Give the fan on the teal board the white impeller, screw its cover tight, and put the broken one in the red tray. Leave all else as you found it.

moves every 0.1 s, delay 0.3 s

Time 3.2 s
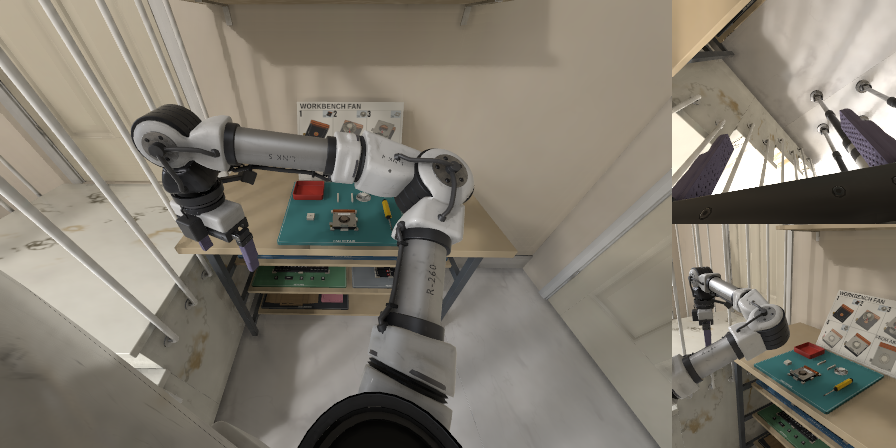C541 R447584323500600500590500457110e535544324

hold
R500498500
R500491500e500491500
R500483500e500482500
R500476500e500477500
R500473500e499476499
R500476500e499478499
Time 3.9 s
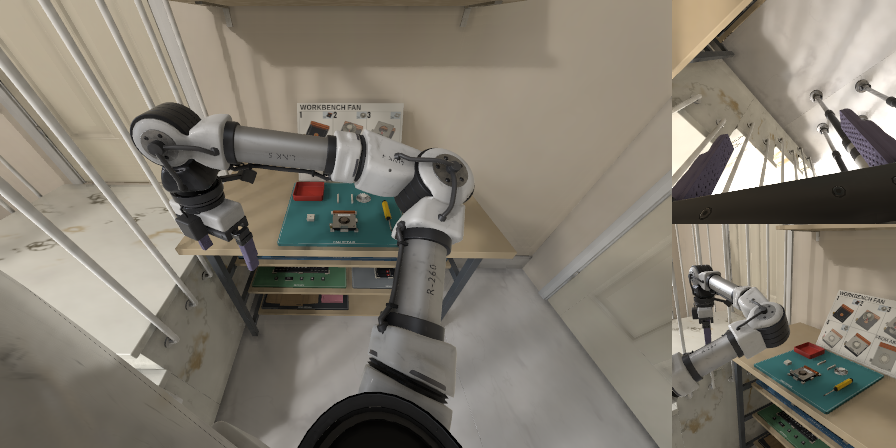C541 R447583323500600500590500457110e535544323

R500481500e500481500
R500481500e500481500
R500481500e500481500
R500482500e500482501
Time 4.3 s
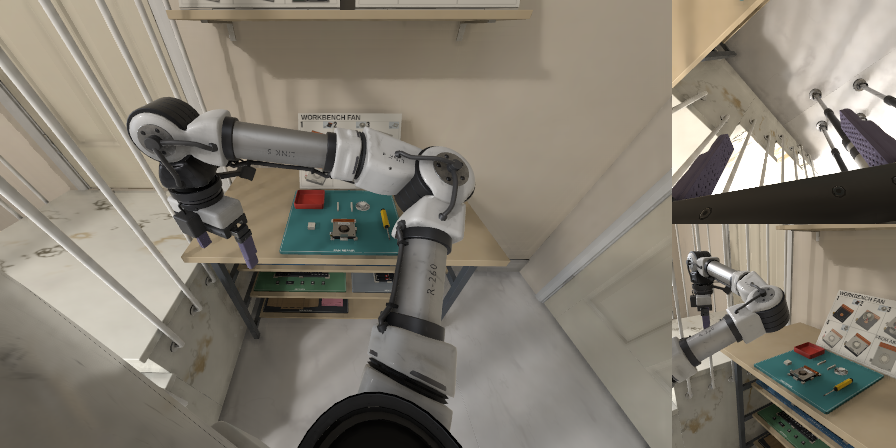C541 R448582324500600500590500457110e535543323

R500488500e501484501
hold
hold
hold
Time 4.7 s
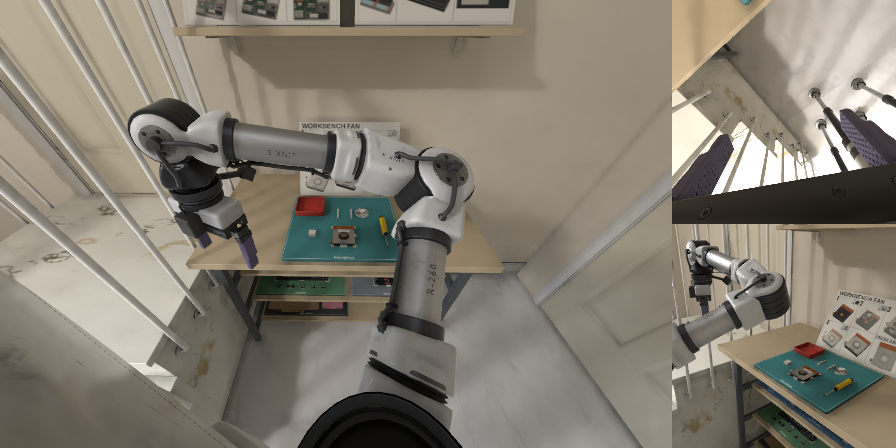C541 R447582324500600500590500457110e535545323

hold
hold
B502500500
B510498500
B524496500
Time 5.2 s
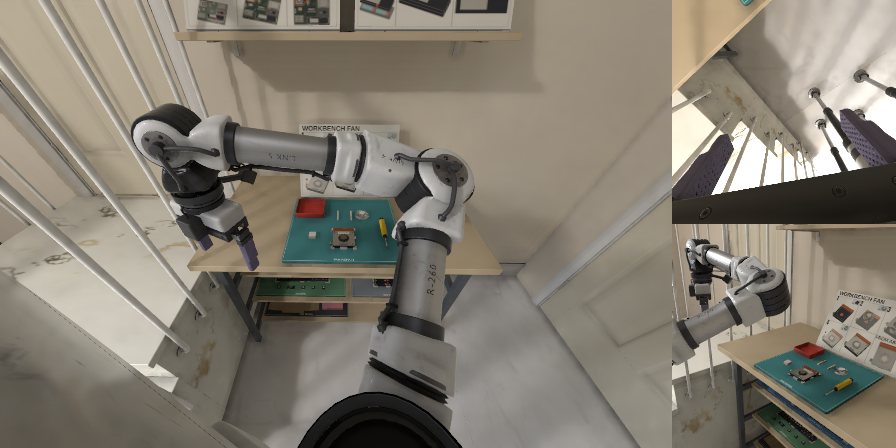C541 R447583324500600500590500457110e535544324

B538493500
B550491500
B556490501
B558490501
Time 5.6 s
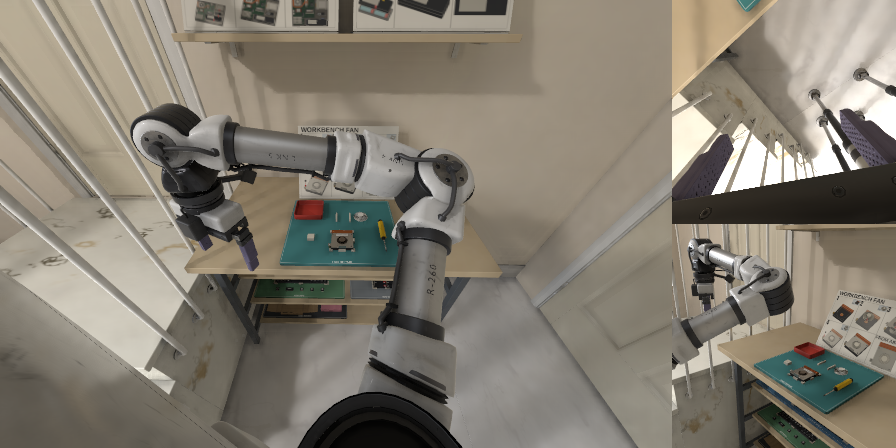C541 R448583324500600501590500457110e537544326

B555490500
B548491500
B537493500
B523496500
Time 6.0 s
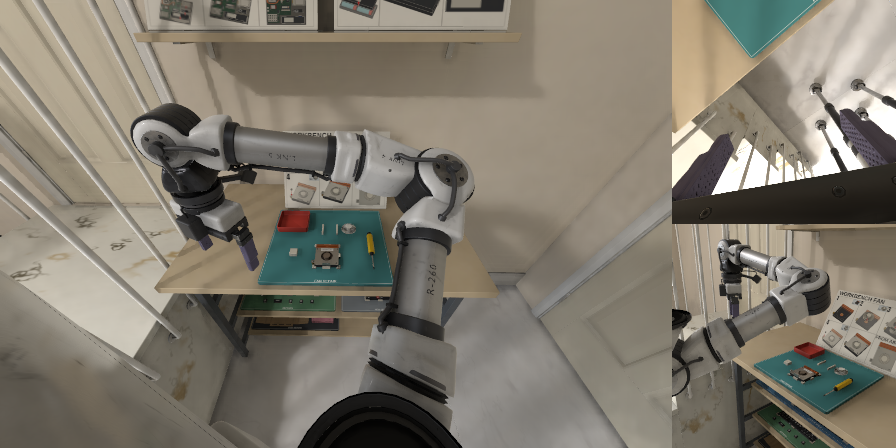C541 R447583324500600500590500457110e535544323

B509499500
hold
hold
hold
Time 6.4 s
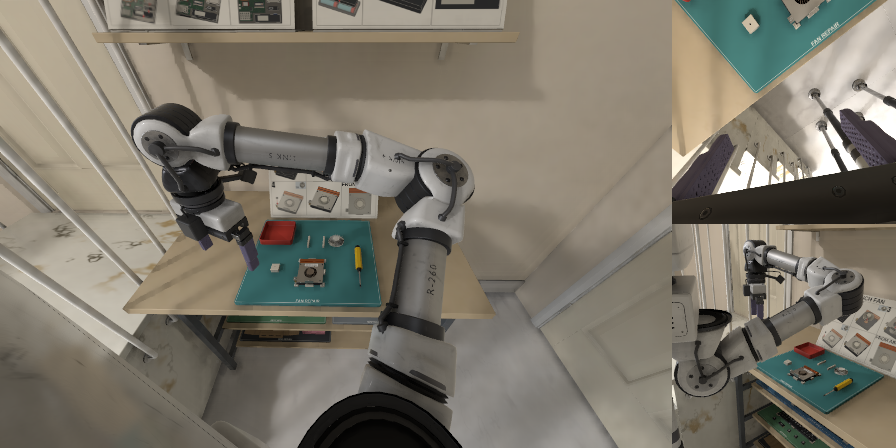C542 R447583323500600500590500457110e535544323

hold
hold
hold
R509505504499498501500
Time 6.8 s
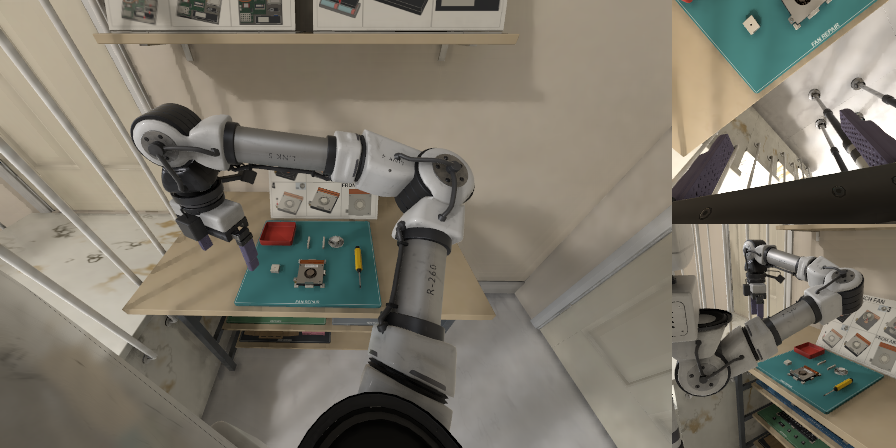C541 R447583324500600500590500457110e535544323

R519512510497497501500
R532520516495495502500
R541526521494493502460e541528490
R547529524493491502460e543521483
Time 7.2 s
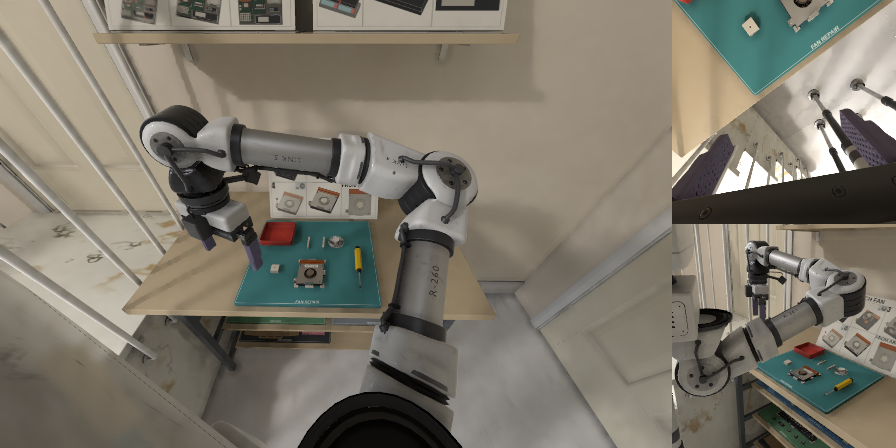C541 R451586325499600498591500459110e540547323

R548531524493491502460e542514478
R549531524493491502460e536519480
R549531525493491502460e530517481
R549531526491491502460e523511483
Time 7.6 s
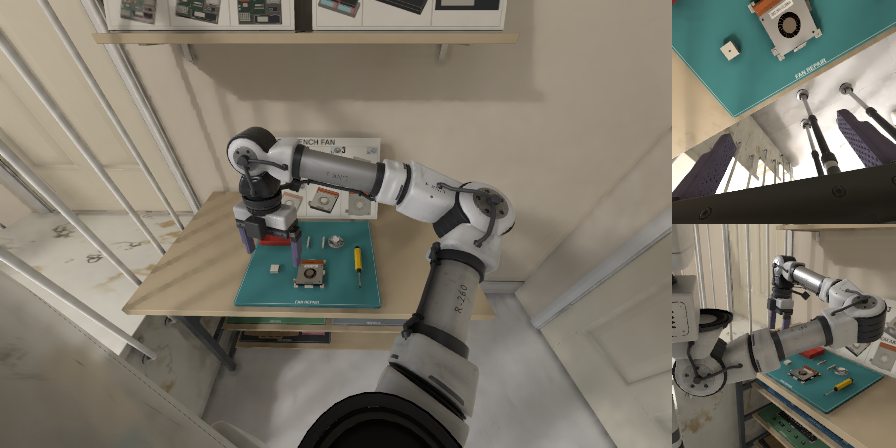C541 R468596334497599489595500469098e553556319

R549530525488491502464e516506487
R548528524481491502500e503496496
R547526523473492502500e487489509
R543523522466493503500e470491523
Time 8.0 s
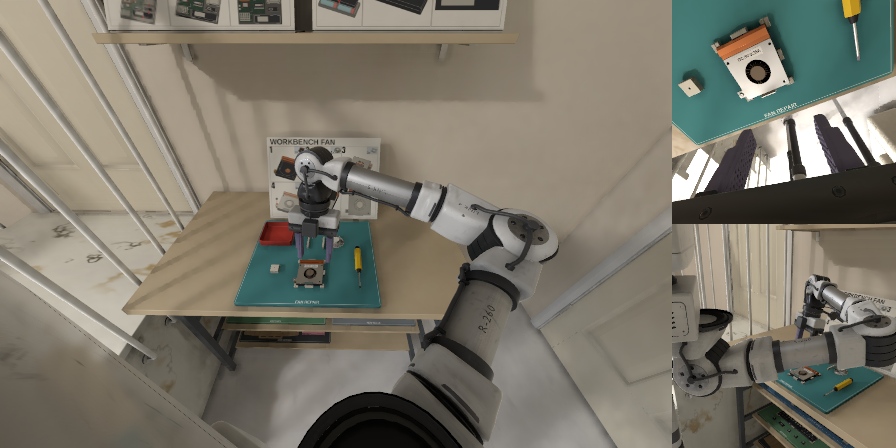C541 R492611345495596473599500483046e568563309

R538520520463493503500e457504534
R527518515472495501500e458507531
R515518508484496500500e466500521
R506511503493498499500e479498512
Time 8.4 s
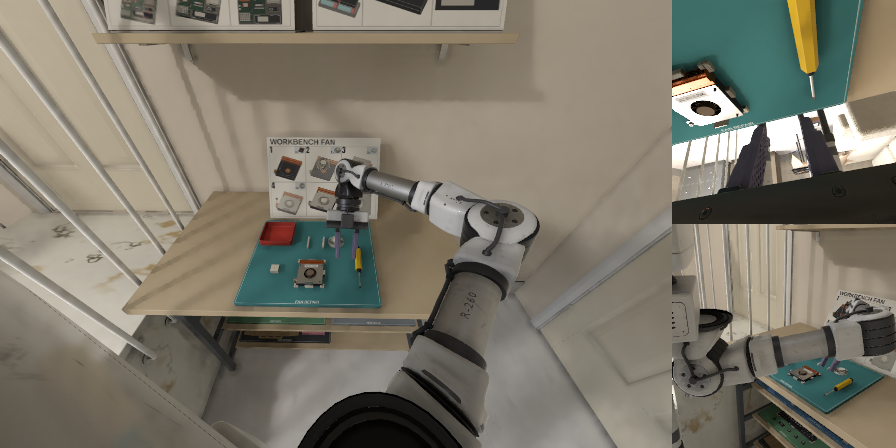C541 R511621354496573432600501494034e557561318

R501504501e492499504
Re498497500
hold
hold
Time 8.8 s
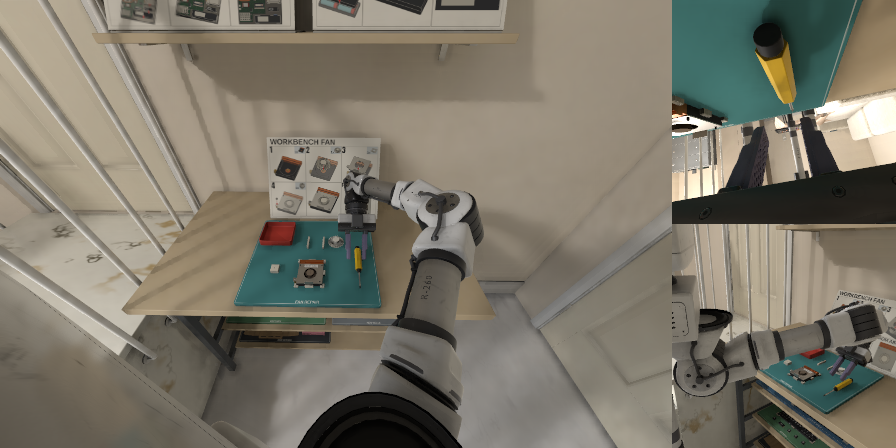C541 R515626357498561421600500497034e548562324

hold
hold
R503506500
R506513499
R506517499501500500500
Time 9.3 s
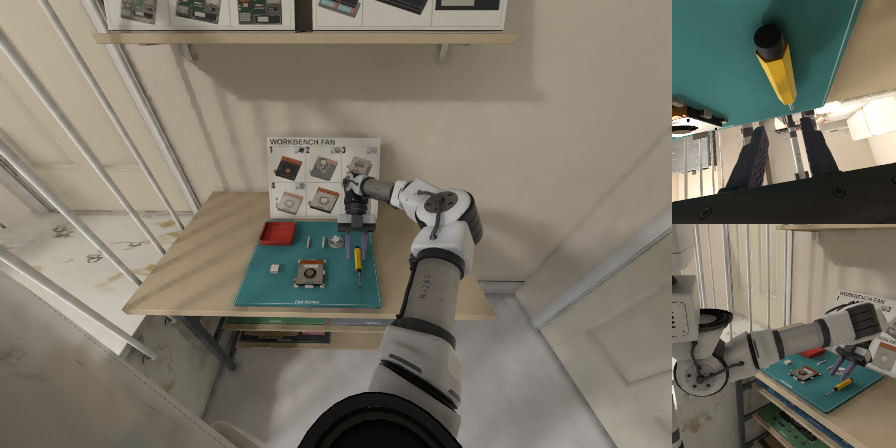C541 R515626357498561421600500497034e548561324

R504516499
R503515500
R502513500500500500466
R500508500
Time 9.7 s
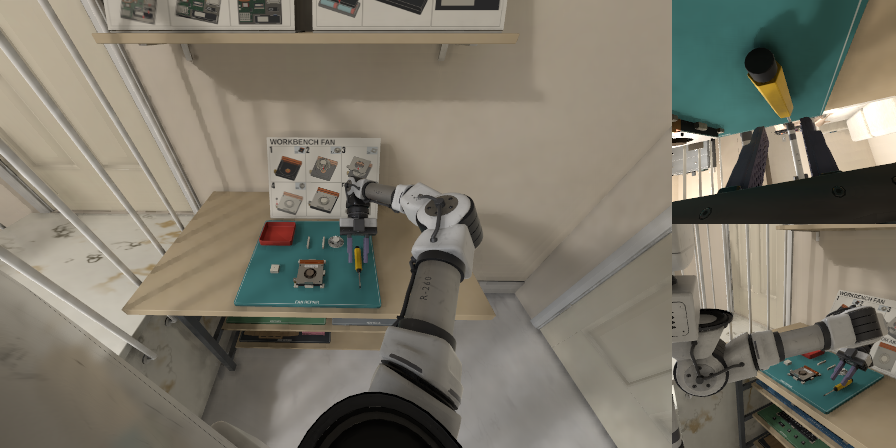C541 R517631356498562421600500497034e549564324

R500503500
hold
hold
hold
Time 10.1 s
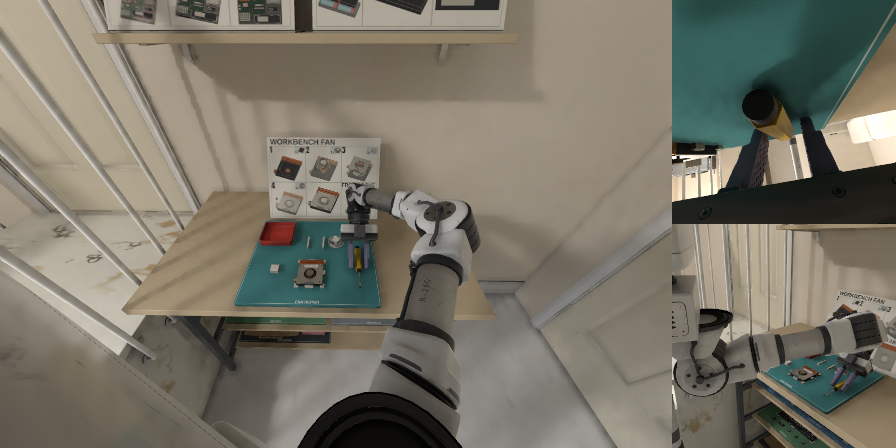C541 R517636356498562422600500497024e549567324

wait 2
R500499500
R500493500
R500487500
R500485500
R500486500
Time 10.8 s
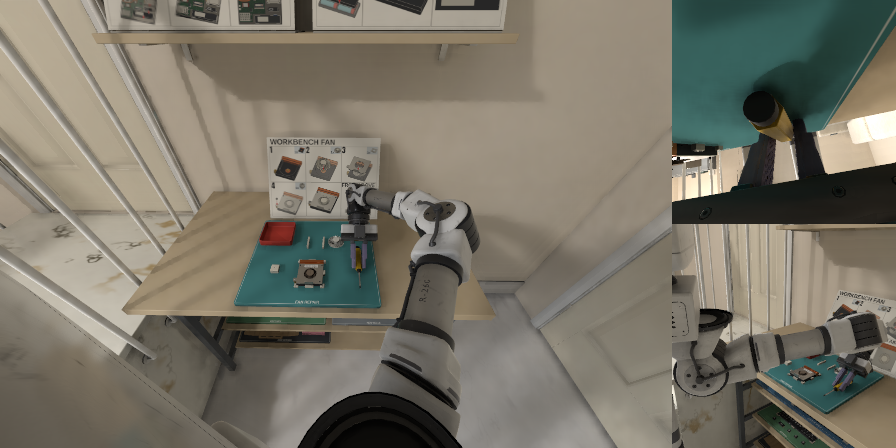C541 R517636356498562422600500497020e549566324

R500491500
hold
hold
hold
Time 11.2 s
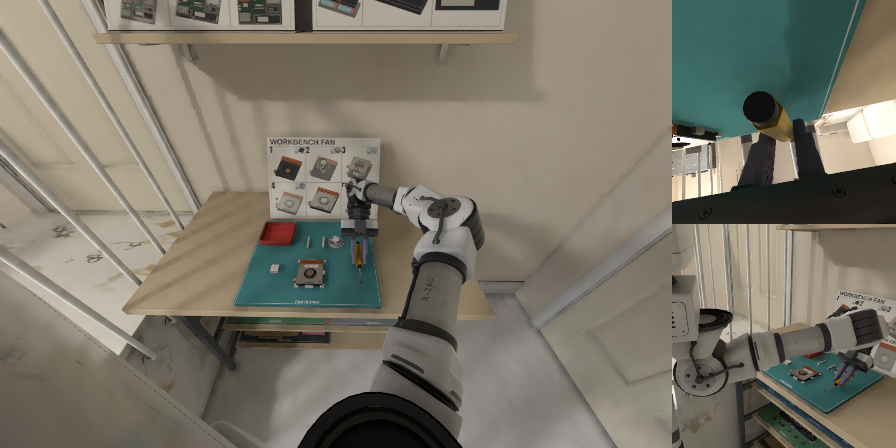C541 R517630356498562422600500497020e550563323

R501496500505510500500e512488490
R503491499511522499500e527475478
R504486496516532496500
R503485493518539493500e551469448
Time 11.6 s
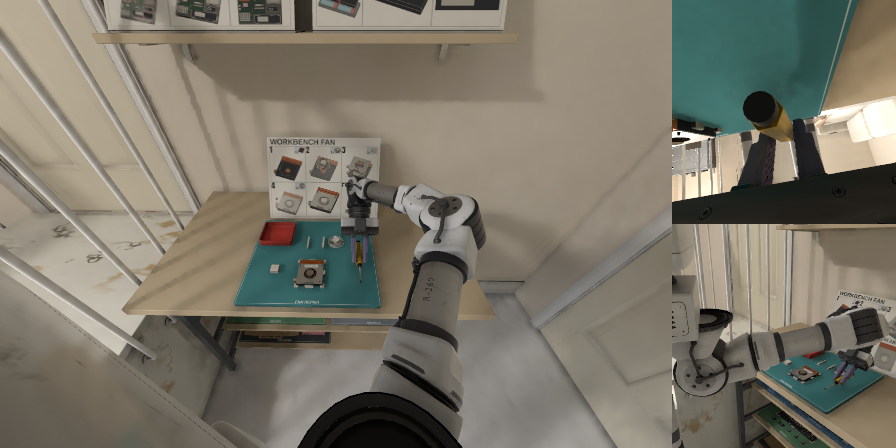C541 R517629356494564423600500492020e551562321

R500484489519542491500e555480438
R498483486518542489500e550488435
R493483483515542486500e538490440
R489484481512543484500e526490450
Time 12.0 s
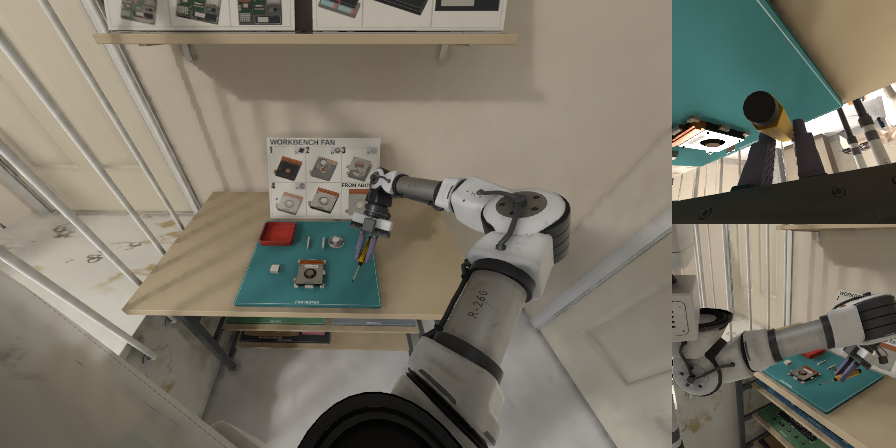C541 R518624353468583453582499442020e571550301

R485487481508542483500e514490465
R482488481505541483500e505491481
R479490482502541483500e496489498
R477491484500542484500e490494515
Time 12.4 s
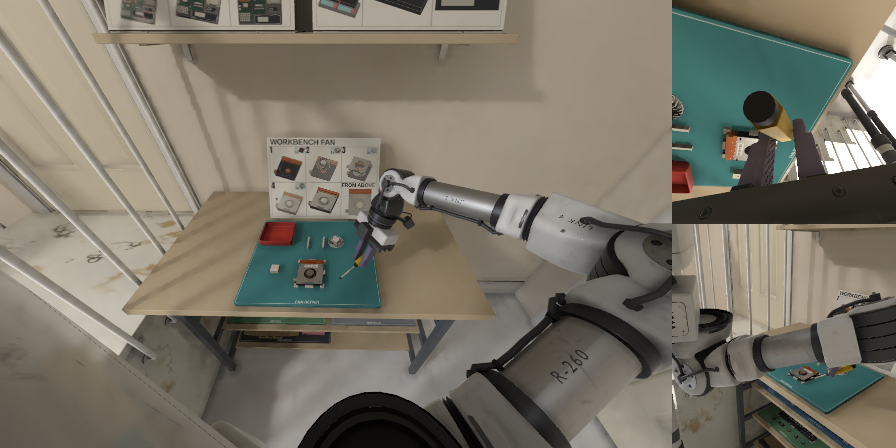C541 R514617346473596490532499405020e582545280

R474493486497543484500e485502532
R471494488495544485500e479510544
R470495492493544486500e474520552
R469496495491545488500e468512548
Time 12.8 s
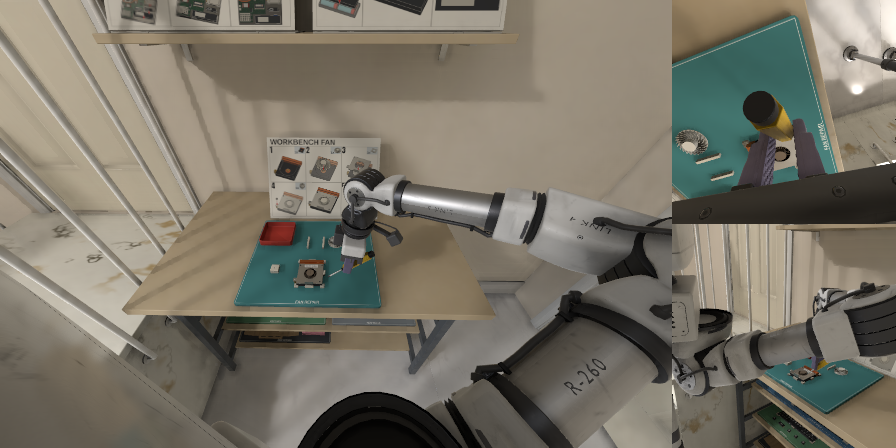C541 R504613339495600501471499404020e579543285

R469497498489545490500e467508542
R470497501488545492500e469506534
R472498503488545495500e475503524
R474499506488545496500
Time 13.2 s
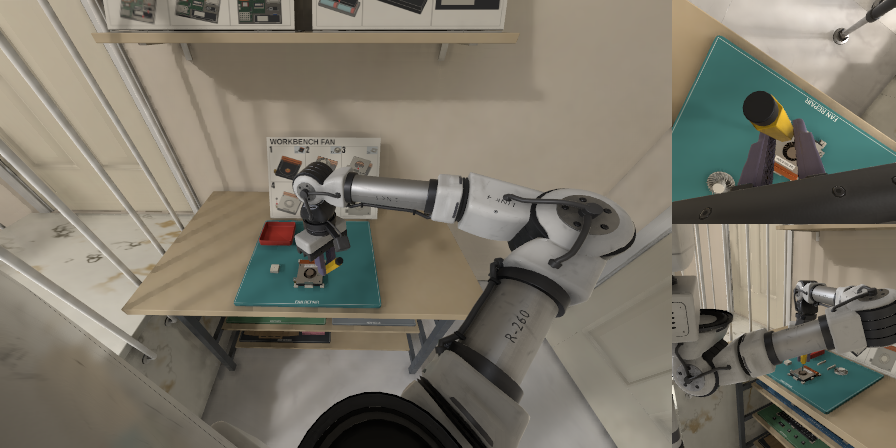C541 R491611336509599486418499442020e566548305

R476499508487545499500
R478499510487545501500
R481500511488546503500
R484500512489546505500
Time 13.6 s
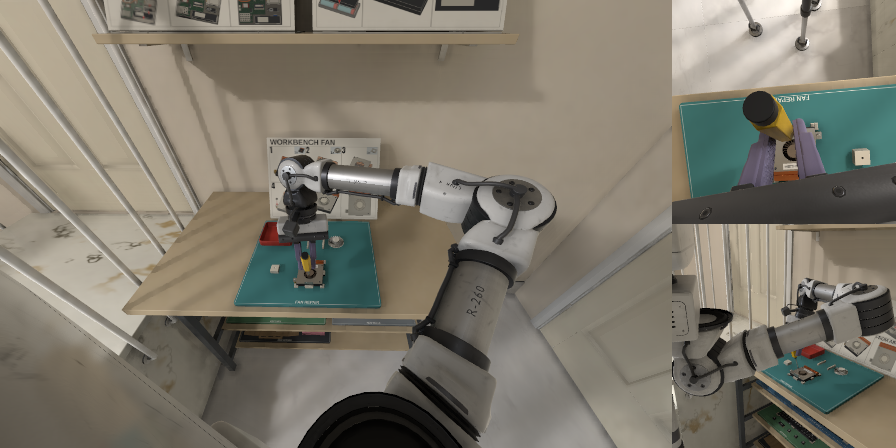C541 R479611339498593464400500506020e558549313

R487500511490545507500
R489501510491544509500
R492504507494537509500
R495508504496528507500
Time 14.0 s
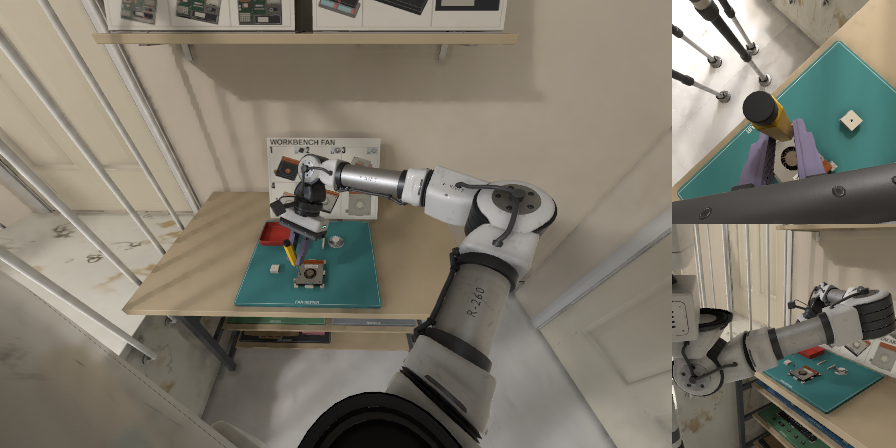C541 R472611344465585461426500567020e562551310

R497507502498516504500
hold
hold
hold
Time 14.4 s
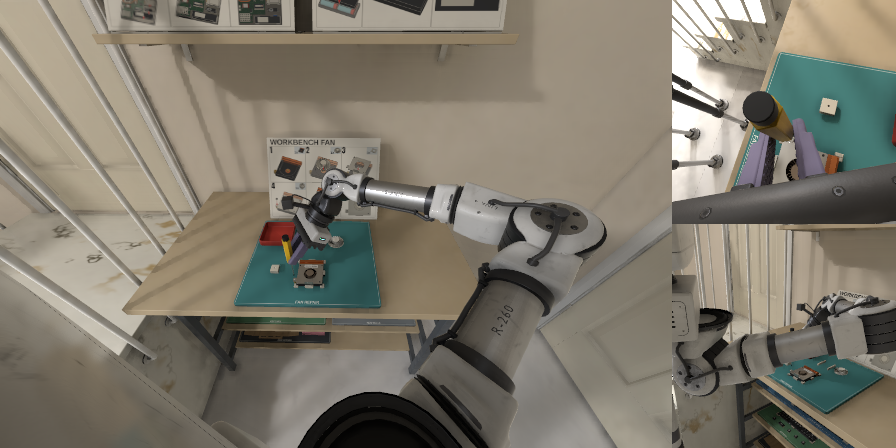C541 R469613346443578475460500592020e571553303

R500500500500500500500
hold
R502503499
R503507498500499500500
R502510499
R501509500
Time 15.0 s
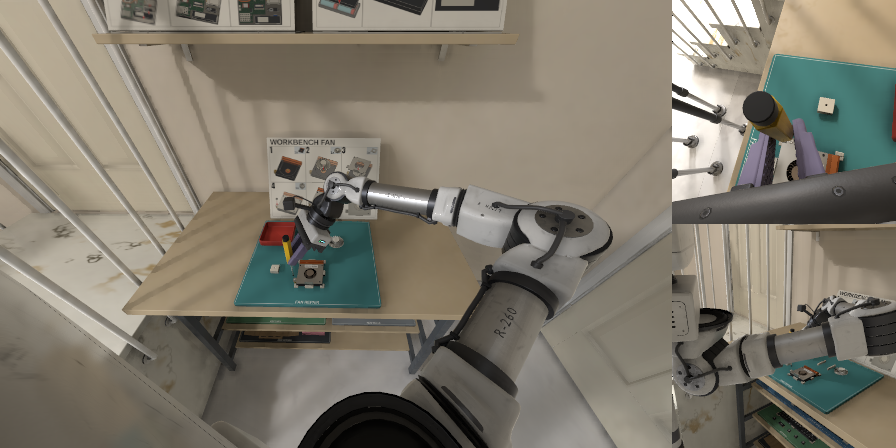C541 R470614346443578476461500592020e571553303

R500506500
R500502500500499500500
R500502500500490500500
R500502500500477500500
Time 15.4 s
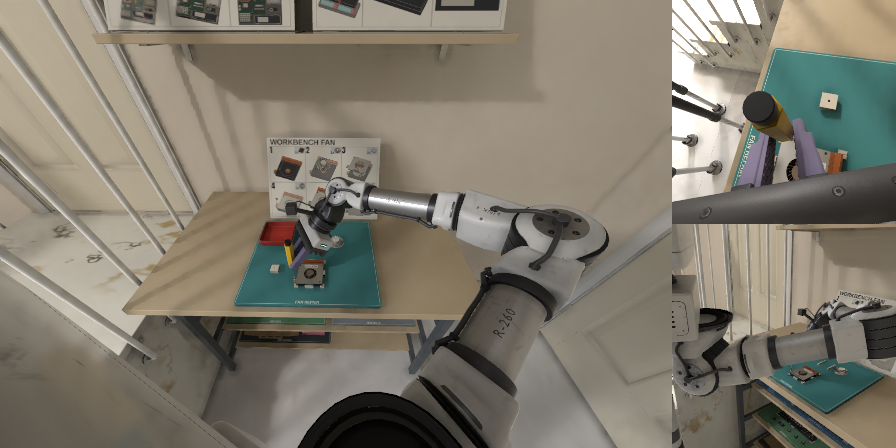C541 R470617346443578475460500592020e571555303

R500502500500466499500
R499502500501458499500
R499502500501454500500
R500502500501453501500
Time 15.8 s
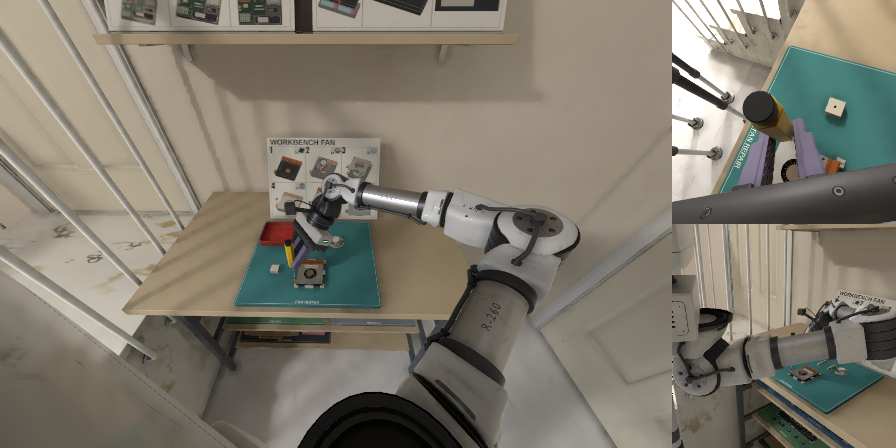C541 R470617346453578459435500576020e565559311

R500503500501453501500
R499503500501453501500e454496521
R499503500500453501500e453483515
R499503500500453501500e455475509
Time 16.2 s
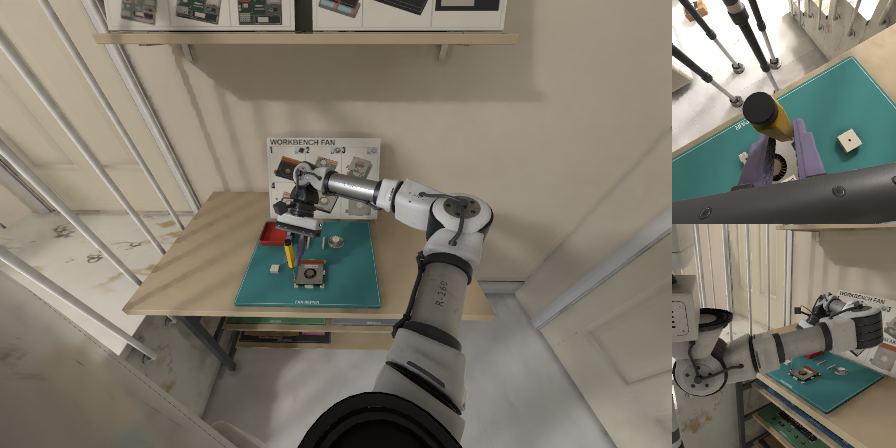C541 R471617346490578439402501517020e546563325

R500503499501453501500e460475505
R500503499501453501500
R500503500500453501500
R499503500499454501500e481482497
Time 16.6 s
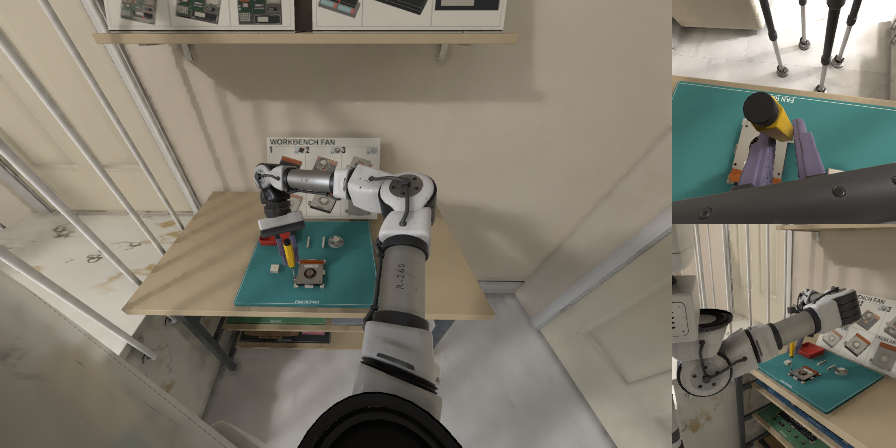C541 R470617346532578446413501450020e526554330

R500503500499454502500e486476494
R500503500499453502500
R499503500499453501500
R499504500499454501500
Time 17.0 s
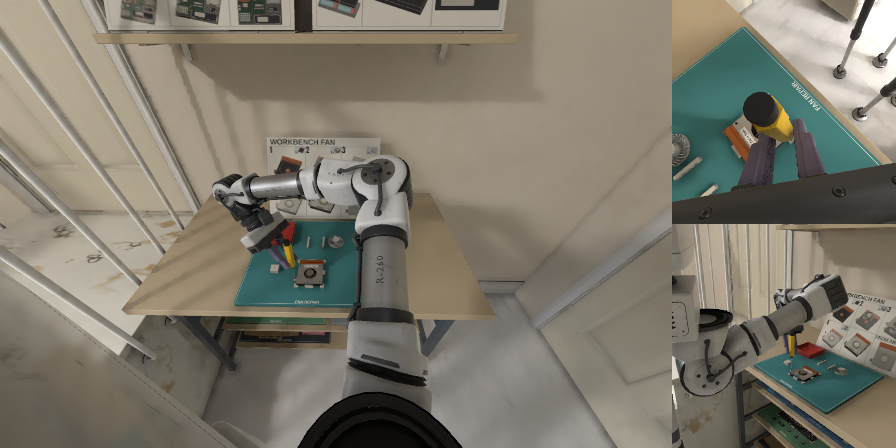C541 R471617346559578479465501406020e517546329

R499503499498460501500e515497496
R499503499498468501500
R499503499498480501500
hold
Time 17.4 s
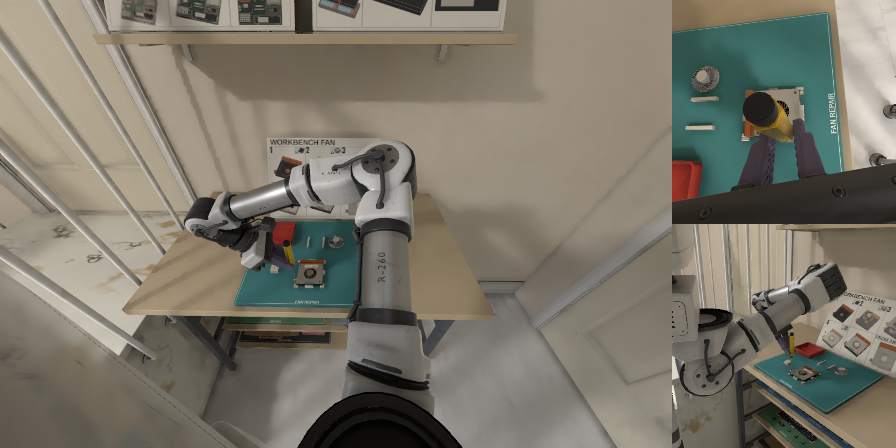C541 R470617346560577520530501405020e520542327

R500503499498506502500
R500503499498515502500
R499502499499513501500
R499501499
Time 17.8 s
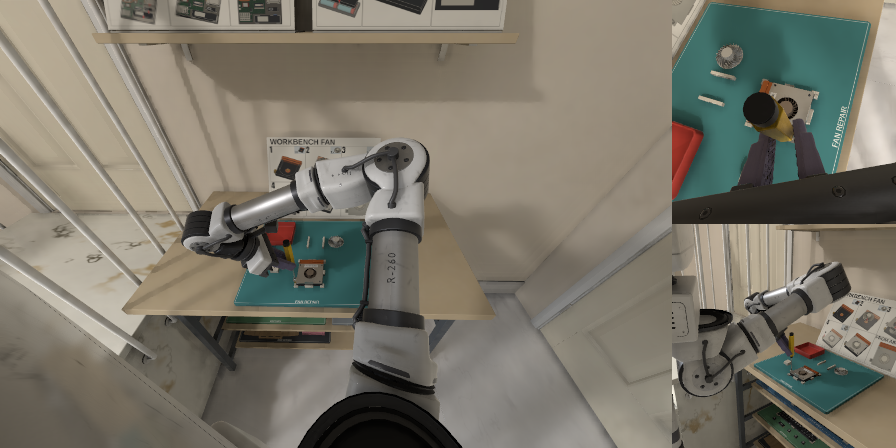C541 R470616346557577529545500411020e522541326

R499497499
R500492499
R500492499
hold
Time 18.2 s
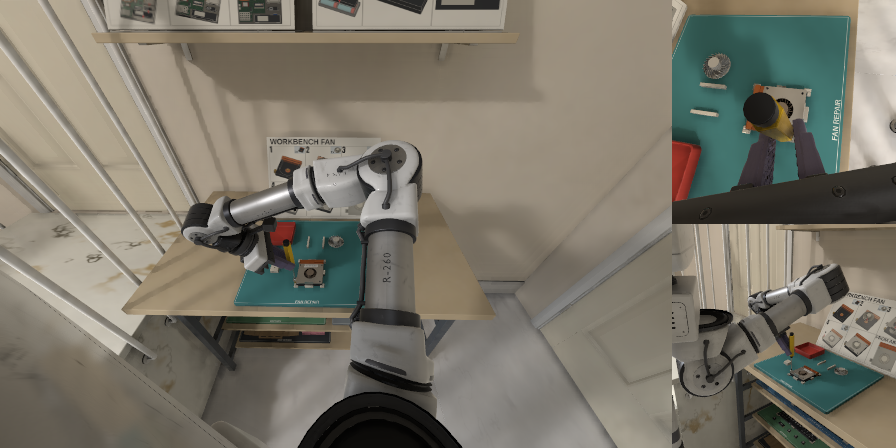C541 R470616346560578520532500405020e520542327

hold
R510493501498494505500
R521487502495488512500
R533490504490481518500e578505475
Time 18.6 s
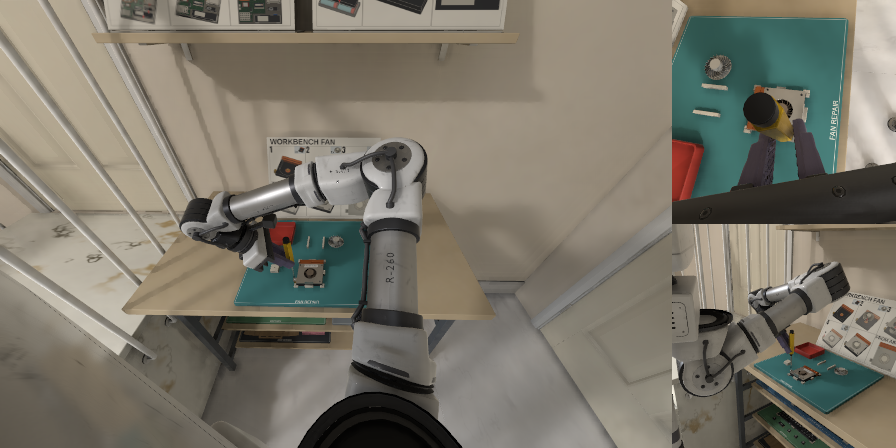C541 R470614346559578520532500405020e521541326

R540496506486475521500e593527468
R543501510483471523500
R544503513480470524500
R542508514475470522500
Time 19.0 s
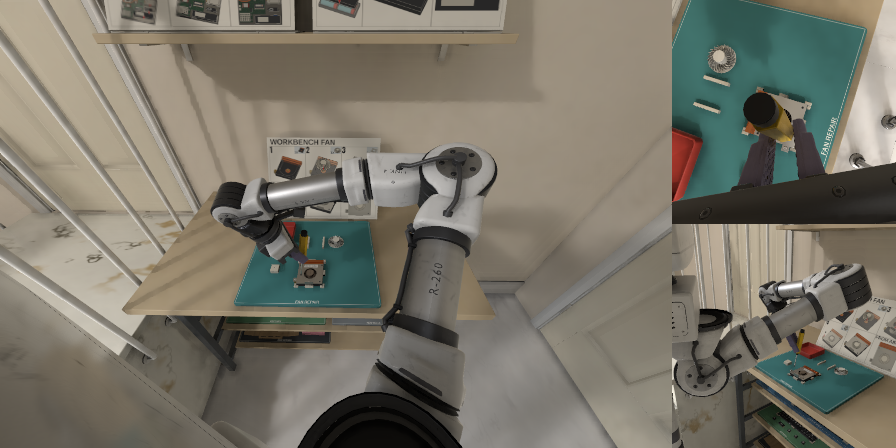C541 R483611347533592521557498418020e551544316

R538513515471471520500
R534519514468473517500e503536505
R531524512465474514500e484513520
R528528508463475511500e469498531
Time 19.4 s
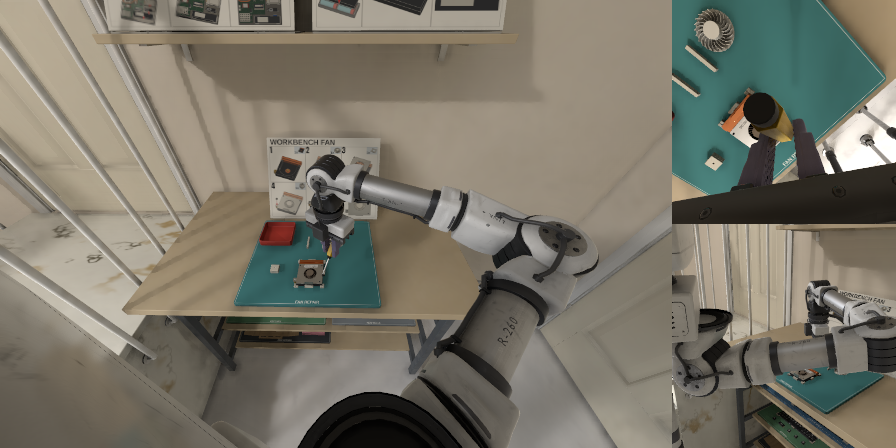C541 R501614353495600491586499450020e574565303

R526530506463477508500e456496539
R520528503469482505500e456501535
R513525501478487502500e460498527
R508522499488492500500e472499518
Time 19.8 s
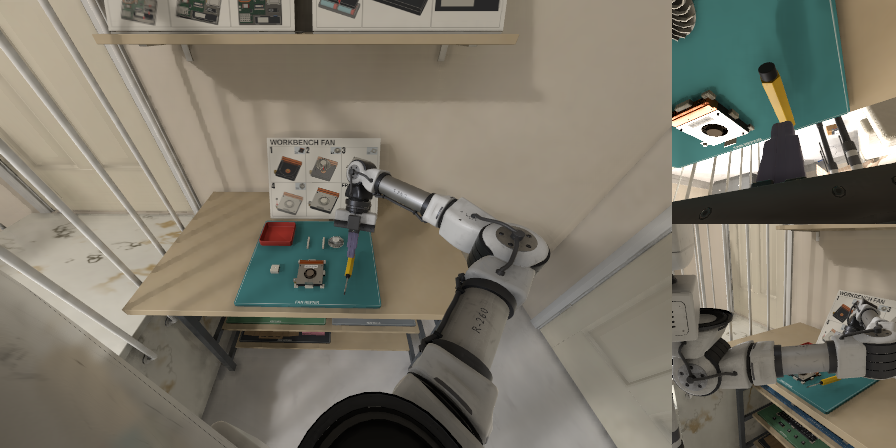C541 R513625356490578438599500484000e563569315

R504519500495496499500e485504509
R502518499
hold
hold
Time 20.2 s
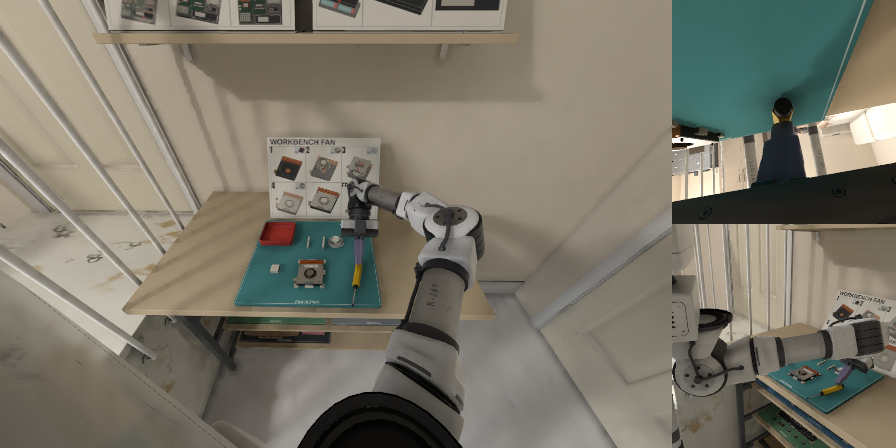C541 R517632357496562422600501496000e552569323

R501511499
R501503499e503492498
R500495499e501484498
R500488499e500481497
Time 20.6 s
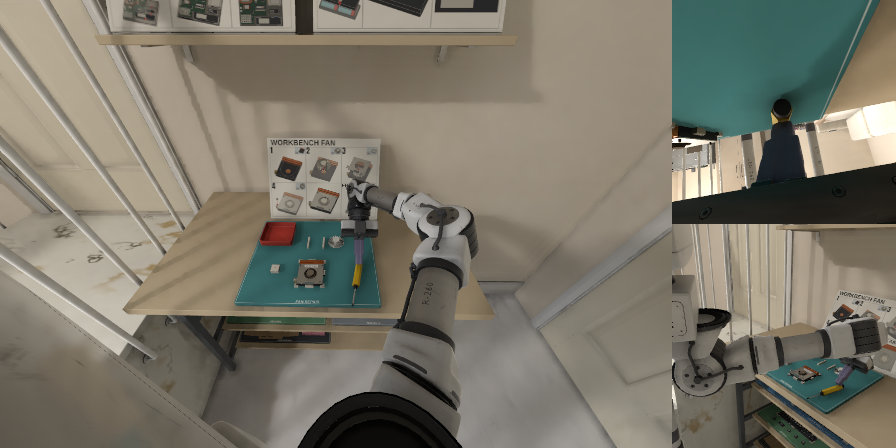C541 R517632357497560420600501497000e550570324

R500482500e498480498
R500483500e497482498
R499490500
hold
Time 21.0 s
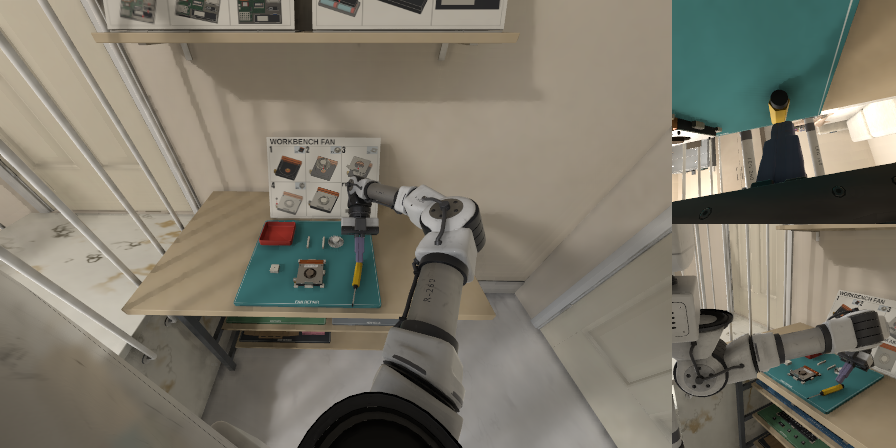C541 R518627356497562421600500497000e550563323

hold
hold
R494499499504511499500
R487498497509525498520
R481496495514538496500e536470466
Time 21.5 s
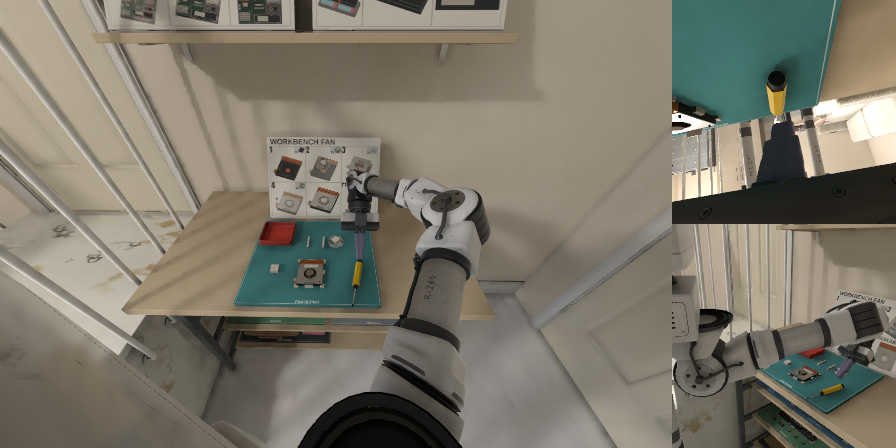C541 R517625356498562422600500497000e549560322

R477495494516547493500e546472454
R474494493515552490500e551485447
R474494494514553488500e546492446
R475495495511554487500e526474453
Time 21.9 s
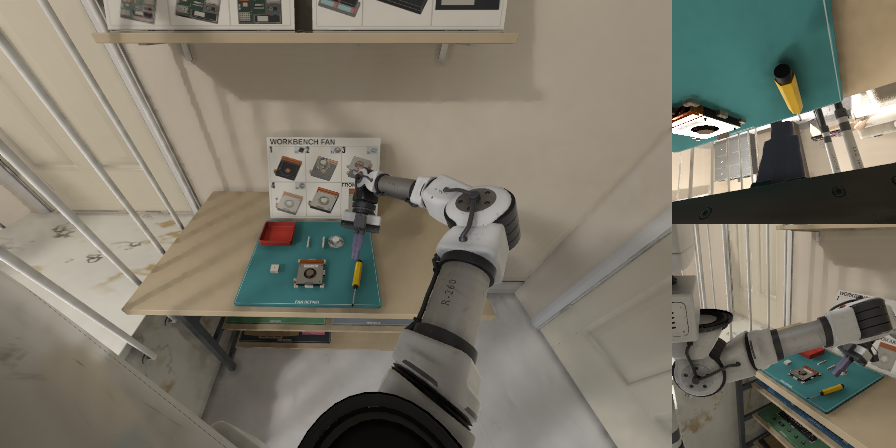C541 R511624355472574439591498458000e563551309

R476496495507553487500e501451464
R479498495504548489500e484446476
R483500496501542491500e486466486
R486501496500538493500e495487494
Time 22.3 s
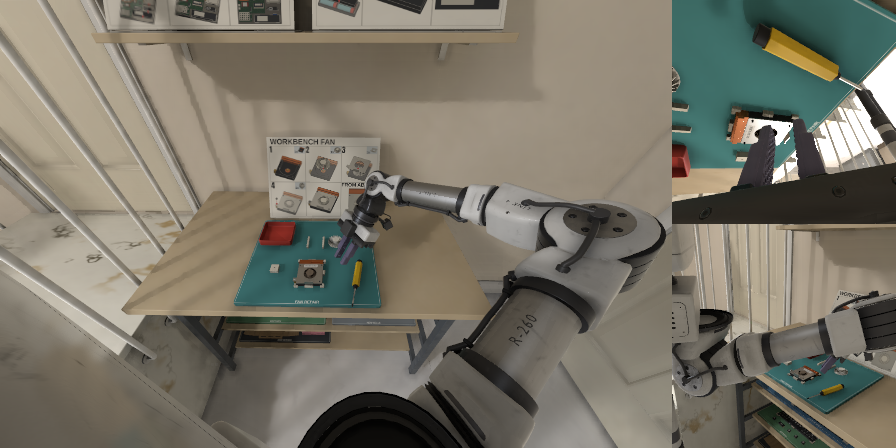C541 R500622352457589483534499406020e573539291

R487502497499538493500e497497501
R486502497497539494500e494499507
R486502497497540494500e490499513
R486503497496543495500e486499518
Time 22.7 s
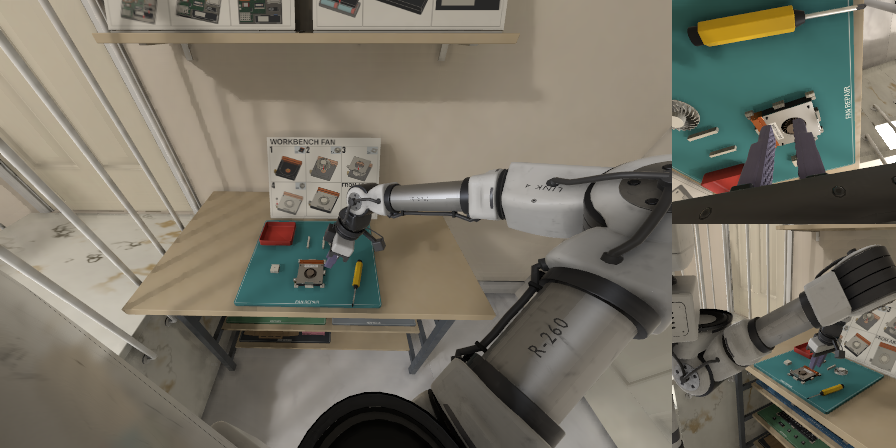C541 R493622351468594509473500404020e569530288

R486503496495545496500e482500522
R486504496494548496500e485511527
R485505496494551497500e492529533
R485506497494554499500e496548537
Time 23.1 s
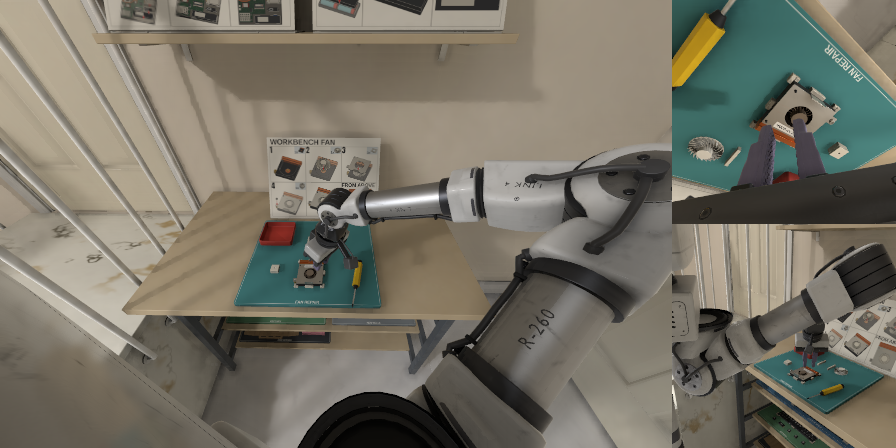C541 R487624350485597518423500437020e564530295

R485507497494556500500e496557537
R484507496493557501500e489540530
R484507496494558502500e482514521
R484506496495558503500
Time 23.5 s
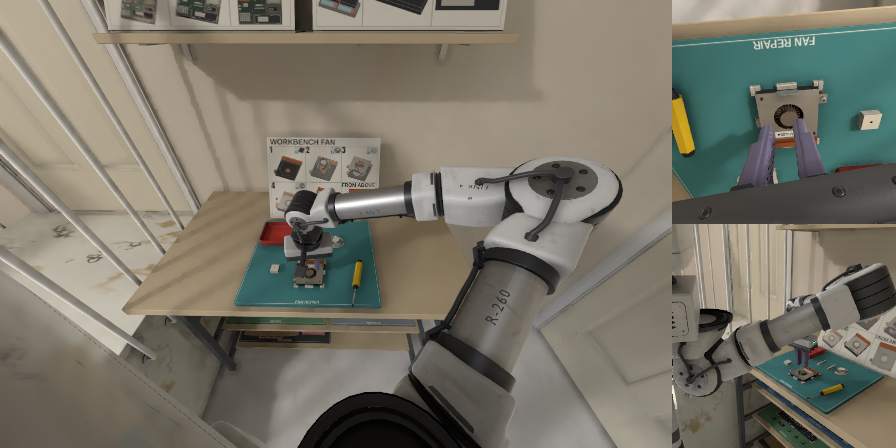C541 R481625348501599515400499508020e561547309

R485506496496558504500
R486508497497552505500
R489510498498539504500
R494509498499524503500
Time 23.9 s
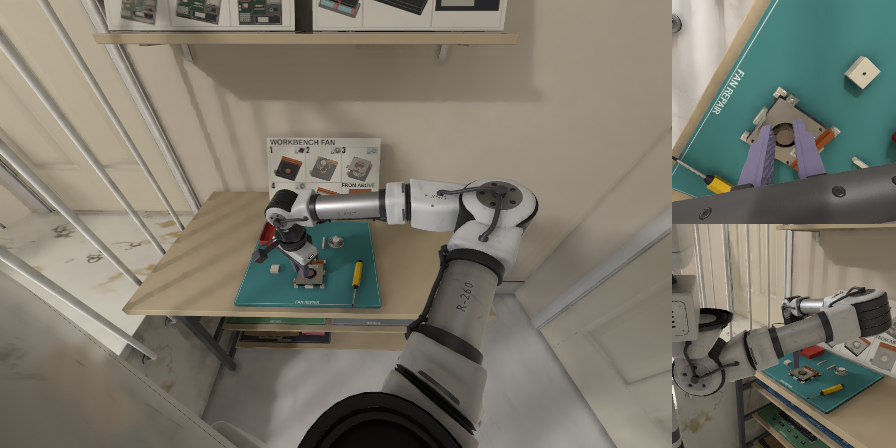C541 R474629347504600504441500580020e554551316

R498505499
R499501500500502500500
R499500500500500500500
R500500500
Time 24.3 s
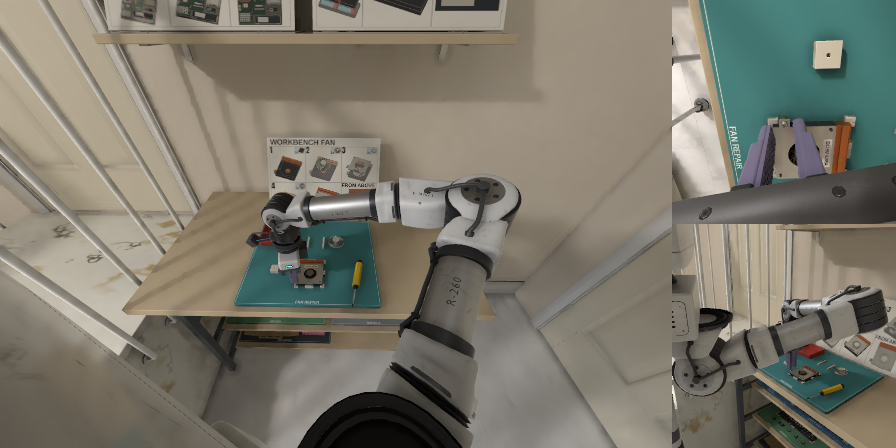C541 R470632346500600500487500599020e553551318

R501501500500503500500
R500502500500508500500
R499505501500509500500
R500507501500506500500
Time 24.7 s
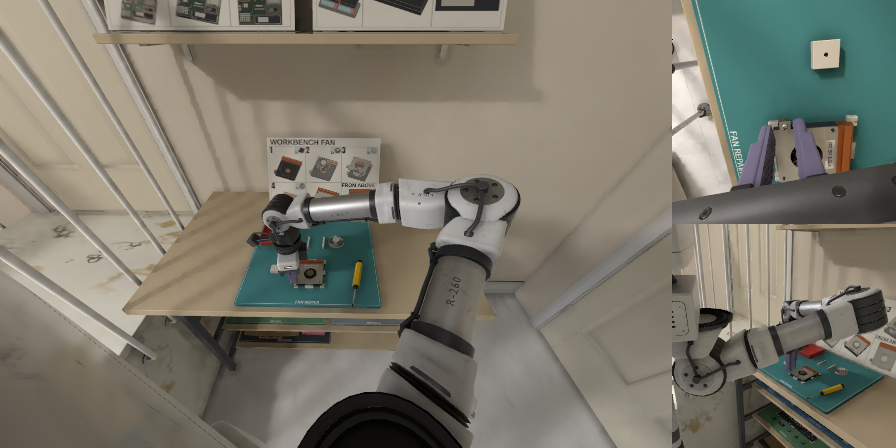C541 R470632346500600500488500599020e553551318

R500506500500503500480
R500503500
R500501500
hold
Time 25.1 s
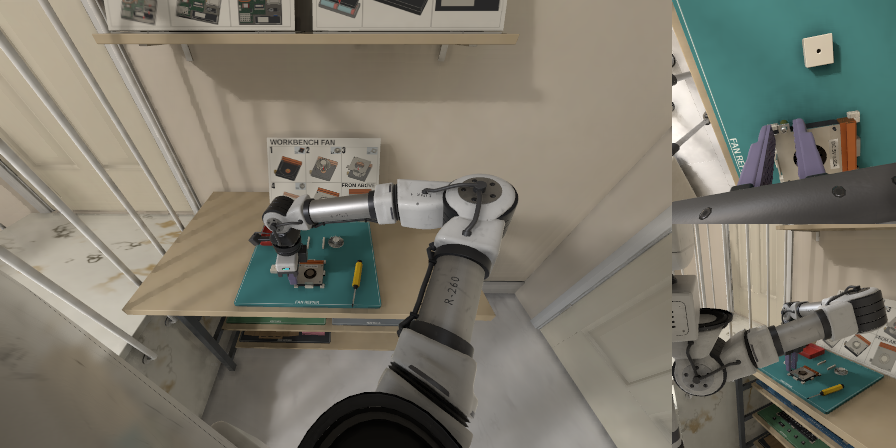C541 R470634346500600500498500600020e552551318

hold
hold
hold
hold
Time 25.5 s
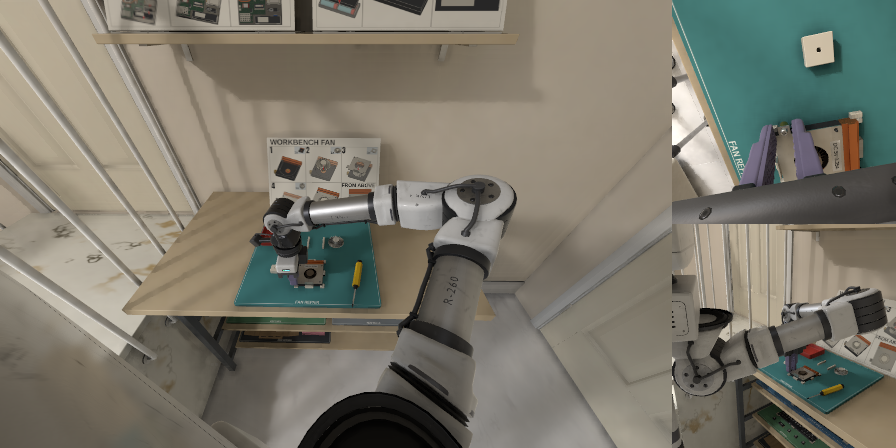C541 R470635346500600500499500600007e552552318

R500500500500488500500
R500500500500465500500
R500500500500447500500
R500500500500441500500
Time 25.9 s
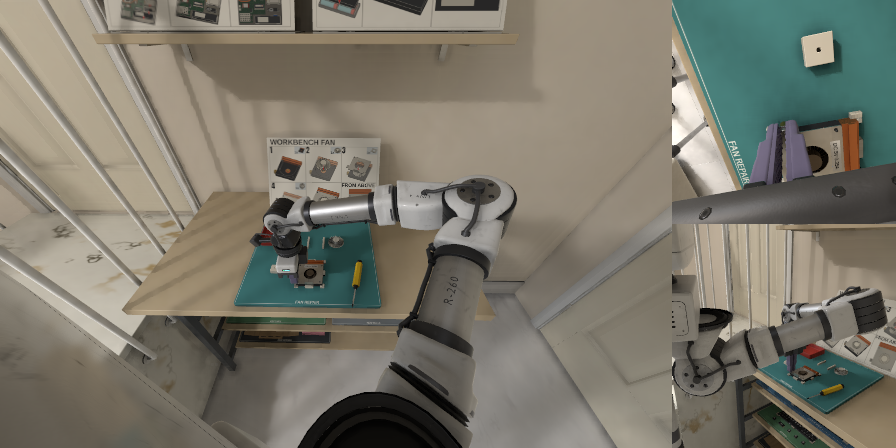C541 R470635346500600500492500600006e552552318

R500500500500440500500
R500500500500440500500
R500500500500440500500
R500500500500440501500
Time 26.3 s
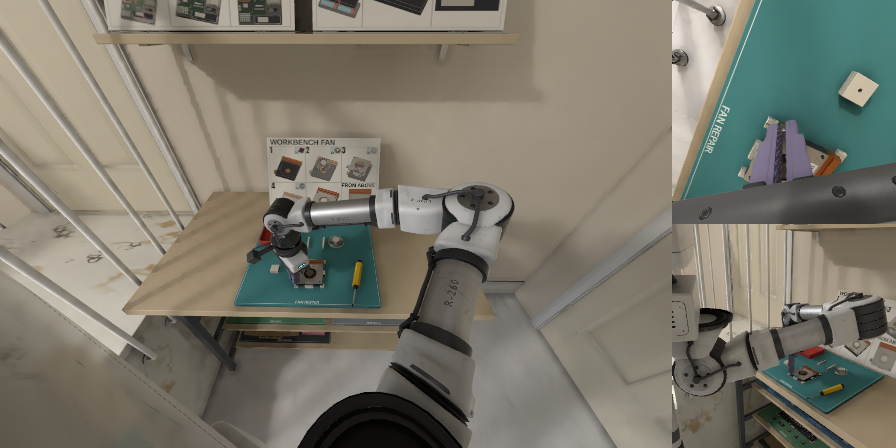C541 R470635346500600500421500561006e554556319

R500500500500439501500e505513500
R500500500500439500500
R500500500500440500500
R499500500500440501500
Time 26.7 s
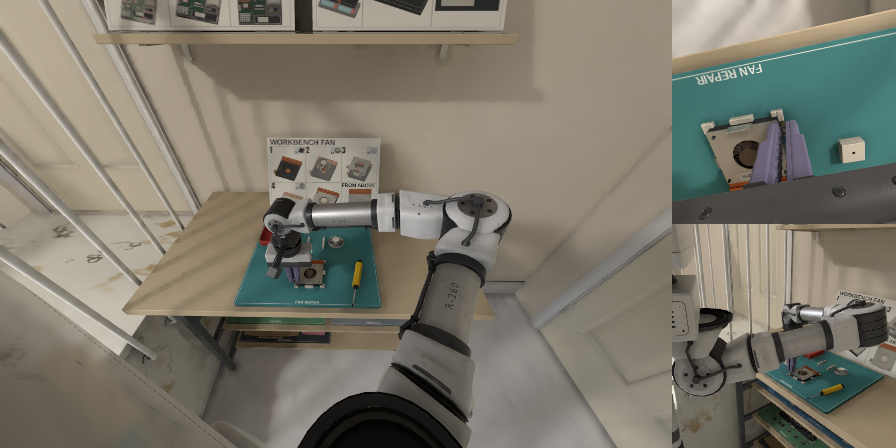C541 R470635346500600500401500488006e555559319

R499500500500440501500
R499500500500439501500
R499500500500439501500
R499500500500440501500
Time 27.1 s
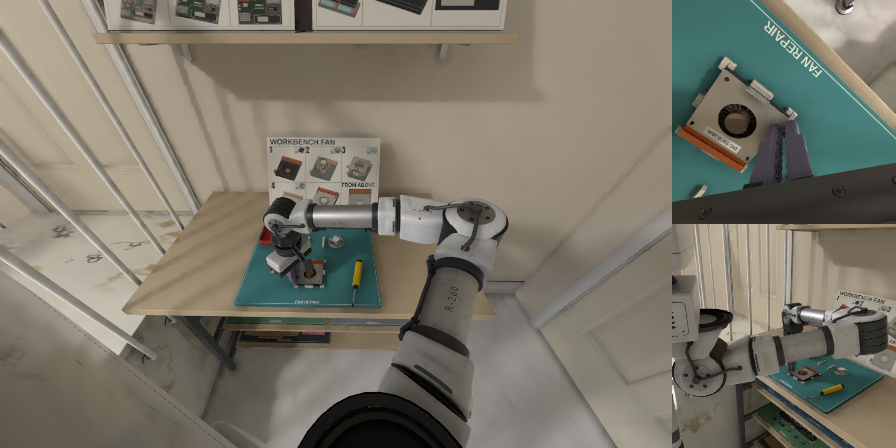C541 R470635346500600500457500410006e555564319

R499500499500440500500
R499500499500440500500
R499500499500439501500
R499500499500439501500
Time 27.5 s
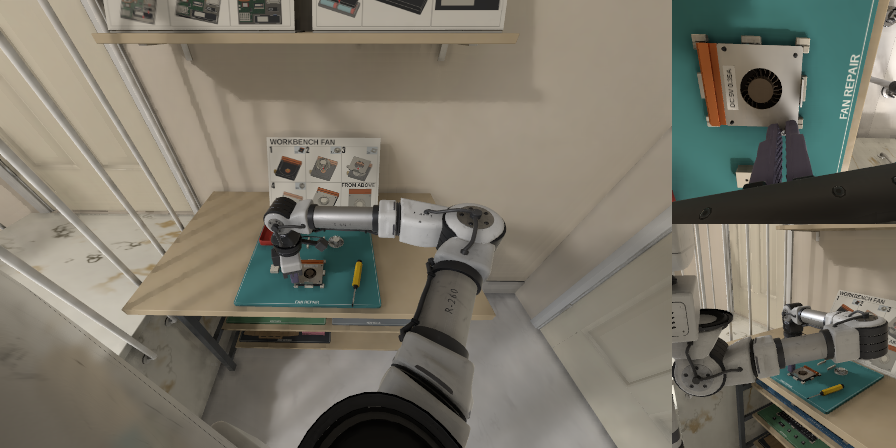C541 R470635346500600500544500410006e556566320

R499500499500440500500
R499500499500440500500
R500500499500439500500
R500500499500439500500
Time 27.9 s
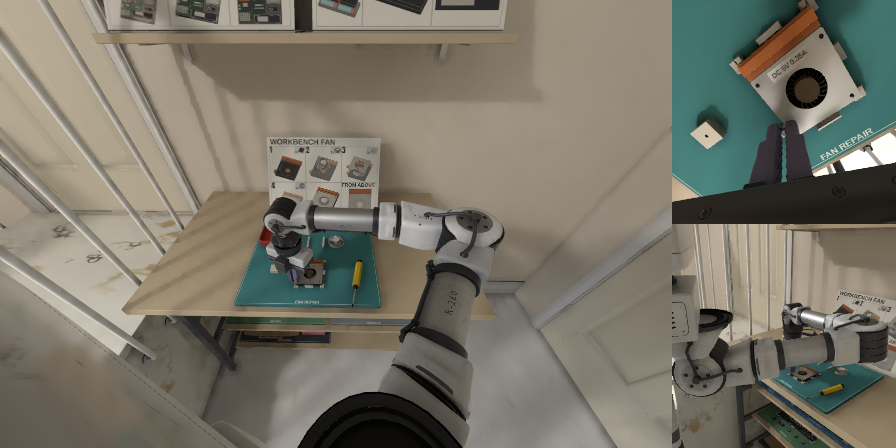C541 R470635346500600500595500468006e556568320

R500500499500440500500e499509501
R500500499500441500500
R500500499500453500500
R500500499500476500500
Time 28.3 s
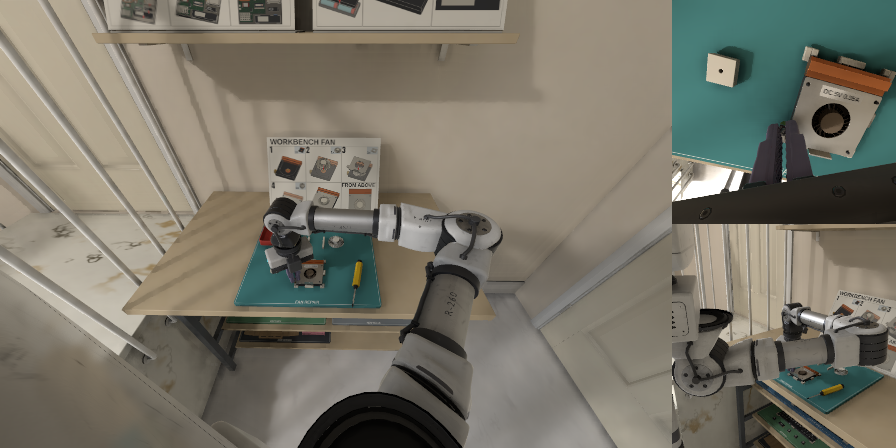C541 R470635346500600501584500554006e556570320

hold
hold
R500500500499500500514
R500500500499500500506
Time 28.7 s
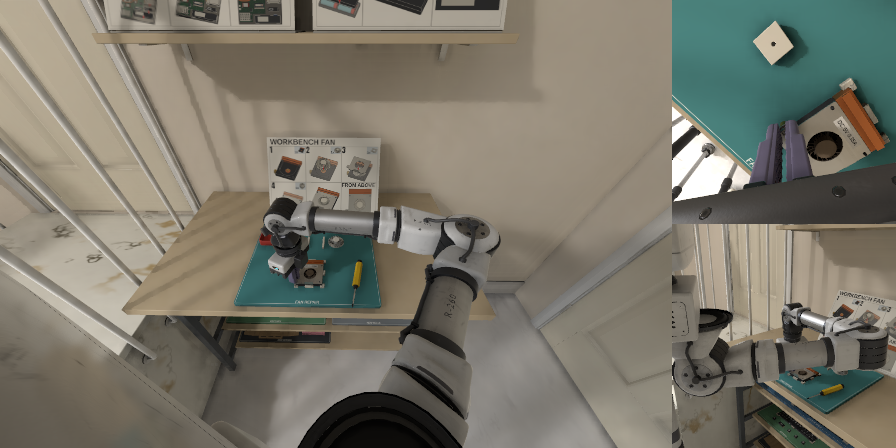C541 R470635346500600501544500590006e557572320

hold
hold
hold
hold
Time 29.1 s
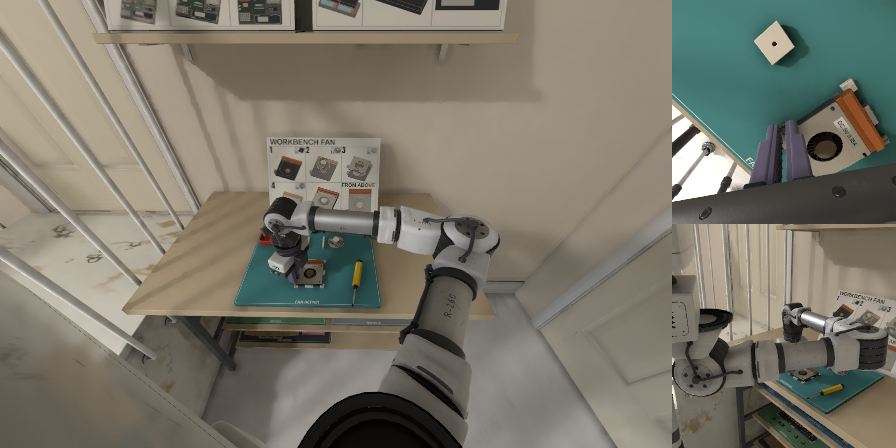C541 R470635346500600500544500590008e556572320

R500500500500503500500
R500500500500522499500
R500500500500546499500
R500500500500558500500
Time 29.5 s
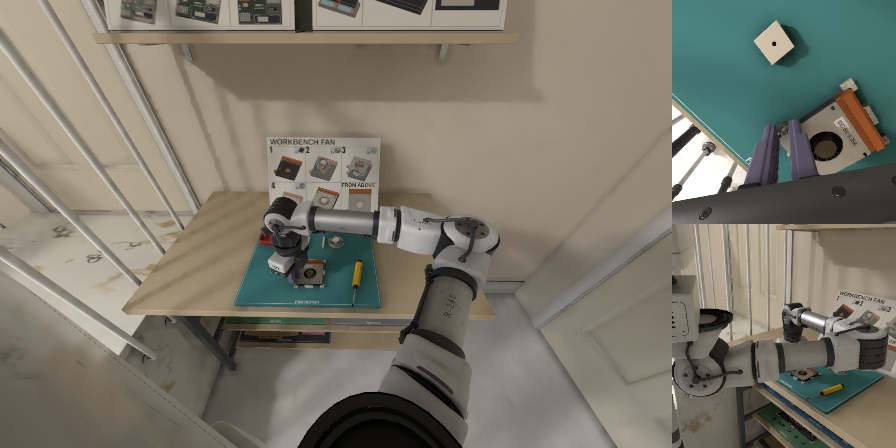C541 R470635346500600500545500589012e556572320

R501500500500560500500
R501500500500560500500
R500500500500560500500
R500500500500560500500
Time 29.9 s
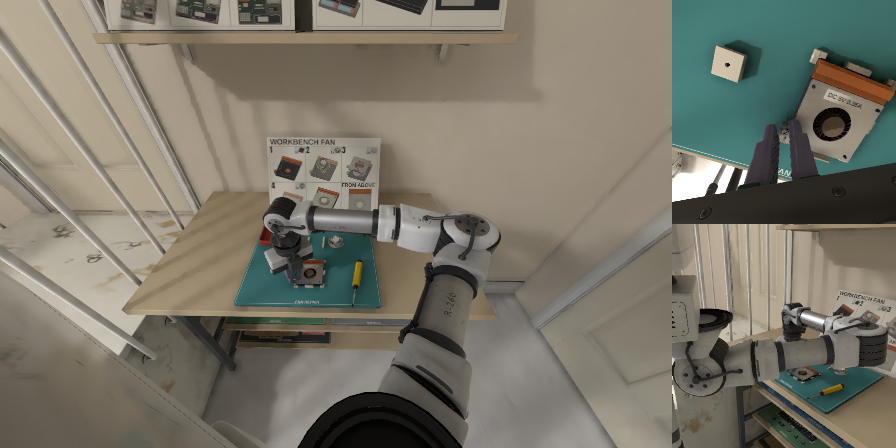C541 R470635346500600500594500533012e556570320

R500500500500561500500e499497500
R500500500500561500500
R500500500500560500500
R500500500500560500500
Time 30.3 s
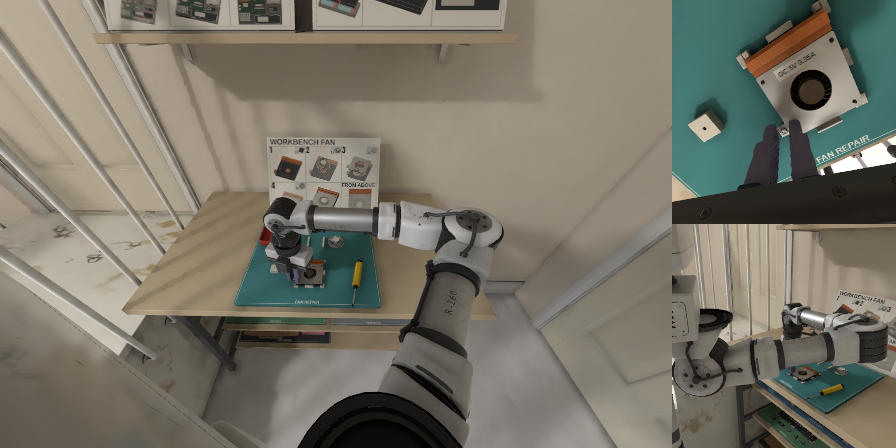C541 R470635346500600500584500447012e556568320

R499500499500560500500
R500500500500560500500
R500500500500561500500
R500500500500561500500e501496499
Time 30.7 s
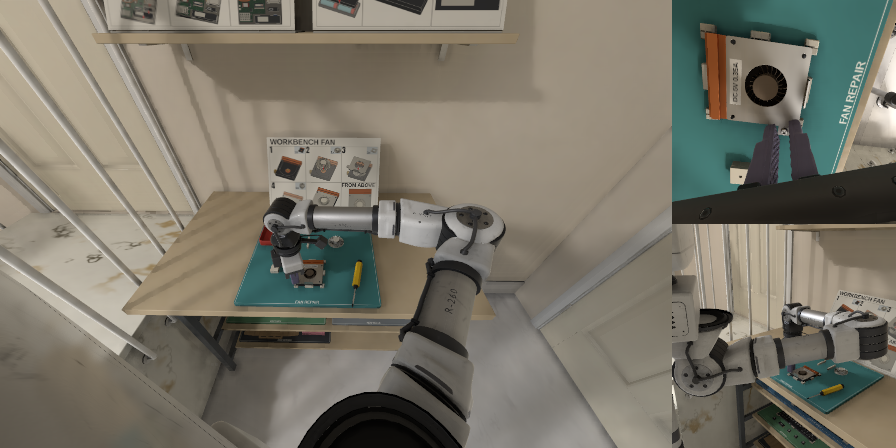C541 R470635346500600500511500401012e556565320

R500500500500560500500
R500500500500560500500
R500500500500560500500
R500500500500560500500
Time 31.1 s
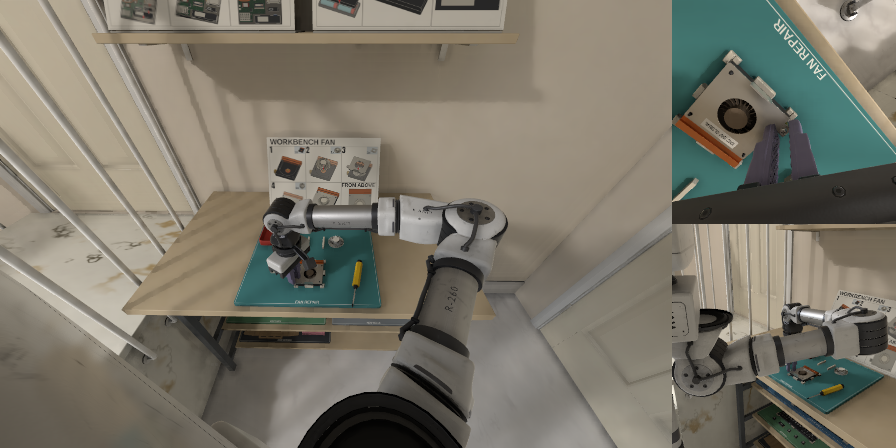C541 R470635346500600500429500429012e555563319

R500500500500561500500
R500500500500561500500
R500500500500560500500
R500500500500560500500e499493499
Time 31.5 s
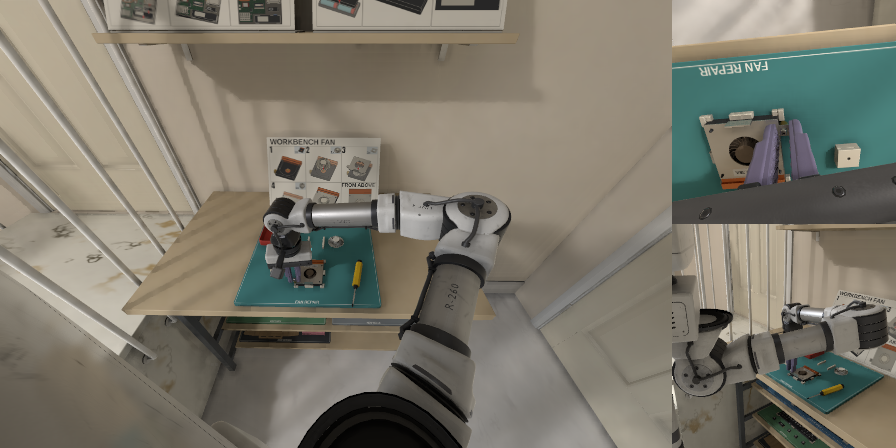C541 R470635346500600500401500511012e554559319

R500500500499560500500
R500500500499559500500
R500499500500556500500
R500500500500537500500
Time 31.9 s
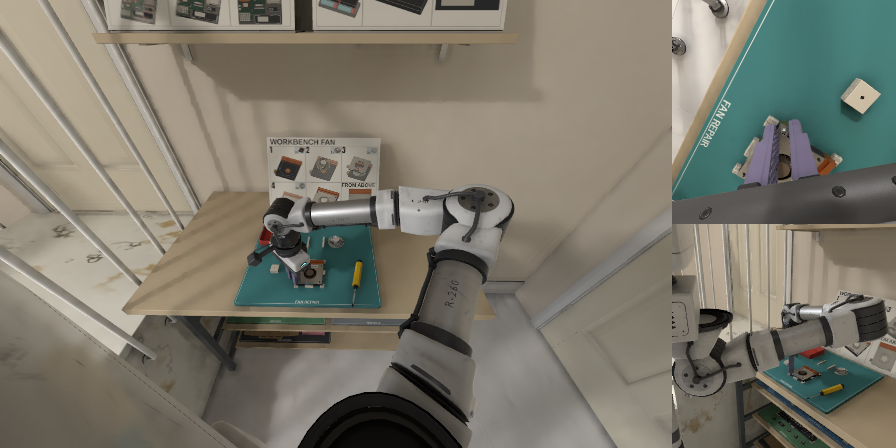C541 R470635346500600500447500585012e554555319

R500500500500514500488
hold
hold
hold
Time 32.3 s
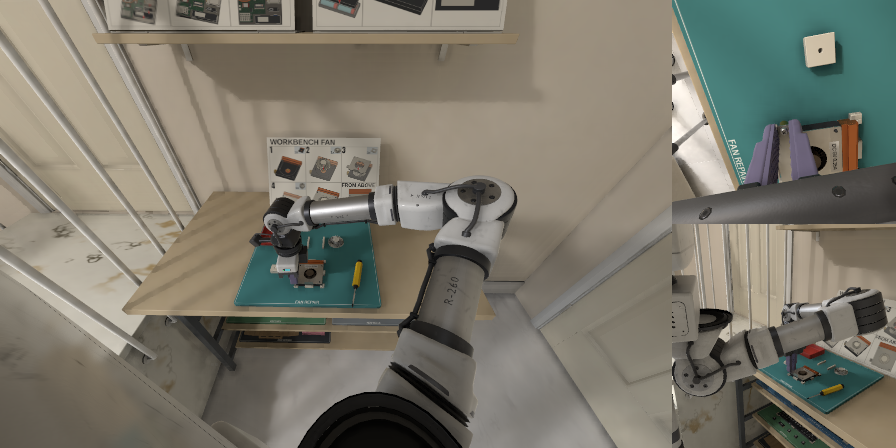C541 R470635346500600500499500600012e553552318

R500500500500497500500
R500500500500478500500
R500500500500455500500
R500500500500442500500
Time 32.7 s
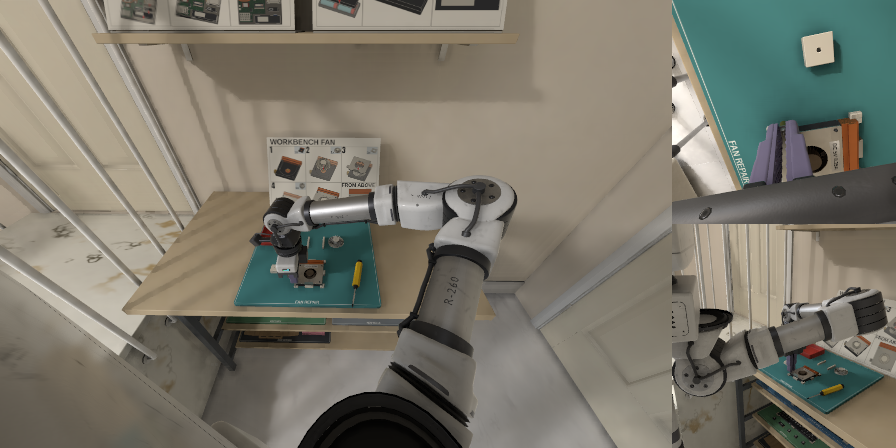C541 R470635346500600500497500600006e553552318

R500500500500440500500
R500500500500440500500
R500500500500440500500
R500500500500439501500
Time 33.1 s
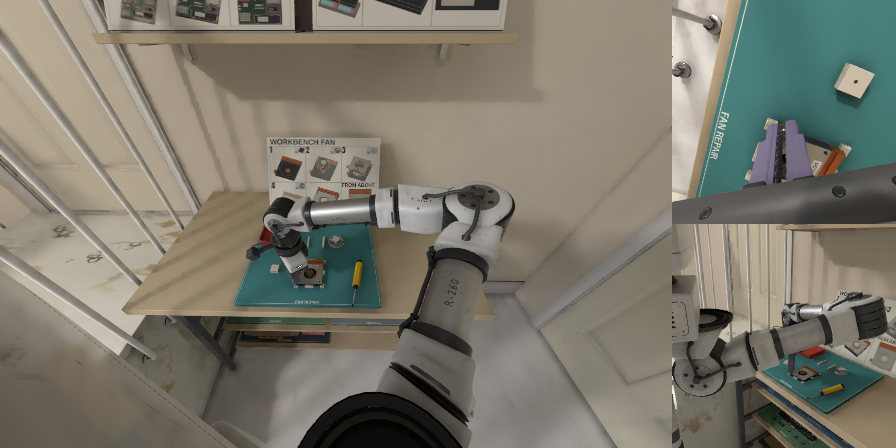C541 R470635346500600500429500570006e554556319

R500500500500439501500
R500500500500440500500
R500500500501440500500
R500500500500440501500e502513501
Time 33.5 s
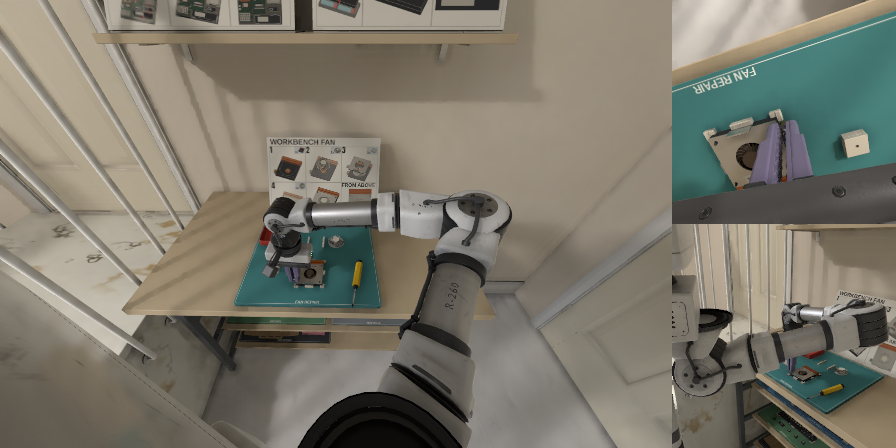C541 R470635346500600500401500487006e555560319

R500500500500440501500
R499500500500439500500
R499500500500439500500
R499500500500440501500
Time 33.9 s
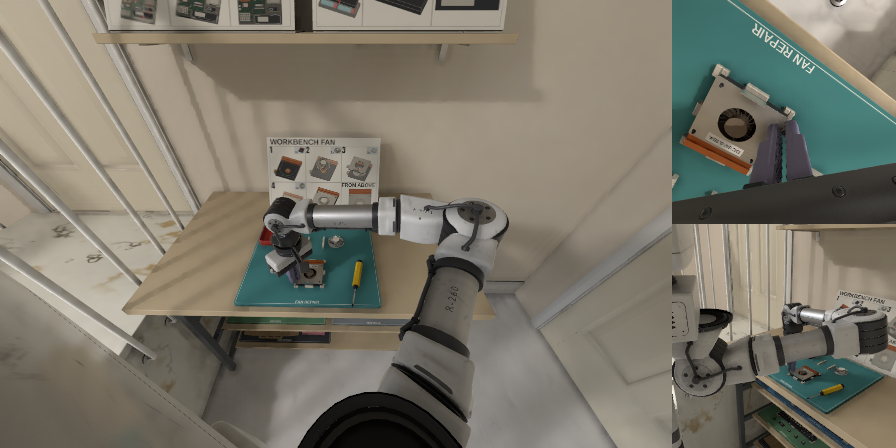C541 R470635346500600500447500415006e556564319

R500500500500440501500
R500500500500439500500
R499500500500439500500
R499500500500440500500
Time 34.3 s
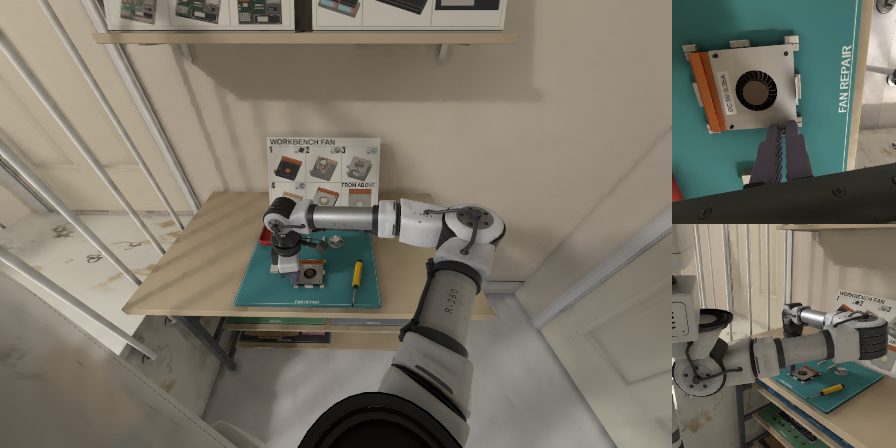C541 R470635346500600500534500406006e556567320

R499500500500440501500
R500500500500440501500
R500500499500440500500
R500500499500440500500
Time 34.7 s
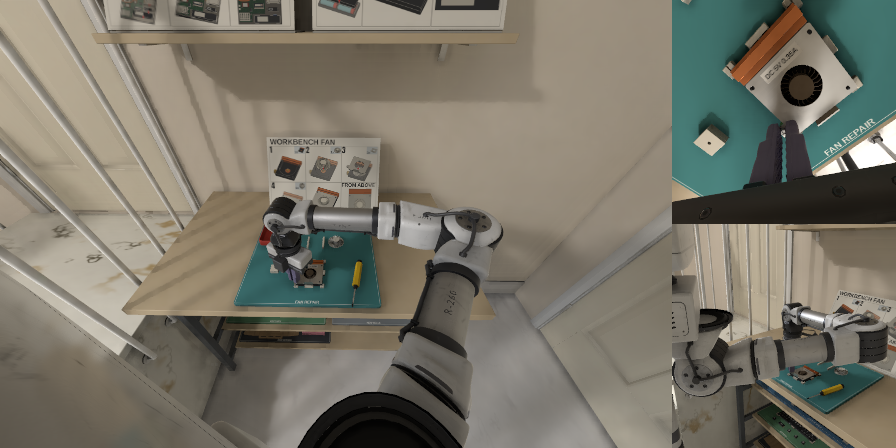C541 R470635346500600500595500468006e556569320

R500500500500439500500
R500500500500440500500
R500500500500444500500
R500500500500464500500
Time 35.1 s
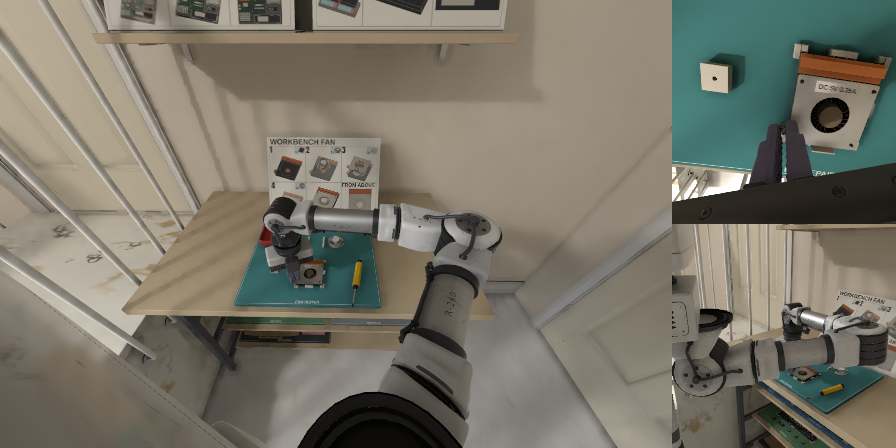C541 R470635346500600500584500554006e556570320

R500500500500486500500
hold
hold
R500500500500500500514
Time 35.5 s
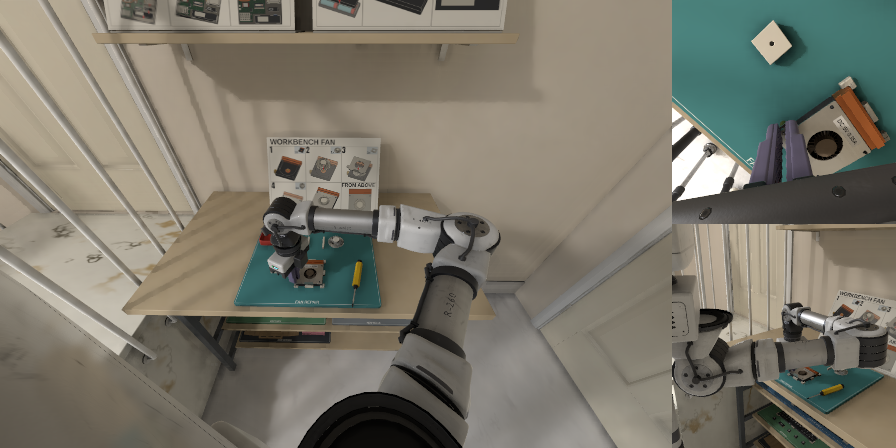C541 R470635346500600500544500590006e556571320

R500500500500500500506
hold
hold
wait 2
R500500500500503500500
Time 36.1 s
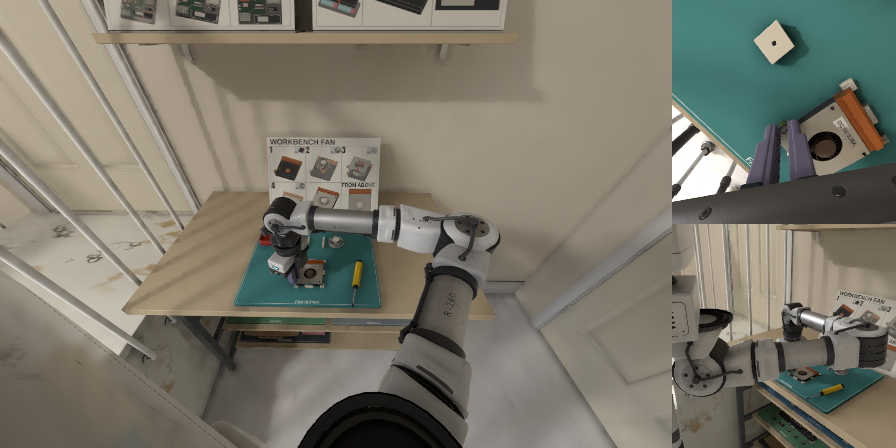C541 R470635346500600500544500590020e556571320

R500500500500523500500
R500500500500546500500e500501500
R500500500500557500500
R500500500500560500500
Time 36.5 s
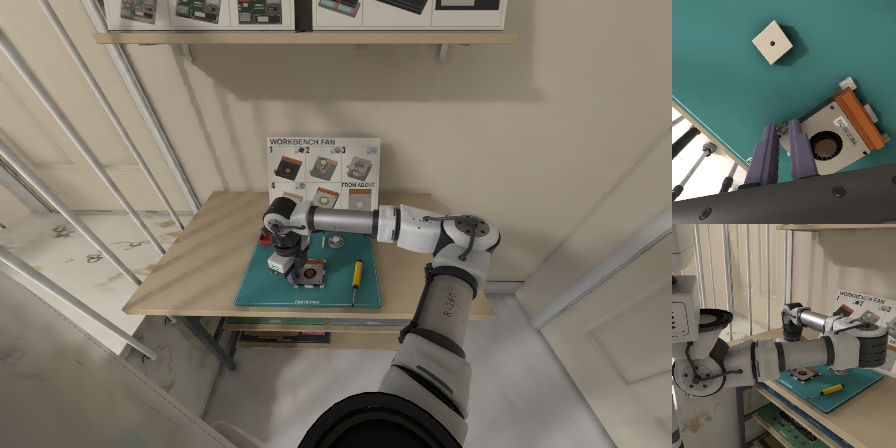C541 R470635346500600500556500583012e556571320

R500500500500561500500
R500500499500560500500
R500500499500560500500
R500500500500560500500
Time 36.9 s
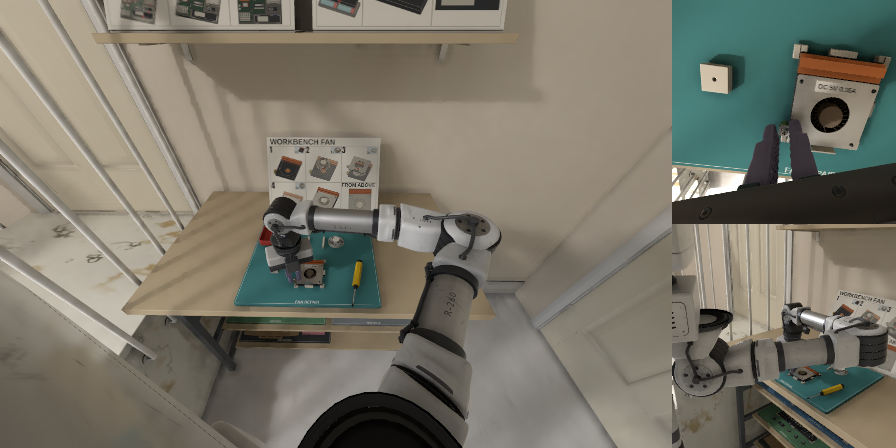C541 R470635346500600500599500511012e556570320

R500500500500560500500
R500500500500561500500
R500500500500561500500e502498499
R500500500500560501500
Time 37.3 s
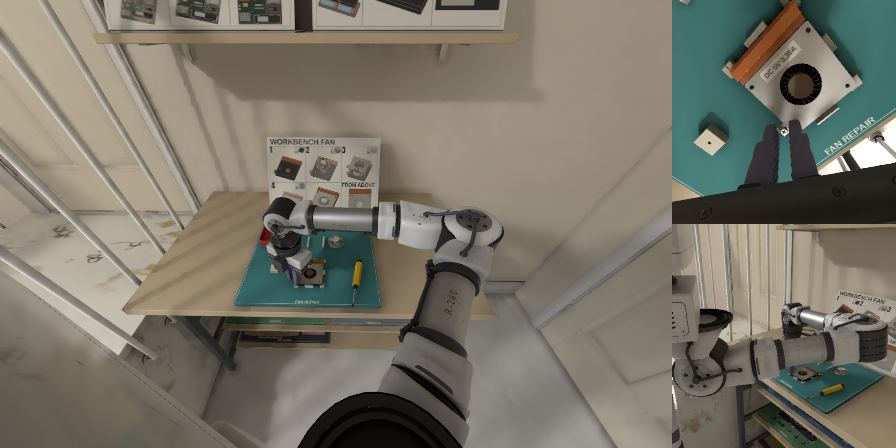C541 R470635346500600500571500429012e556567320

R500500500500560501500
R500500500499560500500
R500500500499560500500
R500500500500561500500
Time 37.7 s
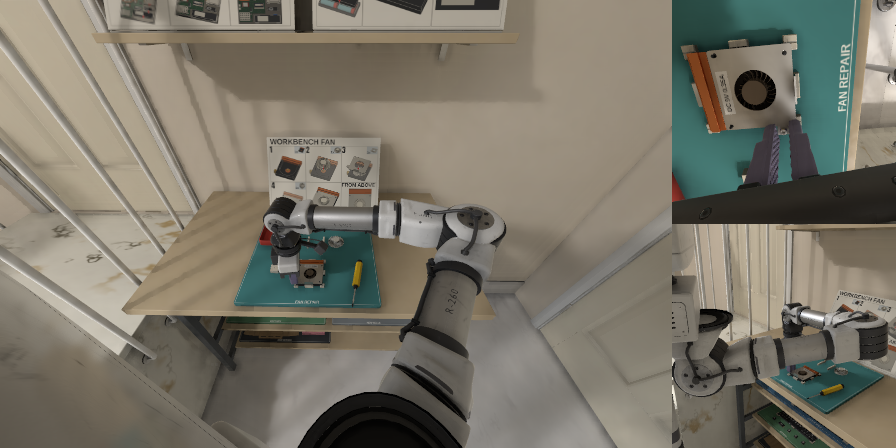C541 R470635346500600500489500401012e556565319

R500500500500561499500
R500500500500560499500
R500500500500560500500
R500500500500560500500e500495499
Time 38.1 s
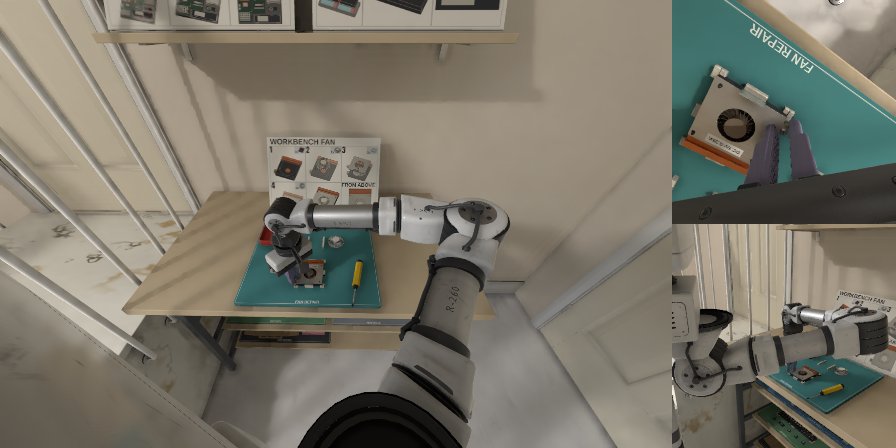C541 R470635346500600500415500447012e555562319

R500500500500560500500
R500500500500561500500
R500500500500561500500
R500500500499560500500
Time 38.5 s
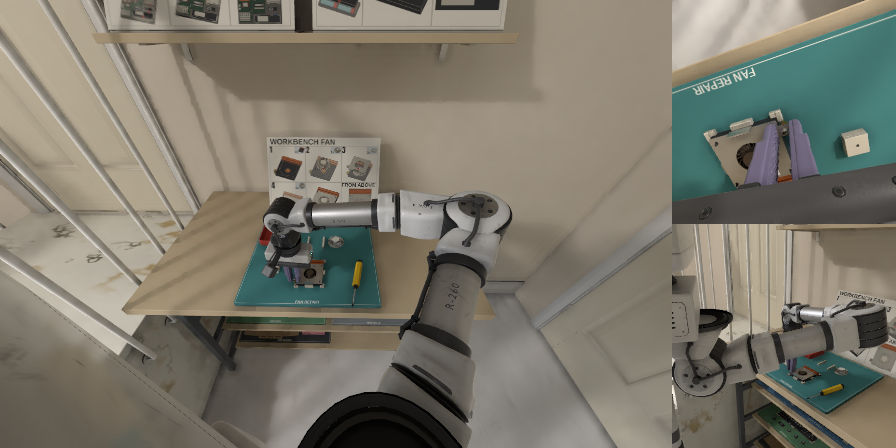C541 R470635346500600500406500533012e554559319

R500500500499559500500
R500500500500556500500
R500499500500536500500
R500499500500514500488
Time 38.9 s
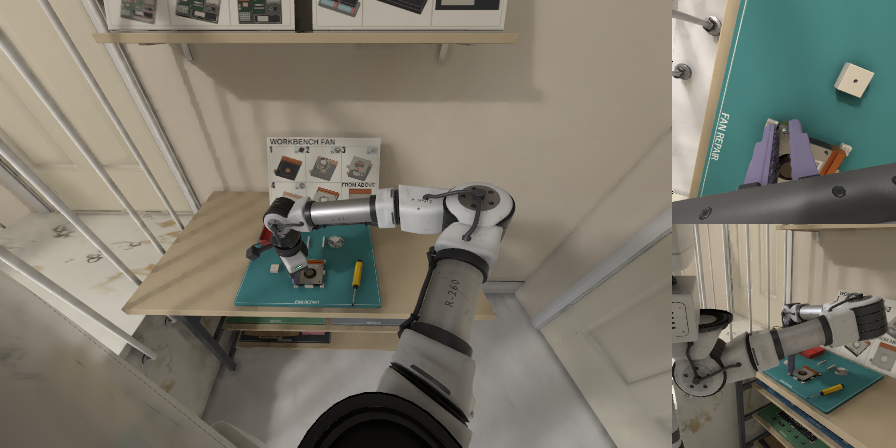C541 R470635346500600500466500594012e553554318

hold
R500501500
hold
hold
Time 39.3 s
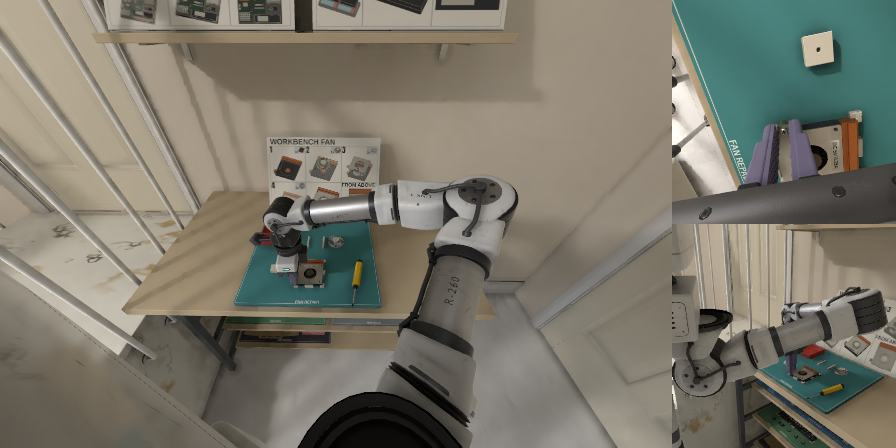C541 R470634346500600500499500600012e553552318

hold
R500500500500497500500
R500500500500477500500
R500500500500454500500
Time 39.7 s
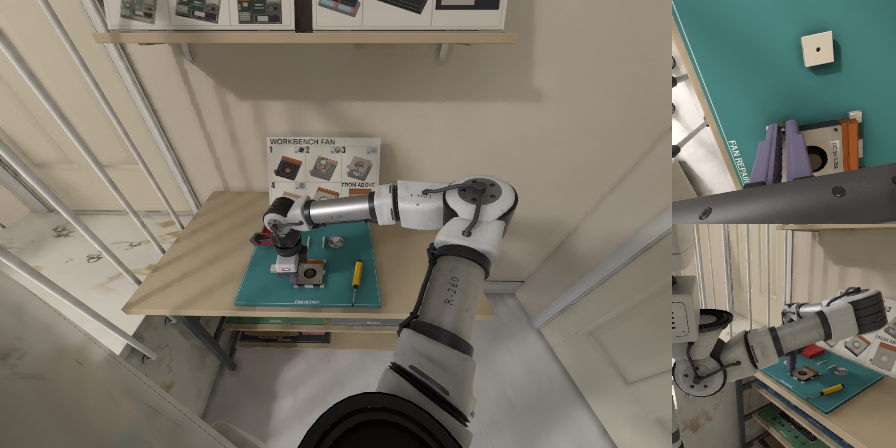C541 R470634346500600500499500600006e553552318

R500500500500443500500
R500500500500441500500e504514502
R500500500500440500500
R500500500500439500500
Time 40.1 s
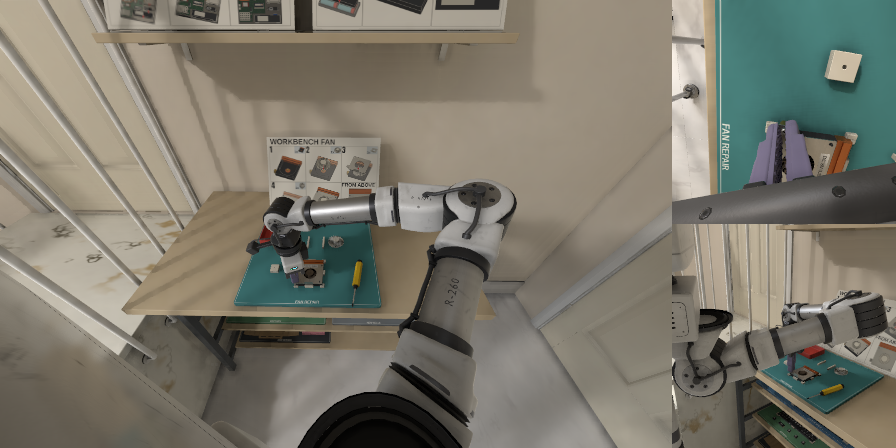C541 R470634346500600500446500584006e553555318

R500500500500439501500
R500500500500440501500
R500500500500440500500
R500500500501440500500
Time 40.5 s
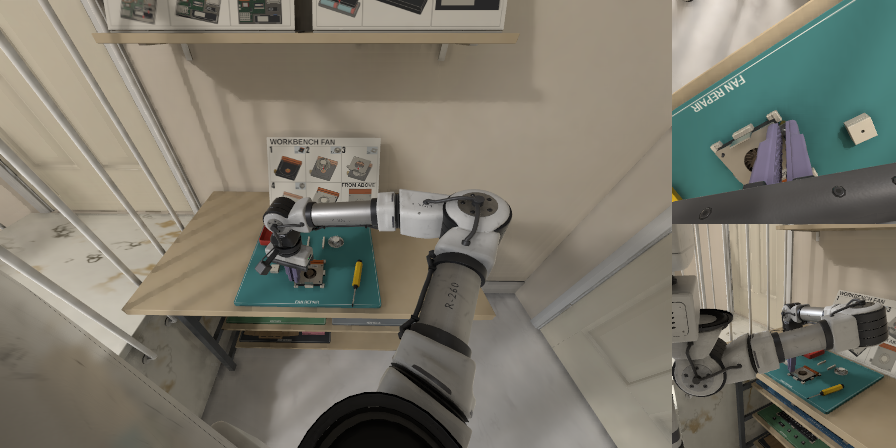C541 R470635346500600500402500521006e554559319

R499500500500440501500
R500500500500440500500
R500500500500439500500
R500500500500439500500
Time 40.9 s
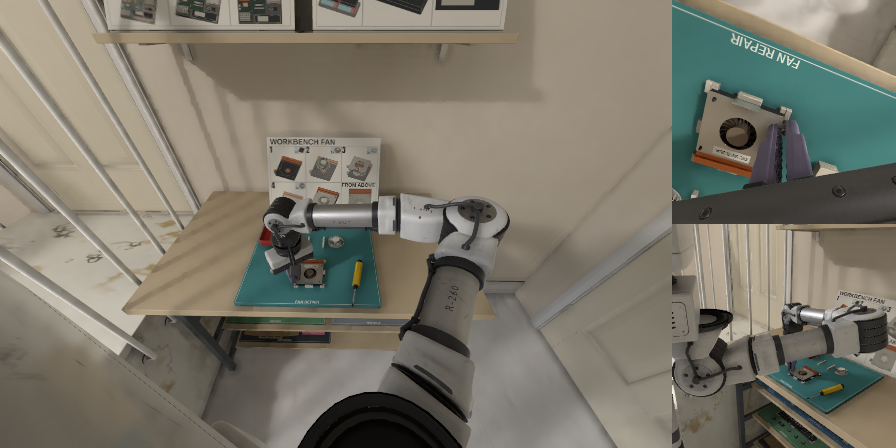C541 R470635346500600500430500429006e555563319

R500500500500440501500
R500500500500440501500
R500500500500440500500
R500500500500439500500
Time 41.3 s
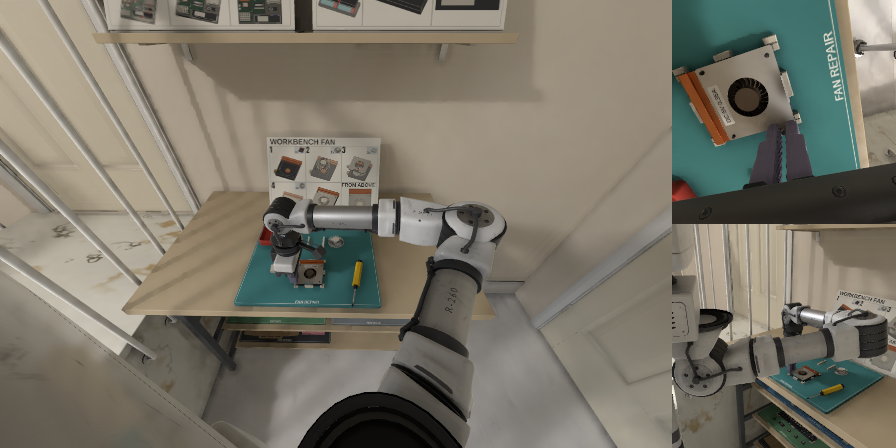C541 R470635346500600500512500401006e556566320

R499500500500439500500
R500500500500440500500
R500500500500440500500
R500500500500440501500
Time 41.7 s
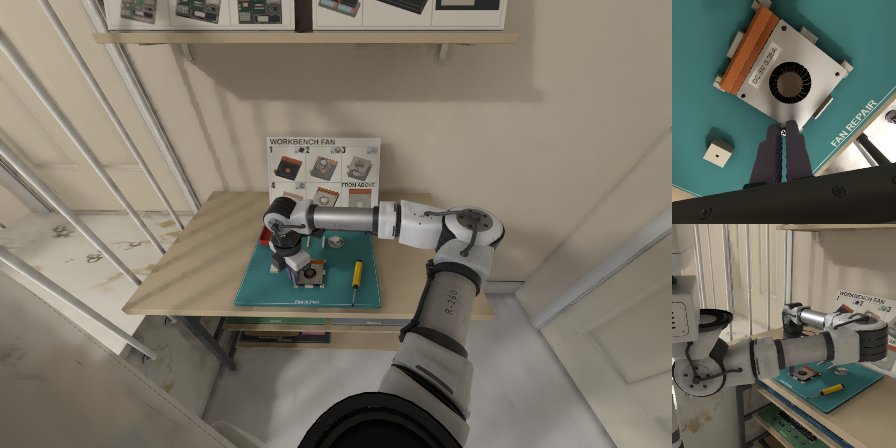C541 R470634346500600500585500448006e556568320

R500500500500440501500
R500500500501440500500
R500500500501440500500e499508501
R500500500500444500500
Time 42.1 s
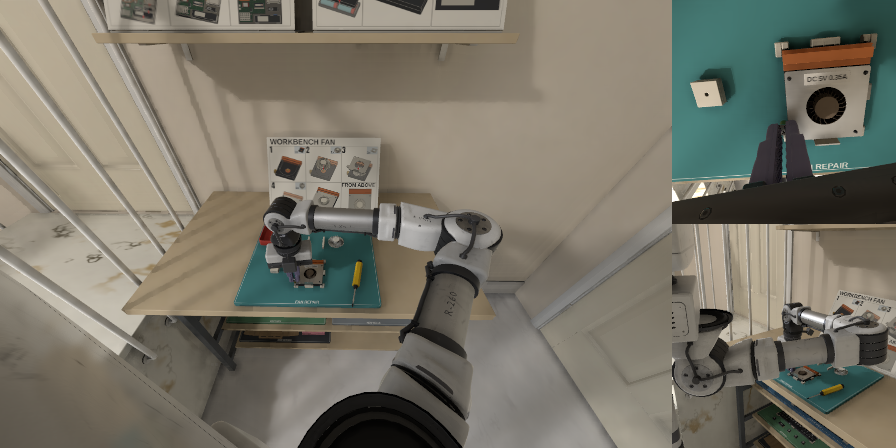C541 R470634346500600500594500534006e556570320

R500500500500464500500
R500500500500486500500
hold
hold
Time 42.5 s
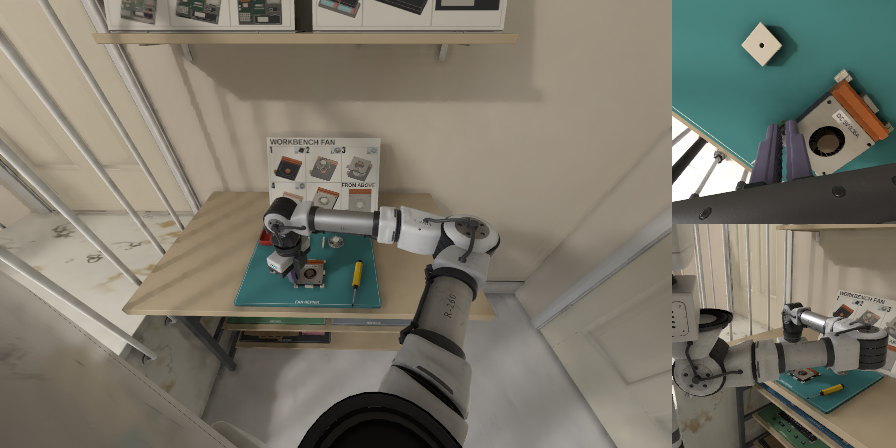C541 R470635346500600500546500589006e556572320

R500500500500500500515
R500500500500500500506
hold
hold
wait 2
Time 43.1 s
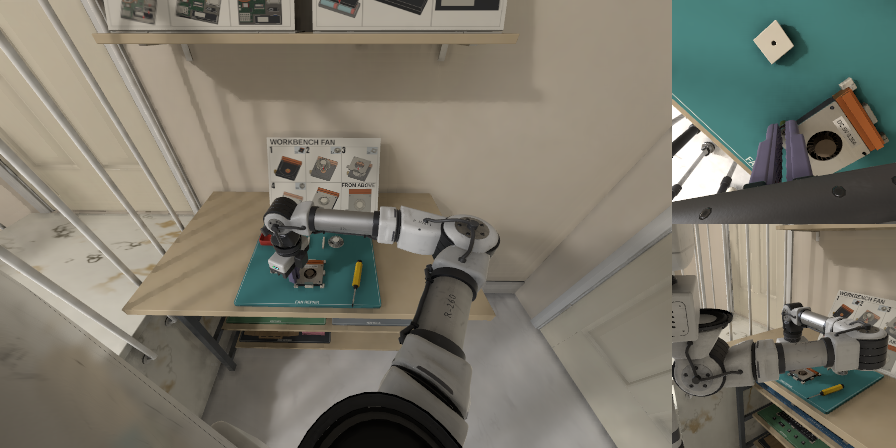C541 R470635346500600500544500590011e556572320

R500500500500503500500
R500500500500522500500
R500500500500545500500
R500500500500558500500
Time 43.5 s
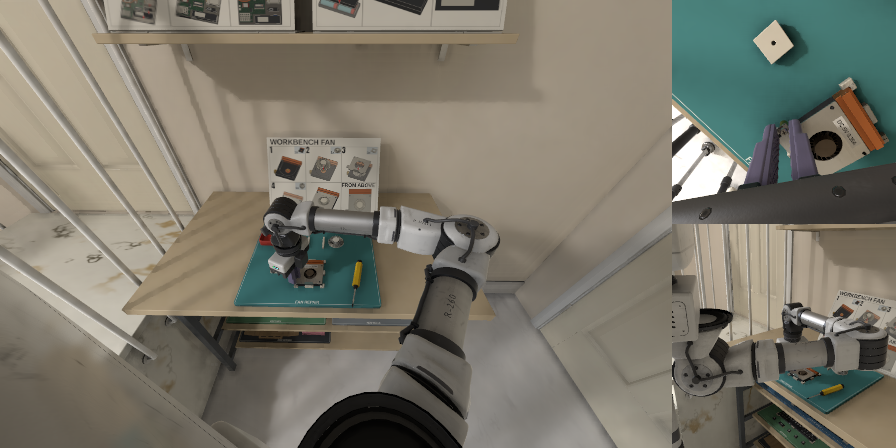C541 R470635346500600500545500589012e556572320

R500500500500560500500
R500500499499560500500
R500500499499560500500
R500500500500561500500
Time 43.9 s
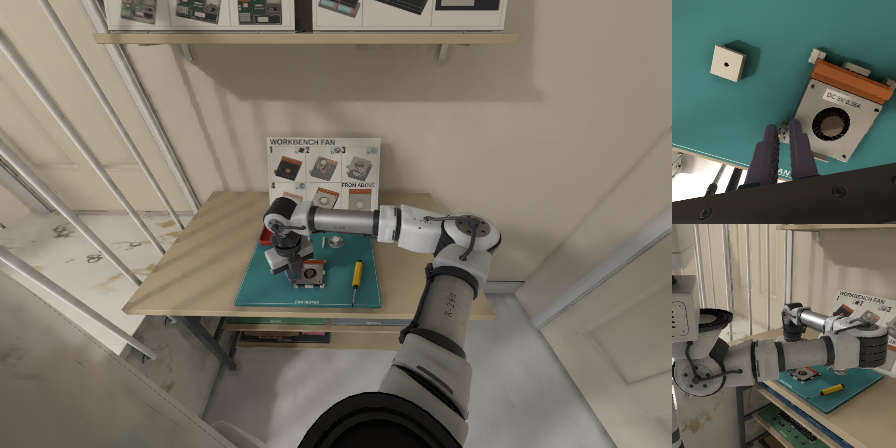C541 R470635346500600500594500533012e556570320

R500500501500561500500e499498500
R500500500500560500500
R500500500500560500500
R500500500500560500500
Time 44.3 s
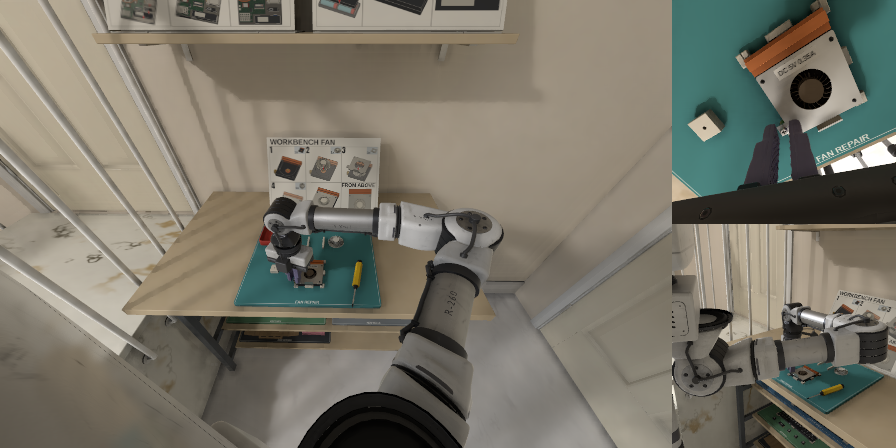C541 R470635346500600500584500446012e556569320

R500500500500561500500
R500500500500561500500
R500500500500560500500
R500500500499560500500
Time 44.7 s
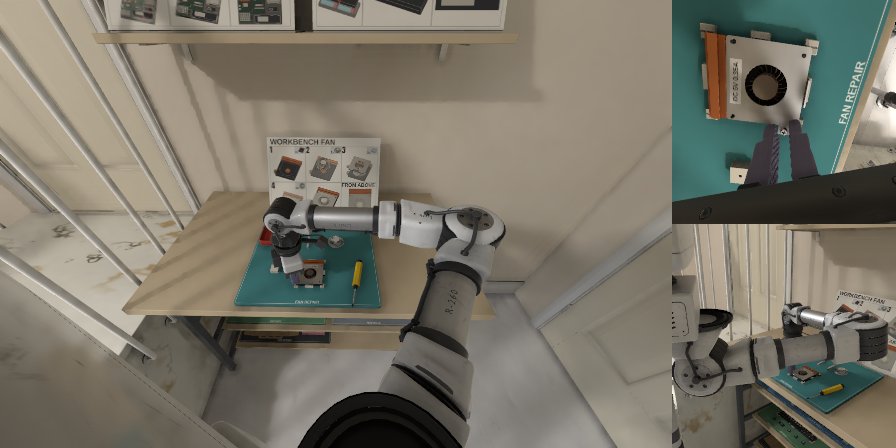C541 R470635346500600500511500401012e556566320

R500500500500560500500e499496500
R500500500500560500500
R500500500500560500500
R500499500500561500500
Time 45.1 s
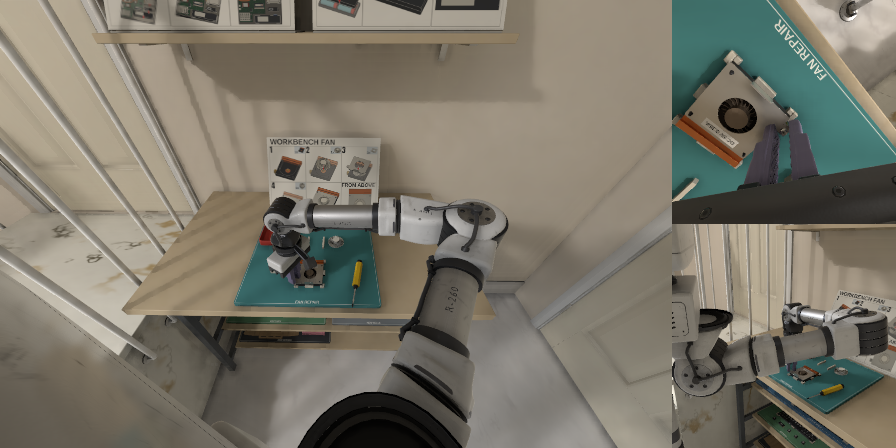C541 R470635346500600500438500422012e555564319

R500499500500561500500
R500500500500560500500
R500501500499560500500
R500500500499560500500
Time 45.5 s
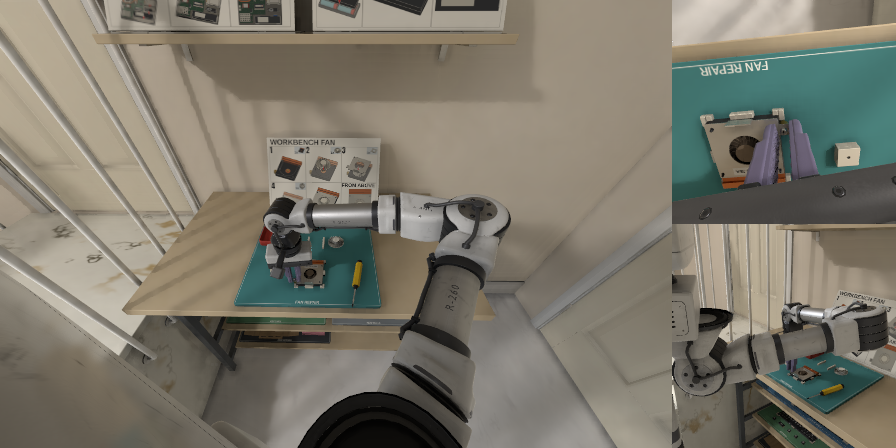C541 R470635346500600500401500511012e555560319

R500499500500560500500
R500500500500560500500
R500500500500556500500e497492499
R500500500500536500500
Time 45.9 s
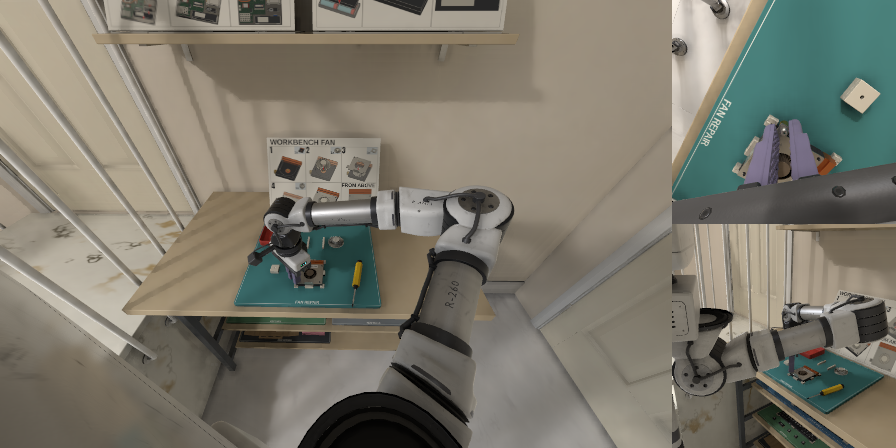C541 R470635346500600500447500585012e554555318

R500500500500514500488
hold
hold
hold
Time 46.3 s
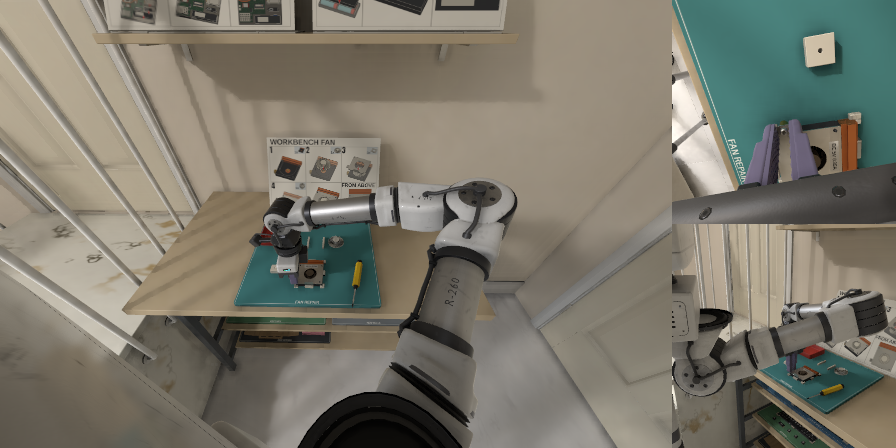C541 R470635346500600501498499600012e553553318

hold
hold
R500500500500497500500
R500500500500478500500
R500500500500455500500
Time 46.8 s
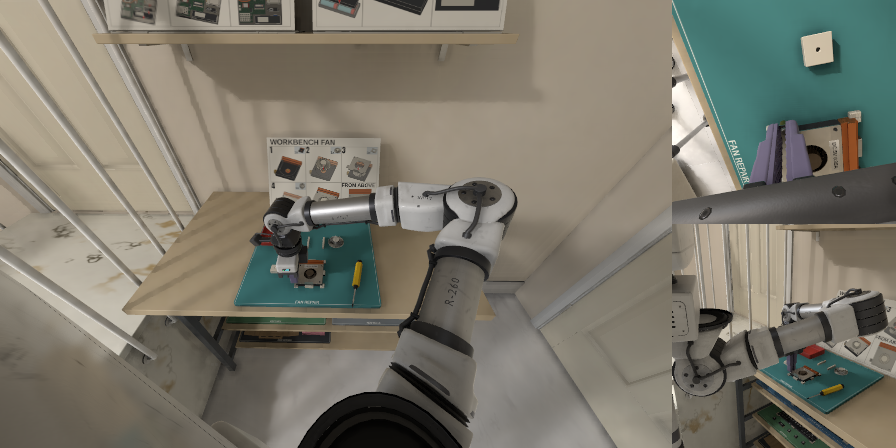C541 R470635346500600501498499600006e553553318

R500500500500442500500
R500500500500440500500
R500500500500440500500
R500500500500440500500
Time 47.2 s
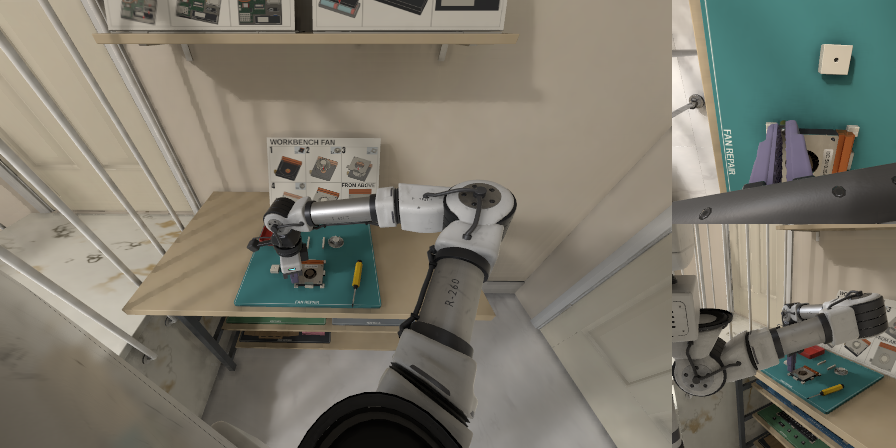C541 R470635346500600500456500590006e554556319

R500500500500439500500
R500500500500439500500
R500500500500440500500
R500500500500440500500
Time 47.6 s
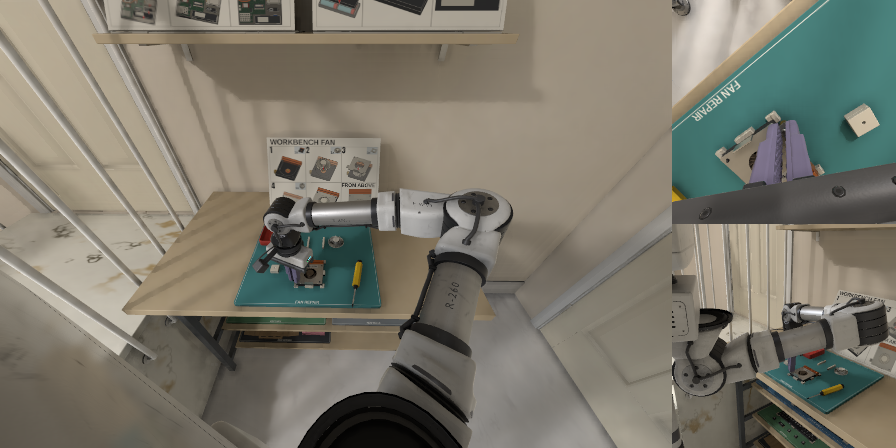C541 R470635346500600500402500521006e555560319

R500500500500440501500e504512500
R499500500500440501500
R500500500500439500500
R500500500500439500500
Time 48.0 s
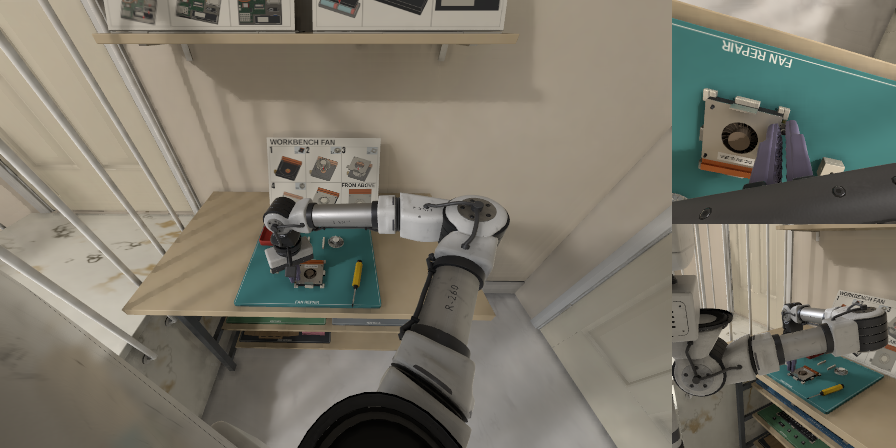C541 R470635346500600500416500446006e555562319

R500500500500440500500
R500500500500440501500
R499500500500440501500
R499500500500440500500
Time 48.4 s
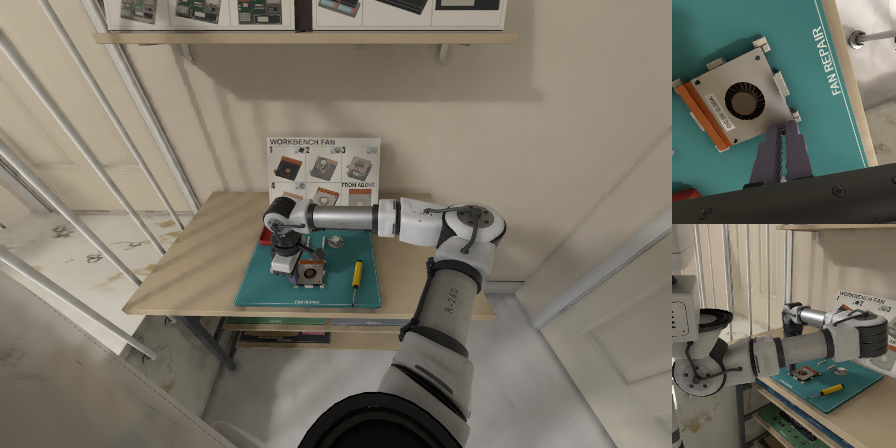C541 R470634346500600500501500400006e556566320

R500500499500439500500
R500500499500439501500
R500500500500440501500
R500500500500440500500
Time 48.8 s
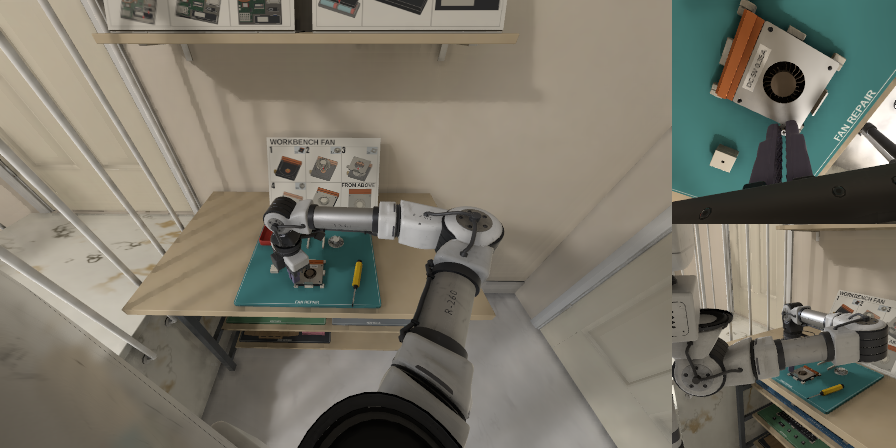C541 R470634346501600500579499438006e556568320

R500500500501440500500
R500500500501440500500
R500500500500440500500
R500500500500444500500
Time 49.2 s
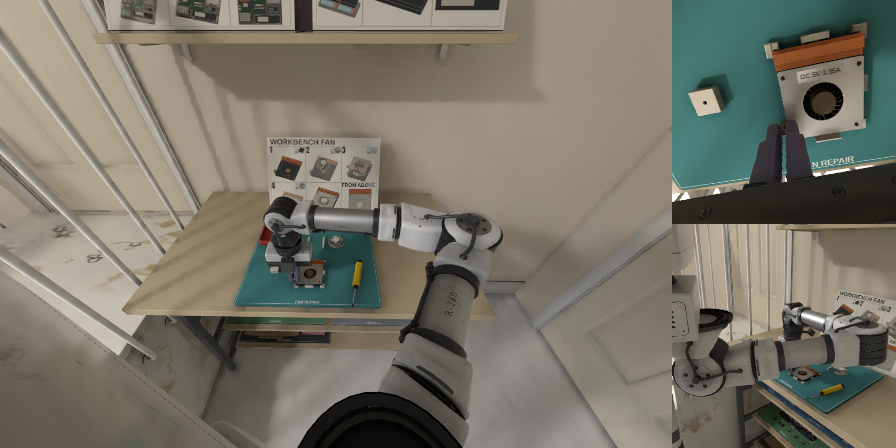C541 R470634346500600500597500523006e556570320

R500500500500464500500
R500500500500486500500
hold
hold
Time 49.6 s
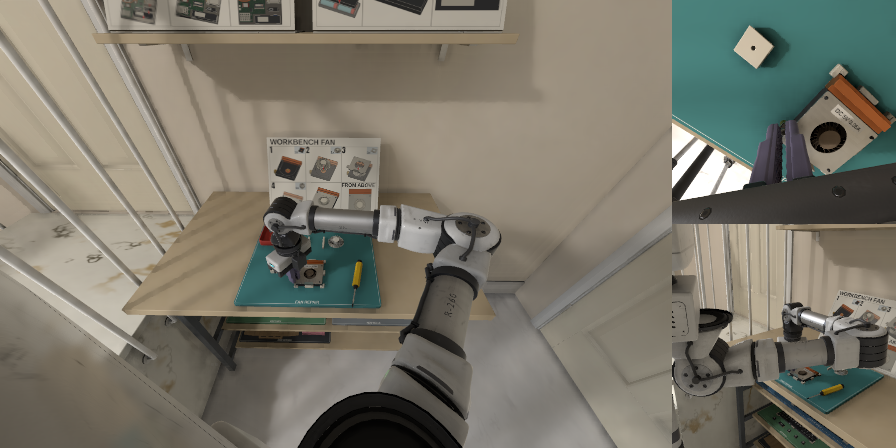C541 R470634346500600500549500587006e557571320

R500500500500500500515
R500500500500500500509
hold
hold
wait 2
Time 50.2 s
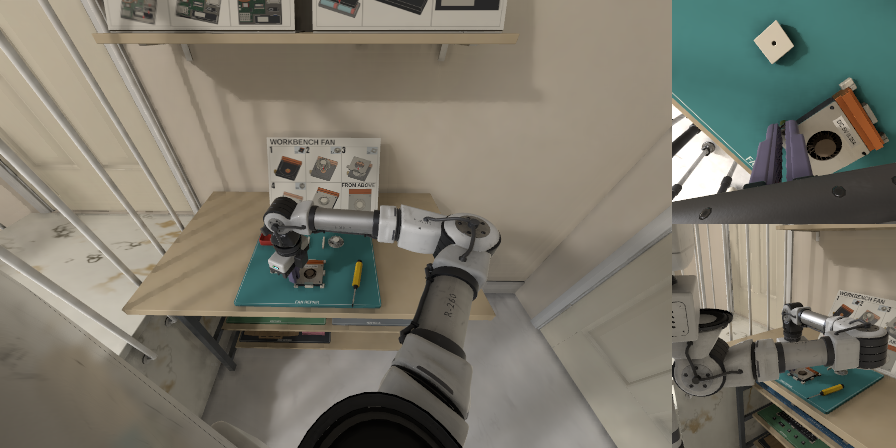C541 R470634346500600500544500590006e556572320

hold
R500495500500503500500e500501500
R501490499500507500500
R503491499500520500500
R505495499500534500500
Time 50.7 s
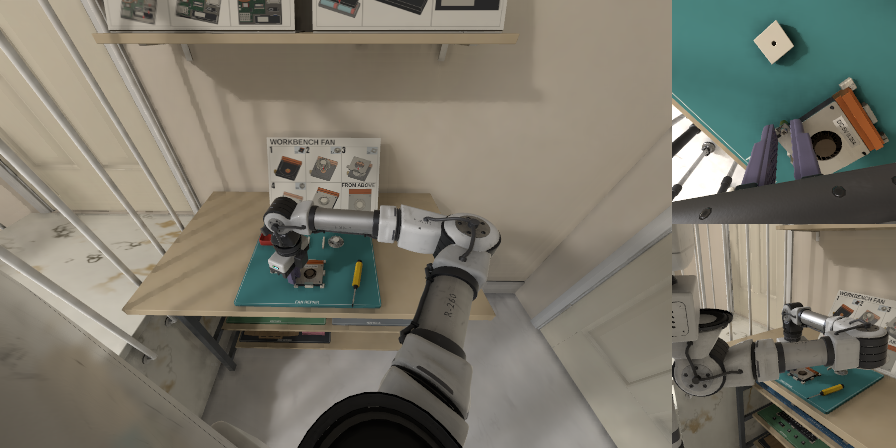C541 R470634346500600500544500590015e556572320

R505498498500542500500
R506500497500544500500
R506500498500545500500
R506500498499545500500
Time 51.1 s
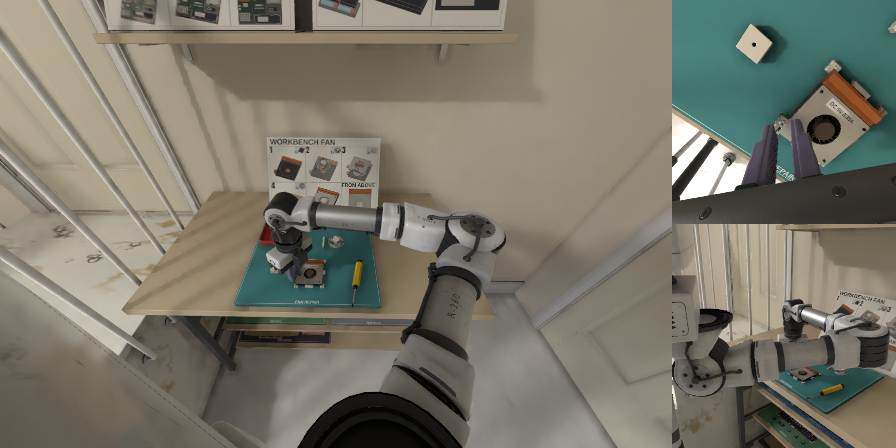C541 R471631346500600500568500573015e558570319

R506500498499545500500
R506500498500546500500
R506499498500546500500
R506499498500545500500
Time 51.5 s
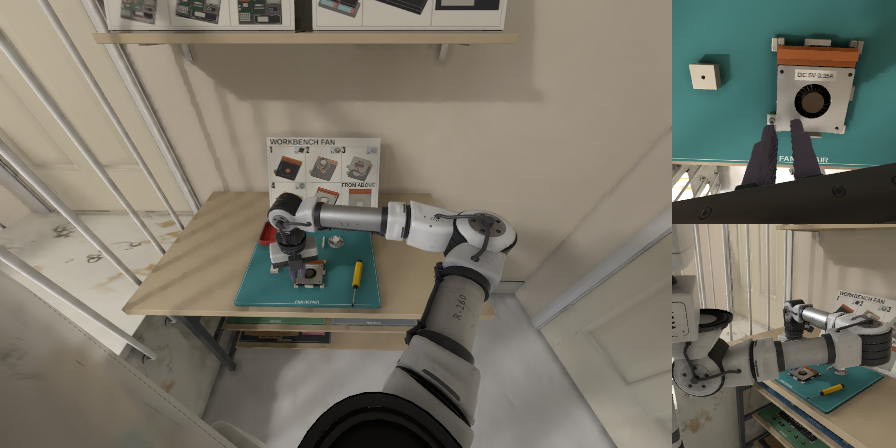C541 R474631344500600500600500508015e560567317

R506500498499545500500e504497496
R506500498499545500500e504497496
R506499498500545500500e505495495
R506499498500545500500
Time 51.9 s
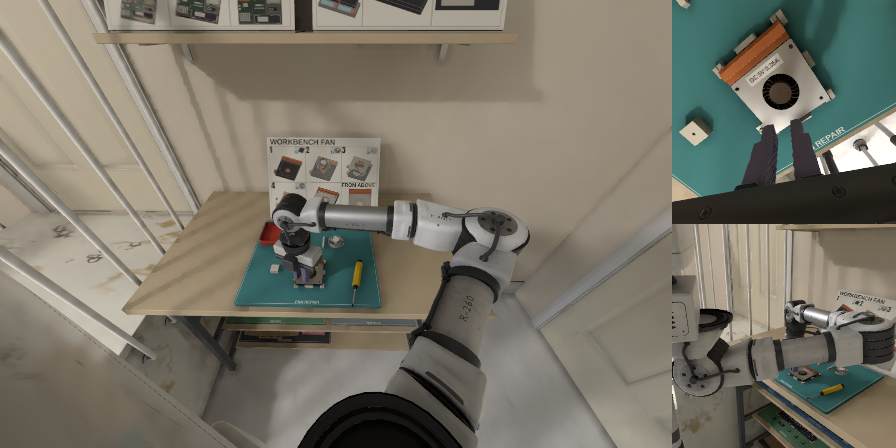C541 R477631344500600500587500450015e562565315

R505500498500543500500
R505502498500538500500
R504507499500525500500
R502512500500512500500
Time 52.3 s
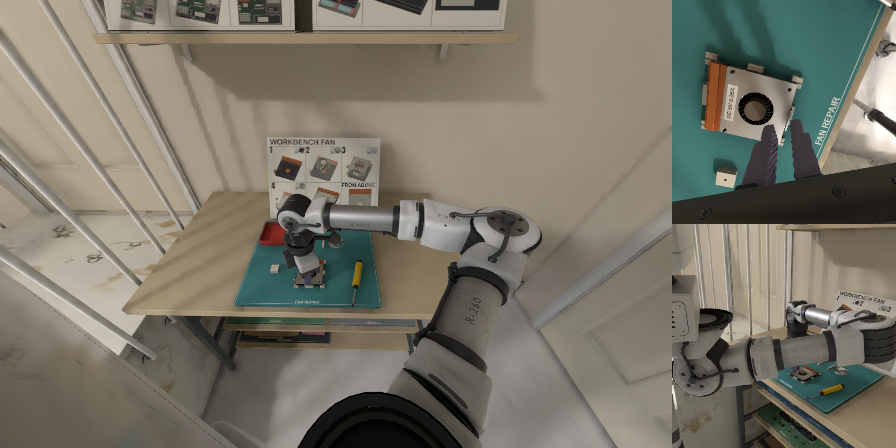C541 R479631343500600500529500404015e564562313

R500509500
hold
hold
R500501500500501500500
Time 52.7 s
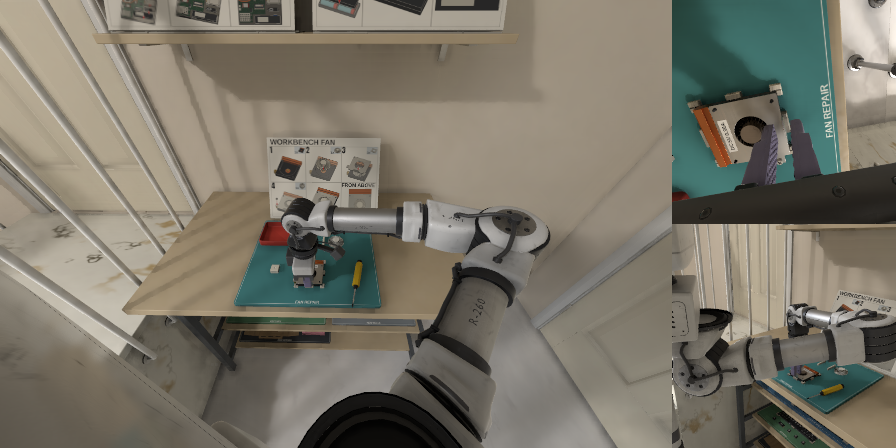C541 R481634342500600500498500400015e565562312

R501502499500501500485
hold
hold
hold
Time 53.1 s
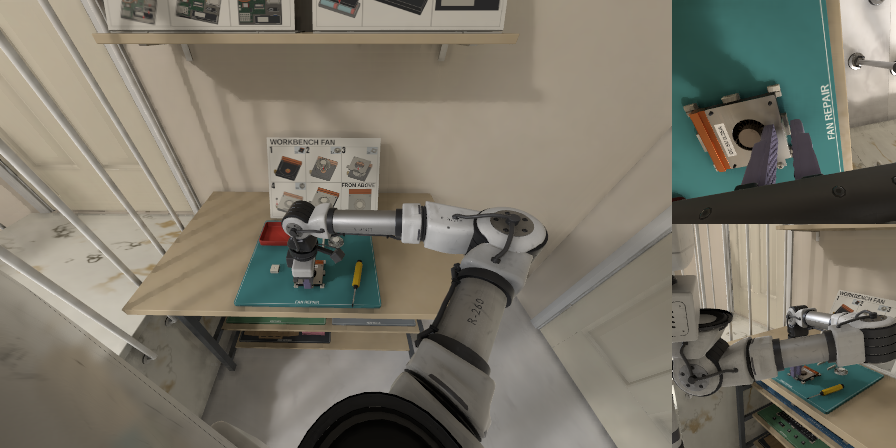C541 R481635342500600500497500400015e565563312

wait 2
R500499500
R500493500
R500488500
R500491500
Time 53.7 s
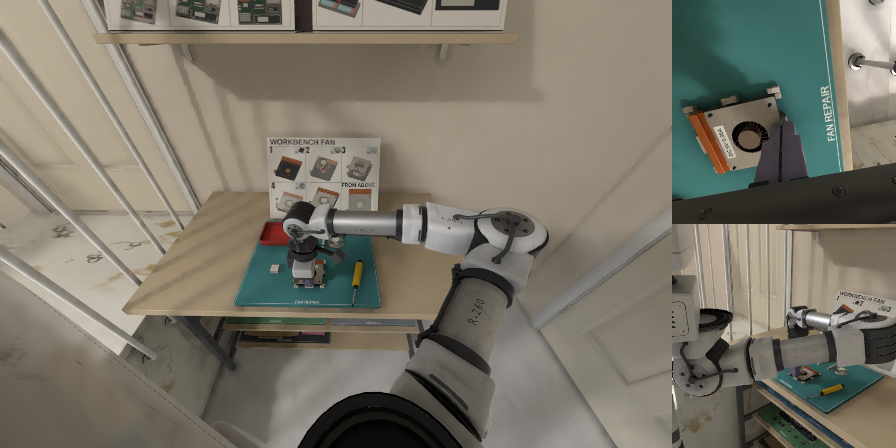C541 R481635342500600500497500400000e565563312

hold
hold
R500497511
R501494524
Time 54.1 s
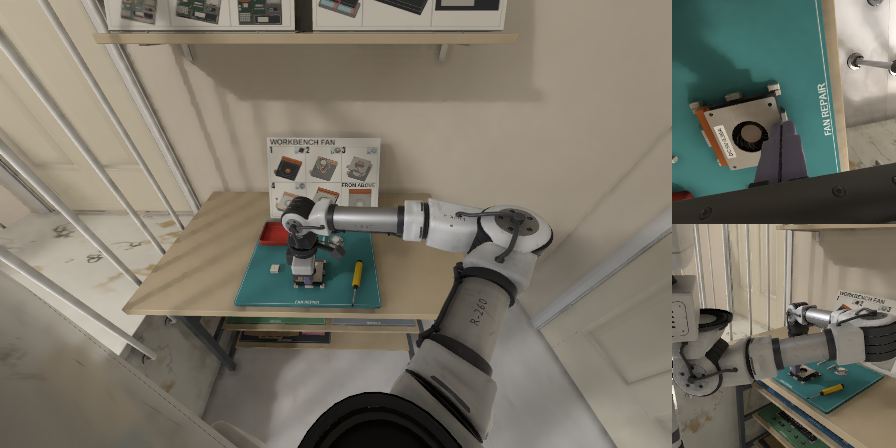C541 R481631342500600500497500400000e565561312

R502495538
R503499548
R503501553
R502503553
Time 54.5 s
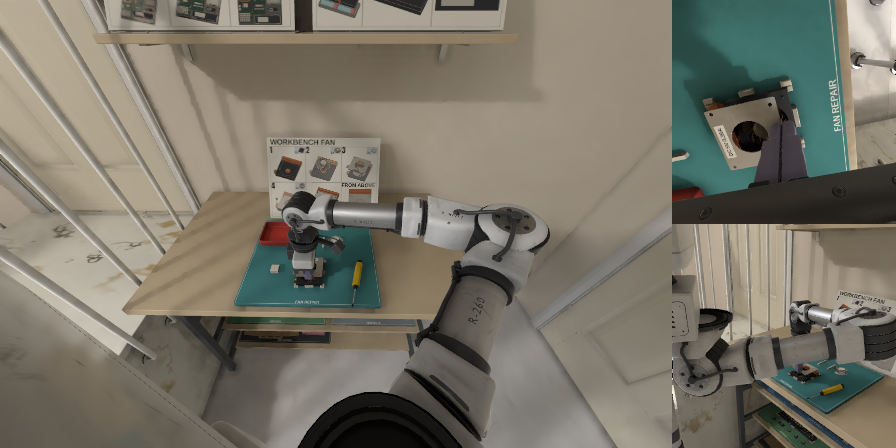C541 R481630349500600500497500400000e563561314

R502507542
R502512529
R501514515
R500512505
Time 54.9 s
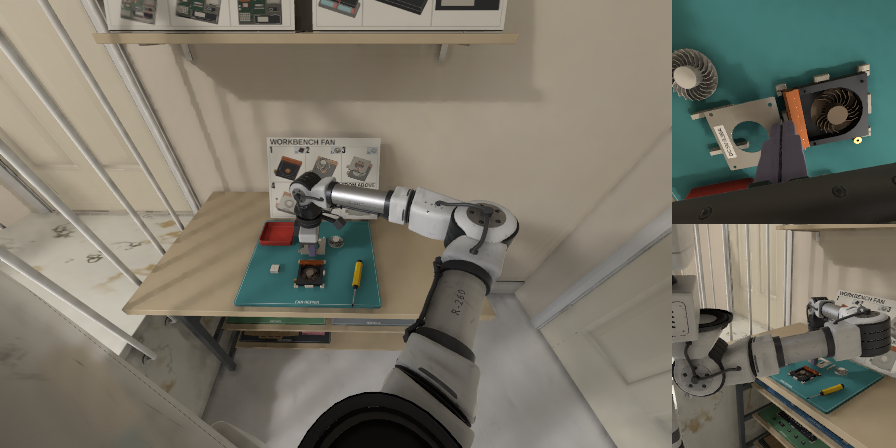C541 R482630368500600499497499400000e557563318

R500507501
hold
hold
R500501500500500500514
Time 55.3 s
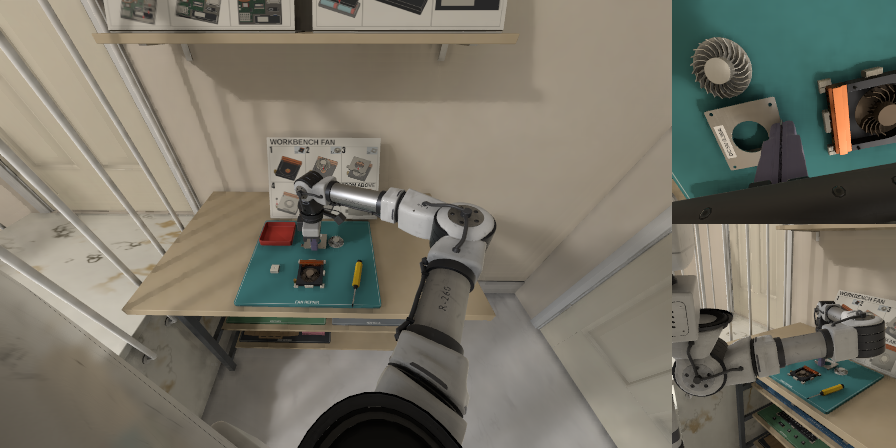C541 R483636376500600500497500400000e554567321

hold
hold
hold
R500496499
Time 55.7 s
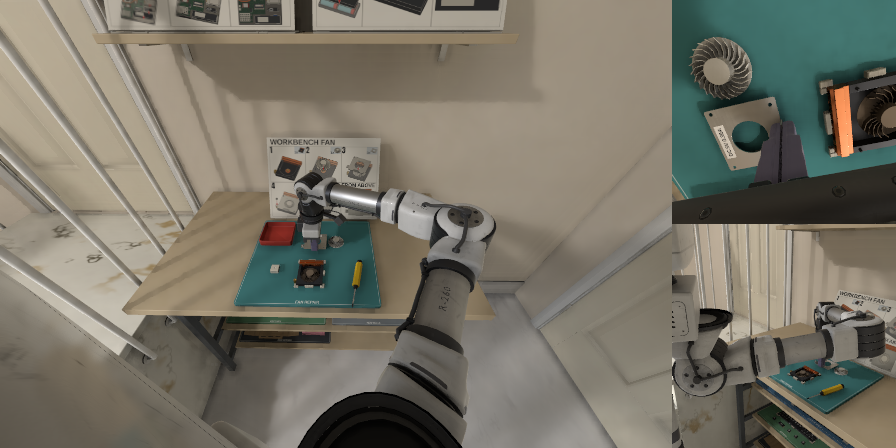C541 R483636376500600500497500400008e554567321

R500488499
R500484493
R499487480
R497493466500500500518
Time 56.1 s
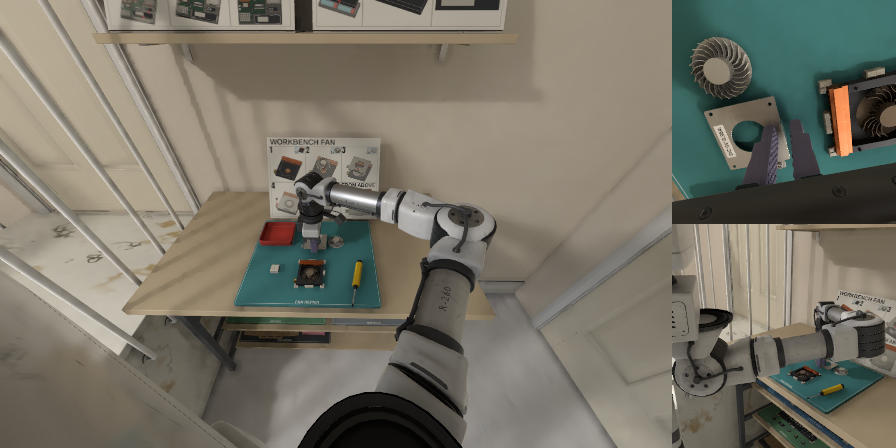C541 R483634376500600500497500400014e554566321

R497497454
R497501453
R498504461
R498509475
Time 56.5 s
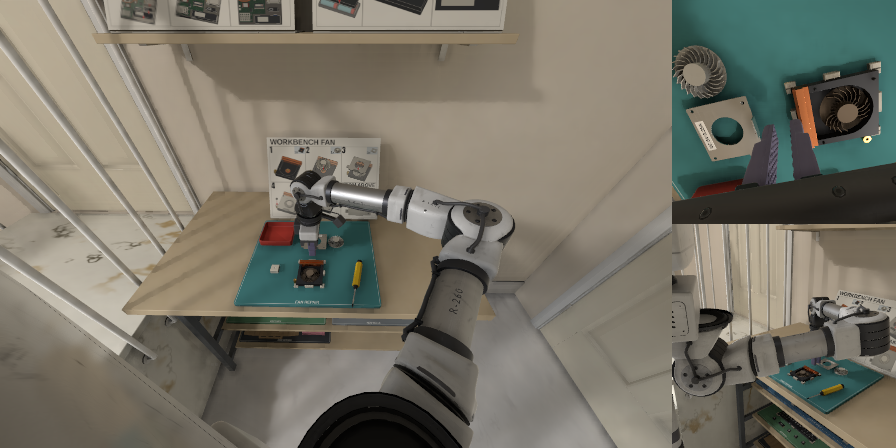C541 R482630363500600501497501400014e559562317

R499515488
R500514497
R500507499
hold
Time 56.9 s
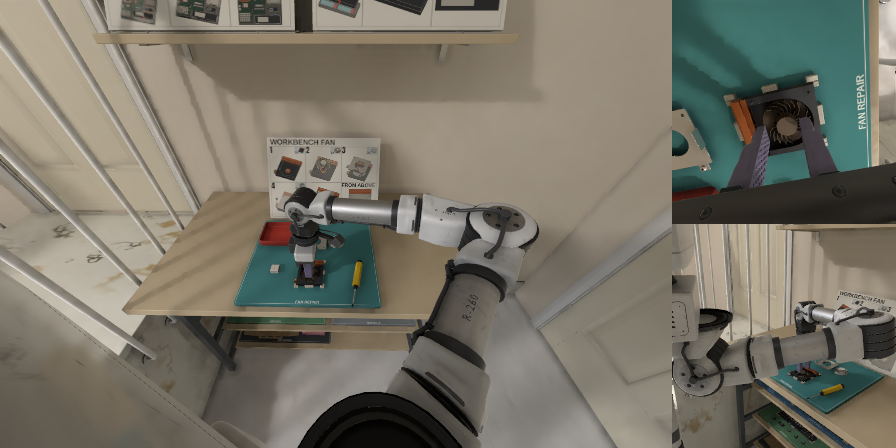C541 R481634351500600501497501400032e562562314

hold
hold
R500500501500500500468
hold
R500500500
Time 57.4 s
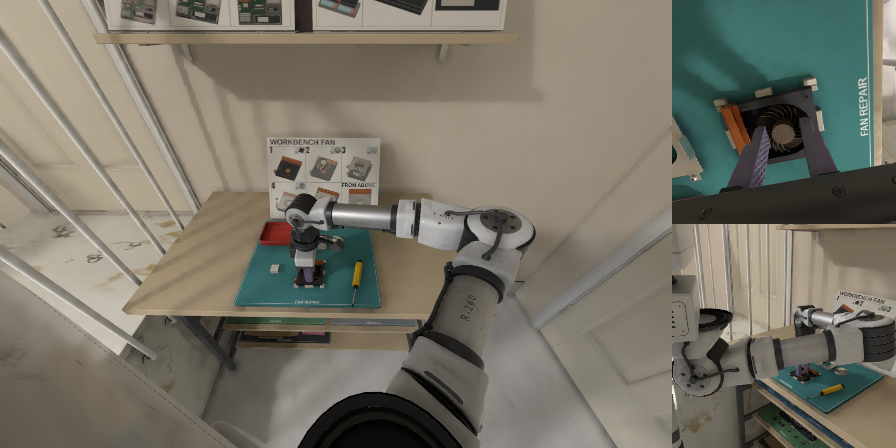C541 R481635351500600500497500400032e562563314

hold
hold
hold
hold
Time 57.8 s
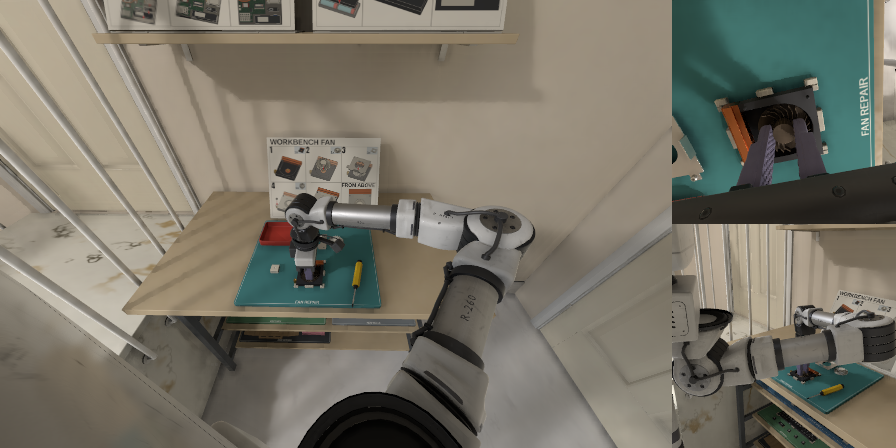C541 R481635351500600500497500400020e562563314

hold
R500498500
R501495500
R501491500
R500489500
R500491500
R500496500
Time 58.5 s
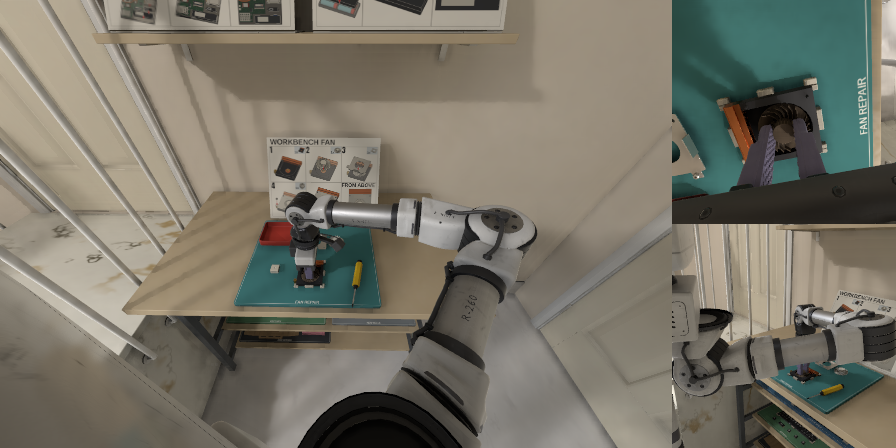C541 R481633351500600500497500400020e563562314

hold
hold
R493494509
R486489518
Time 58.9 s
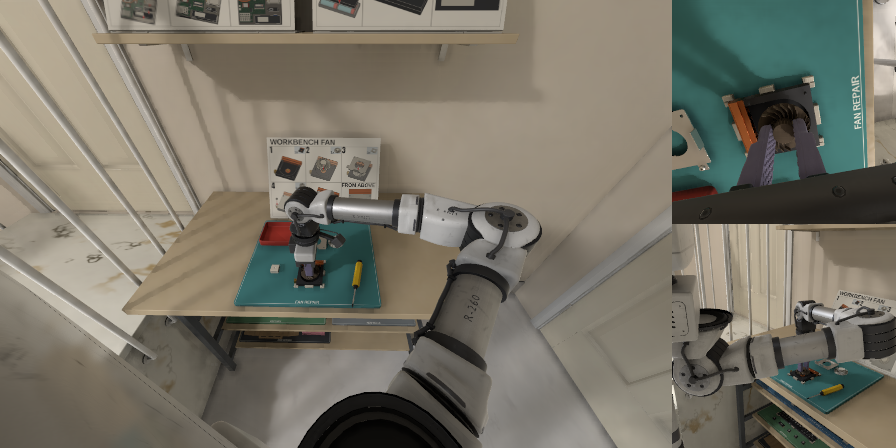C541 R481631351500600500497500400020e563561314

R478489530
R472492539
R467496544
R466499545
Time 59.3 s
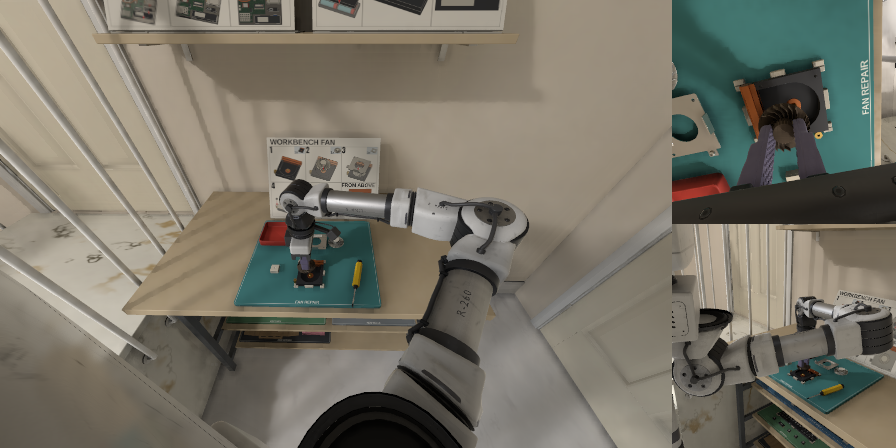C541 R476628358500600500497500400020e556560318

R466500545
R466501545
R467501543
R471503539
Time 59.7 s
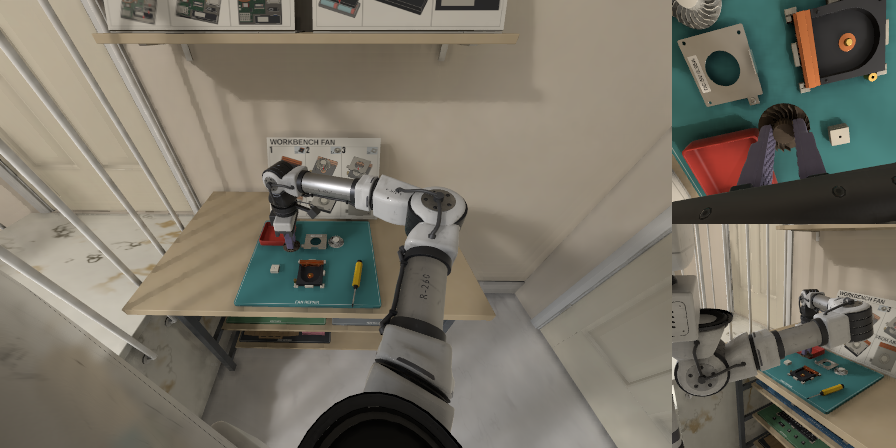C541 R462626377500600499497499400020e537563329

R481513527
R491523514
R497522505
R499516501
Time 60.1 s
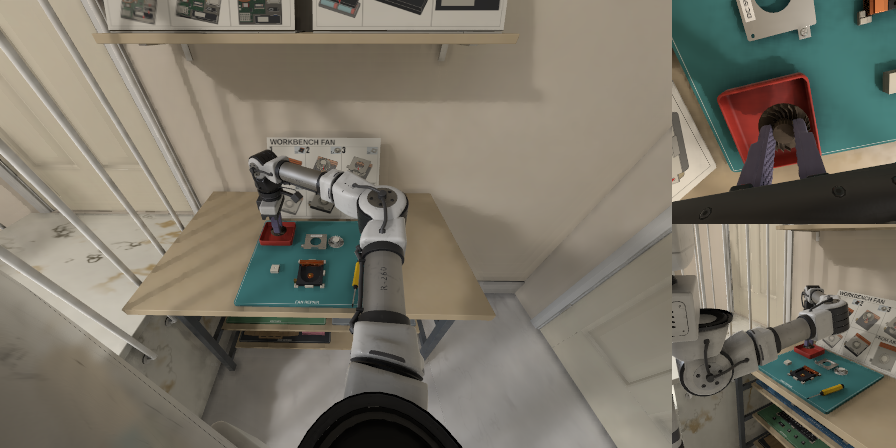C541 R450629393500600499497499400020e518567334

R500508500
hold
hold
hold
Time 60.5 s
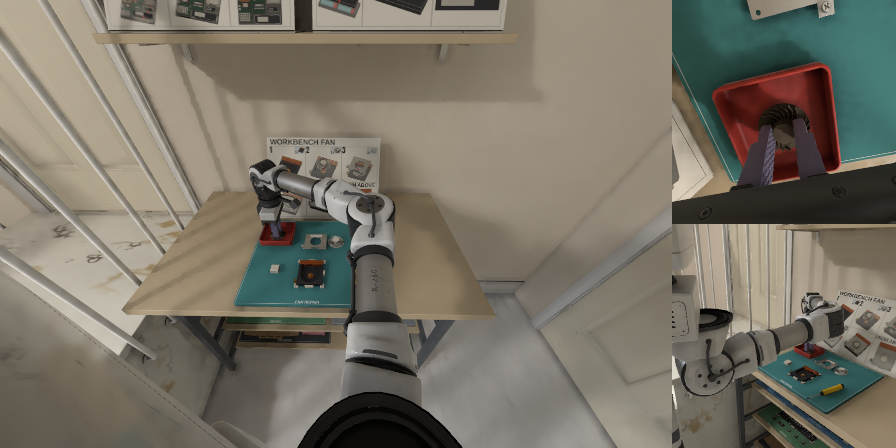C541 R449635394500600500497500400020e517570335

R500501500500500500514
R500501500500500500511
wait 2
R501498500
R501489500
R504480500
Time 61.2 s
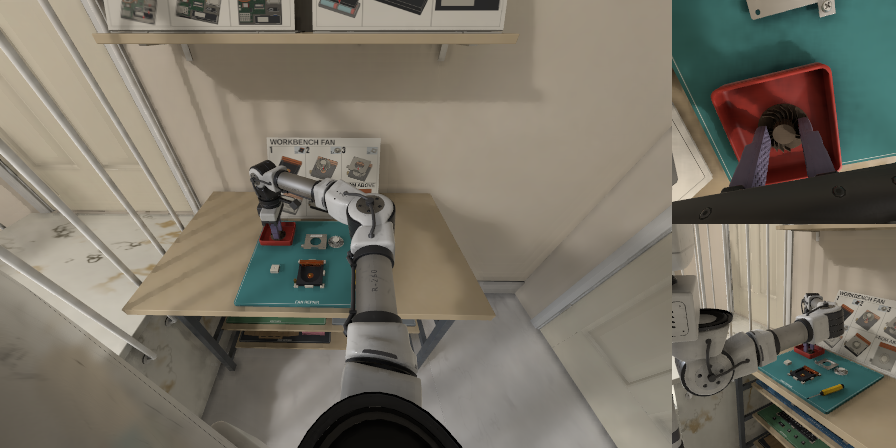C541 R449636394500600500497500400031e517571335

R520481497
R538488493500500500504
R552495492
R557498491
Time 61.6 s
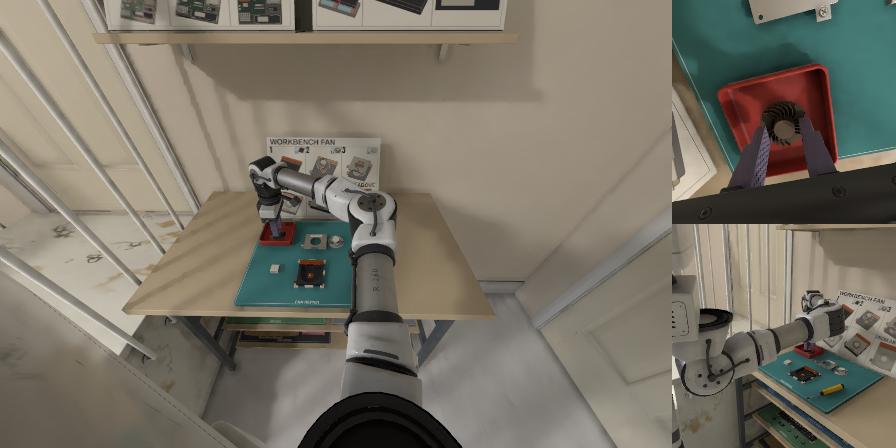C541 R451630394500600500497500400031e520567334

R559500490
R559501490
R559501490
R555502491
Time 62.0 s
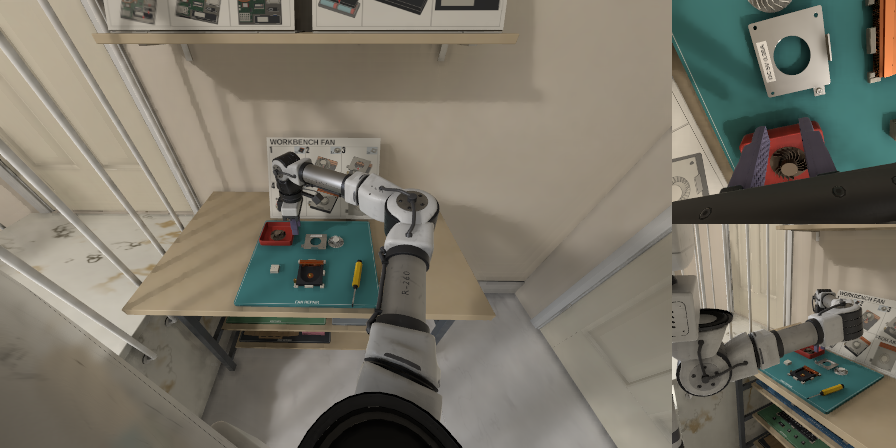C541 R470628391500600501497501400031e536565329

R540509494
R522515497
R509512498
hold
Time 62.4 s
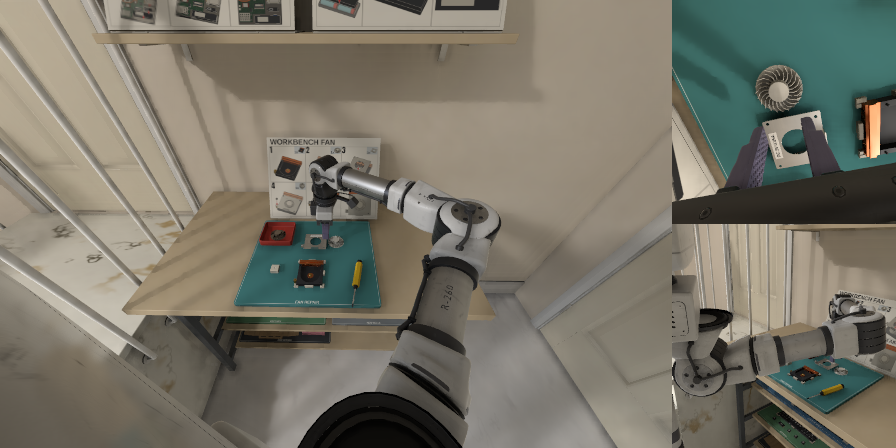C541 R497629386499600501497501400035e558565318

hold
hold
R499507502
R499512504500500500464
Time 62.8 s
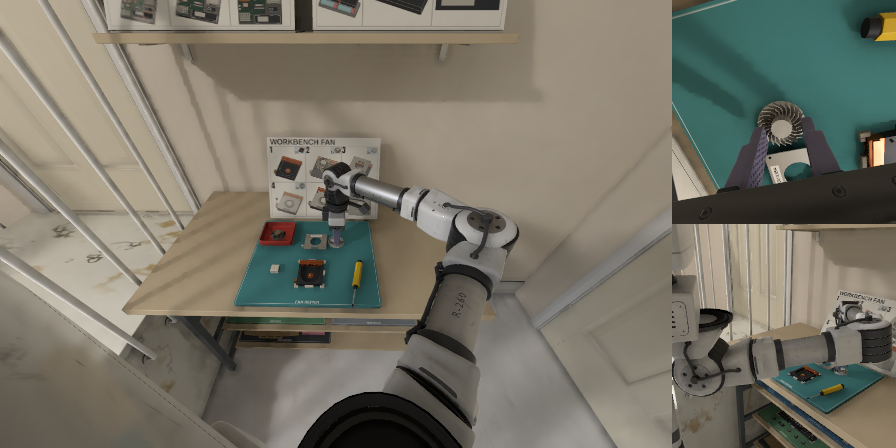C541 R501633385500600500497500400035e560566317

R499510503
hold
hold
hold
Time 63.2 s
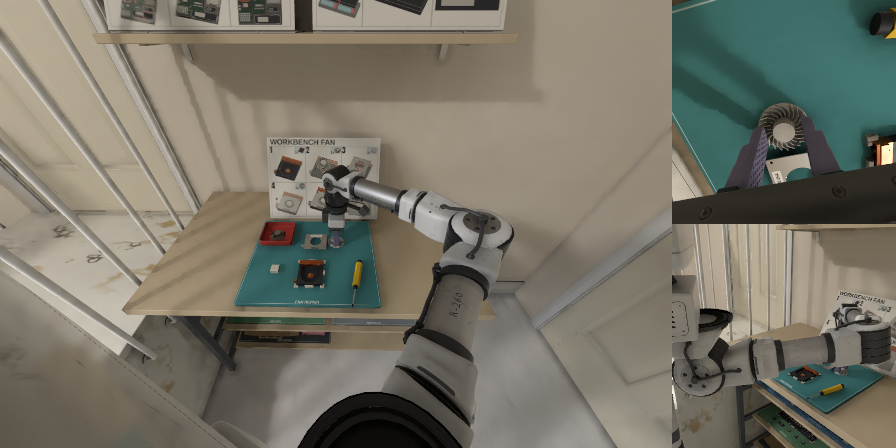C541 R501636386500600500497500400035e559568318

hold
hold
hold
hold
hold
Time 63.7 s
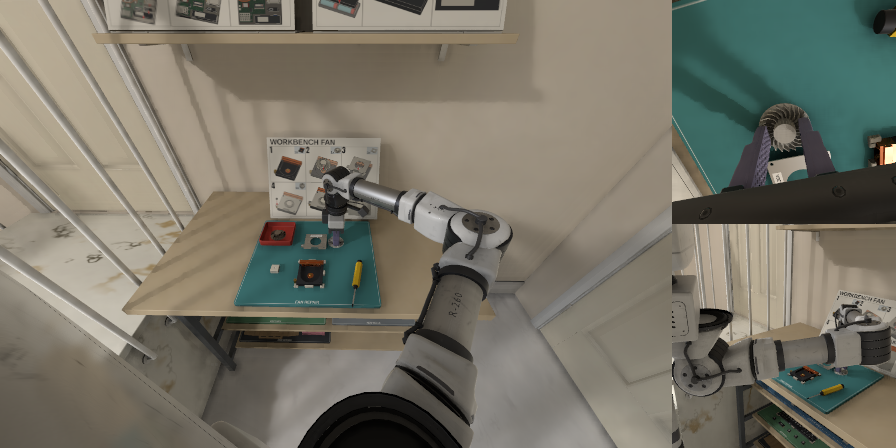C541 R501636386500600500497500400021e559568318

R500499500
R500494500
R500489500
R500487500
R500488500
R500493500
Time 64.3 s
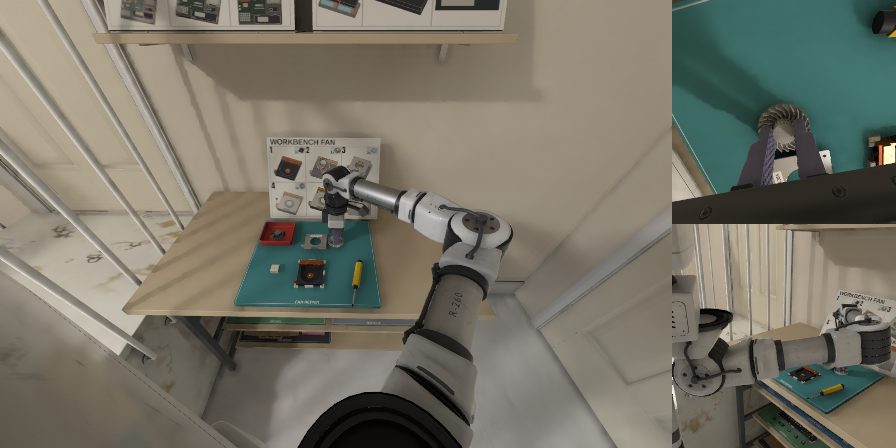C541 R501635386500600500497500400020e559567318

hold
hold
R495496491
R489491480e505497496
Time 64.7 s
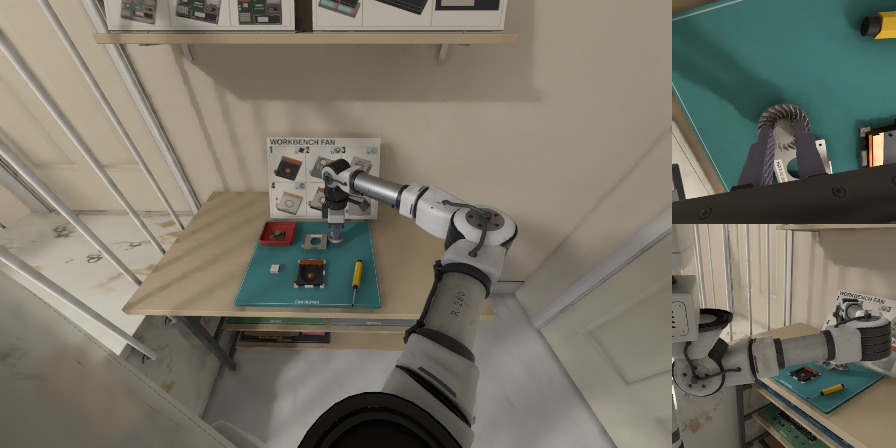C541 R501631386500600500497500400020e559565317

R482492468
R477496458
R475499453
R475499452499500500500
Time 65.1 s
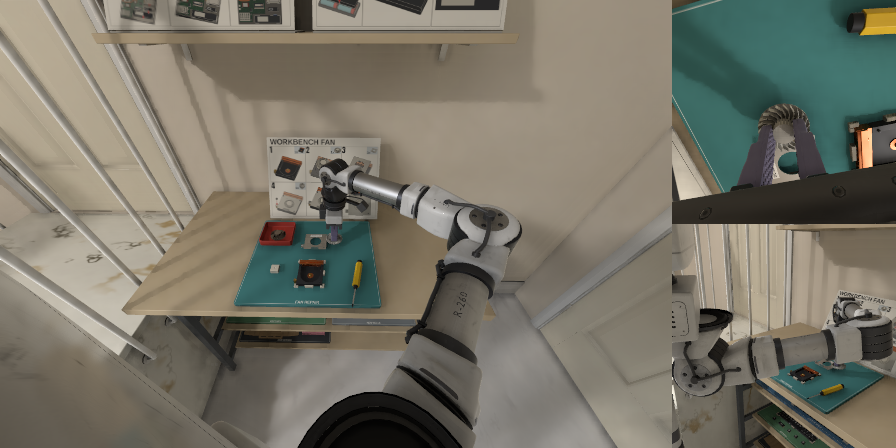C541 R497628381500600501497501400020e561564316

R476501454
R478503459
R485509473
R492514487
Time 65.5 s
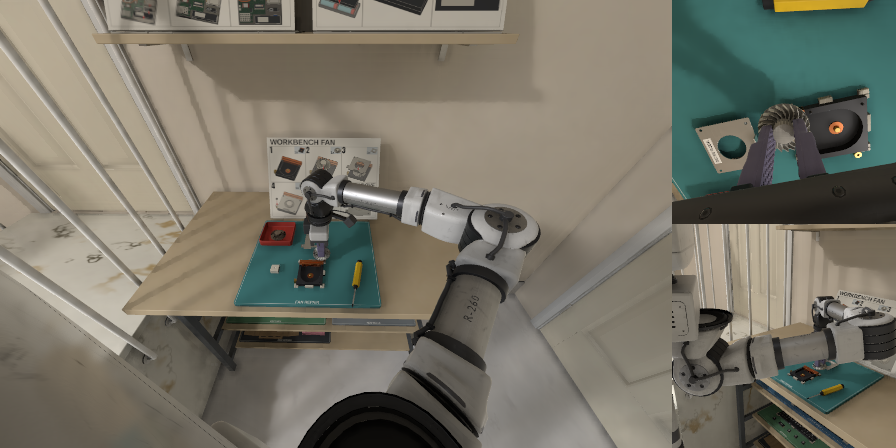C541 R487628361500600501497501400020e563561313

R497512496
hold
hold
hold
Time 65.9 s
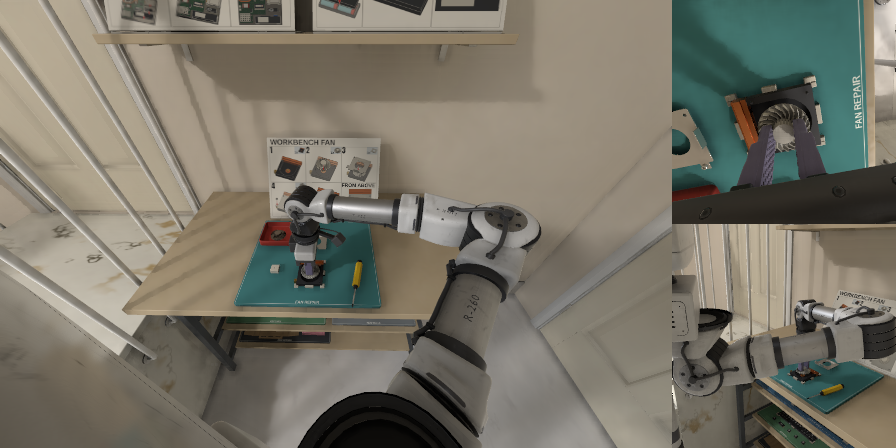C541 R481632351500600500497500400020e562562314

R501503500
R501506500
R501508500
R500507500
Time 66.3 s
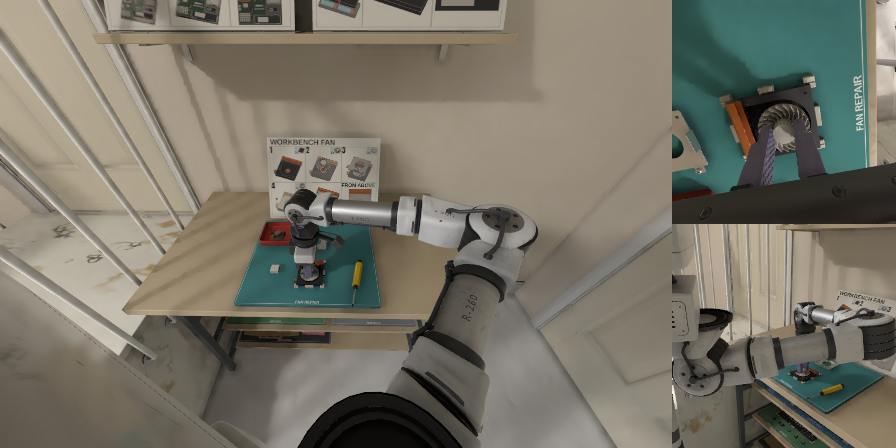C541 R481633351500600500497500400020e562562314

hold
R500501500
hold
hold
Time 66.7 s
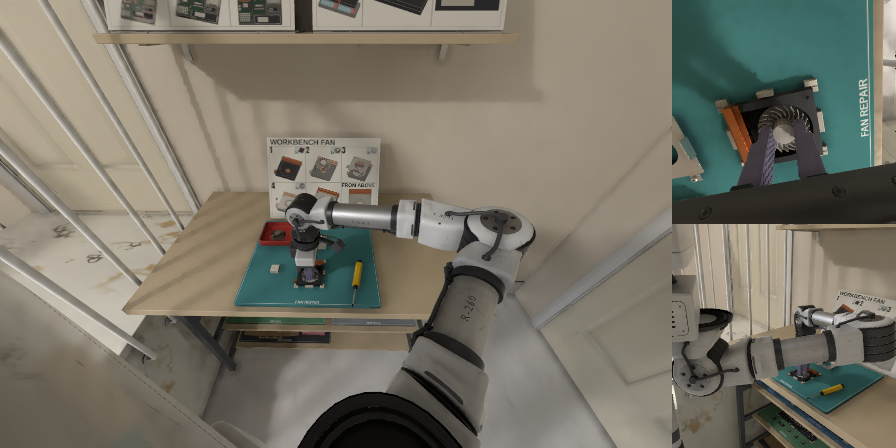C541 R481635351500600500497500400020e562564314

R500501500500500500514
R500501500500500500512
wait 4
R501495500
R501487501
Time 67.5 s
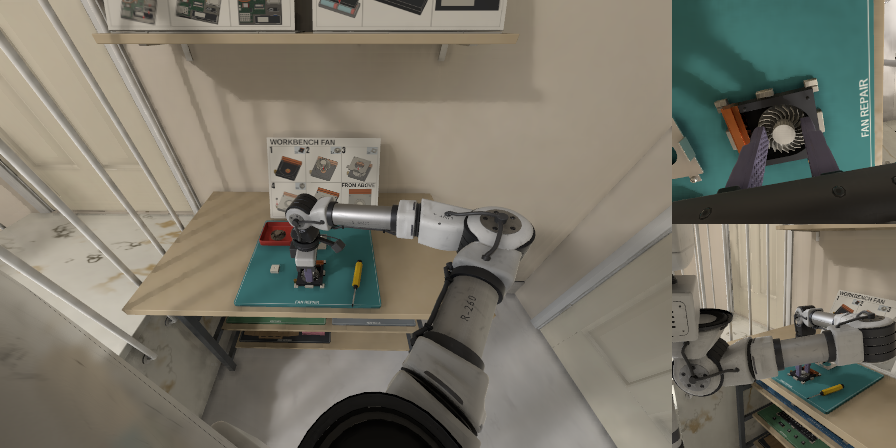C541 R481636351500600500497500400034e562564314

R501484510
R501488525
R501494540
R502497551
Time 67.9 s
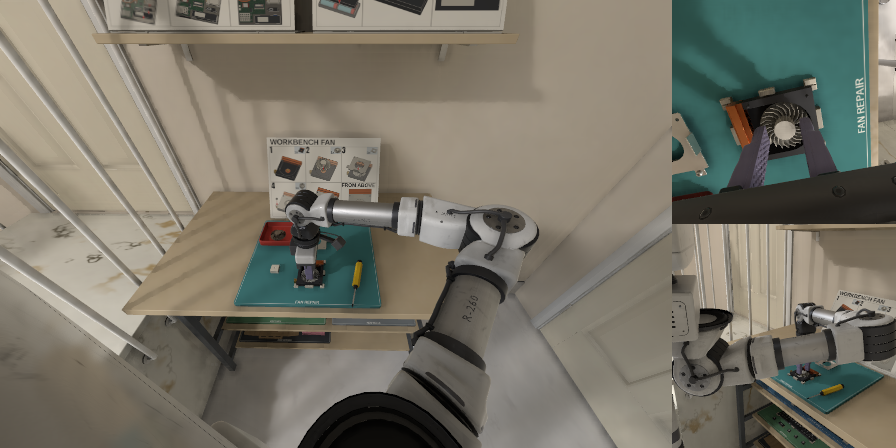C541 R482631353500600500497500400032e562562314

R502502548500500500484
R502509534
R501510518
R500506507
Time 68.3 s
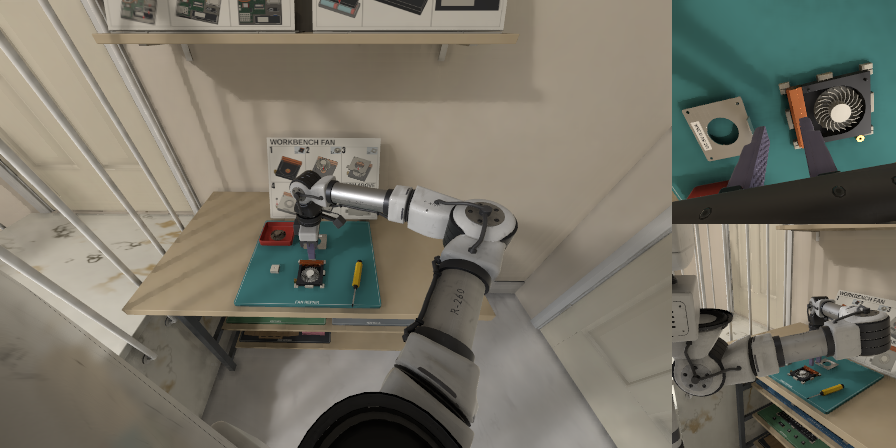C541 R483630371500600499497499400018e555563319

hold
hold
hold
R501505500
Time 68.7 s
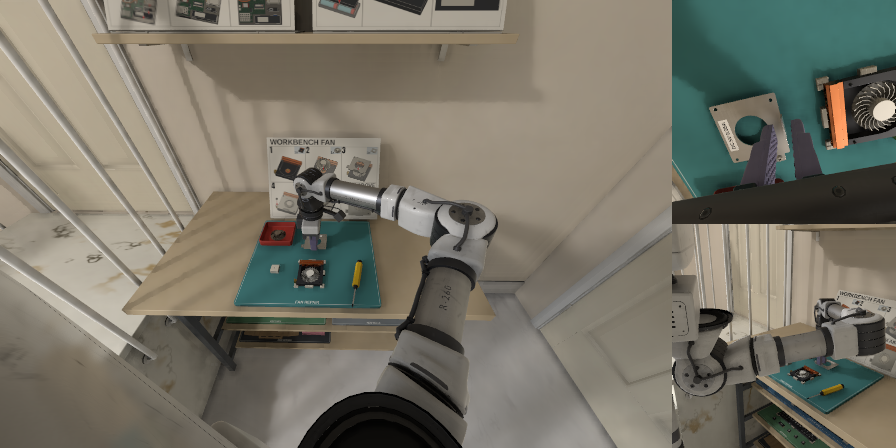C541 R483633376500600500497500400016e553565321

R501510500500500500484
R500508500
hold
hold
hold
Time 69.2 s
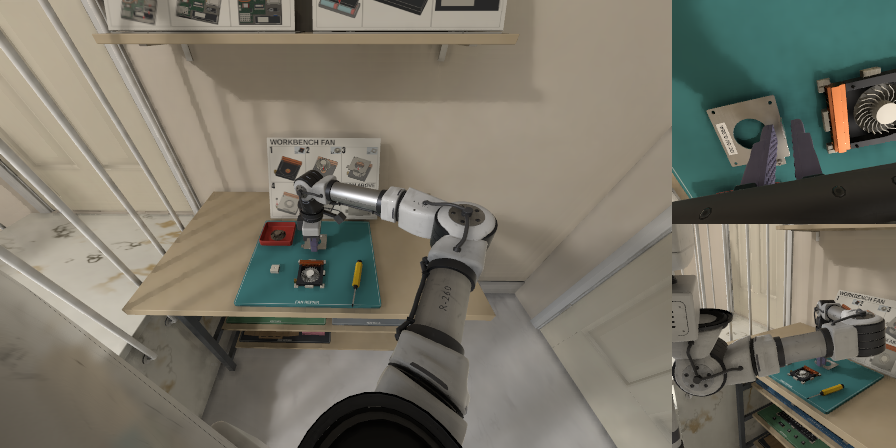C541 R483635376500600500497500400016e554567321

hold
R500499500
R500494500
R500489500
R500491500
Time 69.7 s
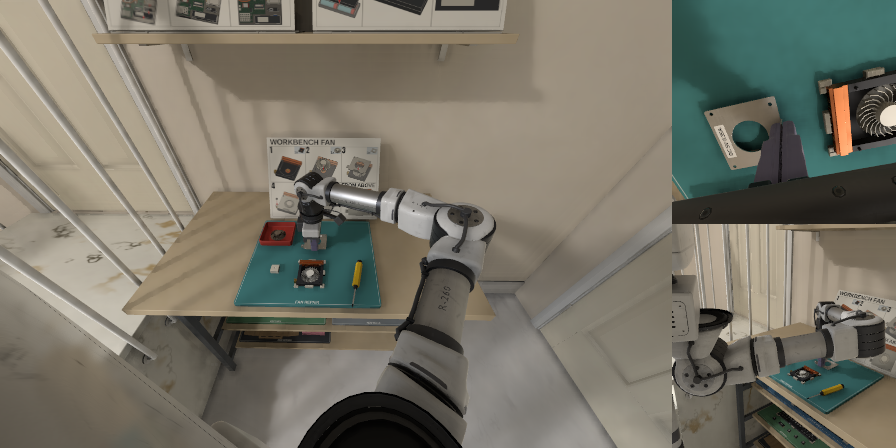C541 R483635376500600500497500400000e553567321

hold
hold
R500500500
R500499498
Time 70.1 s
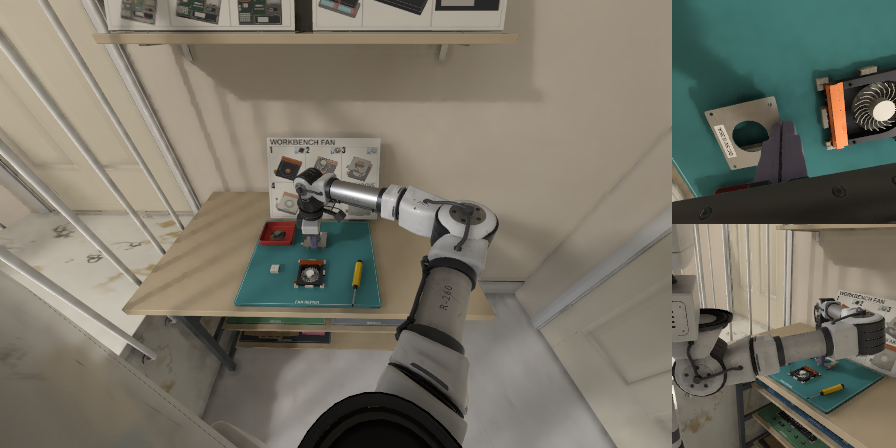C541 R483632376500600500497500400000e554565321

R500495488
R499492475
R497494459
R497497447
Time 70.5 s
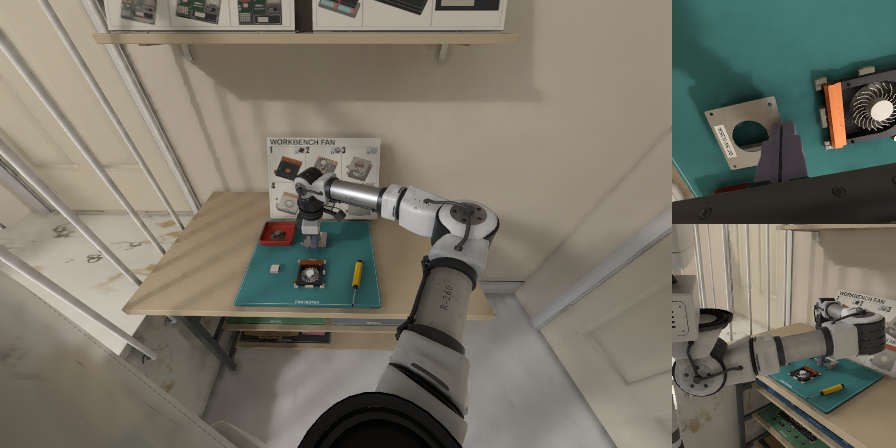C541 R483631374500600500497500400000e555564320

R497499443
R498501446
R498506461
R499510477
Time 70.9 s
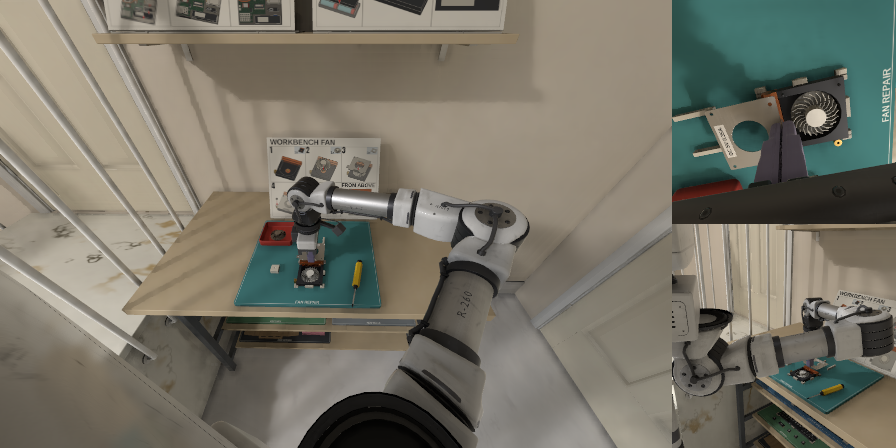C541 R482630357500600500497500400000e560562316

R500508490
hold
hold
hold
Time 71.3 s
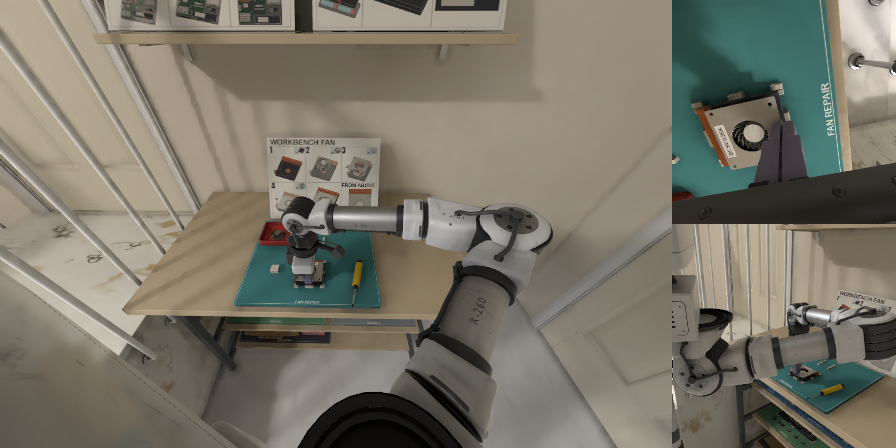C541 R481633342500600500497500400000e565561312

R500502500
R500504500
R500505501
R500504500
R500502500
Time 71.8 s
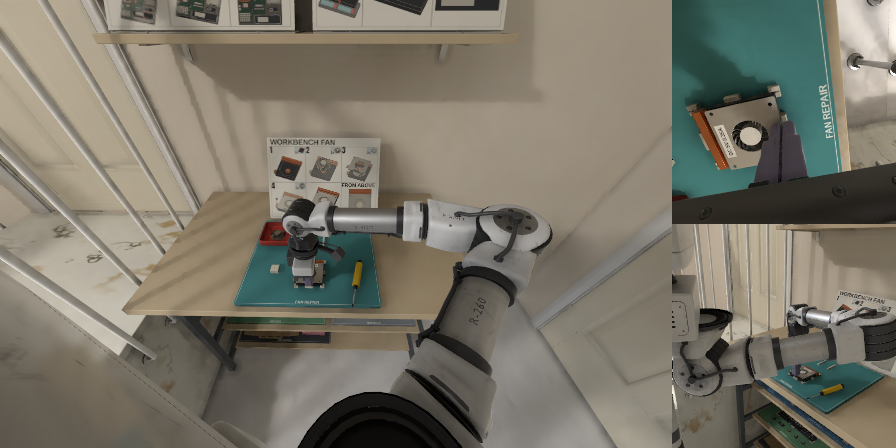C541 R481634342500600500497500400000e565561312

R500501500
hold
hold
R500501500500500500519
hold
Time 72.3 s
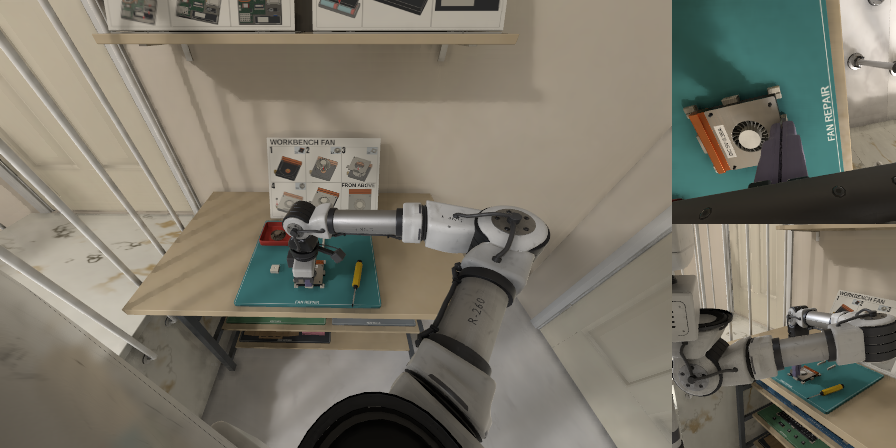C541 R481635342500600500497500400000e565562312

hold
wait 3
R500496500500499500500
R499490500500496500500
R498489501500486500500
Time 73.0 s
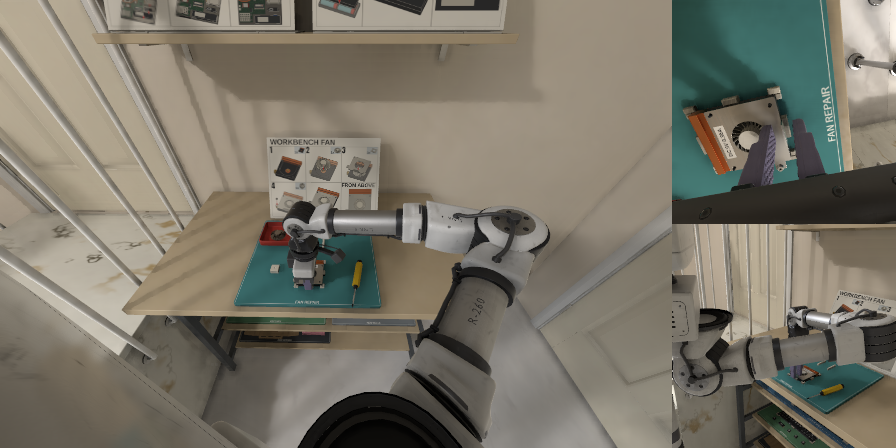C541 R481635342500600500497500400019e565562312

R496494502500471500500
R494499503500460500500
R493501503500455500500
R492501502501453500500
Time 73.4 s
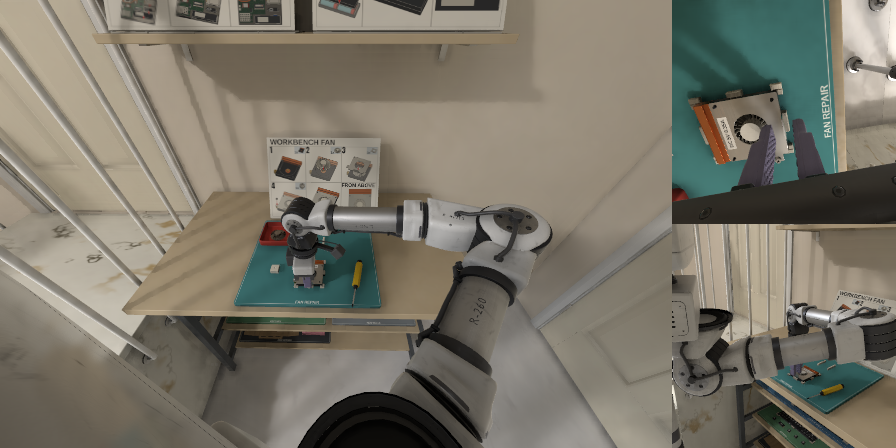C541 R480631342500600500513500401019e564561312

R492501502501453500500
R493501502500453500500
R493501503500453500500
R493501503500453500500
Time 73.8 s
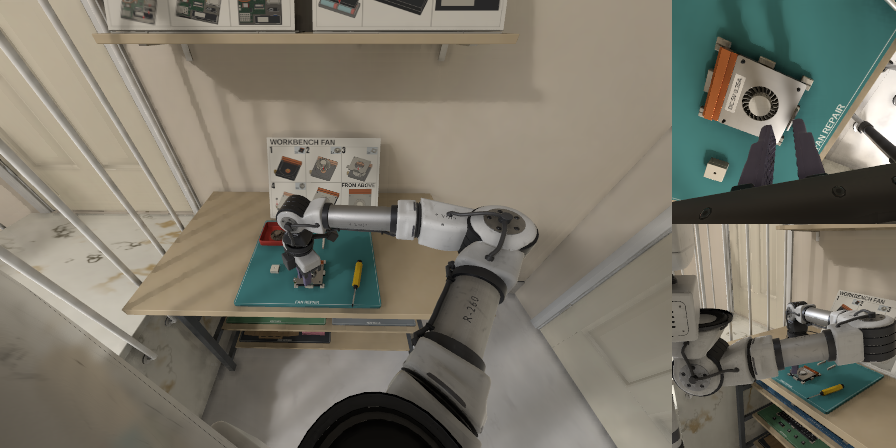C541 R477632343500600500572500430019e562564315

R493501502500453500500
R493501502500453500500
R492501503500453500500
R493501503500457500500
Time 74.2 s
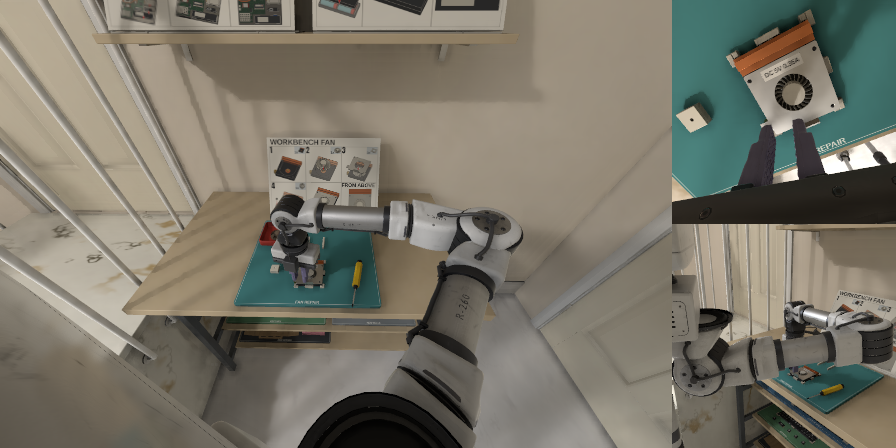C541 R475632345500600500599500484019e560566317

R495501502501466500500
R497500501501478500500
R499500500500490500500
R500500500
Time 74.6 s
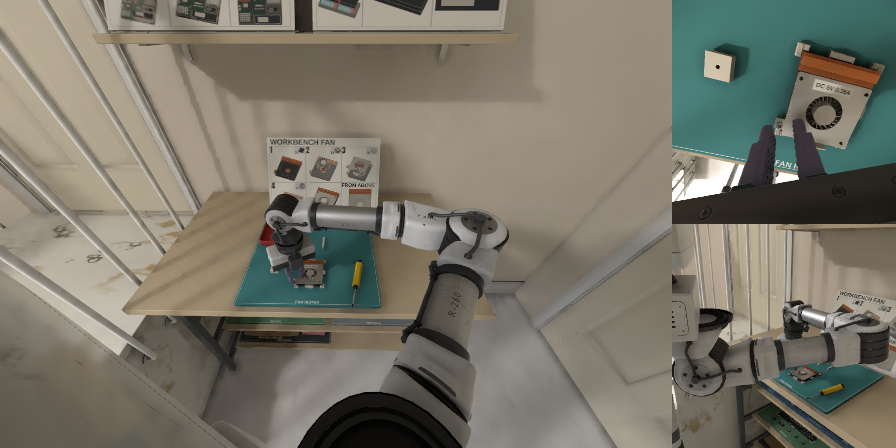C541 R471633346500600500584500555019e557569319

hold
hold
R499501500500495500500
R499502500500490500500e499505501
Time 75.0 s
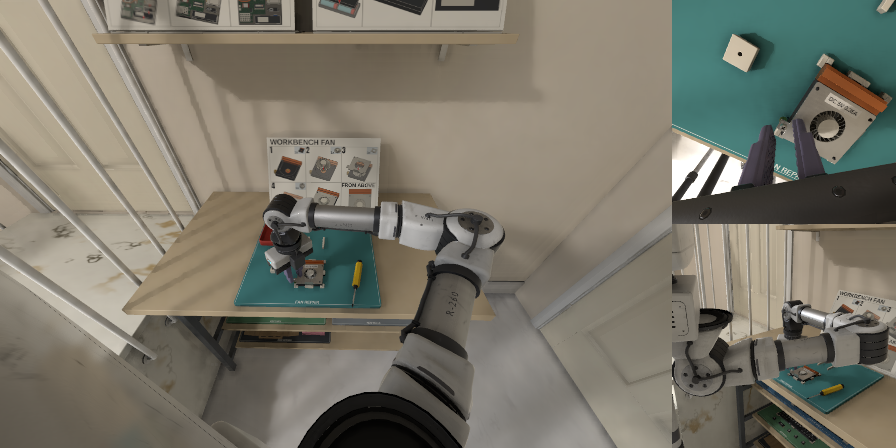C541 R471633346500600500575500566019e557569320

R499504500500491500500
R500506500500495500481
hold
R500502500500499500500
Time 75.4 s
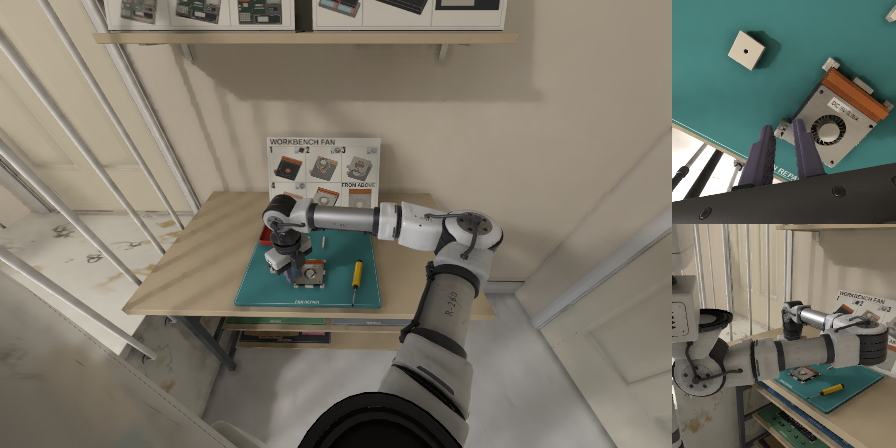C541 R470633346500600500568500573019e556570320

hold
hold
hold
R500500500500504500500
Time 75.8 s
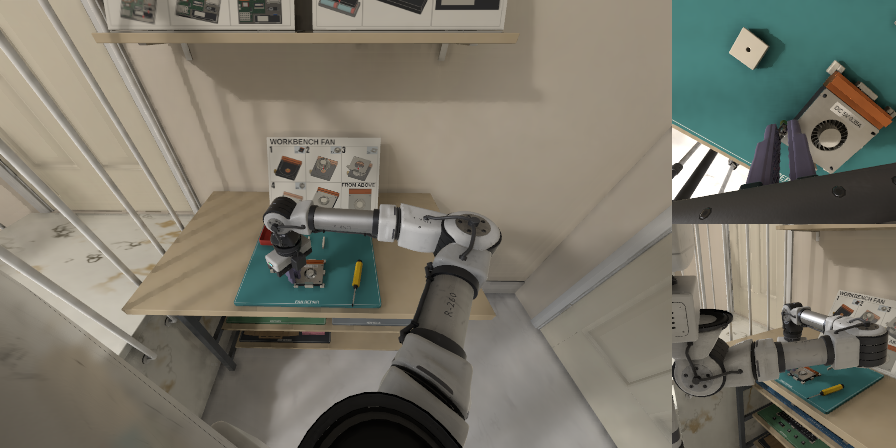C541 R470634346500600500566500575007e556571320

R500500500500525500500
R500500500500548500500
R500500500500558500500
R500500500500560500500
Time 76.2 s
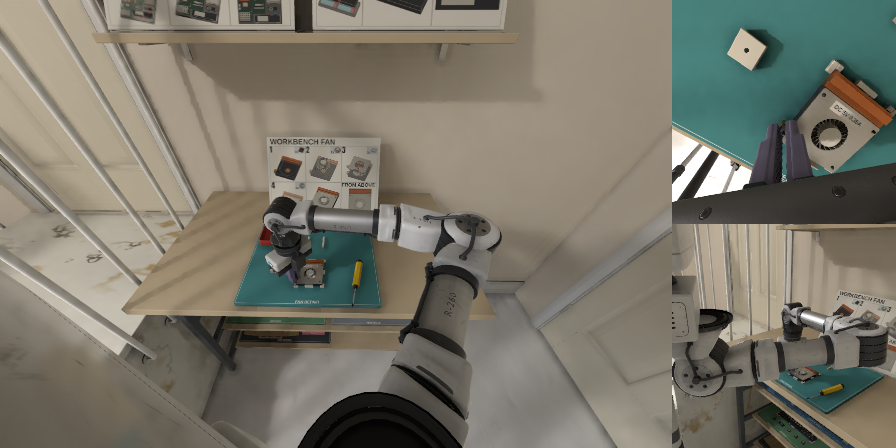C541 R470634346500600500577500564006e556570320

R500500500500560500500
R500500500500560500500e500498500
R500500500500560500500
R500500500500561500500
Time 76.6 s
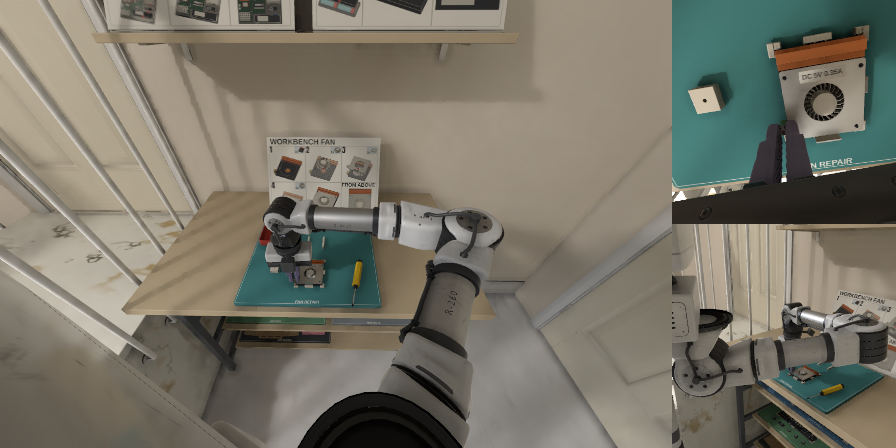C541 R470634346500600500600500492006e556568320

R500500500500561500500
R500500500500560500500
R500500500500560500500
R500500500500560500500
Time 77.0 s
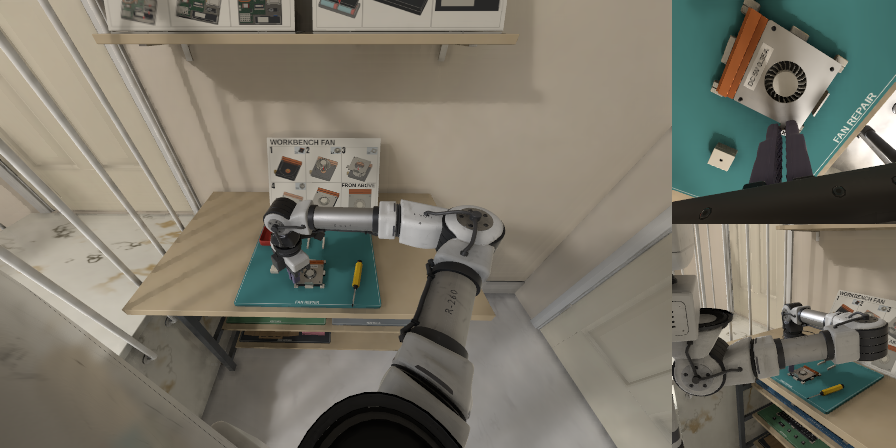C541 R470635346500600500547500412006e556566320

R500500500499560500500
R500500500499561500500
R500500500500561500500
R500500500500560500500
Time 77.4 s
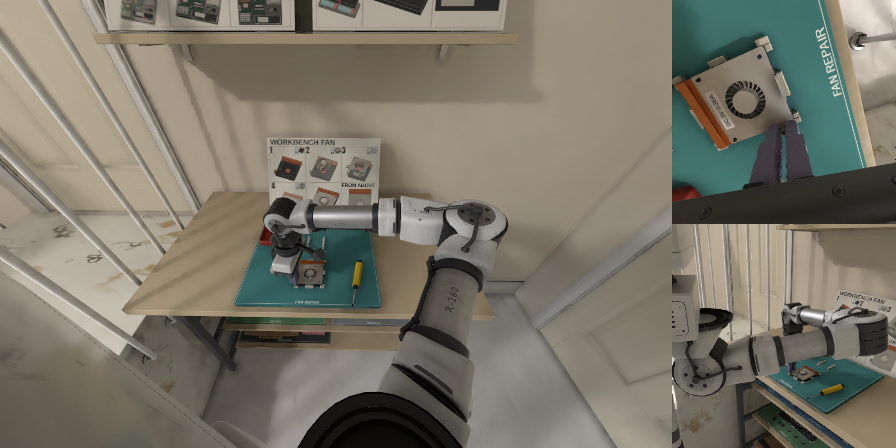C541 R470635346500600500461500408006e555563319

R500500500500560500500
R500500500500560499500e497493500
R500500500500560500500
R500500500500561500500
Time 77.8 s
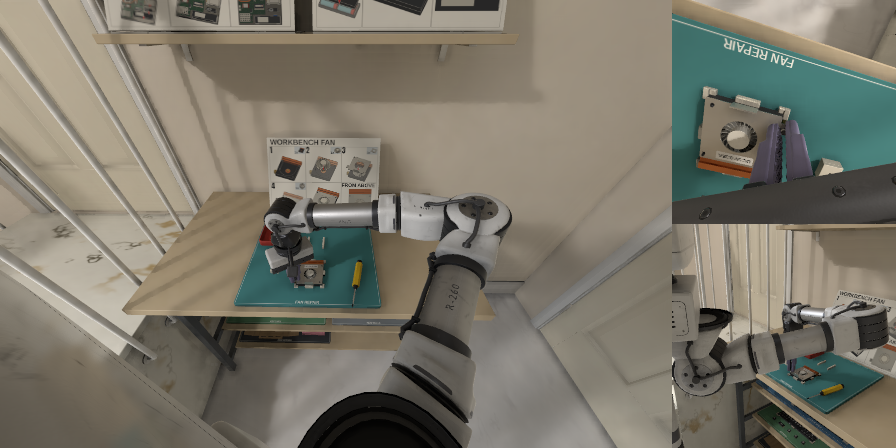C541 R470635346500600500407500463006e555560319

R500500500499561500500
R500500500499559500500
R500500500500552500500
R500500500500542499500
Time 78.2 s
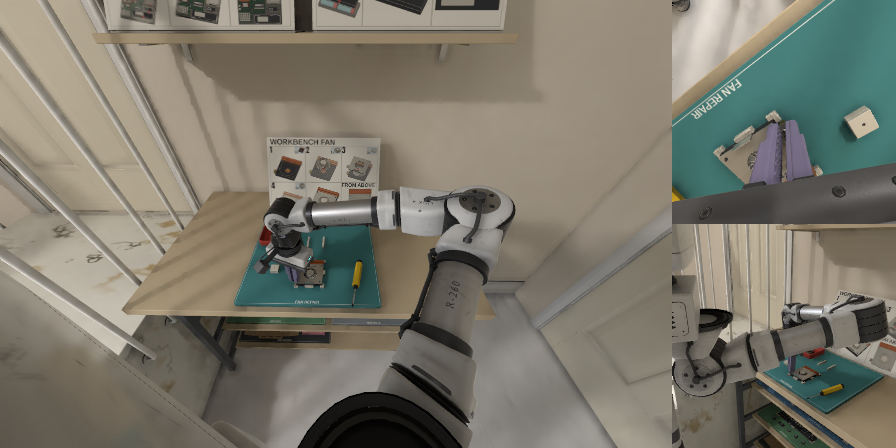C541 R470635346500600500420500559006e554555318

R500500500500524500500
R500500500500509500500
hold
hold
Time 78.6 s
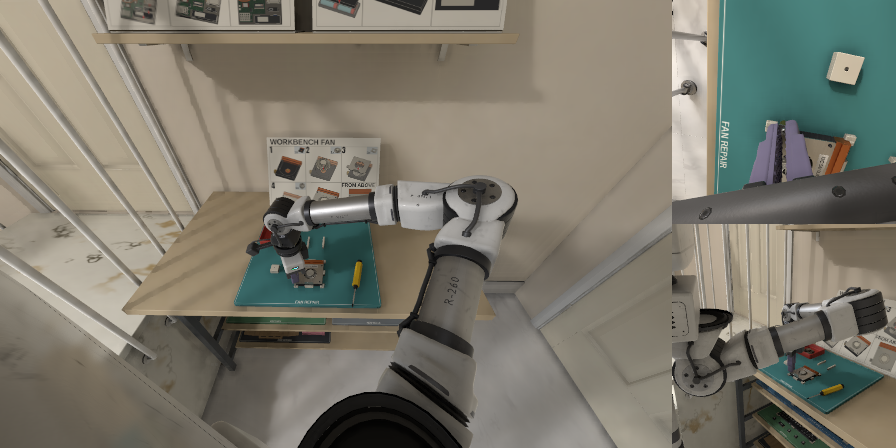C541 R470635346500600500467500595006e553552318

R500500500500499500514
R500500500500499500506
R500500500500500500500
hold
hold
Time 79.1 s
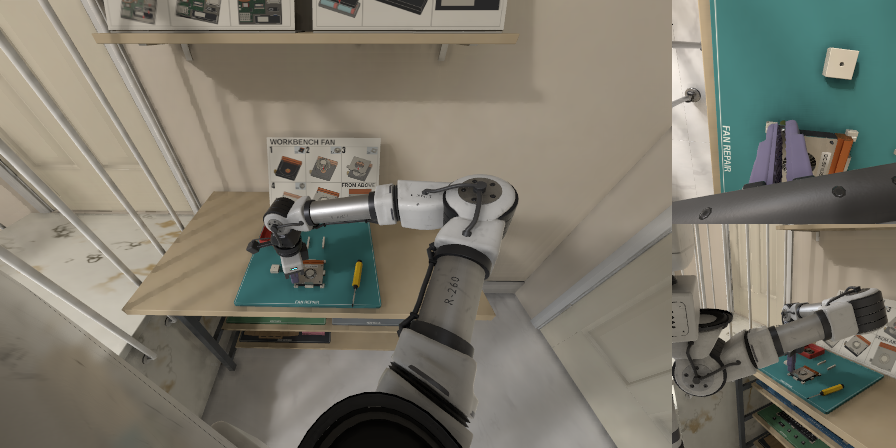C541 R470635346500600500468500595006e553552318

hold
R500500500500496500500
R500500500500475500500
R500500500500453500500
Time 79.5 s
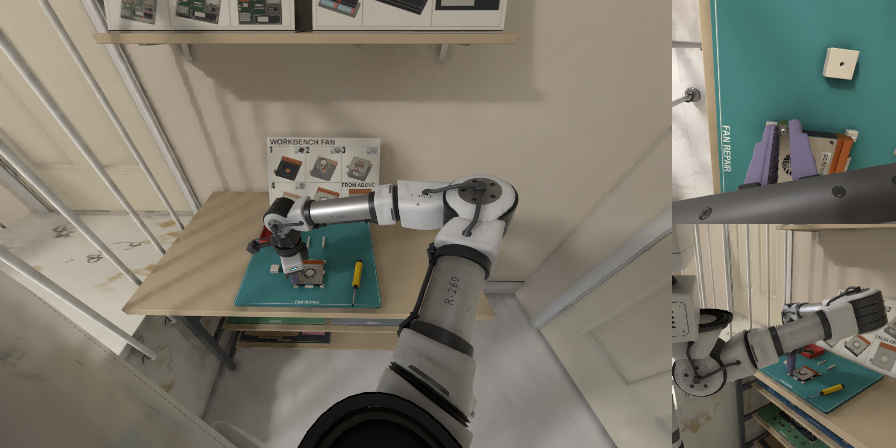C541 R470635346500600500469500595012e553552318

R500500500500442500500
R500500500500440500500
R500500500500439500500
R500500500500439500500e505513501
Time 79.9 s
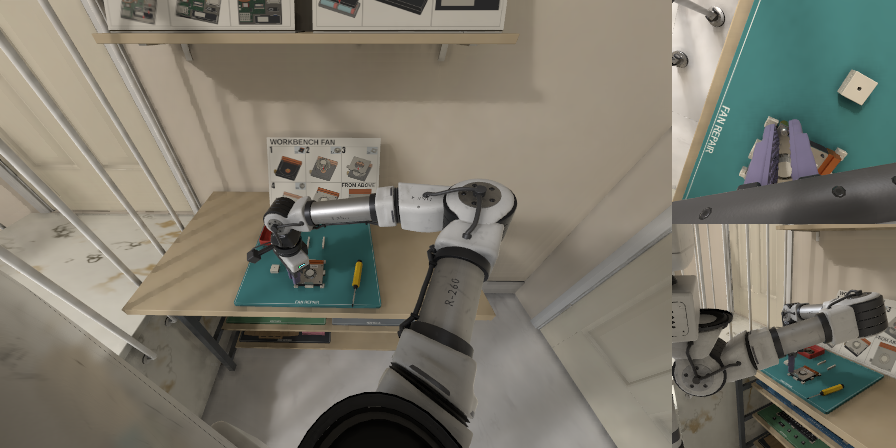C541 R470635346500600500422500562012e554555318

R500500500501440500500
R500500500501440500500
R500500500500440500500
R500500500500440500500
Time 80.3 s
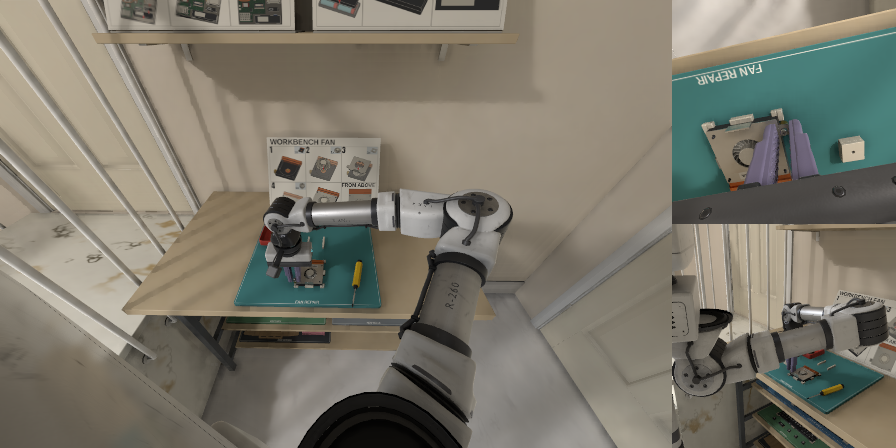C541 R470634346500600500403500478012e555560319

R500500501500440500500
R500500500500439500500
R500500500500439500500
R500500500500440500500
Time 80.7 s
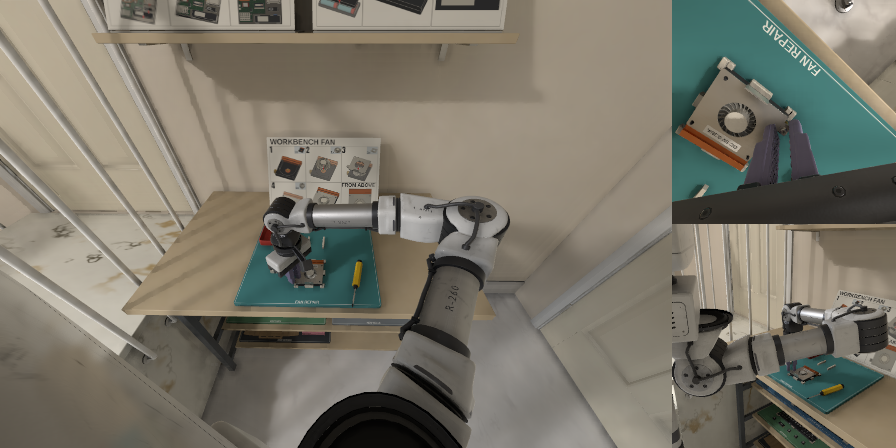C541 R470634346500600500447500415012e555562319

R500500500500440500500
R500500500500440500500
R500500500500440500500
R500500500500439500500
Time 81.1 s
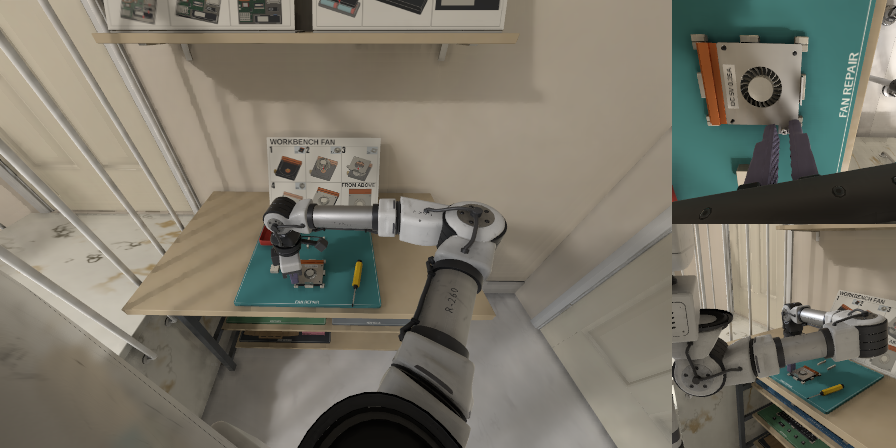C541 R470634346500600500543500410012e556566320

R500500500500439500500
R500500500500440500500
R500500500500440500500
R500500500500441500500
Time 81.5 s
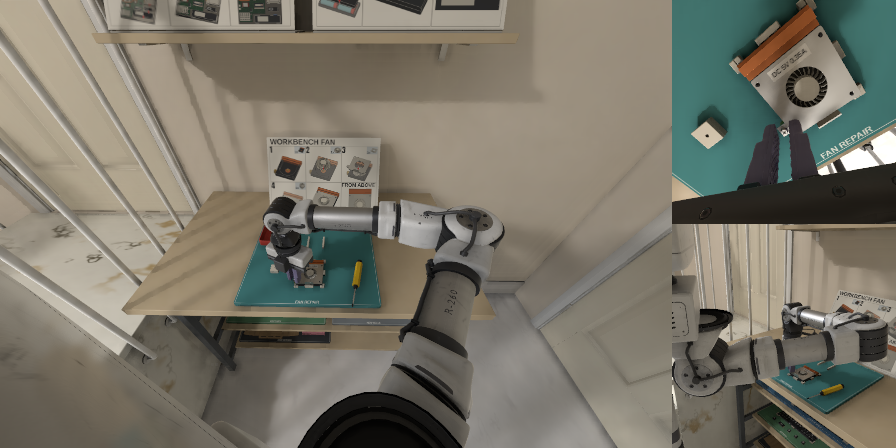C541 R470634346500600500598500478012e556568320

R500500500500448500500
R500500500500458500488
R500500500500475500500e501505500
hold
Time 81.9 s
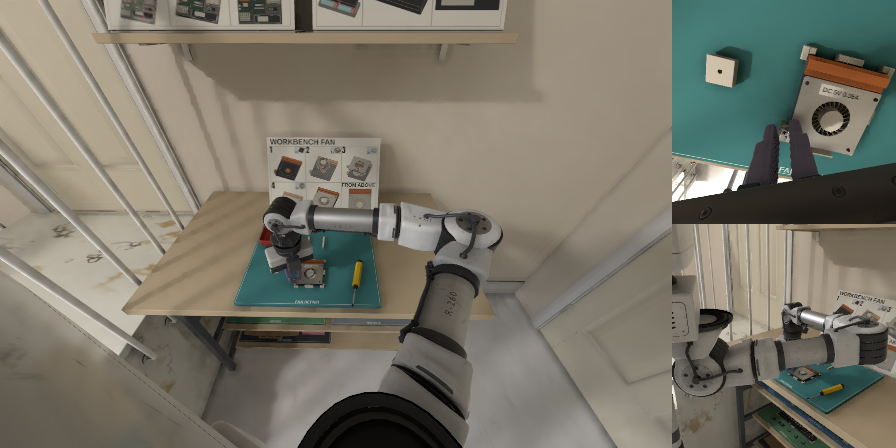C541 R470634346500600500586500551012e556569320

hold
R500500500
hold
R500500500500504500500
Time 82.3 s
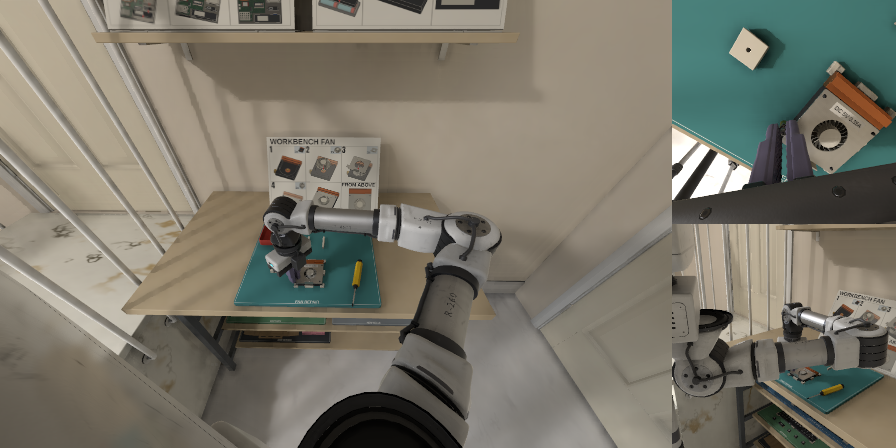C541 R470634346500600500566500575006e556571320

R500500500500525500500
R500500500500547500500
R500500500500558500500
R500500500500560500500
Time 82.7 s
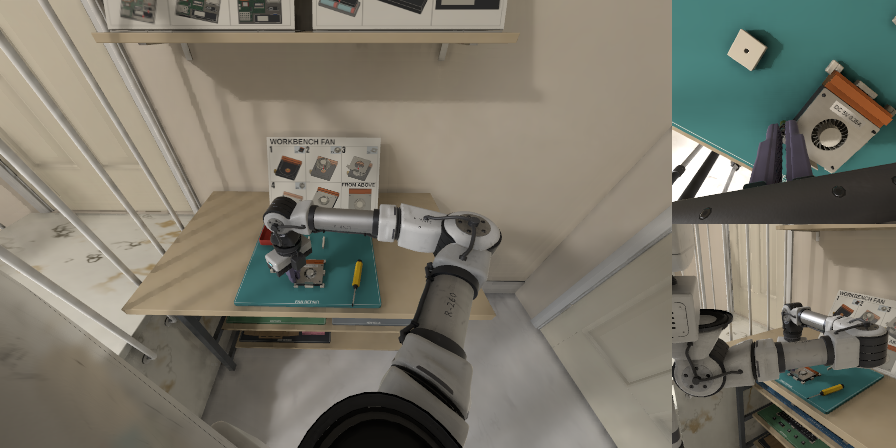C541 R470634346500600500571500570006e556571320

R500500500500560500500
R500500500500560500500e500498500
R500500500500561500500
R500500500500561500500
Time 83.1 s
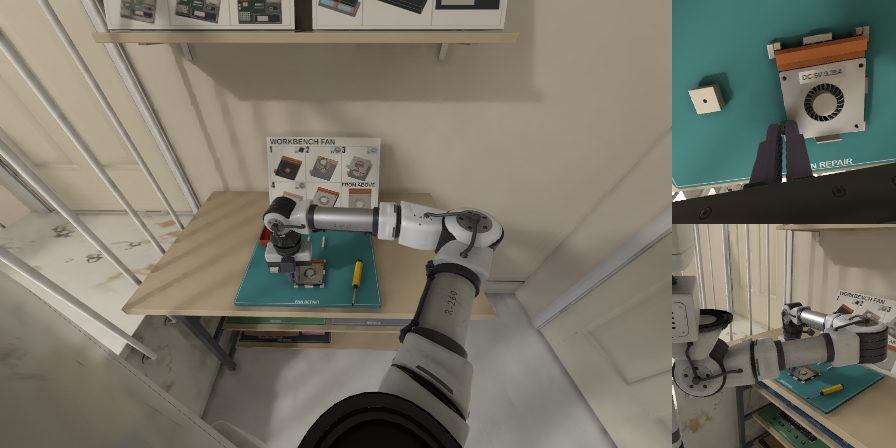C541 R470634346500600500598500482006e556568320

R500500500500560500500
R500500500499560500500
R500500500500560500500
R500500500500561500500
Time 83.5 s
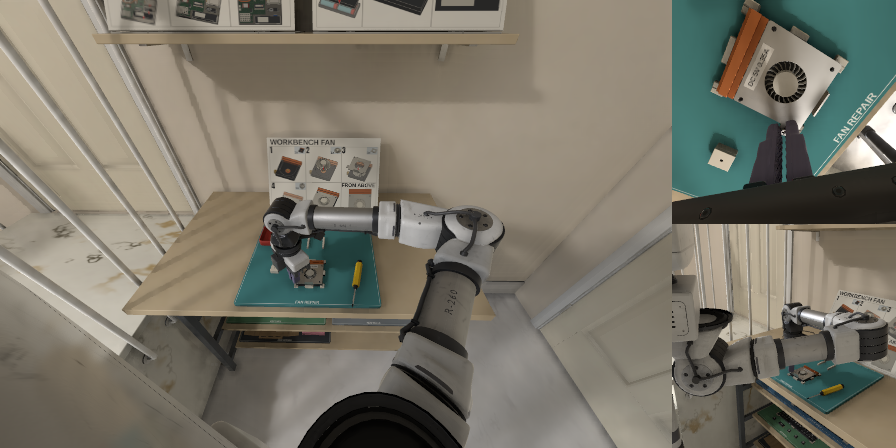C541 R470635346500600500547500412006e556567320

R500500500500561500500
R500500500500560500500
R500500500500560500500
R500500500500560500500
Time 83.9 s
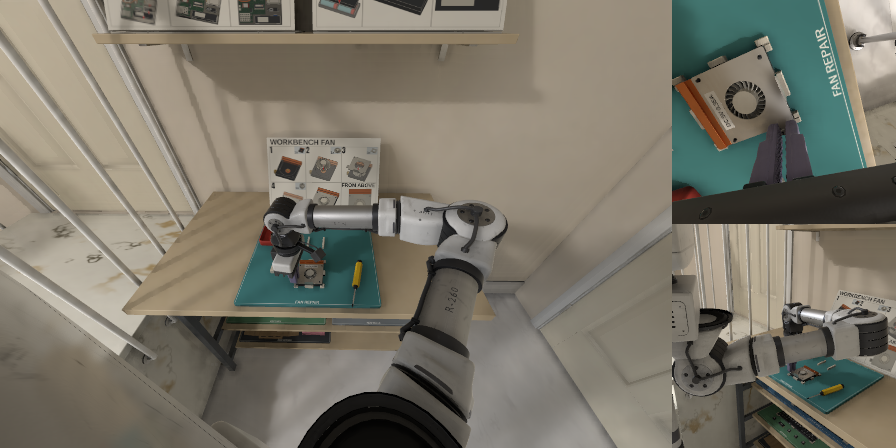C541 R470635346500600500460500408006e556563319

R500500500500560500500e497495500
R500500500500560500500
R500500500499561500500
R500500500499561500500
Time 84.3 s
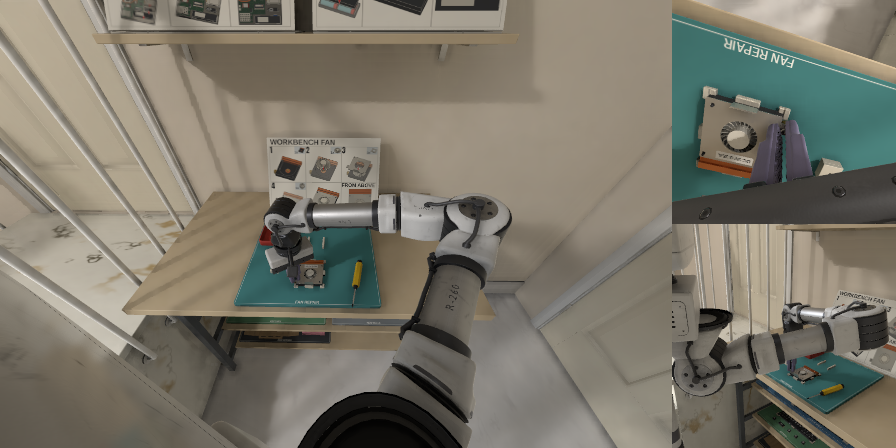C541 R470635346500600500404500474006e555560319

R500500500500560500500
R500500500500559499500
R500500500499552499500
R500500500499542500500
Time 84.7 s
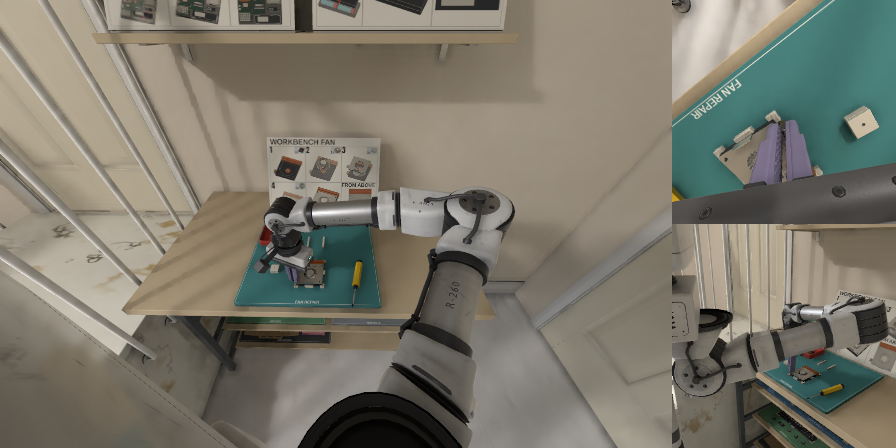C541 R470635346499600500419499559006e554556318

R500500500500525500500
hold
hold
hold
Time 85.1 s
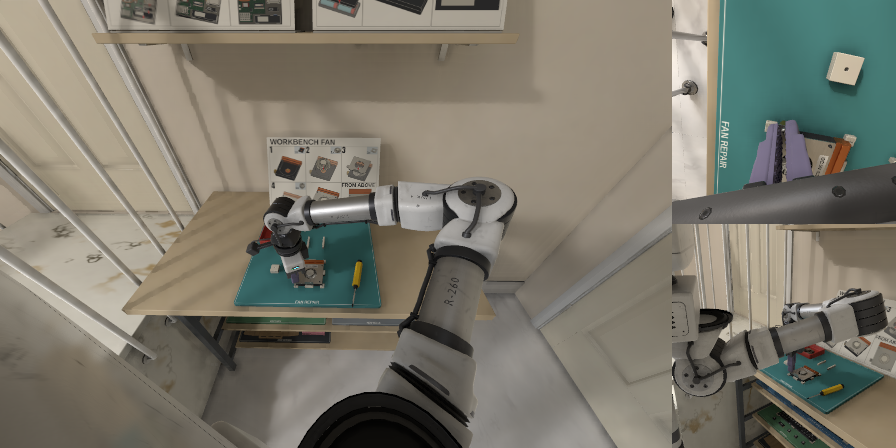C541 R470635346500600500468500595006e553552318

R500500500500500500515
R500500500500500500506
hold
hold
R500500500500487500500
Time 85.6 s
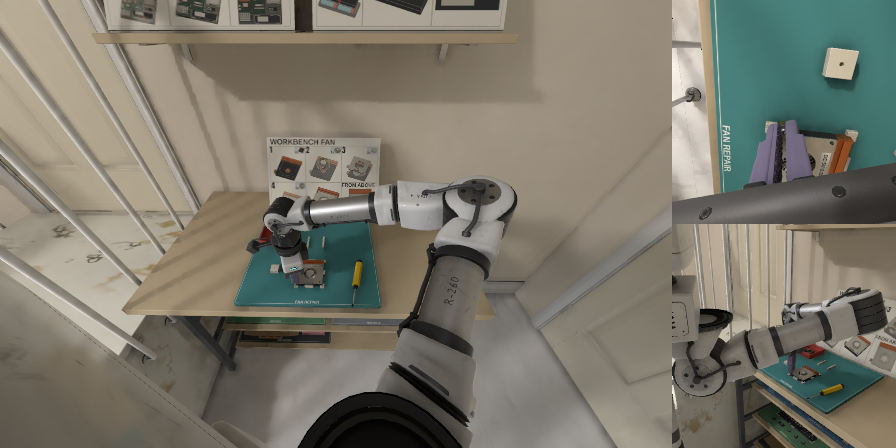C541 R470635346500600500469500595014e553552318

R500500500500463500500
R500500500500446500500
R500500500500440500500
R500500500500439500500
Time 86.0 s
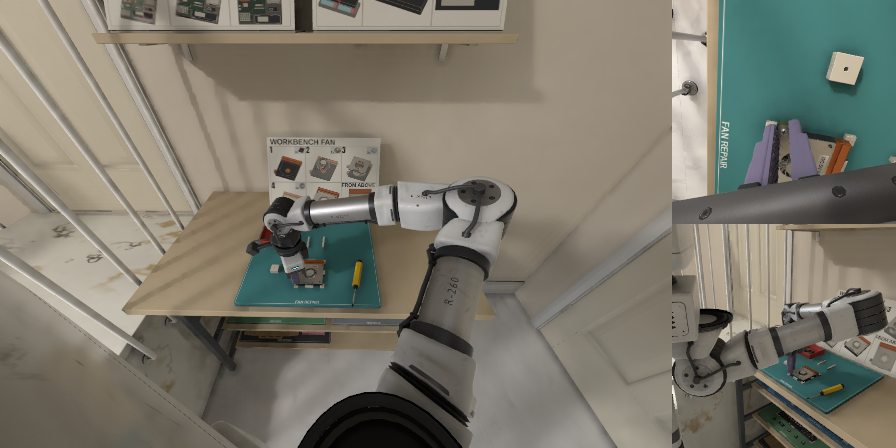C541 R470635346500600500455500589012e553552318

R500500500501440501500
R500500500501440501500
R500500500500440500500e504512501
R500500500500439500500
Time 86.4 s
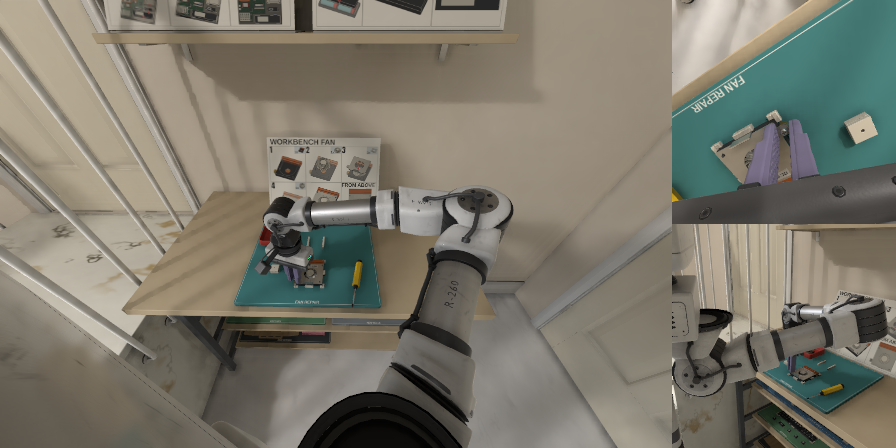C541 R470635346500600500401500511012e554558319

R500500500500439500500
R500500500500440500500
R500500500500440500500
R500500500501440500500
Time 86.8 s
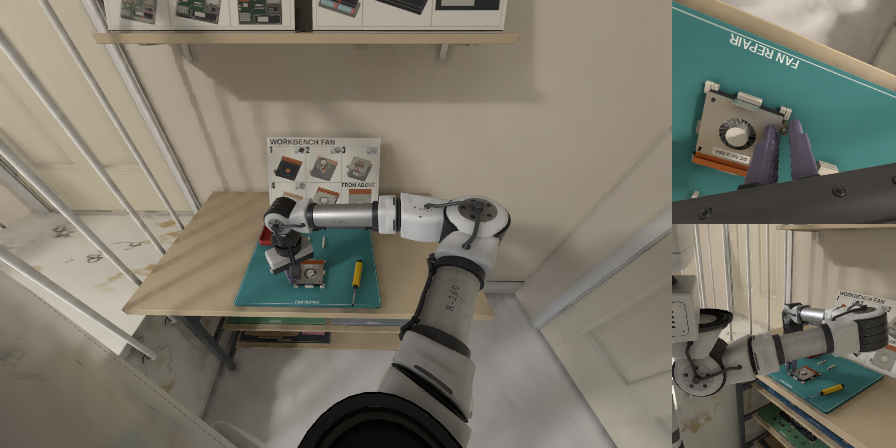C541 R470635346500600500422500437012e555562319

R500500500501440500500
R500500500500440500500
R500500500500439500500
R500500500500439500500
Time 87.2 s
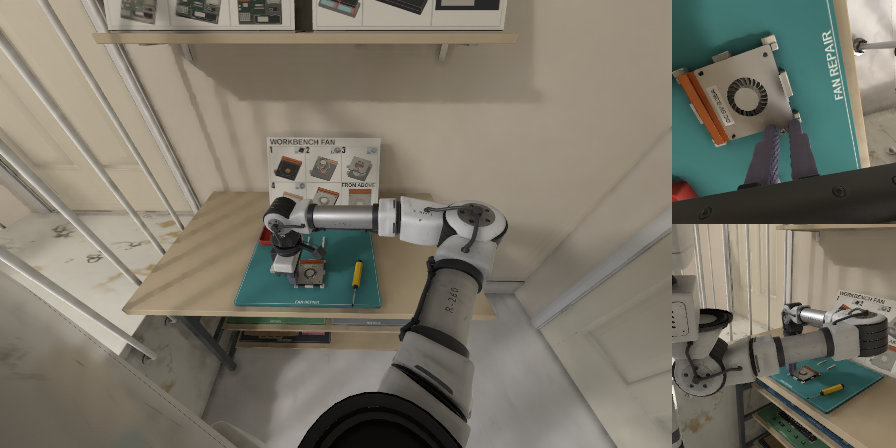C541 R470635346500600500500500400012e556564319

R500500500500440500500
R500500500500440500500
R500500500500440500500
R500500500500440500500
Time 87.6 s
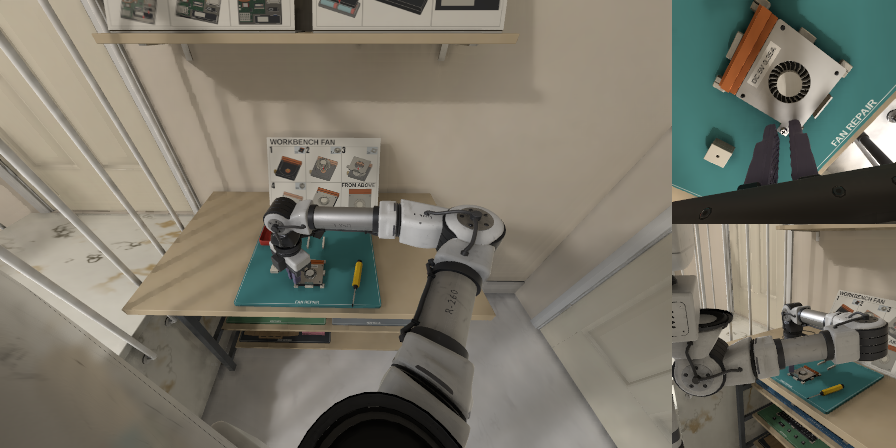C541 R470635346500600500578500438012e556567320

R500500500500439500500e499507501
R500500500500444500500
R500500500500452500500
R500500500500466500488
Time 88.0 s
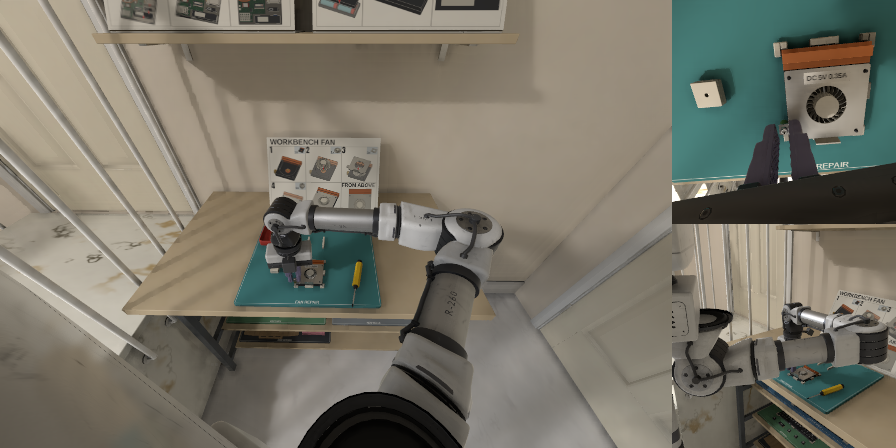C541 R470634346500600500594500533012e556570320

R500500500500484500500
hold
hold
hold
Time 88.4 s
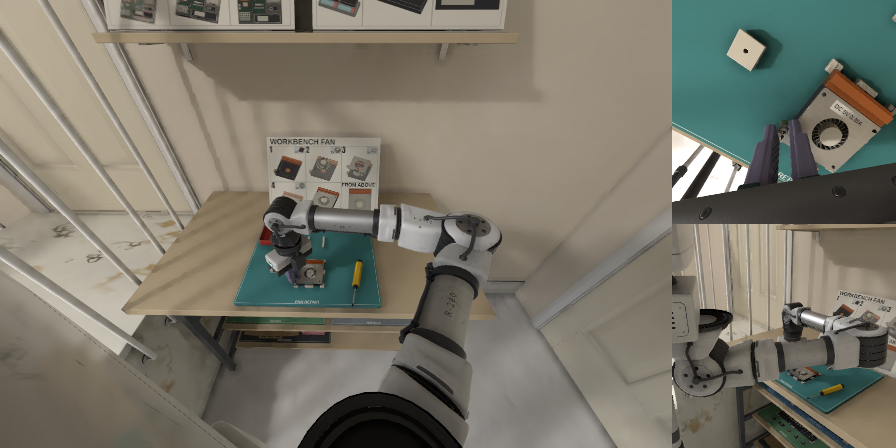C541 R470634346500600500566500575012e556571320

hold
hold
hold
hold
hold
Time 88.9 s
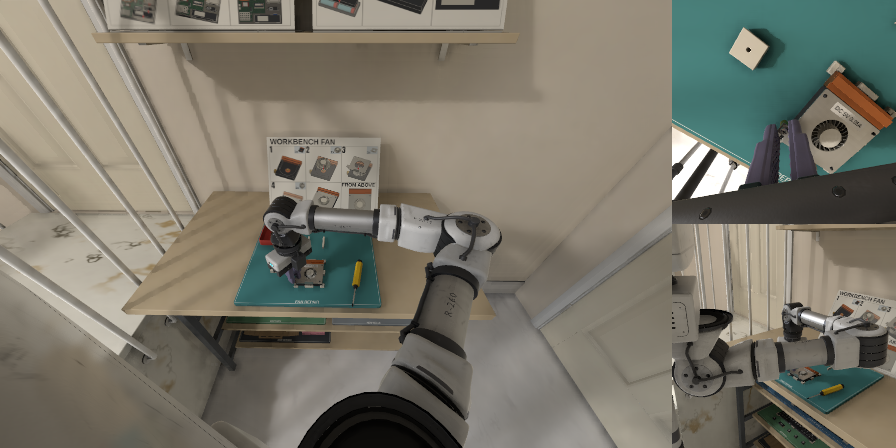C541 R470634346500600500567500575007e556571320

R500500500500513500500
R500500500500537500500
R500500500500554500500
R500500500500560500500e500499500
R500500500500560500500
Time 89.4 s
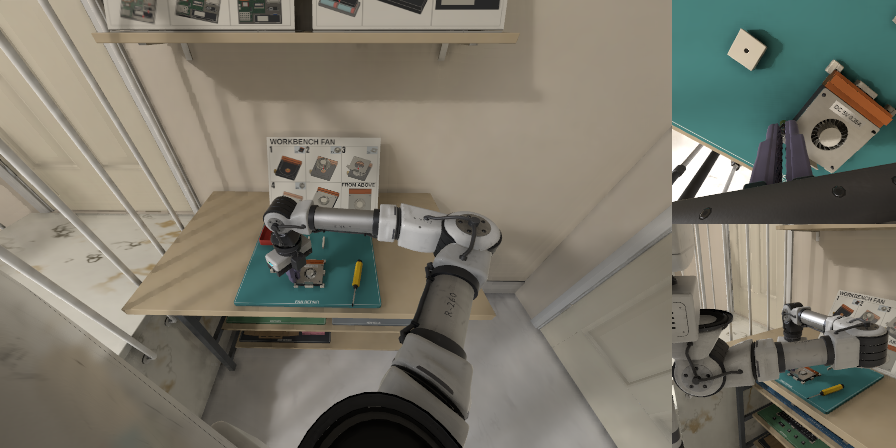C541 R470634346500600500577500564006e556570320

R500501500500560500500
R500501500500560500500
R500501500499561500500
R500501500499561500500
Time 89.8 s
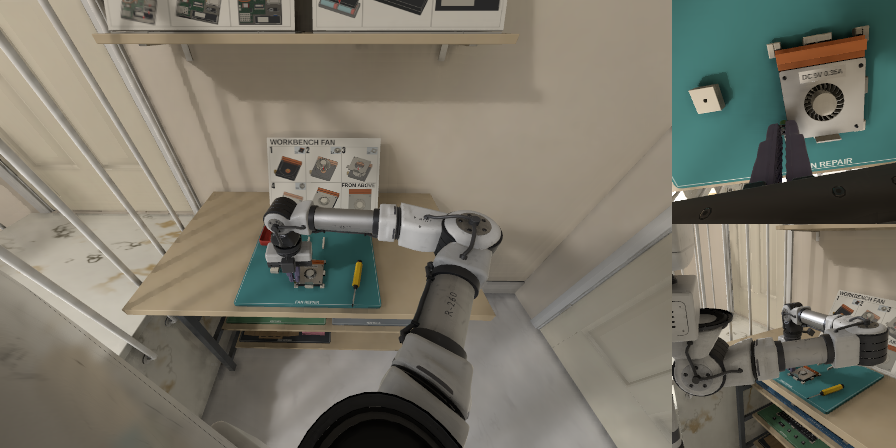C541 R470635346500600500598500482006e556569320

R500501500500560500500
R500500500500560500500
R500500500500560500500
R500500500500560500500
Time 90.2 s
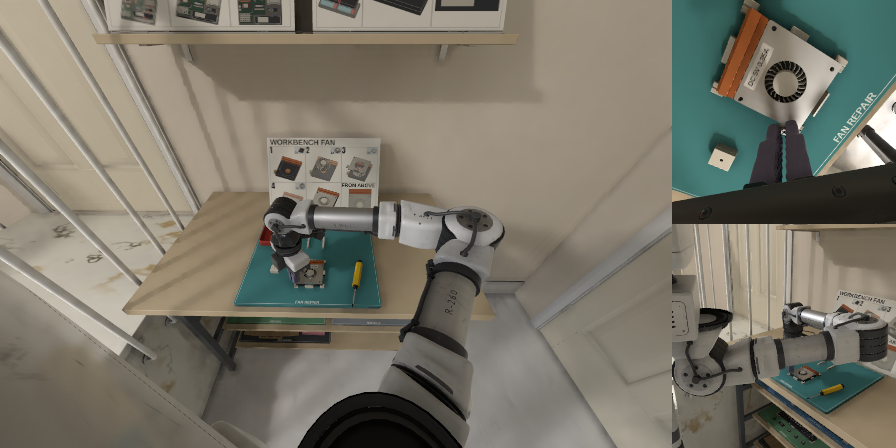C541 R470635346500600500547500412006e556566320

R500500500500561500500
R500500500500561500500
R500501500499560500500
R500501500499560500500e498495500
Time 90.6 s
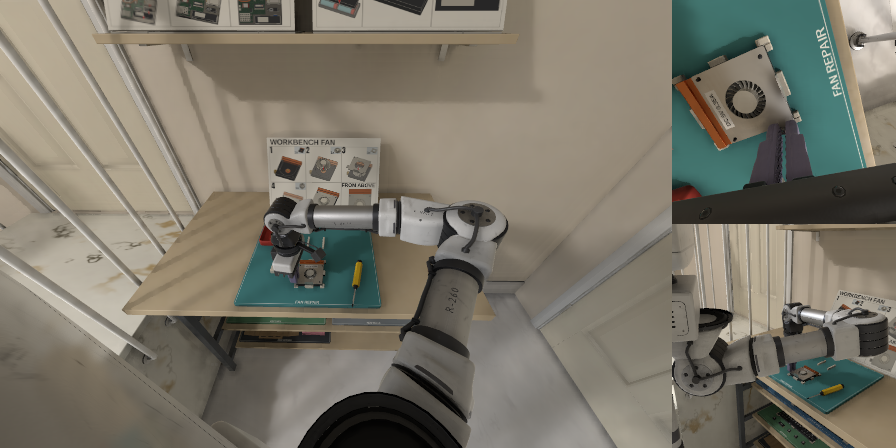C541 R470635346500600500460500408006e556563319

R500501500500560500500
R500501500500561499500
R500501500499561499500
R500501500499560500500
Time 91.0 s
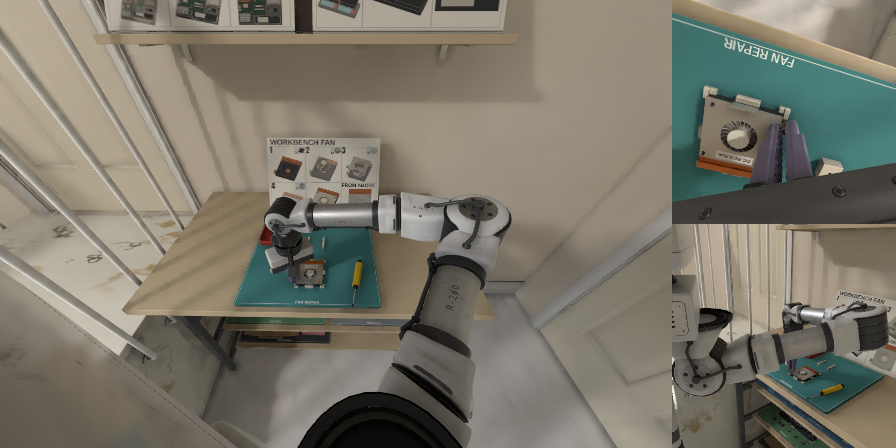C541 R470635346500600500404500474006e555560319

R500500500500560500500
R500500500500556500500e498493499
R500500500500548500500
R500500500500534500500
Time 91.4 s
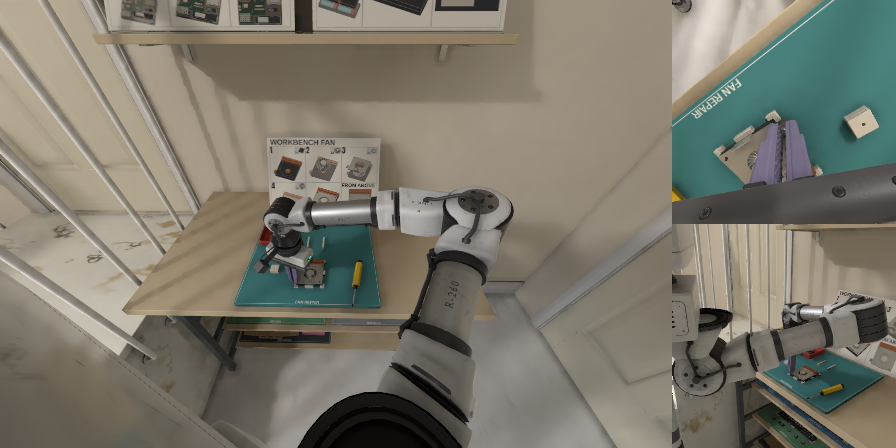C541 R470635346500600500413500550006e554557319

R500500500500516500500
hold
hold
R500500500500500500514
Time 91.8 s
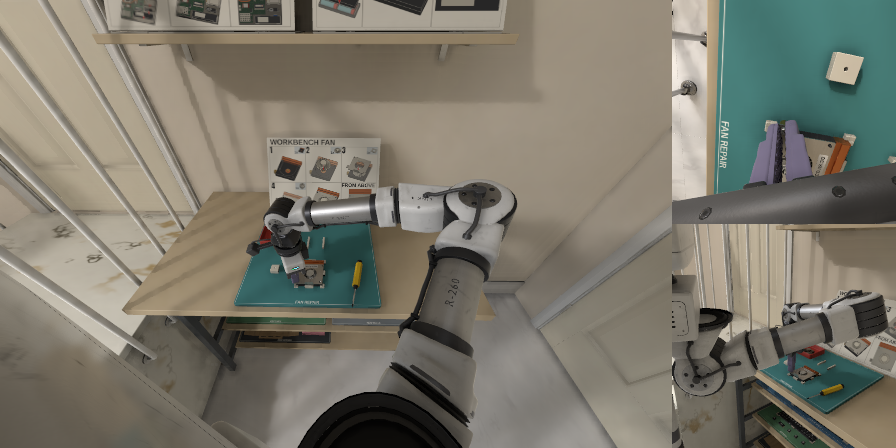C541 R470635346500600500468500595006e553553318

R500500500500500500507
hold
hold
R500501500500496500500
R500500500500475500500
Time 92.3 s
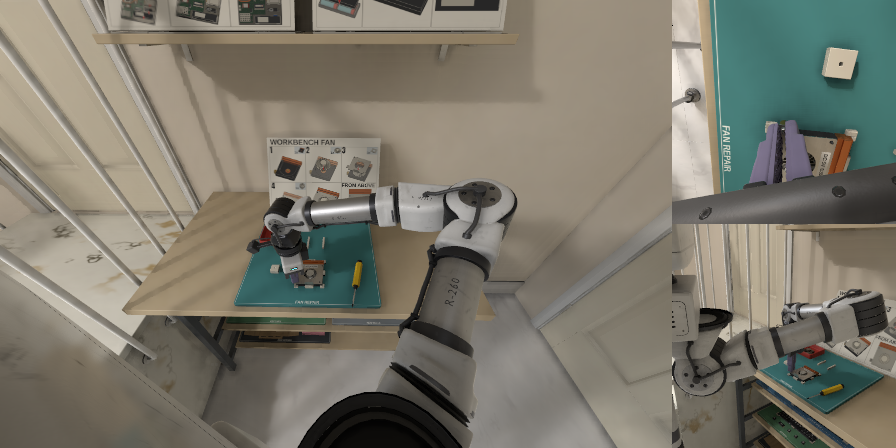C541 R470635346500600500469500595017e553553318

R500500500500452500500
R500500500500442500500
R500500500500440500500
R500500500500440500500
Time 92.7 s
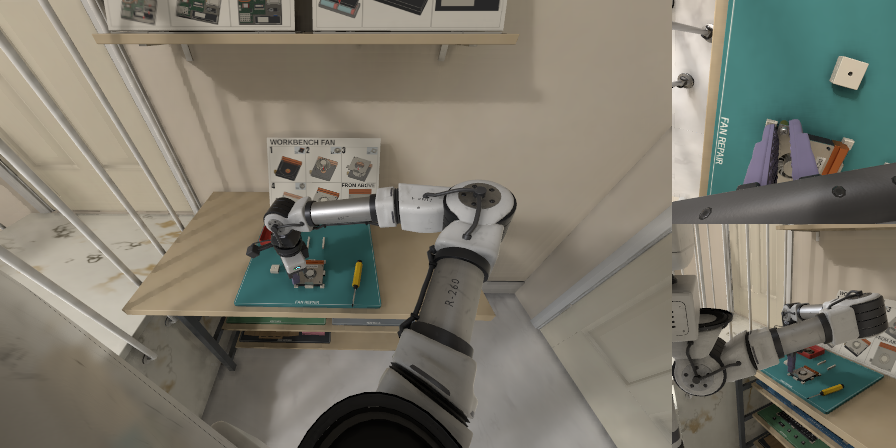C541 R470635346500600500437500578013e554555318

R500500500501440500500
R500500500501439500500
R500500500500439500500
R500500500500440500500
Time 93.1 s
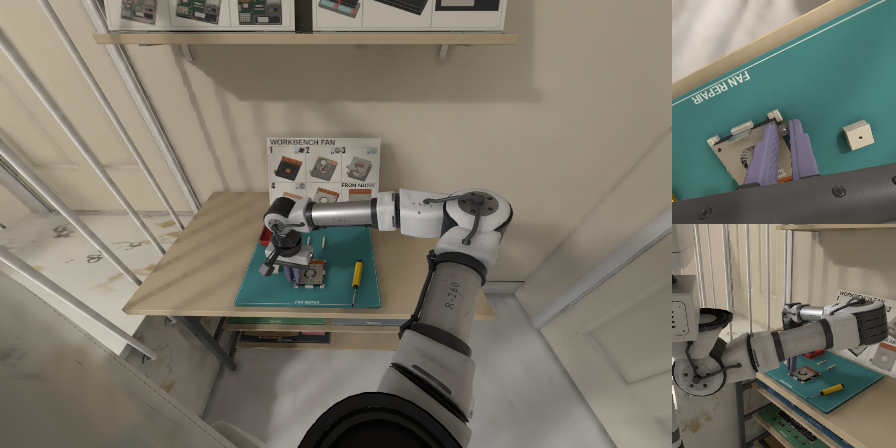C541 R470635346500600500401500511013e554558319

R500500500500440500500
R500500500500440500500e502511501
R500500500500440500500
R500500500500439500500
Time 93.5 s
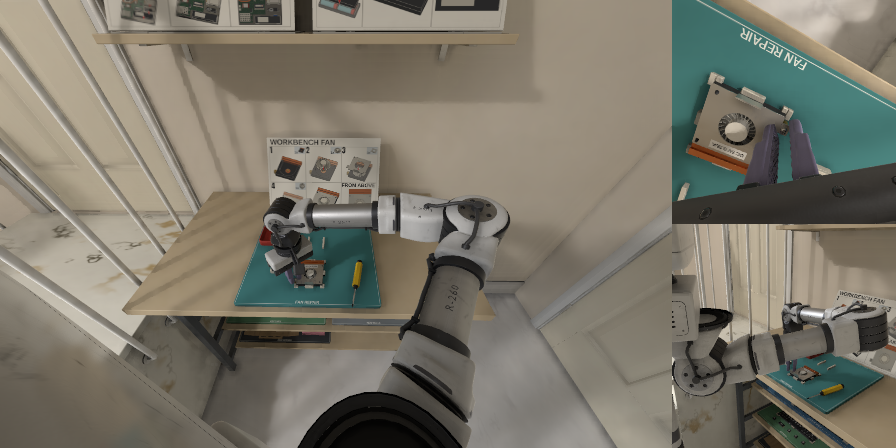C541 R470635346500600500429500429013e555562319

R500500500500439500500
R500500500500440500500
R500500500500440501500
R500500500500440501500
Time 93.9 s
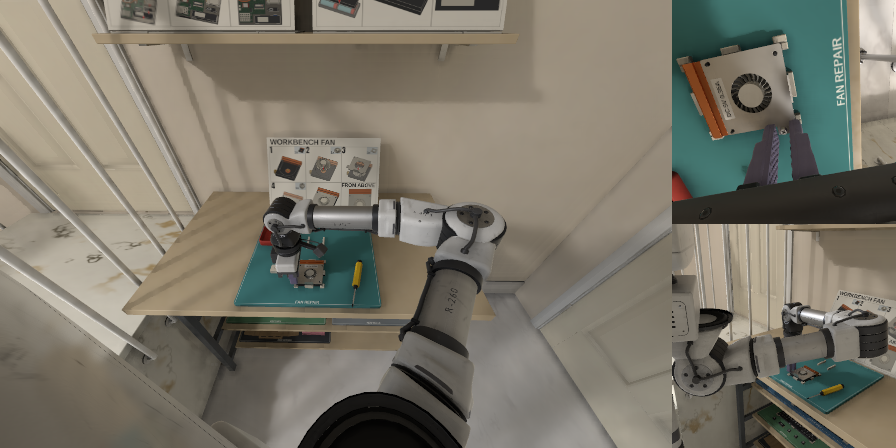C541 R470635346500600500512500401013e556565320

R500500500500440500500
R500500500500439500500
R500500500500439500500
R500500500501440500500
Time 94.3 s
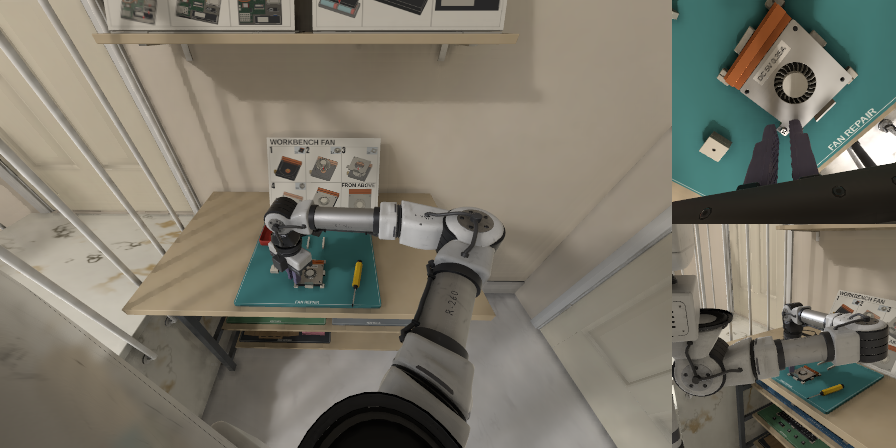C541 R470635346500600500590500456013e556568320

R500500500501441500500
R500501500500448500500
R500501500500458500487
R500500500500475500500
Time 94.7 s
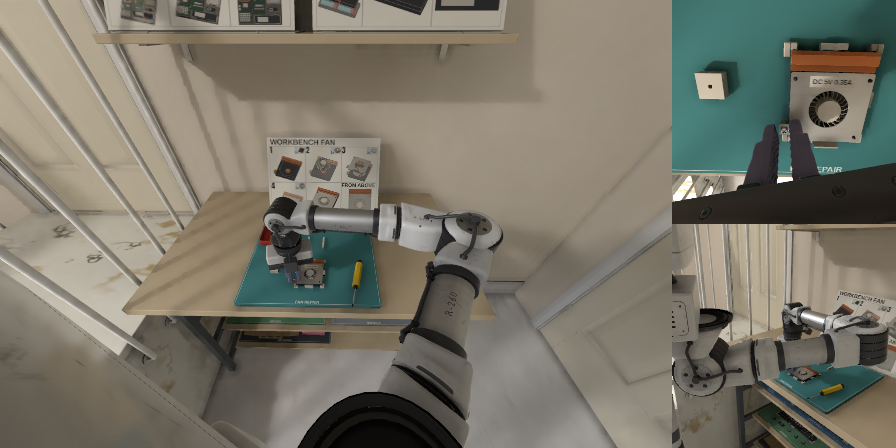C541 R470635346500600500590500543013e556570320

hold
hold
R500500500500505500500
R500500500500525500500e500502500
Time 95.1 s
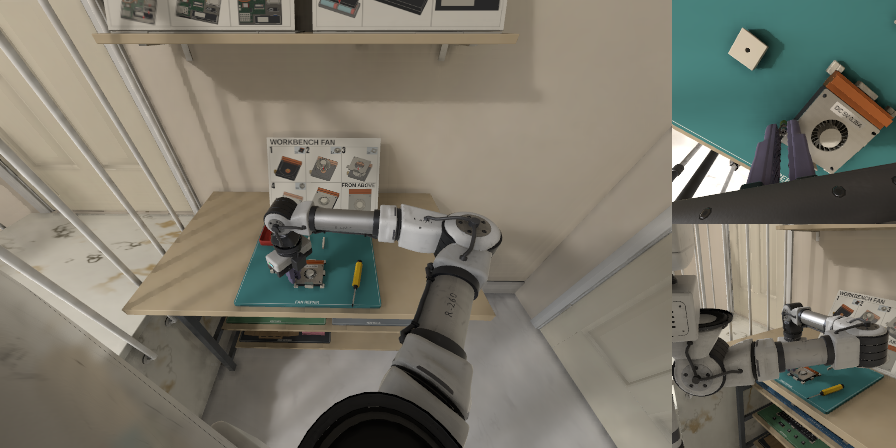C541 R470635346500600500566500575006e557571320

R500500500500547500500
R500500500500558500500
R500500500499560500500
R500500500499560500500
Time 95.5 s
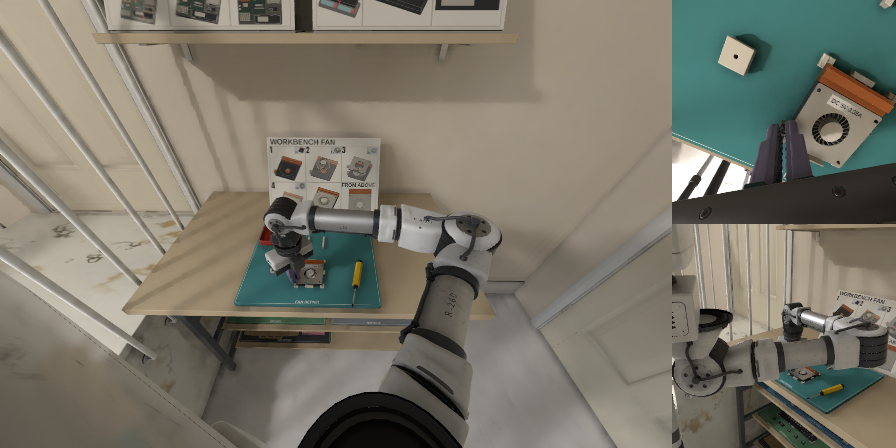C541 R470634346500600500588500547006e556571320

R500500500500561500500
R500500500500561500500
R500500500500560500500e499497500
R500500500500560500500
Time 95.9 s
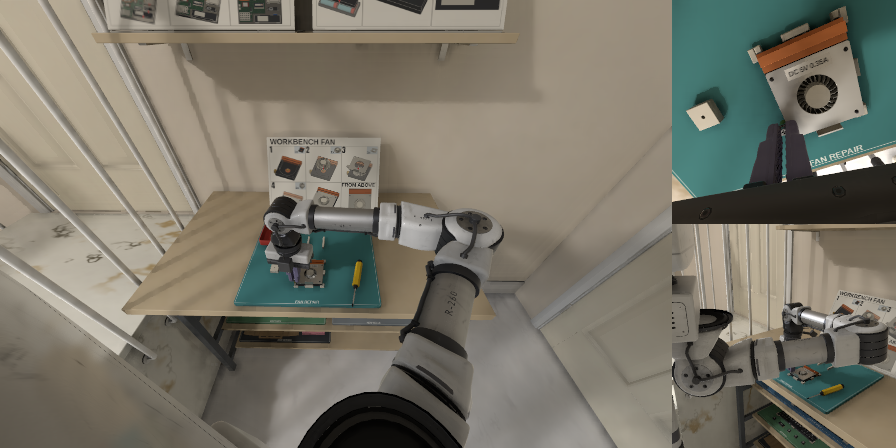C541 R470634346500600500592500460006e556568320

R500500500500560500500
R500500500499560500500
R500500500499561500500
R500500500500561500500
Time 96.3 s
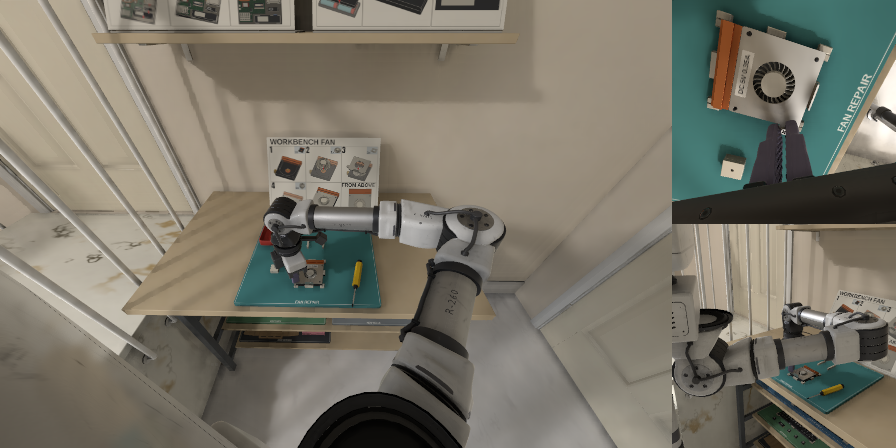C541 R470635346500600500537500407006e556567320

R500500500500560499500
R500500500500560500500
R500500500500560500500e498496500
R500500500500560500500
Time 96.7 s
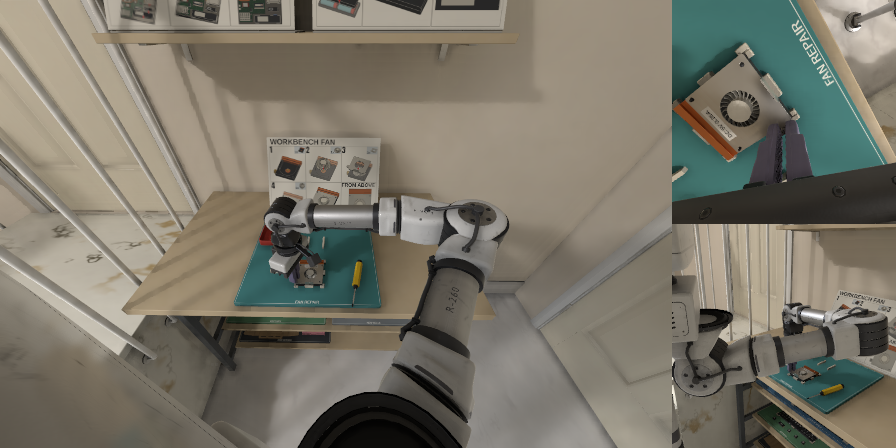C541 R470635346500600500441500419006e555563319

R500500500500561500500
R500500500499561500500
R500500500499560500500
R500500500500560500500
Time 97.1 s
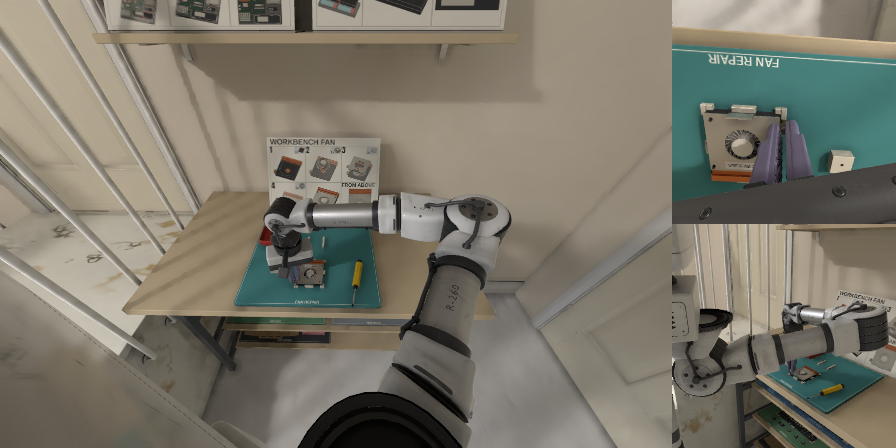C541 R470635346500600500400500496006e555560319

R500500500500559499500
R500500500500552499500
R500500500500542500500
R500500500500525500500
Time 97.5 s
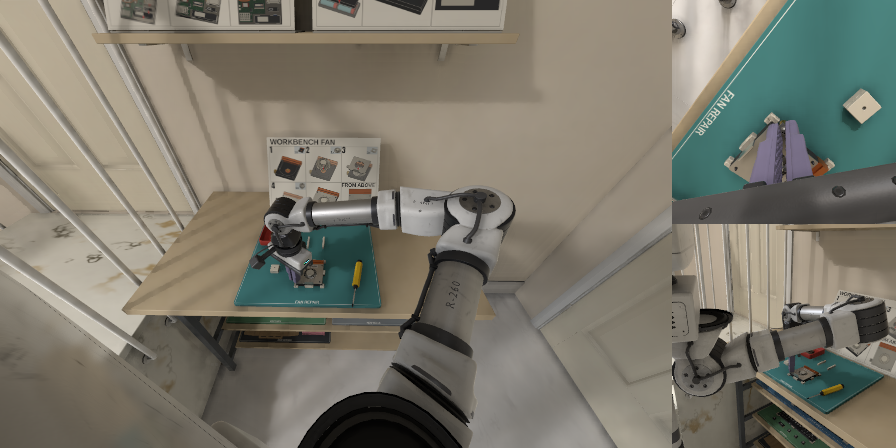C541 R470635346500600500434500575006e554555318

hold
hold
hold
R500500500500500500515
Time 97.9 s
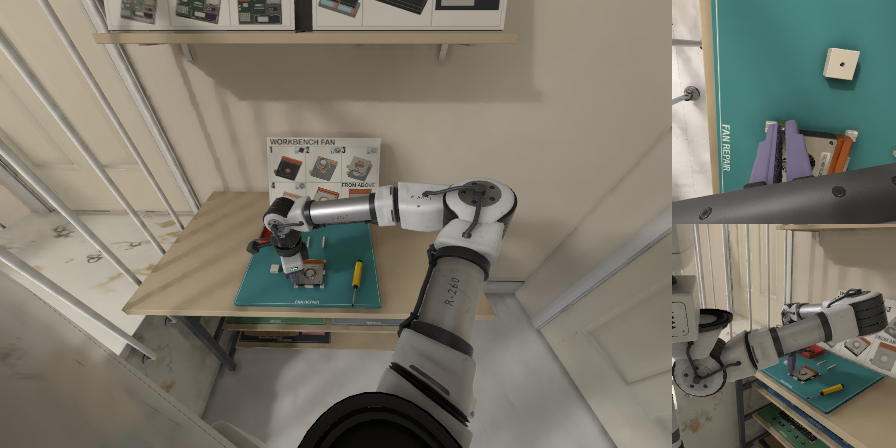C541 R470635346500600500469500595006e553553318

R500500500500500500507
hold
hold
hold
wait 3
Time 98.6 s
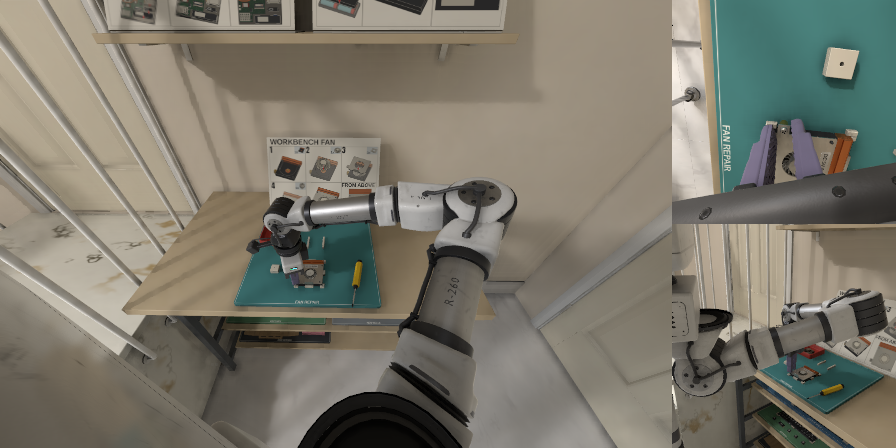C541 R470635346500600500469500595013e553553318

R500500500500487500500
R500500500500463500500
R500500500500446500500
R499500500500440500500e504515502
R500500500500440500500
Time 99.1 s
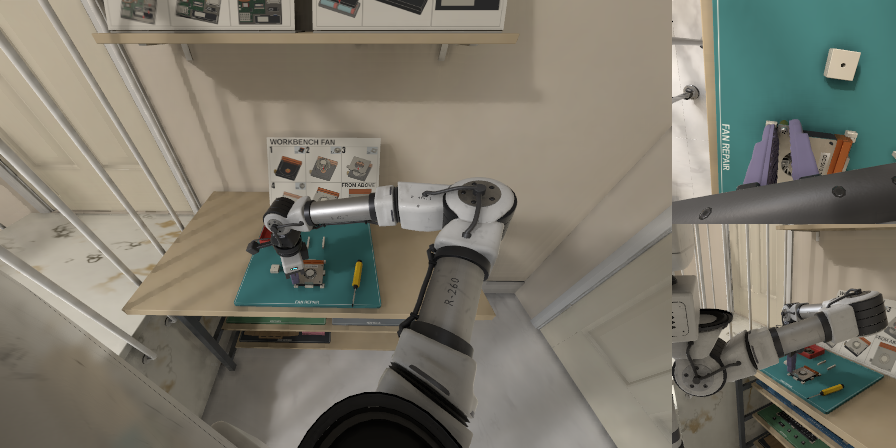C541 R471635346500600500455500589013e553554318

R500500500500440500500
R500500500500440500500
R500500500500439500500
R500500500500439500500
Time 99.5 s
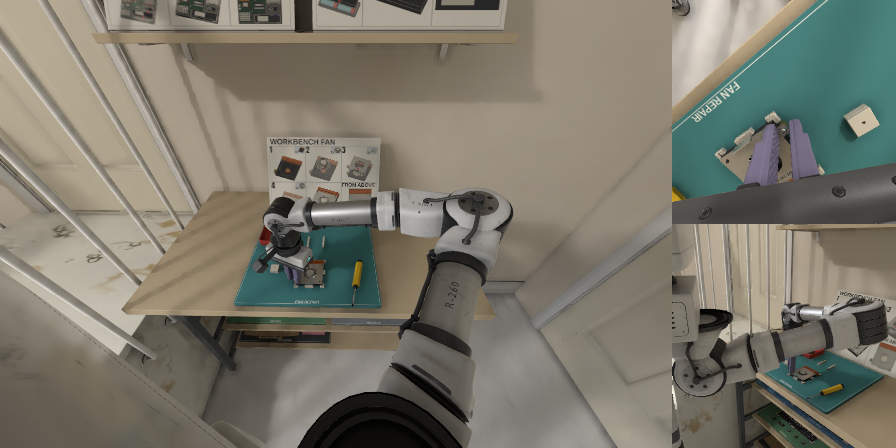C541 R470634346500600500403500522013e555559319

R500500500500440501500
R500500500500440501500
R500500500500440500500
R500500500501440500500
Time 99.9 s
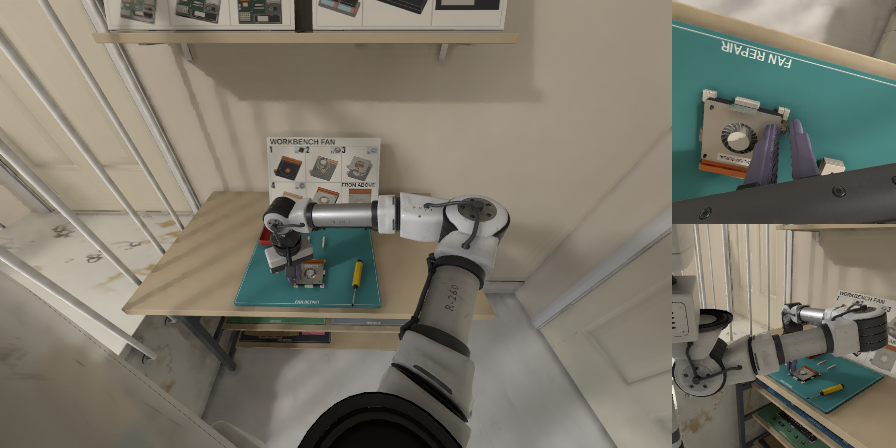C541 R470634346500600500422500437013e555563319

R500500500500439500500
R500500500500439500500
R500500500500440500500
R500500500500440500500
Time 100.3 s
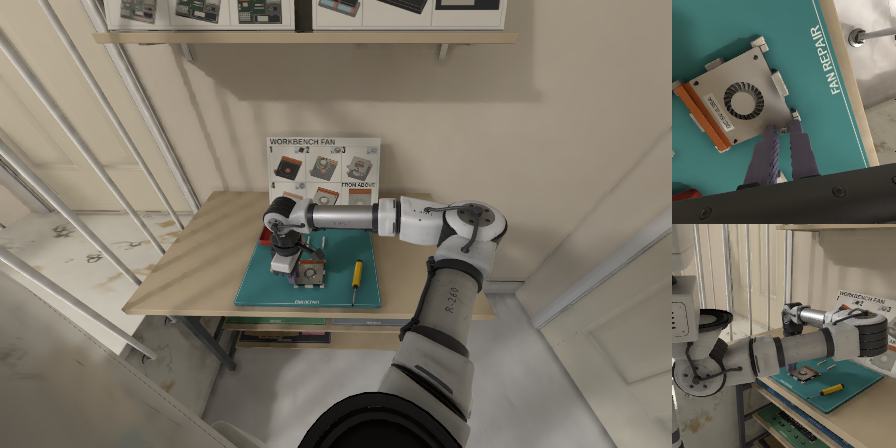C541 R470634346500600500500500400013e556565320

R500500500500440500500
R500500500500440500500
R500500500500439500500
R500500500500439500500
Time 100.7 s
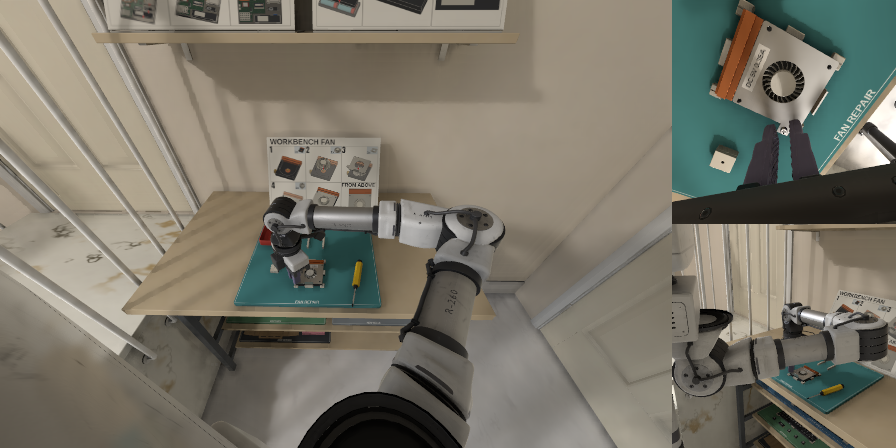C541 R470634346500600500578500438013e556568320

R500500500500440500500
R500500500500444500500
R500500500500452500500
R500501500500467500487
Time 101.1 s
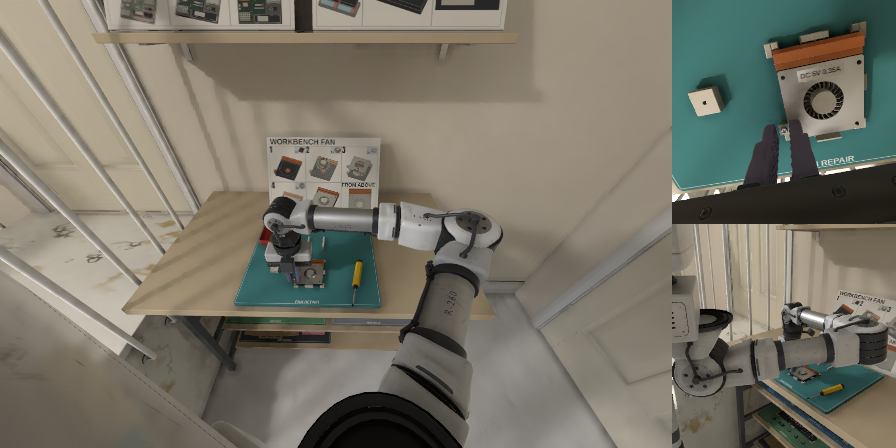C541 R470634346500600500597500522013e556570320

R500500500500484500500
R500500500
hold
hold
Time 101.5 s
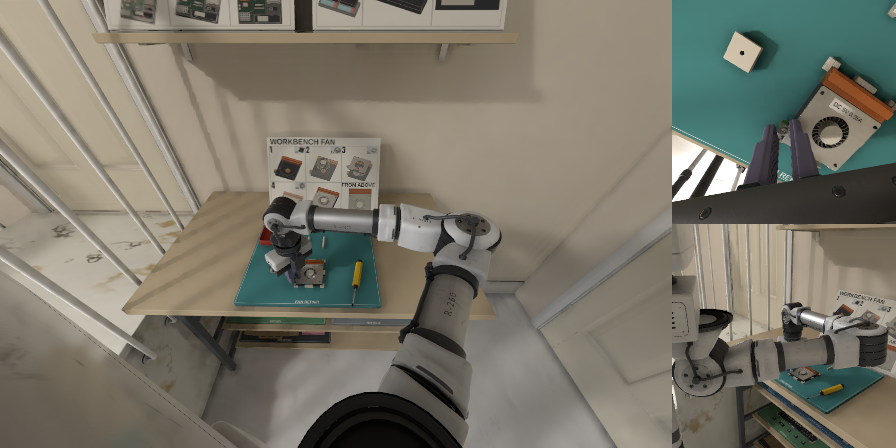C541 R470635346500600500567500574013e556571320

hold
hold
hold
R500500500500514500500
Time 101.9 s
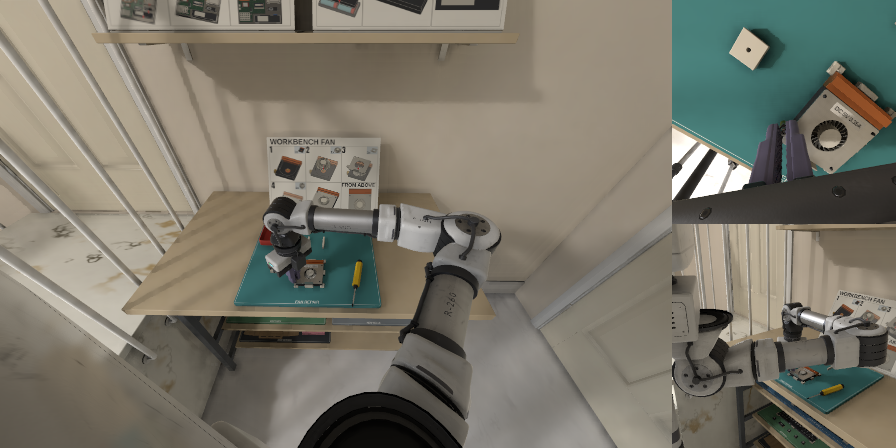C541 R470634346500600500566500575006e556570320

R500500500500537500500e500500500
R500500500500554500500
R500500500500560500500
R500500500500560500500
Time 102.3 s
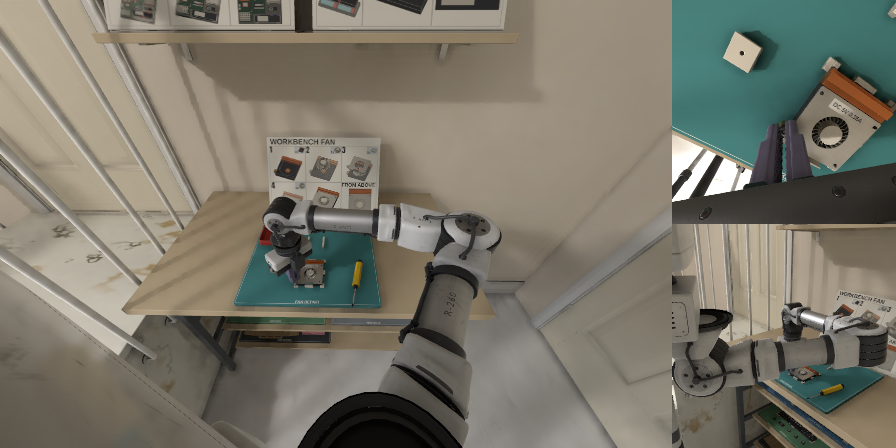C541 R470634346500600500583500556006e556570320

R500500500500560500500
R500500500500560500500e500498500
R500500500500560500500
R500500500500561500500
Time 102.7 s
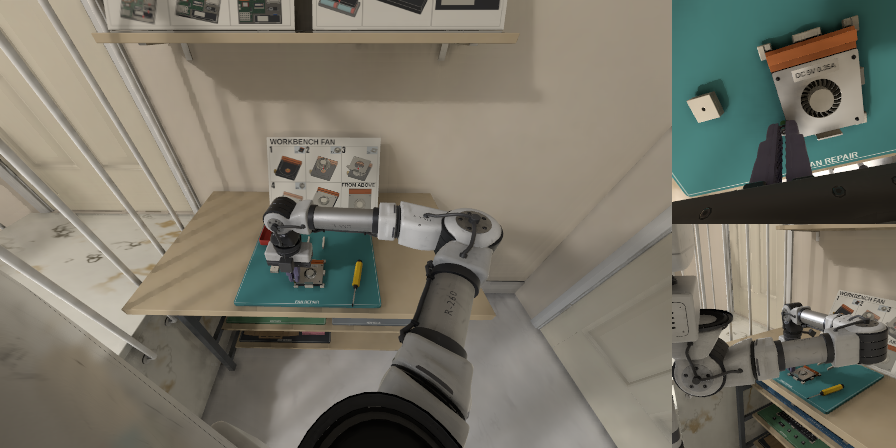C541 R470634346500600500596500471006e556568320

R500500500500561500500
R500500500500560500500
R500500500500560500500
R500500500500560500500
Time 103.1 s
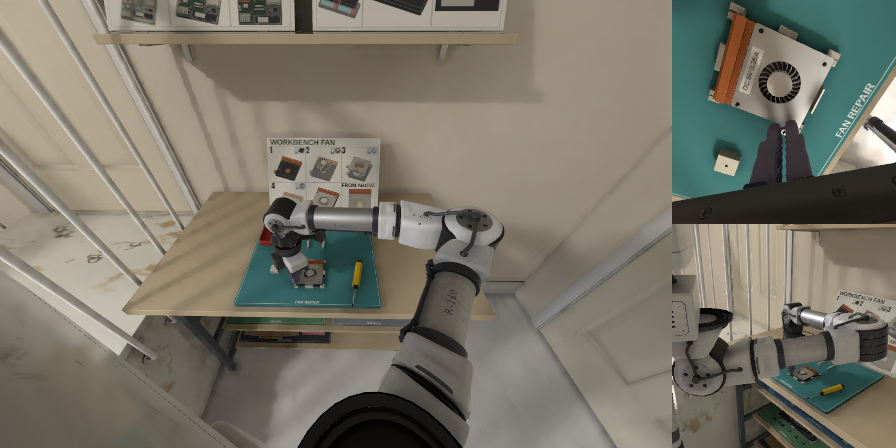C541 R470635346500600500536500407006e556567320

R500500500500560500500
R500500500500561500500
R500500500500561500500
R500500500500560500500e500495499
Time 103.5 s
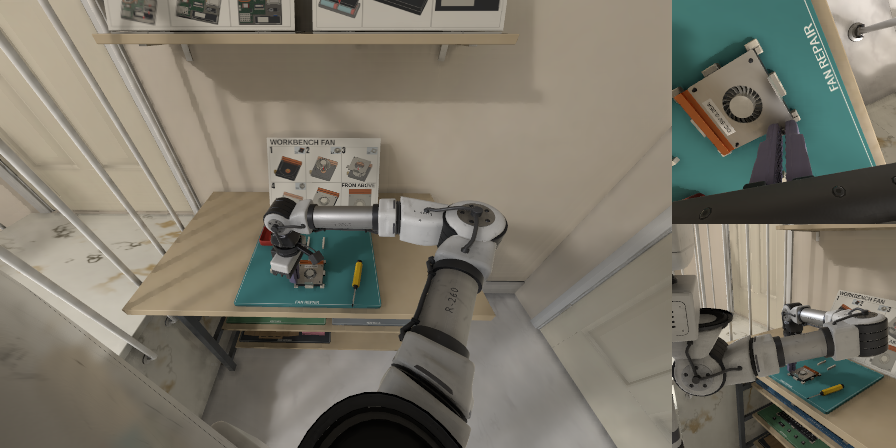C541 R470635346500600500451500413006e556564319

R500500500499560500500
R500500500499561500500
R500500500500561500500
R500500500500560500500
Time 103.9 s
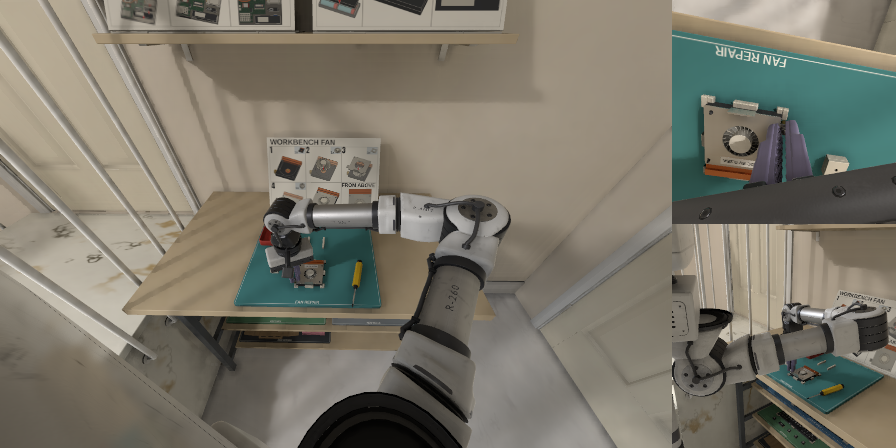C541 R470635346500600500401500485006e555561319

R500500500500560500500
R500500500499556499500
R500500500499548499500
R501500500500534500500e500497499
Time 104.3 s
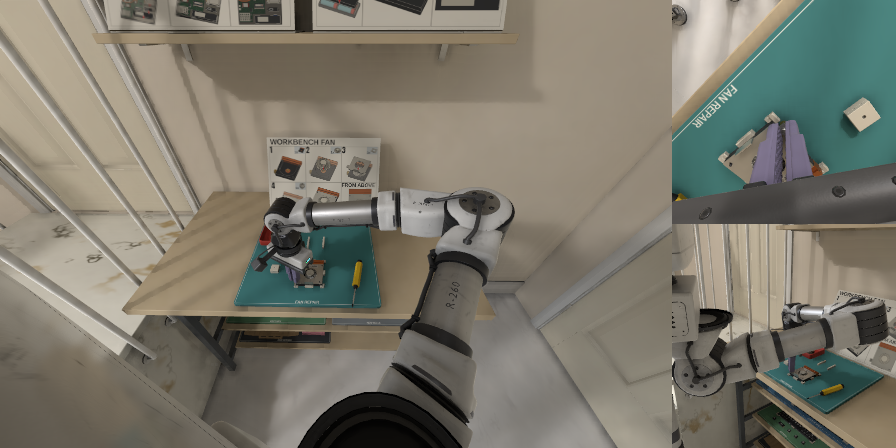C541 R470635346500600501426499568006e554556318

R500500500500516500500
hold
hold
R500500500500500500515
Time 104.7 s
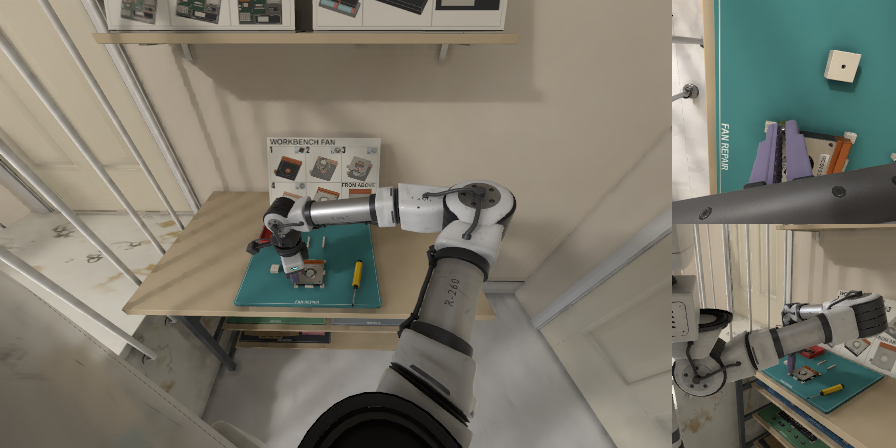C541 R470635346500600500468500595006e553554318

R500500500500500500509
hold
hold
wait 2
R500498500
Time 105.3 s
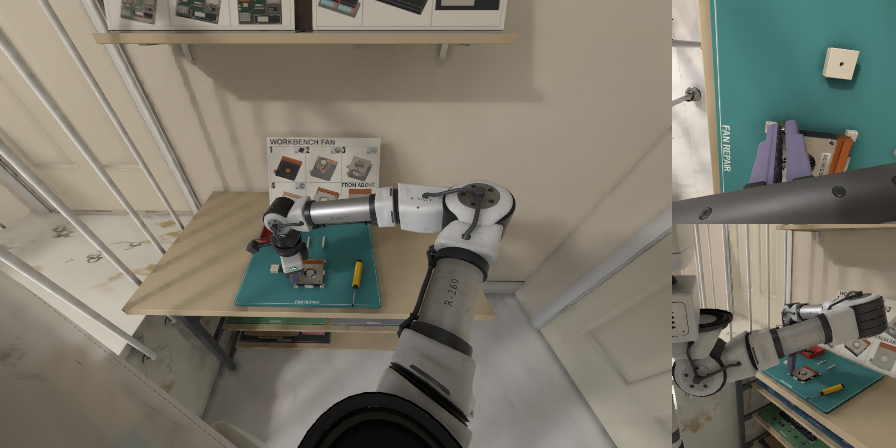C541 R470635346500600500469500595014e553554318

R501491500500497500500
R503484500501492499500
R508483499502476497500
R512487499504460495519
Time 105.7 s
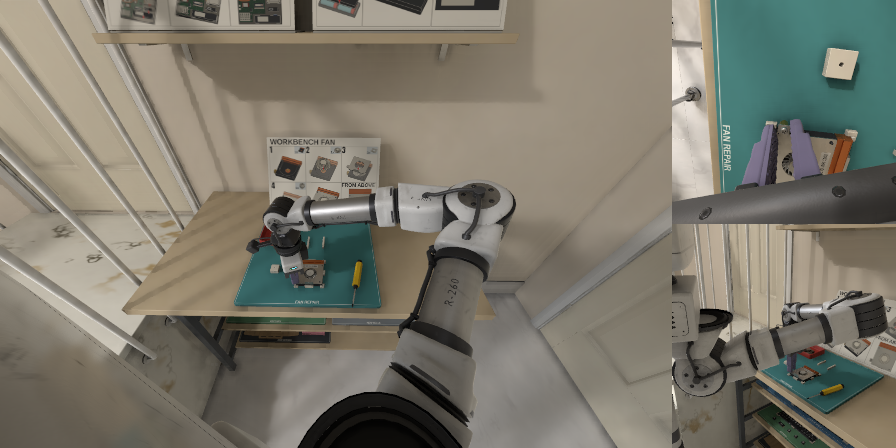C541 R470633346500600500467500594015e553553318

R515491499506451494500
R516492499507447494500
R517493499508446496500
R517493499509446498500
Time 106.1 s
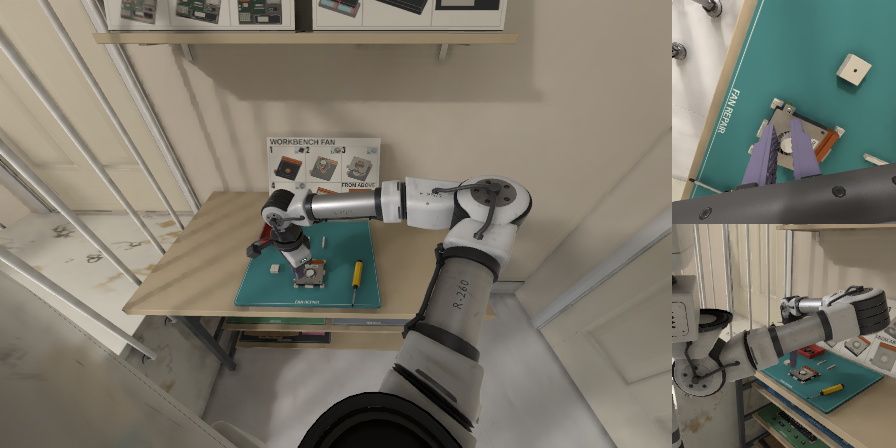C541 R475627346505600507425499566018e556550315

R517493499509446499500
R517494498509446501500
R517495498509447503500
R517496499509449505500
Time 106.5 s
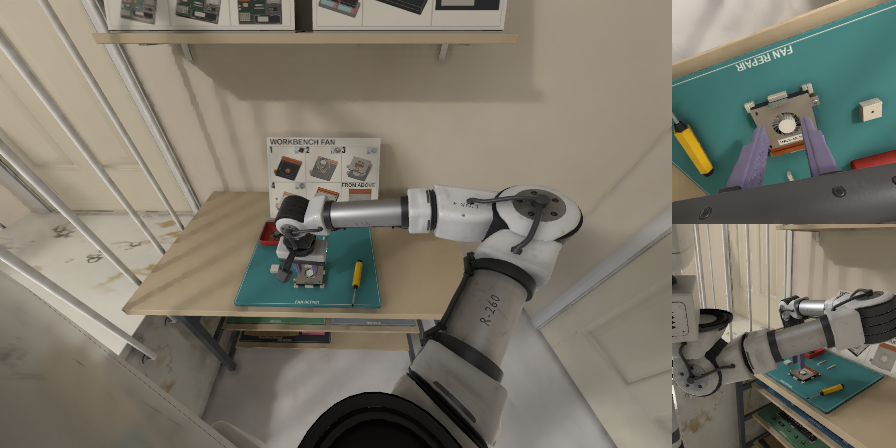C541 R482624345498598522400500491034e568551305

R516497499507452506500
R516498500506454507500
R516498500505455509500e518544474
R516500499504455510500e512547483
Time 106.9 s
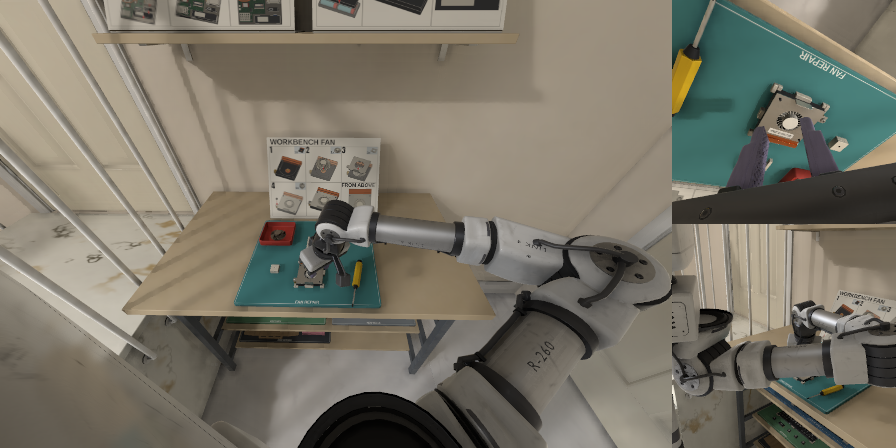C541 R490622344474594523434499425034e584562288

R517501499502454510500e504545494
R519503499500451512500
R521506499498448513500
R522507499495447513500
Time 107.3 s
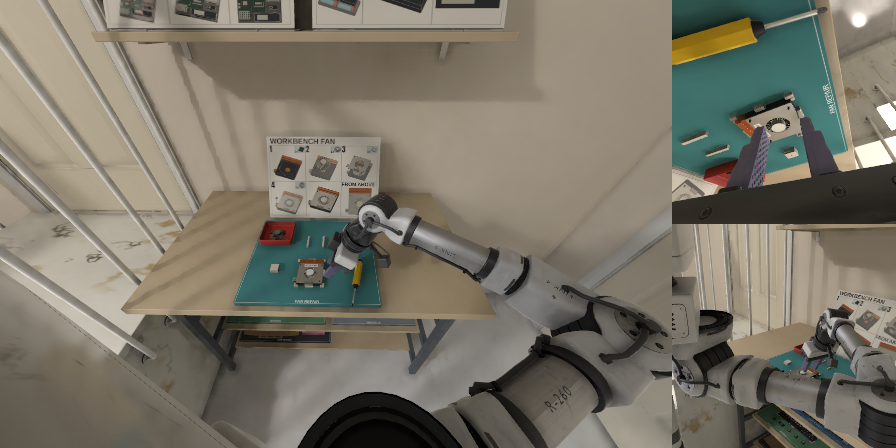C541 R497622344452588502494499400034e589582280

R523508498492446513500e475506543
R523509497489446511500e470478551
R523509498488449508500e465459553
R518511500490460505500e467461543
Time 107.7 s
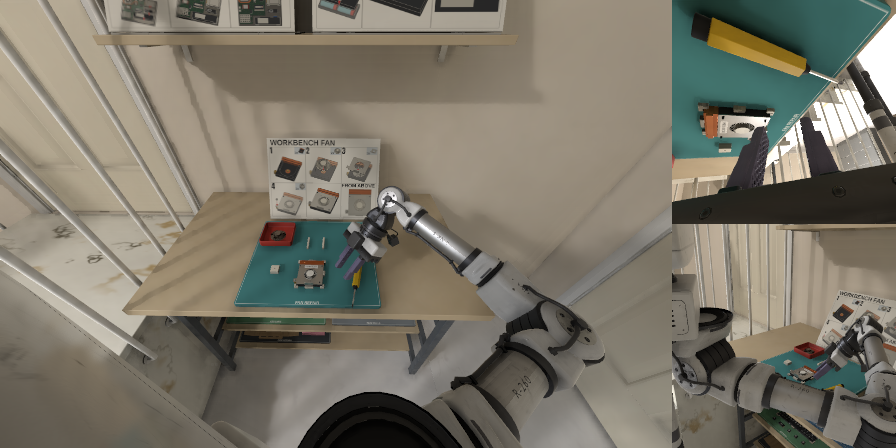C541 R506625343450575456566500425034e582592292

R513514500493472502500e473475529
R507510500496485500500e483488517
R503503500499495499500
hold
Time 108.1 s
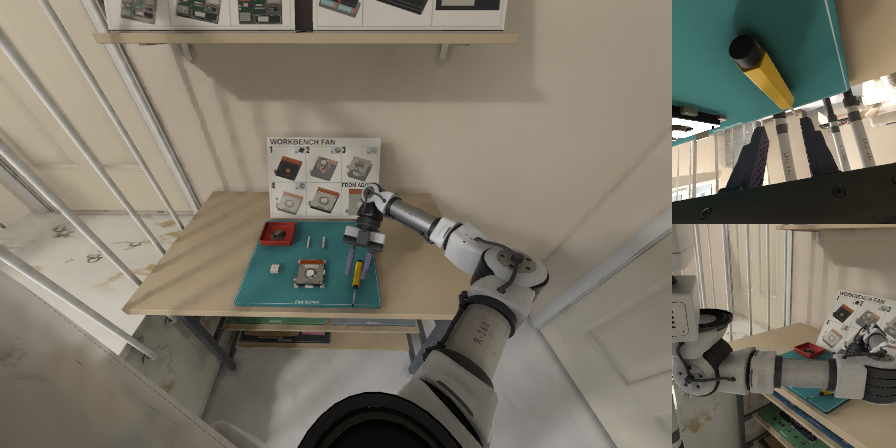C541 R514629342480562424597501475034e570578309

hold
R499506500
R498512500
R498515500501500499500
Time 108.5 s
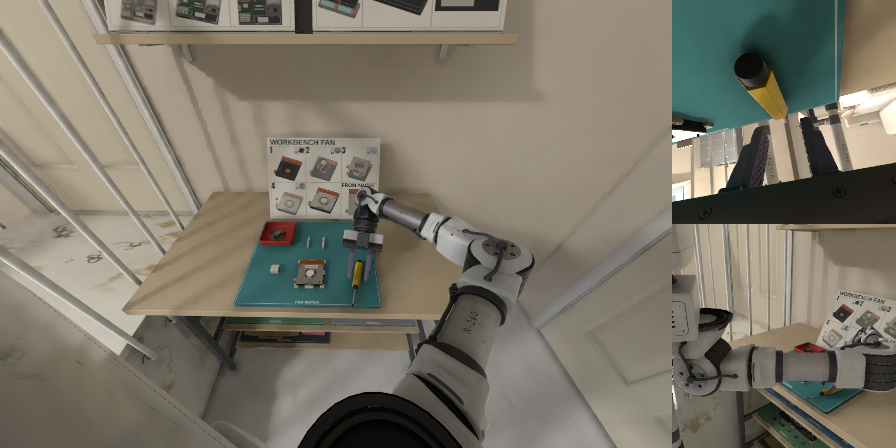C541 R515630342483561423598500479034e568577311

R499513500501500499466
R500508499
R500503500
Re498483502
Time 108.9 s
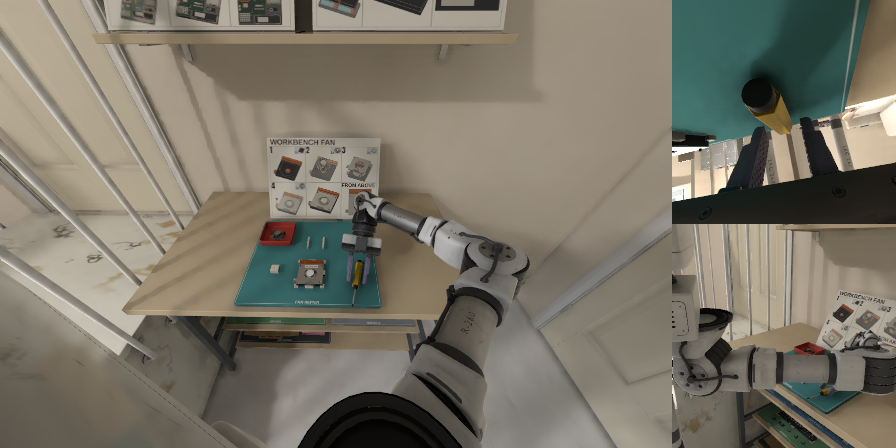C541 R514636342484562423598500479034e568580311

Re497483502
hold
hold
hold
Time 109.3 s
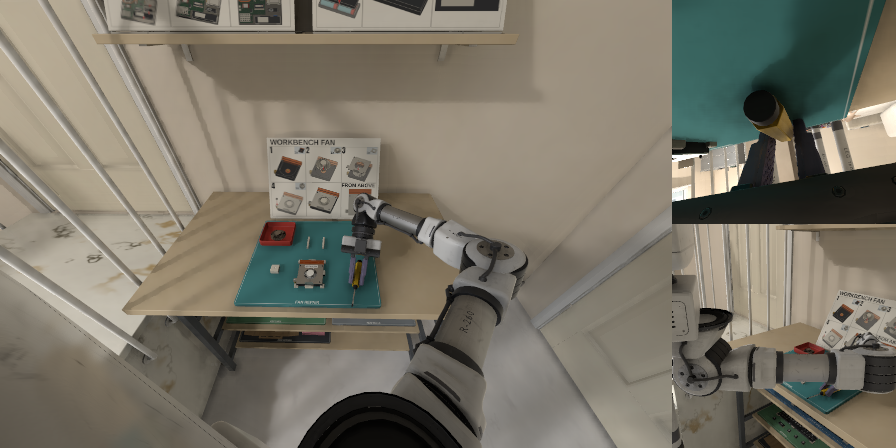C541 R514636342484562423598500479020e567579312

R500499500
R500493500e499489500
R500487500e497479501
R500485500e497477500
R500486500e498482499
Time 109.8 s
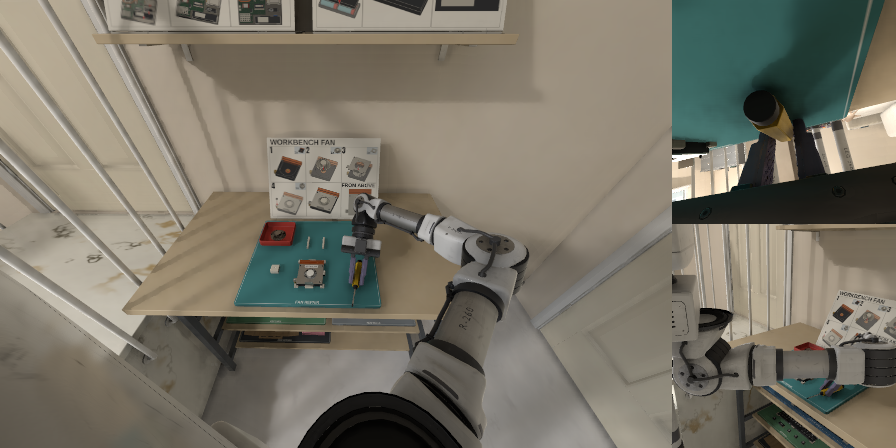C541 R514635342484562423598500479020e567574312

R500491500e499490499
hold
hold
hold
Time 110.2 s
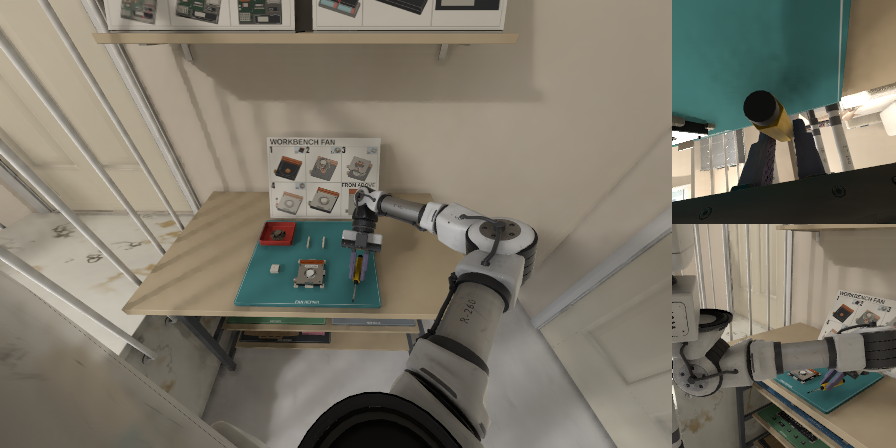C541 R514630342484562423598500479020e566566312

R499494502508509498500
R497487503516519495500
R494480501523527491500
R491478499526532487500e530462449
R487478496526535483500e526472450
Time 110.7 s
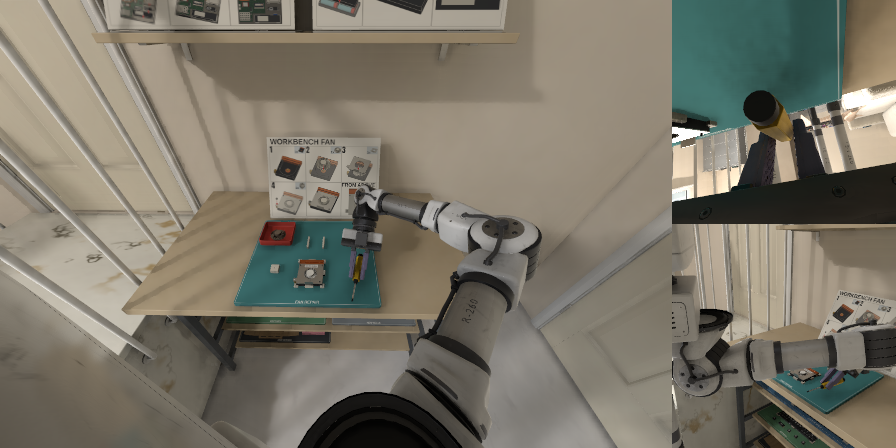C541 R514629342481565427597499475020e567565310

R484480494523537480500e519484461
R480482493519537478500e502475479
R477485492515537478500e487469498
R474488492510537477500e477480521
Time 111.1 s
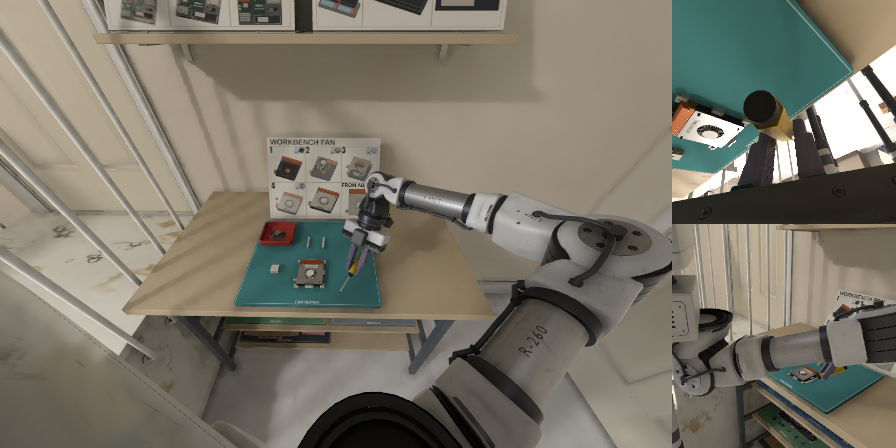C541 R509619342474593472571498430020e580548287

R472490494507538477500e470499542
R469493498503539477500e458513559
R466495499500541477500e445511562
R465497502496542477500e434499554
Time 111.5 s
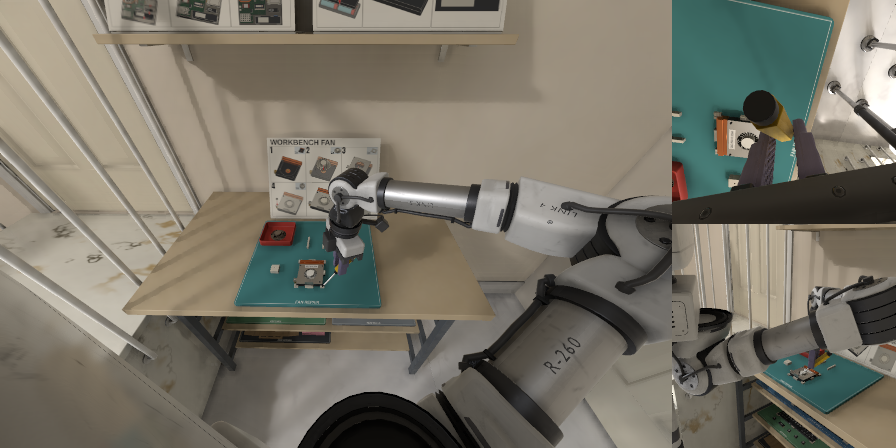C541 R499613339501600499523499403020e572541295

R465498506493543478500
R466499511491543481500
R467501514489542483500
R473505514489535487500e455513521
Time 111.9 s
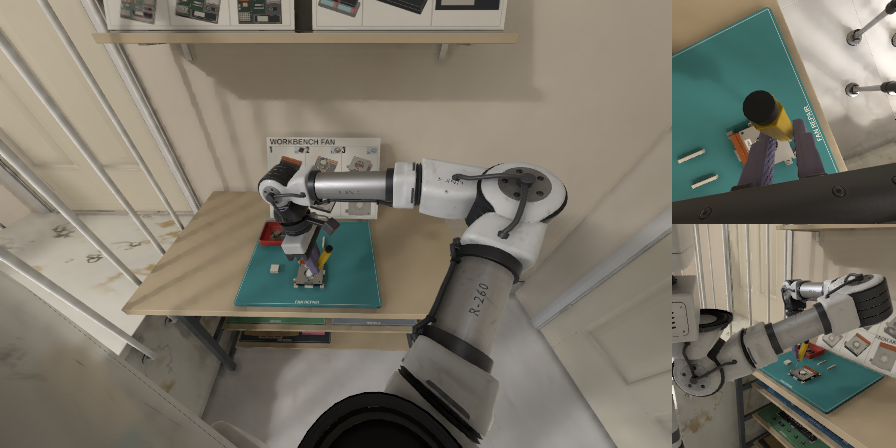C541 R485611339531594486463499407020e546542318

R481509511491525492500e470514514
R490507507495514496500e485509507
hold
R500500500500501500500
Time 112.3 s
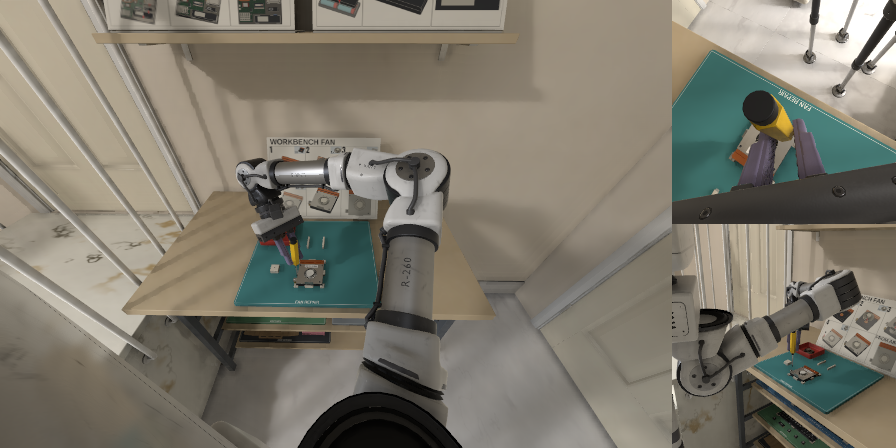C541 R472612345534581452419500442020e526547327

R500500500
hold
hold
R500503499500501500500
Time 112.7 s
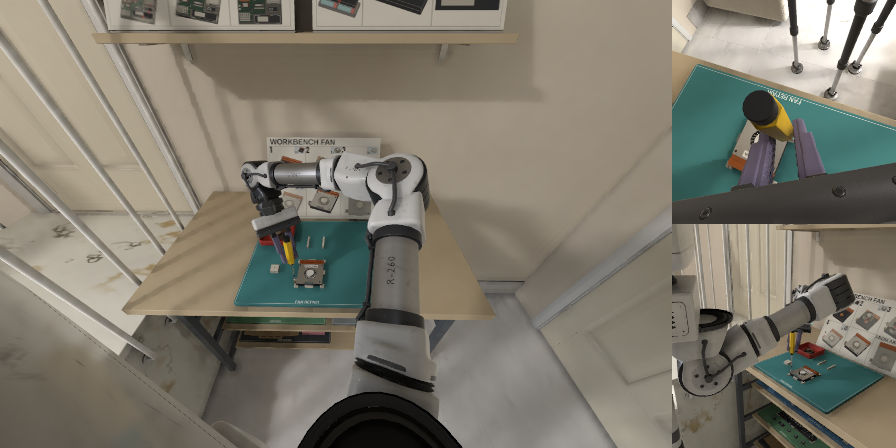C541 R470614346532579447414500449020e525548328

R501507499
R501509500500501500500
R500508500
R500505500
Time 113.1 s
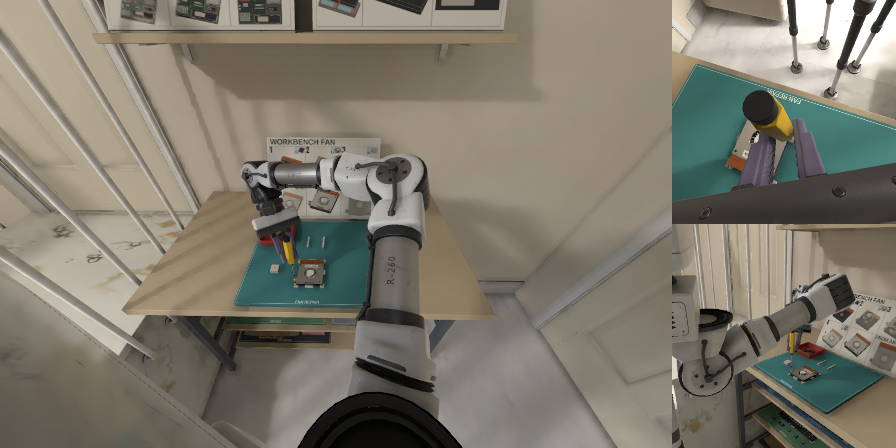C541 R470615346531579447414500449020e525549328

R500503500500501500500
R500503500500508500500
R500503500500518501500
R500503500500527501500
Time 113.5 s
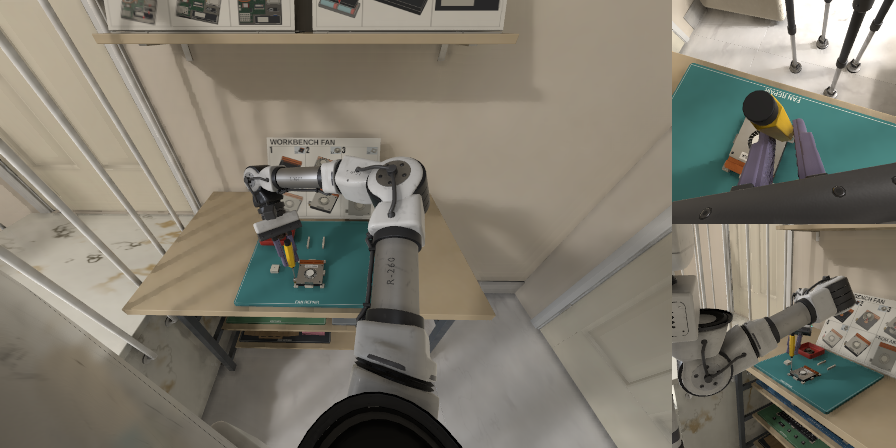C541 R470617346531578446413500450020e525550329

R500503500500531500500
R500503500500533500500
R500503500500534500500
R500503500500534500500e535502486
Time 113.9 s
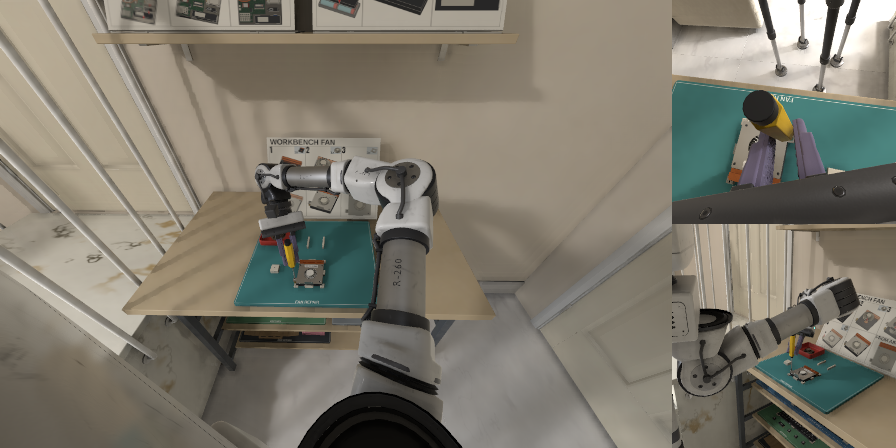C541 R470617346514578439403500477020e532550327

R500503500500534499500e536503484
R501503500500534499500
R501503500500534499500e537504479
R501502500500534499500
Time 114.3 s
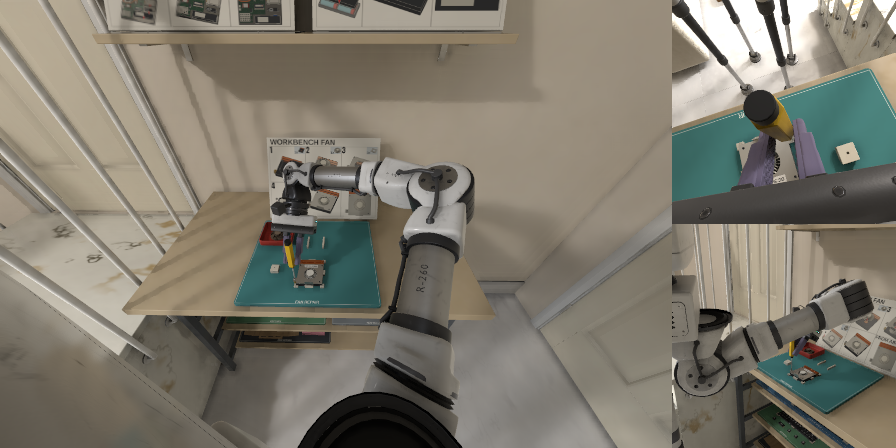C541 R470617346484578440403499525020e546550321

R501502501499534499500e534501475
R501502500499534499500e533501473
R501502500500534500500
R501502500500531500500e523495474
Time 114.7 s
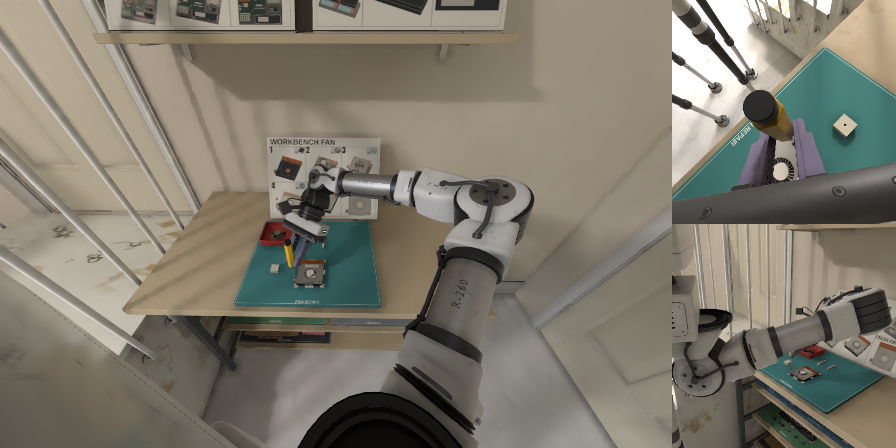C541 R470617346457578455427499568020e561550311

R501502500499526499500e518497479
R501502500499516499500
hold
hold
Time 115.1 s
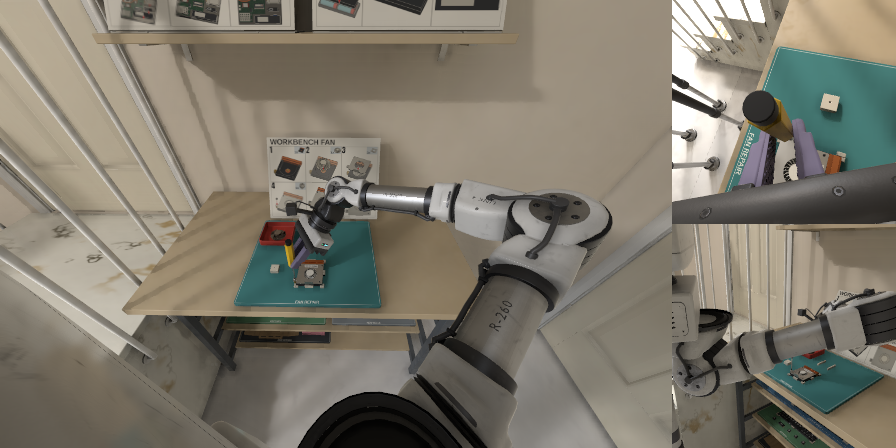C541 R470617346442578476461499592018e570549302

R500502500499509499500e506503494
R500502500499518499500e510497486
R501502500500524500500e510492482
R501502500499526500500e508489482
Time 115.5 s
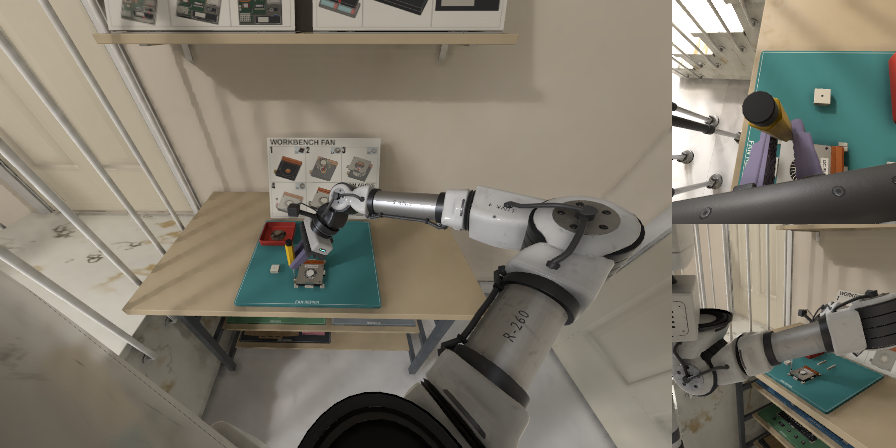C541 R471617346440578484475500597017e573549298

R501502499499524499500e502484485
R501502499499520499500
R501502499499512500500
hold
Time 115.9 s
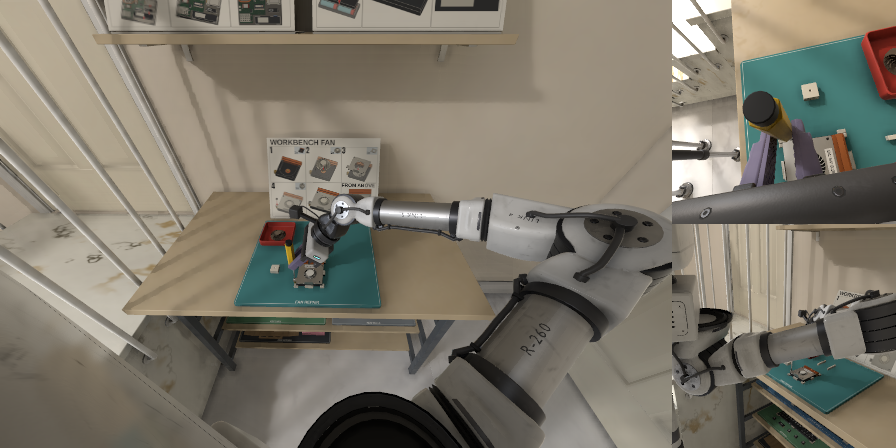C541 R470617346438578506508499600017e577545291

hold
R500502500499493499500
R500501500499485499500
R500501500499488499500
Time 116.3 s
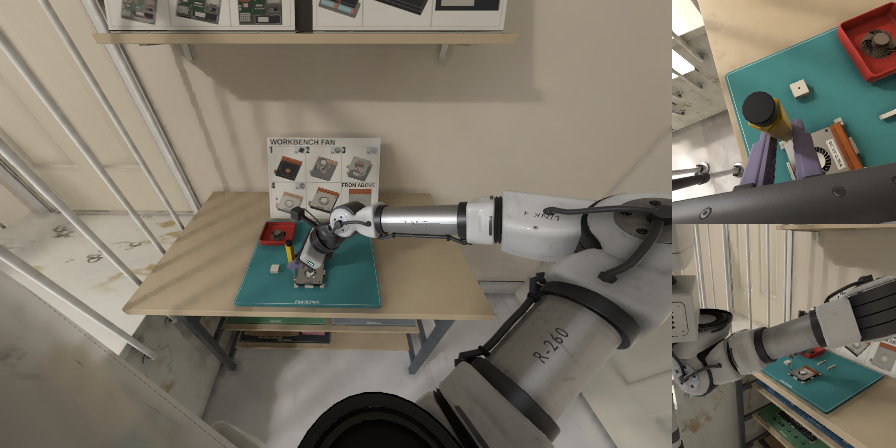C541 R471617346439578514521499598017e576540289

R500499500
R500495500
R500491500
R500493500
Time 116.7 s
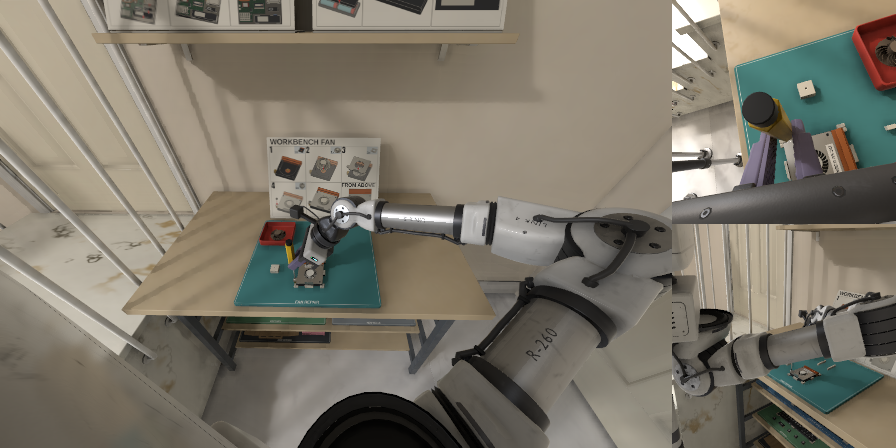C541 R470617346438578504507500600017e577548292

R500497500
hold
hold
R501493500500490498500
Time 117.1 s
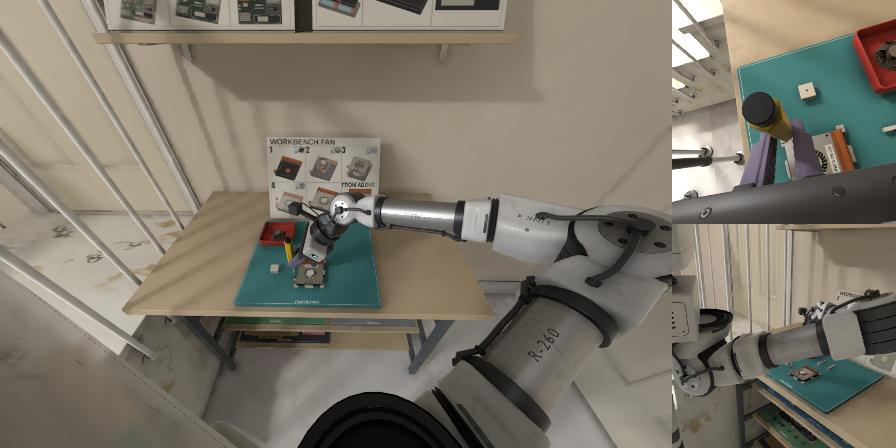C541 R471615346438579504507500600017e577546291

R503488499501479495500
R504491497502467492500
R506496494503459490500
R508499492504455490500
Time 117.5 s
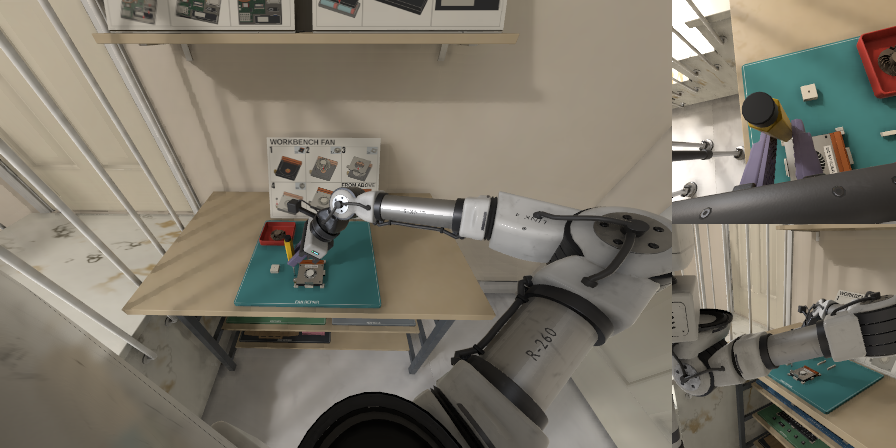C541 R471612346441581496492500600017e576549294

R510500491506454490500
R512500489508453491500
R514500489510453492500
R517501489511454494500e490500509
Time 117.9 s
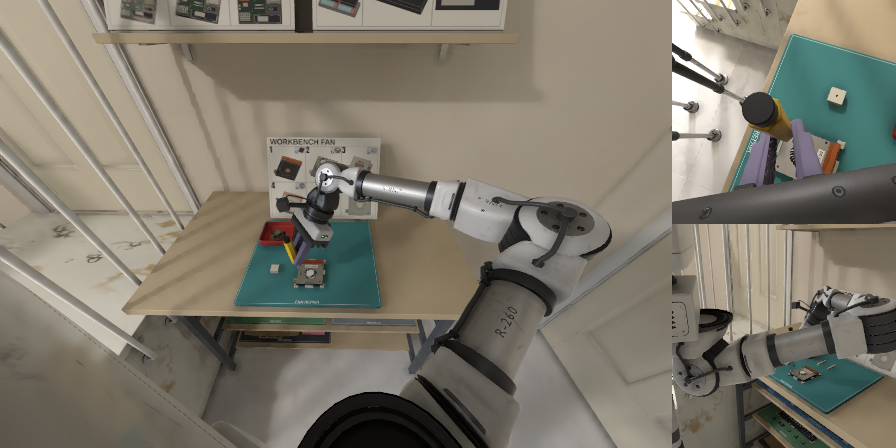C541 R475611342465589470434499576017e567552306

R520501489511454496500
R522501491511454499500
R524501492511454500500
R526502495511455502500
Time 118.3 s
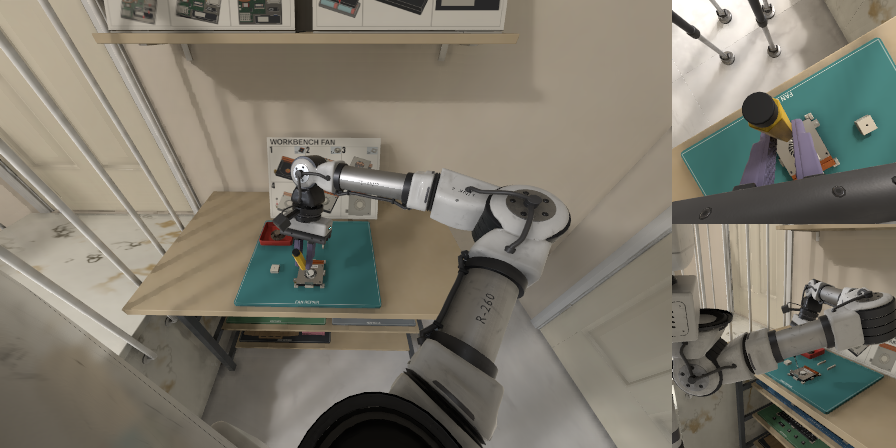C541 R482611338495596471401499516017e563552310

R528503497511455504500
R529503500511454507500
R530504503510454509500
R530505507508455511500
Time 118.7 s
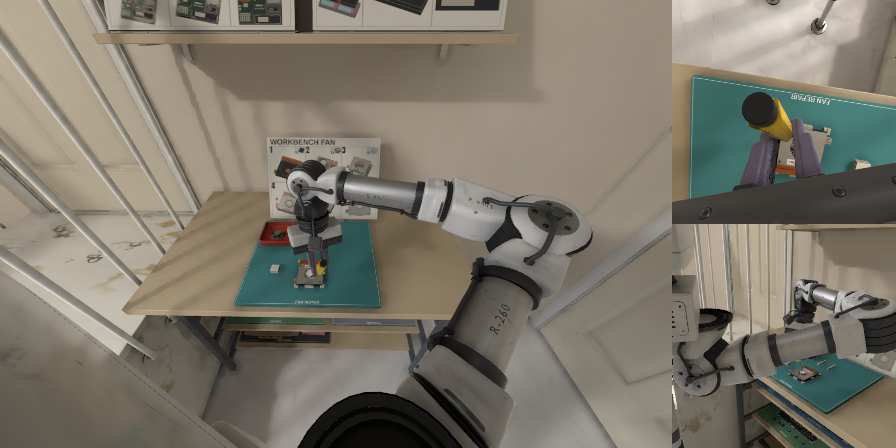C541 R493612335506599488413500450017e571555304

R529506510507456513500
R527507513505456515500
R526508516503456516500
R523510518500456517500
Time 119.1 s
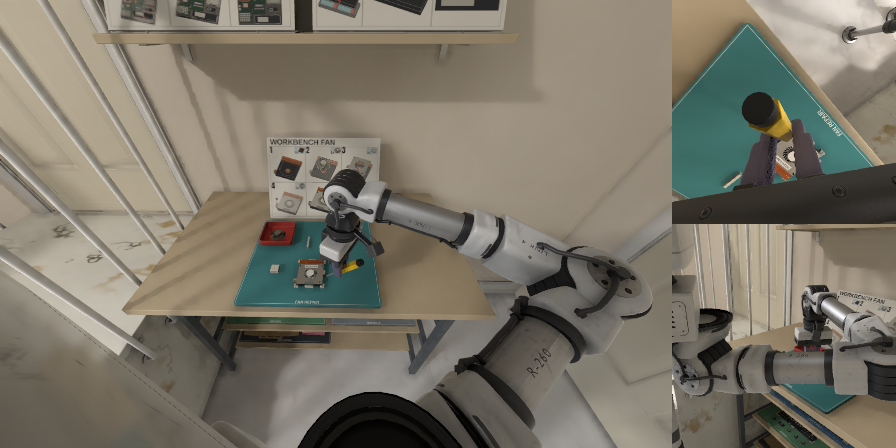C541 R506614338493600502463499407017e585569289

R520512520498456518500
R515513520494456518500e489517519
R511514519491456516500e485491530
R506514518489456515500
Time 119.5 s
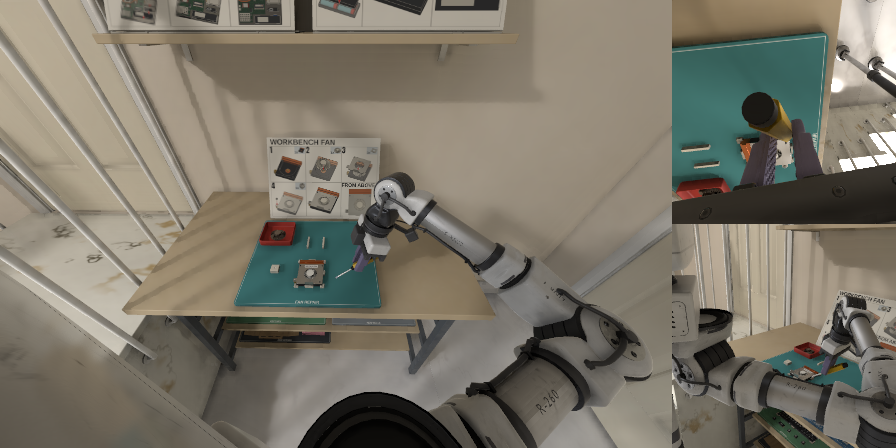C541 R516618345468594490528499404017e588587283

R503514517487456514500
R499516513485457511500
R496516510484458508500
R495516506485463504500
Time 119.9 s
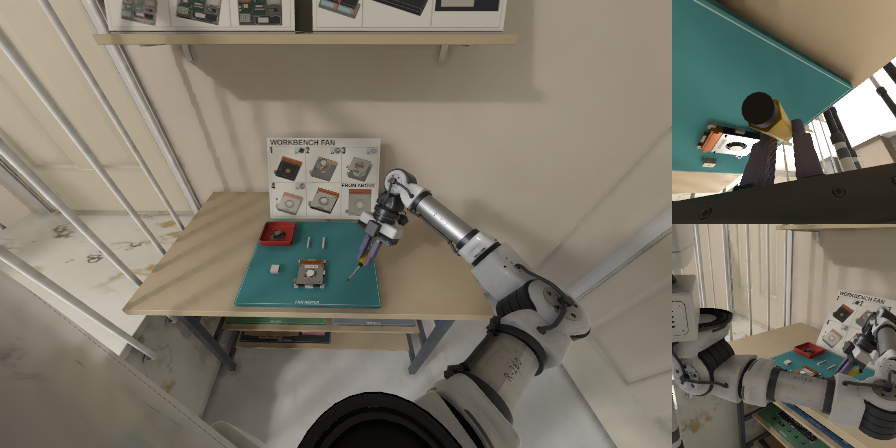C541 R519624353465581452581499441017e577588300

R496516503489471502500e448445537
R498518501494483501500e464474523
R500517501498492500500
R500512499
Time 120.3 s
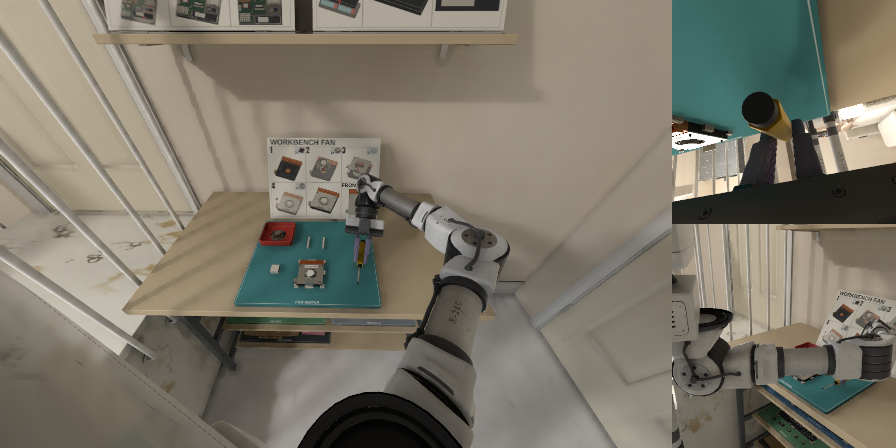C541 R517631356493564424600500490017e556571320

hold
R500501500500500500500
hold
hold
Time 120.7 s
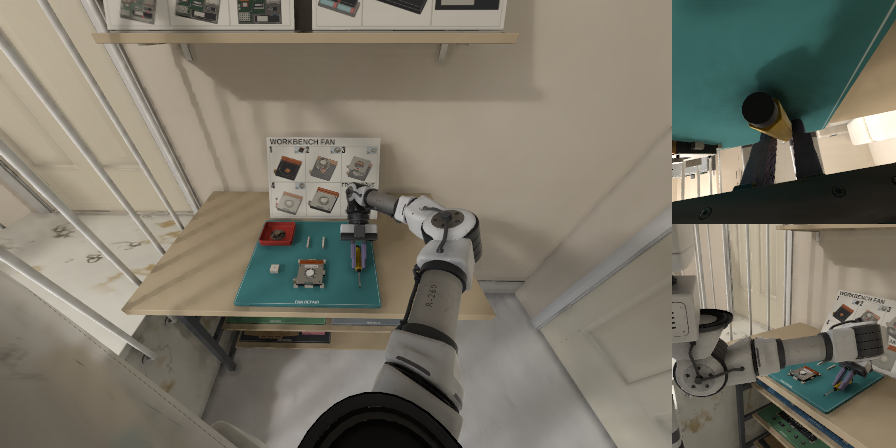C541 R517636356498563422600500498017e552571323

R500501500500500500515
hold
hold
hold
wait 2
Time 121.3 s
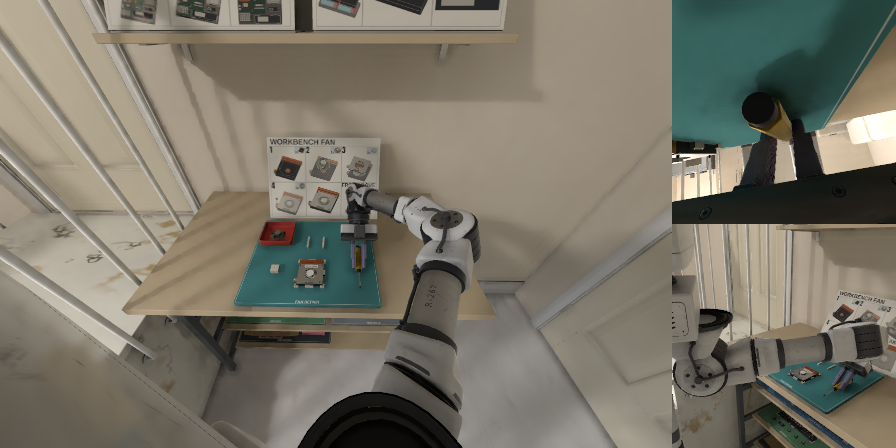C541 R517636356498562422600500498017e551571323

R500498500
R500490500e500489498
R500481499501500500500e501481497
R500472497505500500500e507471491
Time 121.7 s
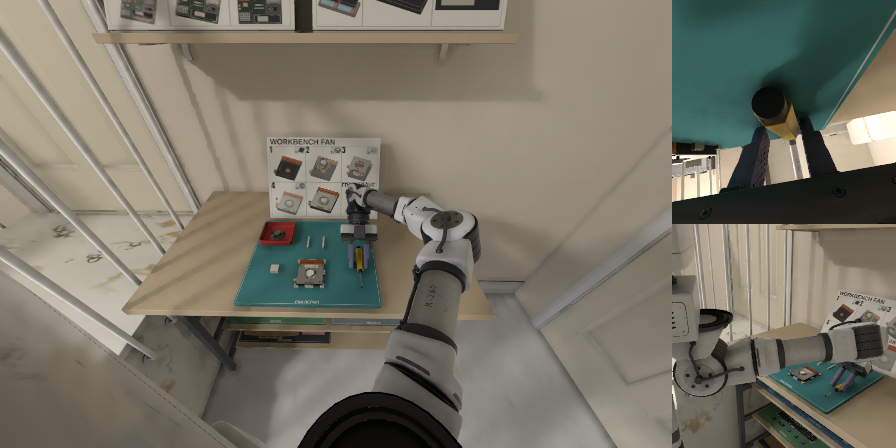C541 R517636356498562422600500498032e552571323

R500466494510500500500
R500460489517500500500
R500459487520500500500
R500466488518500500500
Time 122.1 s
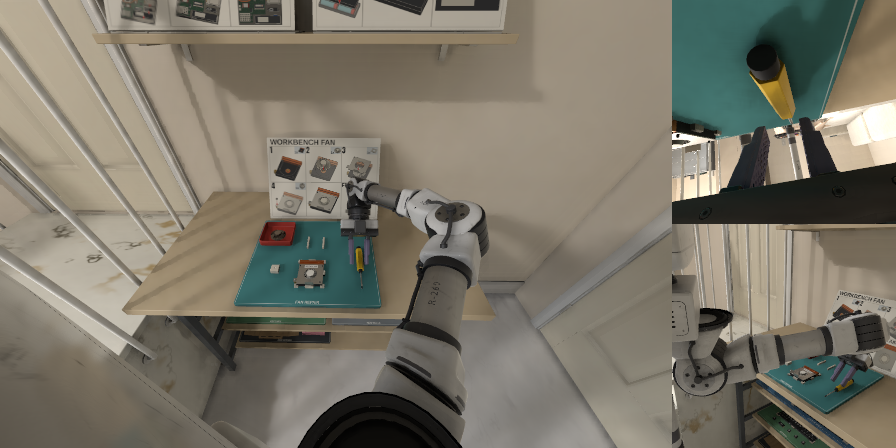C541 R517629355498565424600500498032e553564321

R499477492513501500500
R500489496506501500500e508492488
R500496499
R500500501500500500500
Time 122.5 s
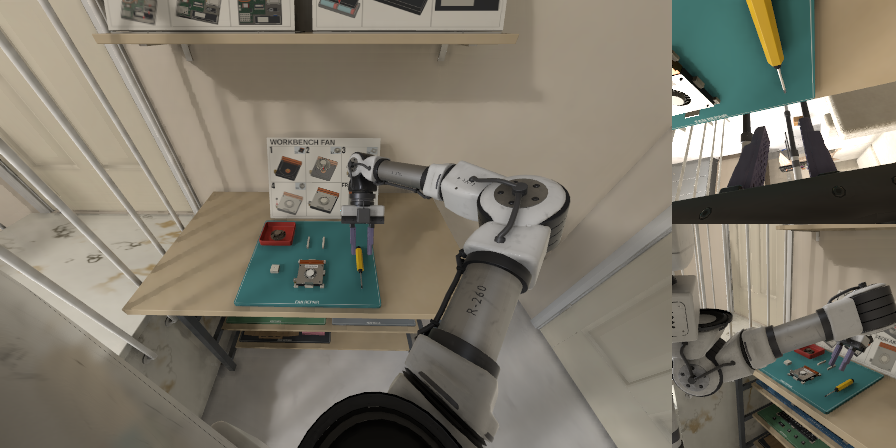C541 R517611350499584445600500498032e563543306

hold
hold
hold
hold
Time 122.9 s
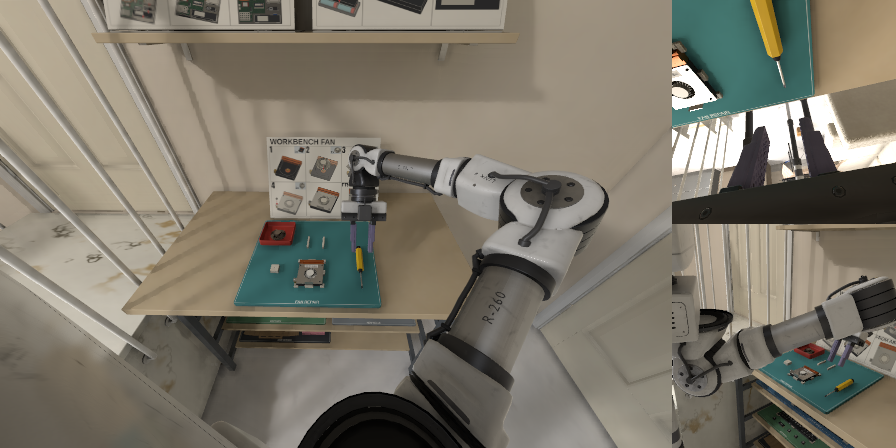C541 R517609350499586448600500497032e564543305

hold
hold
hold
hold
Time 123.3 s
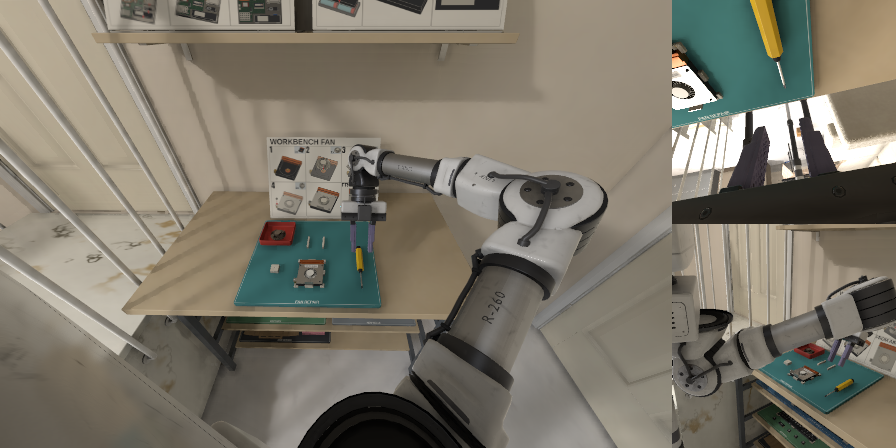C541 R517609350499586448600500497032e564543305

hold
hold
hold
hold
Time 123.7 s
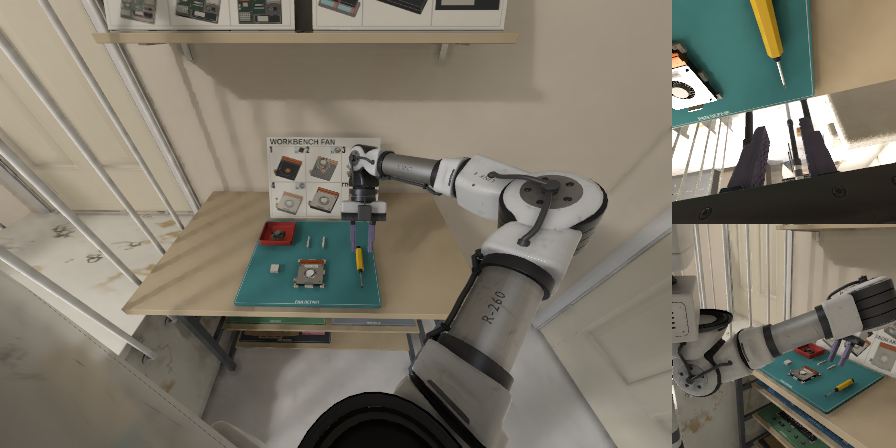C541 R517610350499586448600500497032e564543305

done
